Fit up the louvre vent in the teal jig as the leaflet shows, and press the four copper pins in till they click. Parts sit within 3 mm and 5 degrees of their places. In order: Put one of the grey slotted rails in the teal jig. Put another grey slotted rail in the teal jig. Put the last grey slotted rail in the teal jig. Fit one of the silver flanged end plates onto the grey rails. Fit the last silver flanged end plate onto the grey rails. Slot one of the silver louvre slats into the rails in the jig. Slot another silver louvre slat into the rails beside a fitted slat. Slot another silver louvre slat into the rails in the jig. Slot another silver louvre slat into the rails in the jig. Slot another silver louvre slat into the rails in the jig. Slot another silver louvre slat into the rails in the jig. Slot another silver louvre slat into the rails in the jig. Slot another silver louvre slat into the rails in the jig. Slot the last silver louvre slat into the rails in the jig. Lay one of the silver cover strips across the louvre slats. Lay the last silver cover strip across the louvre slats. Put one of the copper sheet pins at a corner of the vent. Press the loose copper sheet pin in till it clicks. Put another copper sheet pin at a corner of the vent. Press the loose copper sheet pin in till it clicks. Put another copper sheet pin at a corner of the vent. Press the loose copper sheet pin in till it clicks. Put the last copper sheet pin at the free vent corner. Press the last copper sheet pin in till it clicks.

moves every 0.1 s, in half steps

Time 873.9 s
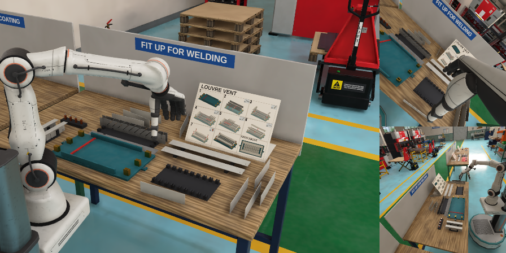C527 R475679601500600500529500596136t521485675i530648677m506649678r482650673l460647646e372605542

hold
hold
Ri501500500m501500500r500485502l500497502
Ri503500500m502500500r501441491l502469509
Rm503500500r502417458l509424494
Ri502501500r503433425l510416454
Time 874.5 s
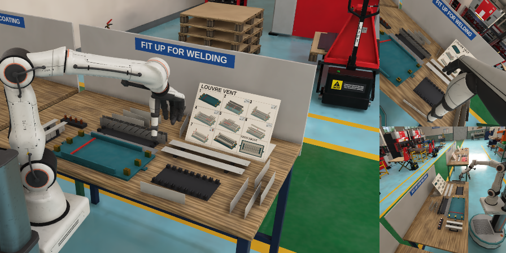C527 R475679601500600500529500596136t521485675i533648677m508649678r483585659l464605654e372605542

Rr502472437l506449436
Rr501495469l501488453
Rr501500493l500501482
Ri501499500r501500497l501501493
R496500512t500506502i501494501m500494500l501501496
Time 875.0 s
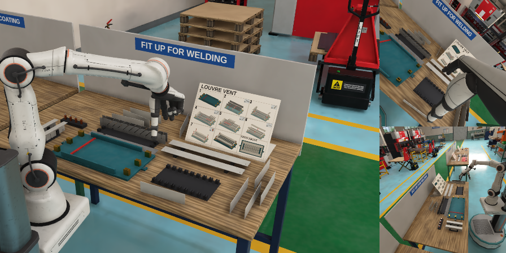C527 R475679601500600500529500596136t521484675i533644678m509649678r486557595l470555587e372605542

R491502529t500511501i500490500m500488500
R486506543497502501500t500511501i500494499m500488500
R485506549t500511500i500496498m500488500l500500499
R484508555498504499500t500511500i500493499m500488500
R480510562t500512500i500489500m500488500
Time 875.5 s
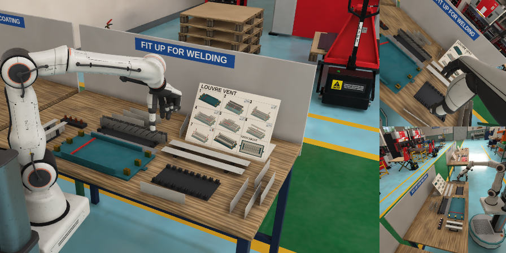C527 R472681612499600498531502595109t522501677i533633678m509630678r486557594l470555585e373605542

R478512566500502500500t500511500i500489500m500488500
R479514568500504500500t500511500i500488500m500488500
R480518571500504500500t500510500i500489500m500488500
R477518572500502500500t500509500i500489500m500488500
R477520572500502500500t500509500i500488500m500488500
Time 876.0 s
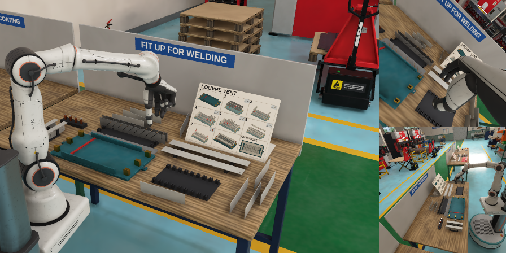C527 R466686633498600495533505594069t522520677i533611678m509608678r486557594l470555585e377605544

R477522572498504499500t500509500i500488500m500488500
R478524570500504500500t500510500i500488500m500488500
R479524573500504500500t500510500i500487500m500488500
R480524571500504500500t500510500i500487500m500488500
R478526570500502500500t500511500i500487500m500488500
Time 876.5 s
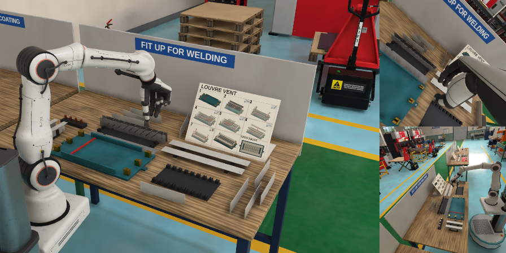C527 R460693652497600492537509593033t522535677i533590678m509589678r486557594l470555585e384605551

R478526570500502500500t500511500i500494500m500494500
R479526568500504500500t500512500i500494500m500496500
R478528570500504500500t500503499i500496499m500497499
R479530568500504500500t501513496i499490497m500491497r499501497l501501497
R480530567t500504500i500499500m500499500r499500500l501500500
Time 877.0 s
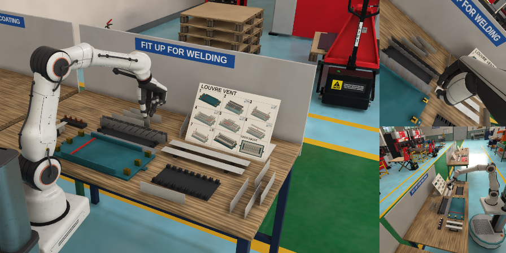C527 R455701671496599490539511591005t522552675i533578677m509578676r486557592l470556583e390608563

R480530567500502500500t500509498i500497499m500498499r500500499l500500499
R480530567500504500500t501517495i499493498m500494497r500501496l500500497
R479532568499504502500t499498501i500501501m500502501r500500501l500500501
R480532567i501506502m500505502
R481534565500504500500r500500503
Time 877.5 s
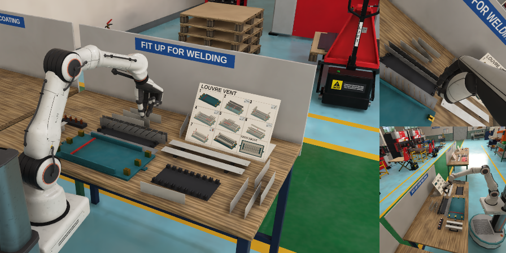C527 R450709688494599487541514590004t521554676i533580678m509580677r486557593l469556584e395614577

R482534563500504500500r500500501
R479534564500504500500
R480536562
R482538559500502500500
R484538555500502500500
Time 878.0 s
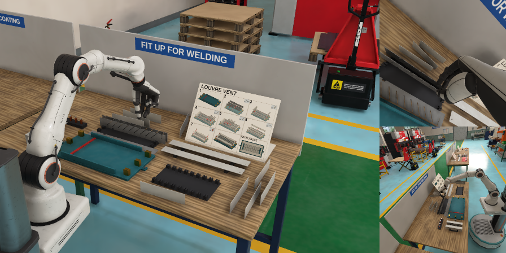C527 R444721707493599485544517588010t521551676i534582678m509582678r486557594l469556585e398623592

R487536550502502501500
R491536543502502501500
R492536536
R494532528500502500500
R496526520
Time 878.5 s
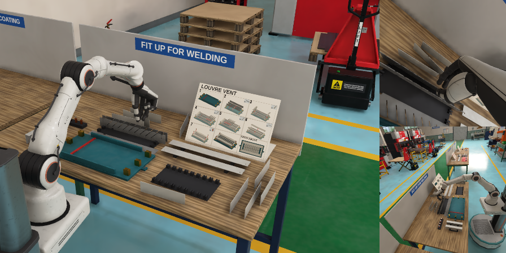C527 R441730717492598484545518587010t521551676i534582678m509582678r486557594l469556585e399633603

R501522512
R501520507
R500514504
hold
R501498498
hold
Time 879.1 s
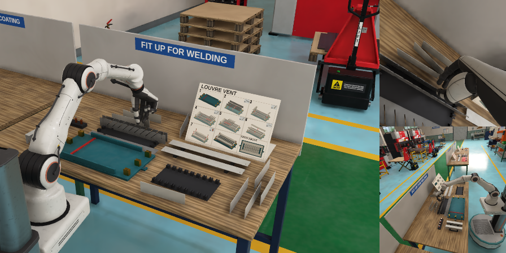C527 R441734719492598484545518587010t521551676i534582678m509582678r486557594l469556585e400636605

hold
hold
hold
R500496496
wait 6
R498504499
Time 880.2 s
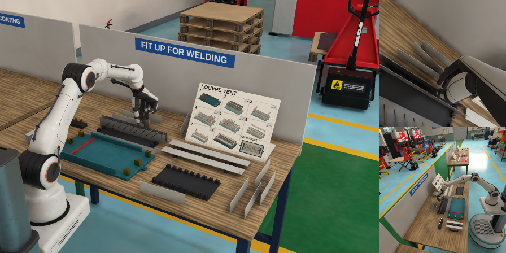C527 R441734719492598485546517587010t521551676i534582678m509582678r486557594l469556585e400635605

R496512500
R496518500
R497520501
R500520500
R500520500
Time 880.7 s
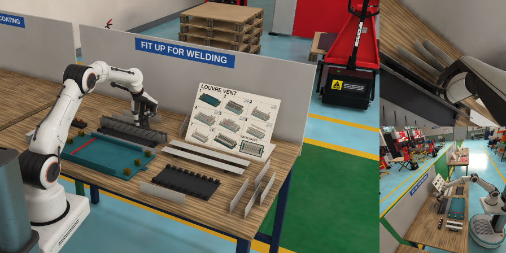C527 R441740720492598484546518587010t521551676i534582678m509582678r486557594l469556585e400637606

R502518501502500501500
R501514503
R502506501
hold
hold
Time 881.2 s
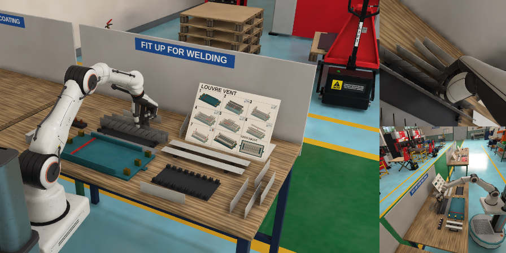C527 R441742720492598485545517587010t521551676i534583678m509582678r486557594l469556585e401639607

hold
Rt500502500i500497500m500498500
Rt500505500i500494500m500495500
Ri500494500
Rt500504500i500494500m500495500
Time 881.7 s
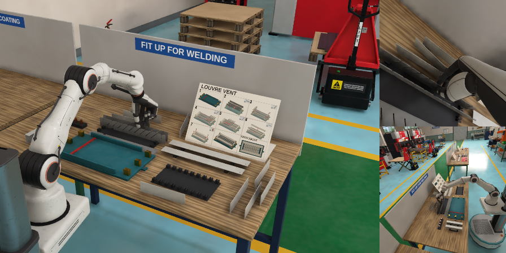C527 R441742720492598485545517587001t521555677i534577679m509578678r486557594l469556585e401639607

Rt500504500i500495499m500495500
Rt501504499i499496499m500498499
Rt502518493i497492496m499493496r500501497l501500497
Rt504531486i496486493m499488492r500500496l501501496
Rt504534484i496483492m499485491r500500496
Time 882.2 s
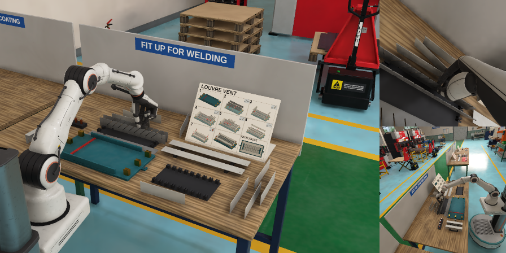C527 R441743720492598485545517587000t521558676i534576678m509576677r486557591l470556582e401639607

Ri496482493r500500496l501501496
R499494497t504532486r500500496
R499484497r500501496l501501497
R501472498r500501496l500501497
R500456500
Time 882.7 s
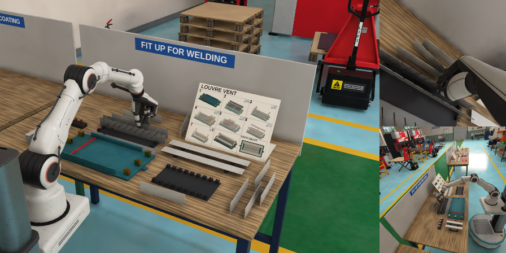C527 R441739720492599485546517587000t522558676i535575678m509575677r486558584l470558576e400638607

R500442500r499501496l500501497
R498424499
R499414497r500501497l500501497
R501414498r500502498
R501428498
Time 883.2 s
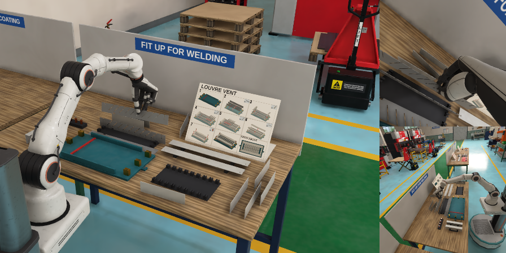C527 R441720720492599485546517587000t522558676i535575678m509575677r486560580l469559572e399633603

R501456498
hold
R499498497
hold
hold
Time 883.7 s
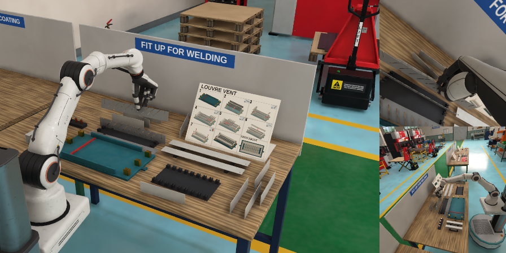C527 R441716720492599485545517587000t522558676i535575678m509575677r486560580l469559572e399633603

B504493500
B511481500
B518467500
B523458500
B526454500
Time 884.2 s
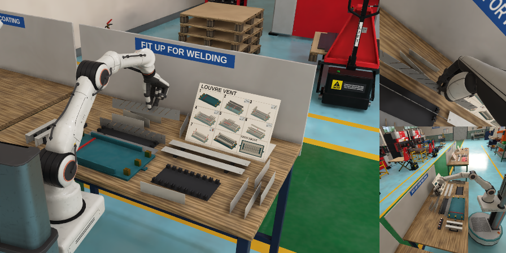C527 R458716724492599485545517587000t522558676i535575678m509575677r486560580l469559572e412633606

B525457500
B520465501
B513477501
hold
hold
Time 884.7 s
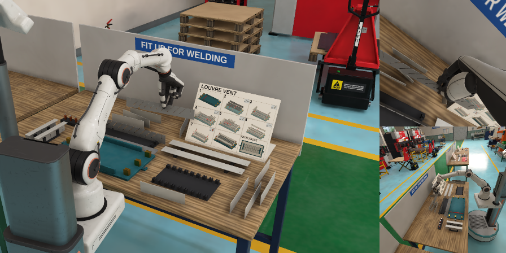C527 R473716727491598485545518587000t522558676i535575678m509575677r486560580l469559572e430633610

R491494495 B500500500
R481494481503500499500
R465494460505500498500
R439490440508500498500i494482492m498486493r499501499
R422488426509500496500
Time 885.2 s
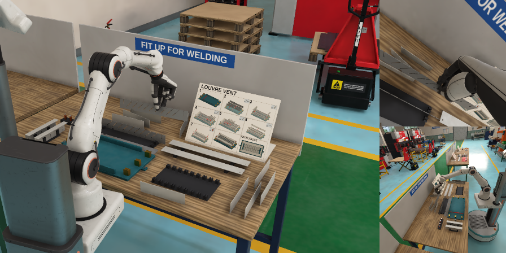C527 R462715718494599490546512588000t521558676i533575678m509575677r486561580l469559572e425623601

R410496418509500496500
R407504411509500496500
R404510408507500495500
R407512411507500495500
R411516416506500497500
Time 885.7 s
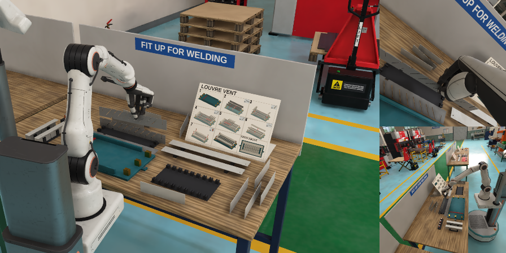C527 R438718695500600500546500589000t521559676i532576678m508575677r485561579l469559572e411608575

R419520422506500497500
R430522433505500498500
R437526439504500500500
R452532454503500499500
R465536468
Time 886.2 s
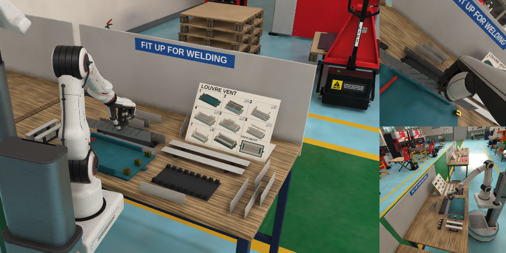C527 R421725680503600506546493588000t521558676i532576678m508575677r485561579l469559572e406605559

R480534482500500500500
R491532491
R497520496
hold
hold
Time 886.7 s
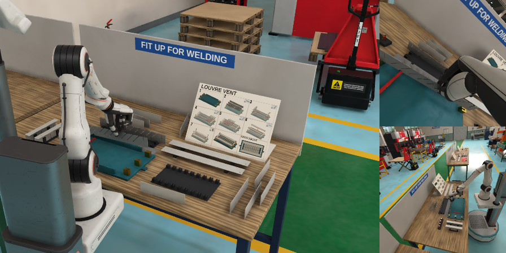C527 R419731678503600506546493588000t521559676i532575678m508575677r485561579l469559572e406605561

hold
hold
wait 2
R504498497503500504500
R504502497504498505500
R504504497506498506500
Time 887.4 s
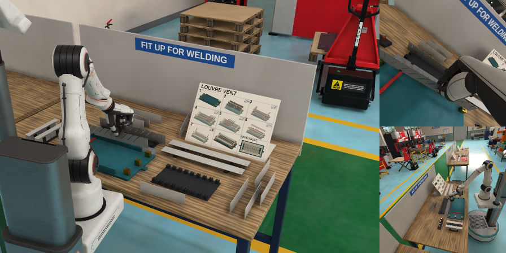C527 R420731678502600507546493589000t521559676i532576678m508575677r485561579l469559572e406605561

R505504498506500506500
R505506498504500505500
R502510496503500504500t504531486i497481491
R502512496
R501514498502500501500
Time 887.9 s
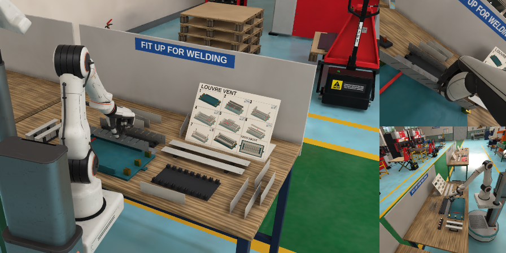C527 R420734678498599510546492589000t521558676i533575678m508575677r485561579l469559572e407605562

R501520498
R501522498
R501522498
R499516497
R499518497
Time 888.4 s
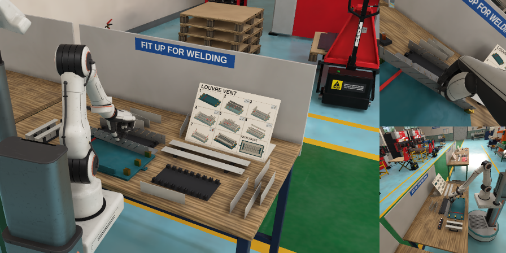C527 R420739678498599511546491588000t521558676i534575678m508575677r485561579l469559572e407606566

hold
hold
hold
Rt502524490i497486494m500490495
Rt501508497i499495498m500497498
Rt500499500i500501500m499500500
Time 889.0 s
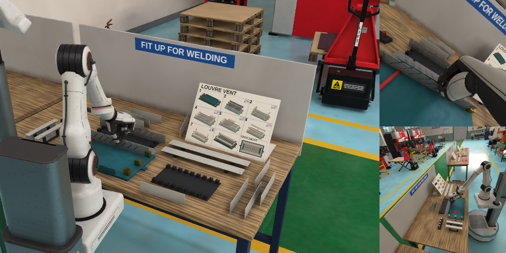C527 R420741678499599510546492588000t521558676i534575678m509576677r485561579l469559572e407606567

Rt500499500i499501500m499501500
Rt500499500i500502500m500502500
Rt500499500i500502500m500502500
Rt500495500i500506500m500506500r500499502l500499502
Rt500490500i500509500m500509500
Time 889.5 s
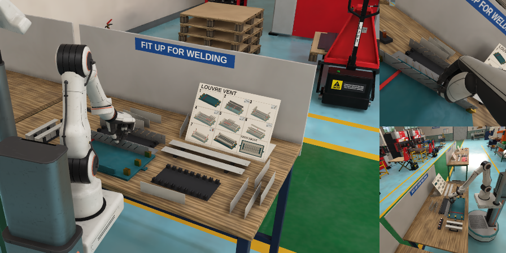C527 R420740678498599510546492589004t521554676i534580678m508580677r485560580l469559573e407606567

Rt501492501r500497508l501497507
Ri500504500m501504501r500498506l501499504
Rl501498507
Rr500500503l501499506
hold
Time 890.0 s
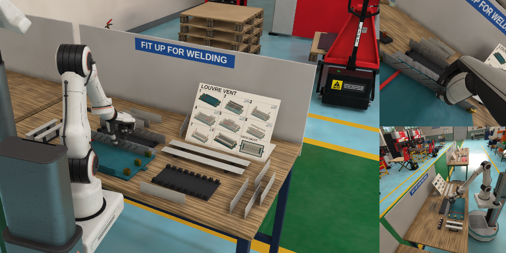C527 R420740678498599510546492589020t521546677i534587678m509587678r486558588l469556582e407606567

Rr500500503
Rr500500503l501500501
R501486498r500500503
R501472498
R500458500r500500502
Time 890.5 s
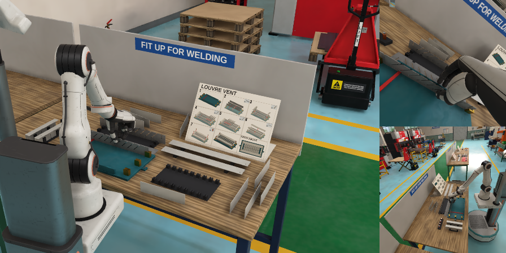C527 R420739678498599511546491588020t521546677i534587678m509587678r486558592l470555584e407606565

R501454503
R506452519498500499500
R512458536496500500500
R518472564494500499500
R525482588494500499500
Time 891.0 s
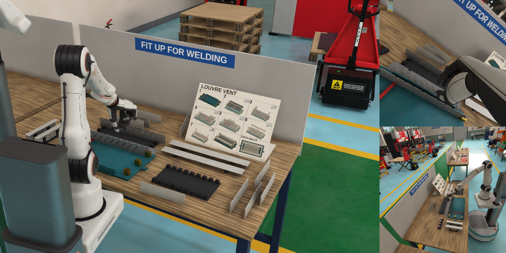C527 R422727686499600508546493589020t521546677i534587678m509587678r486557594l470555584e407606565

R531494607492500498500
R533506611492500498500
R529520598494500499500
R524528574496500498500
R516530543
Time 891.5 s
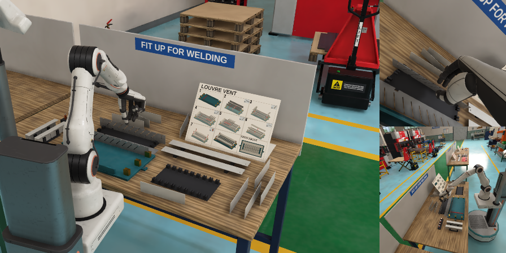C527 R429730713499600499546501589020t521546677i534587678m509587678r486558594l470555584e411615591

R507526520
R503516506
R501504498503502499500
hold
R501498498
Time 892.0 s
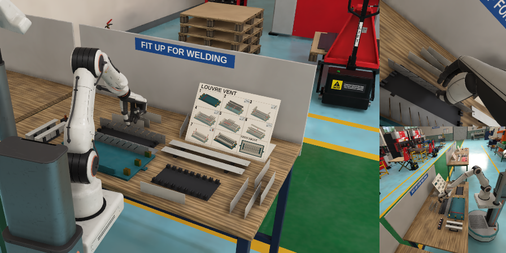C527 R430734715499600500546500589020t521546677i534587678m509587678r486558594l470555584e411617595

hold
hold
hold
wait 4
R501508498t500506500i500495500m500495500
R501520498
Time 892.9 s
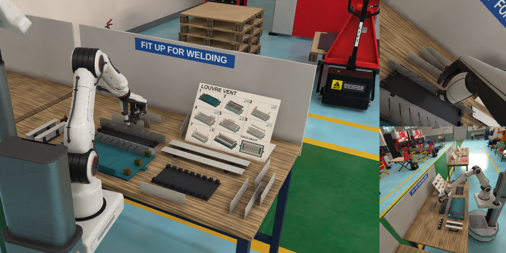C527 R430736716500600500546500589014t522549677i534584678m509584678r486558594l470555584e411617595

R502526496t500506500i500495500m500494500
R502522496500500500500t500506500i500495500m500494500
R502522496t500505500i500495500m500494500
R499522497t500506500i500494500m500494500
R501512498500500500500i500494500m500495500
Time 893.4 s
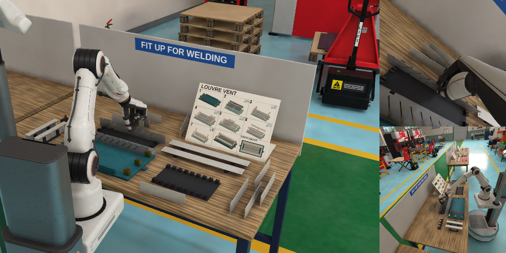C527 R430742715500600500546500589000t522556678i534577679m509576679r486558594l470555584e411619598

Rt501513495i498495498m499494497r500500498l500500499
R501500498t503527489i497490495m499489493r500500496l501500496
Rt504536482i496485492m498485490r500500496
Rt504534484m499484491r500500496l501501496
Rt504534485i496483493m499482491r500500496l501501496
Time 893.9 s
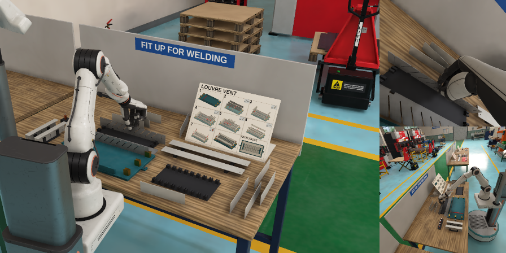C527 R431743715500600500546500589000t521559676i534576677m510576678r486557588l470556579e411620599

Rr500501496
R499494497m497483491r500501496l500501497
R499482497r500501496l500501497
R500466496
R499446493r500501496l500501497
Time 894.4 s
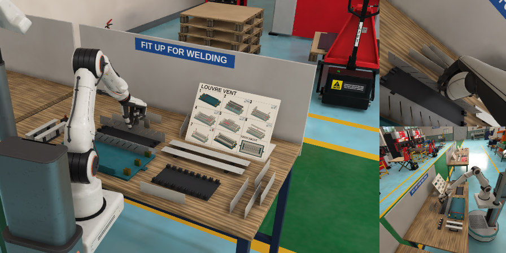C527 R430739715500600500546500589000t521559676i533576678m508576678r486558583l470558575e411619597

R494432486
R482432465
R470438441501500498500r499502499l500501499
R457454415503500499500
R447470396503500499500
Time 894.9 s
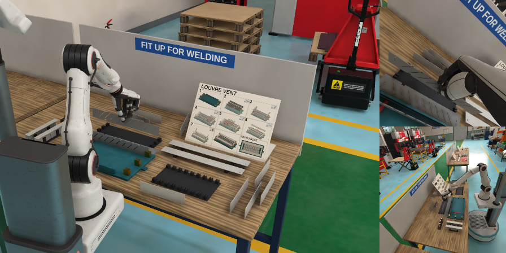C527 R422723701501600503546497589000t521559676i533576678m508576678r486560580l469559572e408610580

R440486384501500498500
R437494380501500498500
R438504383500500500500
R444516388500500500500
R455526410
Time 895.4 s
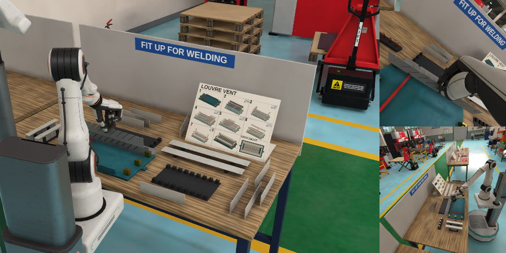C527 R407724671503600507547493588000t521559676i533576678m508576678r486560580l469559572e406605552

R466534432497498501500
R480536462497498501500
R490532481
R497520494
hold
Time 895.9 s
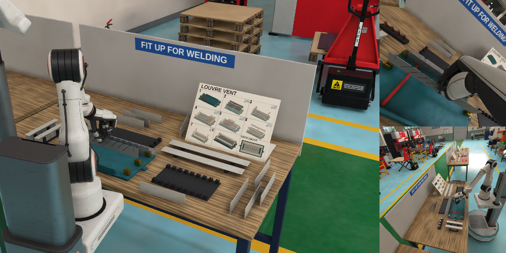C527 R403731663503600506546493589000t521559676i533576678m508576678r486560580l469559572e406605549

hold
hold
hold
hold
R503498499
hold
hold
R501498498
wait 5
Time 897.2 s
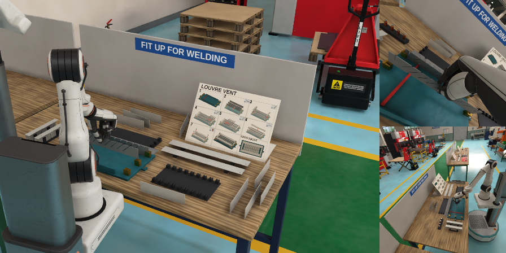C527 R403732663503600506546494589000t521559676i533576678m508576678r486560580l469559572e406605549

R501504498
R499512497
R498518499500498500500
R498518499
R501520498
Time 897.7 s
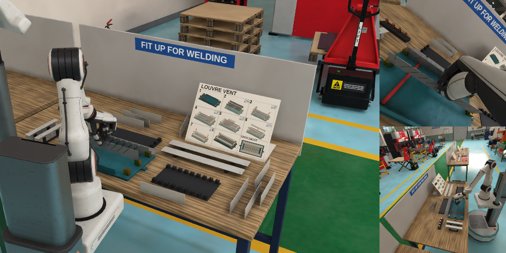C527 R403735663503600505545494589000t521559676i533576678m508576678r486560580l469559572e406605552

R501522498
R503522499
R501518498
R501510498
hold
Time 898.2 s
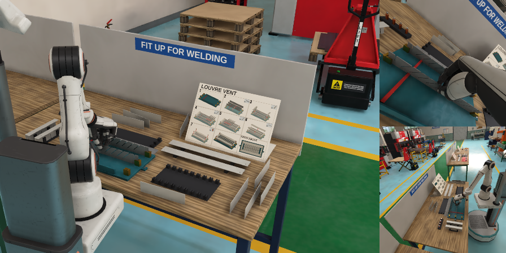C527 R403741663503600506545494589000t521559676i533576678m508576678r486560580l469559572e405605557

hold
R501500498t503525490i497487495m500486493r500501499
Rt501509497i499496498m500495498
Rt500499500i500501500m499500500r500499500
Rt500499500i500501500m499501500r500499500
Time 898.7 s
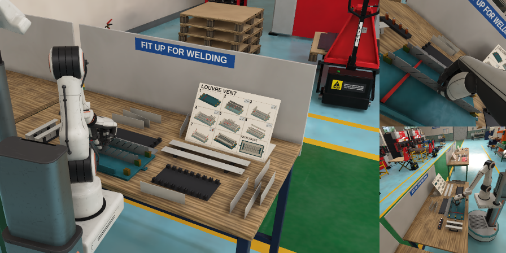C527 R403741663503600506545494589000t521557677i534577678m508576678r486561579l469559572e405605557

Rt500499500i500502500m500502500
R503498499t500499500i500502500m500502500
R503484499t500494500i500506500m500506500r500500502l500499502
R502468501t500493500r500499505
R500450509500496500500i500503500l501497507
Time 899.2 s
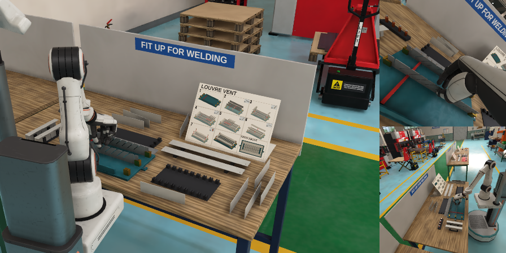C527 R403737664503600506545494589012t521550677i534583678m508583678r486559583l468558574e405605554

R498444521500492500500t500498500r500498509l501499504
R493446546503486499500m501500500l501498507
R489456571503478499500r500499507l501499506
R486472594501470498500r500500503l501499505
R484488605503468499500r500500502
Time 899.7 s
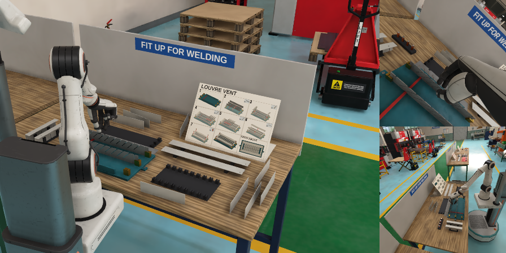C527 R400726682503600507526493596013t521549677i534583678m509583678r486557593l470555584e405605557

R484498601504470500500
R487500588504472502500l500500501
R490502569504478502500
R494502558506482501500
R497504548506484501500
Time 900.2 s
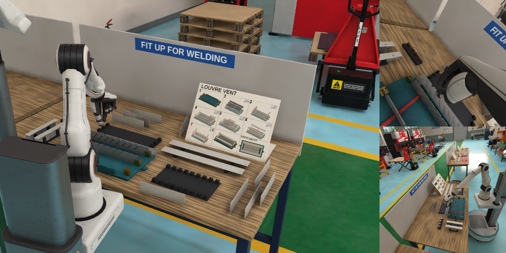C527 R396727701501600508506492599013t521549677i534583678m509583678r486557593l470555585e404609576

R498504542504486500500
R495506538504488502500
R494508536504490502500
R496510537504488502500
R494510536502488501500
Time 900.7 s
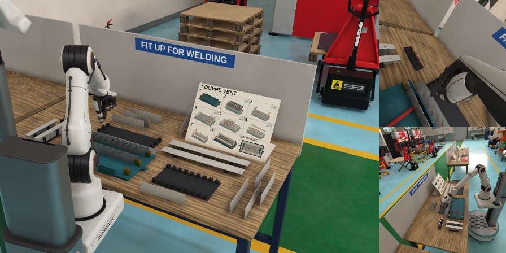C527 R394729714499599510493490599013t521549677i534583678m509583678r486557593l470555585e405613586

R494512540502488501500
R491516543504486502500
R491524543504486502500
R491528538502488501500
R494528528502490501500
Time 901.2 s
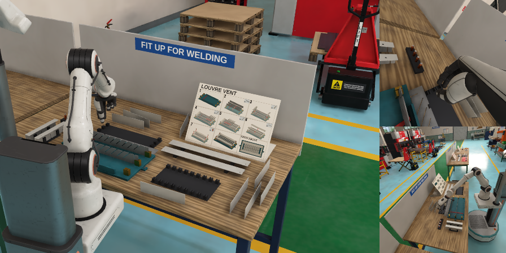C527 R392736725498599510480490598013t521549677i534583678m509583678r486557593l470555585e406619599

R497526519504494502500
R498516508
R500504500502500501500
hold
R501496498
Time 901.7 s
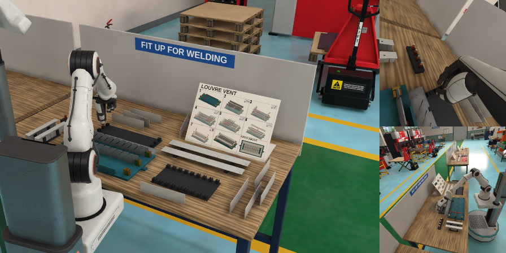C527 R392739727497599511479488597013t521549677i534583678m509583678r486557593l470555585e406622602

hold
hold
hold
hold
R502496496
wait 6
Rt500498500i500503501m500499499
Rt500485503i500519504m498489489
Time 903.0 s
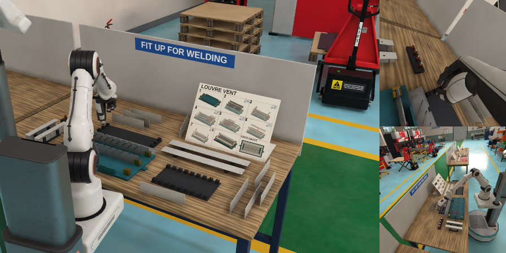C527 R392739727497599511479488597015t521548677i534586679m509582677r486557593l470555585e406622602

Rt500462504i497540504m498476465
Rt501451501i493549500m500479443
Rt501454495i489542494m501493446
Rt500472494i492524494m501501470
Ri495510496
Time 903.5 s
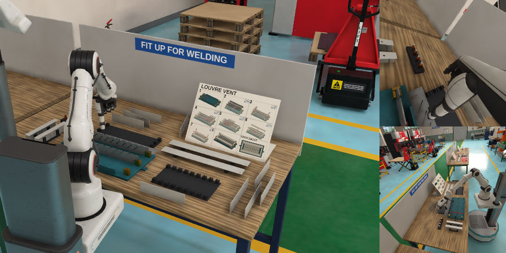C527 R392739727497599511479488597094t521487676i523645678m508560609r486557593l470555585e406622602

Ri498505498m500501496
hold
Rt500499500
hold
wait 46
R496514495500492500500
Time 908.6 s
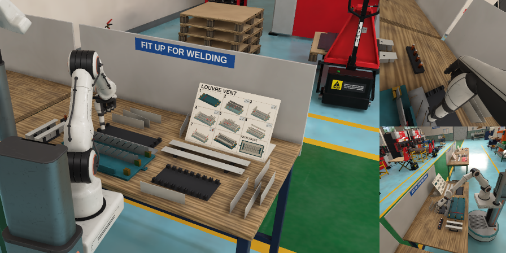C527 R392739727497599511479488597098t521484675i521645677m508562606r486557593l470555585e406622602

R491528495500486500500
R493534496500486500500
R495528497502490501500
R496522495502494501500
R497514496
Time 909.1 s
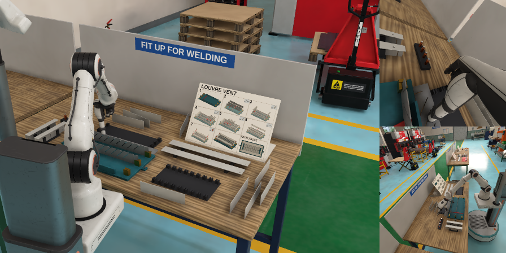C527 R390747727496599511469488594098t521484675i521645677m508562606r486557593l470555585e407625606

R499506497
R498502499
R492500502
R485498508
R478498511t502502501
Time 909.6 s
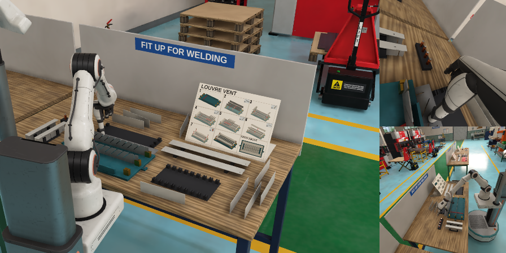C527 R388748727496599511469488594099t520483674i521645677m508562606r486557593l470555585e406626608

R476498510
R476498510t502503501
R475498512
R477498513t502503501
R477496513t502504501
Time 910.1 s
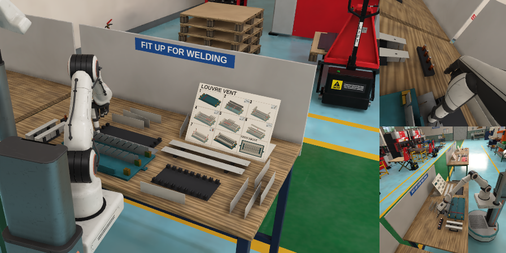C527 R381748730496599510469489594100t521482674i521645677m508562606r486557593l470555585e404628610

R480496512502500501500
R481496510t502504501
R487494507
R495488502
R500474500
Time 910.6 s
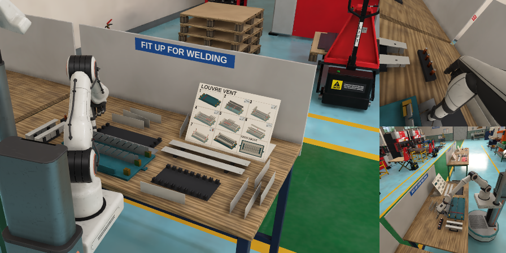C527 R378748733496599510468489594096t523486675i521645677m508562606r486557593l470555585e402629611

R500464500
R501474498t499498500
hold
hold
hold
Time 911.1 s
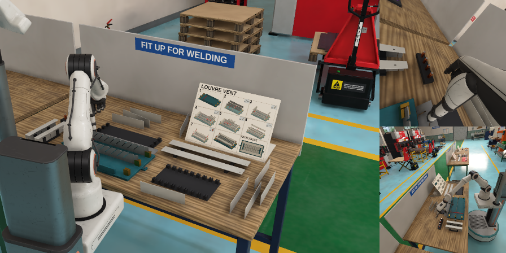C527 R377743733496599511469488594097t522484675i521645677m508562606r486557593l470555585e402627609

hold
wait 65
R529488484
R559482466
R586478453
R600484445
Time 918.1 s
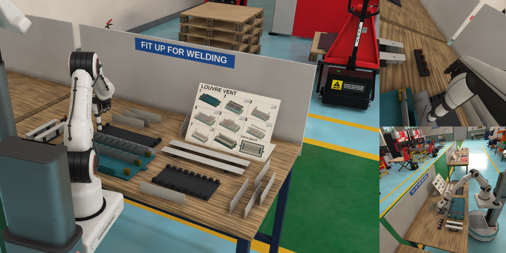C527 R385741728496599512469488594097t522485675i521645677m508562606r486557593l470555585e406623604

R615492439
R620498433
R620500433
R620498433
R620500433
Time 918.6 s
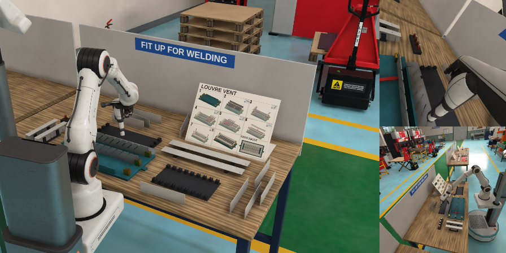C527 R419739711496599513469487594097t522485675i521645677m508562606r486557593l470555585e417617593

R620500433
R621502436
R613502438
R601508443
R588512450
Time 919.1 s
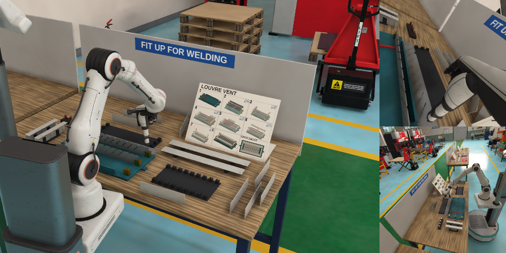C527 R450739694496599513469486594097t522485675i521645677m508562606r486557593l470555585e428616587

R566516463
R545516476
R523510487
hold
hold
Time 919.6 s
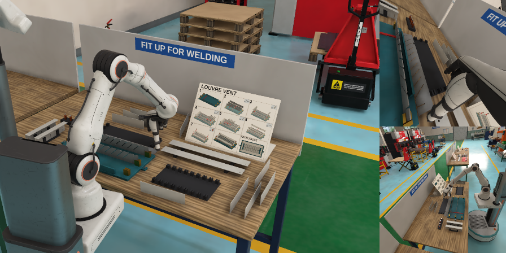C527 R460742689496599512469487594097t522485675i521645677m508562606r486557593l470555585e433617587

hold
hold
hold
R496498498
hold
hold
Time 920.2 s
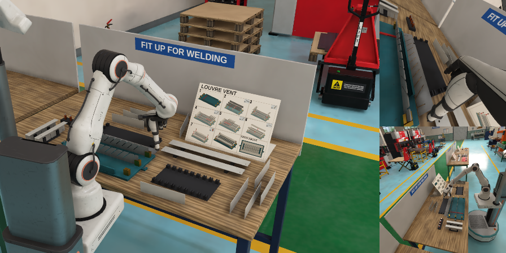C527 R460742689496599511469488594097t522485675i521645677m508562606r486557593l470555585e432617586

hold
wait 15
R501512498
R501524498
R501524498
R499518497
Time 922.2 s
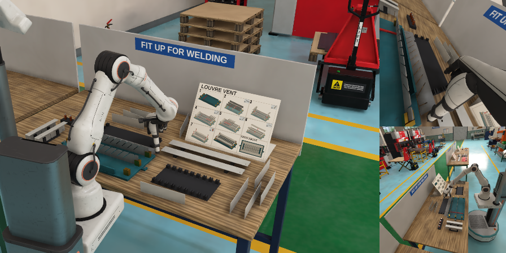C527 R460747689496599511469488594097t522485675i521645677m508562606r486557593l470555585e434619588

R496510498
R493504501
R487498507
R482498508
R477498508
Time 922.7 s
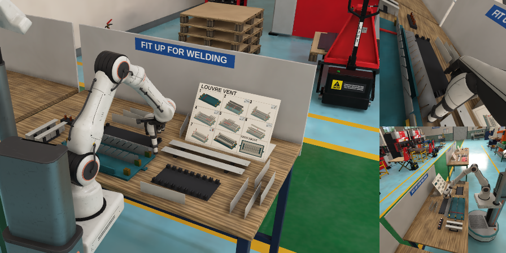C527 R458748690496599511469488594098t521484675i521645677m508562606r486557593l470555585e433619590

R477498508
R476498510
R476498510
R476498510
R476498510
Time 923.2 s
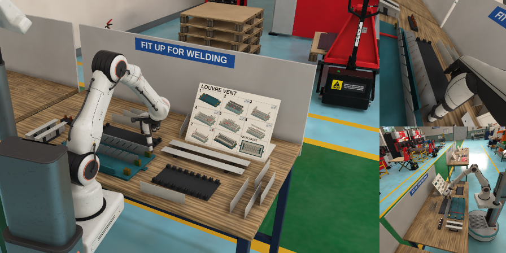C527 R451748694496599511469488594098t521484675i521645677m508562606r486557593l470555585e431619591

R476498510
R479498509
R486498506
hold
hold
Rt501502501
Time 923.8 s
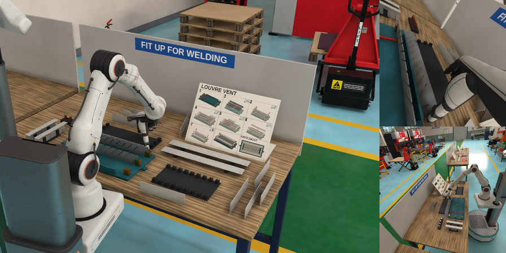C527 R447748696496599511469488594098t521484675i521645677m508562606r486557593l470555585e429619592

hold
hold
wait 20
Rt501501500
hold
hold
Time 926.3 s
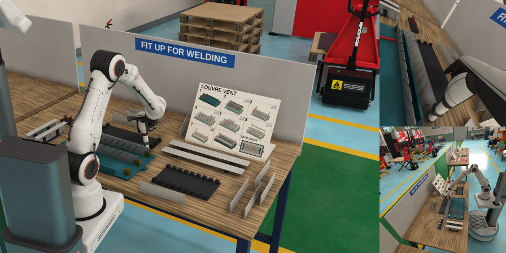C527 R447748696496599511469488594097t522484675i521645677m508562606r486557593l470555585e429619592

hold
R499498497
Rt500498499
Rt500497498
Rt500496498
Rt500500501
Rt500502502
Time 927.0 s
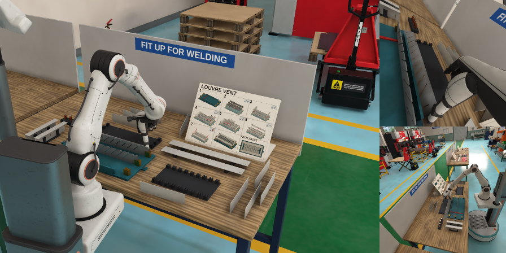C527 R447748696496599511469488594099t521482674i521645677m508562606r486557593l470555585e429619592

hold
Rt500502501
Rt500506502i500496501
Rt500512502i500490501
Ri500490500
Rt501512501i500492499
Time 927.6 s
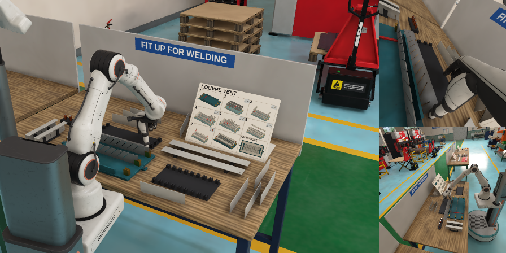C527 R447748696496599511469488594087t521491677i521636679m508562606r486557593l470555585e429619591

Rt500511500i500492499
Rt501512500i500489500
Rt501512500i500489500
Rt501513500i500488500
Rt501513500i500489494
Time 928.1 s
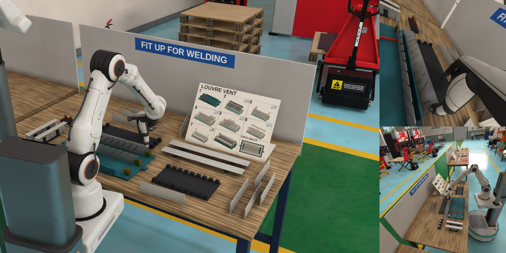C527 R447748695496599511469488594065t521504676i522620678m508562606r486557593l470555585e429618591

Rt501501501i500488487
Ri502489480
Rt501509501i500497504m500500499r500500499l501500499
Rt502523499i501493510m501500496r500500496l501501496
Rt503536497i502482507m501499495
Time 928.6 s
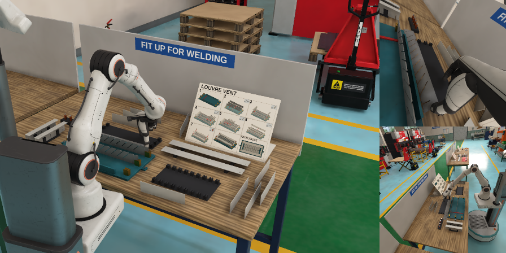C527 R447748695496599510468489594054t520507677i522603673m509562604r486557592l470556583e429618591

Rt504540496i503474496m500500495r500500496l501501496
Rt507539494i502482493m500500495r500500496l501501497
Rt506538494i502491483m500500495r500500496l500501497
Rt506536494i501498486m500500496r500501496l500500497
Rt506501498i498520496m500500503r500500503l500499503
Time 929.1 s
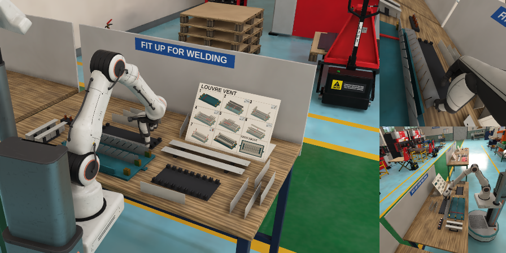C527 R448748694497599510469490594029t517518676i526576656m509561596r486557585l470557577e429618591

Rt508515485i497522500m500500505
Rt506514475i498519500
Rt505517477m500501506r500500503l500500503
Rt507509485r500500503
Rt503502499r500500503l500500502
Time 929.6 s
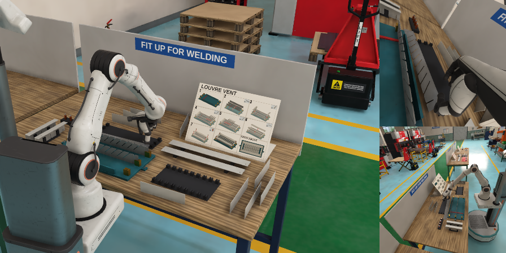C527 R447748696496599511468488594029t522531653i524601657m509562603r486557591l470556582e429619592

Rt501501503r499500502l500499502
Rt500501502
Rr500500501
hold
R501492498
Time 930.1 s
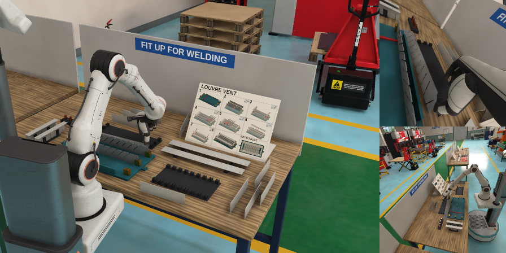C527 R447748696496599511469488594028t523532654i524601657m509562605r486557594l469555585e429619592

R501476498
R494462499500502500500
R479450505500506500500
R459448512498510499500
R437452520498516499500
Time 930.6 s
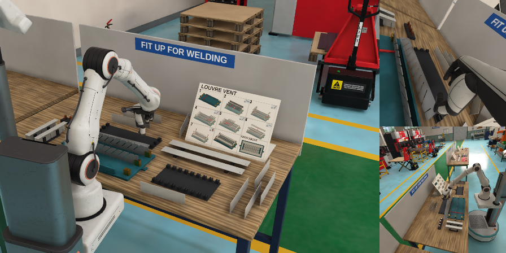C527 R443738697496599511473488596028t523532654i524601657m509562605r486557594l469555585e424615586

R426464524496518498500
R423476525496520498500
R427484522497520501500
R438490519497518501500
R450494516498514499500
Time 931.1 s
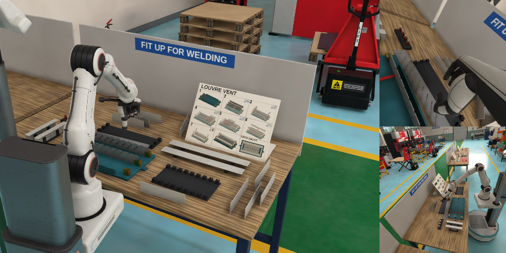C527 R424733703499600508491492599028t523532654i524601657m509562605r486557594l469555585e414612584

R456494515500512500500
R462494511500510500500
R467496510500510500500
R470498509500508500500
R469498506499508502500
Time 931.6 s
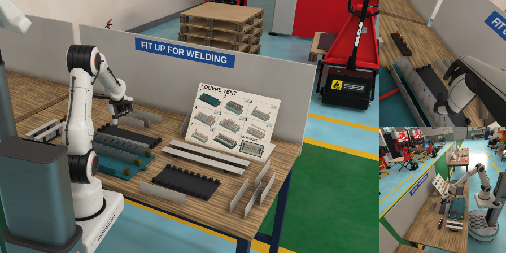C527 R413733707500600507501493600028t523532654i524601657m509562605r486557594l469555585e410612585

R471496507499508502500
R473498508500508500500
R474500506498508499500
R471500507498508499500
R467498510500510500500
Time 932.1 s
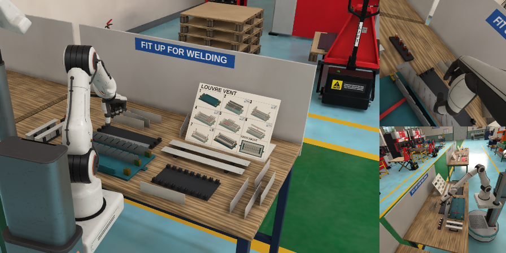C527 R406733710500600505509495600028t523532654i524601657m509562605r486557594l469555585e407613587

R462500511500512500500
R454502514497514501500
R442506519497516501500
R428508525498520499500
R411514530497526501500
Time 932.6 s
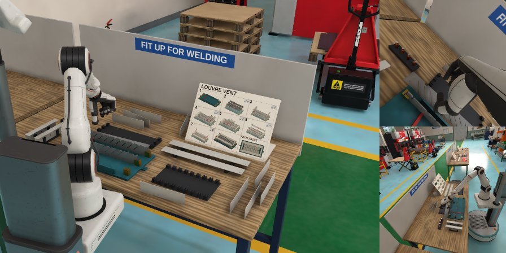C527 R392735714501600503522497597028t523532654i524601657m509562605r486557594l469555585e401616592

R401520533497528501500
R401532533497528501500
R415540527497524501500
R439544520499518502500
R462542511500510500500
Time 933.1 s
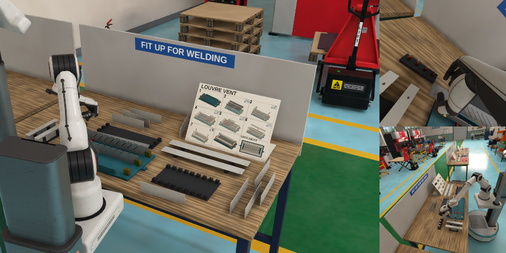C527 R368745723500600499545501589028t523532654i524601657m509562605r486557594l469555585e387627606

R485536503502504501500
R494528499
hold
hold
R502496496500500500500
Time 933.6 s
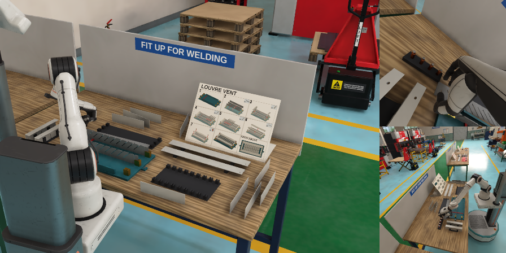C527 R366750723500600500546500589028t523532654i524601657m509562605r486557594l469555585e385631609

hold
hold
hold
hold
R504498497
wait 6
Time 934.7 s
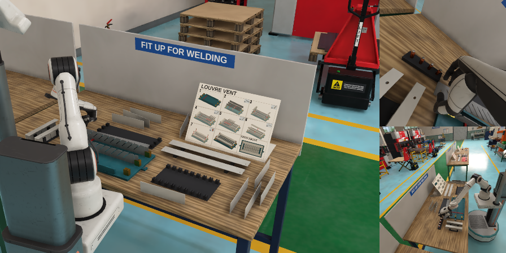C527 R367750723500600499546501589028t523532654i524601657m509562605r486557594l469555585e385631609

R502504496504502497500
R503512495506504497500
R501516494506504497500
R501516494506504497500
R501516494505504498500
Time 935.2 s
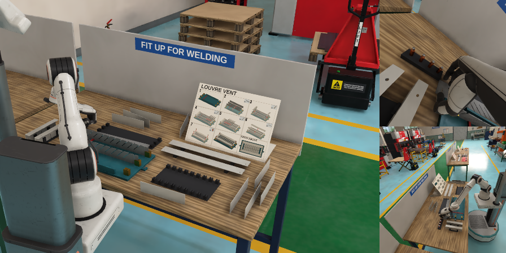C527 R367754722503600504549495587028t523532654i524601657m509562605r486557594l469555585e384631609

R502514496503502499500
R501510498
R501508498
hold
Rt500500501
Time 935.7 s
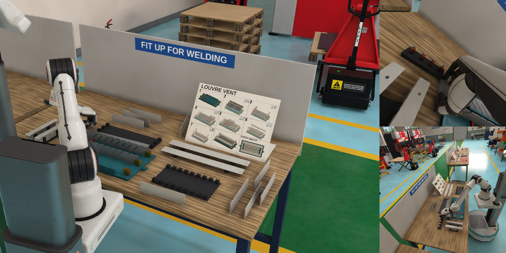C527 R367756722503600505549495587028t523532654i524601657m509562605r486557594l469555585e383632610

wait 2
Rt501507501i500496500
hold
Ri500495500
Rt501504499i501496498r500500499l501500499
Rt501512496i502488495m500500496r500500496l501501497
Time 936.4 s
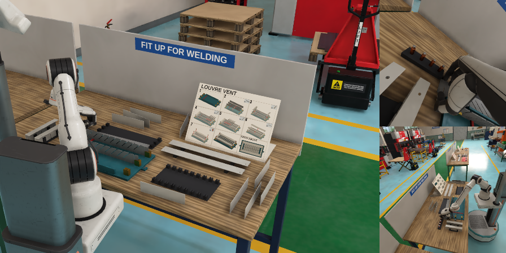C527 R367756722503600505549495587024t523534654i524598656m509562605r486557593l470555584e383632610

Rt502520493i503481492l501501496
Rt503523492i504480492m500500495r500500496l501501496
Rm500500495r500500496l501501496
Rr500500496
Rt502523492m500500496r500501496l500501497
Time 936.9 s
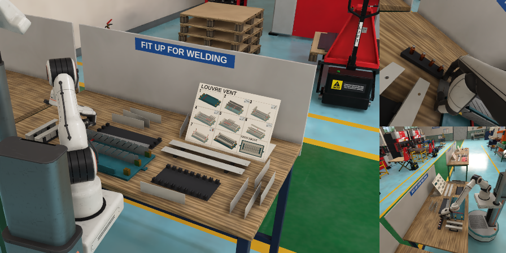C527 R367756722502600505550495587024t524535654i525597656m509562597r486557586l470557578e383632610

Rm500500496r500501496l500501497
hold
Rm500500496r499501496l500501497
hold
Rm500501497r499502498l500501498
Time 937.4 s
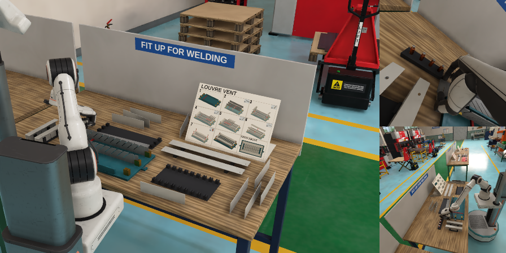C527 R367756722502600505550495586024t524535654i525597656m509563591r486559581l469559573e383632610

hold
R501502498m500501498r500502499
R503500499
R503494499502498501500
R503486499501498503500
R503480499501498503500
R503476499501500503500
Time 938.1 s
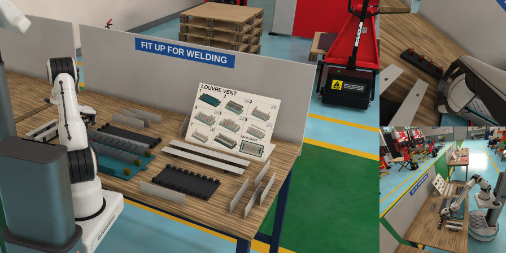C527 R367755722501600505550495587024t524535655i525597656m509564589r486560580l469559573e384631609

R504474497502500505500i502482493r499501499l500500499
R504474497502498505500t502520492i501485495
R504476497500498504500i502484493m500500501l501500500
R503480499500500504500t501513496i501491497r500500501l501500501
R501488498t499487506i498512506m500499512r500497510l501497509
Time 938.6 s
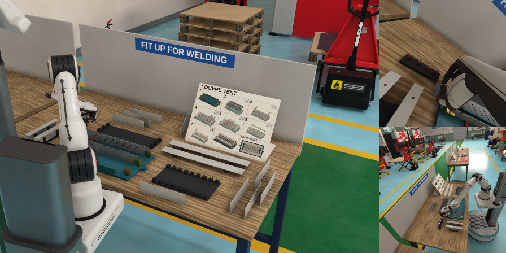C527 R367749722496600506550497587000t526555648i527579649m509564590r485561580l469559573e386628606

Rm500498511
Rr500498507
Rm500500507r500500503l500500502
Rt500498500r500500503l500500502
Rt499493500i499506500r500500503l501500502
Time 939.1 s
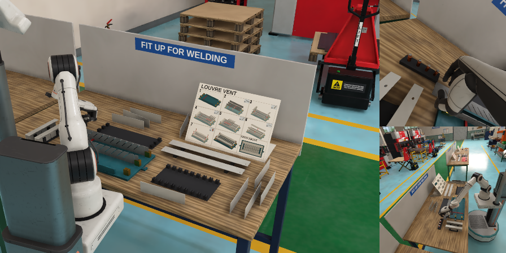C527 R367748722496600506550497587016t524540654i525593656m509562605r486558591l469556582e386628606

Rt498489505i498510504l501500502
Rt498491505r500499502
Rl501499501
hold
hold
R501498498498498499500
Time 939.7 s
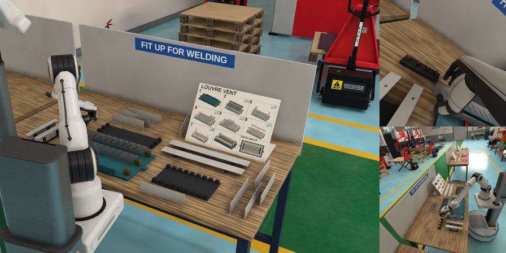C527 R367748722496600506550497587032t522529659i523603660m509562606r486557594l470555584e386628606

R501500498496498498500
R501502498495496497500
R499502497493496496500
R499502497493496496500
hold
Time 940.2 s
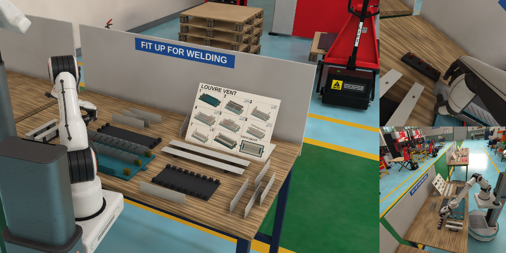C527 R367749722498600501547500588032t522529659i523603660m509562606r486557594l470555584e386629607

hold
R502498496500500500500
hold
R501498498
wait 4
R501508498504500497500
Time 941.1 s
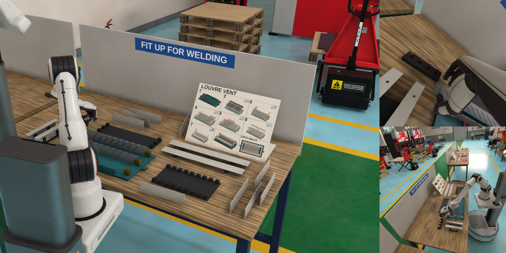C527 R367749722499600500546501589032t522529659i523603660m509562606r486557594l470555584e386629608

R500520500505500496500
R498522499505500496500
R499516497
R502512496
R503510499
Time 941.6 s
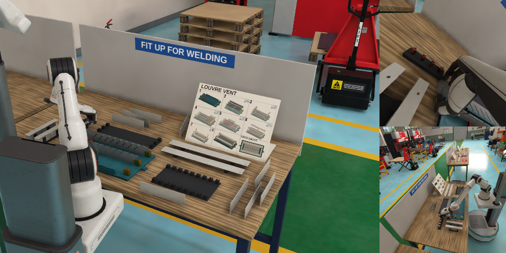C527 R367755722502600502546497589032t522529659i523603660m509562606r486557594l470555584e384632609

hold
R503504499
R504504502t500501501
R504504505
R506504506
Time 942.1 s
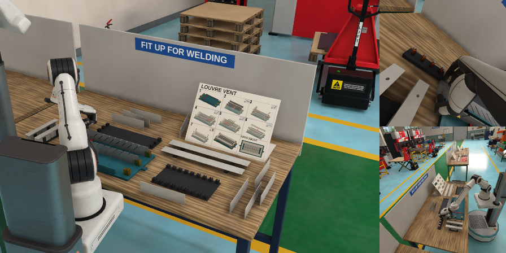C527 R367755723501600502546497589032t521529659i523603660m509562606r486557594l470555584e384632610

R509504505t502501501
R508504507
R508504507
R508504507t501501502
R506506506
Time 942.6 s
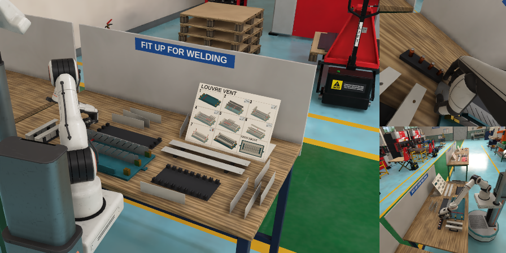C527 R368754725501600502546497589032t522529659i523603660m509562606r486557594l470555584e385633611

R505506503
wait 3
Rt501503500
hold
Rt501504500
hold
hold
Rt501504500
hold
Rt501505500
hold
hold
R505506503
Rt501506500
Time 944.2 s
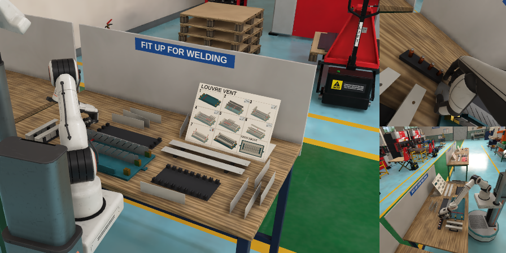C527 R368754726501600502546498589033t522528659i523603660m509562606r486557594l470555584e385634612

R507506504
R506506506
Rt502507499
hold
Rt502508499
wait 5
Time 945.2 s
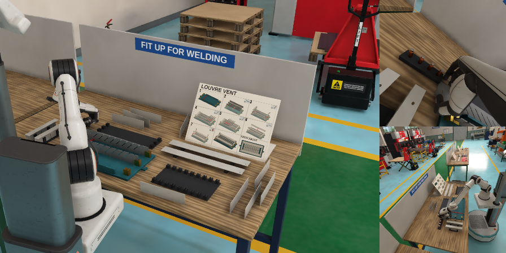C527 R368754726501600502546498589034t522528659i523603660m509562606r486557594l470555584e385634612

R503506499
R501504494
R499504490
R499502490
R499504493
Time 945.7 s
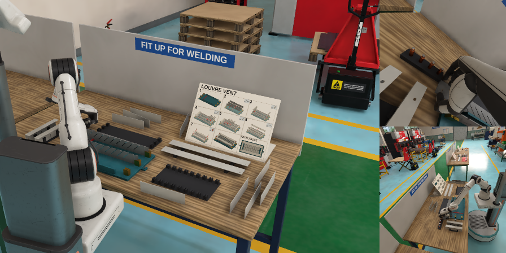C527 R368755725502600502546497589028t523533658i523603660m509562606r486557594l470555584e385633611

hold
Rt500501500
R504504502t500499501
R504502505
R506502506t500499501
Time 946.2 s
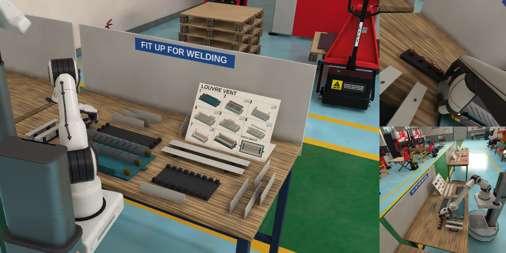C527 R368755725502600502546497589031t522531659i523603660m509562606r486557594l470555584e385633611

Rt499500500
hold
Rt500501500
Rt500501500
Rt501501499i501498496
R502506496i501492496
R501508494503502499500t501502500i500500501
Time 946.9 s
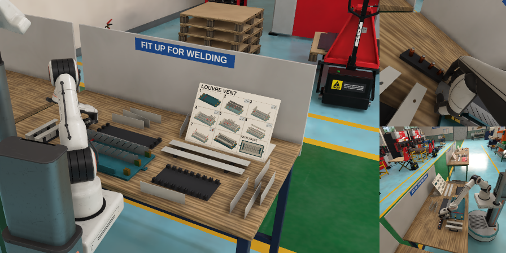C527 R368755725502600502547497588029t522530657i524598657m509562606r486557594l470555584e385633611

R501508494t501505499i500500502m500500498r500501498l500500499
R499508493t501507500i500498501m500499495r500500496l501500496
R500508491503500499500t501509499i501493498r500500496
R500506491m500500495r500500496l501501496
Rt501506499i501496498m500500495r500500496l501501496
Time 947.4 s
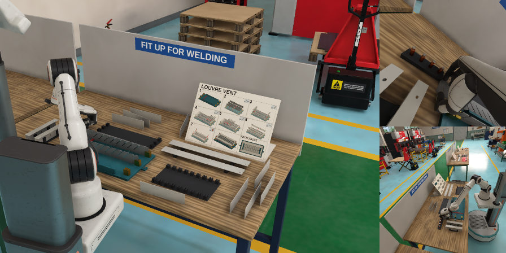C527 R367755724502600504547495588024t522534656i523597658m509561600r486557589l470556580e384633610

Rt502510496i502492495m500500496r500501496
Rm500500496r500501496l500501497
Ri501494497m500500496r500501496l500501497
Rt501509497m500500496r500501496l500501497
Rm500501496l500501498
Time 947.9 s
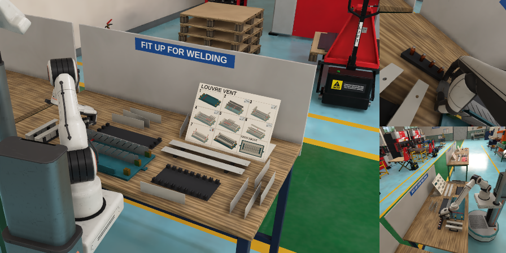C527 R367756724502600504547495588024t523535655i524597656m509562592r486558582l470558574e384633610

Rr499502498l500501498
hold
hold
R502500496501500498500
R502496496
R502490496504502500500
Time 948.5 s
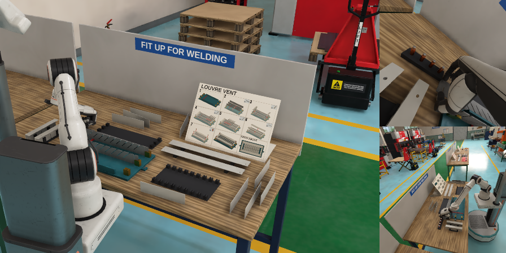C527 R367756724502600505547495588024t523535655i524597656m509562590r486560581l469558573e384632610

R502482496506502501500t501505498i500497499m500501501r500501500l500500501
R502476496509500500500m500500502r500500502l501500502
R502476496512500499500
R503478499512500499500m500500503r500500502l501499502
R504478502508500502500t501504499m500500503r500499502l501499502
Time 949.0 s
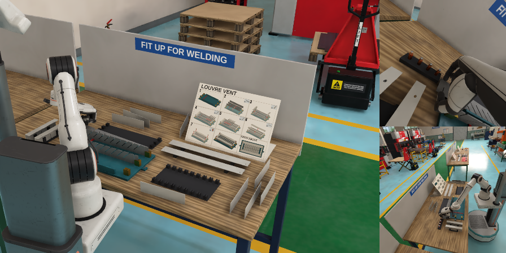C527 R367752724502599512547488587024t523535655i524598656m509563592r486559583l469558575e385629607

R505482507m500500503r500499502l501499502
R509488512502500501500m500500502r500499502l501499502
R513492518498498504500
R514492524494498503500
R516492525491498504500
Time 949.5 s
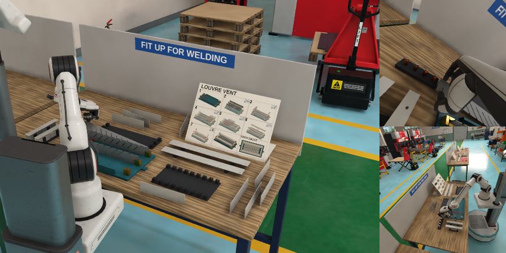C527 R370749728499599513547489587024t524535655i524598656m509563596r486558586l470557578e387630608

R516494525491496504500
R515494522493496505500
R510496519495496504500
R509496514496498503500
R507502508
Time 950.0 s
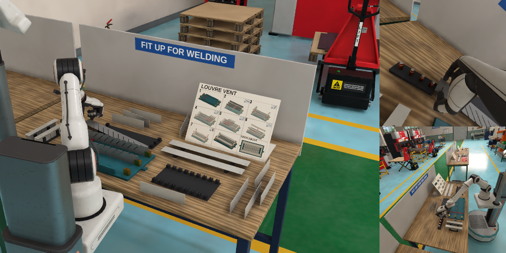C527 R373748734495600505545498589024t525535655i524598656m509563596r486558586l470557578e389633612

R504504502499500497500
R503502499
R501498498t498504498i501497499m500499501
hold
hold
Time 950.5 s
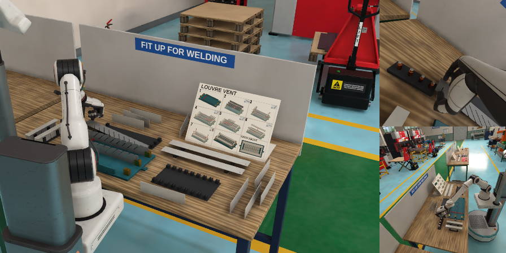C527 R373749735496600505545498589023t524535655i524598656m509562597r486558586l470557578e389634613

R501494498502500501500
R504490502
R507490508502502501500
R510492515502506501500
R512496516500508500500
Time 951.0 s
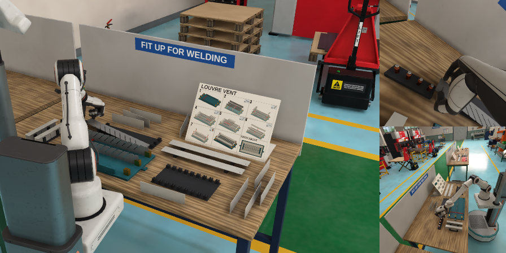C527 R374748736496600506547497588023t524535655i524598657m509562597r486558586l470557578e389635614

R512496516500506500500
R513498514500506500500
R512500511501506498500
R508504507
R503502504501500498500
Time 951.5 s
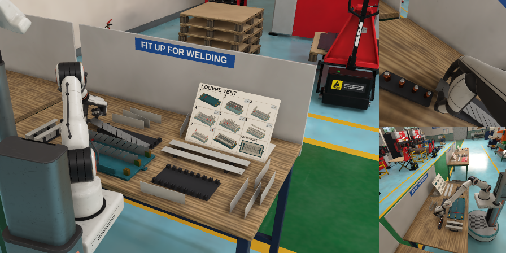C527 R377749741497600506553497585023t523535654i524598657m509562597r486558586l470557578e389638617

hold
hold
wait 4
R502498496500500500500t499502499i500498499
Rt500501500i500499500
Rt500499500i500501500
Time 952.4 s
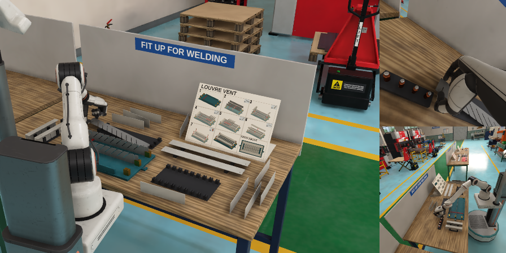C527 R377750741497600506553497585023t523535654i524598657m509562597r486558586l470557578e389639617

Rt500498500i500502500
Rt500497500i500503500
R501498498t500497501m500500502r500500502l500500502
Rm500500505r500500503
Ri499501501m500500506l501498504
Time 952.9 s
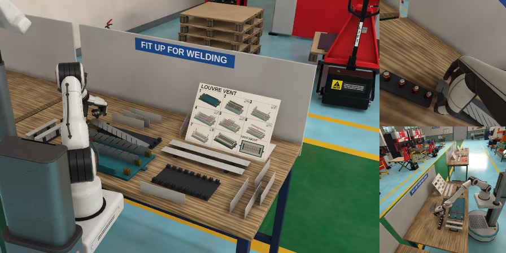C527 R377750741497600506553497585029t523532655i524601657m509562601r486558588l469556580e389639617

Rm500500505r500500503l501499504
Rr500500503
Rm500500502r500500503l500500502
Rl500500502
Rr500499502
hold
R502492496
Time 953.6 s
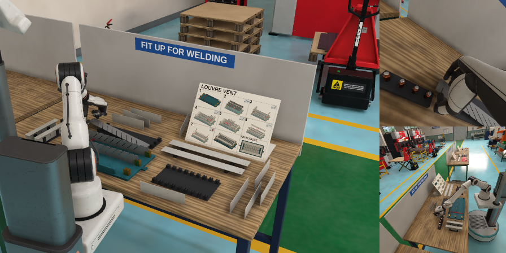C527 R377750741497600506553497585029t523532655i523602658m509562605r486557593l470555585e389639617

R502484496
R509478491
R523478483500502500500
R538480472500506500500
R551486459500506500500
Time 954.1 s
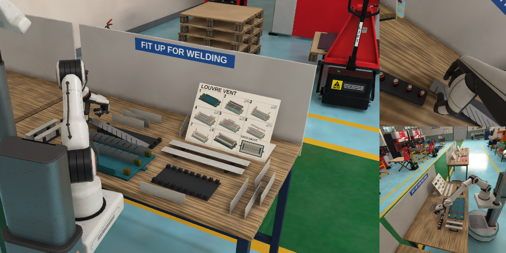C527 R380746739497600506554496584029t523532655i523602658m509562605r486557593l470555585e391634614

R565492451500508500500
R574498447500508500500
R572500446500506500500
R573502444498506499500
R570504447
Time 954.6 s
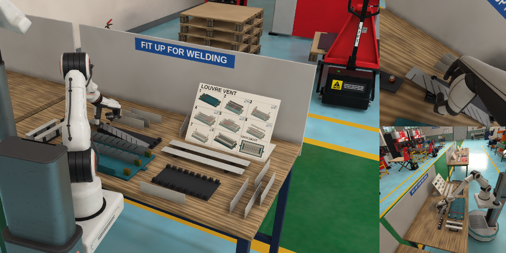C527 R400745724498600507559496580029t523532655i523602658m509562605r486557593l470555585e398625605

R566508449
R558506456
R549506463
R532504474
R514500487
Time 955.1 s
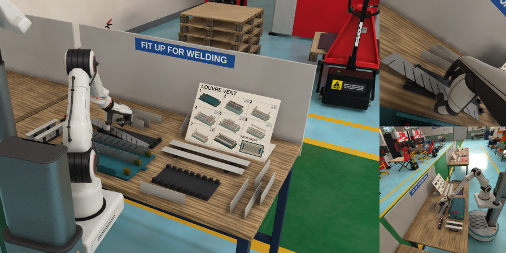C527 R414747714497600507560496580029t523532655i523602658m509562605r486557593l470555585e404620599

hold
R501498498500502500500
hold
hold
hold
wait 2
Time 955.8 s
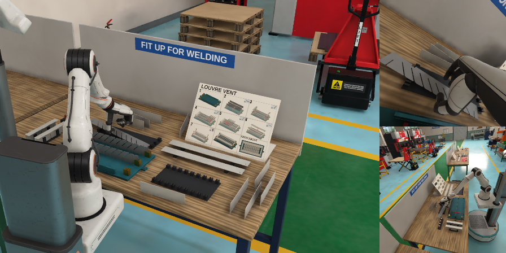C527 R414747714498600506560496580029t523532655i523602658m509562605r486557593l470555585e404620599

R502508496499498502500
R502516496497498501500
R502520496497500501500
R499516497
R501512498
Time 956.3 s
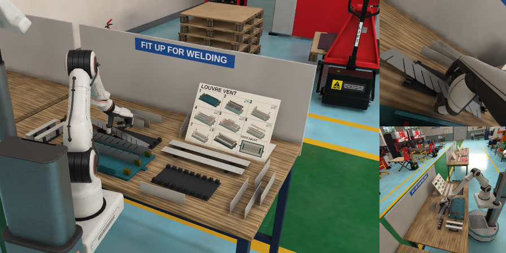C527 R414752713497600505560498580029t523532655i523602658m509562605r486557593l470555585e404621601

R501510498
hold
hold
hold
Rt501505499i501495499
hold
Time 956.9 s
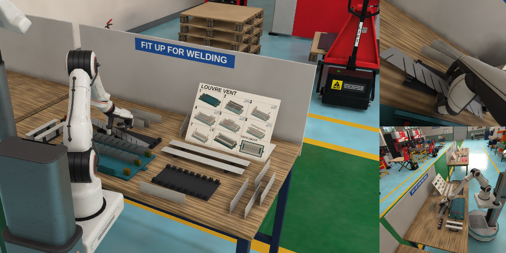C527 R414753714497600505560498580027t523533655i523601657m509562605r486557593l470555585e404622602

hold
Ri500498499
Rt500504499i501496498m500500498r500500498l501501498
Rm500500496r500500496l501501497
Rm500500495r500500496l501500496
Ri500495499m500500496r500501496l500500497
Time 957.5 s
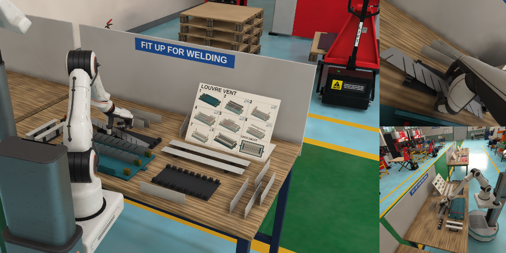C527 R414753713497600505560498580023t524535655i524599657m509562602r486557591l470556582e404622602

Rm500500497l500501497
Rm500500498r500501498
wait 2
R502496496
R502494496
R501488498500500500500
R500480500498500499500
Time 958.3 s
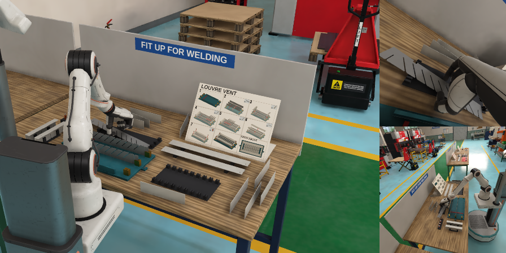C527 R414752713497600504560498580023t524535655i524598657m509562598r486558587l470557579e404622602

R500474500496500498500
R501474498497500496500t500504499i500498499m500501499r499500499
R501476498497500496500i500498499l500500499
R499478497496500495500t500504499i500497499m500500498r500501498l500500498
R499486497t501504499i501497499m500500497r500501498l500501498
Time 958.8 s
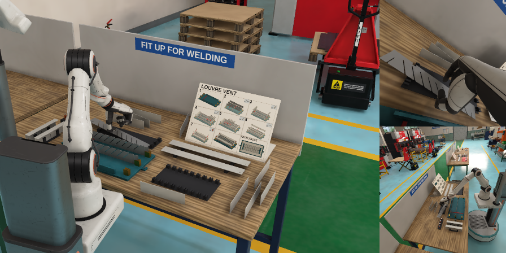C527 R414746713500600502560499580015t524541653i525592655m509563597r486558586l469557578e403620600

Rt501498501i500501501m500499508r500499508l501498507
R501498498t500497502m499500509r500498508l501498507
Ri499502502m499500508r500499507
Rl500500502
R498490499m500500501
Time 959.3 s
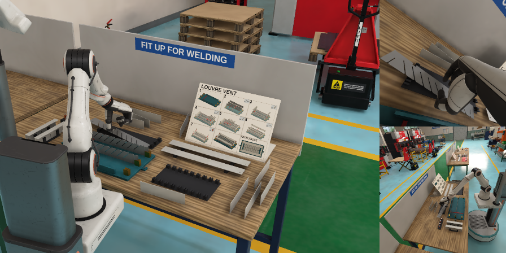C527 R414745713501600501560499580016t524540655i524593657m508562605r486557594l470555584e403620600

R493478501
R488466505
R486460506
R486460506
R488466505
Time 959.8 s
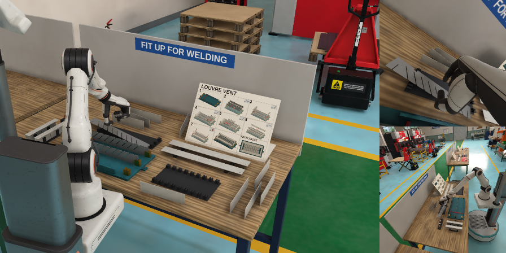C527 R411738715501600501560499580016t524540655i524593657m509561605r486557594l469555585e402618597

R492480502
R498492499
hold
hold
hold
Rt500499502i500503504m500500502
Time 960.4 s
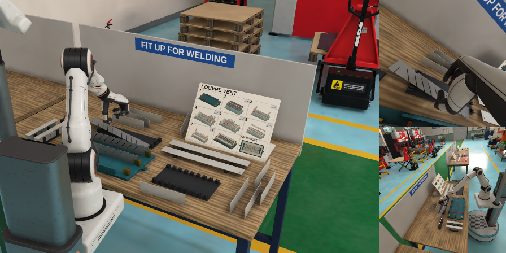C527 R410735716501600501560499580017t524540655i524594657m509561605r486557594l469555585e402618596

Rt500488514i498516516m499499518
Rt500468521i503536521m498521551
Rt501453516i504544513m498566565
Rt500466507i507530504m499583547
Rt497480500i508515499m502562517
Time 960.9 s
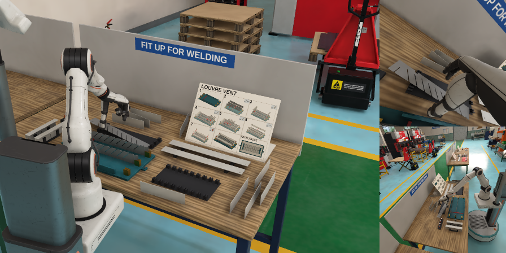C527 R410735716501600501560499580127t524491677i529644678m506634678r486557594l469555585e402618596

Rt497493499i506506499
Rt498494498m502508499
hold
Rt500503501i500499500m500498500
R496496500503500499500t500510502i500493501m500492500
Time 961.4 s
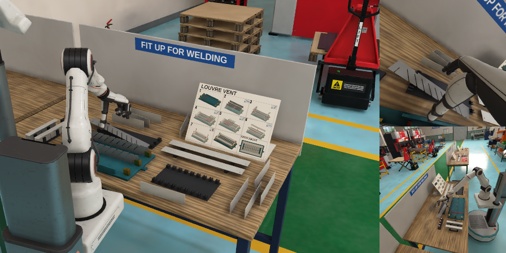C527 R409735716501600501560499580136t521487676i534647678m509647678r486557594l469555585e402618596

R490494501506500497500t500514501i500488501m500487500
R487494502507500495500t500511500i500487500m500488500
R487494502506500497500t500509499i500489499m500488500
R486496501507500495500t500510500i500489500m500488500
R483494502510500494500t500512500i500487500m500488500
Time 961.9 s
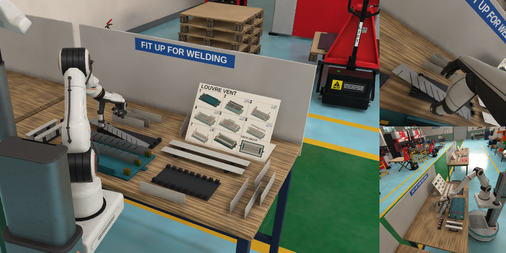C527 R406734717505600508559491580098t522507677i533626678m509626678r486557594l469555585e400618596

R479494505510502494500t500512500i500487500m500488500
R478494507510502494500t500510500i500488500m500488500
R478496507511502492500t500510500i500488500m500488500
R477496506514500491500t500510500i500488500m500488500
R474498506514500491500t500509500i500488500m500488500
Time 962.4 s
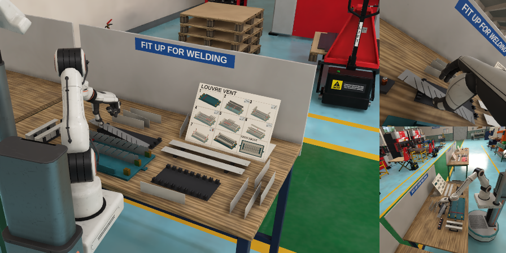C527 R400733720512598518559478577061t522524677i533605678m509607678r486557594l469555585e396618596

R472498505514500491500t500509500i500488500m500488500
R471496507516500491500t500510500i500488500m500488500
R470496509516500491500t500510500i500490500m500489500
R469500511517502489500t500511500i500495500m500495500
R467502510517502489500t500501500i500499500m500499500
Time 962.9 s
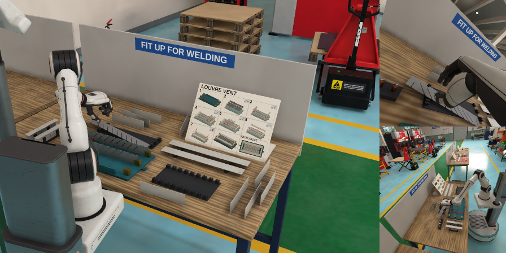C527 R392732724521592532557462573030t522539677i534590678m509591678r486557594l469555585e390621599

R466502509517500489500t501510497i499493498m500494498r500500498l501501498
R467504510517500489500t500504500i500499500m500498500r500500499l501500500
R469506511517502489500t500508498i500497499m500497499r500500499l500500499
R469508511516502491500t499496501i501503501m500502501r500500501l500500501
R473510508515500492500t500499500i500501500m500501500
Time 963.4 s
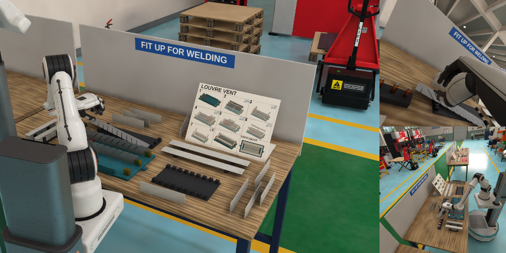C527 R384733728530585544554447566021t522545675i533587677m509588677r486557593l470555584e383627604

R476512507514500491500t501509498i499496499m500495499r500500498l501500498
R481512506511500492500t500501501i500501501m500500501r500500501l501500500
R484514505510500494500t500505499i500498500m500498499r500500499l500500499
R491514504507500495500t499495502i501503501m500503501r500500501l500500501
R491516504506500497500l500500501
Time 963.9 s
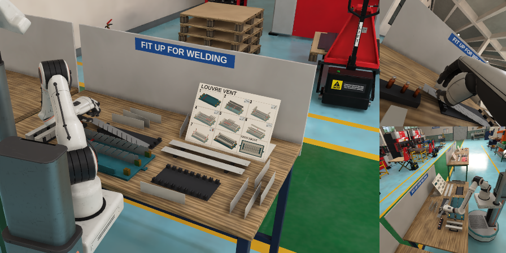C527 R379737730535578552550437560020t522546676i534588678m509588677r486557593l470555584e377634609

R495514502r500500501
R498514499503500499500t500499500i500501500
R502510501
R503510499
R503506499
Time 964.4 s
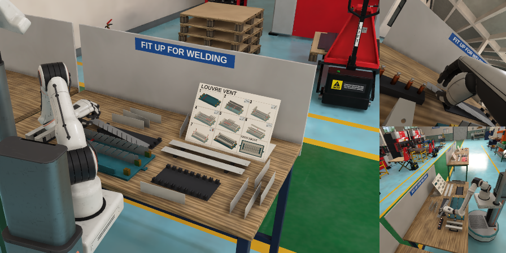C527 R378741731536576554549436559024t521544677i534589678m509589678r486557594l470555585e375637611

hold
hold
hold
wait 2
R502510496
R503522499
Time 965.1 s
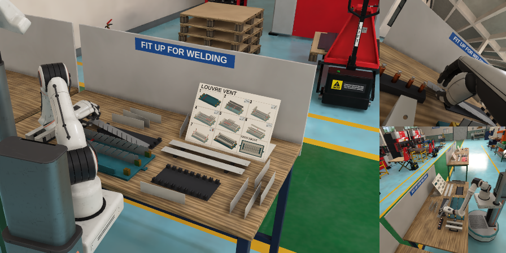C527 R378743731536577554549436559024t521544677i534589678m509589678r486557594l470555585e375638612

R505526503501500498500
R509520505
R511512506
R510502510
R511498513
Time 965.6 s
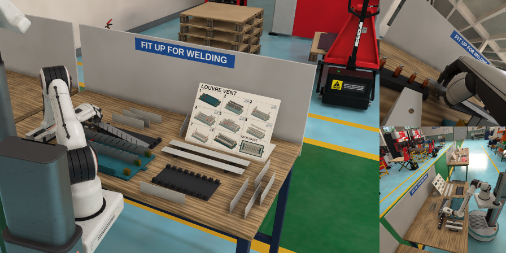C527 R380747734536576554549435559023t521544676i534589678m509589678r486557594l470555585e375642615

R512498511
R509498505
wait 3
Rt499499500
hold
hold
Rt500499500i500495500m500495500
hold
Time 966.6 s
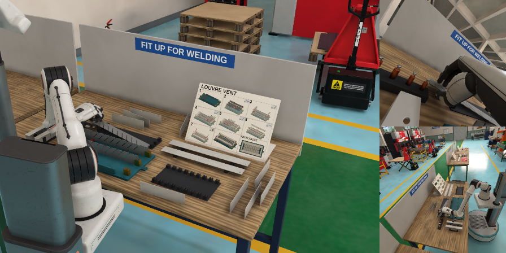C527 R382747735536576554549435559022t522544676i534588678m509588678r486557594l470555585e376643616

Ri500495500m500495500
Ri500495500m500495500
Ri500495500m500495500
Ri500494500m500495500
Ri500494499m500500499
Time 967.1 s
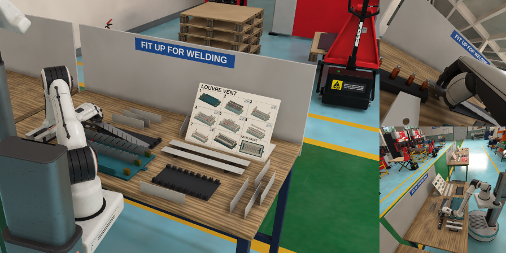C527 R382747735536576554549435558016t522543676i534579678m509581679r486557594l470555585e376642616

Ri500494500
Rt500507499i499497499m500495498r500500499l500500499
Rr500500497l500500498
Rl500501497
R501498498r500501497
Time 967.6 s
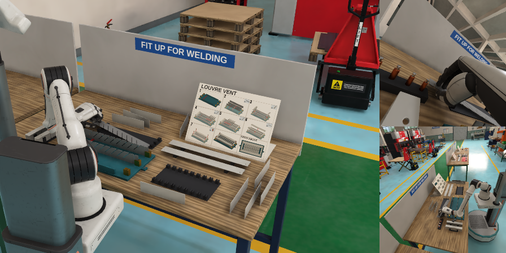C527 R382747735536576554549435558012t522545677i533576678m509579678r486557591l469556583e376642616

R501496498t500507498m500496498l501500498
R501492498t501508498i499498499m500495498r500501498l501500498
R501486498t501511498i499496499m500494498r500500498
R503484499t501511497m500494498
R503484499t501510497i499495498m499494498r500500498l500500499
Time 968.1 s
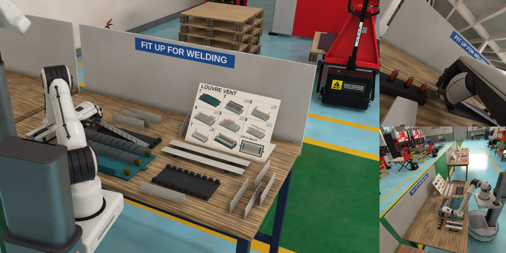C527 R382745735536576554549435558005t522549676i533575678m509576677r486558588l470556580e376641615

R501488498t501510497i499493498m499494498
R499492497l500501499
R499494497t501510497m500495498r499501499
Rt501512497i499493498m500495498l500500499
Rt501513496i498493497m500494498r500501499
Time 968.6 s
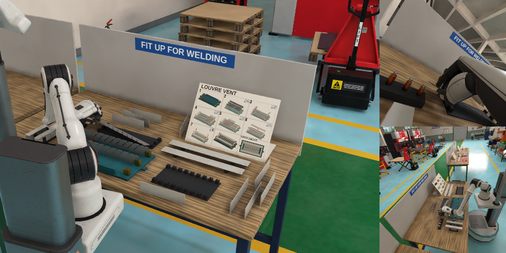C527 R382743735536576554549435558001t522551675i533573678m509573677r486558587l469557578e376640614

Rt501514496i498492497r500500499l501500499
Rt501515496i498491497m499493497r500500498
Rt501516495m499492496l501501499
Rt501517495i498490496
Rt502518494i497490496m499491496r500501499l500500499
Rt502519494l500500499
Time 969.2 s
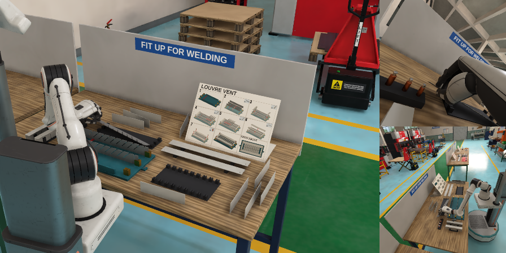C527 R382743735536576554549435558000t521551676i533572678m508573677r486559584l469558577e376640614

Rt502520493m499491495r500501499
Rt502521493i497489495m500490495r500500499
hold
Rt502523492i497488495m499489494r500500498l501501499
hold
Rt502524491i497487495m499488494l500501499
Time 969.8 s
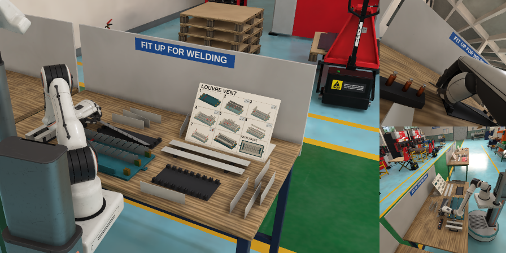C527 R382743735537576554549435558000t521552676i533572678m508573677r486559582l470558575e376640614

hold
Rt503526490i497486494m499487493r499501499l500500499
hold
Rt503527489i496486493m499486492r500501499
hold
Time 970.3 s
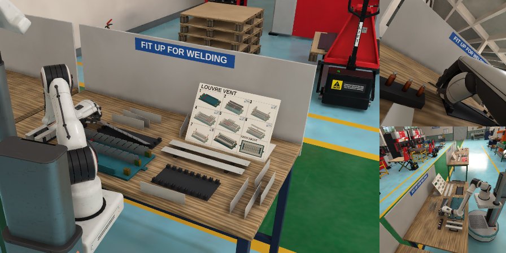C527 R382743735537575554549435558000t521553675i533572677m510573677r486560581l469559574e376640614

Rt503529488i496485493r500501498l500500499
Rt503529488m497484491
hold
R501502498
hold
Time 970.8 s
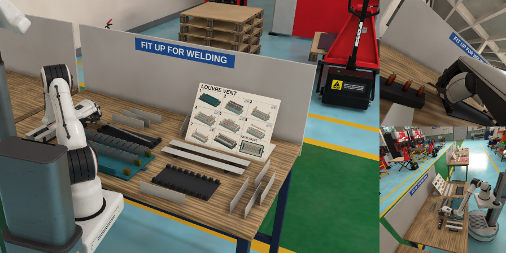C527 R382743735537575554549435558000t522553675i534571677m512573677r486561580l468559573e376640614

hold
Rm495483490l501501499
hold
hold
hold
R504498497t505529488m499484491
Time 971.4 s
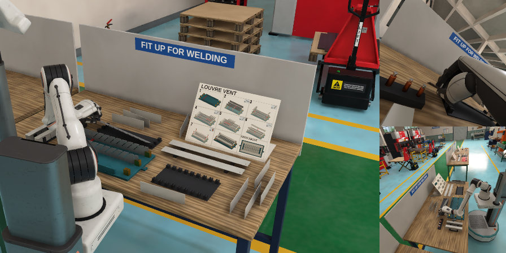C527 R382743735537575555548435558000t521553675i534571677m508572677r486561580l469560572e376640614

R504494497496500503500
R502488496
R502486496495500504500t504530488m504486493
R504484497493498505500
R504478500489496508500
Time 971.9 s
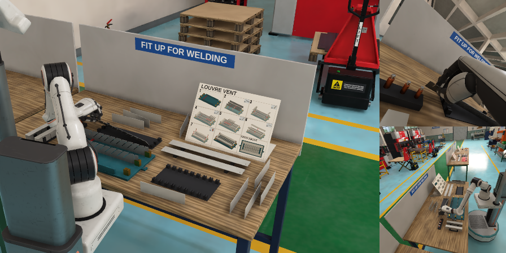C527 R382740735535578552549438561000t522554675i534571677m506572677r486561580l469560572e378637612

R503478499487496511500t502528488m501486491
R503482499484494512500
R505484498482494513500
R507484499481492515500
R505486498481492515500
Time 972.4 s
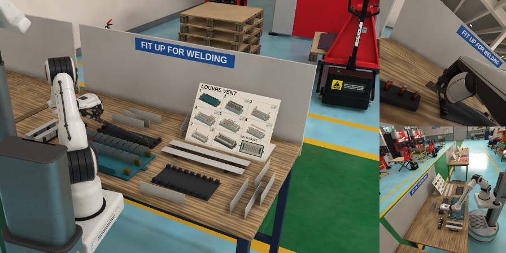C527 R382737735523588541551454572000t522554675i534572677m506571676r486561580l469560572e384630608

R505488498479492514500
R504488500479492514500
R506490501482492513500
R504490500482492513500
R504490500481492515500t501527489i495484493m501486492
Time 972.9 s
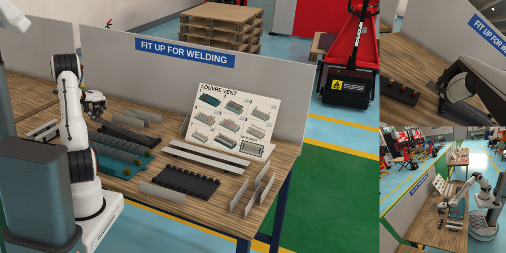C527 R382736735509597525550474583000t522555675i534572677m506571676r486561580l469560572e389627606

R504492500482492513500
R506494501482494513500
R505496498485494510500
R504496500488494509500
hold
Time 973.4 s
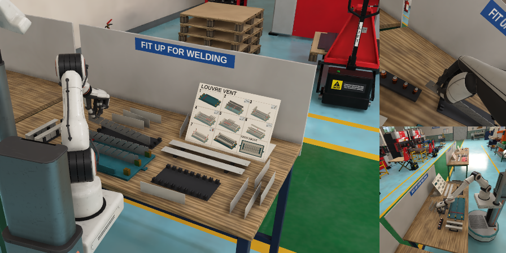C527 R382736735498599511547491588000t522555675i534572678m508571676r486561580l469560572e393627607

hold
R502496496500500500500
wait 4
Rt500527489i495483492
hold
hold
R501498498500498500500
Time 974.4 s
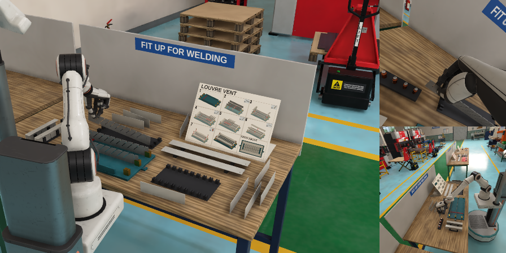C527 R382736735496600509547494588000t522554675i535572677m508571676r486561580l469560572e394627607

R501498498501496498500
R503498499503496499500
R503496499503496499500
R503496499503494499500
R503498499501494498500
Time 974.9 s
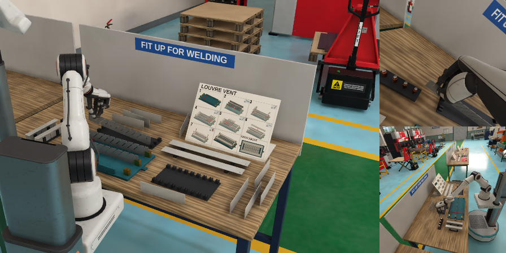C527 R382736735497599510544492590000t522554675i535572678m508570676r486561580l469560572e394627607

R503500499501494498500m499488493
hold
hold
hold
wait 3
R503496499
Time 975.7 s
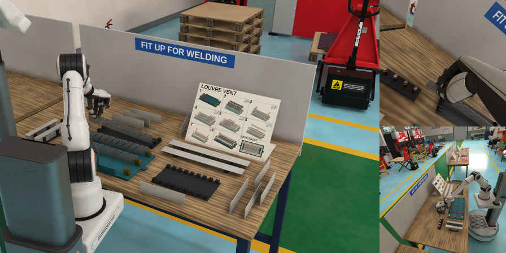C527 R383736735498599510541492591000t522554675i535572678m509571676r486561580l469560572e394627607

R504496502
R504498502
hold
hold
R501498498501498498500
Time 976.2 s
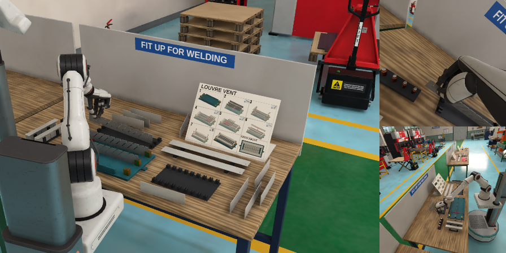C527 R383737736498599510541492591000t522554675i535572678m509570676r486561580l469560572e394627607

R500500500t499527489i494482491
R500502500
R500502500499500497500
R499502497
R499500497
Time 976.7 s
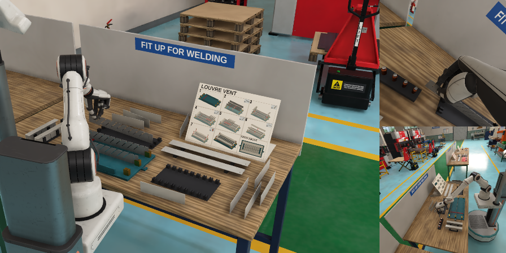C527 R383738736500600510541491591000t522554675i535572677m509570676r486561580l469560572e394628608

hold
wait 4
R501504498499498497500
R498512499
R496516500498500495500
R498514499498500495500
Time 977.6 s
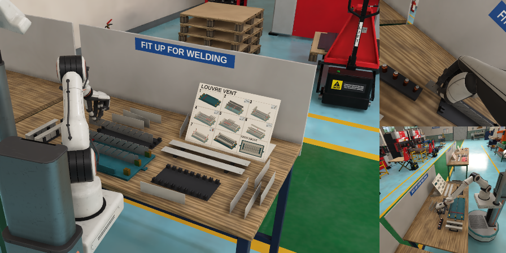C527 R382740736501600509541491591000t522554675i535572677m509570676r486561580l469560572e392630610

R498506499
hold
hold
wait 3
R501498498500500500500t499514495i496491496m500494497
Rt501500500i500499500m500499500
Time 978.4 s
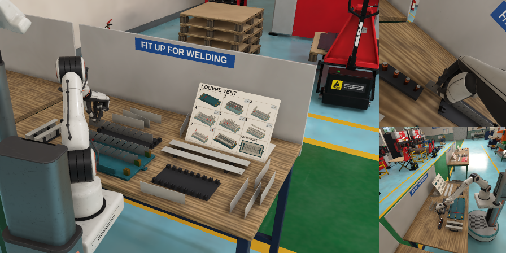C527 R382742737504600508541491591000t522554675i535572677m509571676r486561580l469560572e392631611

Rt500499500i500501500m500501500
Rt500499500i501502500m499502500
Rt500499499i500502499m500502499
Rt500498500i500502500m500503500
Rt499491500i500512500m500512500r500497504l501498504
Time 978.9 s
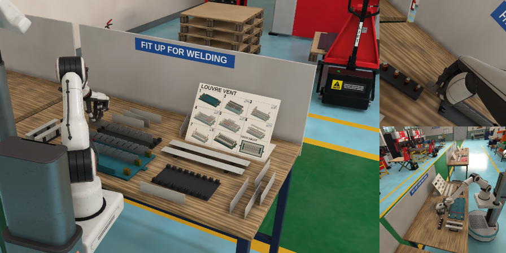C527 R382742737504600508541491591004t522550675i535576677m509575676r486561580l469560572e392631611

Rt499491501m500512501r500496505l500498504
Rt499495501i499509500m500509501r500498508l501497508
Rt500501501i499503501r500499505l500499505
Rt500503501m500502501r500500504l500500504
Rr500500503l501500502
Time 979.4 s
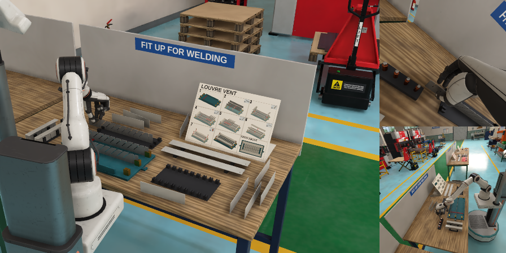C527 R382742737504600508541491591021t521545677i534587678m509587677r486557589l469557581e392631611

Rr500500503l501500502
Rr500500503l501500502
R502488496r500500503l500500502
R504474497l500499502
R503452499
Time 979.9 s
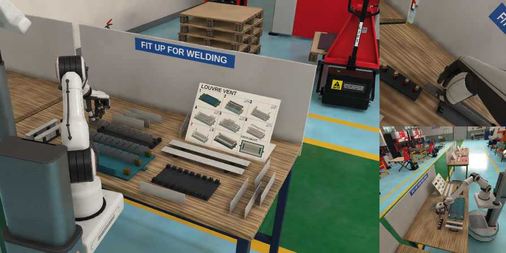C527 R382739736504600508541491591020t521546677i534587678m509587678r486557593l469556584e392630610

R501434498
R499424497l501500500
R502426496
R501444498
R501472498
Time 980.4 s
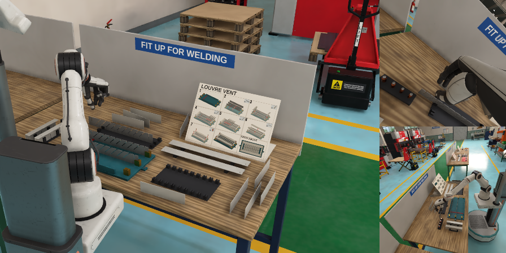C527 R382722737504600508541491591020t521546677i534587678m509587678r486557593l470556584e393625604

hold
hold
hold
B499502500
B496508500
B493517500
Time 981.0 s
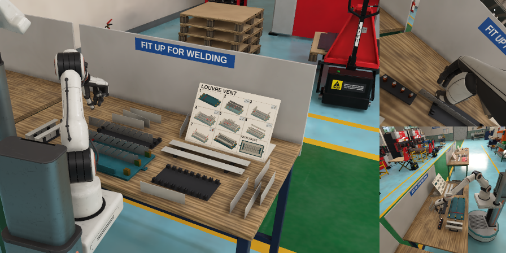C527 R381722736503600508541492591020t521546677i534587678m509587678r486557593l470556584e392625604

B489526500
B485535500
B481542500
B478548501
B476553501
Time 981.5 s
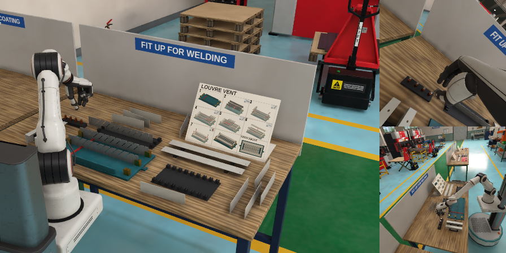C527 R359722734503600508540492591020t521546677i534587678m509587678r486557593l470556584e371625601

B475558500
R501498498 B473561500
B472562501
B473562501
B473562501
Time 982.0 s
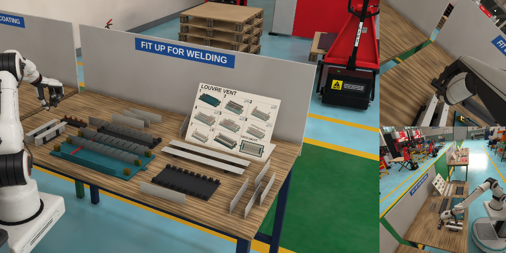C527 R323722729504600508540491591020t521546677i534587678m509587678r486557593l470556584e335625597

B474558501
B476555500
B478550500
B481544500
B484536501
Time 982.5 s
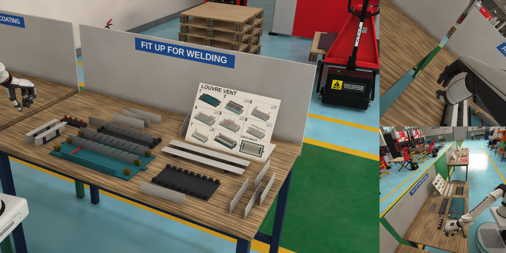C527 R291722725504600508540491591020t521546677i534587678m509587678r486557593l470556584e303625593

B487529500
B491521500
B495511500
hold
hold
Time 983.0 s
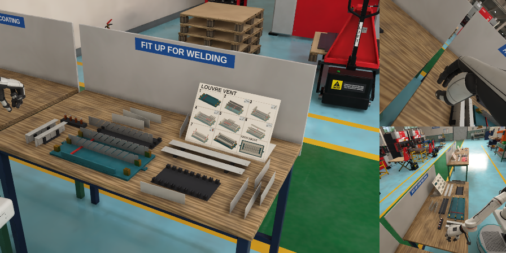C527 R281722724504600508540491591020t521546677i534587678m509587678r486557593l470556584e293625592

hold
hold
R530490496
R565484494
R597480493499502502500
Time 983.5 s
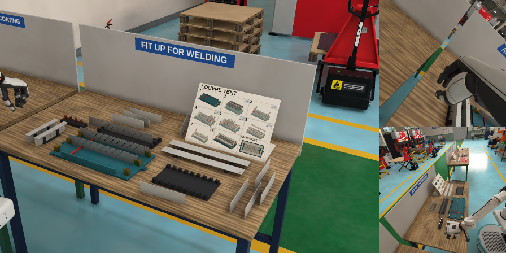C527 R288721724504600508540491591020t521546677i534587678m509587678r486557593l470556584e296623591

R608480493
R617484493497502501500
R623488491497504501500
R625492492497504501500
R627492491
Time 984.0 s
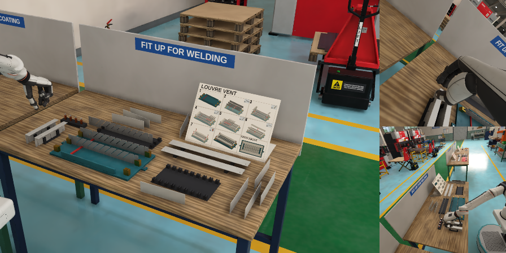C527 R319718722502600505542494590020t521546677i534587678m509587678r486557593l470556584e307621588

R627494491499502502500
R627498491
R626502493497502501500
R627504491498504499500
R625506492498504499500
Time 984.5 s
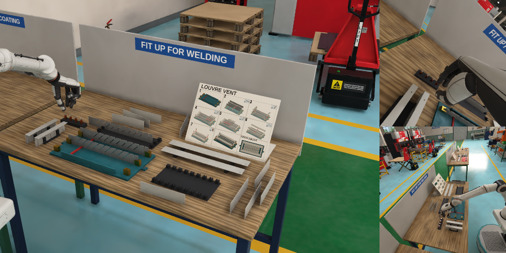C527 R353718720501600503544497590020t521546677i534587678m509587678r486557593l470556584e319624590

R625508492
R626510493500502500500
R627512491500504500500
R621514490500504500500
R623518491500504500500
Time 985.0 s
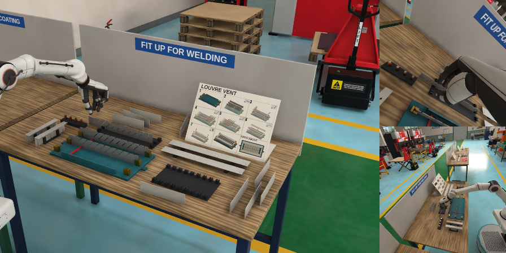C527 R387721719500600501546499589020t521546677i534587678m509587678r486557593l470556584e334632595

R617524493
R608530494498502499500
R587534495
R564538496501502498500
R536534497
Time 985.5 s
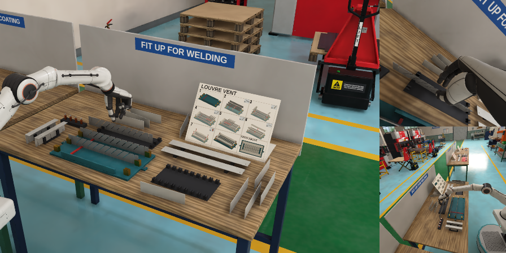C527 R413730717499600499547501588020t521546677i534587678m509587678r486557593l470556584e348647600

R515528497
R503514499
hold
hold
R498498499500500500500
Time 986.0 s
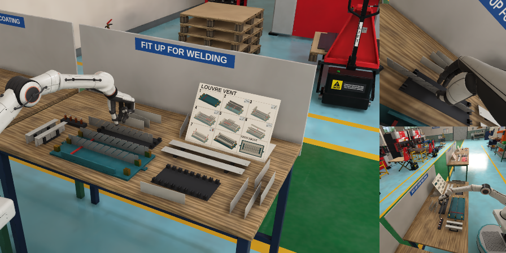C527 R415734717500600500547500588020t521546677i534587678m509587678r486557593l470556584e349649601

hold
hold
R499496497
hold
hold
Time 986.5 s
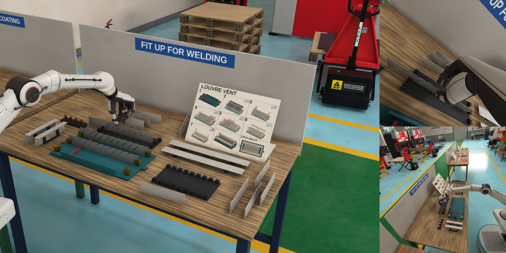C527 R415735717499600500547500588020t521546677i534587678m509587678r486557593l470556584e349649601

hold
hold
hold
hold
hold
R496498498
hold
hold
R498498499
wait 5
R498508499t500506500i500494500m500495500
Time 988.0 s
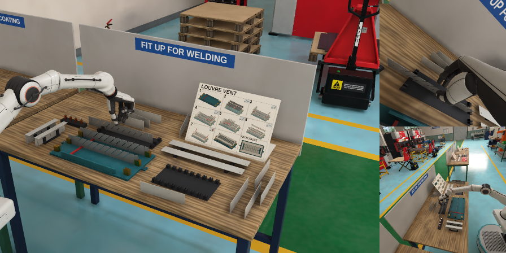C527 R415735718499600500547500588020t521546677i534587678m509587678r486557593l470556584e349649601

R498518499
R498526499t500506500i499494500m500495500
R498522499t500505500i499494500m500495500
R498522499t500505500i500494500m500495500
R498522499t500505500i500494500m500495500
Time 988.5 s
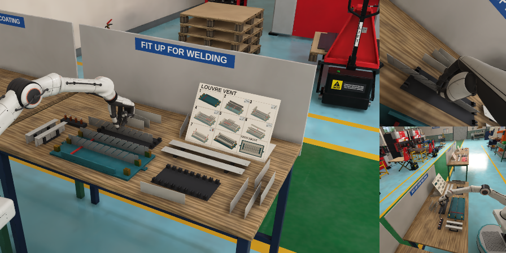C527 R415741718499600500547500588002t521555677i534577679m509579678r486557593l470556584e349651602

R499514497t500505500m500495500
Rt500507498i499495498m500498499
R499498497t502520492i497489495m500493495r500500497l500500497
Rt504532485i496484492m499487492r500500496l501500496
Rt504534484i495482492m499485492r500500496
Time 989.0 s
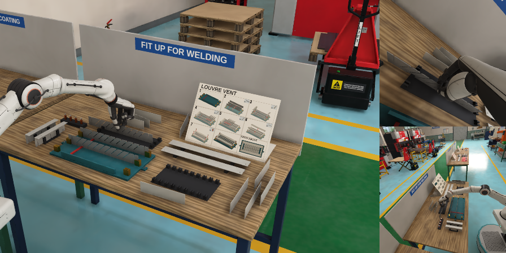C527 R415743718499600500547500588000t522558676i534575678m509576677r486557590l470556581e349651602

Rt504534485i495481492r500500496l501501496
Rt504533485r500500496
R498492499r500501496l500501497
R498486499r500501496l500501497
R499474497
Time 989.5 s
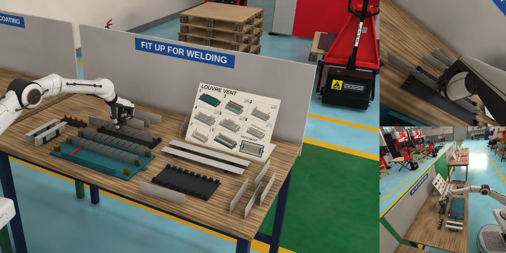C527 R415742718499600500547500588000t521558676i533575678m510575677r486558584l470557576e349651602

R499460497r499501496l500501497
R498448495
R495440484r499501497l500501498
R489436469
R482442445r500502499l500501499
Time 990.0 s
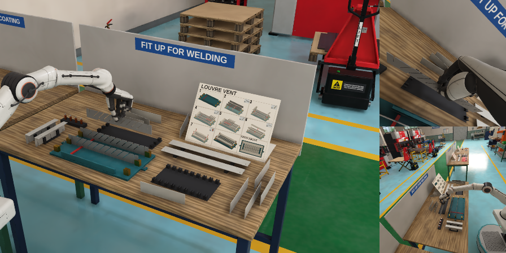C527 R413728713500600501547500588000t521558676i533575678m510575677r486559580l469559573e347643598

R475452423503500499500
R471468402
R467478389500498500500
R462486377500498500500
R460492372500498500500
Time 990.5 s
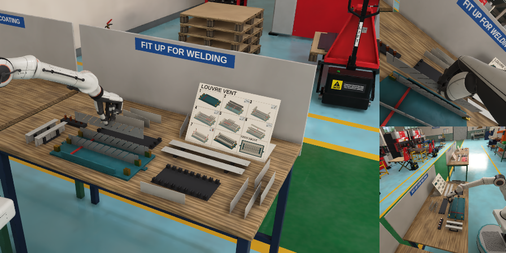C527 R406721688502600504547496588000t521558676i533575678m510575677r486560580l469560573e337620577

R459498369500498500500
R459502369
R461510374499500502500
R464518385
R471526407499498502500
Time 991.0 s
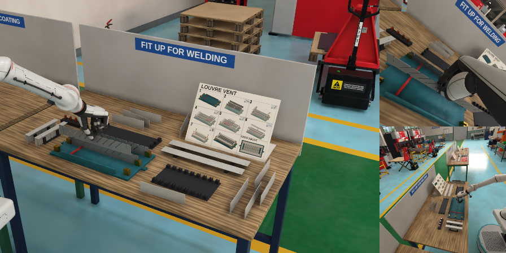C527 R395724653503600507547493588000t521558676i533575678m510575677r486560580l469560573e323608554

R479532430
R489536458
R495534479
R498522492
hold
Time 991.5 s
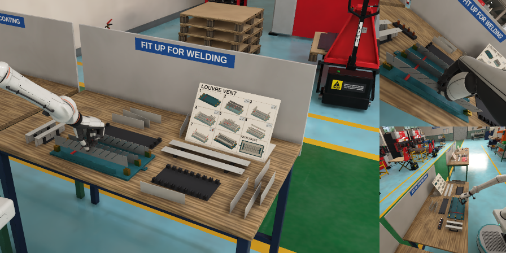C527 R392731645502600506546493588000t521558676i533575678m510575677r486560580l469560573e321607551

hold
hold
hold
hold
hold
R502502501499502502500
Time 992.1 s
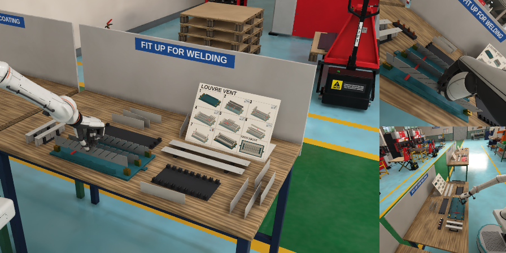C527 R393731645502600506546494588000t521558676i533575678m510575677r486560580l469560573e321607551

R501506503
R501510503497502501500
R499514502
R498516499
R498516499
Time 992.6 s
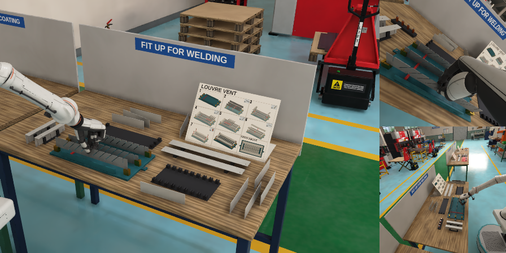C527 R393735645501600504548496588000t521558676i533575678m510575677r486560580l469560573e324608554

R498518499
R498520499
R499518497
R499514497
R499508497
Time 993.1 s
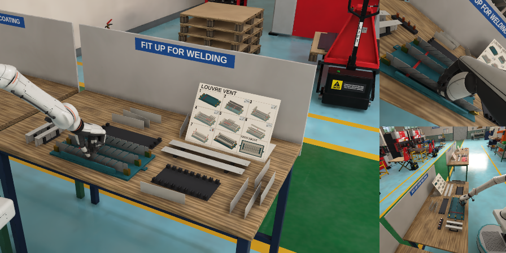C527 R393741645501600504548496588000t521558676i533575678m510575677r486560580l469560573e326609556

hold
hold
hold
R500500500t503517494i498491497m498492497
Rt499500500i500499500m500499500
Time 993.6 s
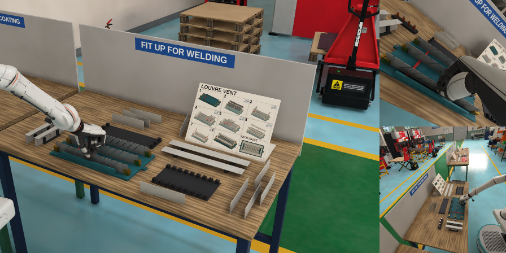C527 R393741645502600504548495588000t521558676i533575678m510576677r486560580l469560573e326609557

Rt500499500i500501500m500501500
Rt500499500i500502500m501502500
Rt500499499i500502499m500502499
Rt500498499i500503499m500503499
Rt500491500i500509500m500508500r500499502l501498503
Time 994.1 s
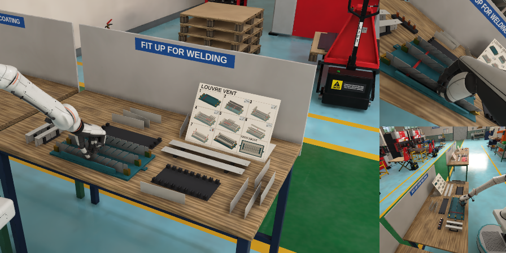C527 R393741645502600504548495588002t521555676i533578678m510579677r486560580l469560573e326609557

Rt500486500i500514500m500513501r500497509l500498504
Rt500485501i500514500m499514501r500498508l501497508
Rt500485501r500499504l500499505
Rt500487501r500500503l500500504
Rt500496500r500499504l501500502
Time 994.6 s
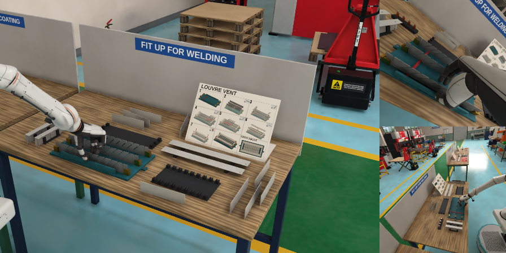C527 R393741645501600504548495588038t521536676i533595678m509595678r486557589l469557581e326609557

Rt500501500r500500503l501500502
Rt500503500r500500503l501500502
Rl500500502
Rr500500502l500499502
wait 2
R499490497l501500500
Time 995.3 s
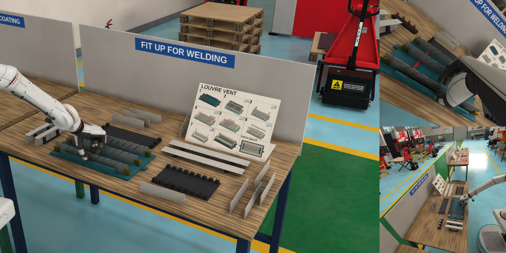C527 R393741645502600504548495588036t521537676i533595678m509595678r486557594l469556585e326609557

R499476497
R498462499
R496450503502498501500
R492446507502492501500
R487448511503488499500
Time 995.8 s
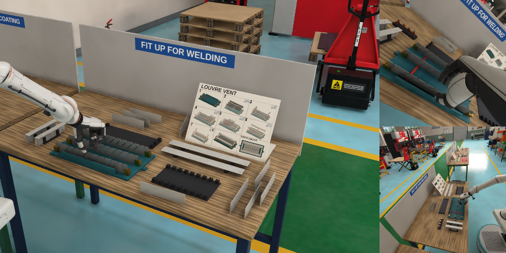C527 R392731646502600506545494589036t521537676i533595678m509595678r486557594l470556585e322607552

R478458520505482498500
R470468530508474498500
R465478536511468497500
R462484541513464498500
R456486549516458500500
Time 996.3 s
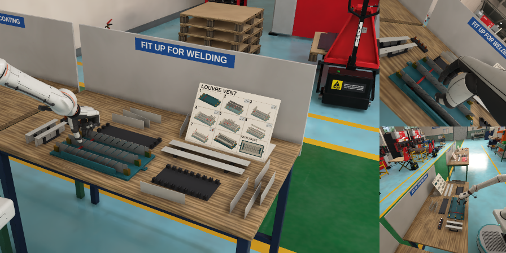C527 R385723654503599512525487596036t521537676i533595678m509595678r486557594l470556585e320607551

R450490555520452501500
R446494562521446502500
R440498570525440504500
R436504577525436509500
R433510582526434512500
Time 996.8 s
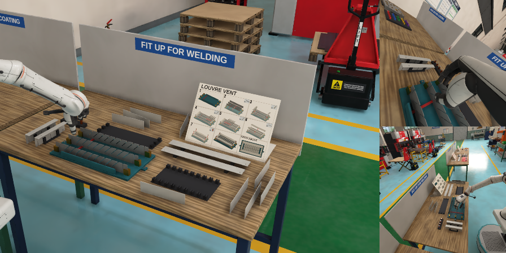C527 R370721672492595529477470593036t521537676i533595678m509595678r486557594l470556585e331612563

R435516583524434515500
R439520579521438516500
R443524572518442517500
R449530566516450517500
R453536559514456517500
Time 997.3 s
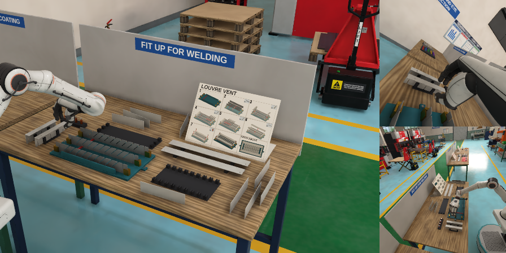C527 R350726695461586532434450556036t521537676i533595678m509595678r486557594l470556585e347634589

R457540550510464515500
R461540538508474511500
R470536527505486507500
R478526515503494504500
R490514506
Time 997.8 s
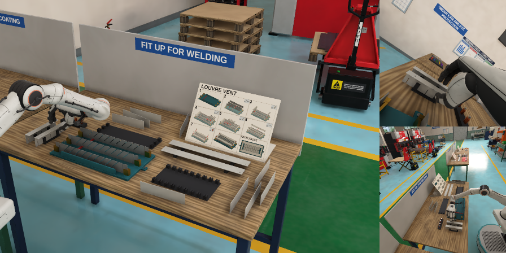C527 R341735704448581526428442538036t521537676i533595678m509595678r486557594l470556585e350654603

hold
hold
hold
hold
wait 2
R490510501t500504500i500496500m500495500
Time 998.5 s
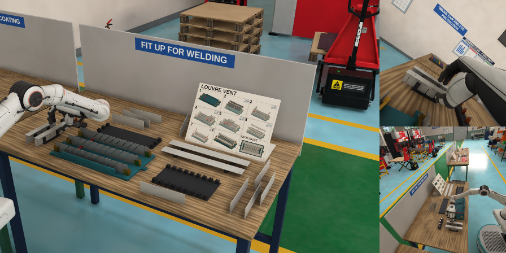C527 R340736704448581527428442537036t521537676i533595678m509595678r486557594l470556585e350654603

R483524507
R479532509t500504500i500496500m500495500
R479528509t500503500i500496500m500495500
R486516504501502498500t500503500i500496500m500495500
Rt500503500i500496500m500495500
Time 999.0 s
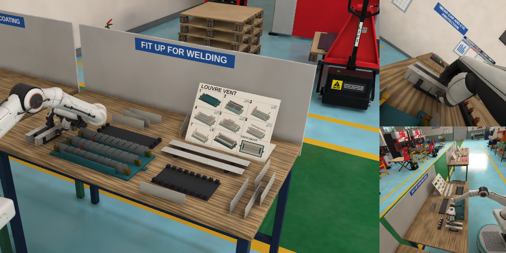C527 R336743707448581527428442538023t522543676i533588678m509587678r486557594l470556585e349657606

R501496498t500504500i500496500m500495500
Rt500504500i500496500m500495500
Rt500504500i500495500m500495500
Rt500504500i500495500m500495500
Rt500504500i500495500m500495500
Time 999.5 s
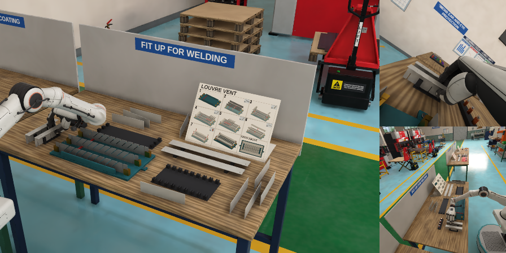C527 R336743707449581527428442538010t522549676i533581678m509579678r486557594l470556585e349657605

Rt500504500i500495500m500499500
Rt499504500i500495500
Rt499500500i500499500m500498499
Rt501511496i499494497m499491496r500500498l500500498
Rt503524490i497487494m499486493r500500496l500500496
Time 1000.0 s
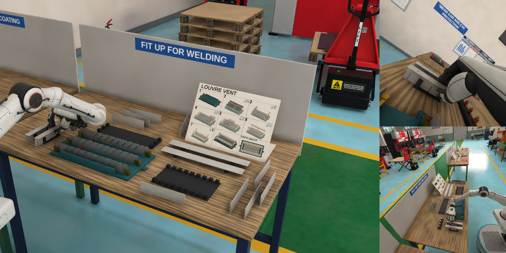C527 R336743707449581527428442538005t521552677i534578679m509578678r486557594l470556585e349657605

R501496498t504533486i496483493m498482491r500500496l501500496
Rt504530487r500500496l501501496
Rt504528488i496483493r500500496l501501496
R502492496m500483491r500500496
R502480496t504527489r500501496l500501497
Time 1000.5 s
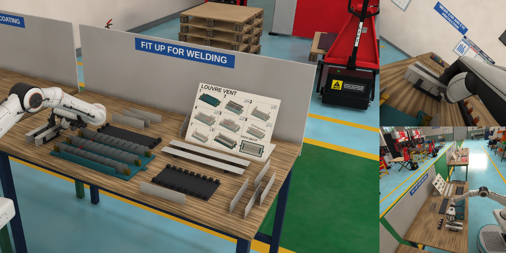C527 R336743707449581527428442538000t521557674i533577678m508576678r486557586l470557578e349657605

R502464496r500501496l500501497
R504444497
R506428501500502500500r499501497l500501497
R517406507499508502500
R524394511499512502500
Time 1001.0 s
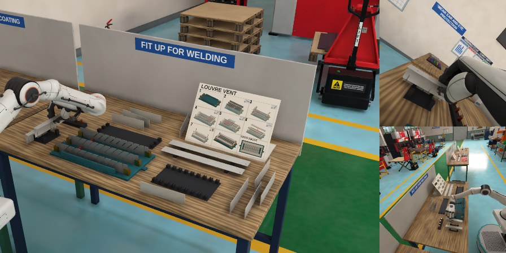C527 R338727708449581529429442540000t522557674i533577678m510576678r486558581l469559573e347649602

R534384516500518500500r500502498l500501499
R542380523500524500500
R550380525500528500500
R556386528500530500500r499502499
R562388533500536500500
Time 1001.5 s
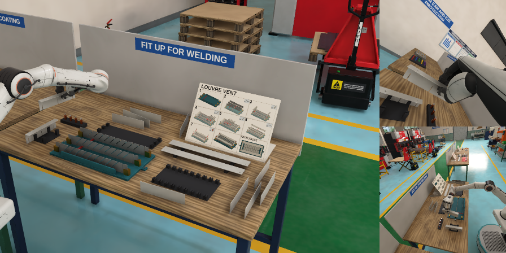C527 R350697715456581538440442555000t522557674i533577678m510576678r486560579l469560572e346637593

R567392536500540500500
R571400536501544498500
R577404539503548499500
R578408540503554499500
R575416538503556499500
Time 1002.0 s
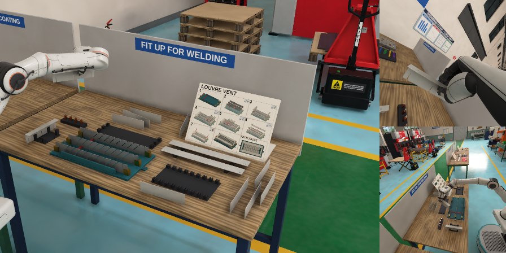C527 R371671726474582551467443575000t522557674i533577678m510576678r485561579l469560572e343630587

R570422535504560497500
R564432530502558496500
R554444522502554496500t503526489m497482490
R543454517502550496500
R531466510502544496500
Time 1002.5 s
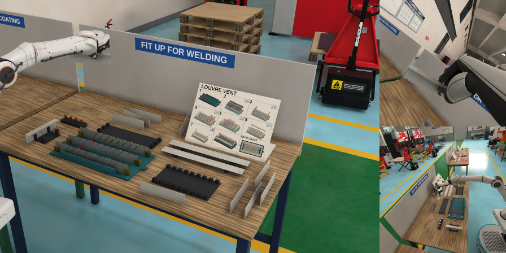C527 R389655734501583556507444582000t520557674i532577678m505576678r485561579l469560572e336624583

R524472506502538496500
R517480502502530496500
R509486500502526496500
R506492497501524498500
R504492497501520498500
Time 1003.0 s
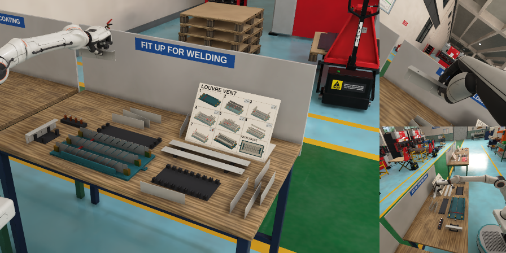C527 R394651735515582555528443577000t520557674i532577678m504576678r485561579l469560572e330621581

R504492497499518497500
R504496497499516497500
R502498496498514499500
R501498494500514500500
R499498493500516500500
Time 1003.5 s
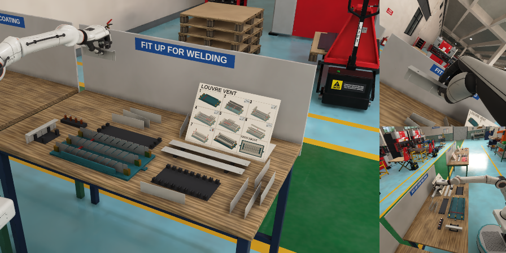C527 R396650735524582552539443572000t520557674i532577678m504576678r485561579l469560572e328620581

R498498492498516499500t504525490i497482492m503482490
R498496492499518497500
R497498489501522498500
R494502486500526500500
R492506482500528500500
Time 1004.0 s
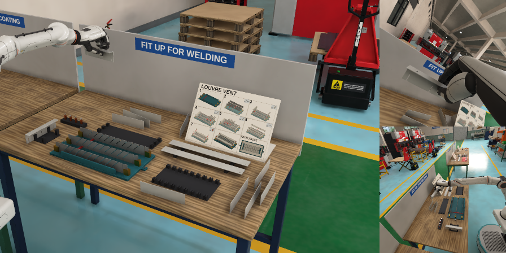C527 R396650732534582546553443563000t522557674i533576677m511576678r485561579l469560572e324619581

R487510477500534500500
R482516470498540499500
R475524462498544499500
R469532456498546499500
R463540451499548502500
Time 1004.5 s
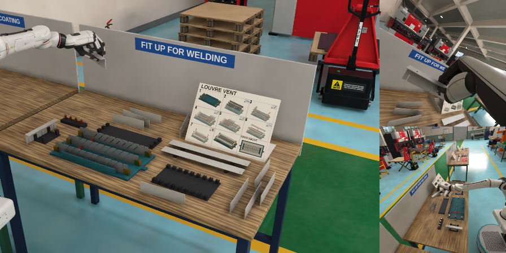C527 R393654724547582534570442542000t522557674i533576677m511576678r485561579l469560572e317619584

R459550446497550501500
R451558439497550501500
R446566437497550501500
R446574432496550503500
R446582432496550503500
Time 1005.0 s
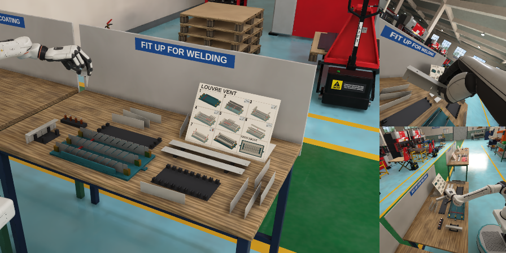C527 R380671706557581509582442503000t522557674i533576677m511576678r485561579l469560572e310623591

R444592431496548503500
R443602433495544502500
R449606439495540502500
R454614441496536503500
R461614450496532503500
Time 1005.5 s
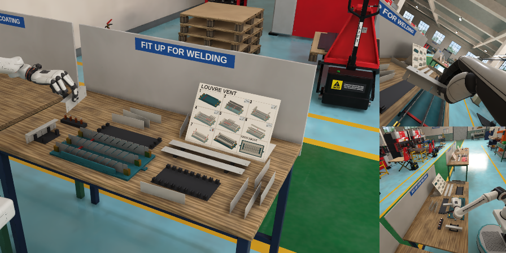C527 R366697688557581488577442473000t522557674i533576677m511576678r485561579l469560572e305632601

R464614453496528503500
R471604462498522504500
R479588468498518504500
R488562480t503524491m496481489
R494544490498506504500
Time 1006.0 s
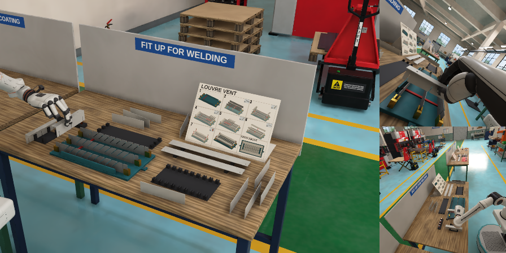C527 R359722679554581477571442460000t522557674i533576677m510576678r485561579l469560572e303643610

R498520495
hold
hold
hold
hold
R502498496
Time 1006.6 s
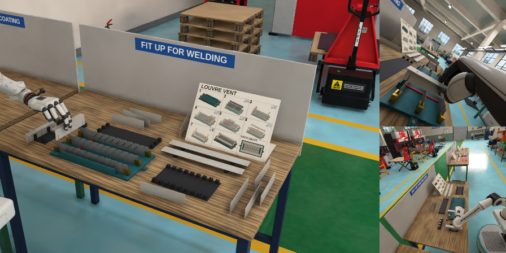C527 R359725679552582476571443460000t521557674i533576677m508576678r485561579l469560572e303644611

hold
hold
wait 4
R503506499503500499500
R503514499
R502518496501502498500
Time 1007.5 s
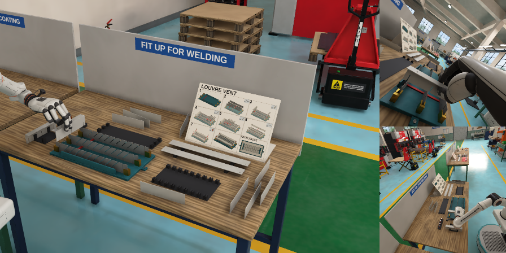C527 R359727679552582477571443459000t521557674i533576677m508576678r485561579l469560572e303645611

R502518496
R501520498503500499500
R501520498
R499522497
R501528498
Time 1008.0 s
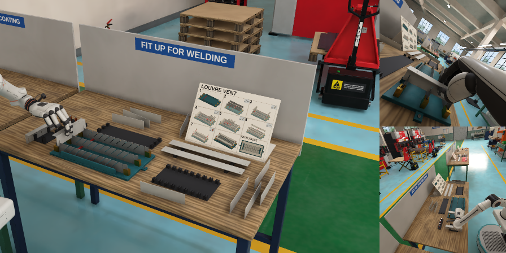C527 R359733679553582477570443458000t521557674i533576677m508576678r485561579l469560572e303648613

R501530498
R501530498
R501526498
R501522498
R501510498
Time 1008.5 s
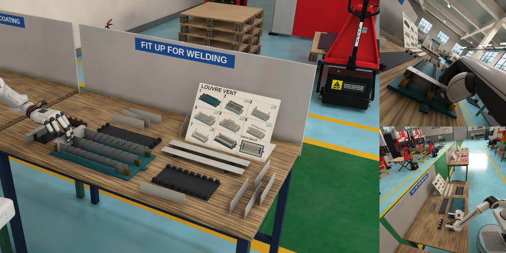C527 R359741679553582477570442458000t521557674i533576677m508576678r485561579l469560572e303653616

hold
hold
R501498498500500500500t504519493i497486494m500484491
Rt501507498i499494498m500494497
Rt500499500i500501500m499500500
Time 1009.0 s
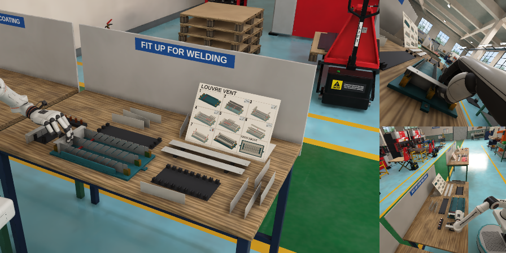C527 R359742679553582477570442458000t521556674i533577678m508576678r485561579l469560572e303653616

Ri500501500m499501500
Rt500498500i500501500m500501500
Rt500498500i500502500m500502500
Rt500495500i500506499m500506499r500499501l500499501
Rt500486501i500513500m500514499r500498506l501498505
Rt501484502i500514501m501515500r500498505l500498504
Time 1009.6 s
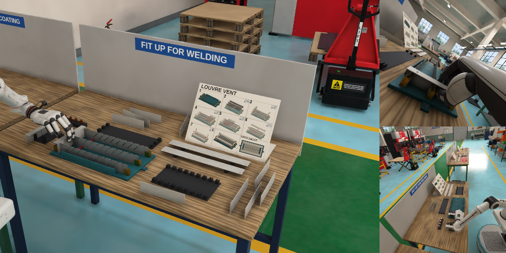C527 R359742679553582477570442458022t521545675i533588678m508588677r486559583l469558575e303653616

Rt501490502i500510501r500498509l501498507
Rr500500506l500500505
Rr500501505l500501504
Rr500500503l501500502
Rl501500502
Rr500499502l501499501
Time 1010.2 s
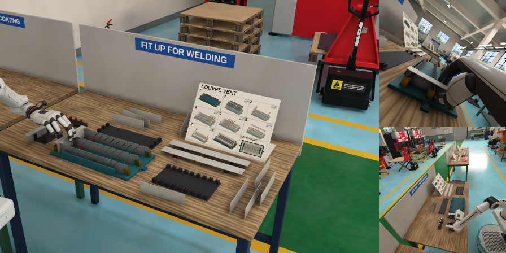C527 R359742679553582477570442458036t521538677i533595678m509595678r486558592l469557583e303653616

Rr500499502l500499501
Rl501499501
Rl501499501
Rl501499501
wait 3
R501496498
R496488500
R489478503
R484462505
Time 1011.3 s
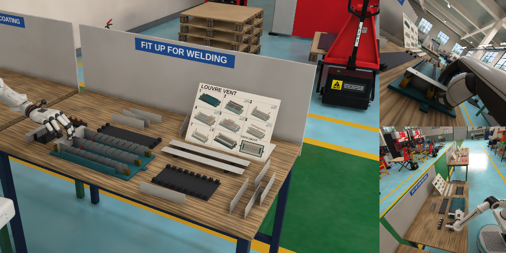C527 R358740680553582477570442458036t521538677i533595678m509595678r486557594l470555584e303652615

R482448508
R487430511500496500500
R498412517500492500500
R512396525500486500500
R525386534500480500500
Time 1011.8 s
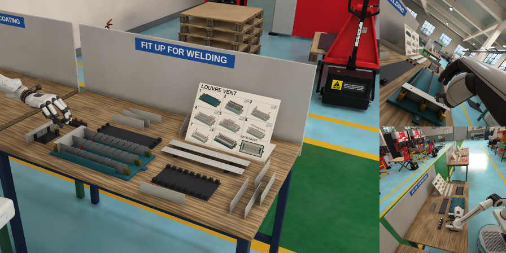C527 R356719685554582480573443463036t521538677i533595678m509595678r486557594l470555584e301644610

R535384540500476500500
R541384542500472500500
R546388550501466498500
R550394554501462498500
R553404558501458498500
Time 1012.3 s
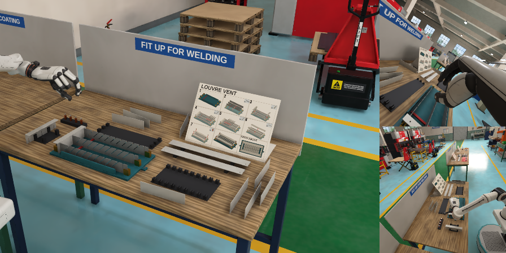C527 R367689699557582495581443485036t521538677i533595678m509595678r486557594l470555584e305632601

R555408562501454498500
R555420562503452499500
R554428561503452499500
R550434559503450499500
R547440557504448500500
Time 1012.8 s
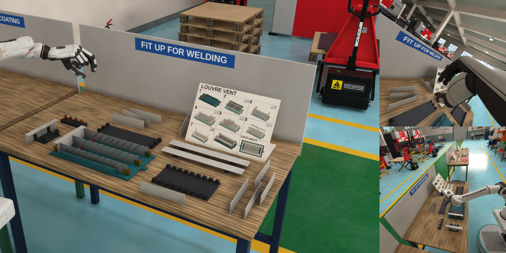C527 R381670716555582515580443517036t521538677i533595678m509595678r486557594l470555584e312624591

R541450550504448500500
R537456545504450500500
R528464540504450500500
R522472535504452500500
R517480527504456502500
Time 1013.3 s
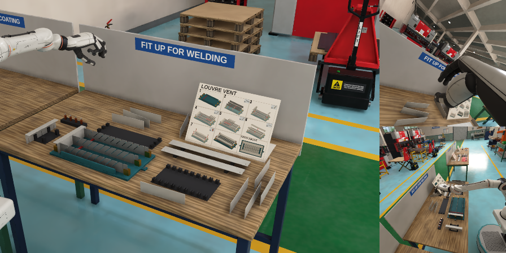C527 R390658731541582539562443554036t521538677i533595678m509595678r486557594l470555584e319619584

R514486521504460502500
R508488515504466500500
R504490509504472500500
R502494505504480502500
R502496505504482502500
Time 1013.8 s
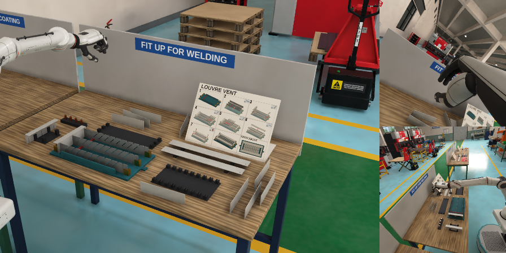C527 R391655736529582550544443569036t521538677i533595678m509595678r486557594l470555584e324619582

R500500504502484501500
R499500502502486501500
R498502499502488501500
R496504498502488501500
R494504499499488502500
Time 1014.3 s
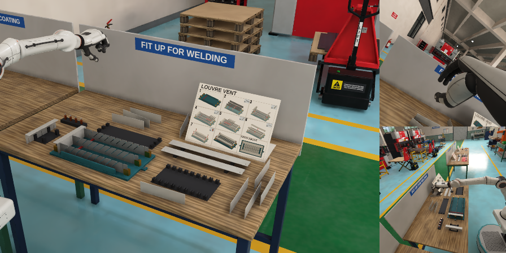C527 R391655737523581553536442573036t521538677i533595678m509595678r486557594l470555584e327620582

R496502500499488502500
R496502500500486500500
R495504497502484501500
R492502498502482501500
R490504497500480500500
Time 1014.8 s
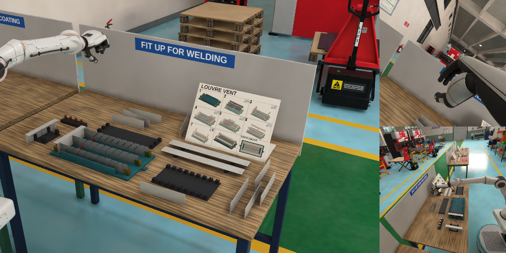C527 R389656738515582556526442577036t521538677i533595678m509595678r486557594l470555584e330621582

R486508497500476500500
R480512494502472501500
R473522488502464501500
R461534484500456500500
R451544478500450500500
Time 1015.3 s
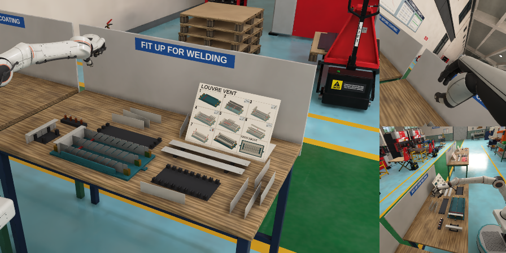C527 R382661736501581558504442581036t521538677i533595678m509595678r486557594l470555584e334623583

R441552470501446503500
R431568463499442502500
R424578459499442502500
R421586457499444502500
R420592455498446504500
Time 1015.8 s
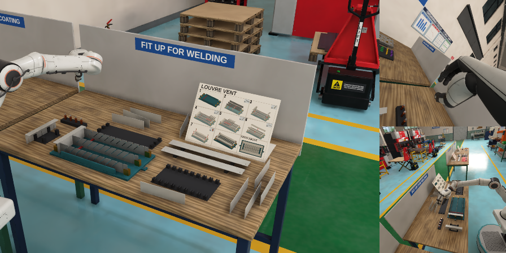C527 R361680727472581552461441570036t521538677i533595678m509595678r486557594l470555584e341629588

R420598455496450503500
R425604457496454503500
R432608461496458503500
R438612464496464503500
R441616466495468502500
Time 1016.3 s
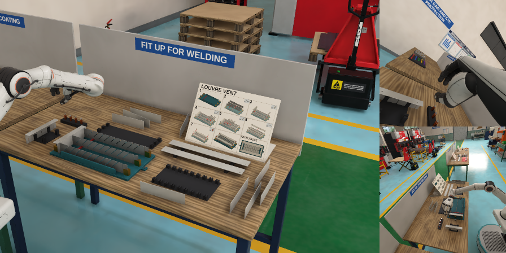C527 R342707716455581538437441550036t521538677i533595678m509595678r486557594l470555584e344639596

R446616469495472502500
R453606477497476501500
R458590484497480501500
R465564493497488501500
R474546497497494501500
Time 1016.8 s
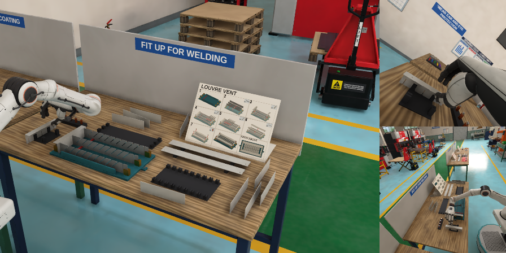C527 R329733711448581528429441538036t521538677i533595678m509595678r486557594l470555584e345652605

R487520500
hold
R499498497
hold
hold
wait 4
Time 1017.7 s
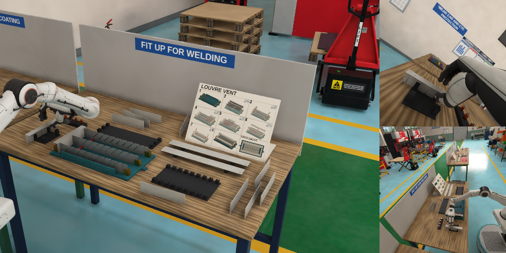C527 R327736711448581527429441538036t521538677i533595678m509595678r486557594l470555584e344653606

R492512502t500506500i500494500m500495500
R483526507
R477532508501500498500t500506500i500494500m500494500
R480526507501500498500t500505500i500494500m500494500
R486516504t500505500i500494500m500494500
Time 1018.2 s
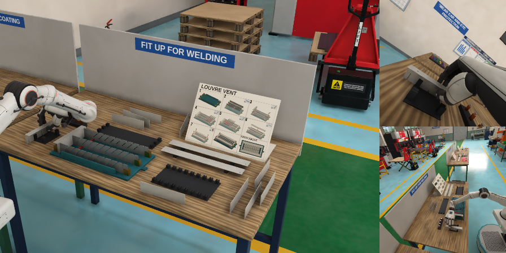C527 R324742713448581527428442538021t522545677i533587678m509588678r486557594l470555584e343656609

Rt500505500i500494500m500494500
R501496498t500505500i500494500m500494500
Rt500505500i500494500m500494500
Rt500505500i500494500m500494500
Rt499506499i500499499m500498499
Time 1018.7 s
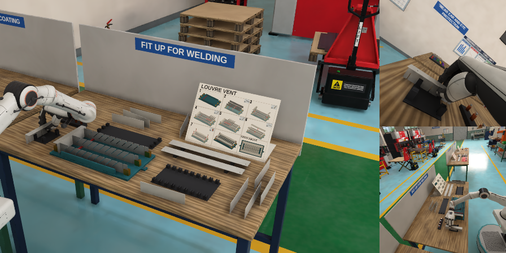C527 R323743714448581527428442538005t522553677i534579679m509579679r486557594l470555584e343657609

Rt500507498i499494498m500496498
Rt502520492i497488495m499491494r500500496l500501497
Rt504531487i496482493m499484492l501501496
Rt504533485i496481492m499483491r500500496
Rt504530486r500500496l501501496
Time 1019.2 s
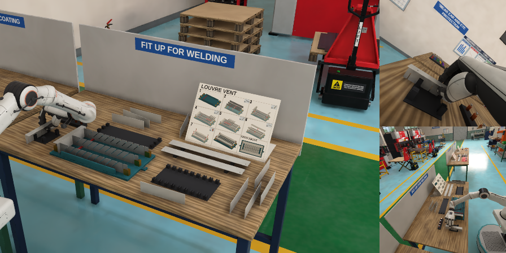C527 R323743714448581527428442538000t522558675i534578678m509578677r486557589l470556580e343657609

R501494498t503529487i496481492r500500496
Rm498483491r500501496l500501497
Rr500501496l500501497
hold
R501494498r500501496l500501497
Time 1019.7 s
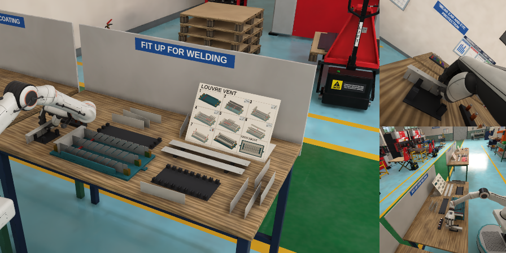C527 R323743714448581527428442538000t522558675i534578678m509578677r486558583l470558575e343657609

R501480498
R502464496
R505446491t504528488r499502498l500501498
R509434482
R524424463497498501500
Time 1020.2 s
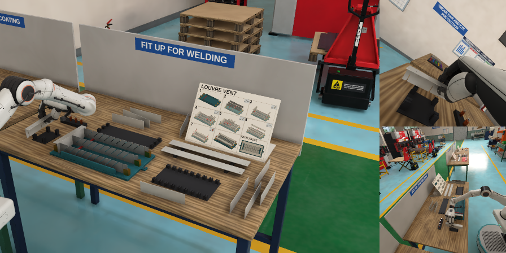C527 R324731711448581528428442538000t521558675i534577678m509578677r486560580l469560572e342650606

R538428443
R551442423495500502500
R559456411492500502500
R556472417
R546484432494498503500
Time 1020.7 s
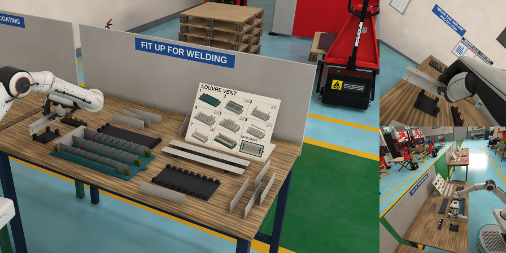C527 R338719691448581526429442540000t521558675i534577678m509578677r486560580l469560572e345636593

R525492459
R508496486
hold
hold
R499498497498498499500
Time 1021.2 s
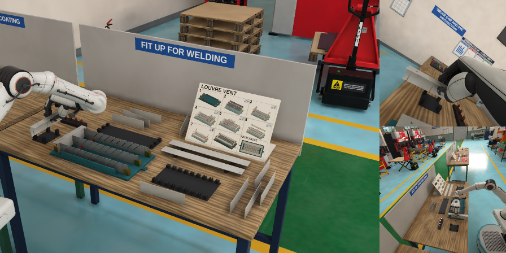C527 R340719688447582524429442541000t521558675i534577678m509578677r486560580l469560572e347636591

R499496497
B500498500
B500492500
B499483500
B498474500
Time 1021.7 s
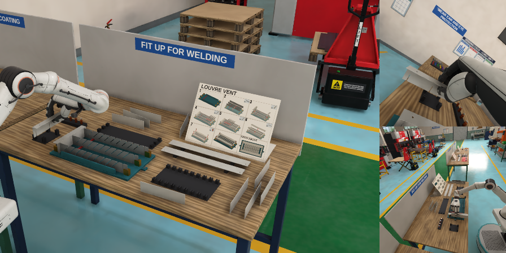C527 R345719686448582523428443540000t521558675i534577678m509578677r486560580l469560572e350636590

Rt505528489i495481492m498482491r500501499 B497465501
B497458501
B497451500
B497444500
B496439501
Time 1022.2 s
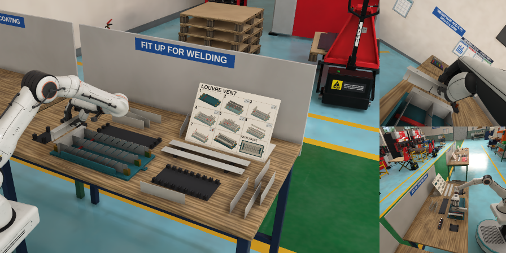C527 R369718678448582523428443540000t521558675i534577678m507577678r486561579l469560572e372636582

B496435501
B496432500
B496432500
B495430501
B495431501
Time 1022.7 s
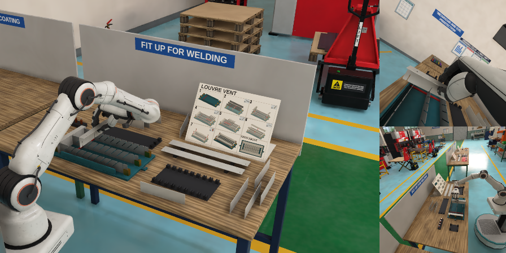C527 R403718665447582523428443540000t521558675i534577678m507577678r486561579l469560572e406636569

B496431500
B496435500
B496439500
B496445500
B497451501
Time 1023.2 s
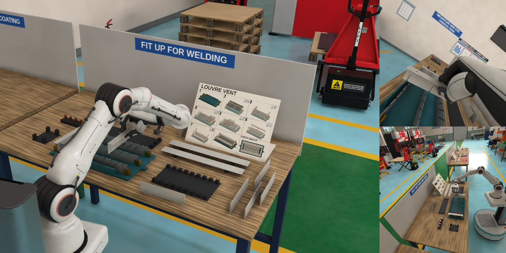C527 R432718654447582523429443540000t521558675i534577678m507577678r486561579l469560572e439636558

B498457501
B498466500
B498474500
Rt507528488i495480491m500482490 B499483500
B500492500
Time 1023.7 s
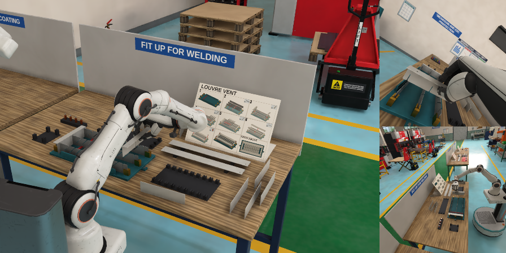C527 R449718649447582523429443540000t521558675i534577678m508577678r486561579l469560572e455636552

hold
hold
hold
hold
R495508497
R490520497
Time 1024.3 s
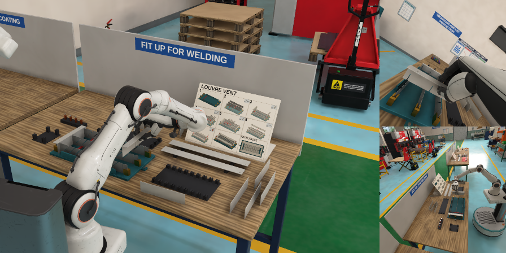C527 R448719649447582523428443540000t522558675i533577678m509577678r486561579l469560572e455636552

R490528497
R494526499500502500500
R496516498
hold
hold
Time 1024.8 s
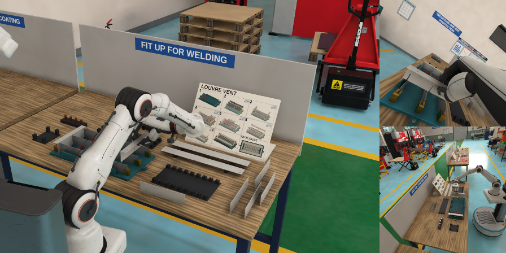C527 R446725649447582523429443541000t522558675i533577678m509577678r486561579l469560572e455637553

hold
hold
hold
Rt506527489
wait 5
R498506499
R498514499499502502500
R498518499
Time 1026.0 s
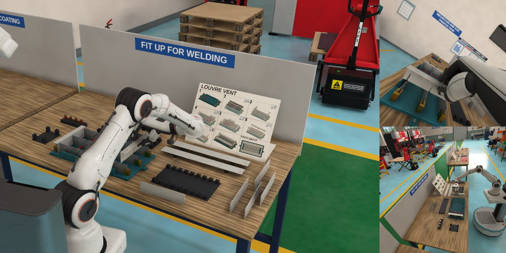C527 R446727649447582523429443541000t522558675i533577678m509577678r486561579l469560572e456638554

R499518497502502501500
R499520497
R499522497
R499522497
R499526497
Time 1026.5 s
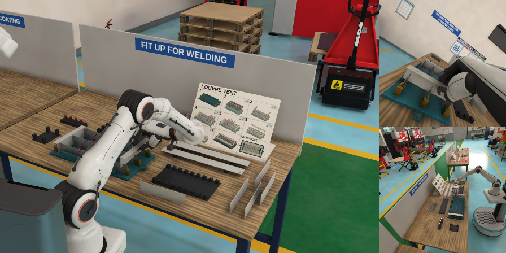C527 R446733649447581524430442541000t522558675i533577678m509577678r486561579l469560572e457641555

R499528497
R501530498
R501528498
R499524497
R499512497
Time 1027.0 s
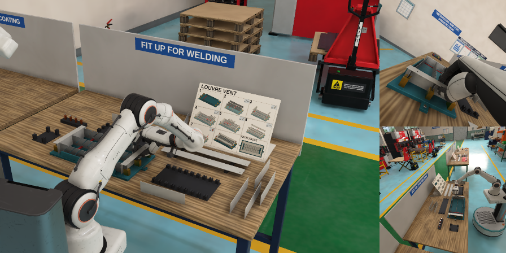C527 R446741649447581524430442541000t522558675i533577678m509577678r486561579l469560572e459645558

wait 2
R498498499t503514495i498490496m499490495
Rt500499500i500499500m500499500
Ri500501500m500501500
Rt500499500i500501500m500502500
Rt500499499i500502499m500502499
Rt500498500i500502500m500502500
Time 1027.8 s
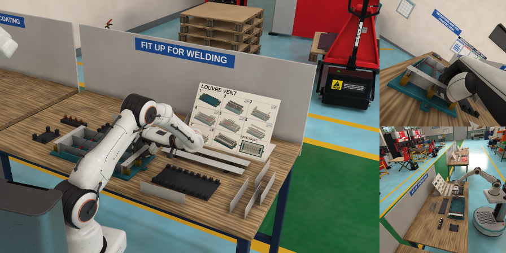C527 R446742649447581524430442541003t521555675i534579678m508580678r486561579l469560572e459645558

Rt500490501i500510500m500509500r500498505l501498505
Rt500482501i500514500m500514500l500498504
Rt500486501i500512500r500498510l501497508
R502496496l501499505
R507488495r500500505l501500504
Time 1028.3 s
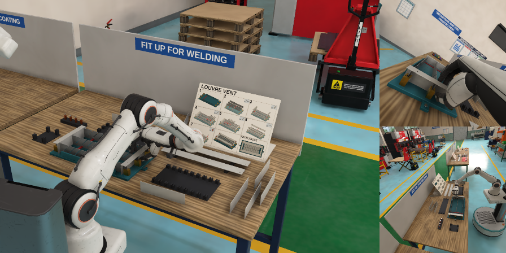C527 R446741649447581524430442541035t521538676i534594678m508594678r486558589l469556580e459645558

R514476491r500500503l500500502
R517460489r500500503l500500502
R521446486500502500500l500500502
R528428481499510497500r500499502l501500502
R538416472497520496500
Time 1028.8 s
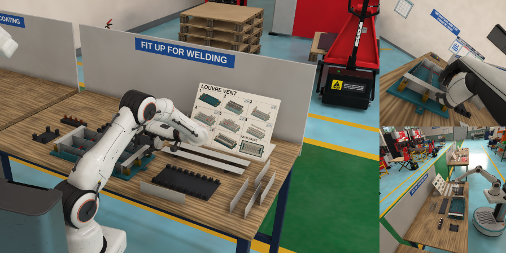C527 R451732647448581525430442542036t521538676i534595678m508595678r486558593l469556583e458638552

R548410462496532495500l501499501
R556414455494544494500
R562422447491554491500
R566436445490558490500
R574444442489564492500
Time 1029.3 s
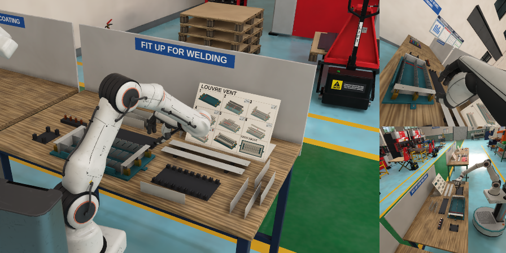C527 R467710636465586537449449569036t521538676i534595678m508595678r486557594l470555584e447616528

R582452437487572491500
R583460434486574492500
R584468436486574492500
R581476442485572494500
R577482446484568496500
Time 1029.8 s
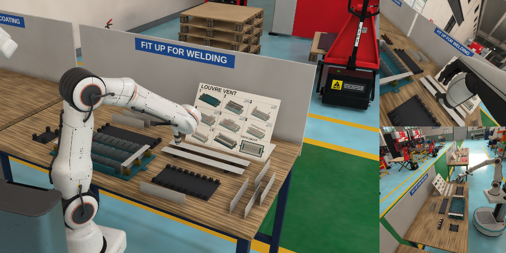C527 R493700618498592538510462592036t521538676i534595678m508595678r486557594l470555584e425605505

R568490455486558497500
R561494462488550498500
R551498468488542498500
R542498473490536497500
R536498479493530496500
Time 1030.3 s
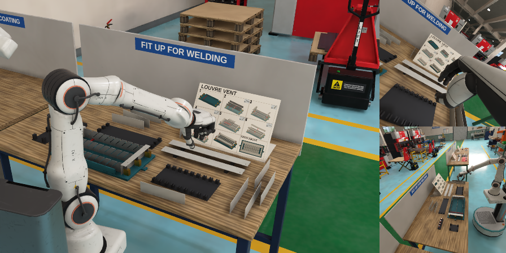C527 R508699608510596527548471583036t521538676i534595678m508595678r486557594l470555584e418605500

R529500484494524499500
R525502488496520500500
R523502487496518500500
R520502488496516500500
R519502490496516500500
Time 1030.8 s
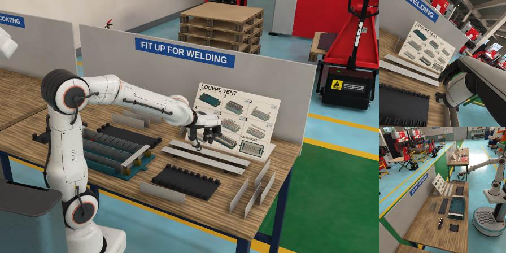C527 R516699603514597521566475571036t521538676i534595678m508595678r486557594l470555584e418605500

R517504489496516500500
R518504487497514501500
R518504487497514501500
R521504486497516501500
R524504486496520503500
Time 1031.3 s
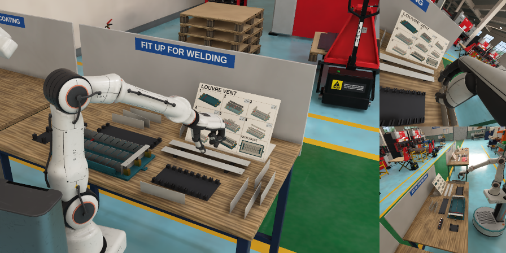C527 R521701599516597516576478562036t521538676i534595678m508595678r486557594l470555584e419605501

R528506481496522503500
R535508478496526503500
R542512473495532504500
R555518466496544507500
R568526457495554509500
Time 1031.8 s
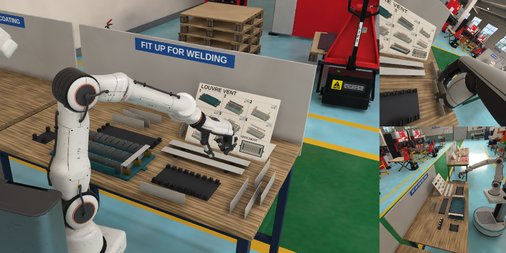C527 R532704593514599509591484538036t521538676i534595678m508595678r486557594l470555584e424605506

R582538449494562511500
R589550444494568511500
R590564442496572512500
R588576443498570512500
R572582450499558511500
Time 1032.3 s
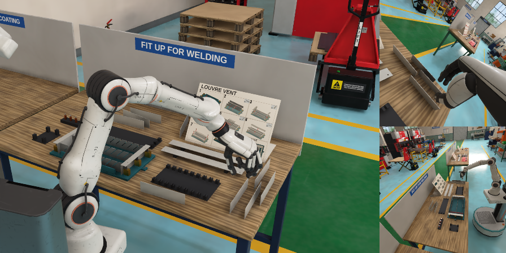C527 R554718578504600501598497479036t521538676i534595678m508595678r486557594l470555584e445613521

R555580461499544506500
R534568475498528504500
R517554486497516501500
R504534493498508499500
hold
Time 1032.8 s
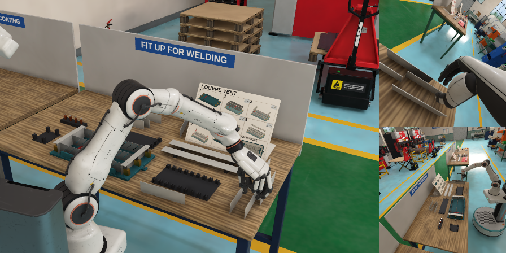C527 R563735572499600500589501455036t521538676i534595678m508595678r486557594l470555584e458622528

R496502498
hold
hold
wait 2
R496498500
hold
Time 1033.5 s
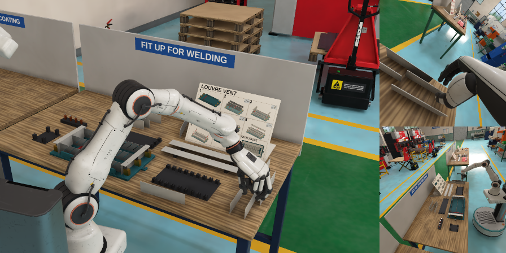C527 R563736572500600500589500455036t521538676i534595678m508595678r486557594l470555584e458622528

hold
hold
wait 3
R498506499t500504500i500495500m501495500
R499516497
R499522497t500504500i500495500m500495500
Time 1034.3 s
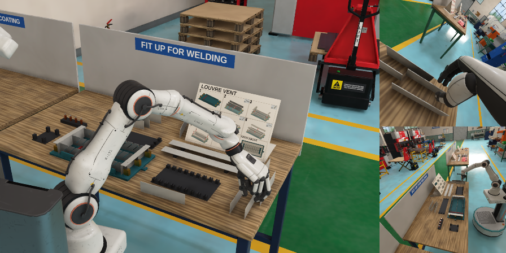C527 R563737572499600500589500455029t521541676i534591678m509591678r486557594l470555584e458622529

R498520499t500504500i500495500m500495500
R498518499501500498500i500495500m500495500
R499516497t500503500i500495500m500495500
R499510497t500504500i500495500m500495500
R498502499t500504500i500495500m500495500
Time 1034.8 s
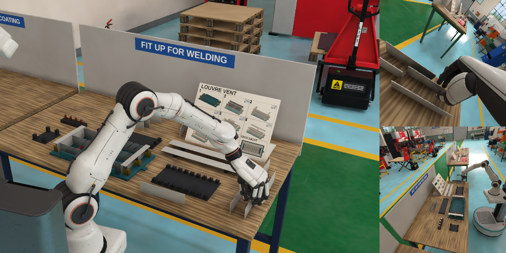C527 R563743572500600500589500455014t522547676i534583678m509582678r486557594l470555584e460624530

Rt500504500i500495500m500495500
Rt500504500i500494500m500495500
Rt500504500i500494500m500495500
Rt500504500i500495500m500495500
Rt500504500
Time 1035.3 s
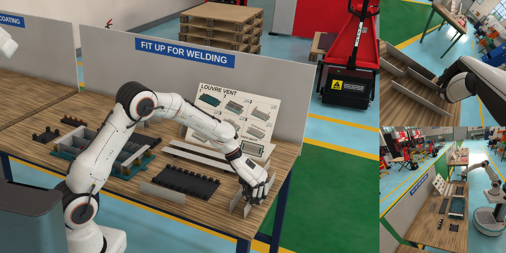C527 R563743572500600500589500455002t522552676i534575678m509575678r486557594l470555584e460624530

Rt500504500
Rt501511496i498493497m499494497r500500498l500500499
Rt502524490i496487494m499488493r500500496l500500497
Rt504533485i495482492m498483490r500500496l501501496
R498496499m498485491r500500496l501501496
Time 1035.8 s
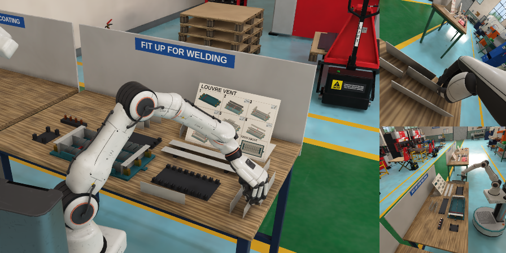C527 R563743572500600500589500455000t521556676i534573678m508573677r486557590l470556581e460624530

Rm499484492r500500496l501501496
R498492499r500500496l501501497
R498482499t504532486r500501496l500501497
R496466498m495485491r500501496l500501497
R492448498502500501500
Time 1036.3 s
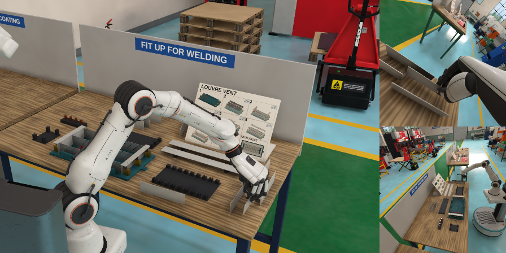C527 R563738572500600500589500455000t521556676i534573678m508572677r486558584l470558575e459623529

R483436498503500504500r499501496l500501497
R462430498503500506500
R439434499504500509500
R410446499506500514500r500502499l500501499
R389462499510500519500
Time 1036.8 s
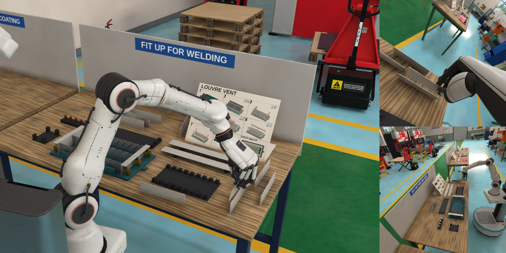C527 R550723572494600504589507455000t521556676i534573678m505572677r486559580l469559573e447614522

R376476499511500522500
R369482498510500524500t504532486r499502499
R367488499509500525500
R368490500511500526500
R367496499511500526500
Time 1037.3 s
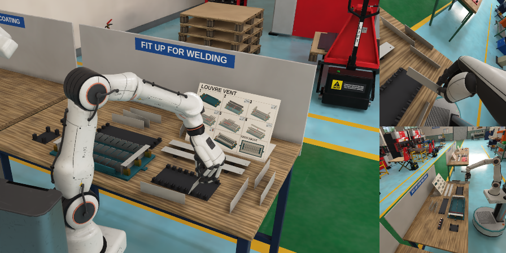C527 R515718573475596514586528457000t521556676i534573678m505572677r485561579l469560572e429607510

R368498497511500526500
R367502499511500526500
R368504500511500526500t503532486i495482492
R368508500512500525500
R369512498512500525500
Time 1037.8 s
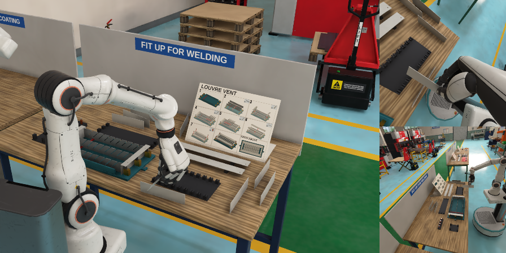C527 R478719574457587523578549460000t521556676i534573678m505572677r485561579l469560572e415605497

R374518498509500525500
R383520498510500524500
R401522499509500521500
R421520499507500517500
R458512498
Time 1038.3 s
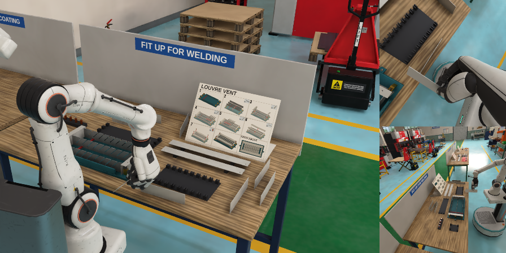C527 R447724574442576530567565464000t521556676i534573678m505572677r485561579l469560572e408606487

R488502498t502532487
hold
hold
hold
R500500500
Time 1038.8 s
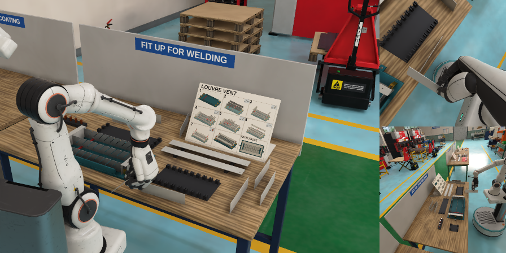C527 R447724574442575530566566465000t521556676i534573678m505572677r485561579l469560572e407606486

R502500501502498501500
R502502501
hold
Rt501532486i495481491
hold
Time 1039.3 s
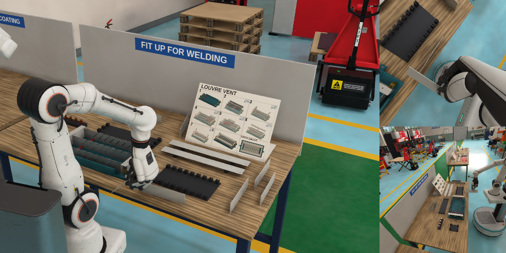C527 R447724574441575530566566466000t521556676i534573678m505572677r485561579l469560572e408605487

hold
B502502500
B509506500
B519512500
B529519500
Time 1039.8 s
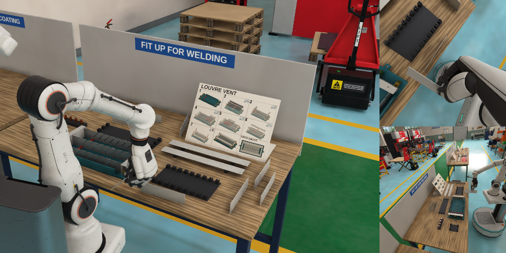C527 R445724578441575531566567466000t521556676i534573678m505572677r485561579l469560572e406606491

B537525500
B544530501
B549533501
B553536500
B554536500
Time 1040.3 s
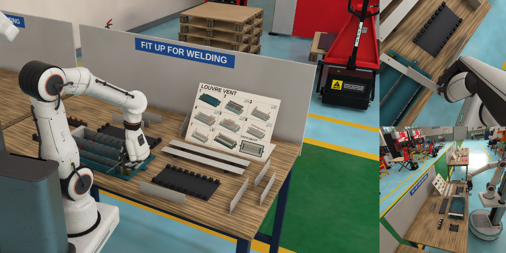C527 R435724610441575530566566466000t521556676i534573678m505572677r485561579l469560572e397605519

B553536501
B551535501
B546531500
B541527500
Rt500532486i494480491 B532522500
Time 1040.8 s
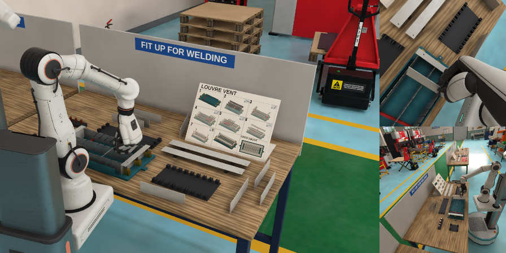C527 R426725637441575530567566466000t521556676i534573678m505572677r485561579l469560572e388605549

B523516500
B514509500
hold
Rt503531486i502480491
hold
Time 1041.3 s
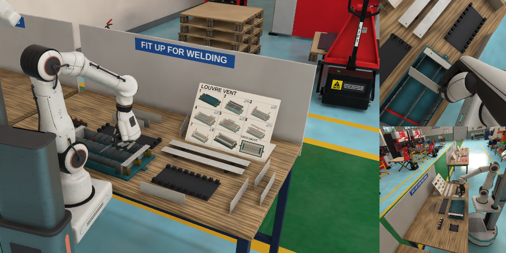C527 R424724644441575530567566466000t519556676i533573678m505572677r485561579l469560572e385605557

hold
hold
R494506503
R487514507t502533486i492482492
R484518509
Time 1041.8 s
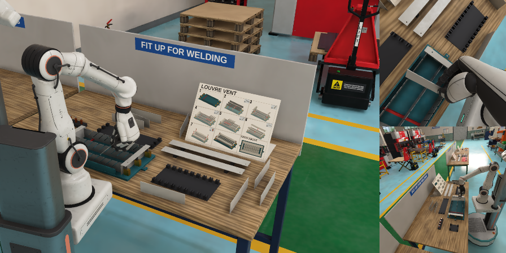C527 R422726645441575530567566466000t518555676i534571677m505572677r485561579l469560572e386605558

R484518509
R489512503
Ri499482492
hold
hold
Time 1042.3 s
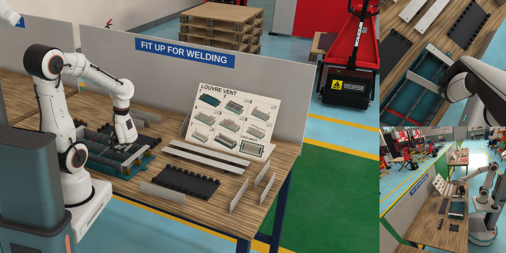C527 R420729646441575530567566466000t517555676i532571678m505572677r485561579l469560572e387605558

R502498501
Rt504533486i496481491
R500498500
hold
Rt505533486i490483491m502483491
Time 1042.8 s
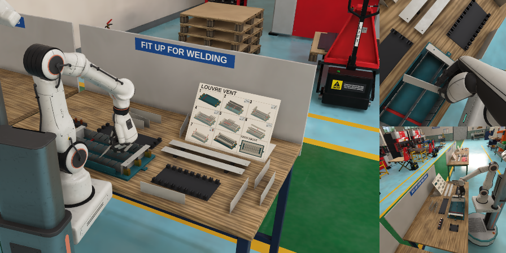C527 R420729646441575530567566466000t517554676i538568676m506573677r485561579l469560572e387605559

hold
Rt506534486i490483491m500484492
Rm496488494
hold
Rt509533486i495485493m497486493
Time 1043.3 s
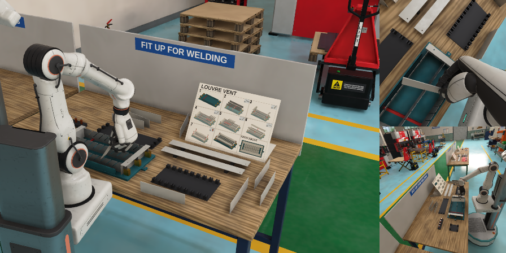C527 R420729646441575530567566466000t515555675i532569676m509574678r485561579l469560572e387605558

Rt511533486i496485493m498484492
hold
R503498499i498484493m500483491
hold
hold
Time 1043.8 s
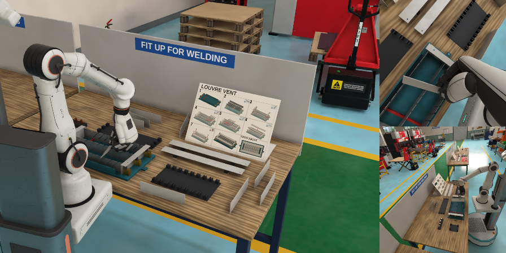C527 R420729646441575530567566466000t517555676i533569677m512573678r485561579l469560572e387605559

Rt510533485i495483491m496487493
hold
Rt511534485m496486492
Ri492484492m498483491
hold
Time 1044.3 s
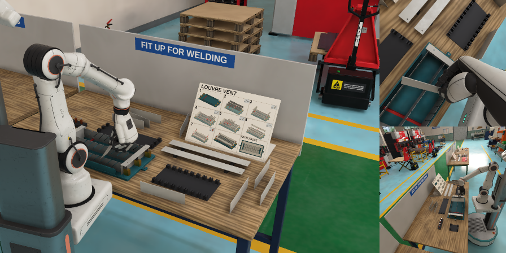C527 R420729646441575530567566466000t518555675i535568676m510574678r485561579l469560572e387605559

hold
R500498500499502502500t511534485i496484492m495485492
R500500500497506501500
R500500500497506501500
R500500500496506503500t512533485i497483492m499483490
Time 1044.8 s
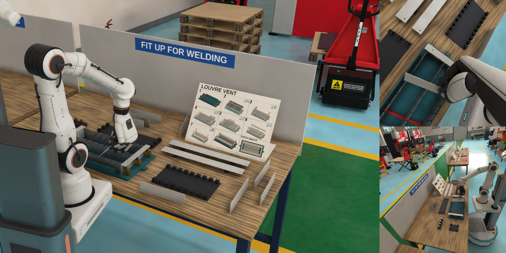C527 R420729646442575531565566463000t518555675i532571677m508574678r485561579l469560572e387605559

R500500500496508503500
R500502500496508503500
R500502500496506503500i494482492m497485492
R500500500496506503500
R500500500496508503500
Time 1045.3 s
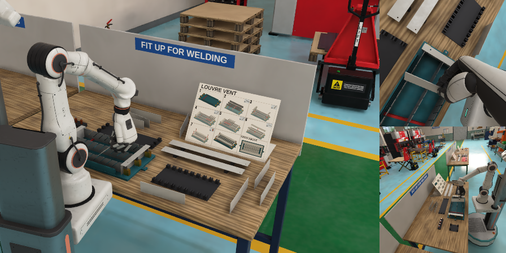C527 R420729647442575532561566456000t520556675i532571678m511573678r485561579l469560572e389605561

R500500500496508503500
R500500500496506503500
R500500500495506502500t511533486i497483492m496484491
R500502500495508502500
R500502500496508503500
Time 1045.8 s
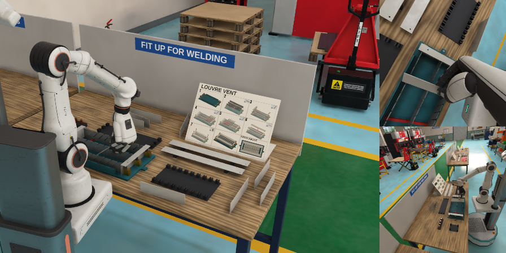C527 R420730647443575532556565449000t520555676i534570677m506574678r485561579l469560572e390605563

R500502500497506501500i494482491m501481489
R500502500497506501500
R497504501496506503500
R496506503496506503500i490481490
R491510504
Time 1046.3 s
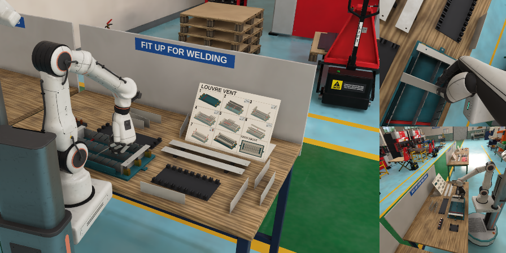C527 R420731647444575534552564444000t522554676i536569677m506574678r485561579l469560572e391605565

R487514507
R486516506i494483492
R486516506
R486516506
R486516504i496483492m501480488
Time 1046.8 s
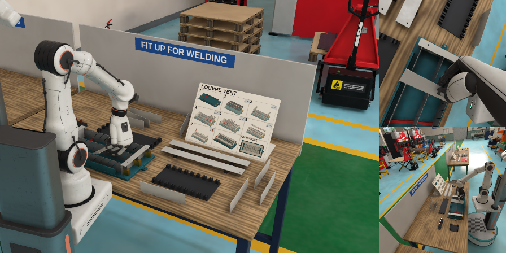C527 R416734649444575535552565444000t521556675i531572678m506575679r485561579l469560572e392605567

R492512502
hold
R497506501t508531487i499482492m499480488
hold
R498504499t507531487m501479487
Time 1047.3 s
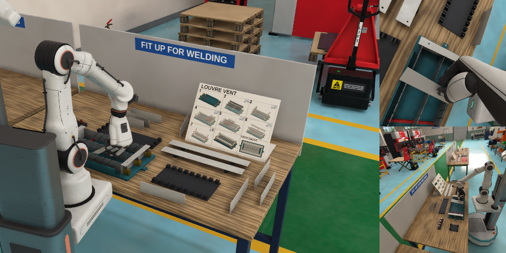C527 R415735650444575535552565444000t521556675i532573678m501575679r485561579l469560572e392605568

R502500496i497481492m505476485
R506496494
R513490493t506531487i496480491m501478486
R516484491t505531487m499480488
R517482489
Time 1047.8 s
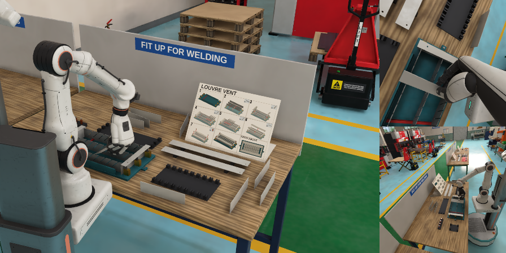C527 R418733648443575534552565444000t523555676i534571678m507575678r485561579l469560572e392605566

R516482491t505532486m500479487
R515484492t507533486m504477486
R512488495m502479487
R506492497t505533486i493482491m499482489
hold
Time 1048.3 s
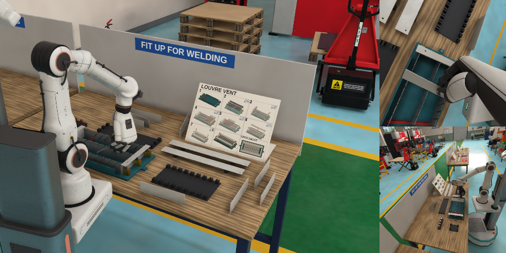C527 R421729647444575534552564444000t522555676i530571677m508573677r485561579l469560572e391605565

Ri496483492m498484491
Ri501485494m499483490
hold
Rt504533486i496483492m500482489
Ri495482491m501480488
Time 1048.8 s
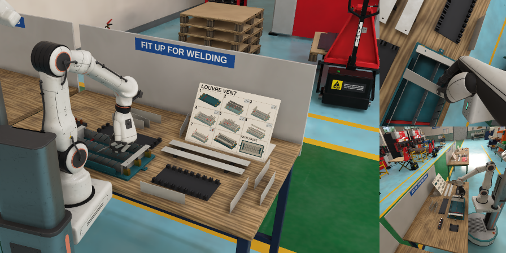C527 R421729647444575534552564444000t522555676i533571678m505573677r485561579l469560572e391605565

hold
Rm500481489
Rt503533486m498484490
Ri493482491m497485492
hold
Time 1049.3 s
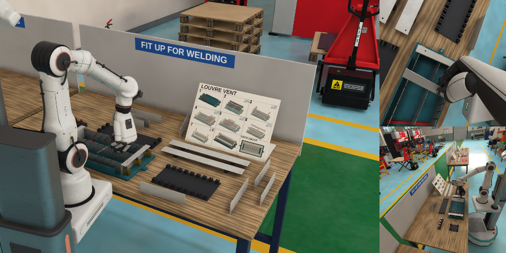C527 R421729647444575534552564444000t522555676i532571677m511573677r485561579l469560572e391605565

Ri495483492
Ri498484493m496486492
R497502501499502502500
R494506503499504502500
R492510507499504502500m497484491
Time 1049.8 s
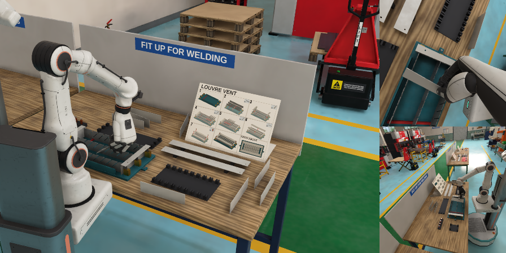C527 R420730647444575534551564443000t521555676i531571677m510573678r485561579l469560572e391605565

R489512508499502502500
R487512507
R486514506
R487514507
R487516507
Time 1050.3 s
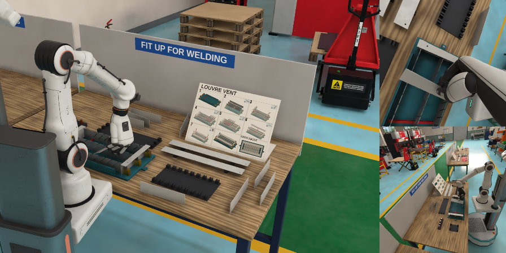C527 R417733649444575535550565442000t521555676i531571677m512574678r485561579l469560572e392605568

R487516507t504532486i498485493m495482489
R488514505
R492510502
Rt505531487m497479487
hold
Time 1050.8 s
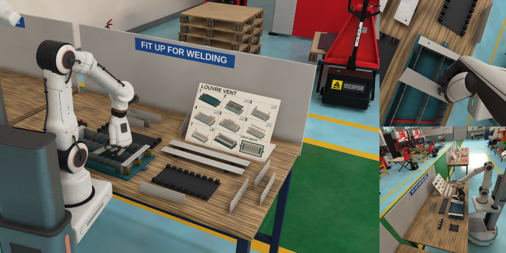C527 R415735650443574535549565442000t520556675i533573678m509576679r485561579l469560572e393605569

hold
R498504499498500499500t504519493i498493497m500488493
Rt499487499i501504500m501504500
Rt500489499i501505501m501505500
R498502499t500488499m499505500
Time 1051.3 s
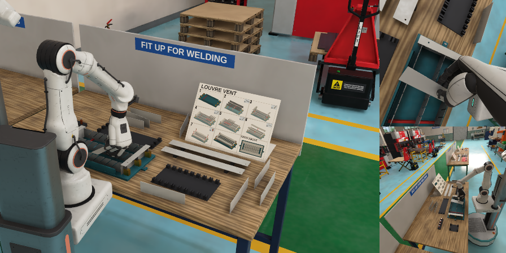C527 R415736650443574535549565442011t520547674i534577679m509580679r485561579l469560572e393605569

Rt499487500i500501500m498502500
Rt498494501i499497499m498497500
Rt498499502i499494499m499493500
Rt499503501i499493499m500495500
Ri499493499m501498500
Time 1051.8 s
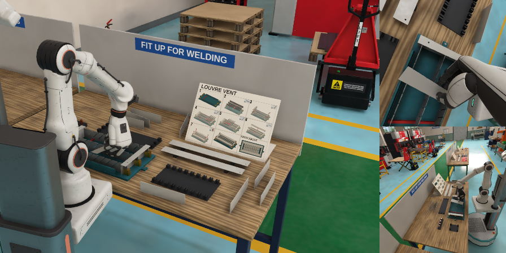C527 R415736650443575535550565442012t518541675i533572678m507576679r485561579l469560572e393605569

Rt500502500
Rt500501500i500500499m501501500
Ri501507502
R500500500t503506501i502514501m501508498r501497510l501497509
R496502500505502498500t503505502i502516501m500509499
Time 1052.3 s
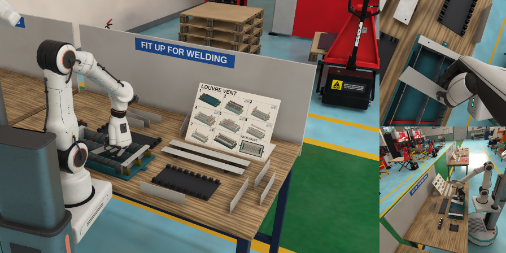C527 R415736651444575535550565442015t519545676i534580679m509582678r486559585l469557577e393605569

R491502500510502494500t503504501i500512500m500508499
R490502497513502493500i499503499m500503500r500500503l500500502
R489502499513504493500r499500503l500500502
R489504499513504493500m500499500l500500502
R491502500510502494500i500499500r500500503l501500502
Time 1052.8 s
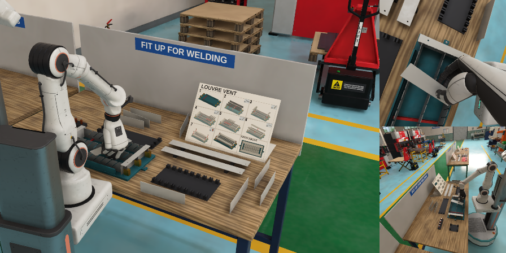C527 R412737651449573545552568448017t521548677i533586678m509586678r485558592l469557583e390605562

R494502499506502497500r500499502l501499501
Rl501499501
R501500498
Rl500500501
hold
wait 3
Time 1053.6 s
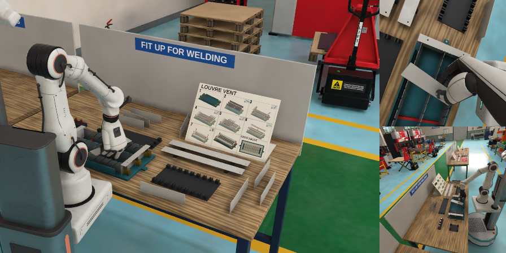C527 R412737651450573547553568449017t521548677i533586678m509586678r486557594l469556585e389605559

R497500501500504500500
R494502503500508500500
hold
hold
hold
R500498500t500505500i500495500m500495500
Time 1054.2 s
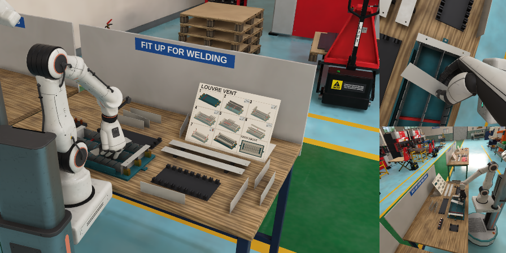C527 R411738652452573548551568447016t521548677i534585678m509586678r486557594l469556585e389605559

hold
Ri500495500m500495500
R502498501t500504500i500501500m500495500
Rt500499500m500495500
Rt500506498i499495499m500497498
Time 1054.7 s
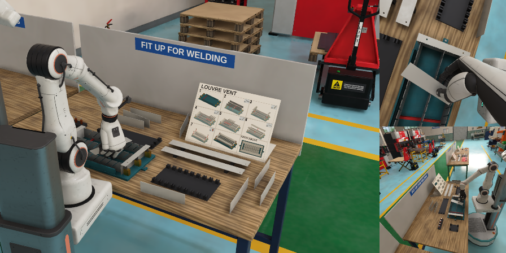C527 R411737652452573548551568447008t521551677i534583678m509579679r486557594l469556585e389605559

Rt502519493i498488497m499492495r500501497l501500497
Rt504532487i497483494m499487492r500500496l501501496
R501498498t504534485i497485493m499486492r500500496
R501496498i498488495m499486493r500500496l501501496
R499492497t505532486i498490496r500500496
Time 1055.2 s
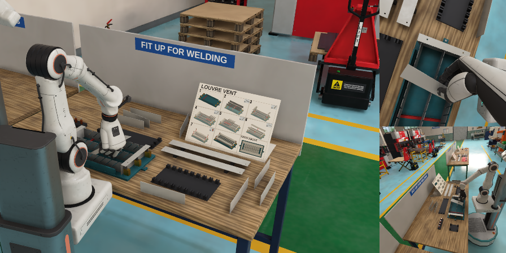C527 R411736652452573549551569448000t521556675i533575676m509577676r486557588l470557579e389605559

R498486499r500501496l501501497
R497482501i498489495r500501496l500501497
R495482504
R494484506i497487495m499487494r500501496l500501497
R493484508
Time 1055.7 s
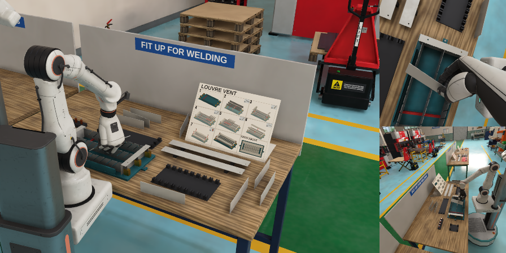C527 R410733653452573548551568447000t521558675i533576676m508575676r486558583l469558575e388605556

R494484506t504530487r500501497l500501497
R496484503r499502498
R499484502502500501500
R500486500
R501492498
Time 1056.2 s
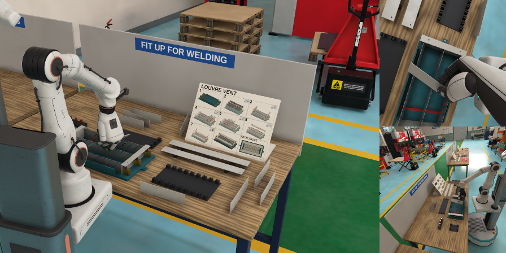C527 R409728654452573549551568447000t521558675i532576677m508574675r485560580l469560572e387606554

Ri498486494m500490495r500501499
R502498501
hold
hold
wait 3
R506498494501494498500
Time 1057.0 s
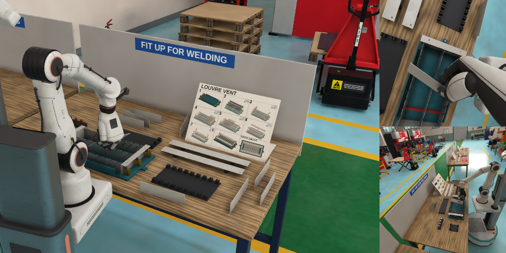C527 R409728654452573549551568448000t522558675i533576677m508574676r486561579l469560572e387606554

R512498491501488494500
R518498487501484494500
R521498486502482492500
R522500485502480492500
R520502484500478491500
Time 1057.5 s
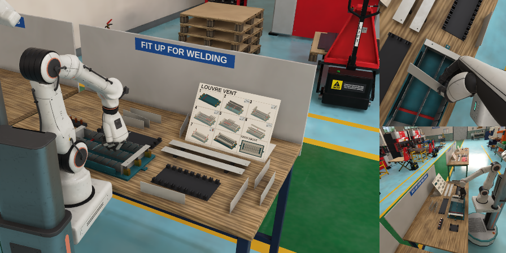C527 R413728650449575542562566457000t522558675i533576677m508574676r486561579l469560572e386606552

R522504485500478491500
R521506486502480492500
R518506487502484492500
R513504489501488494500
R508502493500492496500
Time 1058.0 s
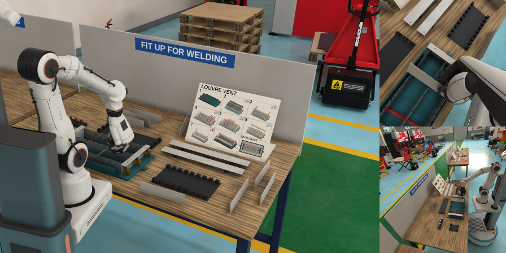C527 R418730646447578534572562470000t522558675i533576677m508574676r486561579l469560572e384606552

R504500497
hold
Rt503530487i497485494m499491496
hold
hold
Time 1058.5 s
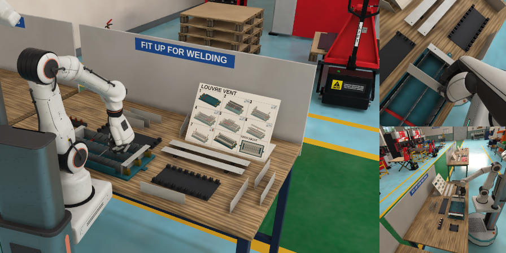C527 R418730646447579533573561471000t521558675i533576677m508574676r486561579l469560572e384606552

hold
hold
R496504503500502500500
R490510506499502502500
R487514507
R487514507
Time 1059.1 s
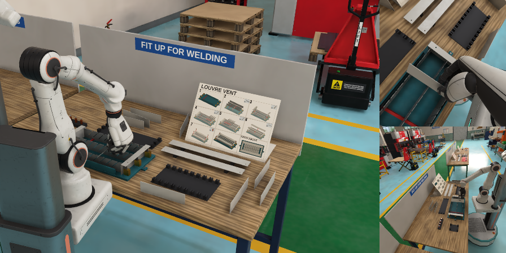C527 R416732647447578533573562470000t521558675i533576677m508574676r486561579l469560572e386606554

R486514506
R486516509
R487514507
R491510504
R495506502
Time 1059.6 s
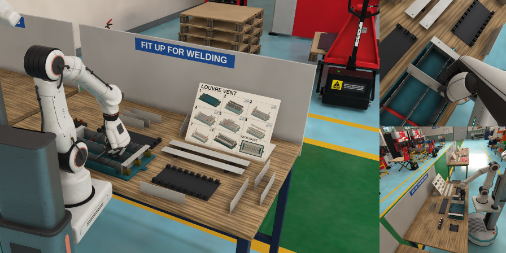C527 R413736649447579532573561470000t521558675i533576677m508574676r486561579l469560572e388605557

hold
hold
hold
Rt496488499i501507500m500506500
Rt497490499m501507500
Rt498491498m501507500
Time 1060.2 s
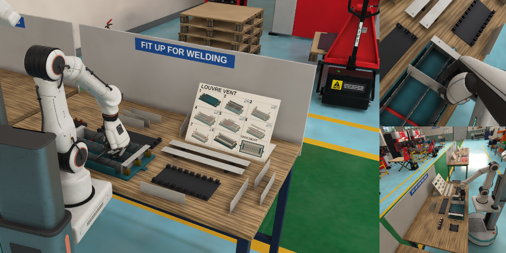C527 R413737649447578533573562470007t519552674i534580677m508579676r486561579l469560572e388605557

Rt498486500i499503501m500503501
Rt498491502i497499501m498500502
Rt498495503i497498501
Ri498498500m498499501
Ri499499500
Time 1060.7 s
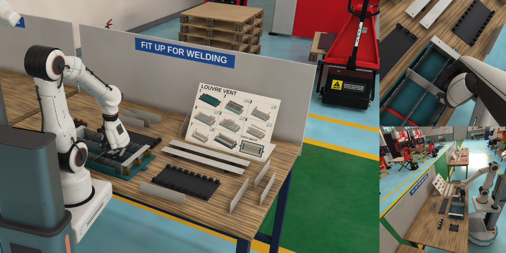C527 R413737649447578533573562470020t517540676i531581678m507581678r486561579l469560572e388605557

hold
Ri499500500
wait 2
R504482497t505505500i504506500m503506500r500496514l502496513
R510464494
R519448485498506499500i503505500r500498511l501498509
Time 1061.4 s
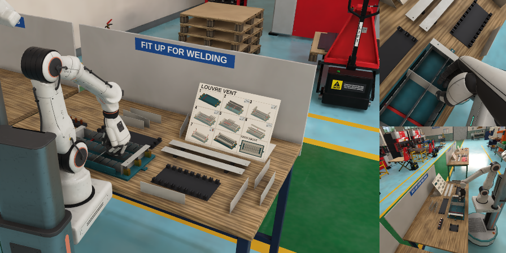C527 R414733649447578533573562470020t520544676i533585678m508586678r486557591l470555583e386606554

R529440475496512495500l500500502
R542438459493526492500
R554444443488538489500
R567458427483550486500
R576474418476560485500
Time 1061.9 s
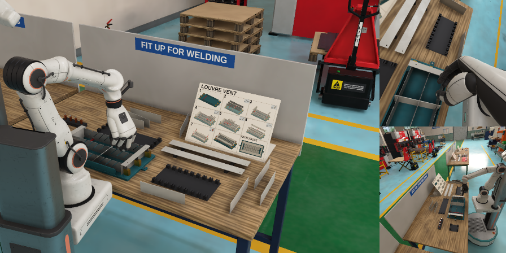C527 R429718634468586540563551441020t521545676i534587678m509587678r486557594l470555585e378610541

R582488415474564486500
R585496414471566487500
R588504413469568490500
R587510415467568494500
R589518414465568497500
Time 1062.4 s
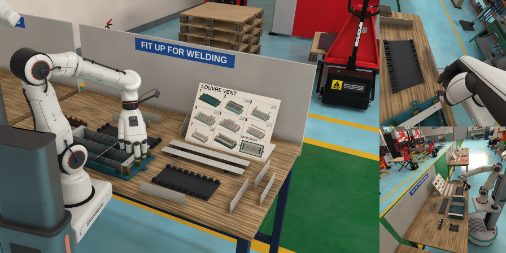C527 R453718610497596527516527405020t521546676i534587678m509587678r486557594l470555585e379607552

R587526418467564498500
R587536419468564501500
R581542425470558504500
R564548439478546504500
R547552455485534503500
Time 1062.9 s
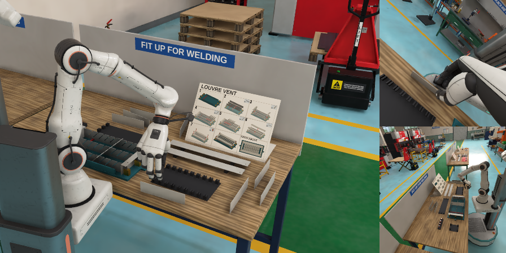C527 R474729590500600504466503406020t521546676i534587678m509587678r486557594l470555585e404606575

R526546473490520501500
R513536489494510499500
R504520497
hold
hold
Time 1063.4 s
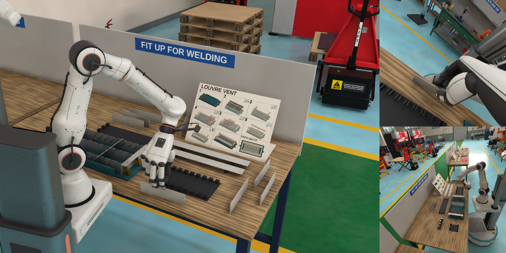C527 R477736587500600500459500409020t521546676i534587678m509587678r486557594l470555585e414608580

R498498499
hold
hold
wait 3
R498508499t500504500i500495500m500495500
R498518499
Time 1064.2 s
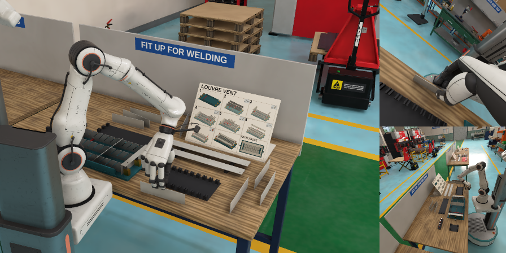C527 R476737587500600500459500409015t521548676i534584678m509584678r486557594l470555585e414608580

R498522499t500504500i500495500m500495500
R498520499t500504500i500495500m500495500
R498518499i500495500m500495500
R496518498t500504500i500495500m500495500
R497510501t500504500i500495500m500495500
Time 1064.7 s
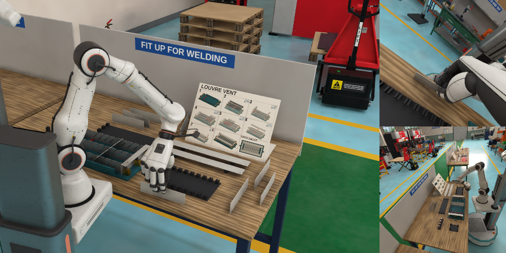C527 R476742587500600500459500409002t522553676i534577678m509576678r486557594l470555585e418609582

Rt500504500i500496500
Rt499500500i500499500m500499500
Rt501513495i498494497m500494496r500500498l500500498
Rt503526490i497488495m499488493r500500496l501500496
Rt504534485i496484493m498484491r500500496
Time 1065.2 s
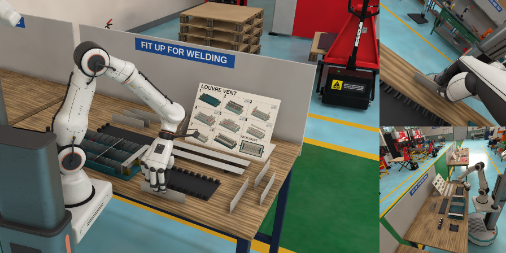C527 R476742587500600500459500409000t522556676i534574678m509574677r486557591l470556582e418609582

Rr500500496l501501496
R498496499i496484493m499484491r500500496l501501496
R498484499r500501496
R500470500r500501496l500501497
R499452502502498501500r500501496l500501497
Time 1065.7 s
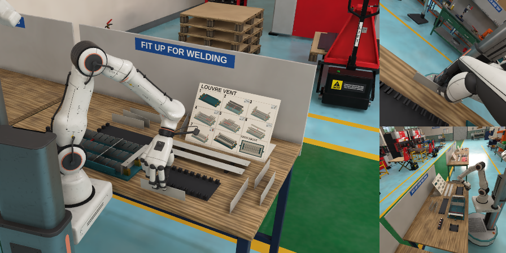C527 R476738587500600500460500409000t521557676i534574678m507574677r486557584l470557576e416609581

R493438508503494499500
R482430520506484497500i495483493r500501497l500501497
R468432538513472498500
R455442558520456497500r499502498l500501498
R445456573527444496500
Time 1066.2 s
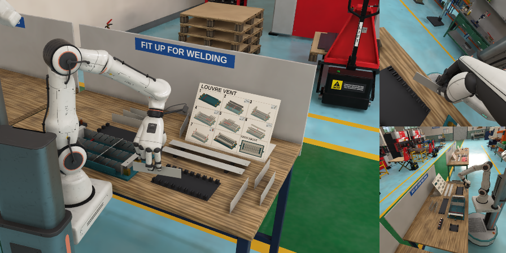C527 R468721598501599513486513402000t521557676i534574678m507574677r486559580l469559573e397605571

R440470581530438498500
R440480586532434504500r500502499l500501500
R441490589534432509500
R441496593535430512500
R442504591533432515500
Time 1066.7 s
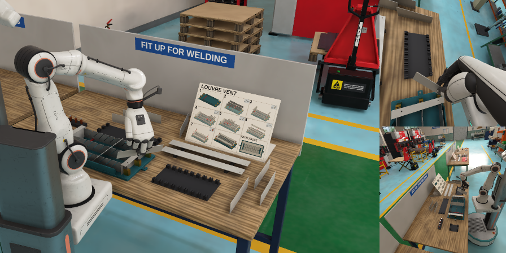C527 R453718620483592534537538415000t521557676i534574678m507574677r486561580l469560572e381606555

R444510592531432519500
R447520590527436521500
R451528587524442522500
R456534574519454519500
R461536556513466514500
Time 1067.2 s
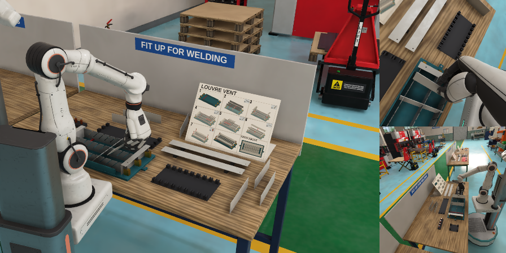C527 R435724645445578532566563458000t521557676i534574678m507574677r486561580l469560572e388605562

R468532538510480507500
R478524520507492504500
R489512508
R497504501502502501500
hold
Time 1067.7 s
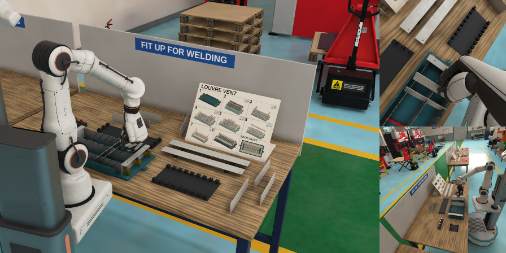C527 R431728649441575530567566465000t521557676i534574678m507574677r486561580l469560572e391605566

hold
hold
Rt503532486i495482492
hold
hold
R500500500
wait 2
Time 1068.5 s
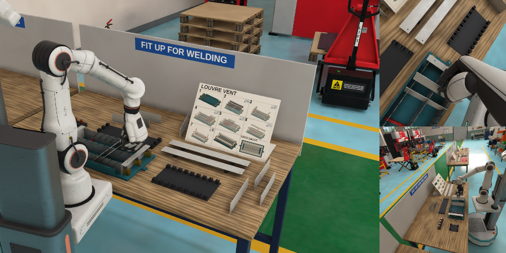C527 R431728649441575531566566465000t521557676i533574678m507574677r486561580l469560572e391605566

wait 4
R500500500501500498500
R499504502502502496500
R495508502503502495500
R492510502
R489510503501500498500
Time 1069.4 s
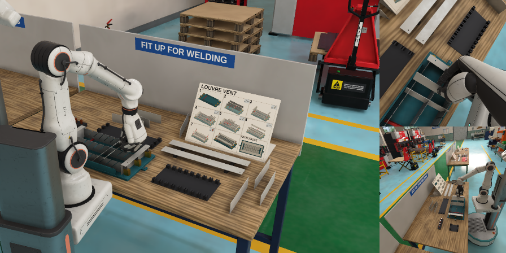C527 R430730650444576532568565465000t521557676i533574678m507574677r486561580l469560572e391605565

R490512506
R488514505
R486514506
R488512505
R491510504
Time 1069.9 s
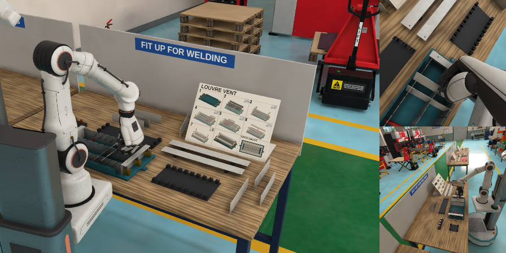C527 R427734651444577532568564465000t521557676i533574678m507574677r486561580l469560572e392605566

R495506502
hold
hold
hold
Rt496488499i500503500m500503500
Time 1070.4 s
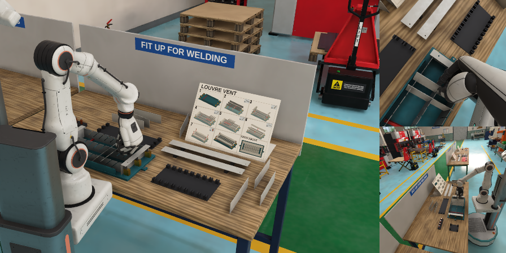C527 R426735652444576532568564465000t521557676i533574678m507574677r486561580l469560572e392605567

Rt497490498i501506500m500505500
Rt499491498i501507501m500506501
Rt498487500i501505502m500503501
Rt498492501i498500500
Rt498496502i498498499m500499500
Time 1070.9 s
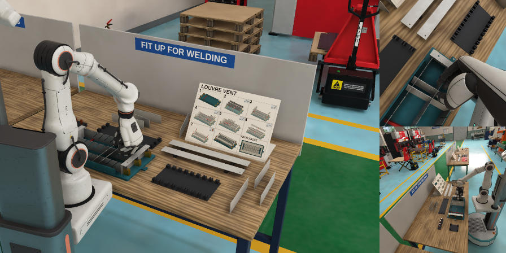C527 R426735652444576532568564465018t517540674i533580679m507579678r486561580l469560572e392605567

Ri498498499m499499500
Ri499500500m499500500
Ri499500500
Ri499500500
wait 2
R504484497t505505501i503508500m503509500r500496514l502496512
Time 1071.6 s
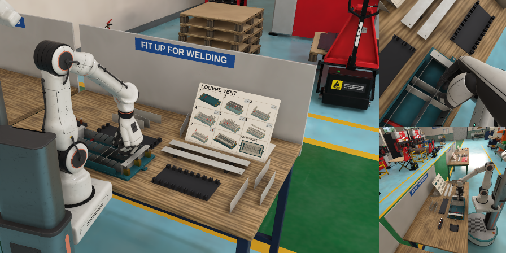C527 R426735652444576532568564465017t516541676i530579678m506579678r486561580l469560573e392605567

R509466496
R523450492499500497500i503507500
R538444489497500496500l500500502
R561444488497500494500
R580454486495500493500
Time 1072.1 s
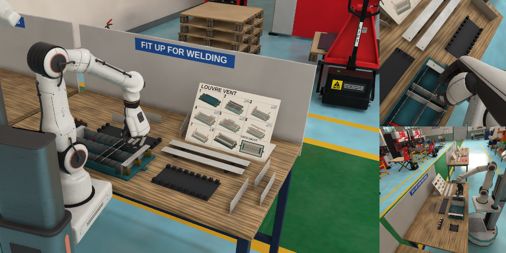C527 R437721649447579531570561464021t521545677i534587678m509588678r486557594l470556584e389605562

R602466484494500490500
R617480481491500488500
R624488480490500485500
R626492481491500484500
R627496480491500484500
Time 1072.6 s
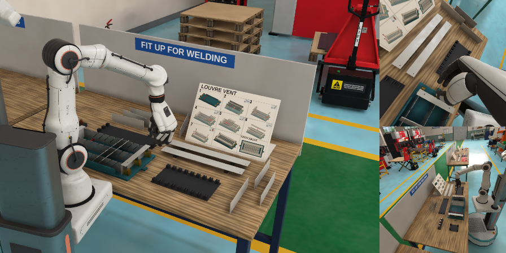C527 R465717644455586526576552460021t521545677i534587678m509588678r486557594l470556584e397605571

R626498481491500484500
R626500481491500484500
R624502480491502484500
R625504479492502482500
R624504480492500482500
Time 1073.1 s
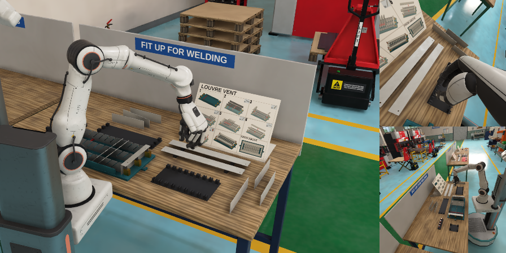C527 R503718638468593518582537456021t521545677i534587678m509588678r486557594l470556584e413608582

R622506480492500482500
R624508480492500482500
R624510480492502482500
R623510482492502482500
R624512480493500483500
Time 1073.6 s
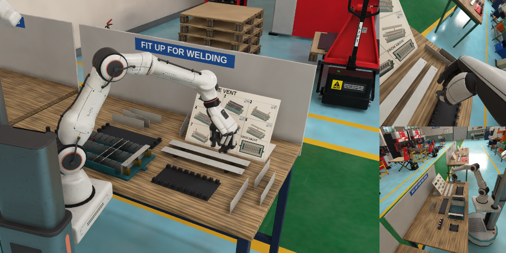C527 R538720633480597511586523454021t521545677i534587678m509588678r486557594l470556584e431616589

R622516480493500483500
R622518480492502482500
R619520482492502482500
R617524481492500482500
R610530482493500483500
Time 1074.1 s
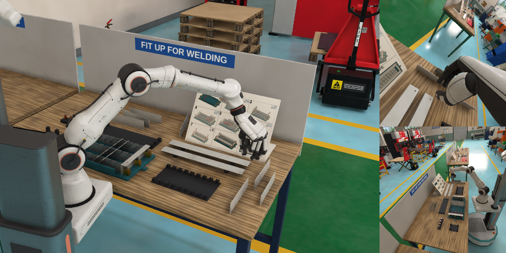C527 R568725628491600504588510453021t521545677i534587678m509588678r486557594l470556584e451632594

R587536486494500486500
R566540488496500486500
R540538494
R518530496499500493500
R505516498
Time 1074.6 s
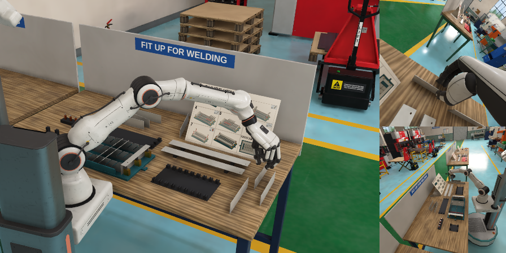C527 R584735625498600501588502453021t521545677i534587678m509588678r486557594l470556584e461644596

R500506500
hold
hold
hold
hold
R496496498
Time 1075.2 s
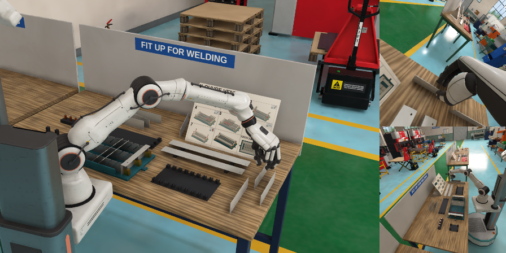C527 R584736626499600501588501453021t521545677i534587678m509588678r486557594l470556584e461645597

R495494497
hold
hold
hold
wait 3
R496506498t500505500i500495500m500495500
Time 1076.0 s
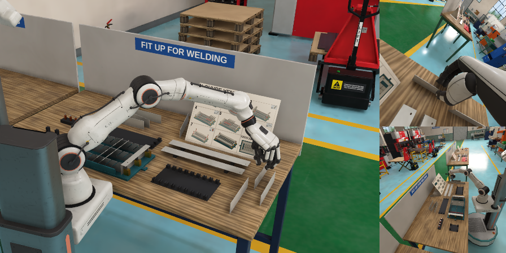C527 R584736625500600501588501453021t521546677i534587678m509587678r486557594l470556584e460644596

R496516498
R498522499t500505500i500495500m500495500
R498520499t500505500i500495500m500495500
R498518499498500499500t500504500i500495500m500495500
R496516498t500505500i500494500m500495500
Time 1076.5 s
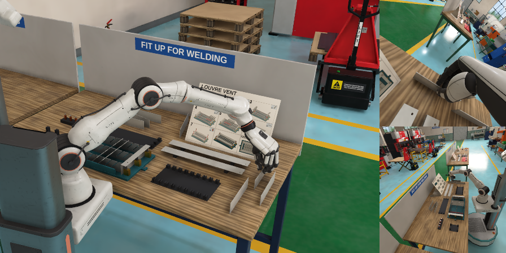C527 R584741625500600500588500453005t521553677i534579678m509579678r486557594l470556584e461646597

R496510500t500505500i500494500m500495500
Rt500505500m500495500
Rt501506497i499496498m500497498
Rt502520492i497491496m500492495r500501497l500500497
Rt504532486i496485493m499487492r500500496l501500496
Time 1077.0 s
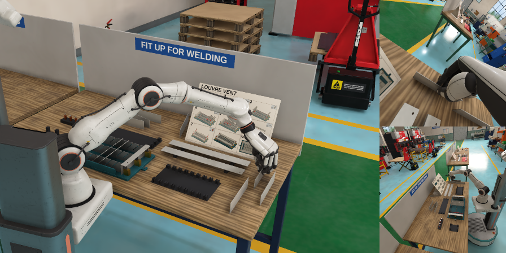C527 R583743625500600500588500452000t521557676i534575678m509575678r486557592l470556582e462646597

Rt504534485i496484493m499485492r500500496
Rt504534485i496483493m498484492r500500496l501501496
R498492499r500500496
R498480499r500501496l500501497
R498466499r500501496l500501497
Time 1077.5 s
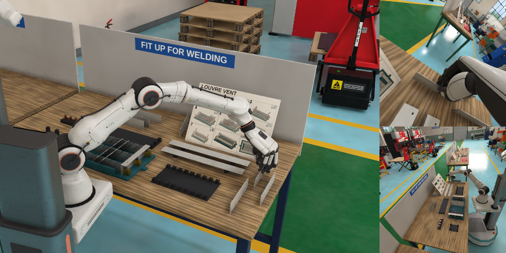C527 R584740625500600500588500452000t521558676i534574678m508575678r486558585l470557577e461646597

R494446499
R484432500501500503500r499501496l500501497
R464422503503500506500
R443424505505500507500
R417430507506500510500r500502498l500501498
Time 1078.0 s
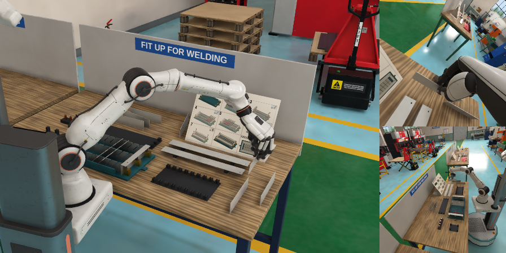C527 R574723627496600503588505453000t521558676i534574678m508575678r486559581l469558573e455636595

R392440510508500515500
R378454512508500518500
R373464511507500520500
R370470514509500521500
R371476512509500521500
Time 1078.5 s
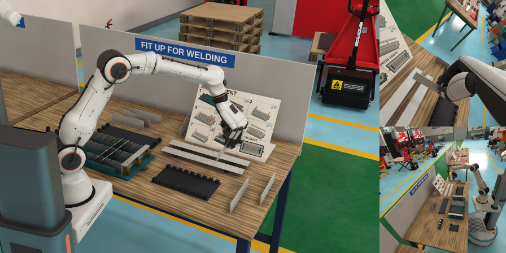C527 R541712631482598511586521453000t521558676i534574678m508575678r486560580l469559572e435618589

R366482512509498521500
R366488512509498521500
R365492514508498523500
R369496516508500523500
R370502514509500521500
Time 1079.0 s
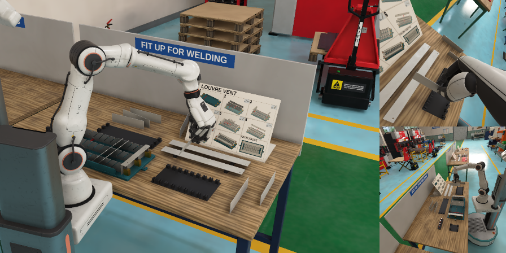C527 R505710635466592519581538456000t521558676i534574678m508575678r486560580l469559572e415608581

R368506513509498521500
R365512514508498523500
R367516515508500523500
R367522515509500521500
R370528514509498521500
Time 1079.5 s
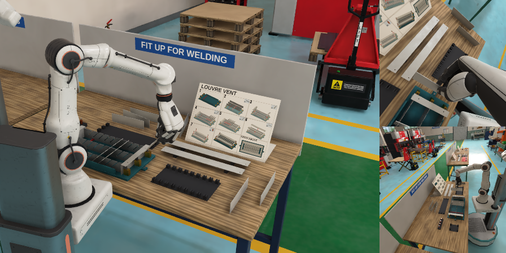C527 R472713639453585525575553460000t521558676i534574678m508575678r486560580l469559572e398605572

R375536512507498520500
R386544514507498517500
R404546514506500514500
R423544513505500512500
R446536512505500507500
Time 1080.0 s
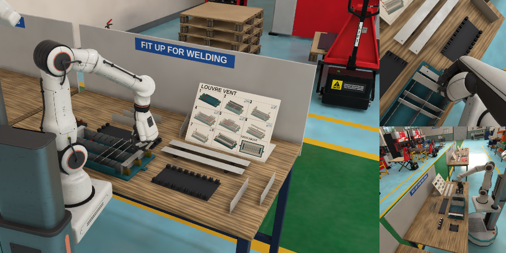C527 R443724643443576529567565464000t521558676i534574678m508575678r486560580l469559572e392605567

R466526509503500504500
R482514504
hold
hold
hold
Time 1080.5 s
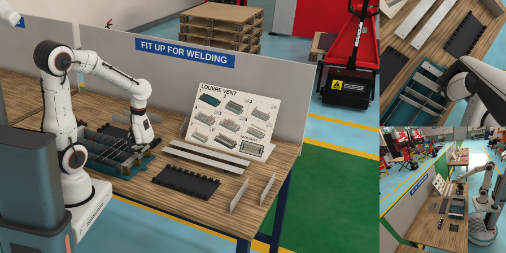C527 R438728645441575530567566465000t521558676i534574678m508575678r486560580l469559572e392605567

hold
R502500501t505533485i495483492m500484491r499501499
R502502501
hold
R501500498
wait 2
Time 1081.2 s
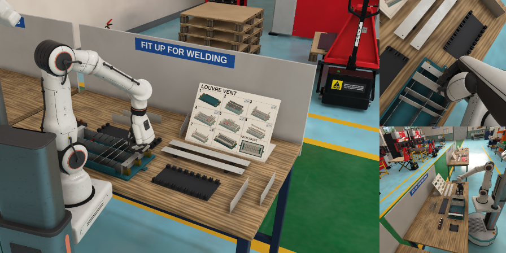C527 R438728645441575530566566465000t522558676i534574678m510575678r485561579l469559572e392605567

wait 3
R497500501498500499500
R496502503496502498500
R494504503496502498500
R491506504496500498500
R488508505
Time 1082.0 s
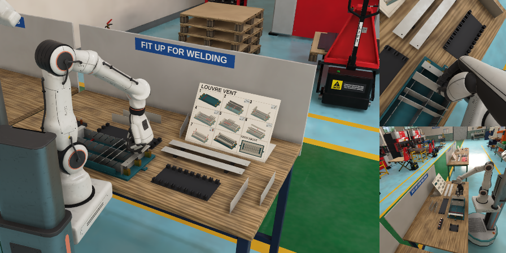C527 R437730646443577529567564462000t522558676i534574678m510575678r485561579l469559572e393605568

R488512505
R489512503
R491508504
hold
R500500500
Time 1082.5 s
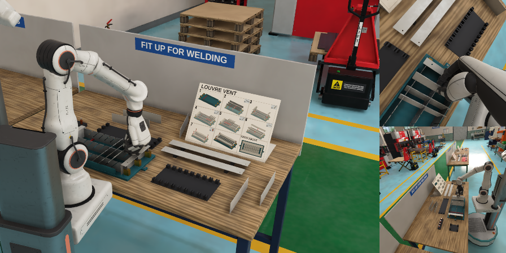C527 R435732647443577528567564462000t522558676i534574678m510575678r485561579l469559572e393605569

hold
hold
Rt500507496i501505500m501505500
Rt499490499i501507501m501507500
Rt500492498i501507501m501507500
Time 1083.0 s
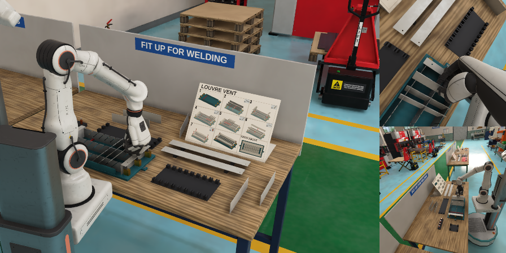C527 R435732647443577528567564462004t521554674i535580678m511578677r485561579l469559572e393605569

Rt500488499m501507501
Rt498488501i500499500r500501500
Rt497493502i499496499m502505503
Rt498498502m501501503
Rm500498502
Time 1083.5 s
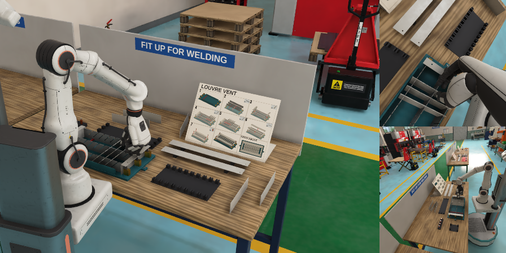C527 R435732647443577528567564462016t519542676i534579678m512579678r486561579l469559572e393605569

R500502500500500500500i500499500m499497501
Rt500501500
Ri499500500m498500500
Rt499499500i498502500m498503499
R501496498t502504501i500508500m499509499r500497510l501497509
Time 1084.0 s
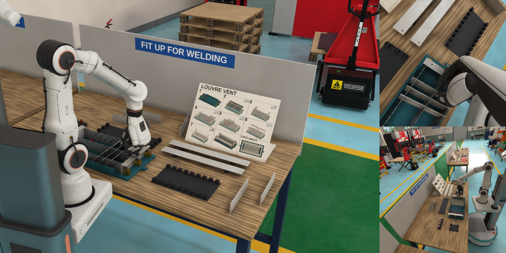C527 R435732647443577528567564462014t519543676i533579678m509578678r486561580l469559572e393605569

R504482497t502502501i501509500m500510500
R510466494i501506500m500511501l501498507
R523452487499500497500t501500500r500500503
R535444480497500496500m500501500r500500503l500500502
R555444473497500494500m500498500r500500503l500500503
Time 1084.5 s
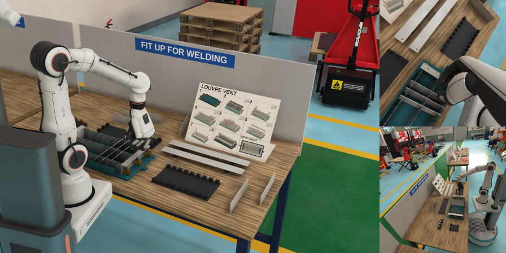C527 R439723644445578528568562462021t521546677i534587678m509589678r486558591l469556582e390605565

R575454461494498490500
R594468453491498486500r500499502
R606480446491500484500l501499501
R612490444491500484500
R613496443489498483500
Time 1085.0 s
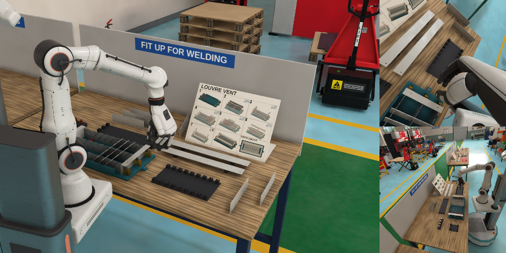C527 R468715630455587522576550458020t521546677i534587678m509587678r486557594l470555585e391605567

R611500442490500481500
R613502443491500479500
R614506441489500478500
R611508442488500480500
R611510442491500479500
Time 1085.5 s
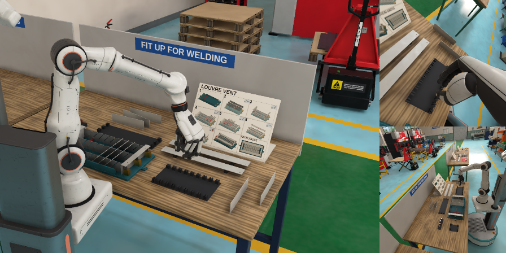C527 R499717614470594515583534455020t521546677i534587678m509587678r486557594l470555585e402605572

R613512443491500479500
R611516442489500478500
R610518443489500478500
R610520443491500479500
R607524444491500479500
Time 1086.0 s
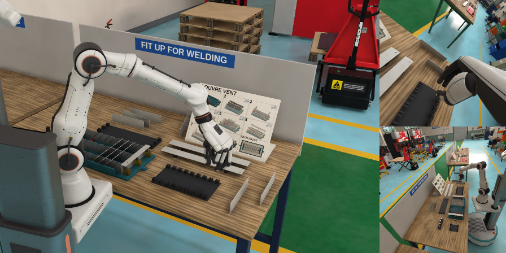C527 R530722598485599507587516454020t521546677i534587678m509587678r486557594l470555585e417609576

R605530445491500479500
R595534449491500479500
R579540459493500483500
R557544470494500486500
R535540482
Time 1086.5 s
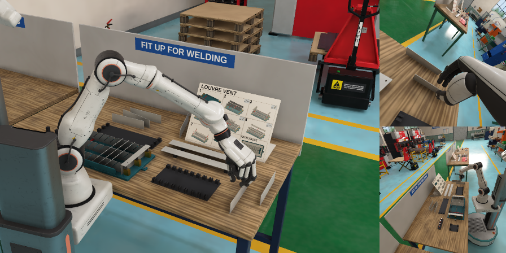C527 R552732586497600501589503454020t521546677i534587678m509587678r486557594l470555585e434615577

R515532492
R504518497498500495500
hold
hold
hold
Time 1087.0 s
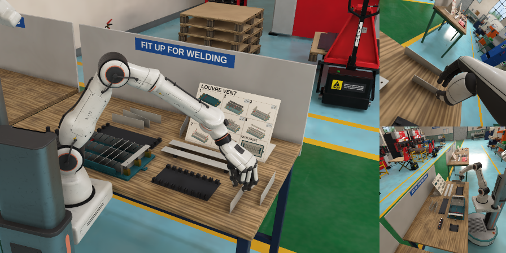C527 R554735586499600500589501454020t521546677i534587678m509587678r486557594l470555585e436617577

hold
hold
hold
R497498501
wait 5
R496508500t500505500i500496500m500495500
R496516500
R497520501t500505500i500495500m500495500
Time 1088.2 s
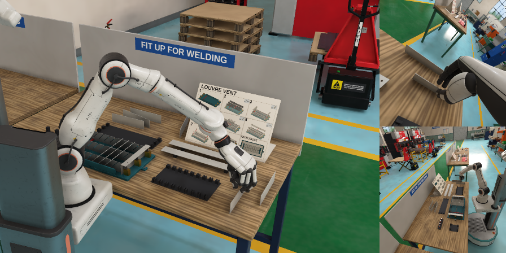C527 R554738586499600500589501454012t521550677i534583678m509583678r486557594l470555585e437617577

R499518502t500505500i500495500m500495500
R497518501t500505500i500495500m500495500
R497516501t500505500i500495500m500495500
R498510499t500505500i500495500m500495500
Rt500501500i500499500m500499500
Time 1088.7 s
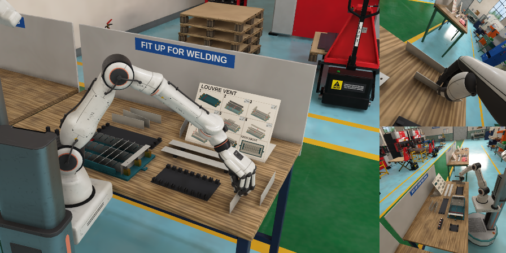C527 R554742586499600500589501454000t521555677i534576678m509576679r486557594l470555585e439619578

Rt501513495i498495498m499494497r500500498l500501498
Rt503526489i497489495m499489493r500500496l501500496
R497498501t504535484i496484493m499484491r500500496l501501496
Rt504533485r500500496l501501496
Ri496484493m498484491r500500496l501501496
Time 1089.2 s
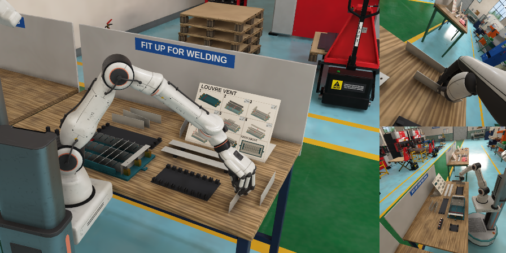C527 R554743586499600500589501454000t522559676i533576678m511575677r486557588l470556579e439619578

R498494499r500501496
R498482499r500501496l500501497
R497466501r500501496l500501497
R494448503
R485434508501500503500r500501497l500501497
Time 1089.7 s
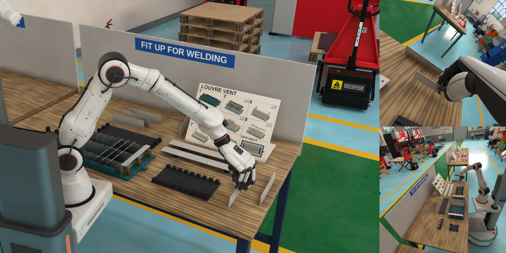C527 R553735586499600500589501454000t522559676i533576678m510575677r486558583l470558575e436617577

R466430516503500506500
R445436527506500510500r499502498l500501498
R419448541508500515500
R401462549509500521500
R390474557511500522500r500502499
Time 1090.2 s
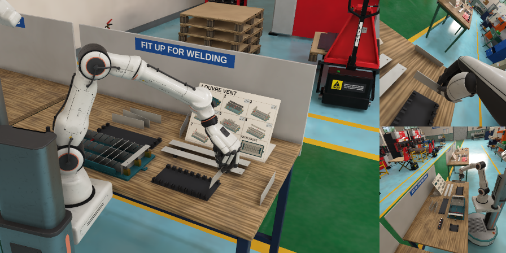C527 R533721597488599506588513454000t522559676i533576678m510575677r486560580l469559572e421610576

R385482558512500525500
R382488559512500525500
R382492559512500525500
R379496560513500527500
R382498559513500527500
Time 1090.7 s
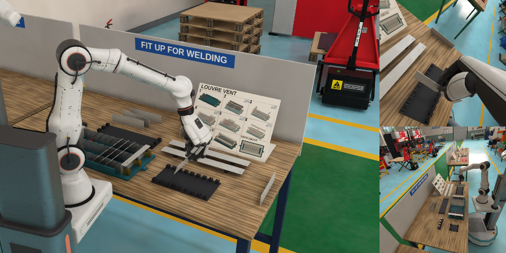C527 R504718612471595515584532456000t522559676i533576678m510575677r486561580l469559572e405606573

R381502561514498525500
R381504561512498525500
R380508558511500526500
R383512557514500525500
R387518557514500525500
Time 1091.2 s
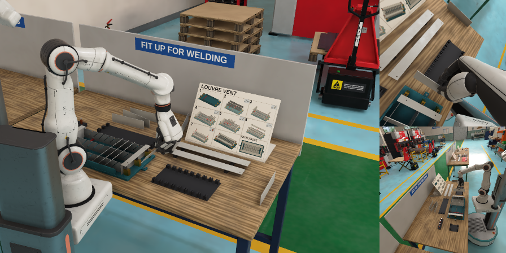C527 R468720630452584526574555461000t522559676i533576678m510575677r486561580l469559572e395605569

R394524554513500523500
R407530546510500519500
R424532536506500514500
R446528525504500509500
R466522516503500506500
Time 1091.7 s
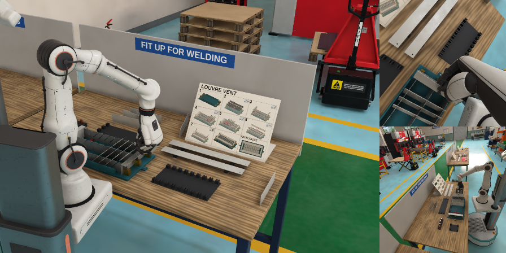C527 R447727641442576530567565465000t522559676i533576678m510575677r486561580l469559572e393605568

R485512508
hold
R499500497
R499500497
hold
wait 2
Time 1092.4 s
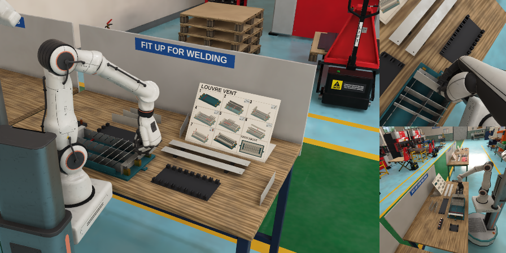C527 R446728641441575530566566465000t522559676i533576678m510575677r486561580l469559572e394605569

R503500499
Rt503532486m497483491
hold
R498498499
hold
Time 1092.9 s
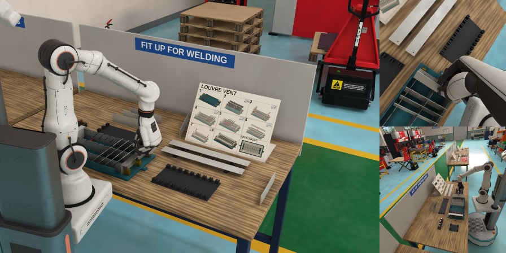C527 R446728641441575530566566465000t521559676i533576678m509575677r486561580l469559572e394605569

hold
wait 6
R497502501503500499500
R496506503504498500500
R491510504504498500500
R490512506
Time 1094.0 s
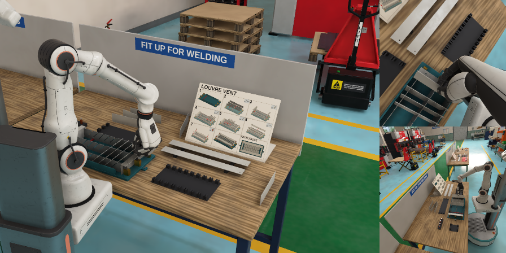C527 R444730642441574532566567467000t521559676i533576678m509575677r486561580l469559572e394605569

R488512505501500498500
R489512503501500498500
hold
hold
R500498500
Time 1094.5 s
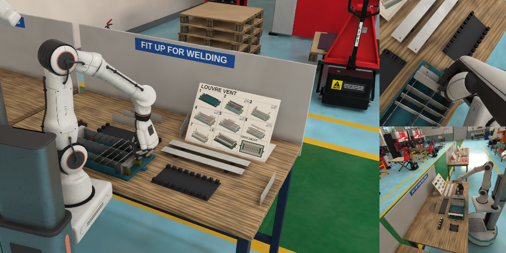C527 R443732643441574532567567468000t521559676i533576678m509575677r486561580l469559572e394605569

hold
Rt498503498i501505500m501505500
Rt497488500i501507501m501507500
Rt499490499i500507501m501507500
Rt499488499i500504500m500506500
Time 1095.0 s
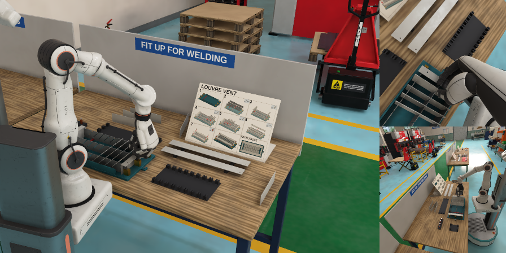C527 R443732643441574532567567468011t519550675i534583678m510581677r486561580l469559572e394605569

R500502500t498490501i500499500m500503501
Rt498494502i500497500m499500502
Rt498498501i500496499m499496501
Rm499493500
Rt500501500i500499500m500493500
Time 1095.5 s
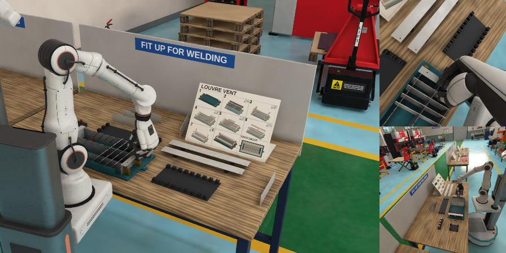C527 R443732643441575532567567468014t517543676i534579677m508577677r486561580l469559572e394605569

R498500499t500501500
Ri499500500m500502500
Ri498501500m499506500
Ri497501500m498506500
R501496498t504503500i501507500m501512501r500497510l501497509
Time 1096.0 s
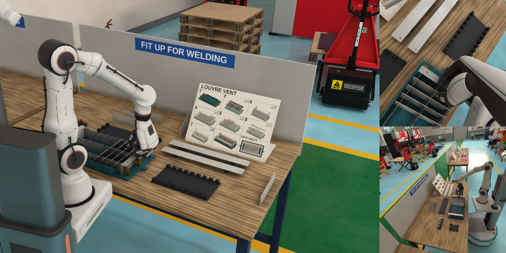C527 R443732643441574532567567468014t517544676i531580678m507578677r486561580l469559572e394605569

R504484497t504502500i502507500m502513501
R508468498m502512501r500498507
R509452505498496499500m501504500r500500503l500500502
R508440518497492496500m500498500r500500503l500500503
R505440546498482492500
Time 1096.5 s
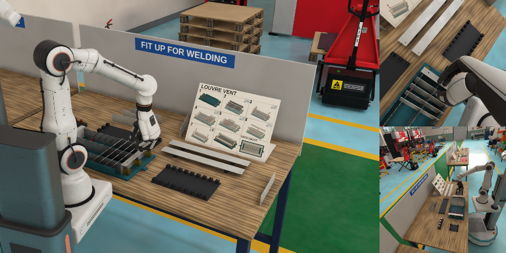C527 R445721645442576529570565470021t521546676i533587678m509589678r486558591l469556583e391605567

R500446572495474488500r500499502l501500502
R492460600492466485500r500499502l501500502
R486474619494460481500
R481486628497456480500
R478492634500454479500
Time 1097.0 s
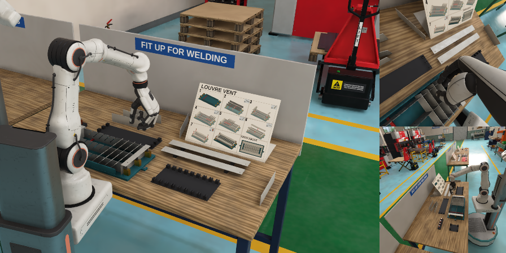C527 R443713673450587504587550494021t521546676i533587678m509588678r486557594l470556585e399606579

R480498630501456478500
R478502629503456477500
R476508628508456477500
R476512628510456478500
R478516625511458479500
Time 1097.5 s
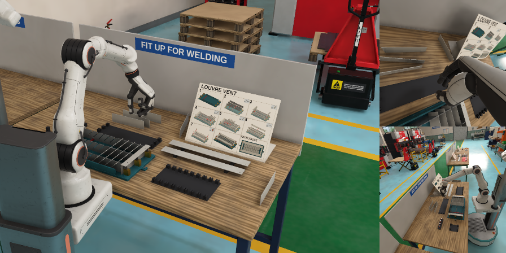C527 R438716707472595489589531533021t521546676i533587678m509588678r486557594l470556585e402612601

R478520625514458478500
R479524623516458479500
R480528617518458480500
R481536612518458483500
R482542601519462485500
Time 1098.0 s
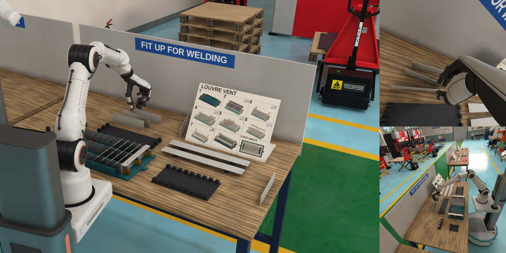C527 R434723736492599491575512565021t521546676i533587678m509588678r486557594l470556585e402622620

R487548584517470489500
R490548561514478491500
R495544534510488494500
R499534515508494498500
R501520503
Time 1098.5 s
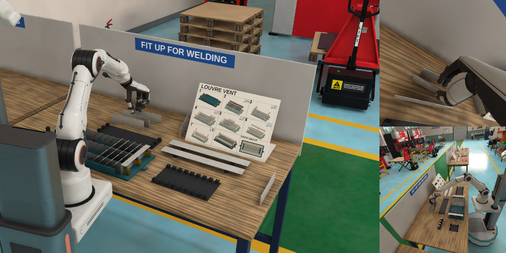C527 R432736752500600498562501578021t521546676i533587678m509588678r486557594l470556585e402630629

R501504498
hold
hold
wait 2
R502498496
hold
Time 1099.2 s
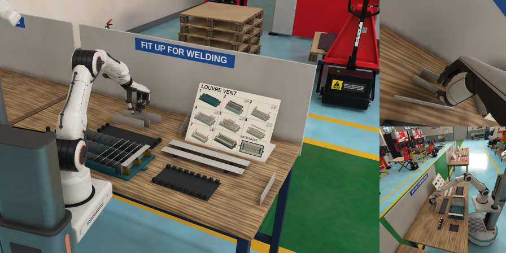C527 R432736752500600500562501578021t521546676i533587678m509588678r486557594l470556585e402630629

hold
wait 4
R499506497t500503500i500496500m500495500
R500514496
R500520496t500503500i500495500m500495500
R501520498t500503500i500495500m500495500
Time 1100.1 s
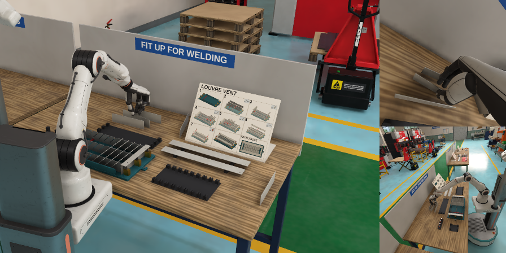C527 R432739751500600499563501578013t521549676i534583678m509583678r486557594l470556585e402630629

R501520498i500495500m500495500
R501518498502500501500t500503501i500495500m500495500
Rt500503501i500495500m500495500
R501500498t500504500i500495500m500495500
Rt500506500
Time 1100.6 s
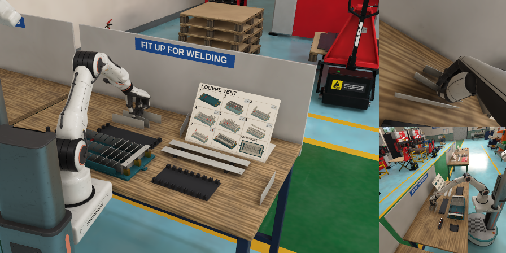C527 R433742751499600500562500578001t521553677i534575678m509575678r486557594l470556585e402631630

Rt500502500i500499500m500499500
Rt501514495i498494497m499494496r500500498l500500498
Rt503527489i497488495m498487493r500500496l500500496
Rt504535484i496483492m498483490r500500496l501500496
Rr500500496l501501496
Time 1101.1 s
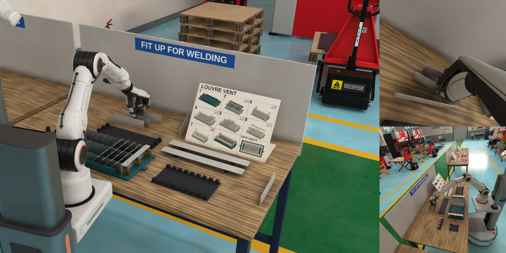C527 R433743751499600500563500578000t521556676i534574678m509574678r486557590l470556581e402631630

Ri495483493m498483491r500500496l501501496
R501494498r500500496
R501482498r500501496l500501497
R499466497r500501496l500501497
R498446495500502500500
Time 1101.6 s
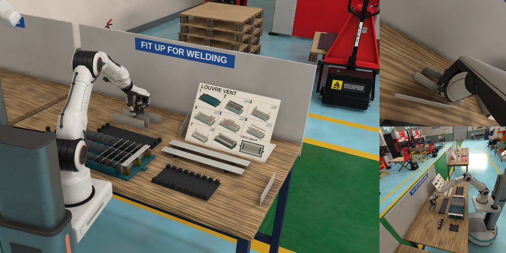C527 R433739751499600500563500578000t520556676i532573678m505573677r486558584l470558576e402630629

R495432488497504501500r499501497l500501497
R488420475495512504500
R480414457492520507500r499502498l500501498
R470420434488532514500
R460432415483542518500
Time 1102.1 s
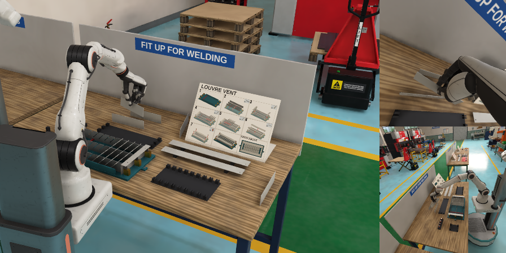C527 R428719742493600496574507567000t520556676i532573678m505573677r486560580l469559573e399622620

R452448399481548522500i496482492r500502499
R448460390482552525500
R448472386483554527500
R445484382484554530500
R445496379487554532500
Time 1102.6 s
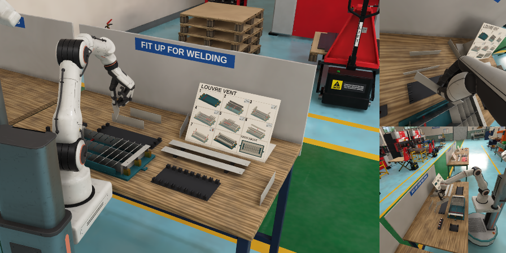C527 R414710717471595494591530529000t520556676i532574678m505573677r486561580l469559572e396612604

R446508376492556532500
R448520377495554531500t504533486
R446532376497554530500
R448544386498550529500
R452552399500544525500
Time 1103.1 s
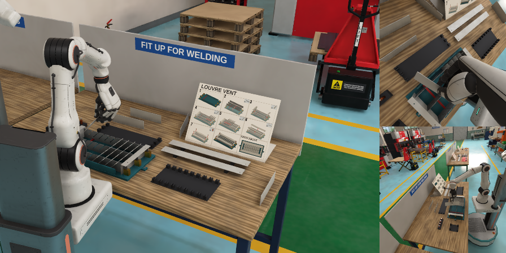C527 R396715683445582517579557479000t520556676i532574678m505573677r486561580l469559572e394605579

R457556424501534519500
R461554445501526514500
R471542473500514509500
R480530491
R489516499497500501500
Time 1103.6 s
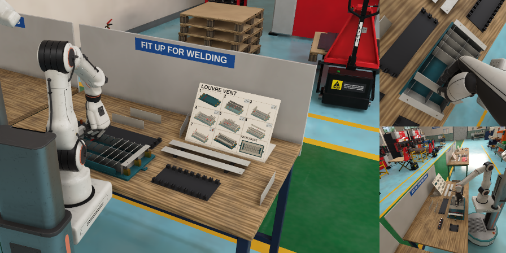C527 R386727672442575531567566465000t520556676i532574678m505573677r486561580l469559572e393605571

hold
hold
Rt503533486
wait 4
R500500500501500498500
R499502502502500496500
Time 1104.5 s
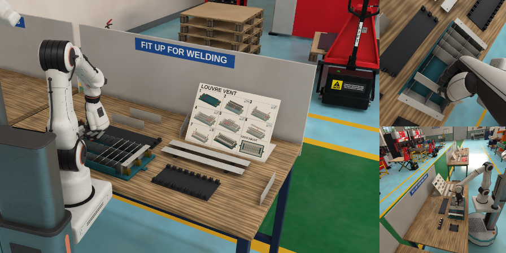C527 R386728672442576530567565465000t519556676i532574678m505573677r486561580l469559572e393605572

R496502503503500495500
R495502504506500494500
R493506505505500496500
R491510504502500496500
R488512505t502533486i497481491m502483491
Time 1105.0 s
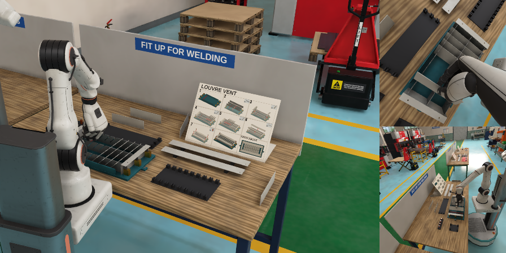C527 R385730674445577532570563467000t519556676i532574678m505573677r486561580l469559572e392605572

R488514505
R488512505m500484491
R488510505m497487493
R494506503
Rm500485492
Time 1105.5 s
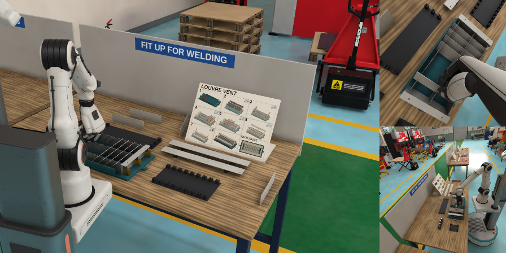C527 R381734675446578532570563466000t520556676i533573678m507573678r486561580l469559572e392605576

hold
hold
Rt495489499i501507501m500506500
Rt497492498m499507500
Rt498494497i501507501m499507500
Rt498488499m499505501
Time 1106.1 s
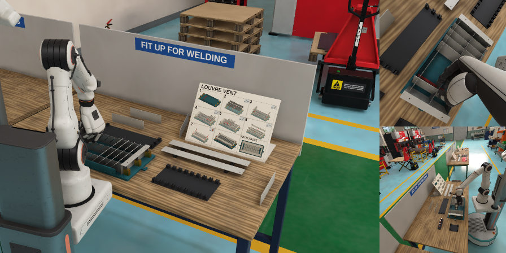C527 R381734675446577532570563467009t517549674i534580678m508579677r486561580l469559572e392605576

R501500498t497492501i500498500m500500501
Rt497495502m501497500
Ri500497499m501494499
Rt500501501m501492499
Rt500501500i499500500m500496500
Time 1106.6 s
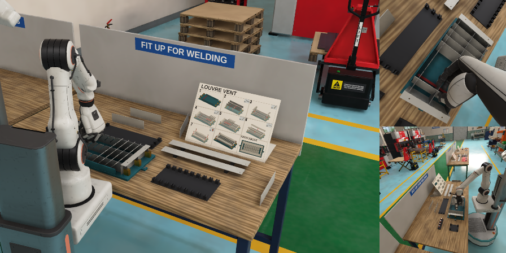C527 R381734675446577532570563467013t514542676i534577678m508574677r486561580l469559572e392605576

Rt500501500i498502500m499503500
Ri498502500m498507500
Ri498502500
R501496498t507504501i501508500m502510501r500497510l501497509
R505484496i502508500
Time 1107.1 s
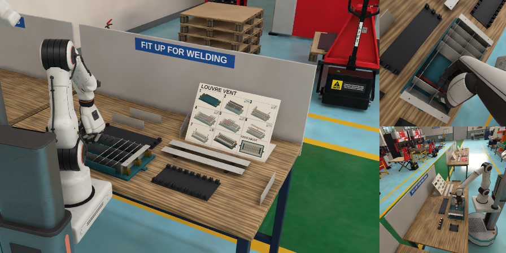C527 R381734675446577532570563467017t516543676i532581678m507581678r486560582l469558575e392605576

R511466497501498498500r500498507
R517450502499494497500m500503500r500500503l500500502
R523440512497488494500t501500500m500501500r500500503l500500503
R533440536494474490500r500500503
R540446560494462486500
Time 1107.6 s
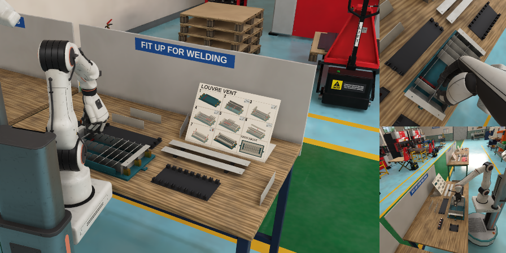C527 R387721678446581525576559473020t521546676i534587678m509588678r486558592l469556584e393605573

R547462586493448478500r500499502
R550476602495436475500
R552492610497432471500
R552500610503432470500
R550506609509432471500
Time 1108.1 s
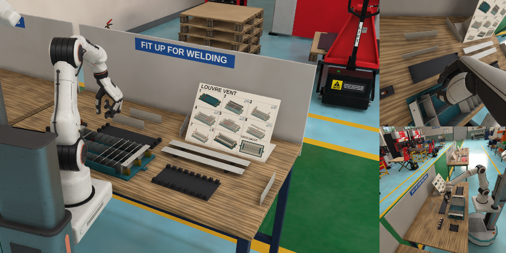C527 R401716703461592494590539520020t522546676i534587678m509587678r486557594l469556584e394610597

R550512606512432473500
R551520603517432473500
R550526597520436475500
R548532592523438478500
R543540585522442480500
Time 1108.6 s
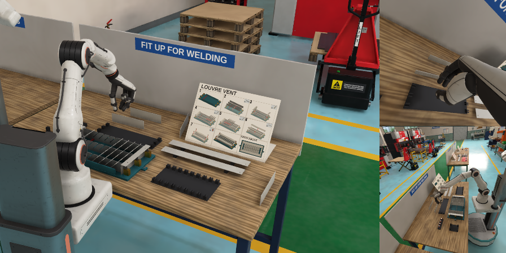C527 R416723730489599489565515574020t522546676i534587678m509587678r486557594l469556584e397617612

R536548567522454485500
R527548546518468492500
R518542526514480496500l501499501
R509534512508492498500
R504520502505498498500
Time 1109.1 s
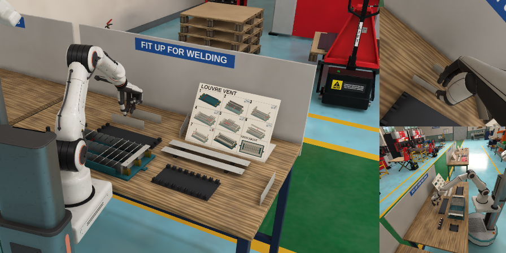C527 R422733742499600498543502590020t522546676i534587678m509587678r486557594l470555585e400622620

R501508498
hold
hold
hold
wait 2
R501506498t500504500i500495500m500494500
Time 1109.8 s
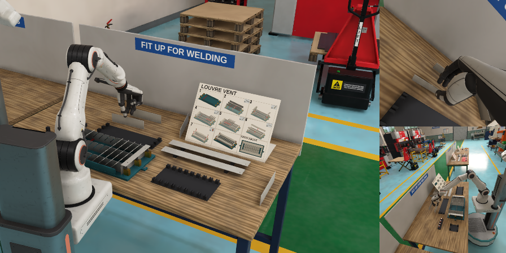C527 R423736743500600500543501590020t522546676i534587678m509587678r486557594l470555585e400622620

R501516498
R501522498t500504500i500495500m500494500
R499520497t500504500i500495500m500494500
R499520497t500504500i500495500m500494500
R498518499503500499500t500504500i500495500m500494499
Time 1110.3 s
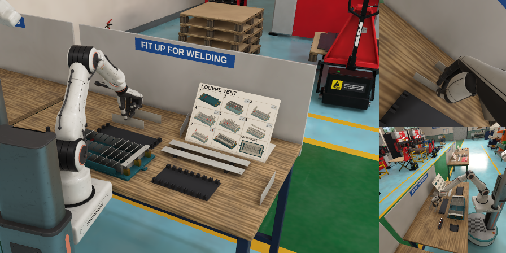C527 R422740743500600499543501590006t522552677i534580678m509578678r486557594l470555585e401624622

R501510498t499504500i500495500
Rt499502500i500496500m500499500
Rt501512496i498495498m499494497r500500498l500501498
R501498498t503525490i497490495m498488494r500500496l501500496
Rt504534485i496485493m498483491r500500496l501501496
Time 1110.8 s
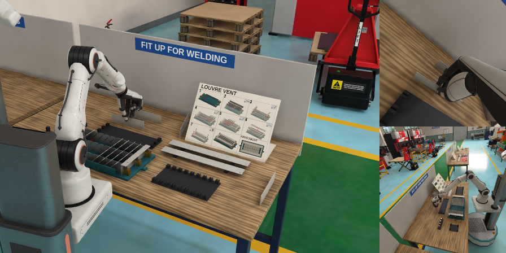C527 R422743743500600500543500590000t521557676i533575678m509574678r486557592l470556583e401624623

Rr500500496l501501496
Ri496484493m499483491r500500496l501501496
R501494498r500500496
R501482498r500501496l500501497
R499466497r500501496l500501497
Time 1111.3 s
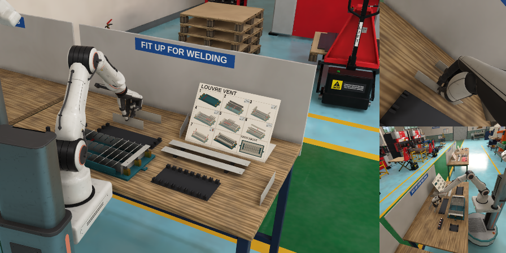C527 R422742743500600500543500590000t521557676i533575678m506573677r486557586l470557577e401624622

R499446493499502502500
R496434486496506503500i497483493r499501496l500501497
R493426471493518505500
R485428451487532507500
R479440425482546513500r500502499l500501499
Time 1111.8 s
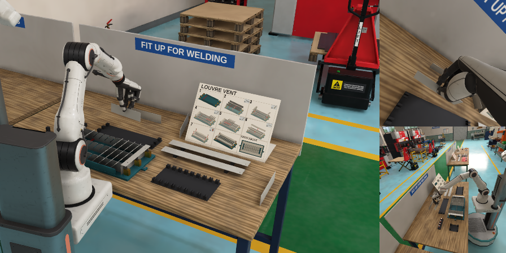C527 R420725737496600496554505584000t521557676i534574678m506573677r486558581l469559573e398618614

R472454405479558518500
R469470388476566523500
R470480384477568526500t503532485r499502499
R470488379479570530500
R469494376483572532500
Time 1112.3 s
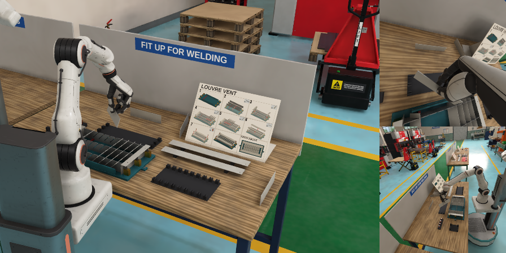C527 R411717708469595491588532536000t521557676i534574678m506573677r485561580l469560572e395611599

R468504374486572534500
R468512369491570534500
R468522374495566534500
R464532381499564531500
R465536409500552525500
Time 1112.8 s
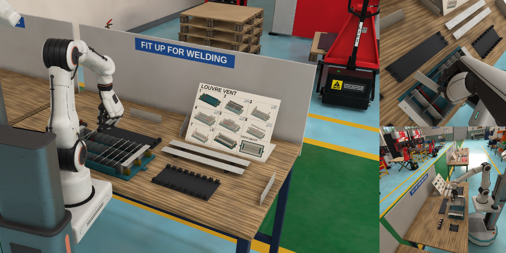C527 R400721677444581518578559479000t521557676i534574678m506573677r485561580l469560572e394605575

R468538433501538519500
R474534463499522511500
R480526487497510505500
R488516498
Rt502532486i495483492
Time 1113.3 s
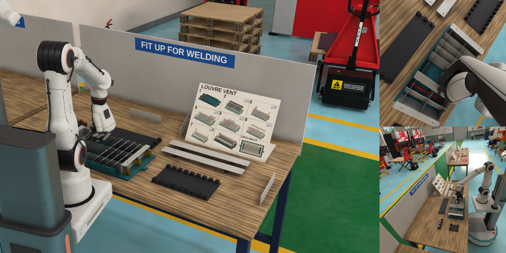C527 R393728668441575531566566465000t521557676i534574678m506573677r485561580l469560572e393605569

hold
hold
hold
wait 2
R500502500503498499500
R499506502504496497500
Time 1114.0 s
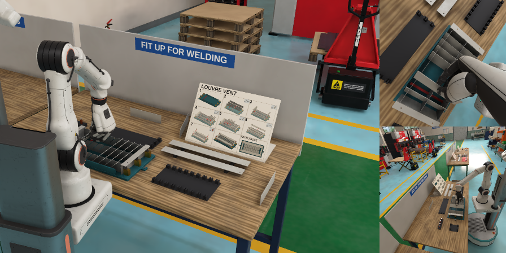C527 R393728668441575530566566465000t521557676i534574677m506573677r485561580l469560572e393605569

R496508503504496497500
R495510504504496497500
R491512504
R487514507
R488514505
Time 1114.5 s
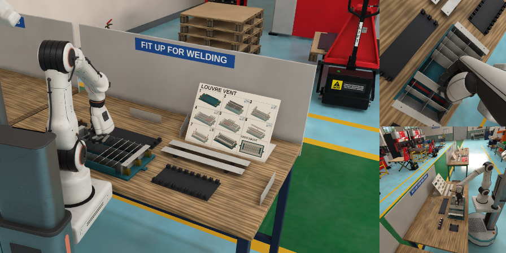C527 R391732670442575530569566468000t521557676i534574677m506573677r485561580l469560572e393605571

R491510504
R495504502
Rt501532486i495482492m502483491
hold
Rm499485492
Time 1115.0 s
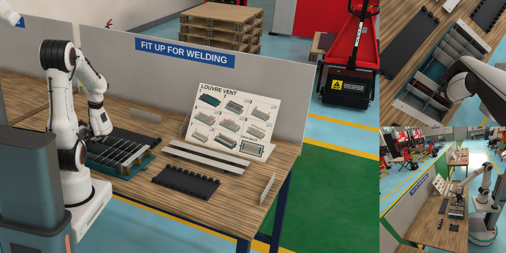C527 R389734671442575530569566468000t521556676i532574677m512573677r485561580l469560572e393605573

Rt497506496i501503500m500502500
Rt495488499i501506501m499506500
Rt497489499i500507501m499507500
Rt499486500m499508501
Rt498490501i500499500
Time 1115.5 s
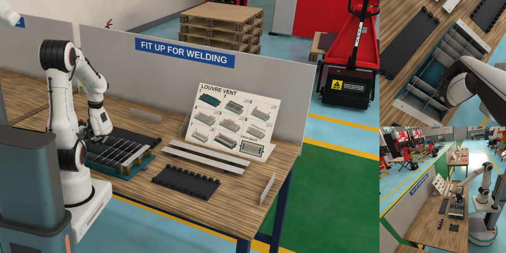C527 R390733671442575530569566468013t517545675i532581678m510577676r485561580l469560572e393605573

Rt498496500i500496499m502504503
Rt498501501m502498502
R502502501m501494500
Ri500499500m501493500
hold
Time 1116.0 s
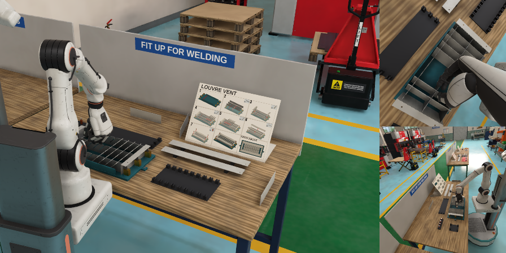C527 R390734671442576530569566468012t515542676i532577677m511573677r485561580l469560572e393605573

Ri499500500m500501500
Ri499502501m499505500
Rt500499500i499502501m499506500
R502496496t506506501i502508501m499512501r500497510l501497509
R505482496t506504501i503511501m499516501
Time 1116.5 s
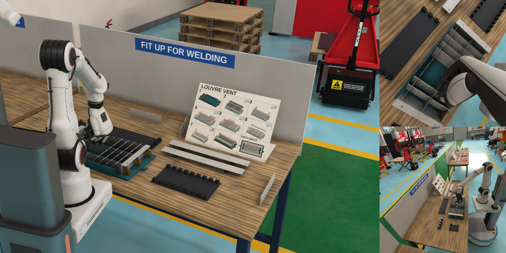C527 R390733671442575530569566468015t518545677i532582679m510580677r485559585l469557578e393605573

R511466497i502508500m499516501
R520448506499494497500i501503499m498508500r500500503l500500502
R527438521497488496500t501500500m499499500r500500503l500500502
R536438547496476491500m500496500r500500503l500500502
R545446572494466486500l501500502
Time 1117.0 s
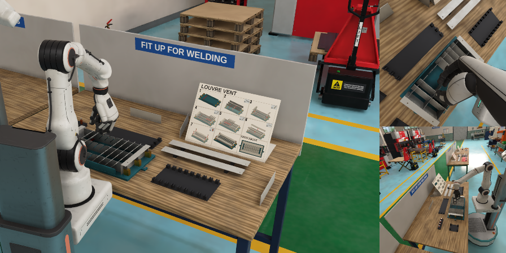C527 R397719677443579521576561476021t521546677i534587678m509588678r485558592l469557583e393605571

R553460599495456479500r500499502l501499501
R560474616496448478500l501499501
R560486621497444476500
R560494621503444474500
R559500623508444473500
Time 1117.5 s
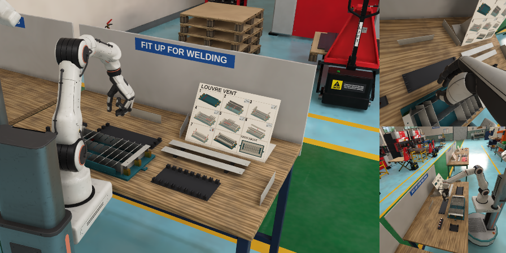C527 R414714707458590493589543517020t521546677i534587678m509587678r486557594l470555584e397611600

R558506620510446473500
R559510618512446474500
R560516616516446475500
R560522616520446476500
R557528613520448479500
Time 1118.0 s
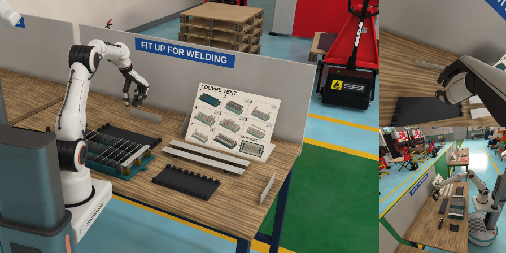C527 R431719738484598487575521563020t521546677i534587678m509587678r486557594l470555584e402623621

R558536608522450480500
R553544599523452483500
R544548578521462486500
R533550556518472492500
R520544534514484496500
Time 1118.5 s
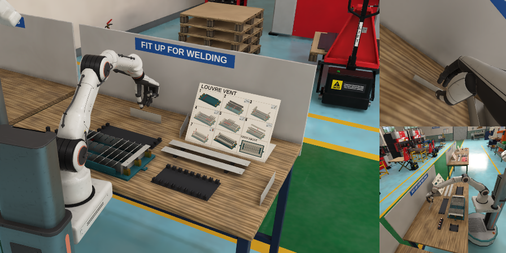C527 R443732760499600496548504588020t521546677i534587678m509587678r486557594l470555584e409636633

R512536516510492499500
R503520506
hold
hold
hold
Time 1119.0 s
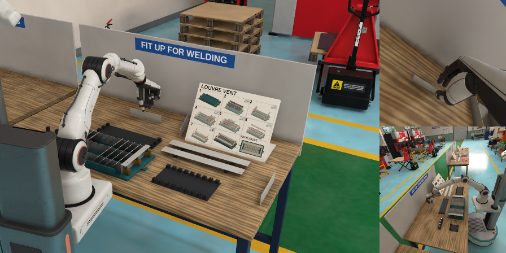C527 R444735762499600500546501589020t521546677i534587678m509587678r486557594l470555584e410638635

hold
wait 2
R499508497t500506500i500496500m500495500
R499516497
R499522497t500505500i500496500m500495500
R501520498501500498500t500505500i500496500m500495500
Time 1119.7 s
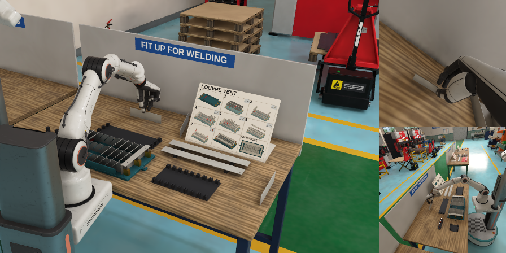C527 R444738762499600500546501589011t521551677i534584678m509583678r486557594l470555584e410639636

R502520496t500505500i500496500m500495500
R499518497t500505500i500495500m500495500
R499510497t500505500i500495500m500495500
Rt500501500i500495500m500499500
R501498498t500502499i499499500m500499499
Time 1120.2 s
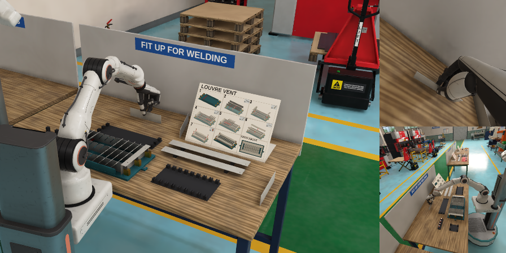C527 R444742762500600500546500589000t522556678i534577678m509577679r486557594l470555584e410640636

Rt501515494i498495497m499493496r500500498l501500499
Rt503528489i497489495m499487494r500500496l501500496
Rt504536484i496484493m499483491r500500496
Rr500500496l501501496
R501494498t504534485m498483491r500500496l501501496
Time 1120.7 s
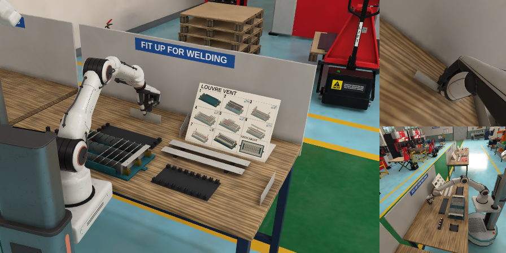C527 R444743762500600500546500589000t522559676i533576677m510576678r486557590l470556581e410640636

R501482498r500501496
R499466497r500501496l500501497
R498448495r500501496l500501497
R497438489499504502500
R490430472495512504500r500501497l500501497
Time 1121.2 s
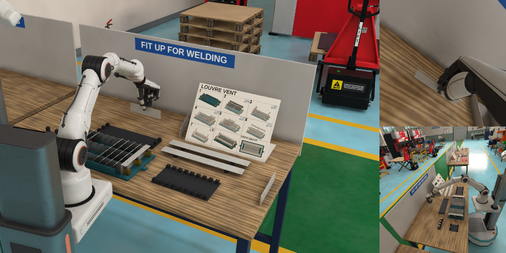C527 R444733761499600500547500588000t522559676i532577678m510576678r486558583l470558575e409636634

R483426452492522507500
R473436428486534509500t503533485r500502498l500501498
R466450407483542511500
R460464392481548515500r499502498
R459470382481552519500
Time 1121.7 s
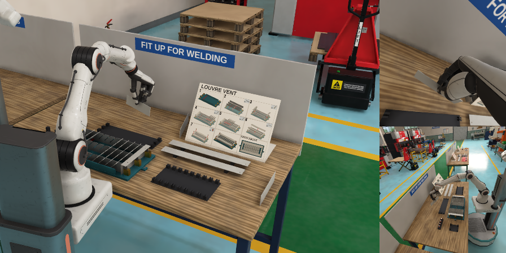C527 R436719741488599492572514568000t522559676i532577678m510576678r486560580l469559572e403623621

R458480380481554522500
R460486381481552522500
R458492375482552525500
R460496376486552526500
R460504376488552526500
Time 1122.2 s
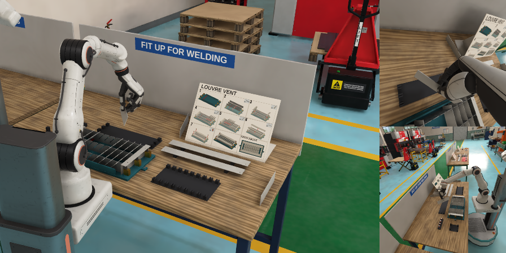C527 R424715712466594493590535528000t522559676i532577678m510576678r486561579l469559572e399612603

R459508373490552527500
R457514373495552527500
R459518373496552528500
R458526380498550524500
R458534389501546523500
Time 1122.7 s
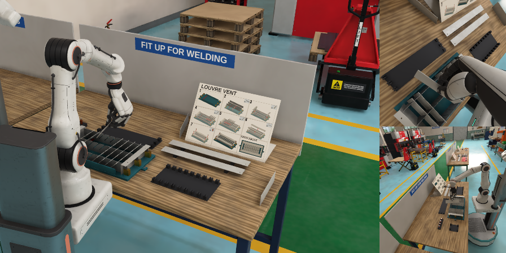C527 R410719677444581517579558480000t522559676i532577678m510576678r486561579l469559572e395605577

R460538415501536519500
R466540441500526513500
R472534471499514506500
R480524491498506504500
R489512499
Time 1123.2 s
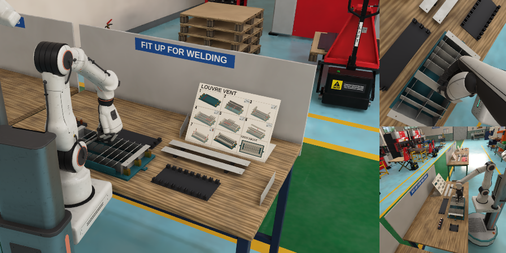C527 R401728665442575531566566465000t522559676i532577678m510576678r486561579l469559572e392605566

hold
hold
hold
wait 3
R500500500502498501500
R497502501504496500500
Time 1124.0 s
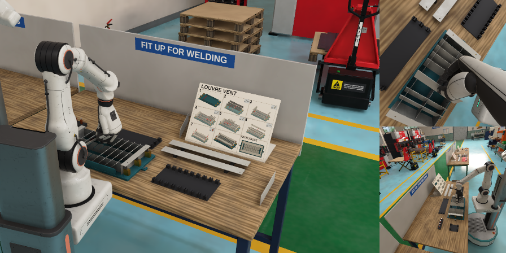C527 R401728665441575531566566465000t522559676i532577678m510576678r486561579l469559572e392605567

R495506502504496500500
R495508502504496500500
R492510502
R488510505503498499500t502532485i498484493m498482490
R487512507
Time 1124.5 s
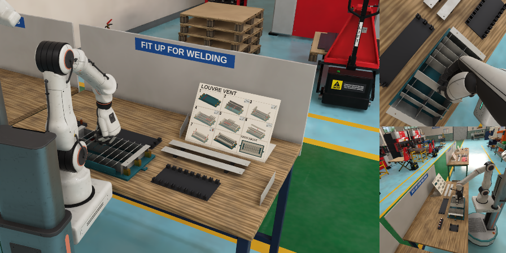C527 R398731666440574531567567470000t522559676i533577678m511576678r486561579l469559572e392605567

R488514505
R489512503i496486494m494482490
R491510504
R495506502
Rm504486492
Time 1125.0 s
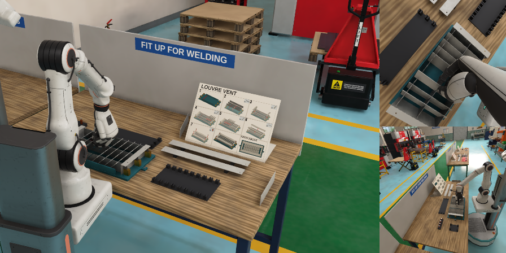C527 R396734667440574531568567470000t521559676i533577677m503575677r486561579l469559572e393605570

R501498498
hold
Rt501532486i497485494m498483491
hold
Rt496489499i501507500m502506500
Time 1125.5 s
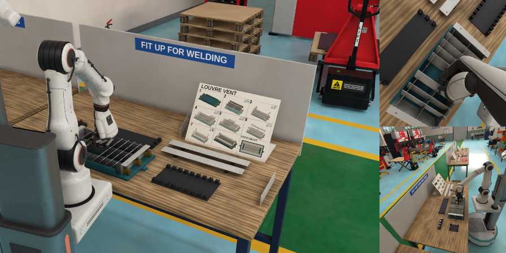C527 R396734667440574531568567470000t522559676i534577678m508576677r486561579l469559572e393605570

Rt498493498i500507501m503507500
Rt500494497i500507500
Rt498488500i500502500m504507501
Rt497492502i500498500
Rt497495502i500497500m504504502
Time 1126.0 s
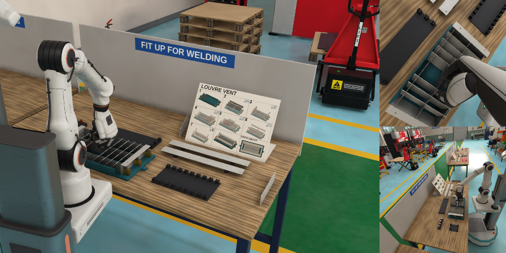C527 R395734667440574531567567469015t518545675i534583678m511581676r486561579l469559572e393605570

Ri500496500m502501503
R504500505i499495499m500498502
Rt500501500i499495499m498496501
Ri500499500m497495500
Ri500502500m497496498
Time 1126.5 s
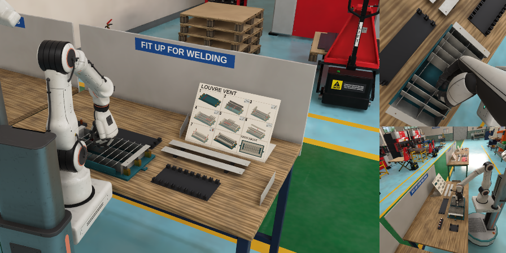C527 R396734667440574531567567469011t517545676i533577677m510579679r486561579l469559572e393605570

Ri501503500m498498497
Rm500503498
Rt499499501i498502501m500504501
Rt499498501m499504502
R504490497t504499501i500508501m501513502r500497514l501497513
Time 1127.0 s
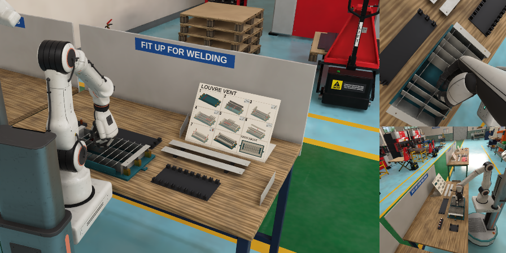C527 R396734667440574531568567470014t516544676i532581678m508579677r486561579l469559572e393605570

R507474495t505500500m501511501
R517456498m501507500
R529442504497500496500m500501500
R544442519495498493500
R562446538493496487500
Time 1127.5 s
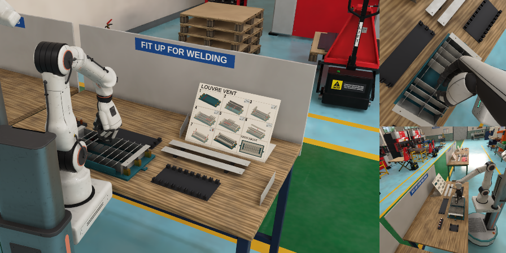C527 R402723668442576530570565469023t521545676i534588678m509589678r486558593l470556585e392605566

R579458556492494482500
R594472571489494478500
R602484580488494475500
R606492582489492474500
R604496581489492474500
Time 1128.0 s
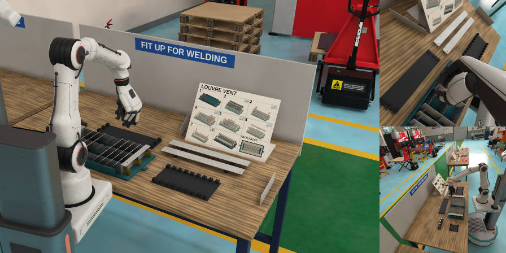C527 R428716686457588518583547468023t521545676i534588678m509589678r486558593l470556585e398607587

R604502581492494473500
R604506581493494471500
R604508581493494471500
R604510581493494471500
R602514580493494471500
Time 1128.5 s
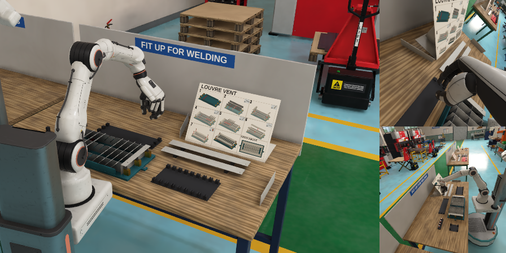C527 R457718707478597507593523471023t521545676i534588678m509589678r486558593l470556585e408619613

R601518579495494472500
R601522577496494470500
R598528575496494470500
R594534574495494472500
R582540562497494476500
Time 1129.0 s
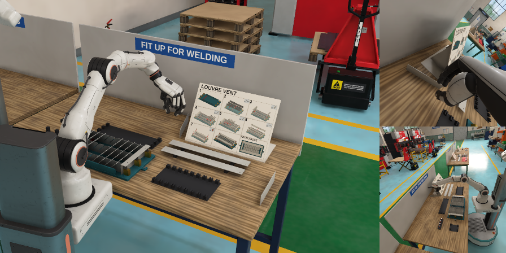C527 R482724726500600499597500475023t521545676i534588678m509589678r486558593l470556585e417642636

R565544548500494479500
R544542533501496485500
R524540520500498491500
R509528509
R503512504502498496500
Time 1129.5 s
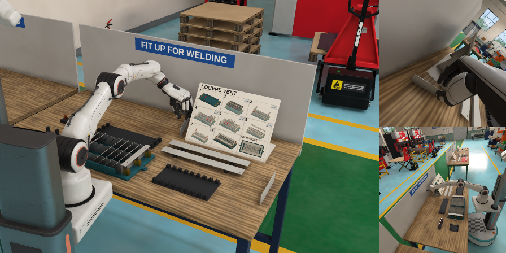C527 R496736736512599496597487478023t521545676i534588678m509589678r486558593l470556585e420658644

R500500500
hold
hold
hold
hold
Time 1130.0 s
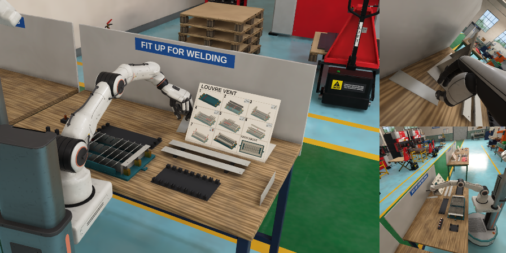C527 R496736736513599497597486479023t521545676i534588678m509589678r486558593l470556585e420658644

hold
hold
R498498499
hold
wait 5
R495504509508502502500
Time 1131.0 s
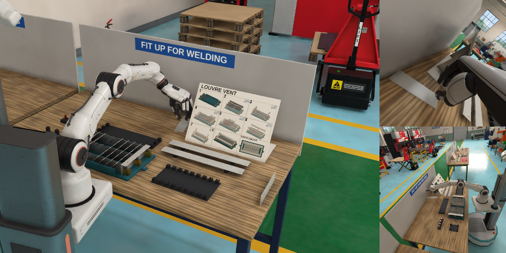C527 R496736736513599497597486479023t521545676i534588678m509589678r486558593l470556585e420658644

R493510521514502503500
R489518533520502504500
R485522540525502504500
R484524542527504505500
R484522542527504505500
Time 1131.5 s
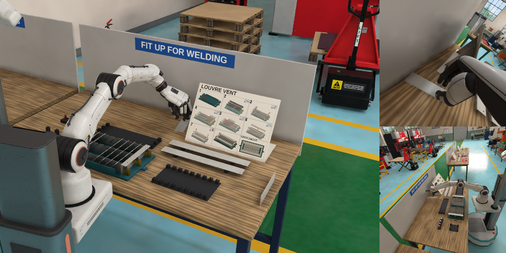C527 R493741746510598515596494474023t521545676i534588678m509589678r486558593l470556585e420659645

R488518535525502504500
R490512527519500503500
R495506513512500502500
R498500504
hold
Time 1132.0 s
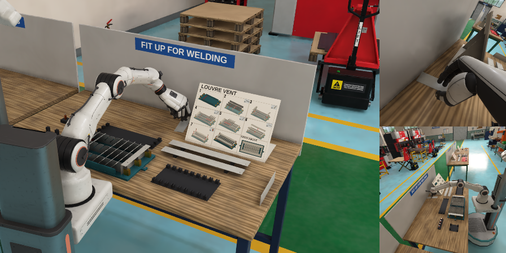C527 R491745753507596528596501473023t521545676i534588678m509589678r486558593l470556585e420659645

hold
hold
hold
Rt500498501i500503501m500499499
Rt500486503i499518503m499489492
Rt500466503i498539503m498474466
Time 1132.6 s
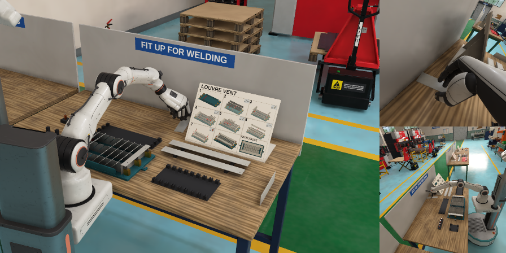C527 R491745753507596528596501473034t521535679i533601681m508581671r486558593l470556585e420658645

Rt500451499i494548498m499476446
Rt501460497i490538495m501487448
Rt500474496i491521495m502499466
hold
Rm500501494
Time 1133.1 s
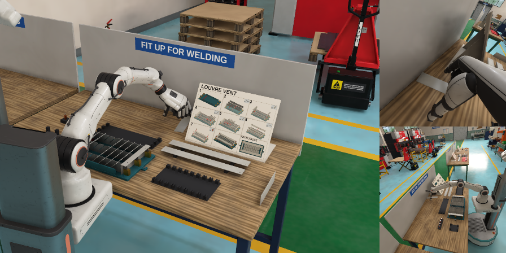C527 R491744753507596528596501473098t521485676i522647677m509562607r486558593l470556585e420658645

hold
Rt500506501i499495501
Rt500512501i499489501
Rt500515501i499489501
Rt500512500i500492499
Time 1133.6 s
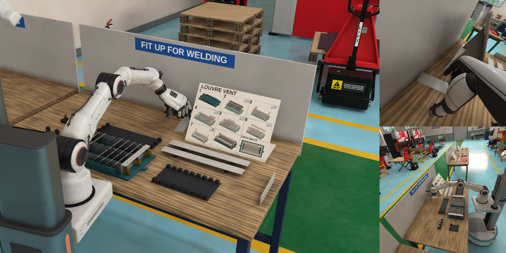C527 R491745753507596528596501473077t521499677i521634679m509562606r486558593l470556585e420658645

Rt500512500i500491499
Rt500512500i500490500
Rt500512500i500489500
Rt500511500i500488500
Rt500509497i500489497
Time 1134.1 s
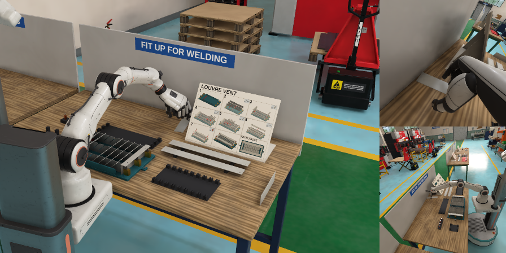C527 R491745753507596528596501473053t521516677i521618678m509562606r486558593l470556585e420658645

Rt500509493i500488488
Rt501509485i502488480
Rt501507485i502491483
Rt500503491i501497491
Rt501505492i500501500
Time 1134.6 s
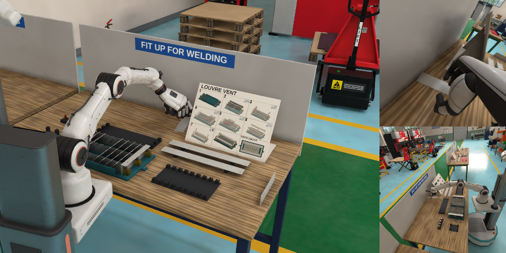C527 R491745753507596528596501473030t522530659i523601656m509562606r486558593l470556585e420658645

Rt501504495i500499500
hold
hold
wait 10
R501500498
R504502497
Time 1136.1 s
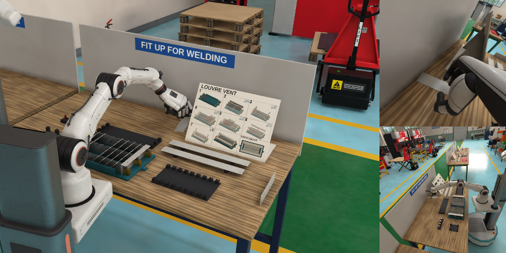C527 R491745753507596528596501473026t523533655i523600657m509562606r486558593l470556585e420659645

R504504497
R504502497
R504502497
R505502498
R505504498
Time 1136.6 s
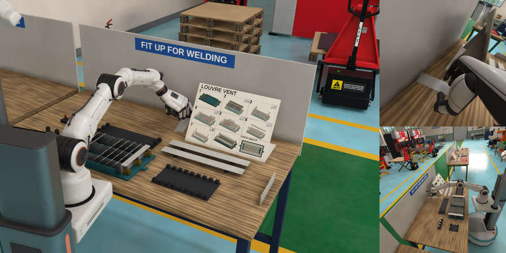C527 R492746753507596528596501473026t523533655i523600657m509562606r486558593l470556585e420660645

R506504497
R506504497
R506504497
R504504497
R504504497
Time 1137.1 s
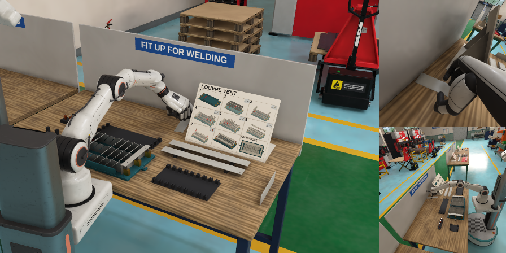C527 R494748753507596528596501473026t523533655i523600657m509562606r486558593l470556585e421661645

R506504497
R506504497
R506504497
R505504498
R506504497
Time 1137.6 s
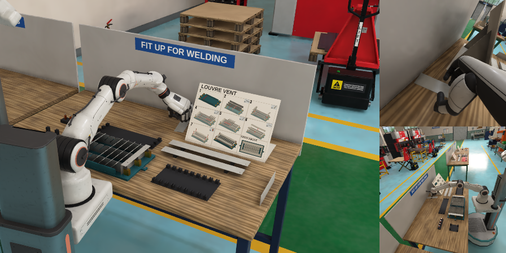C527 R496750753507596528596501473026t523533655i523600657m509562606r486558593l470556585e422662645

R505504496
R504504497
R504504497
R504504497
R504502497
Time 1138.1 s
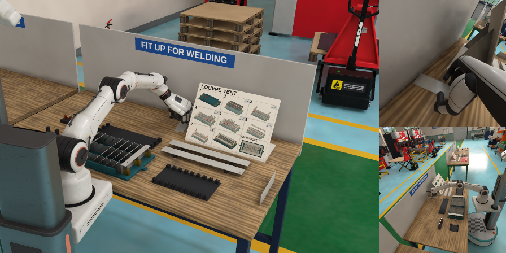C527 R497751753507596528596501473026t523533655i523600657m509562606r486558593l470556585e423663645

R503500499
R503500499
hold
R499498497
hold
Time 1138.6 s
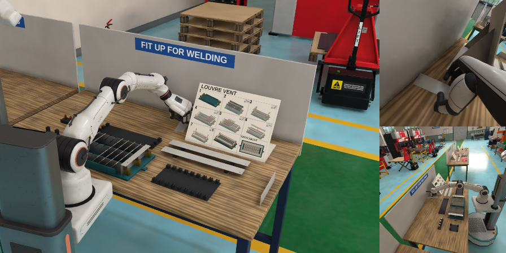C527 R497752753507596528596501473026t523533655i523600657m509562606r486558593l470556585e423664646

hold
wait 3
R499506497499500497500
R498514495498502495500
R498518495
R499514497499500497500
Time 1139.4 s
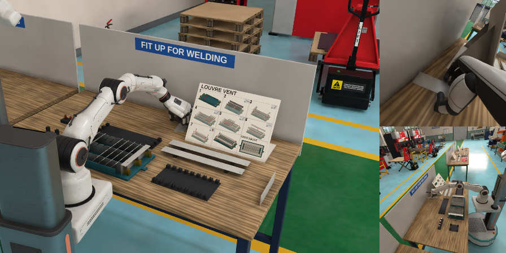C527 R497755752510596527596498472026t523533655i523600657m509562606r486558593l470556585e423665646

R499510497499500497500
R499508497
R499504497
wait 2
Rt500503501i500495500
Rt501506501i501495500
Rt500502500i500499499
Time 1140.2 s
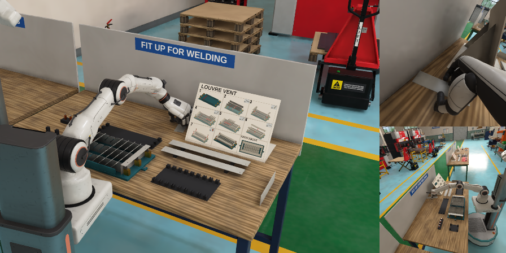C527 R497756752511596527596497472024t524535655i524599658m509562606r486558593l470556585e422666647

Rt500504499i500497498m500500498r500500499l501500499
Rt500506498i501494497m500499495r500500496l501500496
Rt500508498i501492497
Rm500500495r500500496l501501496
Rm501500495r500500496l501501496
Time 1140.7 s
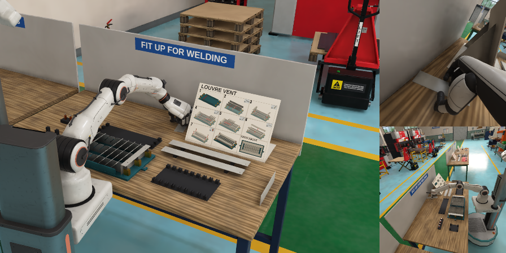C527 R497756752511596527596497472024t524535654i523599657m509561600r486557589l470556581e422666647

R499502493m501500496r500501496
R496502486497504501500m500500496r500501496l500501497
R493502480495506502500m500500496r500501496l500501497
R487502477492506502500m500500496r500501496l500501497
R486502475492508502500m500501496r500501496l500501497
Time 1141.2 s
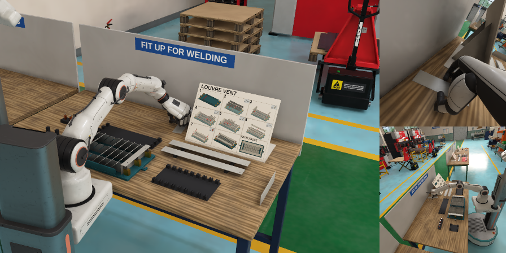C527 R496756749510597524595497469024t524535654i523599657m509562593r486558583l470558575e422665646

R485502474492508502500
R485502474489508503500m500502498r499502498l500501498
R485502474488508505500
R485502474488508505500
R486502472488508505500
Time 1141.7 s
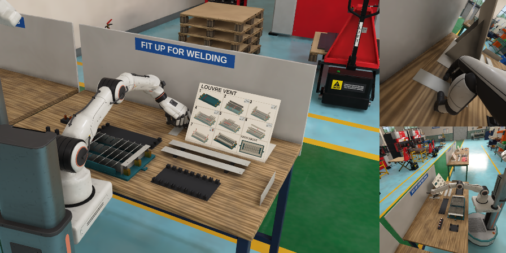C527 R492756742508599514592498462025t524535654i523599657m509564590r485560580l469560572e421665647

R483502473486508504500
R485502474486508504500
R485502474487508507500
R487502473487508507500
R487502477488506505500
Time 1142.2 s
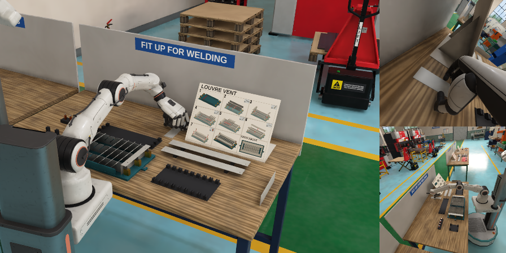C527 R488756735504600503590498456025t524535654i523599657m509564590r485560580l469560572e421668648

R489504483491504504500
R491508486494504503500
R497510489
R498510492
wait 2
Rt500513497i502487496m500500501r500500501l501499501
Rt501520493i504480492
Rt501523492i504478491
Rm500500499r500501499l500500499
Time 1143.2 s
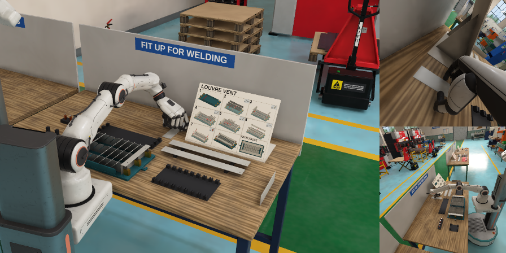C527 R487756733503600499589497454025t525535654i524599656m509564591r486560581l469559573e421670649

hold
Rl500501499
R498506495
R498502495
R498496495
R498490495
R499486497
R499480497
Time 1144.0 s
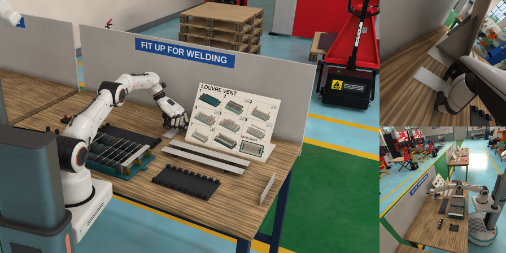C527 R486755733502600499589497454025t524535655i524599657m509564590r486561580l468560572e420669648

R499480497
R499482497
R499486497
R499488497
R501492498
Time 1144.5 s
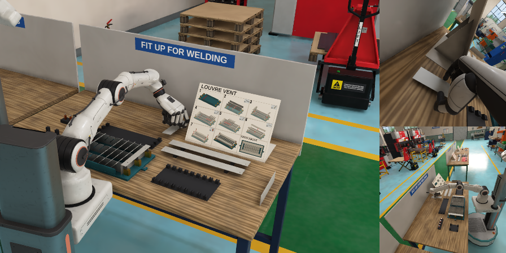C527 R486751733502600499589497454025t524535655i524599657m509564590r486561580l468560572e420667648

R501494498
hold
hold
hold
hold
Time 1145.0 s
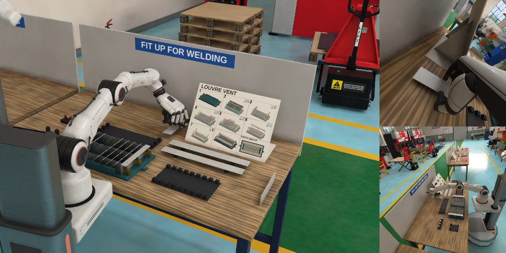C527 R486751733502600499589497454025t524535655i524599657m509564590r486561580l468560572e420668648

hold
R495490488
R491482475503500499500
R487474466505500498500
R484472457505502498500
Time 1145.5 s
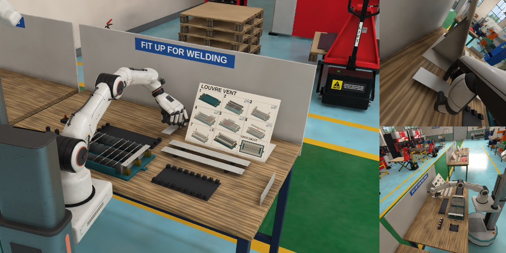C527 R485749730503600500589498454025t524535655i524599657m509564590r486561580l468560572e419657644

R482472454504502500500
R480472448504500500500
R480474444
R478476440
R477480438
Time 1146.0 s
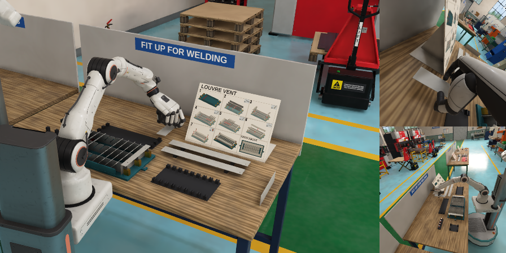C527 R480742717504600505589499454025t524535655i524599657m509564590r486561580l468560572e415637633

R476480435
R474480434
R474480434
R476482435
R474482434
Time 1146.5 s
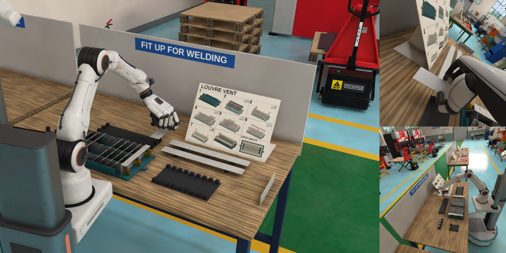C527 R473737698504600505588499453025t524535655i524599657m509564590r486561580l468560572e410623619

R473486436
R473490436
R473494436
R470494434
R469496436
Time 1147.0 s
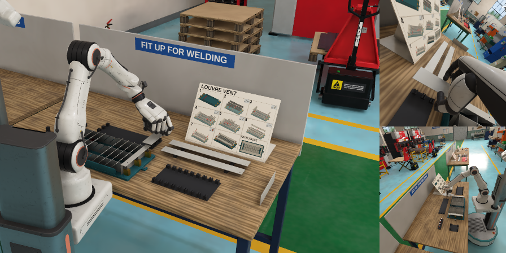C527 R465735680504600505588499453025t524535655i524599657m509564590r486561580l468560572e405614606

R469498436
R470498434
R472498435
R472498437
R473500440
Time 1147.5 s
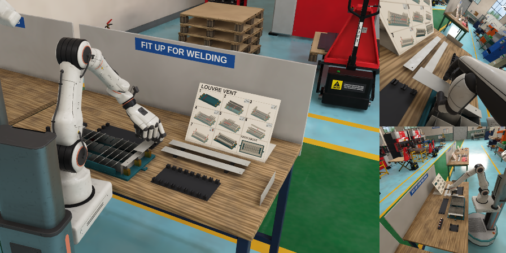C527 R458735665504600505588499453025t524535655i524599657m509564590r486561580l468560572e400608592

R475502446
R477506454
R481508463
R485508469
R488510475
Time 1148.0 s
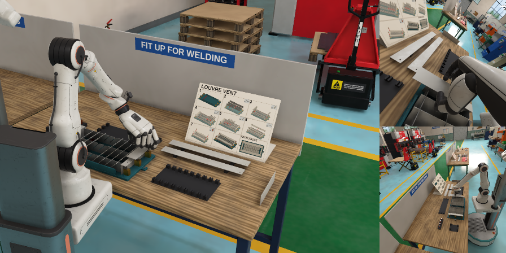C527 R452737652504600504588499453025t524535655i524599657m509564590r486561580l468560572e397606584

R492510485
R496510491
R499508497
hold
Rt502523490i503478491m500500499
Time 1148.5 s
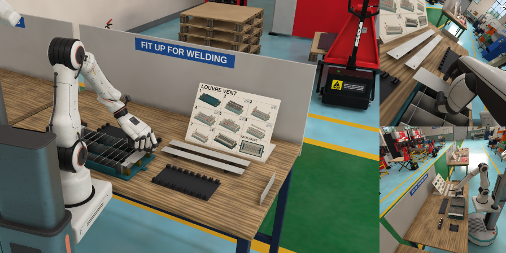C527 R450740649504600504588499453025t524535655i524599657m509564590r486561580l468560572e397606584

hold
hold
hold
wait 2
Rt501512496i502488496
Rt499500500i500499500
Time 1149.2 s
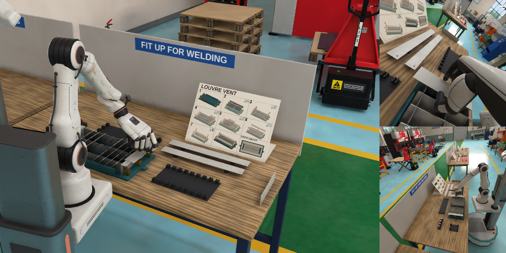C527 R450740649503600504588499453025t524535655i523599657m509564589r486561580l468560572e397606584

Rt500499500i500501500
Rt500498500i500502500
Rt500497500i500503500
Rm500499506r500497504l501498504
Ri500500499m500499508r500496505
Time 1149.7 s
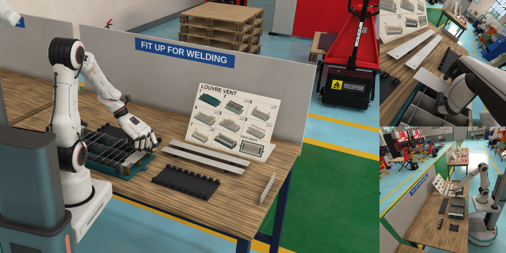C527 R450739649503600504588499453029t524532655i523602657m509563592r486559582l469558574e397606584

Rm500499508r500498508l501497508
R501496498t499500500m500500509r500499506l500499505
R501490498m500500508l500500504
R501482498501500503500r500500503l501500502
R504474497503500504500m500500503r500500503l501500502
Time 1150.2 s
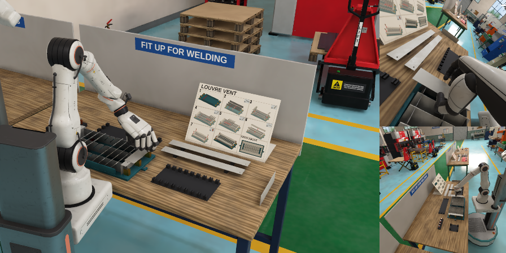C527 R451737649502600504588500453028t523532655i523601657m509562604r486557590l469556582e397606582

R510466494504500509500r500500503l501500502
R516458491508500515500r500500503l500500502
R523454487509500521500
R529452484512500525500l501499501
R529454484510500524500l501499501
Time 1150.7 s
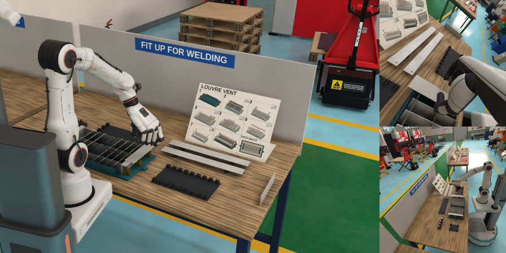C527 R455725647485598513587520454028t523532655i523601657m509562605r486557594l470556584e394605570

R525460488510500519500
R513474493507500513500
R506488497
hold
hold
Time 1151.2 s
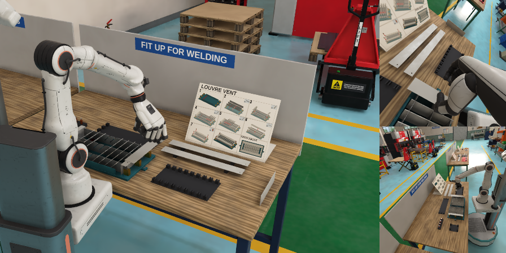C527 R458721646477596517585528455028t523532655i523601657m509562605r486557594l470555585e392605567

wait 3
R498502499
hold
hold
R501500498
hold
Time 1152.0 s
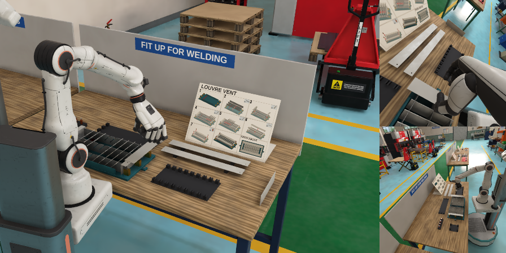C527 R457721646477596517585528455028t523532655i523601657m509562605r486557594l470555585e392605567

hold
Rt501497505i500505507m499499506
Rt501485516i501520518m498502528
Rt500470521i506536520m498531558
Rt499461513i509537510m500577561
Rt499469503i508519502m502572537
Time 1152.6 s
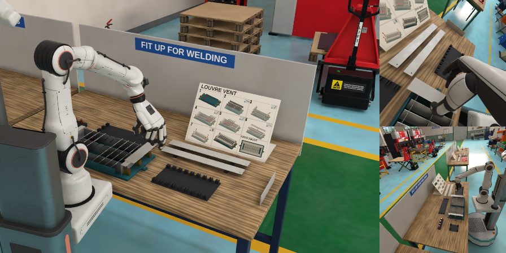C527 R457721646477596517585528455096t523501677i529640678m507596668r486557594l470555585e392605567

Rt498484499m502550510
Ri502504499m501521500
Ri501504499
Rt500499500
hold
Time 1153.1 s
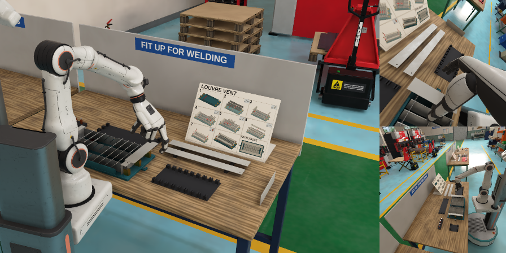C527 R457721646477596517585528455136t521485675i533649677m509649678r486557594l470555585e392605567

Rt500509501i500492501m500495500
R503500499501500503500t500513502i500486501m500490500
R505502498503500506500t500514501i500486500m500488500
R506504497504500509500i500488500m500488500
R507504495504500509500i500487500m500488500
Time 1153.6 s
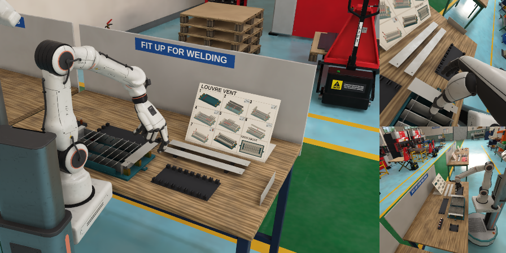C527 R458722646473595518584532456113t521499679i533631678m509636678r486557594l470555585e393605568

R507504495504500509500i500487500m500488500
R507504495505500512500t500502498i500488500m500488500
R507504495505500512500t500509500i500488500m500488500
R507504495506500510500t500512500i500488500m500488500
R506506494504500509500t500512500i500488500m500488500
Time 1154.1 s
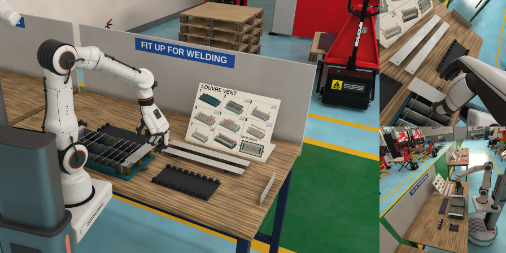C527 R459723645464591522580542457087t522506677i533612678m509618678r486557594l470555585e394605569

R506506494504500509500t500511500i500488500m500488500
R506504497506500510500t500511500i500489500m500488500
R507504495506500510500t500511500i500488500m500488500
R507504495506500510500t500511500i500488500m500488500
R506504497506500510500t500511500i500495500m500488500
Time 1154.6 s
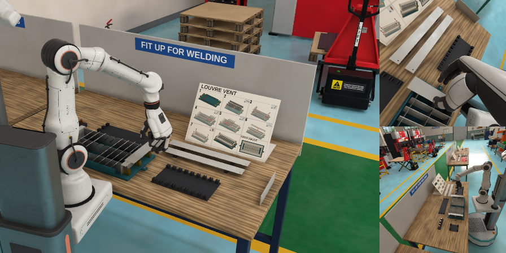C527 R461724644455585527575553460046t522526677i533591678m509596678r486557594l470555585e396605571

R506506497505500512500t500511500i500495500m500494500
R507506495503500511500t500512500m500495500
R507506495504500509500t500512500m500496500
R506506494506500510500t500502499i500498499m500498499
R505504496506500510500t501510497i499494498m500493497r500500498l500500498
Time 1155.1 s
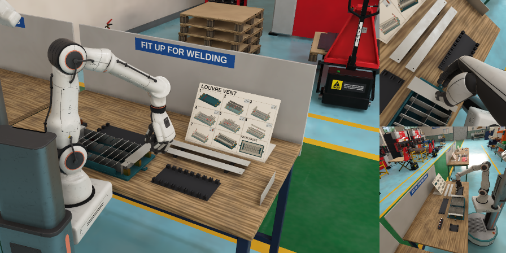C527 R462726643446579531569562463022t522543677i533585678m509586678r486557594l470555585e401605574

R506504497506500510500t500504500i501500500m500499500r499500500l501500500
R507506495506500510500t499502501i501502501m500501501r500500501l500500501
R507506495505500512500t499500501r500500501l500500501
R505506496503500511500t500507498i499496499m500497499r500500498l500500499
R505506496504500509500t500501500i500501500m500501500r500500499l501500500
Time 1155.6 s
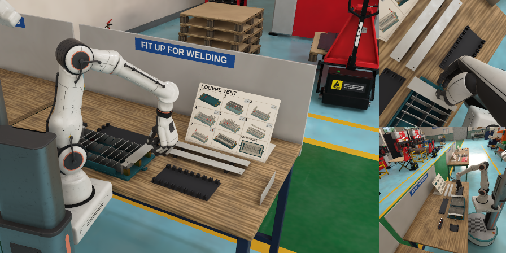C527 R463727642438571534563570466015t521548676i534584678m509585677r486557594l470555584e406606577

R505506496506500510500
R506506494506500510500i500503501m500502501r500500501l500500501
R506506497506500510500
R506506497503500511500
R505506496503500511500
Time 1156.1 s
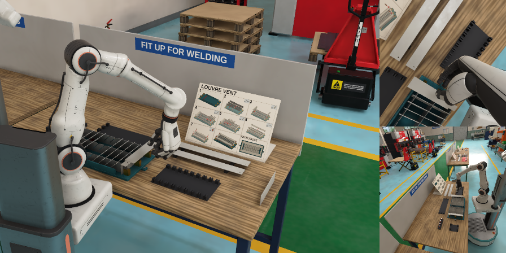C527 R465728642432564537556577470018t521547676i534586678m509586678r486557594l469555585e412607579

R502508496504500509500
R501508498505500507500
R498510499
R496512500501500503500
R493512501
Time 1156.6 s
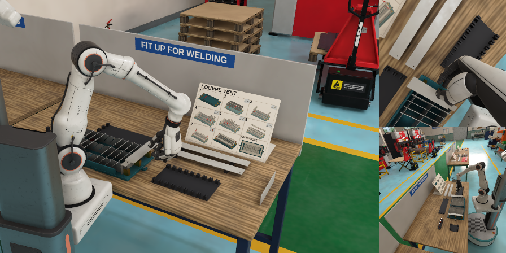C527 R465731642428557539550582472018t521547676i533586678m509586678r486557594l469555585e416609580

R494512503
R492514502
R491514504
R491512504
R491512504
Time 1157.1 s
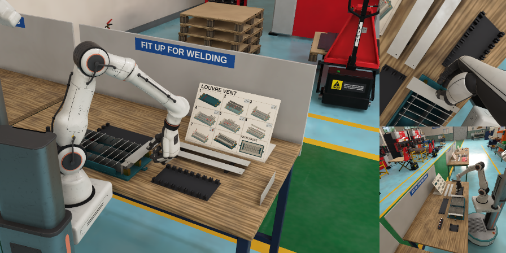C527 R463735643428557539550582472018t521547676i533586678m509586678r486557594l469555585e417609581

R489510503
R489508503
R491504504
R491502504
R489500503
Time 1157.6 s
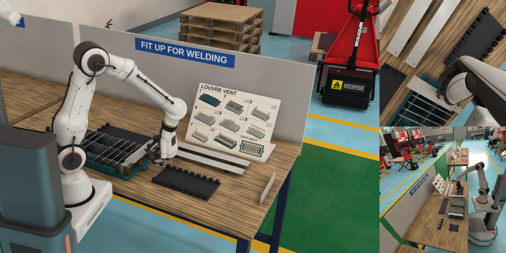C527 R460737644428557539550582472018t521547676i533586678m509586678r486557594l469555585e417609582

R489500503
hold
R497498501
hold
hold
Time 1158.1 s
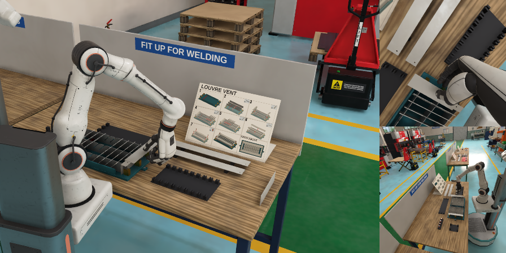C527 R459737644428557539550582472018t521547676i533586678m509586678r486557594l469555585e416609582

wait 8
R491498504502500501500
R484498509
R481498510
R485498508
R489498503
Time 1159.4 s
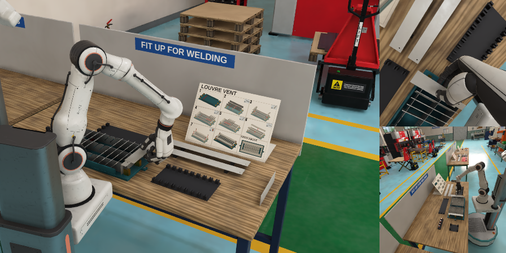C527 R456737647428557539550582473018t521547676i533586678m509586678r486557594l469555585e415609582

R495498502500498500500
hold
hold
hold
Rt500505500i500494500m500495500
hold
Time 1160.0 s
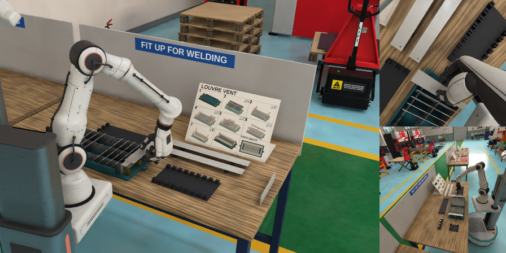C527 R455736647427557539550582473016t521548676i534585679m509585678r486557594l469555585e415609582

Rt500505500i500493499m500499499
Rt500504500i500493499
Rt500504500i500499500
Rt500504500
Rt500504500m500501501
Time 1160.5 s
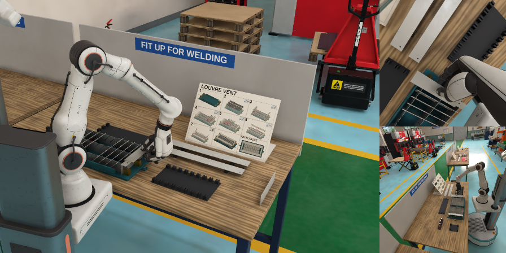C527 R455736647427557539550582473005t521555677i534579678m509584677r486557594l469555585e415609582

Rt500504500
Rt500505498i499495498m500498499r500500499l501500499
Rt502518493i498488496m499491496r500501496l501501497
Rt503529486i496482493m499486493r500500496l501501496
Rt504531486i496481493m499487494r500500496l501501496
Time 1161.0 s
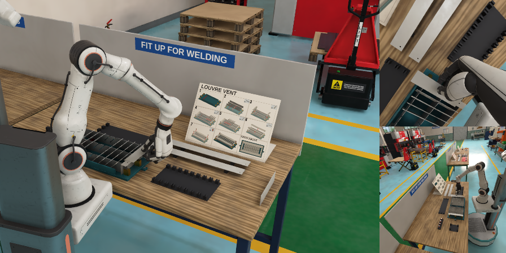C527 R455736647427557539550582473000t521560675i534578678m508580676r486557591l470556582e415609582

R501498498t504531486r500500496l501501496
R499496497r500500496
R498492499r500501496l500501497
R498486499r500501496l500501497
R497482501
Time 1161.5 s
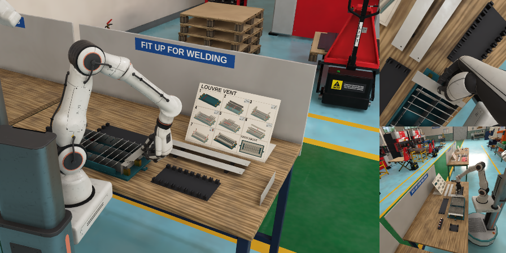C527 R455735647427557539550582473000t521560675i534577678m508579676r486558585l470558577e414608581

R495480502r500501496l500501497
R494482503
R494482503m500491496r499501497l500501497
R495482502
R497480501r499502499
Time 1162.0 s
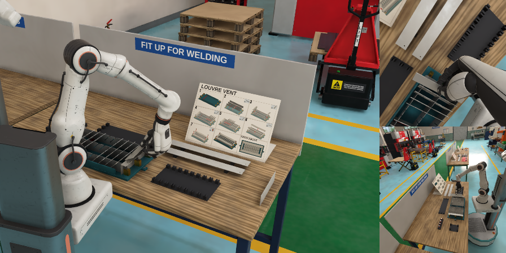C527 R453730648428557539550582473000t521560675i533576678m509578675r486559580l469559572e410607579

R497482501
R495484502
R494486503
hold
R498498499
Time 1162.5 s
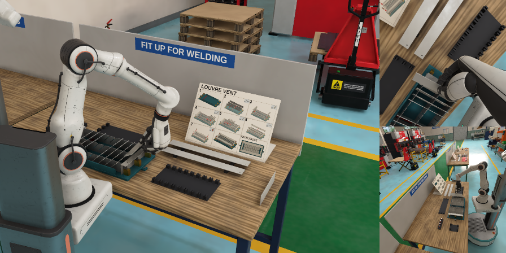C527 R453726648428557539550582473000t521560675i533576678m509578675r485560580l469560572e408607578

hold
hold
hold
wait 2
R467490510497502496500
R431482518492502489500
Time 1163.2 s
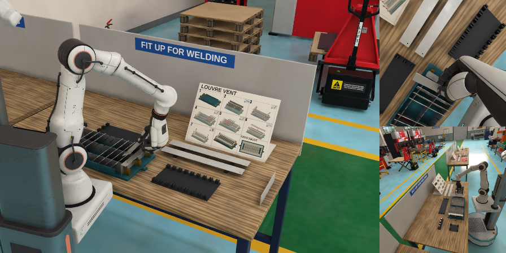C527 R450726649428558539551582472000t521560675i533576678m509578675r485560580l469560572e406606578

R400478526488504484500
R386480530486504483500
R384486533486504483500
R390496532488502484500
R402508529491502488500
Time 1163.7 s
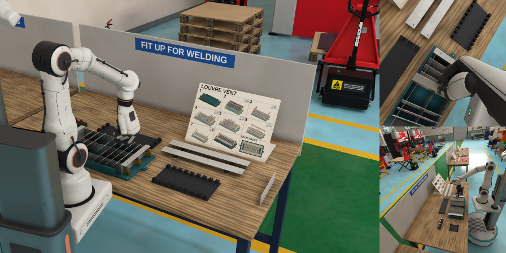C527 R422723657441573533562568461000t521560675i533576678m509578675r485560580l469560572e391605565

R418516526492502493500
R442520519496500498500
R466520513
R486512506
R496504503499500502500
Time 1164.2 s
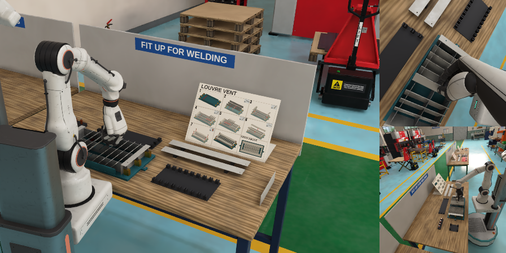C527 R408728661444577531565564458000t521560675i533576678m509578675r485560580l469560572e392605567

hold
hold
hold
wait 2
R496504500
R492510502502500501500
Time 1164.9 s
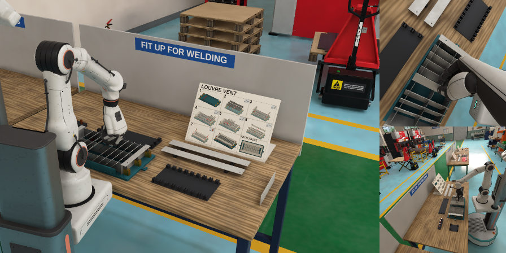C527 R408729661444577530564564457000t521560675i533576678m509578675r485560580l469560572e392605568

R488514505
R486516506
R486516506
R487514507
R488512505
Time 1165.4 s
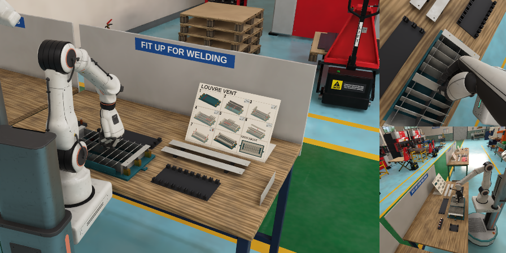C527 R404733663444577531564564458000t521560675i533576678m509578675r485560580l469560572e393605571

R489510503
R495506502
Ri496484493m499492497r500501499
hold
hold
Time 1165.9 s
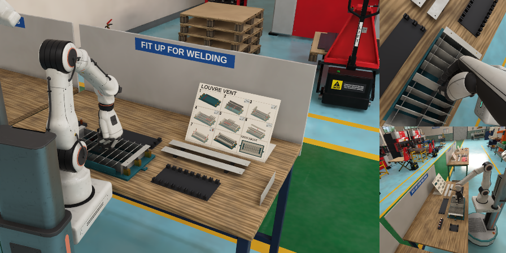C527 R403735664444577531565564458000t521560675i533576678m508578676r486561579l469560572e394605572

Rt499501499i501505500m501505500
Rt498486500i501507500m501507499
Rt499487500m501507499
Rt499485500m501508500
Rt498490501i500499500m501510502
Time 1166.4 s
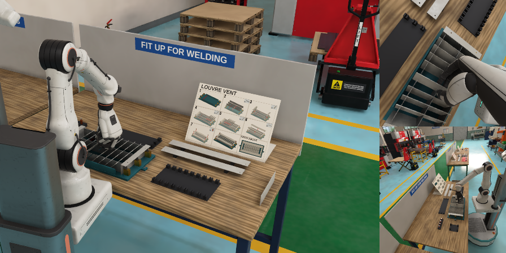C527 R402735664444577531565563457012t519548675i534582677m509580673r486561579l469560572e394605572

Rt498496501i500497500m501511504
Rt499501501m500510505
Rm500508505
Rm499507504
Rm499506504
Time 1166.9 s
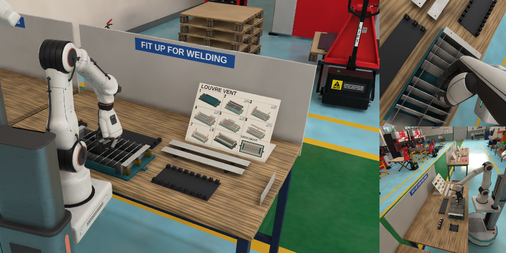C527 R402734665445577530565563457016t518543677i534580678m508582676r486561579l469560572e394605572

Rm500506503
Rm501506501
R501502494t503502500i500507501r500497511l501497509
R506488494m501507501
R514470491i500506500m501509503
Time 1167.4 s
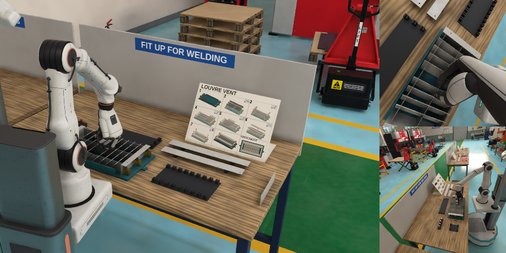C527 R402734664444577530565563457017t519544677i534584678m509582676r486558585l469557577e393605571

R525452488500500500500t501501500m501507502r500500503l500500502
R538442484498500499500m500500501r500500503l500500502
R561444479496498495500m499498499r500500503l500500502
R582454469495498493500m499497499l500500502
R601468464494498490500r500499502l501500502
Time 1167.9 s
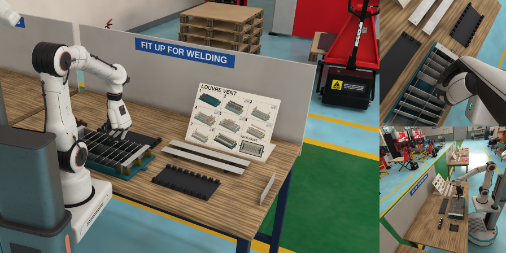C527 R416720659446579529566561457021t521546677i534587678m509588678r486558593l469556583e391605564

R613480459492498489500l501499501
R623488457493498487500l501499501
R626492456492498485500
R623494457492498485500
R623496457492500485500
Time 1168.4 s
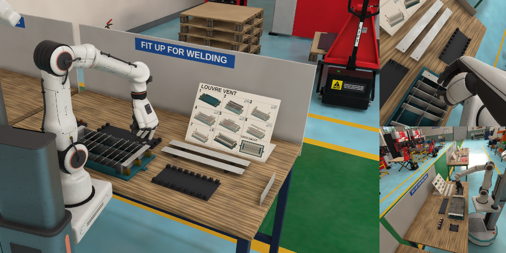C527 R448717647454586524573552455020t521546677i534587678m509587678r486557594l470555584e392605567

R624498455492500485500
R621498456492498485500
R623500457492498485500
R621500456492500485500
R624502455491500484500
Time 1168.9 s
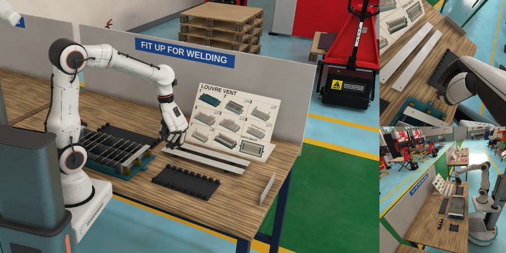C527 R482717635463591518579541454020t521546677i534587678m509587678r486557594l470555585e402605575

R621504456492498485500
R624506455493498483500
R624506455493500483500
R624506455493500483500
R621508456493498483500
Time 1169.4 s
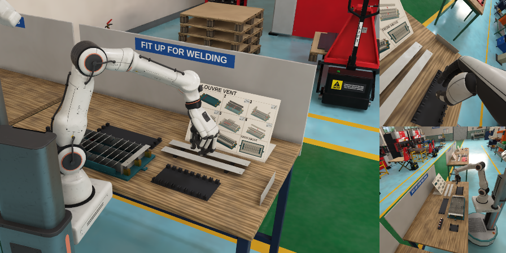C527 R512718625473595513583530453020t521546677i534587678m509587678r486557594l470555585e418609581

R619510455493498483500
R621512456492500485500
R620512458492500485500
R619514455493498483500
R619516455494498481500
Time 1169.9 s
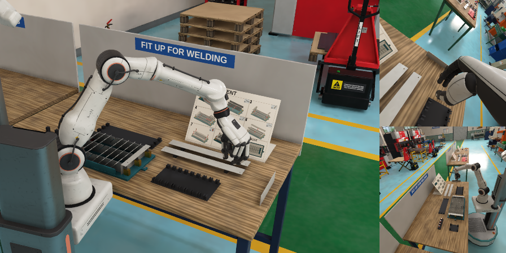C527 R549722612485599506587516453020t521546677i534587678m509587678r486557594l470555585e436618584

R619518457493498483500
R615522460493500483500
R605526461495500484500
R586532467496500486500
R568536475497498489500
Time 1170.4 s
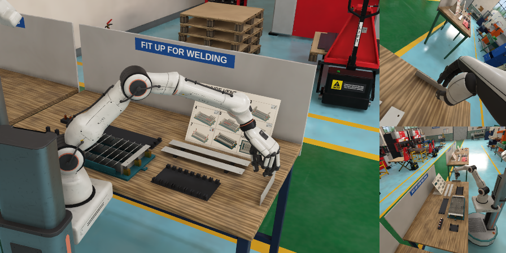C527 R579729601495600501588505454020t521546677i534587678m509587678r486557594l470555585e454632584

R541536483499500490500
R520530493498500492500
R505516498
hold
hold
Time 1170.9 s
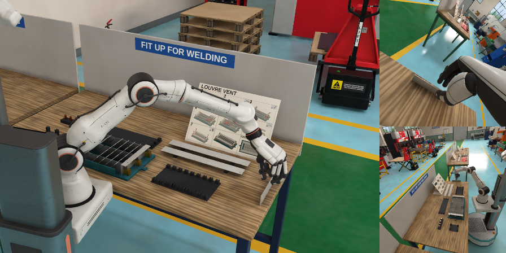C527 R585736599499600500589501454020t521546677i534587678m509587678r486557594l470555585e459637585

hold
hold
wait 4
R496498500
hold
hold
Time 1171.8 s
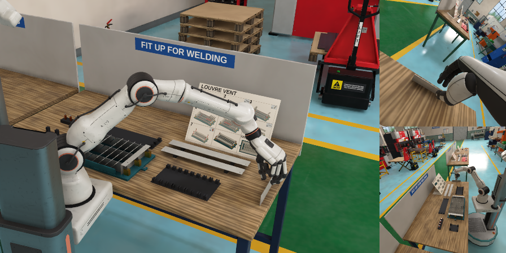C527 R585736599500600500589500454020t521546677i534587678m509587678r486557594l470555585e459637585

hold
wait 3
R498506499t500505500i500496500m500496500
R498514499
R498520499t500505500i500495500m500495500
R498518499t500505500i500495500m500495500
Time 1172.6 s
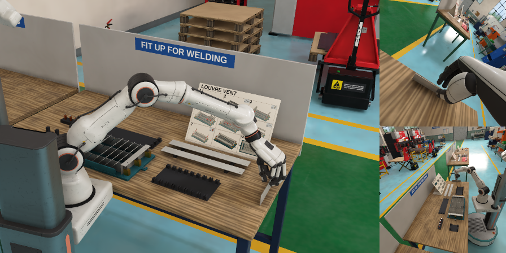C527 R585738599499600500589500454012t521550677i534584678m509584678r486557594l470555585e459638585

R498518499t500504500i500495500m500495500
R498516499t500505500i500495500m500495500
Rt500505500i500495500m500495500
R497502501t500505500i500495500m500495500
Rt501506498i499497499m500498499r500501499
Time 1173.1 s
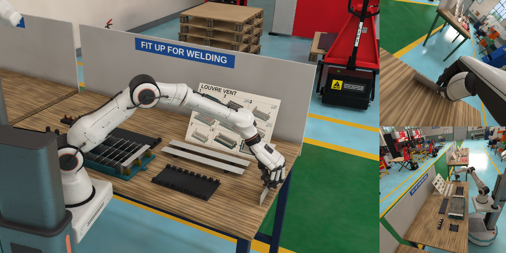C527 R585742599500600500589500454000t521556677i534576679m509576678r486557594l470555585e460639585

Rt502520492i497492496m499492495r500501496l500501497
R498498499t504532486i496487494m499487492r500500496l501500496
Rt504533484i496484493m499485491r500500496l501501496
Rt504533485i497483493m499484491r500500496l501501496
R498494499r500500496
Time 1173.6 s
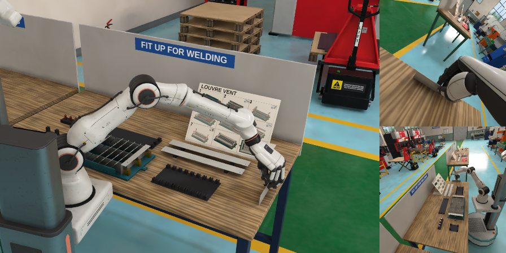C527 R585742599500600500589500454000t521559676i533576678m509576677r486557589l470557579e460639585

R498482499r500501496l500501497
R498468499r500501496l500501497
R498450499
R497438501r499501496l500501497
R497436501
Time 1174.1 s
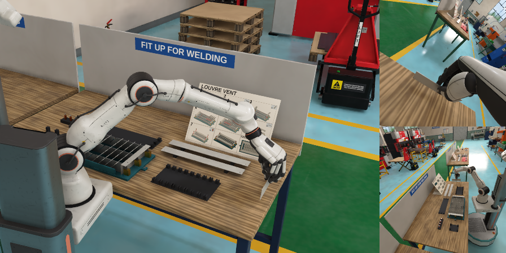C527 R585733599500600500589500454000t521559676i534575678m509576677r486558583l470558575e458636584

R498446499
R498468499r500502498l500501498
R498488499
hold
hold
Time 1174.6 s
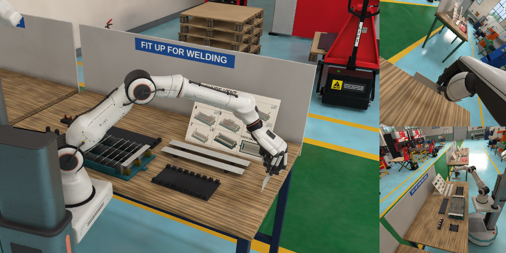C527 R585726599500600500589500454000t521559676i534575678m509576677r486560580l469560572e457634584

B499501500
B493504500
B481511500
B468519500
B457526500
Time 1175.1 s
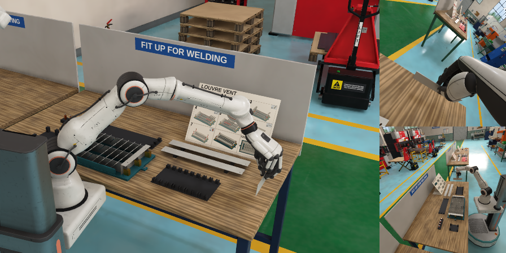C527 R577726591499600499589500454000t521559676i534575678m509576677r486560580l469560572e450634578

B452528500
R496498498503500499500 B452528500
B456526500
B465522500
B476515500
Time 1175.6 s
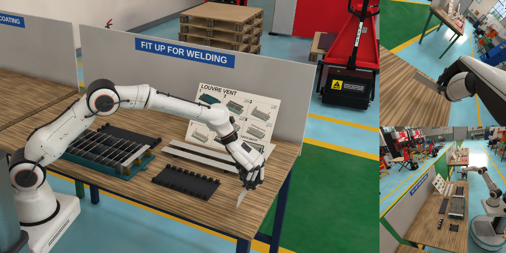C527 R558726573500600501589501454000t521559676i534575678m509576677r486560580l469560572e430634559

R500498504 B489507500
hold
hold
hold
R496494498
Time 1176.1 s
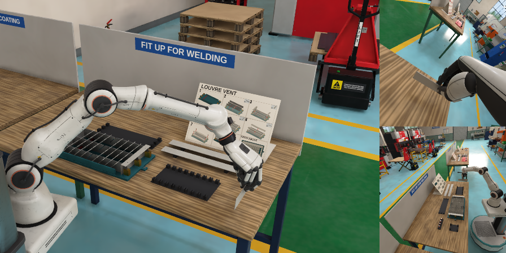C527 R556726572500600501589501454000t521559676i534575678m509576677r486560580l469560572e428634557

hold
hold
R471488516503500504500
R441480534505500507500
R416474550506500510500
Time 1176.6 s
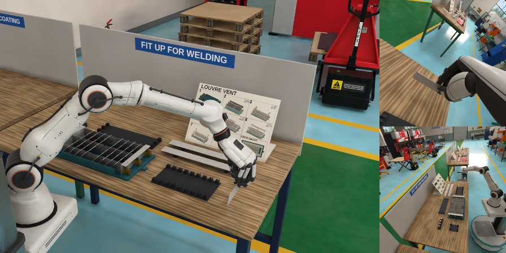C527 R548724577497600503589504454000t521559676i534575678m509576677r486560580l469560572e424630557

R403476557506500514500
R395478564507500517500
R390480566508500518500
R384484567508500518500
R383486569508500518500
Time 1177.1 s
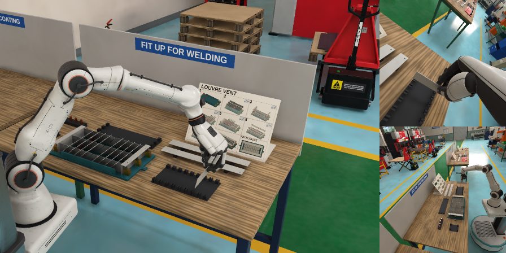C527 R522719593485598509587517455000t521559676i534575678m509576677r486560580l469560572e409619559

R383490569507500520500
R386492568507500520500
R386494568510500519500
R383494569510500519500
R386496568507498520500
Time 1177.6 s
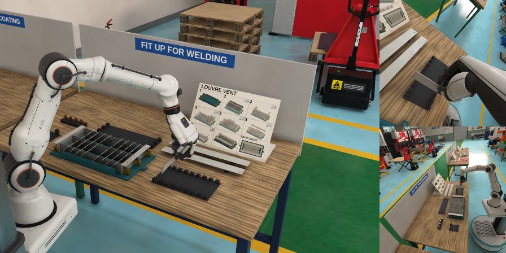C527 R487717614470594517583534456000t521559676i534575678m509576677r486560580l469560572e395613560

R383498569509498521500
R385500570510500519500
R386502568508500518500
R383506569507500520500
R387506566510500519500
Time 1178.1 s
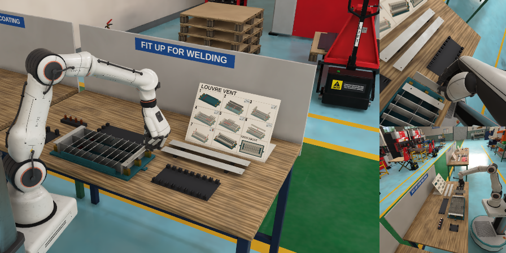C527 R456718633456587523577550459000t521559676i534575678m509576677r486560580l469560572e386610561

R387508566510500519500
R386512568510500519500
R389518567508500518500
R393522563509500516500
R410524554509500514500
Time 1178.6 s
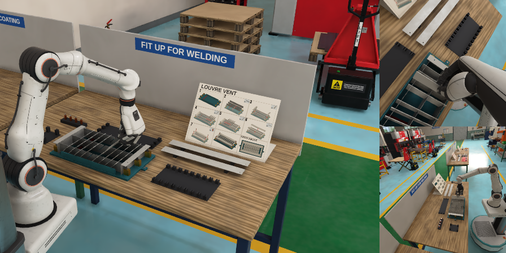C527 R426723651445578529569563464000t521559676i534575678m509576677r486560580l469560572e381609563

R425526542505500512500
R449526527
R466522516503500504500
R483512507
hold
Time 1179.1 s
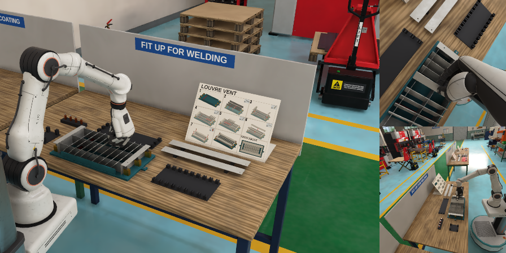C527 R416728657442575530567566465000t521559676i534575678m509576677r486560580l469560572e380610567

hold
hold
R501498498502500501500t505532486i495483493r499501499
hold
hold
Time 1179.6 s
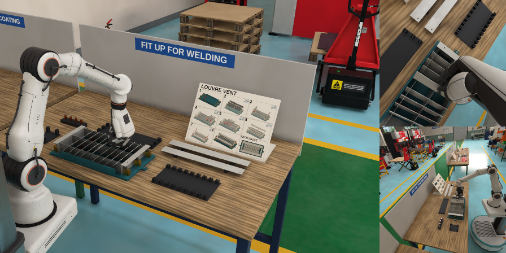C527 R416728657441575531566566465000t521559676i533576678m509576677r485561579l469560572e380610567

hold
hold
hold
hold
R501498498
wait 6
R495502497
R492508498503500499500
R488512501
R487512502
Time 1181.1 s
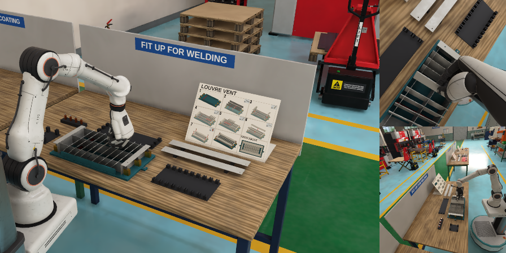C527 R415730658441575532566567466000t521559676i533576678m509576677r485561579l469560572e380610567

R487512502
R489512503
R489510503
R492508502
R495504502
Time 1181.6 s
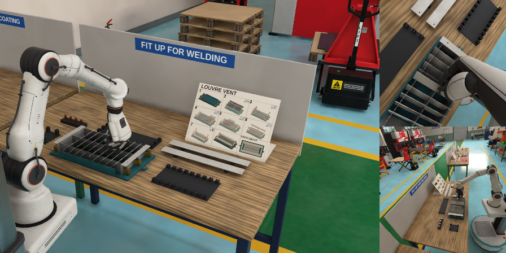C527 R412733659442575532566566466000t521559676i533576678m509576677r485561579l469560572e380611568

hold
hold
hold
R499498497t497487500i501507501m501506500
Rt499489499i500507501m501507500
Rm501507500
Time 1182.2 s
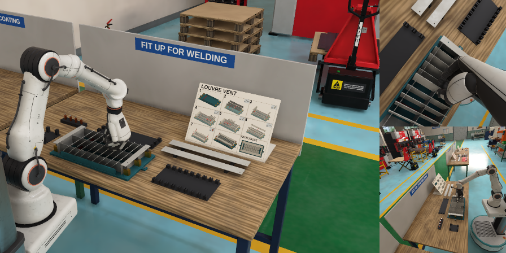C527 R411734659442575532566567466006t520552675i533580678m510579676r485561579l469560572e380611568

Rt498487501m501507501r500501500
Rt498493501i500498499m500506502
Rt498497501i501496499m500505503
Rt499502501i500497500m499501503
Ri500499500m499497502
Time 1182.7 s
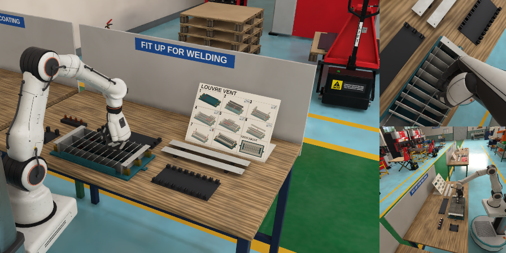C527 R411733659442575532567566466016t518543676i533579678m509581678r485561579l469560572e380611568

Rt500501500m499496501
Rm500495500
Rm501498498
Ri499501500m500502499
R501496498t504504500i501506500m500509500r500497510l501496509
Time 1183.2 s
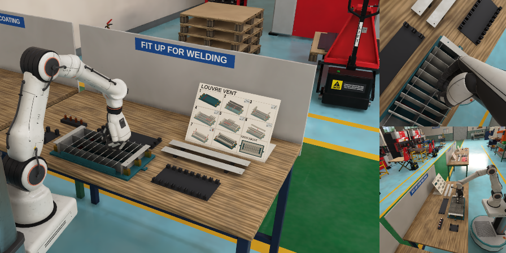C527 R411734659442575532566567466014t518544676i532579678m509578677r486561580l469559572e380611568

R505482496t504498500i501512500m500514501
R512464495t503492500i501516500m500515500
R525448495501494498500t500486500i500517500m500520500r500500503l501500502
R540438497500488496500t500487500i500513500r500500503l501500502
R565440501496478491500r500500503l501500502
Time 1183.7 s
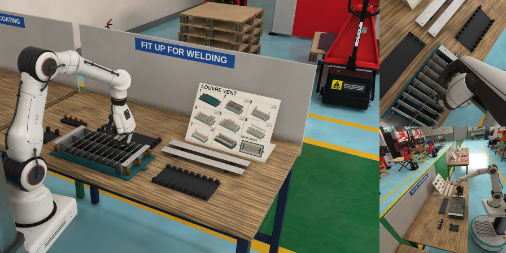C527 R417723658442576530569565469048t521533676i534601678m509602678r486558590l470556581e379610565

R588448509495466488500t500497500l500500503
R611464517495456484500r500499502
R622482518495450479500
R630494520497448476500
R630500520500448475500
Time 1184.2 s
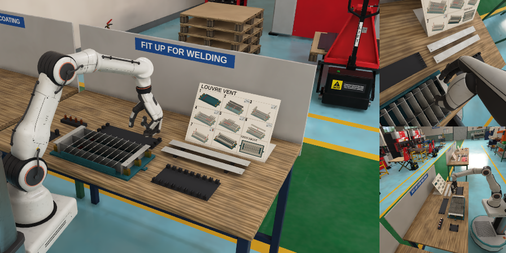C527 R447716661448585503585552498053t521529676i534604678m509604678r486557593l469556584e391616575

R628506519503448477500l501500500
R629512517506446476500
R626518515509448475500
R625520513512450474500
R625524513513450475500
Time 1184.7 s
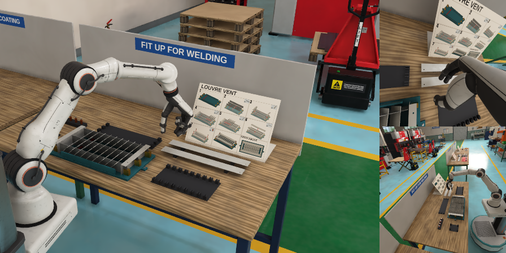C527 R482720665469594486584534543053t521529676i534604678m509604678r486557593l470556584e405627583

R619528512514452478500
R612532511517454482500
R609536509517458482500
R601542507517462484500
R589546507517464486500
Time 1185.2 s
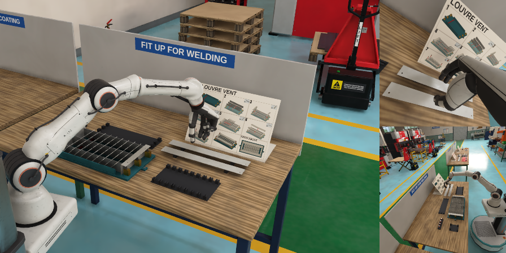C527 R513729668490599488561516578053t521529676i534604678m509604678r486557593l470556584e423644585

R572550505515472490500
R555552503513478493500
R533546502509488496500
R516536500506494497500
R504518500
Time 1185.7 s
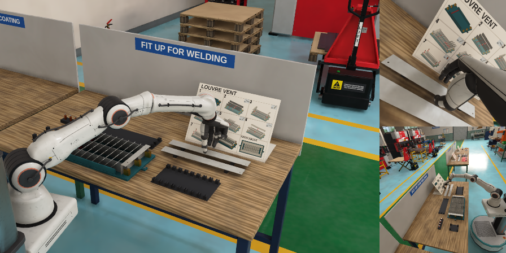C527 R527742670496600495546506589053t521529676i534604678m509604678r486557593l470556584e433660585

hold
hold
hold
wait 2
R496498500
hold
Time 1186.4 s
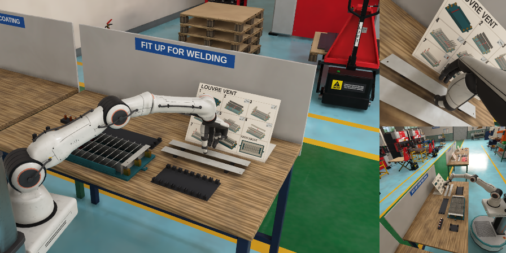C527 R527743670496600496546506589053t521529676i534604678m509604678r486557593l470556584e433660585

hold
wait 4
R498502499
R498506499
R496512498498500499500
R496514498
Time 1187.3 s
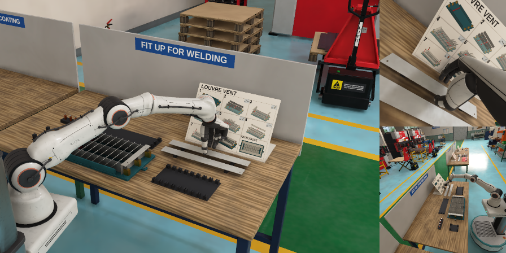C527 R527744670497600495546506589053t521529676i534604678m509604678r486557593l470556584e433660585

R498518499
R498518499
R498514499
R498508499
R498502499498500499500
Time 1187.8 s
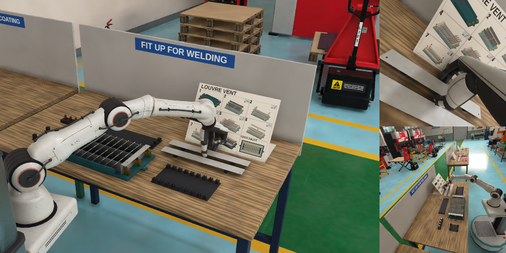C527 R527749670497600495546506589053t521529676i534604678m509604678r486557593l470556584e433662586

hold
R496496498
hold
hold
Rt500502500i500498500m500498500
R498498499t500505500i500495500m500496500
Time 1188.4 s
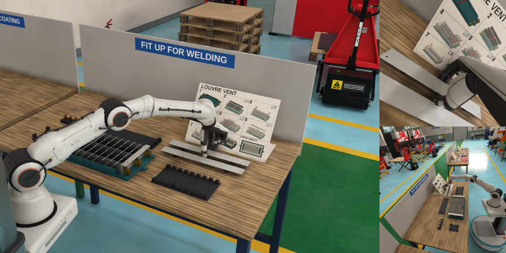C527 R527749670497600494546507589052t521530676i534603678m509604678r486557593l470556584e433662586

Rm500496500
Rt500504500i500495500m500496500
Rt500503500i500501500m500496500
Rt500499500i500501500m500501500
Rt500503499i500497499m500499499r500500499
Rt501509498i499494499m500496499r500500496l500500496
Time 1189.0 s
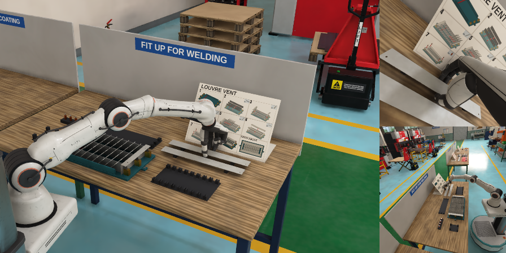C527 R527749670497600494546507589043t521535676i534599678m509600677r486557593l470556584e433662586

Rt501512498i499493499m500494499l501500496
R496494498r500500496l501501496
R496490498t501512498i499493499m500494499r500500496l501501496
R498486499m500494498r500501496
R498482499r500501496l500501497
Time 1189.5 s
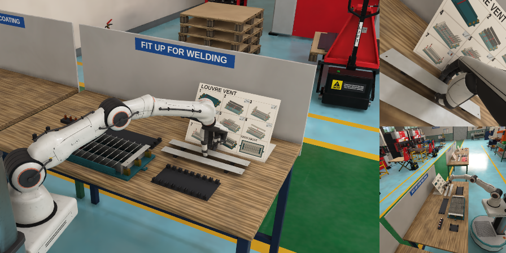C527 R527748670497600494546507588041t522536676i533598678m509599678r486558586l470557577e433662586

R498482499r500501496l500501497
R498486499
R498488499r500501496l500501497
hold
hold
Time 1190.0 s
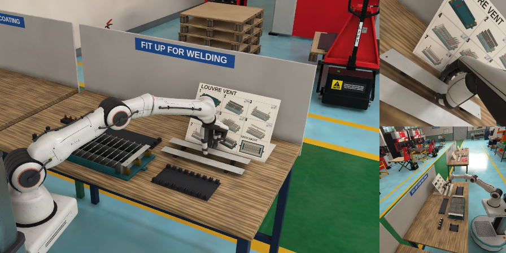C527 R527746670497600494546507588041t522536676i533598678m509598678r486559581l469559573e433661586

Rr499502499l500501499
hold
hold
R494478499
R485460499
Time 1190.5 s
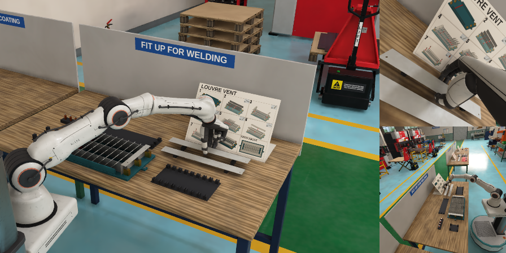C527 R526744670497600494546507588041t522536676i533598678m509598678r486560580l469560572e433661586

R467444503
R445444505502500501500
R416446509
R394452511
R377460513
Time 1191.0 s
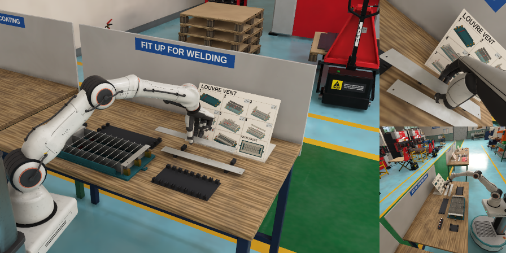C527 R506731672497600495546505588041t522536676i533598678m509598678r486560580l469560572e420640583

R368466513
R363470515
R365474514
R363478515499498502500
R363480515
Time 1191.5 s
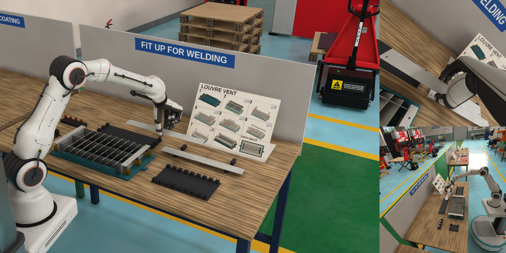C527 R474725676498600496546505588041t522536676i533598678m509598678r486560580l469560572e399620577

R363484515499500502500
R364488516
R363490515
R364494516499498502500
R370502514
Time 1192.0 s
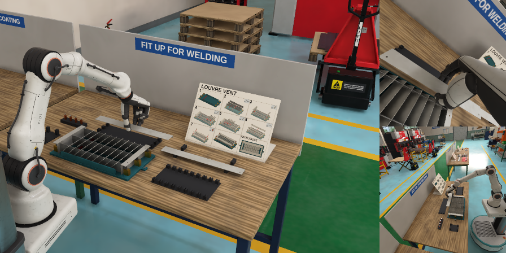C527 R433723681498600496546504588041t522536676i533598678m509598678r486560580l469560572e381612570

R379510514
R401518510t500511497i500493498r500501499
R425526508
R458528502
R482526499
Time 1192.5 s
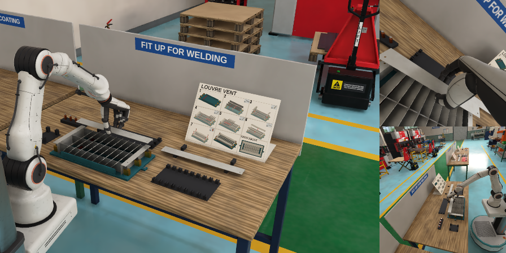C527 R413729683498600495546505589041t521535676i534597678m509598678r486561579l469560572e374610570

R494516499
hold
hold
hold
hold
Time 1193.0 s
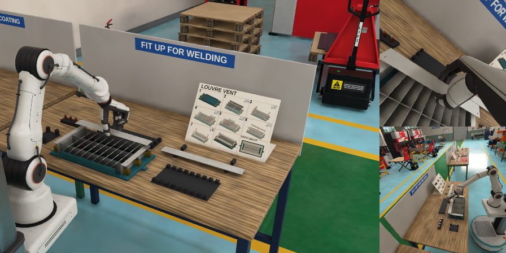C527 R412732683497600495546506589041t521535676i534597678m509598678r486561579l469560572e374611571

hold
R502496496
R504496497
hold
hold
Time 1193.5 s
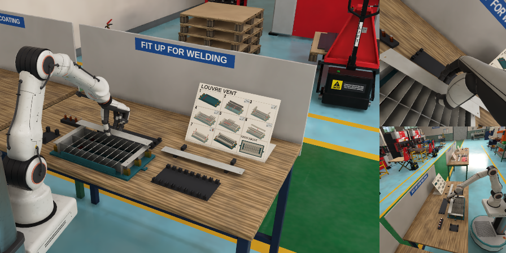C527 R413732683497600495546506589041t521535676i534597678m509598678r486561579l469560572e375611571

hold
hold
Rt502512498i499495499m499494498
hold
hold
R499502497501502498500
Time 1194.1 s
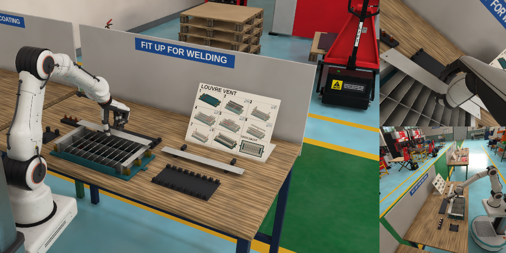C527 R413732683497600495546506589041t522536676i534598678m509598678r486561579l469560572e375611571

R498510499
R496514498501502498500
R498512499501504498500
R497508496501502498500
R498506495
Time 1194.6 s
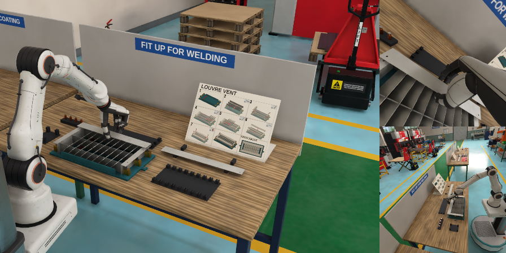C527 R412736683499600496548504588041t522536676i534598678m509598678r486561579l469560572e375611573

R499506493
R499504493
R498504495
R499502497
hold
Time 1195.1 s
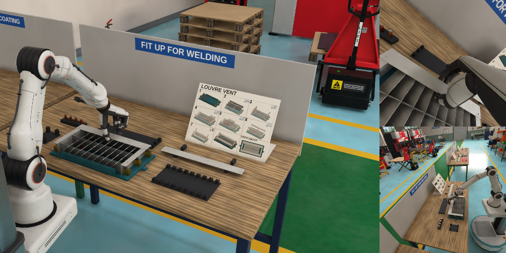C527 R412737682499600496548504588041t522536676i534598678m509598678r486561579l469560572e375612573

hold
hold
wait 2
R500496496
R500494496
R502492496501500498500
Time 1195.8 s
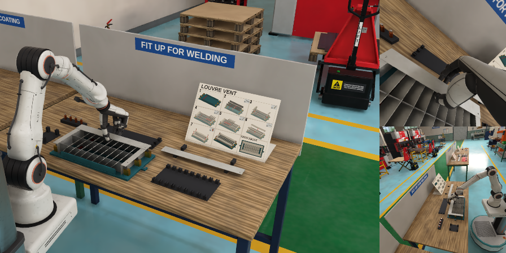C527 R412737682499600495548505588041t522536676i534598678m509598678r486561579l469560572e375612573

R502494496
R500498496t500511498i499494499
R499500497500498500500
R501502498
hold
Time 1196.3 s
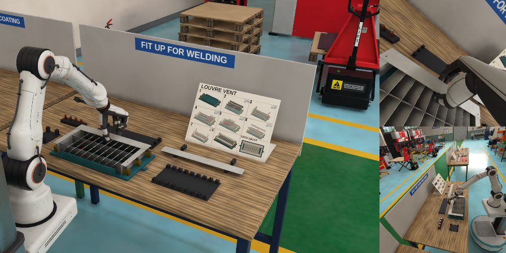C527 R412737682499600495547505588041t522536676i534598678m509598678r486561579l469560572e375612573

R502500496
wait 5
R502502496t499506499i500497499m500497499
Rt499500500i500499500m500499500
Rt500499500i500501500m500501500
Rt500498500i500502500m500502500
Rt500498500i500502500m500502500
Rt499497500i500503500m500503500
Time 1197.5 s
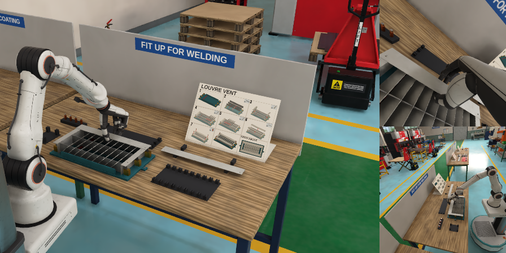C527 R412738682499600495547505588045t523534676i534601678m509601678r486561579l469560572e375612573

Rt499495500i500503500m500503500
Rt498494500i500503500
hold
Rt498496500
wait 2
Rt497497501
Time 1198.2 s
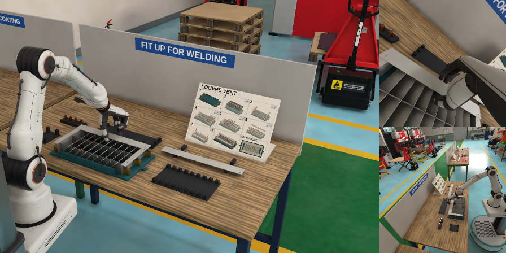C527 R412738682499600495547504588053t523530676i534604678m509604678r486561579l469560572e375612573

hold
R501490498r501500500l499500500
R502474496t497498500
R507456495
R520442493t501501500r499500504l501500502
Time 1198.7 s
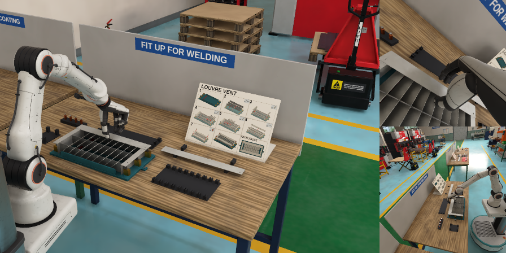C527 R413731681500600495547504588055t520527677i534604678m509604678r487561580l468560572e374611571

R543442487r499498505l502496505
R569450481t501501500r499497510l502497508
R597466472499500502500r500499506l501499504
R617480468r500500505l501500502
R626494464r500500503l500500502
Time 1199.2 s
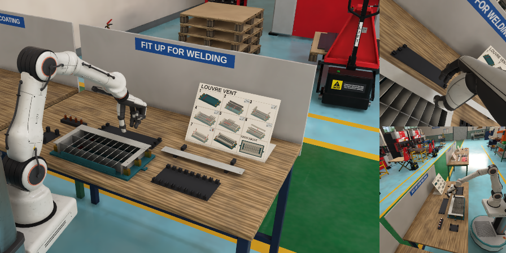C527 R433722676499600495547505588054t521528677i534604678m509604678r486559589l469557579e378610567

R635502461500500500500r500500503
R632506462r500500502l500500502
R635510461r500499502l501500502
R632514462l501500502
R629516463500500500500r500499501
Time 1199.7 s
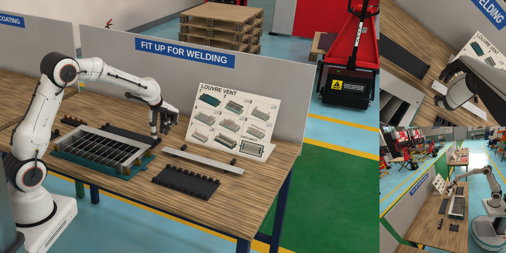C527 R473725665497600495546506588054t521528677i534604678m509604678r486557593l470556583e394616571

R632520462l500499502
R629524463
R626528464
R623532466
R606538468501500498500
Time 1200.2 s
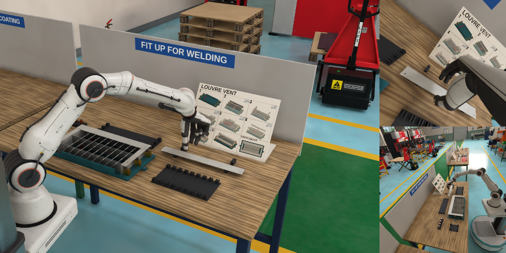C527 R507733656496600495546506589054t521528677i534604678m509604678r486557594l469555585e415630574

R581544476
R554542484
R530538491
R511524497
R500510500
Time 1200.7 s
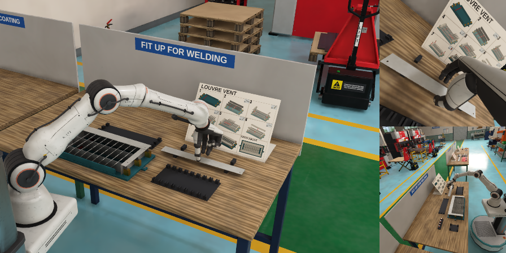C527 R519743653496600495546506589054t521528677i534604678m509604678r486557594l469555585e426641576

hold
hold
hold
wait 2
R494496499
hold
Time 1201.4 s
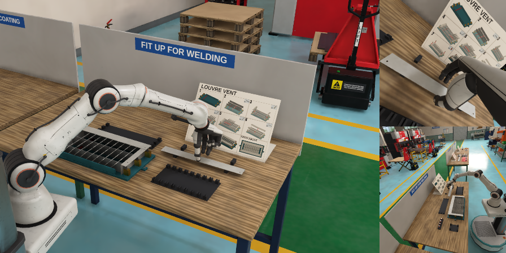C527 R518743653497600495546506589054t521528677i534604678m509604678r486557594l469555585e425640576

hold
R498498499
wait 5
R498502499
R498508499
R498512499
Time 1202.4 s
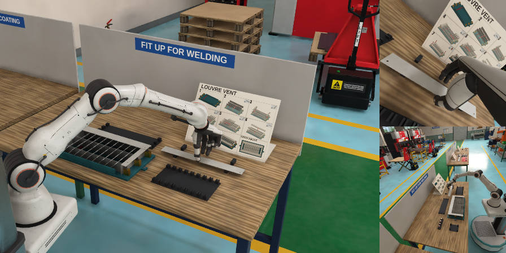C527 R518744653497600495546506589054t521528677i534604678m509604678r486557594l469555585e426641576

R498514499
R496516498
R496516498
R498512499
R498508499498500499500
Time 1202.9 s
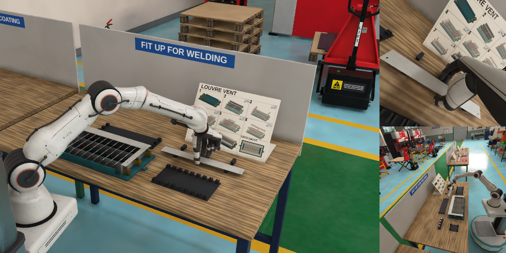C527 R518748653497600495546506589054t521528677i534604678m509604678r486557594l469555585e427642577

R498504499
R498500499500500500500
hold
hold
Rt500505500i500494500m500495500
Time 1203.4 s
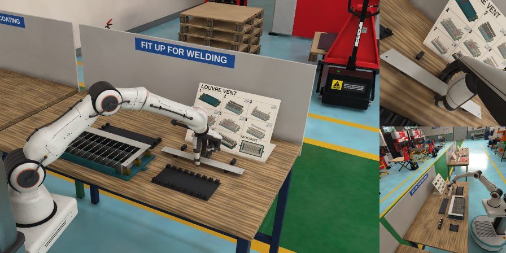C527 R518749653497600495546506589054t521529677i534604678m509604678r486557594l469555585e427643577

hold
Rt500505500i500494500m500495500
Rt500504500i500499500m500499500
Rt500504500
Rt500502499i500497499m500498499
Rt500506499i499494499m500495499r500500497l501501497
Rt501511498i499492499m500493498r500500496l501501496
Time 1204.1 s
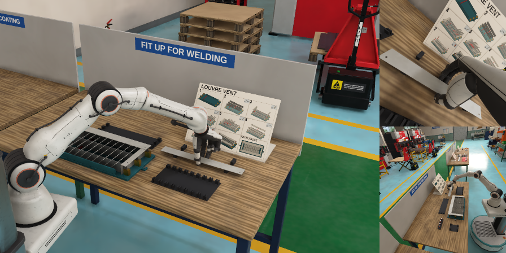C527 R518749653497600495546506588043t521534677i534599678m509599678r486557594l469555585e427643577

R498494499t501512498i499493499r500500496
R498492499t501513497i499492498m500493498r500500496l501501496
R498488499r500500496
R498482499r500501496l501501497
R498482499r500501496l500501497
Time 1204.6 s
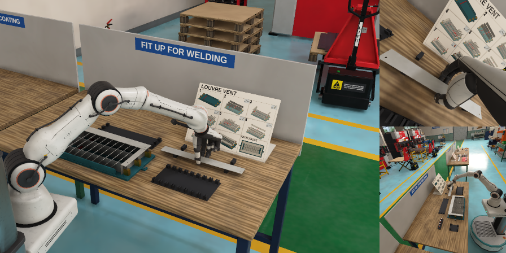C527 R518748653497600495546506589041t521535676i534597678m509597678r486557586l470557578e427642577

R496484498
R496486498r499501496l500501497
hold
Rr499501497l500501497
hold
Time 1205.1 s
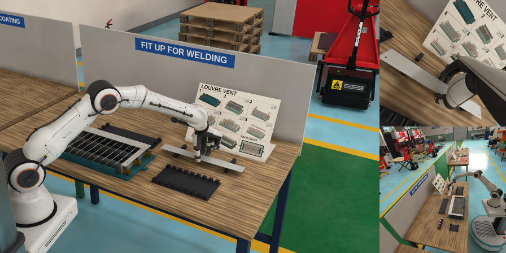C527 R518746653497600495546506588041t521535676i534597678m509597678r486559580l469559573e426642576

R498496499r500502498
hold
hold
R496478500500502500500
R492462498500504500500
R481450497500510500500
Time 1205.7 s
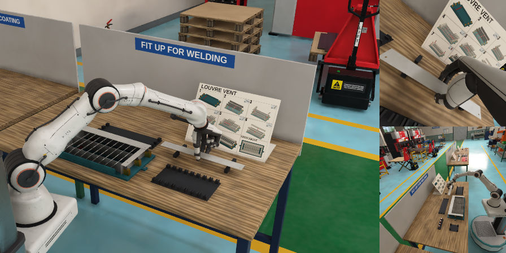C527 R518743653497600495547506588041t521535676i534597678m509597678r486560579l469559572e425640576

R471450496500518500500
R461452497500526500500
R454458498500530500500
R452468497500532500500
R452474497498532499500
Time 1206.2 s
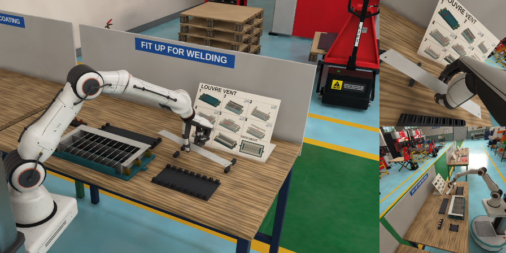C527 R506732652495600497570506571041t521535676i534597678m509597678r486560579l469559572e413627573

R454480496498530499500
R456480497498528499500
R457482495497528501500
R456484497497528501500
R456486497497530501500
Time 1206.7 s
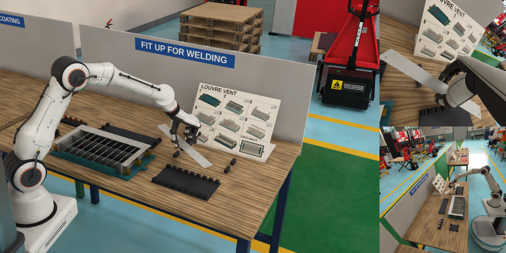C527 R495728652494600498587506549041t521535676i534597678m509597678r486560579l469559572e401619571

R454486496497532501500
R451484494497534501500
R444482495498538499500
R437482495498542499500
R428484495497550501500
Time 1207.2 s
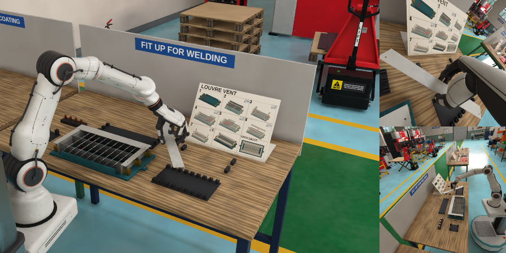C527 R480724651494600501599506514041t521535676i534597678m509597678r486560579l469559572e391614570

R418482492497558501500
R411482493497564501500
R400482492497570501500
R396486491496572503500
R391488491495576504500
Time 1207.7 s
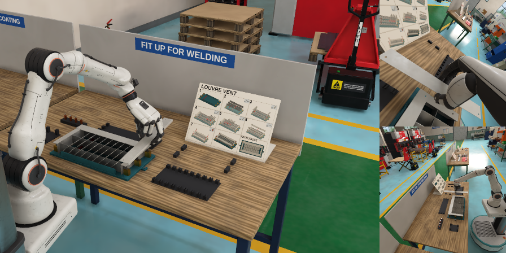C527 R458721649496600504591505459041t521535676i534597678m509597678r486560579l469559572e382613573

R388490492495578504500
R387494491495578504500
R387496491497578505500
R387500491497580505500
R388504492497578505500
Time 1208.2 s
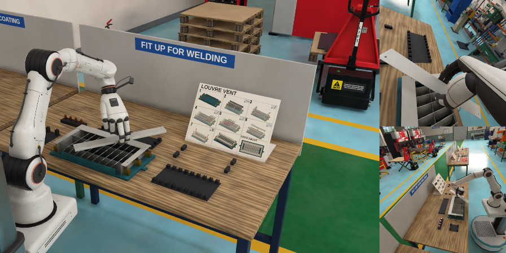C527 R425719647500600506532505405041t521535676i534597678m509597678r486560579l469559572e378616581

R388508492497578505500
R389510490499578506500
R398516491500572504500
R407524491500566504500
R424532493499554506500
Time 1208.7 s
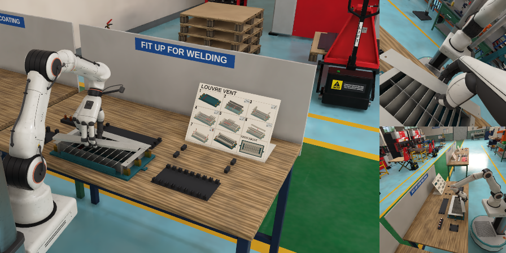C527 R400724645504600504471505404041t521535676i534597678m509597678r486560579l469559572e376617584

R446534496501538507500
R468532496502522505500
R484526496
R495514497
R499502497501502503500
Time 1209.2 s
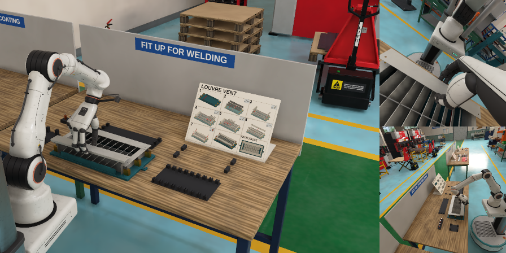C527 R392732645502600504453504412041t521535676i534597678m509597678r486560579l469559572e377618586

hold
R499498497501500503500
hold
hold
hold
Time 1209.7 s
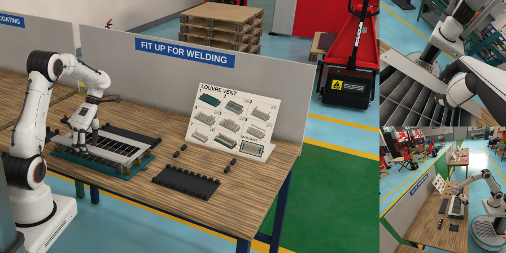C527 R392732645501600504453504412041t521535676i534597678m509597678r486560579l469559572e377618586

hold
R502496496
hold
R502496496
hold
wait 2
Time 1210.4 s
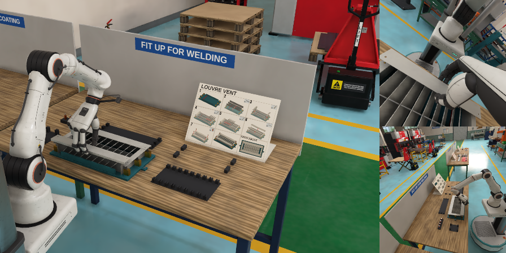C527 R392732645501600504453504412041t521535676i534597678m509597678r486560579l469559572e377618586

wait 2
R501502498501500498500
R501508498
R501512498503500499500
R501512498
R501510498
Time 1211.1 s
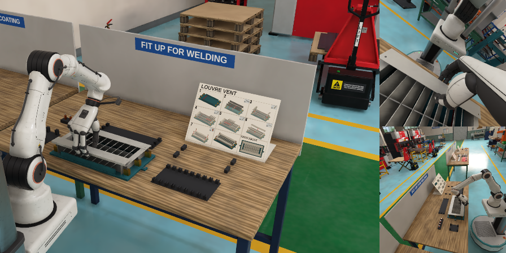C527 R393735645502600505453506412041t521535676i534597678m509597678r486560579l469559572e377619586

R502506501
R503504504
R504502502
R503502499
R501502498
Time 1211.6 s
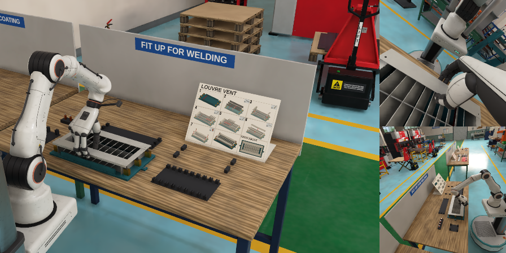C527 R393737646502600505453506412041t521535676i534597678m509597678r486560579l469559572e378620588

Rt502514497i500493499m499493498r499501500
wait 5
R499500497t501507499i500497499m500497499
Rt500501500i500500501m500499500
Rt500499500i500501500m500501500
Rt500499500i500502500m500502500
Rt500498500m500503500
Rt500498500i500503500m500503500
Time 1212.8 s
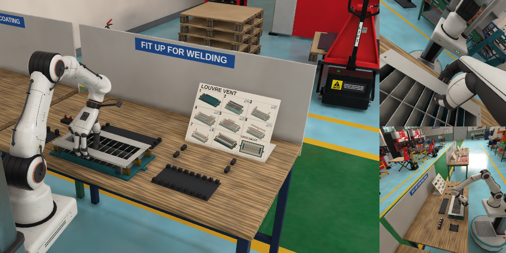C527 R393738646502600505453506412046t521532677i535599679m509600678r485561580l469559572e378620588

Rt500494500i500506500m500505500r500500504l501498504
Rt501495500i499505500r500499506l500498504
Rt501497500m500502500r501495507l501497508
Rt501500500r500498507l500499505
Ri500500499r500501505l500500504
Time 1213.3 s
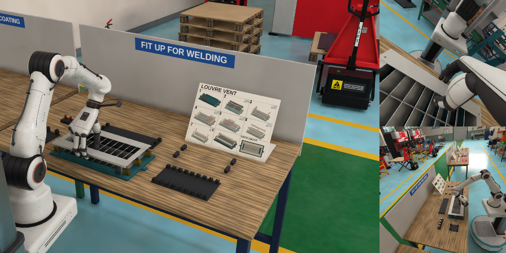C527 R393738646502600505453506412056t521528677i534605679m509604678r486557589l469556580e378620588

Rr500501505l501500502
Rt500501500r500500503l501500502
Rl501500502
R501490498r500499501l500500502
R501474498t501501500r500499501
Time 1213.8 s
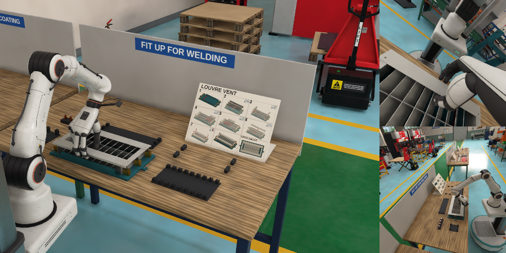C527 R393736646502600505453506412055t521528677i534605678m509604678r486557593l469556584e378620588

R499456502500496500500t500501500l501499501
R497444510500488500500
R491438525500474500500
R484442542500458500500
R479456557498442499500
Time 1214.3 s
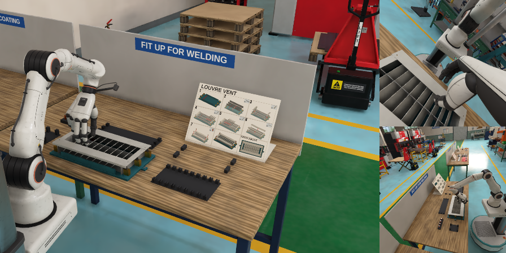C527 R391721653500600506476506403054t521529677i534605678m509604678r486557594l470555584e374618587

R475470568496428498500
R473480576496422498500
R471486580499420497500
R472492578501420498500
R472494578501420498500
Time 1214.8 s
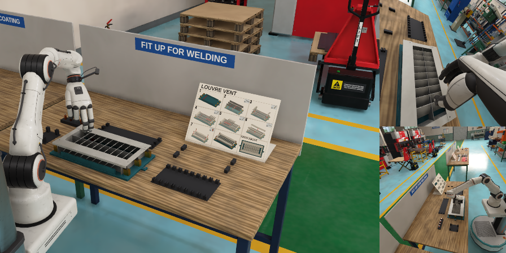C527 R384718671497600503540504408054t521529677i534605678m509604678r486557594l470555584e365625597

R471494580502418496500
R471496580502420496500
R472500578502420496500
R473502579504418497500
R473504576503420499500
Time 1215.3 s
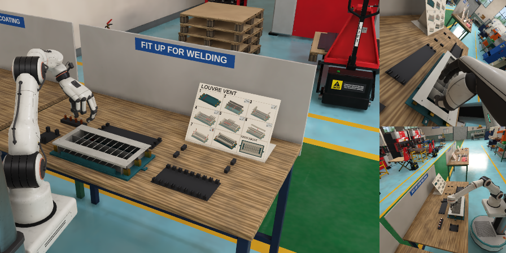C527 R377718693497600499592502461054t521529677i534605678m509604678r486557594l470555584e357629601

R472504578503420499500
R471508580505418498500
R472510578505418498500
R473514576504420500500
R473516579506420501500
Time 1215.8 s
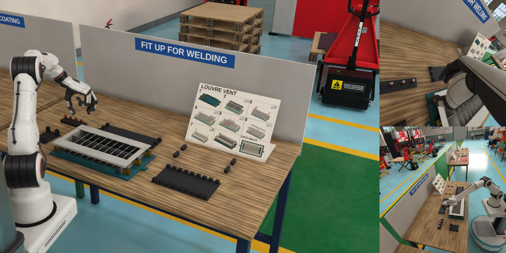C527 R369721714499600496594502534054t521529677i534605678m509604678r486557594l470555584e355629601

R474522577506420501500
R475528571506424501500
R478534561508434502500
R482536550508448502500
R489538533508466502500
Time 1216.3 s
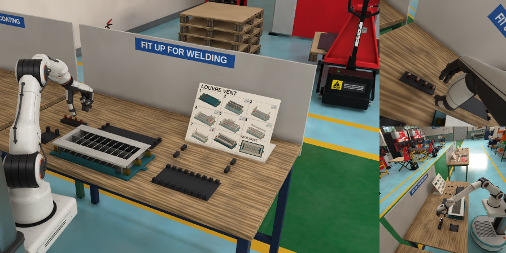C527 R363730732501600497554502584054t521529677i534605678m509604678r486557594l470555584e358632605

R495534518505482503500
R500526504505492503500
hold
hold
hold
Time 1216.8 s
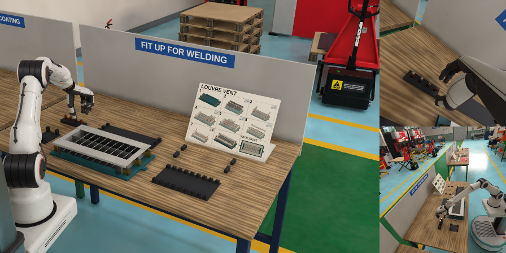C527 R362735734500600500546500589054t521529677i534605678m509604678r486557594l470555584e359634606

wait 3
R501498498
hold
hold
R501510498t500505500i500496500m500495500
R502520496
R502528496t500504500i500496500m500494500
R503526499500500500500t500504500i500496500m500494500
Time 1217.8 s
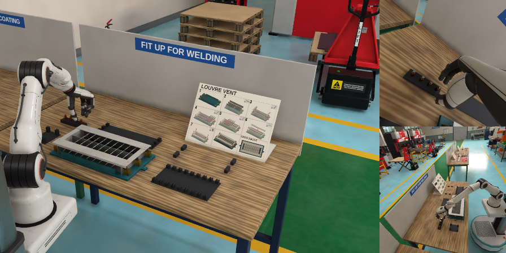C527 R362739735500600500546500589045t521534677i534601678m509599678r486557594l470555584e359635607

R503526499i500496500m500494500
R503522499t500504500i500496501m500494500
R501512498500500500500t500504500i500496501m500494500
Rt500504500i500495500m500494500
Rt500504500i500493500m500494500
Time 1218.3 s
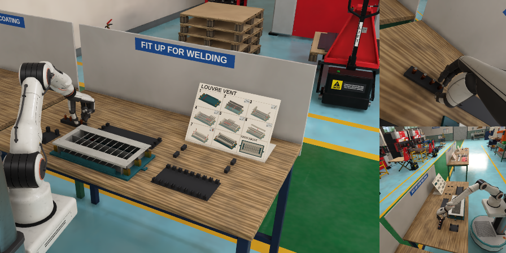C527 R362744735500600499546501589032t522539677i534595679m509590678r486557594l470555584e359637609

Rt500504500i500493500m500494500
Rt500504500i500494500m500494500
Rt500505500i500493500m500494500
Rt500505500i500493500m500494500
Rt500505500i500493500m500494500
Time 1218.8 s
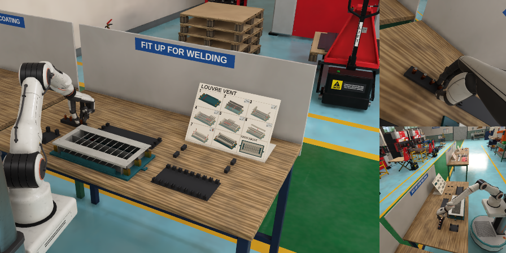C527 R362744735500600500546500589015t522545677i534584679m509580678r486557594l470555584e359637609

Rt499505500i500493499m500494499
Rt499505500i500493499
Rt500505500
Rt500502499i499499499
Rt501506498i499498499m500498499r500500498l500500499
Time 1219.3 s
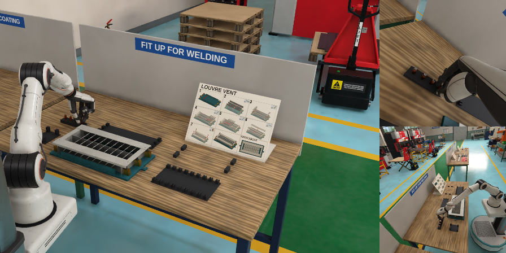C527 R362744735500600500546500589003t521551677i534576678m509574678r486557594l470555584e359637609

Rt501510497i498495498m500496498r500500496l501500496
Rt501511497i498494498m500495498r500500496
R502496496i498493498m500495498r500500496l501501496
Ri498492497r500500496l501501496
R502494496t501506498i499493498m500498499r500501496
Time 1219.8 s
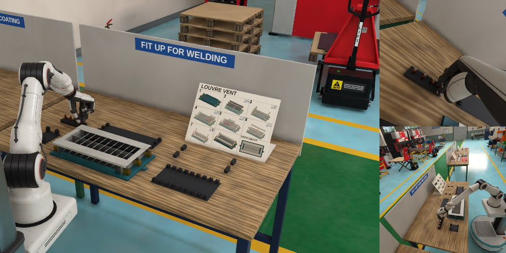C527 R362744735500600500546500589000t521553676i534577678m509572677r486557588l470556579e359637609

R502484496r500501496l500501497
R505468496i499494498r500501496l500501497
R515454485r500501496l500501497
R529446472
R550444454r499502498l500501498
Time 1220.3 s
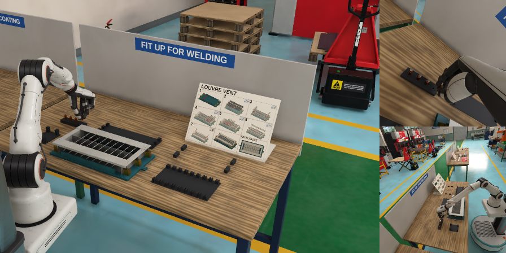C527 R365736732500600500546500589000t521553676i534576678m509572677r486558582l470558574e360632604

R569446439
R585454426t502508498m499497499r499502498l500501499
R595462417t502509498i498494498r500502498
R598470414t502511497i498493497m500496498
R601472414t502510497m500497499
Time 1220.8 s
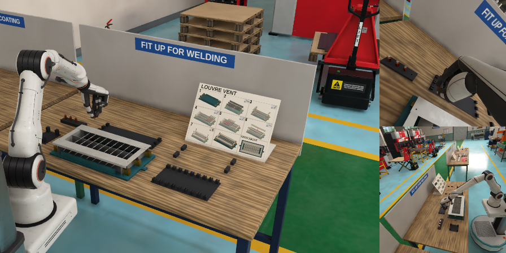C527 R387724713500600501546499589000t521554676i534576678m509571677r486561580l469559572e368618586

R602476412t502510497i498492497
R603478410
R601482409
R599486413
R598490414
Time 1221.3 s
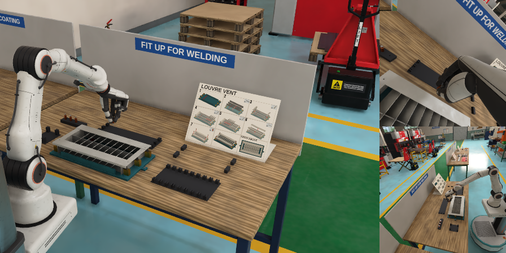C527 R414719689500600501546500589000t521554676i534576678m509570677r486561579l469559572e374610569

R601490414
R599492413
R599498413
R593506416
R586512424
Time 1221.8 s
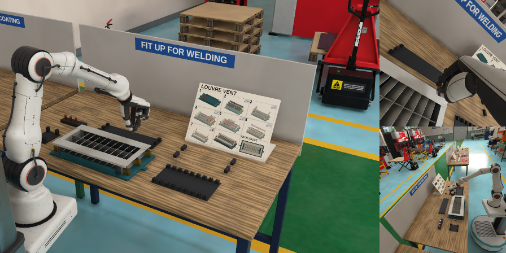C527 R441719667499600501546500589000t521554676i534576678m509570677r486561579l469559572e377608559

R569520439
R550530454
R529532472
R514528487i497491497
R505516496
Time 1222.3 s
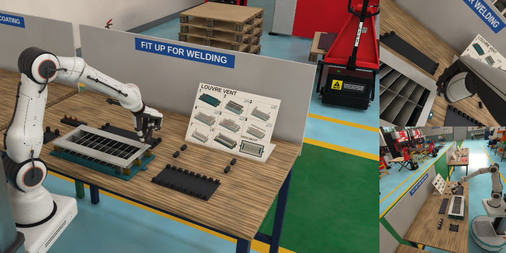C527 R453725656499600500546500589000t521554676i534576678m509570677r486561579l469559572e382609560

hold
hold
hold
R498500499
hold
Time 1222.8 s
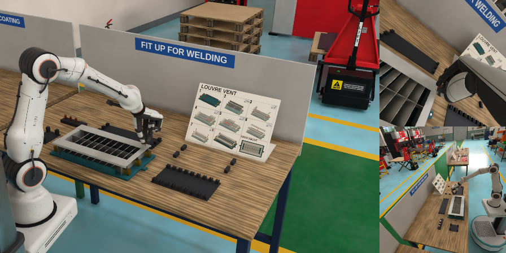C527 R453726656500600500546500589000t521554676i534577679m509570677r486561579l469559572e382609560

hold
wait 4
Ri498490496m500499500
hold
hold
R498500499501500503500
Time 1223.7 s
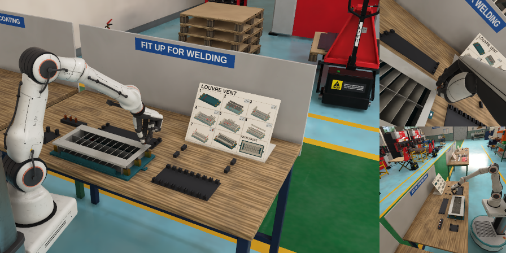C527 R453727656500600500546500589000t521554676i534576678m509571677r486561579l469559572e382609560

R500502500500500504500
R502504501500500504500
R502506501500500504500
R501506498500500504500
R501508498
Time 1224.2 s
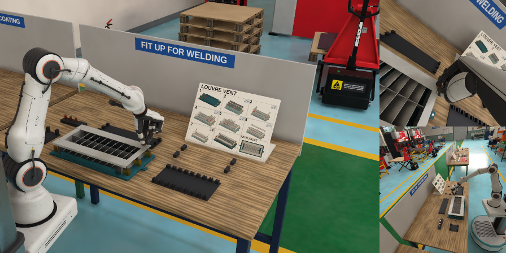C527 R453728657495600500546503589000t521554676i534576678m509571677r486561579l469559572e384610561

R501510498
R498512499
R498512499
R496512498
R499510497
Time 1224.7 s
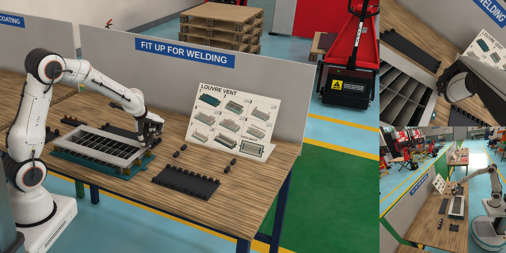C527 R453731657495600500546502589000t521554676i534575678m509570677r486561579l469559572e385610563

hold
hold
hold
Rt504510498
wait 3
Rt503508498i498493498
Rt501503499i499498499m500499500
Rt500499500i500501500m500501500
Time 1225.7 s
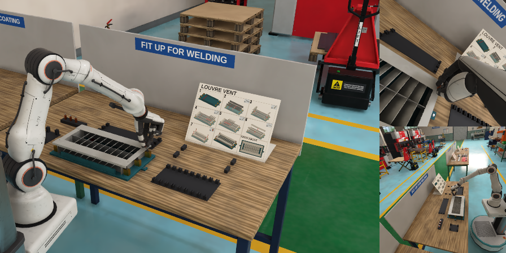C527 R453731657495600500546502589000t521554677i535576678m509570677r486561579l469559572e385610563

Rt500499500m500502500
Rt500498500i500502500m500503500
Rt500498500i500502500m500504501
Rt500495500i500506500m500509501r500499502l500499502
R498500499t500490500i500514500m500517501r500496505
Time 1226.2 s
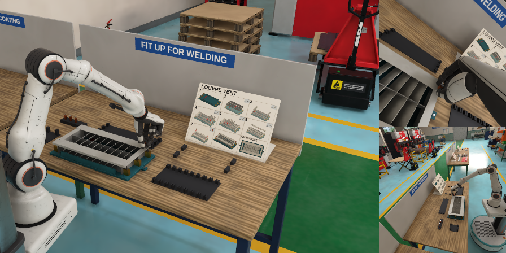C527 R453732657495600500546503589006t521550677i535580678m508575677r486560580l469559573e385610563

Rt501493500i499512499m500520500r500497508l501497507
Rt501497500i499505500m500510500r500499505l501498505
Rm500501500r500500503
Ri500498500r500500503l500500502
Rl500500502
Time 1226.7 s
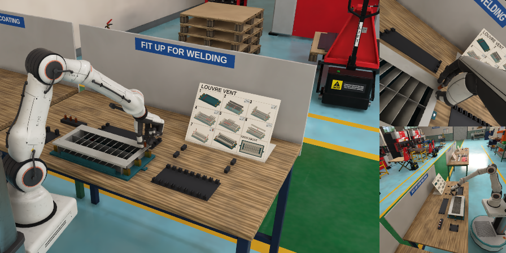C527 R453732657495600500546503589025t522544677i534590678m508590678r486557588l469556579e385610563

Rr500500503l501500502
Rr500500503l501500502
Rr500500503l501500502
Rr500500503l500500503
hold
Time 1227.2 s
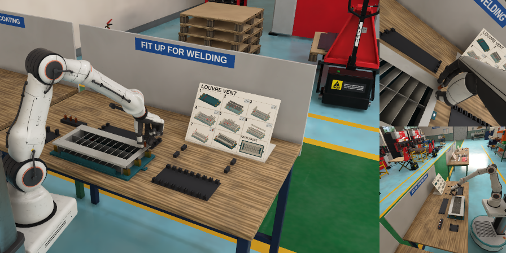C527 R453732657495600500546503589024t522544677i534589678m508589677r486557593l470556583e385610563

hold
R498482499
R499466497l501499500
R500460496
R499466493
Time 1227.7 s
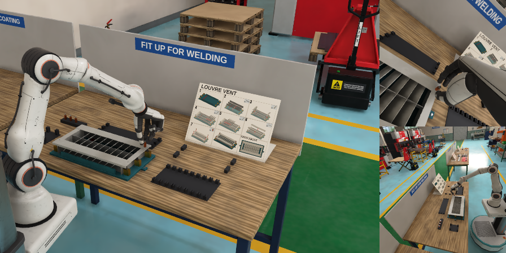C527 R453725656495600500546502589024t522544677i534589678m508589677r486557594l470555584e383609561

R501476485
R501486478
R502498476
R501504480
R502510488
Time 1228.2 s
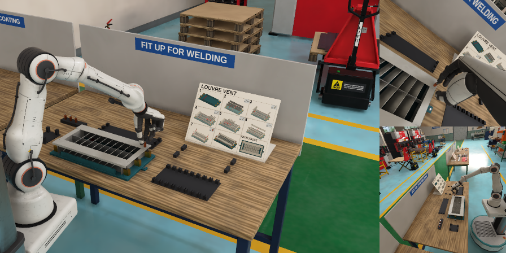C527 R454724652495600500546502589024t522544677i534589678m508589677r486557594l470555584e381608557

R501514494
R497516496
R496520498
R496518498
Ri500504502
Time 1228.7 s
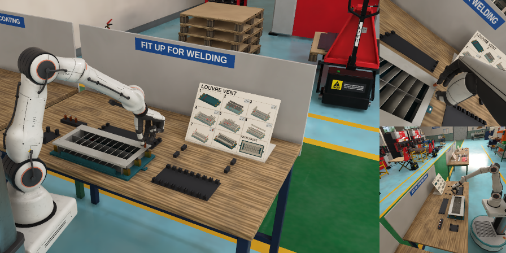C527 R454725652496600501546501589023t522544677i533585676m508589677r486557594l470555584e382608558

Ri500506503
hold
Ri501506502
hold
hold
Ri501506501
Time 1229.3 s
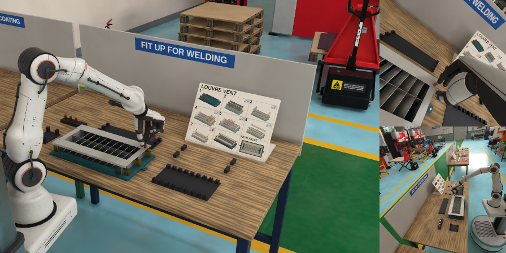C527 R454725651496600501546501589024t522544677i533588678m508589677r486557594l470555584e382608558

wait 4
Ri501506502
hold
hold
R496494498t500498500i501508502m501502501
R493476501
R483458514i501504500m500501500
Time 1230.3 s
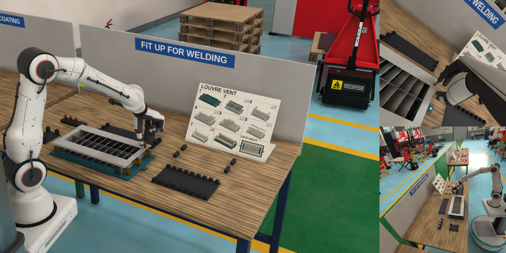C527 R453723651495600500546502589030t521542677i534596680m509591678r486557594l470555584e381608557

R468450526i499497499
R448454542i499495499
R428464561i499496499
R415478574
R406490581501500498500
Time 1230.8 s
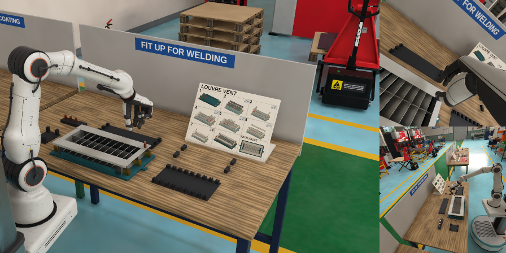C527 R438713665496600499546503589028t521542677i533591678m509591678r486557594l470555584e375607556

R403498584501500498500
R404500582
R403502584
R401506583
R404510582503500499500
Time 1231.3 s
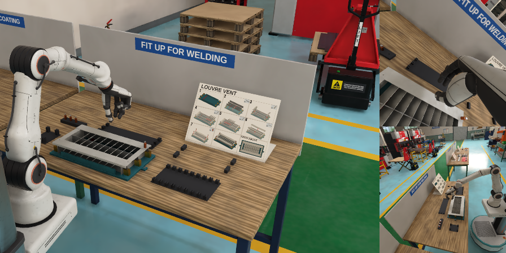C527 R412714688497600499547503588028t521542677i533591678m509591678r486557594l470555584e373609566

R404510582
R404512582
R405514580
R406518581503500499500
R406518581
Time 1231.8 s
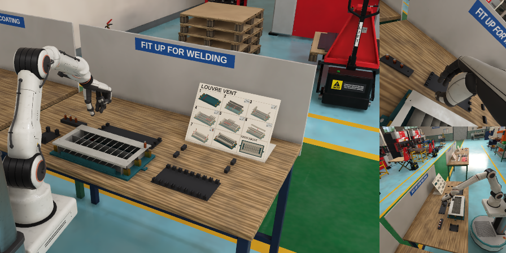C527 R389717708498600499547502588028t521542677i533591678m509591678r486557594l470555584e368616583

R404522582503498499500
R407524580
R412530575503500499500
R419534570
R432540559
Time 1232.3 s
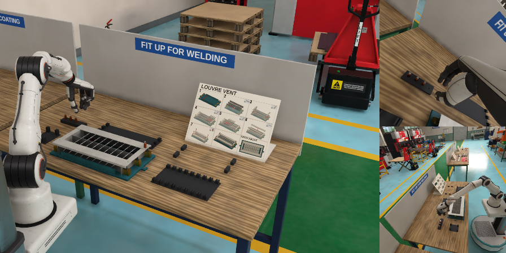C527 R361726732500600498547502588028t521542677i533591678m509591678r486557594l470555584e359630603

R453542541
R474538522
R490530510
R501516503
hold
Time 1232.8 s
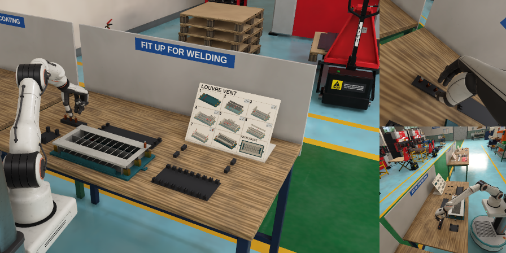C527 R354735739500600499546501589028t522542677i533591678m509591678r486557594l470555584e355638610

hold
R502496496500500500500
hold
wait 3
R504498497
hold
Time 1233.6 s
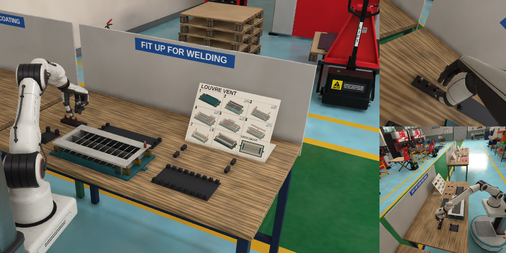C527 R354735739500600499547501589028t522542677i533591678m509591678r486557594l470555584e355638610

hold
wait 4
R501508498t500505500i500494500m500495500
R501520498
R502526496t500505500i500494500m500495500
R502526496t500505500i500494500m500495500
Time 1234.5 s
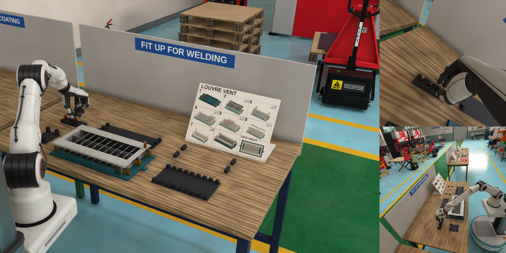C527 R354739739500600499546501589018t522547677i533585678m509586678r486557594l470555584e355639611

R502526496t500505500i500494500m500495500
R501522498t500505500i500494500m500495500
R501512498t500505500i500494500m500495500
Rt499505500i500494500m500495500
Rt499501500i500498500m500495500
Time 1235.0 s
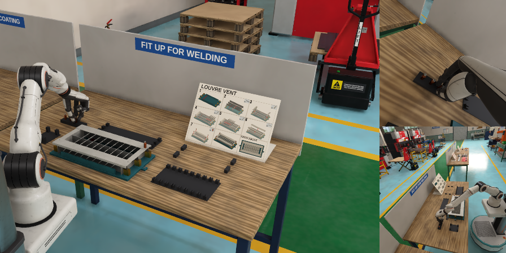C527 R354744739500600499547501589003t521553677i534576679m509578679r486557594l470555584e355641612

Rt500504498i499497498m500499498r500500499
Rt501509497i499496498m500498498r500500496l500501497
Rt501510497l501500496
Rt501508498m500497499r500500496l501501496
R502494496m500495498r500500496l501501496
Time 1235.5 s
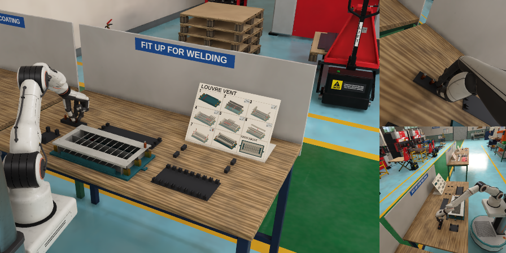C527 R354744739500600499547501589001t522555676i534576678m509579678r486557589l471556580e355641612

R502482496r499500496
R505468496t501508498r499501496l500501497
R510456485i499496498r500501496l500501497
R520448472t501508497r500501496l500501497
R535446451r500501496l500501497
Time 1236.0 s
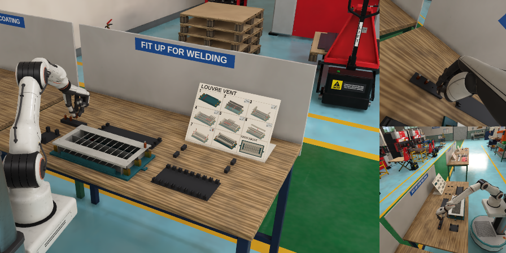C527 R356736736500600500547500589001t522555677i534575678m509578678r486558583l470558575e356636608

R550450432t501509497i499495499l500501497
R563458413m499494497r499502498l500501498
R570464404t501510497r499502498
R576470398i498495498
R577474396m500496498r500502499
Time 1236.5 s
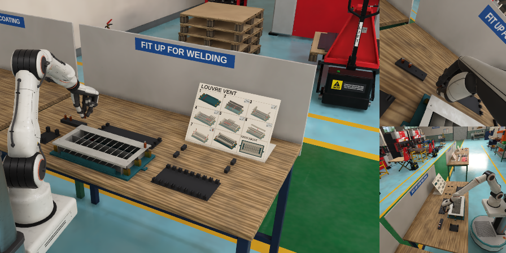C527 R375725711500600501546500589000t522556676i534575678m508577677r485560580l469559572e363618587

R577478396i498495498
R576480398
R577482394
R575484395
R575486395
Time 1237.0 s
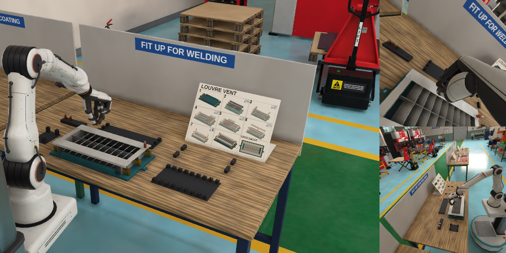C527 R393720686499600501546500589000t522556676i534575678m509578677r486561580l469559572e367608563

R575488395498500499500
R573490398
R572492400
R568494407
R564496414
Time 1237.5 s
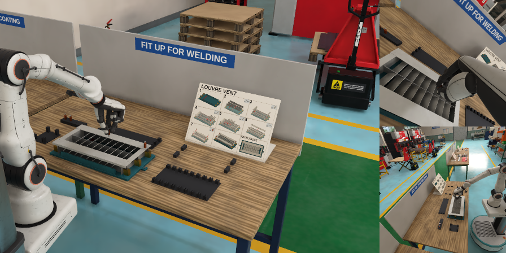C527 R412718660499600502546499589000t522556676i534575678m509578677r486561580l469559572e365605544

R562498418
R560498419
R557502424
R557506424
R555510427
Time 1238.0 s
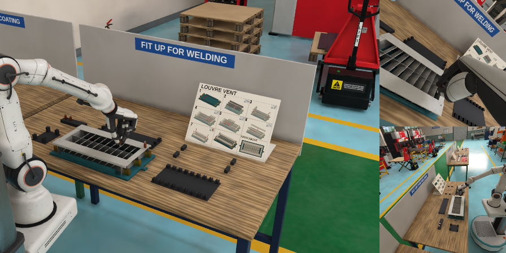C527 R429718637499600501546499589000t522556676i534575678m509578677r486561580l469559572e360605536

R550516432
R540522447
R531530460
R520532476
R508528489
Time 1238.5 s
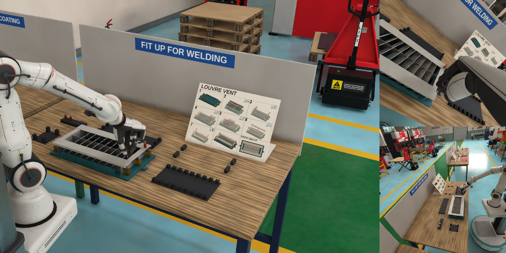C527 R437725626499600501546500589000t522556676i534575678m509578677r486561580l469559572e360605537

R502516496
hold
hold
hold
hold
hold
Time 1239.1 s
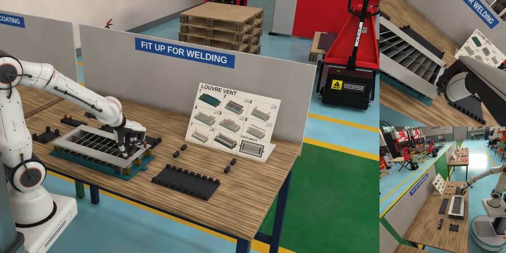C527 R437726625500600500546500589000t522556676i534575678m509578677r486561580l469559572e361605538

R497502501
hold
hold
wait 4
R500502500
R500508500499500497500
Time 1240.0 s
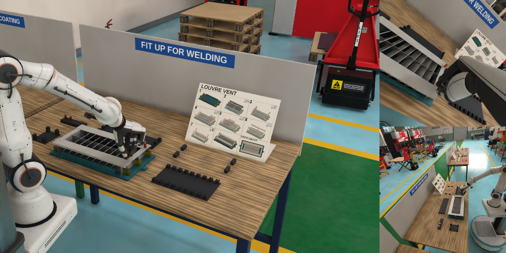C527 R437727626500600500546500589000t522556676i534575678m509578677r486561580l469559572e361605538

R497512501
R497512501
R500514500
R501514498
R501512498
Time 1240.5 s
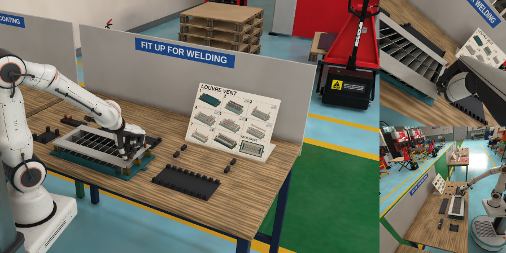C527 R437730626501600500546500589000t522556676i534575678m509577677r486561580l469559572e363605540

R499512497
R498510499
hold
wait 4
Rt501508497i499496498m500497498r500500501l500500501
Rt500500499i500504500m500503500r500498506l502497503
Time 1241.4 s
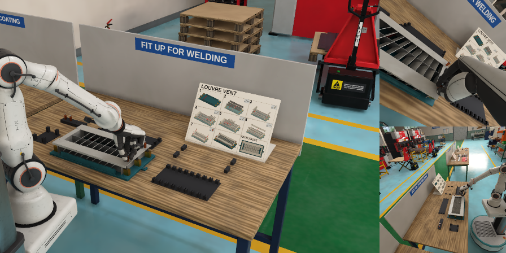C527 R437731626501600500546499589000t521556676i534575678m509577677r486561580l469559572e363605540

Rt500491501i501509500m500509501r500496512l502496507
Rt500488501i500513500m500511501r500498507l501497510
Rt500489501i500512500m500509501
Rt500495500i500506500m500504500r500500503
Rt500499500i500501500r500499504l500500502
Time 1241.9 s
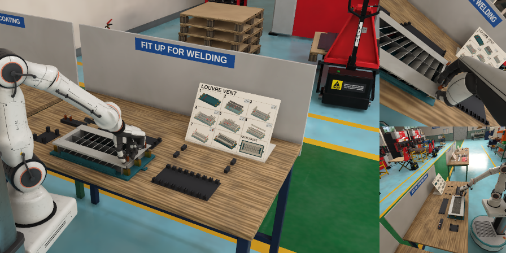C527 R437732626501600500546500589025t521544677i534590678m509590678r486558590l470555583e364605541

Rr500500503
Rr500500502
hold
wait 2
R501484498
R501468498
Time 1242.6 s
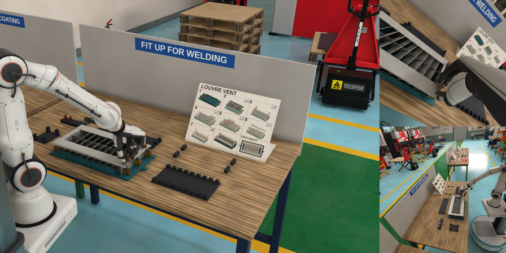C527 R437731626501600500546500589025t521544677i534589678m509590678r486557594l470555585e363605540

R499460497
R500464496
R503474486
R504486480
R503498477
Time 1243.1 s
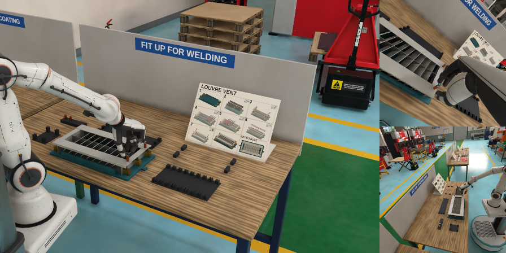C527 R437723624501600500547499589025t521544677i534589678m509590678r486557594l470555585e358605536

R503506481
R502512488
R500514496
R501514498
R499518497498500499500i500501501
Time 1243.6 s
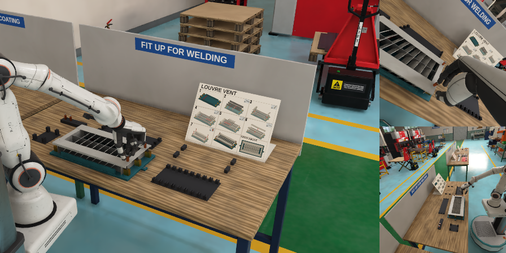C527 R438724621501600501546499589024t521544677i534587677m509590678r486557594l470555585e357605536

R499518497
Ri500504502
hold
Ri500505502
hold
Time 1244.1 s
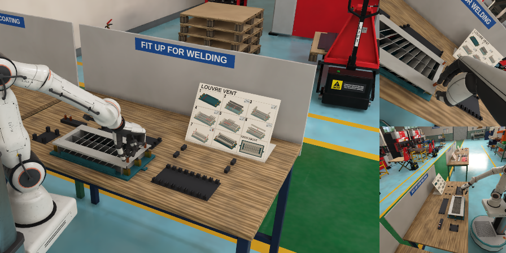C527 R438725621501600501546499589023t521544677i533587677m509590678r486557594l470555585e358605536

R499510497i501506501
Ri501506501
hold
Ri501506502
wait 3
Ri501506502
hold
Ri501507502
hold
hold
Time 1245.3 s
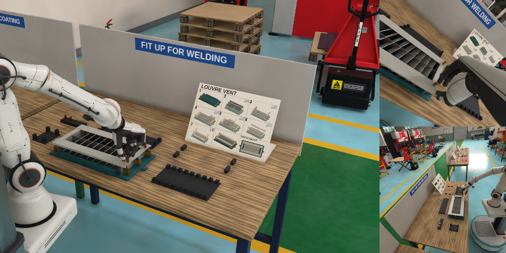C527 R438725620501600501546498589024t521544677i534588678m509590678r486557594l470555585e358605536

R500494500t500498500i500509502m500501500
R496476503i500510502
R490458515i500503500
R480452525i500496499
R467456541i500494498
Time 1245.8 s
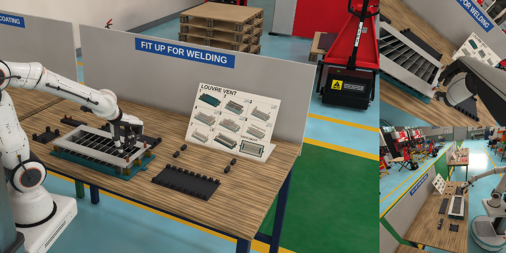C527 R435718623501600500547499588030t521542677i534595679m509591678r486557594l470555585e354605532

R456466556
R445480568
R442490573
R439494579
R439496579
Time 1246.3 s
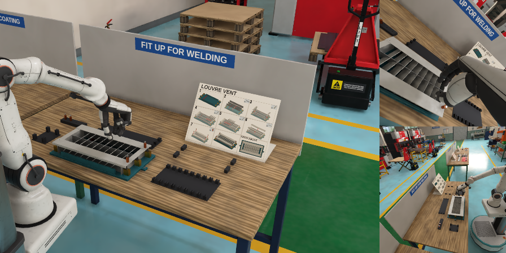C527 R421713641502600499547500589028t521542677i534591678m509591678r486557594l470555585e358605532

R434500580
R432502584
R428502591503500504500
R424504595
R424506595
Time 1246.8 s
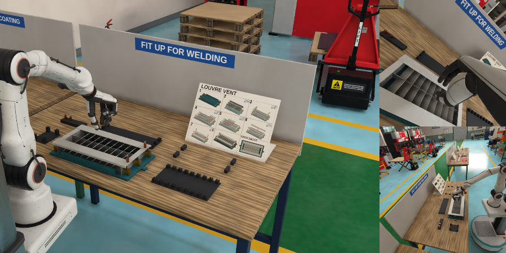C527 R401713668501600498547501588028t521542677i534591678m509591678r486557594l470555585e365605544

R422506599
R421508601
R422510599
R420512598
R423512597
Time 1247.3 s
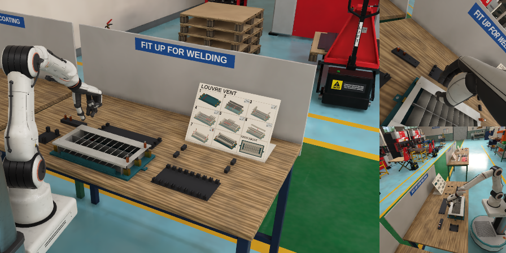C527 R379716695501600498547501588028t521542677i534591678m509591678r486557594l470555585e365609567

R423514597
R422516599
R425516598
R425518598
R425520598503500504500
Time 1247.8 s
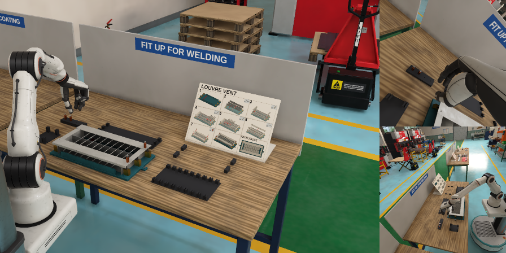C527 R357721722501600498547502588028t521542677i534591678m509591678r486557594l470555585e358621592

R425524598
R429528594
R434532585
R451534567
R465536547
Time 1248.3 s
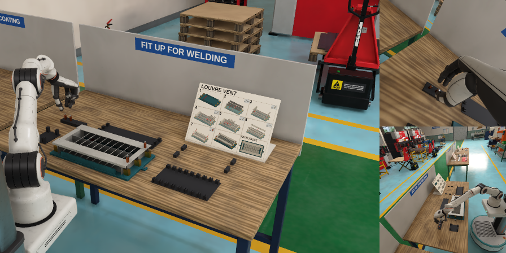C527 R340730745500600498547502588028t521542677i534591678m509591678r486557594l470555585e350644613

R481536526
R493530512
R503516504
R505502498504500502500
R504498497
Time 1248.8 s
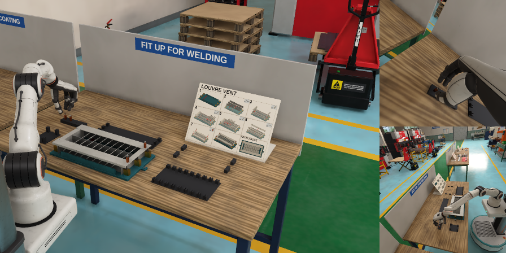C527 R338735747499600499547501588028t521542677i534591678m509591678r486557594l470555585e348650616

hold
hold
hold
R503498495
R503496495
hold
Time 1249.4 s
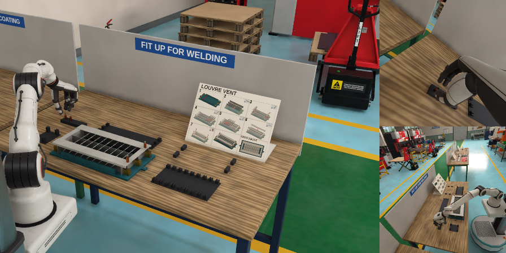C527 R338735747499600500547501588028t521542677i534591678m509591678r486557594l470555585e348649616

hold
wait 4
R502508496t500505500i500496500m500495500
R502520496
R502528496i500496500m500495500
R501526498t500504500i500496500m500495500
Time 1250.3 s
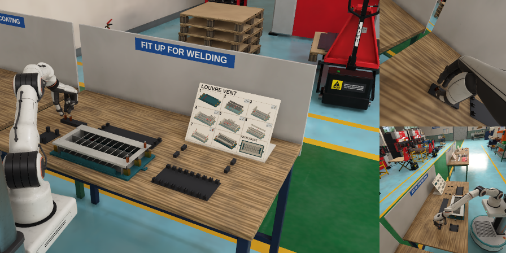C527 R338739747499600499547501588019t521546677i534587678m509586678r486557594l470555585e348650617

R501526498t500504500i500496500m500495500
R502524496t500504500i500496500m500495500
R502514496500498500500t500504500i500496500m500495500
Rt500504500i500496500m500495500
R501496498500500500500t500504500i500495500m500495500
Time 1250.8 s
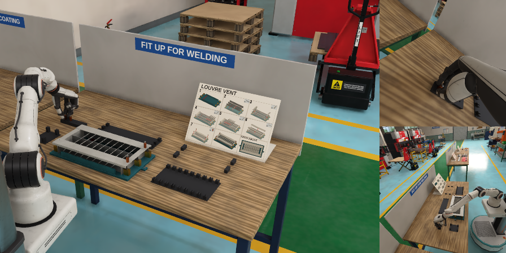C527 R338744747499600499546501589007t522552677i534581678m509578678r486557594l470555585e348652618

Rt500505500i500495500m500496500
Rt500501500i499500500m500499500
Rt500505498i499499499m500498498r500500499l501501499
Rt501509496i499496498m500496497r500500496l501501496
R502494496t501511496i499494498
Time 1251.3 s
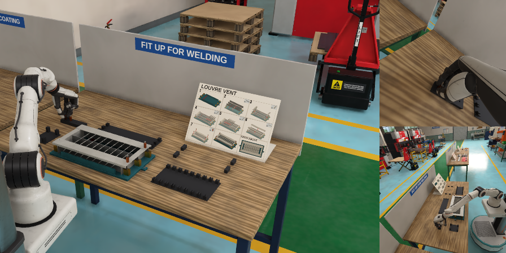C527 R338744747499600499546501589001t522555676i534579678m509575677r486558592l470556583e348652618

R502482496r500500496l501501496
R503468495i498493498m500497499r500500496l501501496
R505452482r500500496
R508444464r500501496l500501497
R513442439r499501496l500501497
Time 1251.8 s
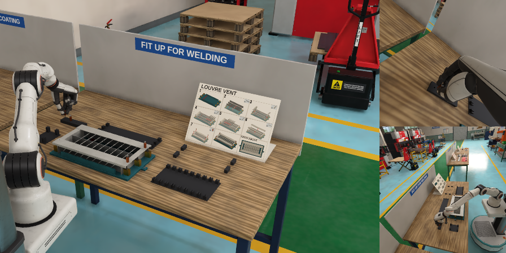C527 R339737745499600499546501589000t522556676i534579678m509573677r486557586l470557577e349645613

R516448415
R517454396r500501496l500501497
R520462383
R524468372498500499500
R526470367r499502498l500501499
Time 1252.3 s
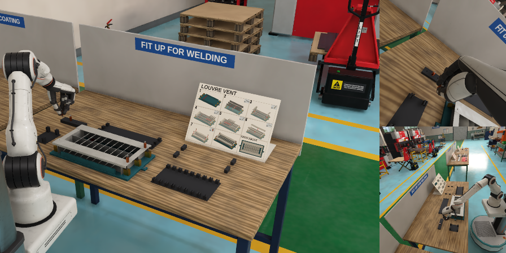C527 R344724716499600501546499589000t522556676i534579678m509573677r486559581l469559573e353620590

R527476365
R527482365
R525490368
R522498378
R519510397
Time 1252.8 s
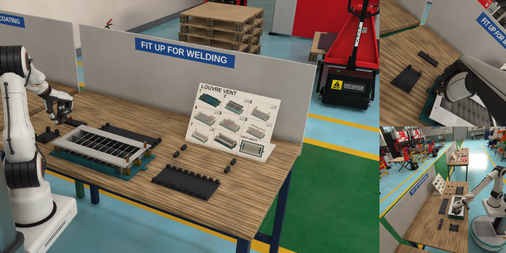C527 R350720681499600502546499589000t522556676i534579678m509573677r486560579l469560572e359607560

R515520422
R509528453
R506530476
R502518492
R501506498
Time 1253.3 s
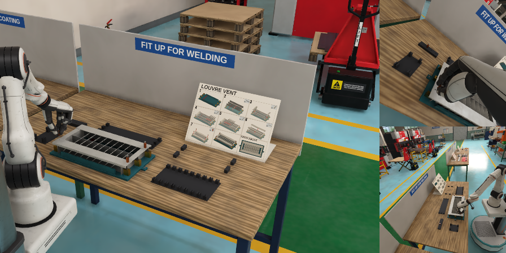C527 R352726669500600500546500589000t522556676i534579678m509573677r486560579l469560572e361605553

hold
Ri498492497m500499500r500501500
hold
hold
hold
R501500498
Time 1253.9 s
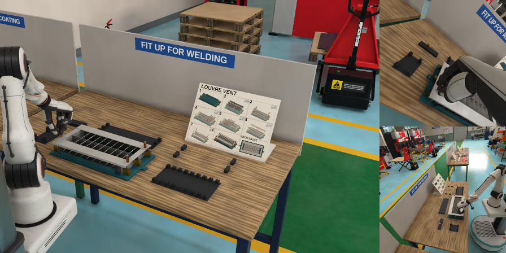C527 R352726670500600500546500589000t522556676i534579678m509574677r486561580l469560572e361606553

hold
hold
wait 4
R501502498503500499500
R501506498504500500500
R499510497
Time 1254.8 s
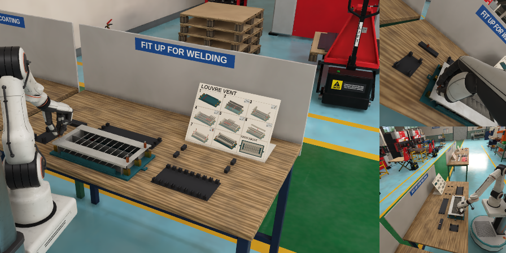C527 R352728670500600501546499589000t522556676i534579678m509574677r486561580l469560572e361606553

R501512498504500502500
R501514498
R502514496
R501512498
R501512498
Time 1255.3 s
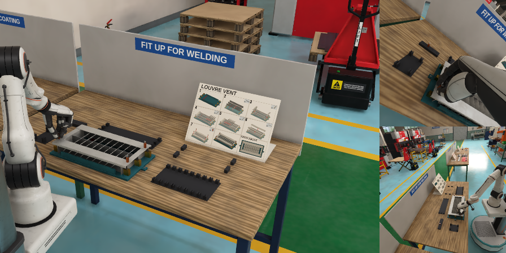C527 R352731670499600503546498589000t522556676i534579678m509573677r486561580l469560572e360606555

hold
R502506496
hold
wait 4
Rt500504499i499496499
Rt500499500i500499500m500499500
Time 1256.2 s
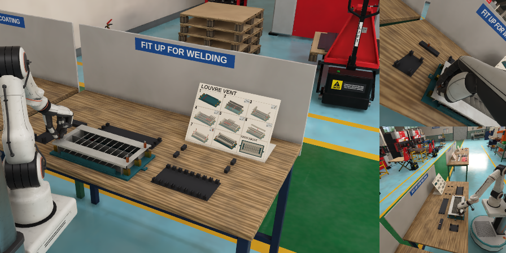C527 R352731670499600503546498589000t521556676i534579678m509573677r486561580l469560572e360606555

Ri500501500m500501500
Rt500499500i500502500m500502500
Rt500499500i500502500m500504501
Rt500498500i500503500m500504501
Rt500491500i500508499m500515500r500497504l501497503
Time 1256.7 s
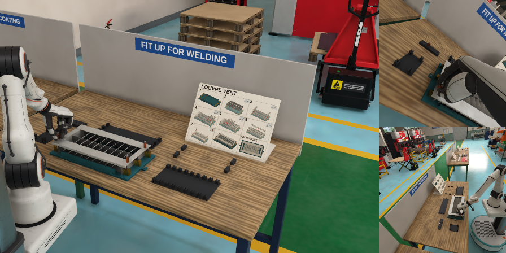C527 R352732670499600502546498589005t521553676i534582678m509576677r486561580l469560572e360606556

Rt500491500i500509499m500517500r500496505l500498504
Ri500505500m500510500r500498508l501497508
Rm500502501r500499505l500499505
Rr500500503
Rm500499500r500500503l501500502
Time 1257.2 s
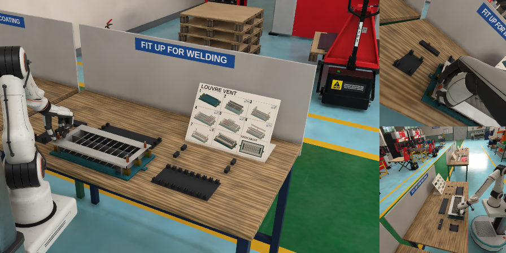C527 R352732670499600502546498589024t521544676i534589678m509590678r486557588l469556580e360606556

Rr500500503l501500502
Rr500500503l501500502
Rr500500503l500500503
Rr500500503
hold
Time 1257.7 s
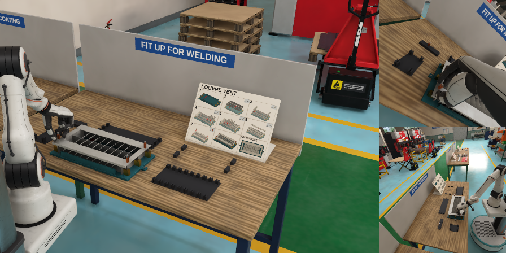C527 R352732670499600502546498589024t521544676i534589678m509589678r486557593l469556584e360606556

R501490498l501499501
R501476498
R501464498
R502462496
R503470490
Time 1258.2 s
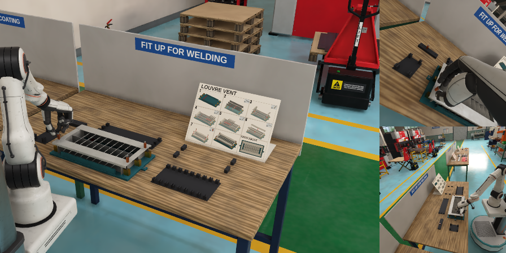C527 R352726669499600503546498589024t521544676i534589678m509589678r486557594l470555585e361605552

R503480481
R502492476
R502502479
R502508483
R502512492
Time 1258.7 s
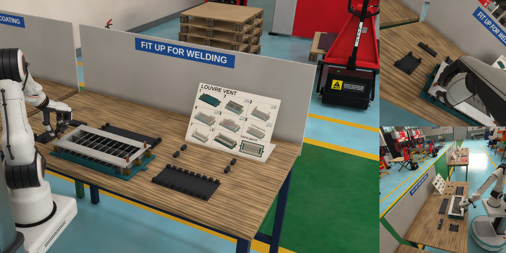C527 R352724665499600503546498589024t521544676i534589678m509589678r486557594l470555585e362605546

R502514496
R502518496
R502518496
hold
Ri500502501
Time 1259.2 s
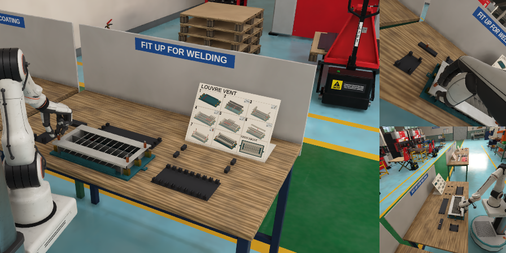C527 R352726665499600504546497589024t521544676i534588677m509589678r486557594l470555585e362605547

hold
hold
Ri500502501
hold
hold
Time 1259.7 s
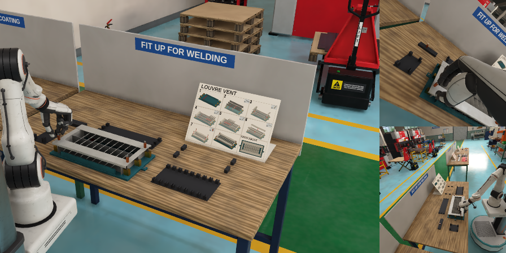C527 R352726665499600504546497589024t521544676i533589678m509589678r486557594l470555585e362605547

R504492497t500498501i501504501m500502501
R504474502i501505501
R499458522i500502500m500501500
R497454544498500499500i500499500
R496464571i500498499
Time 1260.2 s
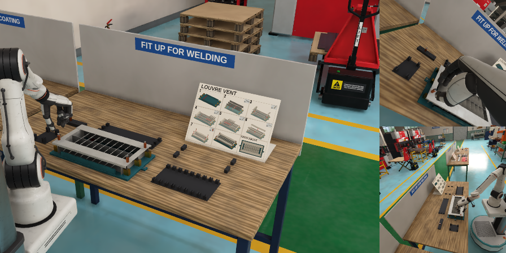C527 R352717671499600502546498589028t521542677i534592679m509591678r486557594l470555585e362605548

R494476596
R491494613498500499500
R493506623
R494514626
R492518629502500501500
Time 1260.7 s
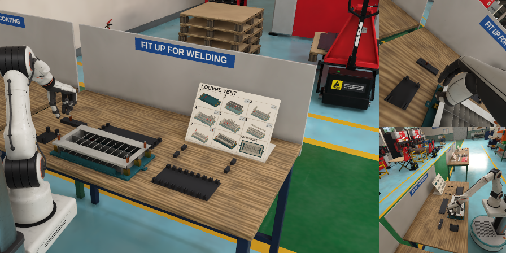C527 R349718703500600499546501589028t521542677i534591678m509591678r486557594l470555585e357612575

R491522627
R492526625
R493530619504500500500
R494536613
R495542590
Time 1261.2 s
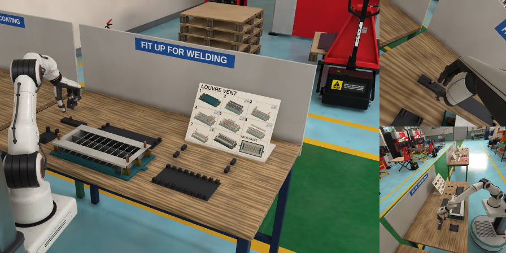C527 R347726733499600497546503589028t521542677i534591678m509591678r486557594l470555585e353632604

R497542564504500500500
R501536537
R502532517
R502518505
hold
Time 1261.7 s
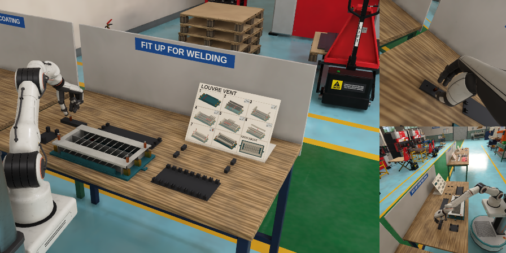C527 R346735743499600498546502589028t521542677i534591678m509591678r486557594l470555585e352644613

hold
hold
hold
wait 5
R500496496
hold
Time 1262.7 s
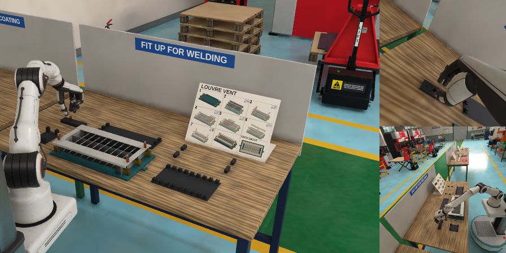C527 R346735743499600499546501589028t521542677i534591678m509591678r486557594l470555585e352643613

hold
hold
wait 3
R501510498t500506499i500496500m500495500
R502520496
R502528496t500506500i500495500m500495500
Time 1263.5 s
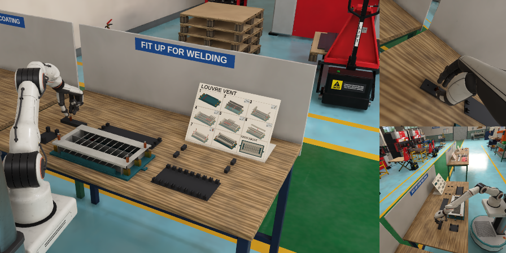C527 R346738743499600499546501589020t521546676i534588678m509587678r486557594l470555585e352644613

R501524498i500495500m500495500
R501524498t500503500i500495500m500495500
R501522498t500505500i500495500m500495500
R502514496t500505500i500495500m500495500
Rt500504500i500495500m500495500
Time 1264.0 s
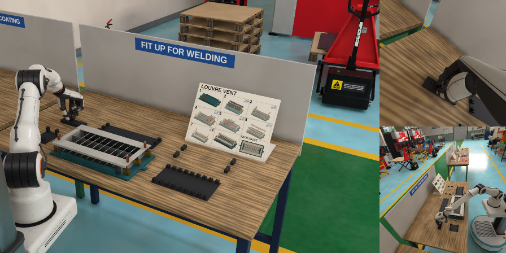C527 R346744743499600499546501589005t521553677i534579678m509579678r486557594l470555585e352646615

Rt500505500i500495500m500495500
Rt500502499i499499499m500499499
R501498498t501506498i499498499m500499499r500500498l500501498
Rt501510496i498496498m500497497r500500496l501500496
Rt501511497i499494498m500495498r500500496l501501496
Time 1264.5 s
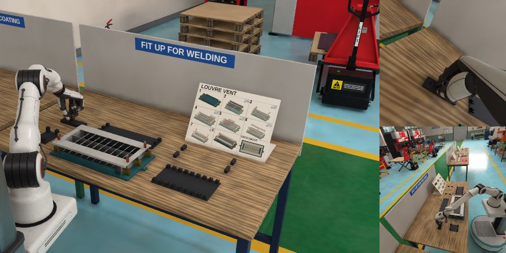C527 R346744743499600499546501589001t522556676i534579678m509577677r486557591l470556582e352646615

R501494498r500500496l501501496
R502482496r500500496l501501496
R503468495t501510497r500500496
R509452484r500501496l500501497
R517444468r500501496l500501497
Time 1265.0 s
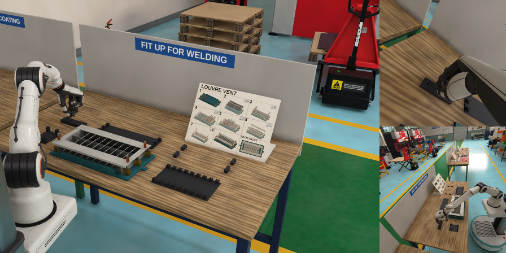C527 R347739742500600499546501589000t522556676i534578678m509577678r486557585l470557577e352643612

R529438445
R541440424r499501496l500501497
R551448405
R555456393
R556468392r500502499l500501499
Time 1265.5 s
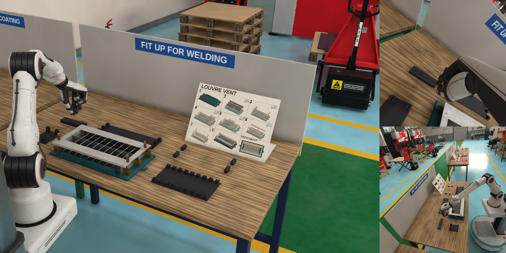C527 R359723718499600501546499589000t522556676i534578678m509577678r486558580l469559573e358622593

R555480398
R546498414
R533510438r499502499
R520522463
R510522481
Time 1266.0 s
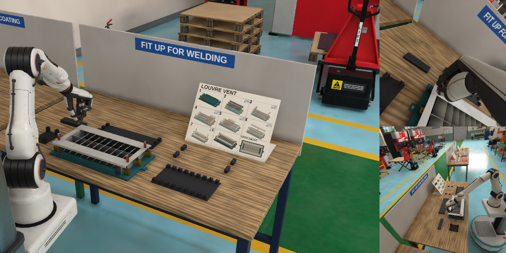C527 R368724702499600500546500589000t522556676i534578678m509577678r485561579l469560572e362613578

R504514493
hold
hold
hold
hold
R502498496501500498500
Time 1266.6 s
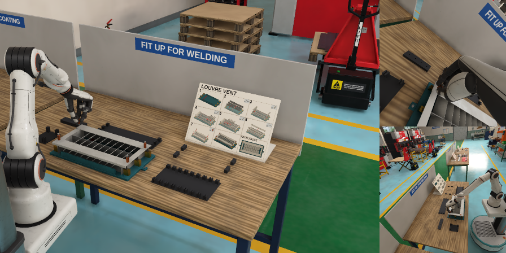C527 R368726701499600499546501589000t522556676i534578678m509577678r485561579l469560572e362613578

hold
hold
R501498498
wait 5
R499502497
R499508497498500499500
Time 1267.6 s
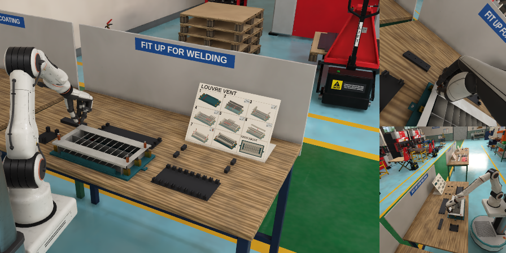C527 R368726701500600500546500589000t522556676i534578678m509577678r485561579l469560572e362613578

R499512497
R501512498
R502512496
R502512496
R502510496
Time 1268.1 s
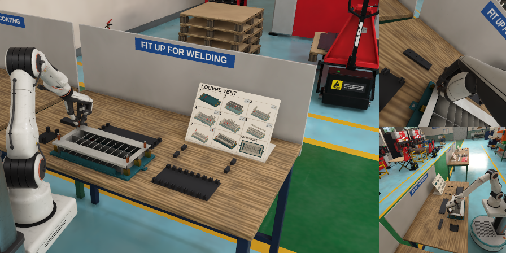C527 R368730701501600499546501589000t522556676i534578678m509577678r485561579l469560572e362614580

R502512496500502500500
hold
hold
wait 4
Rt501508497i498495498m500496498r500500501l501499501
Rt500500499i499502499m500503499r500497504l500500503
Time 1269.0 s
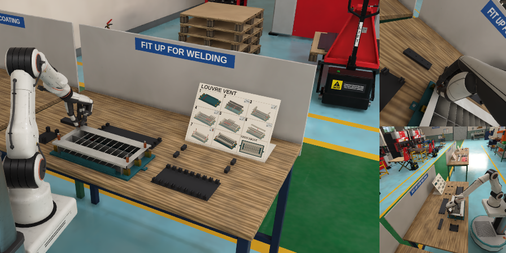C527 R368731701501600499547500589000t522556676i534578678m509576678r485561580l469559573e362614581

Rt500491500i500508500m500510500r501495508l502496507
Rt500488501i500510501m500512501r500497512l501498506
Rt500489501i500509501m500511501l500499504
Ri500504500m500504500l500499502
Rr500501502l500500502
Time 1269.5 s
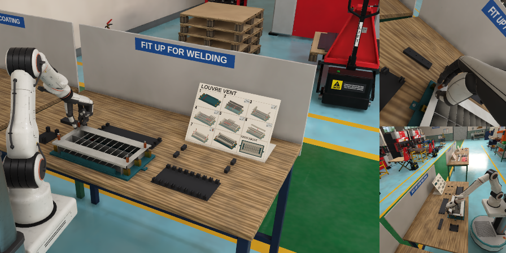C527 R368732701501600499547501588025t522544677i534590678m509590678r486557593l469556580e362614581

Rl501500502
Rl501500502
Rl500500502
Rl500500502
Rl500499502
Rl501499501
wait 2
R499482497
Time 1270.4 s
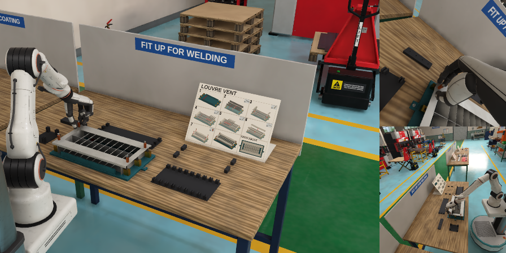C527 R368732701501600499547501588025t522543677i534589678m509590678r486557594l470555584e362614581

R499466497
R502458496
R502462492
R503474486
R502484479
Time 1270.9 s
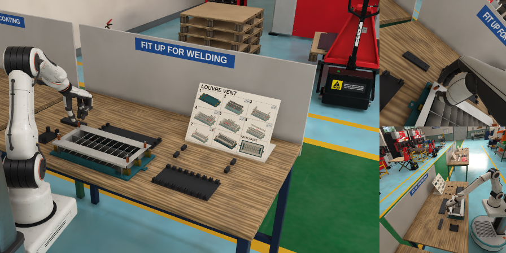C527 R368723699501600499547501588025t522543677i534589678m509590678r486557594l470555584e362612576

R504496475
R502504479
R503510486
R501512494
R502514496
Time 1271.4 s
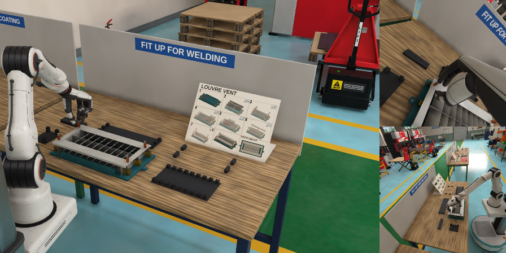C527 R368724696501600500547500588024t522543677i534588677m509590678r486557594l470555584e362611573

R502518496
R503518495
R501516494
hold
Ri500503502
Ri500504502
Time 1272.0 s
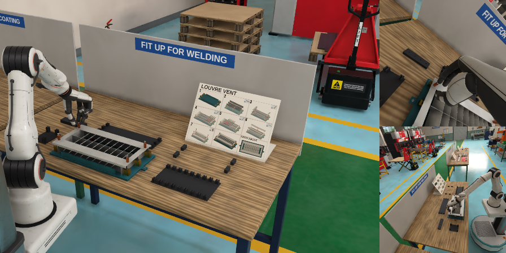C527 R368726696501600500547500588024t522543677i534587677m509590678r486557594l470555584e362611574

hold
hold
Ri501505501
hold
Ri501506501
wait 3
Ri501505502
Ri501506502
hold
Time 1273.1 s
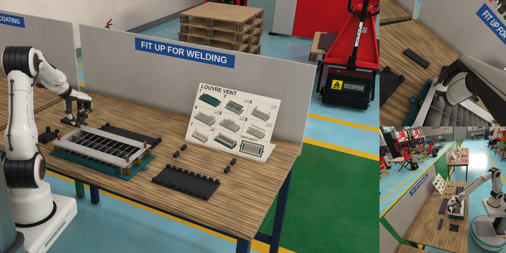C527 R368725696501600500547500588024t522543677i534588678m509590678r486557594l470555584e362611574

hold
R502494496t500495500i501513502m500506500
R501474494t500489500i500520501m500511500
R500448487t500484500i500521499m500515500
R499430472i499508499m500512500
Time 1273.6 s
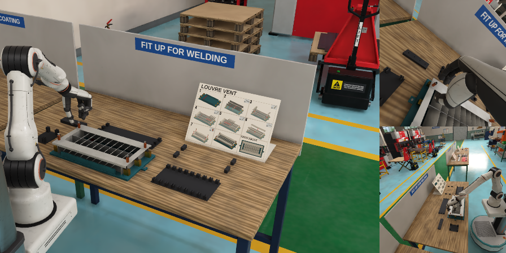C527 R368720695501600499547500588050t522533677i534608679m509601678r486557594l470555584e362610571

R499420452i500500499
R498416433i500496500
R495414420t500499500
R495414413
R496418411
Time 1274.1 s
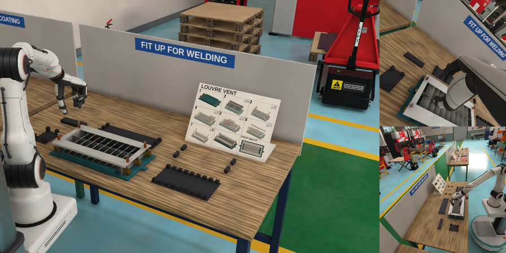C527 R367700680501600500547499588060t522526677i534607678m509608678r486557594l470555584e363605546

R495424416
R496434427
R498448444
R500474470
R501492489
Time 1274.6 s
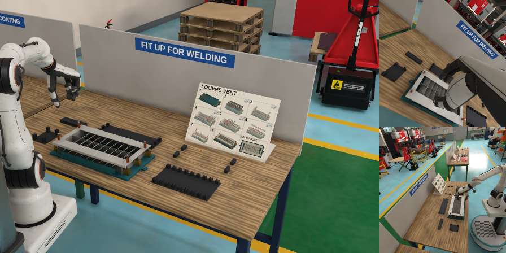C527 R366683661501600500547499588060t521526677i534607678m509608678r486557594l470555584e365606527

hold
hold
hold
hold
R500500500
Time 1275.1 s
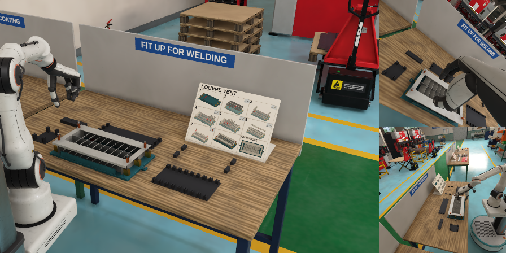C527 R366683661501600499547501588060t521526677i534607678m509608678r486557594l470555584e365605528

hold
hold
hold
hold
hold
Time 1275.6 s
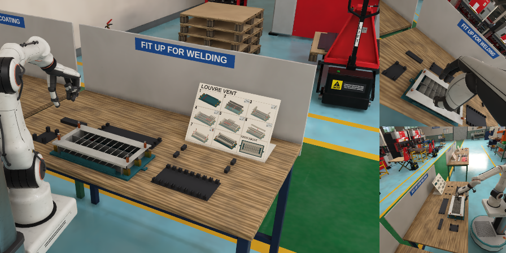C527 R366683661501600499547501588060t521526677i534607678m509608678r486557594l470555584e365605528

hold
hold
hold
hold
hold
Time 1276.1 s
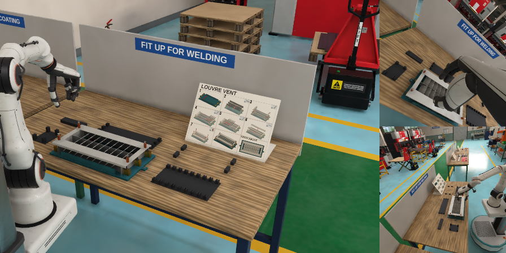C527 R366683661501600499547501588060t521526677i534607678m509608678r486557594l470555584e365605528

done
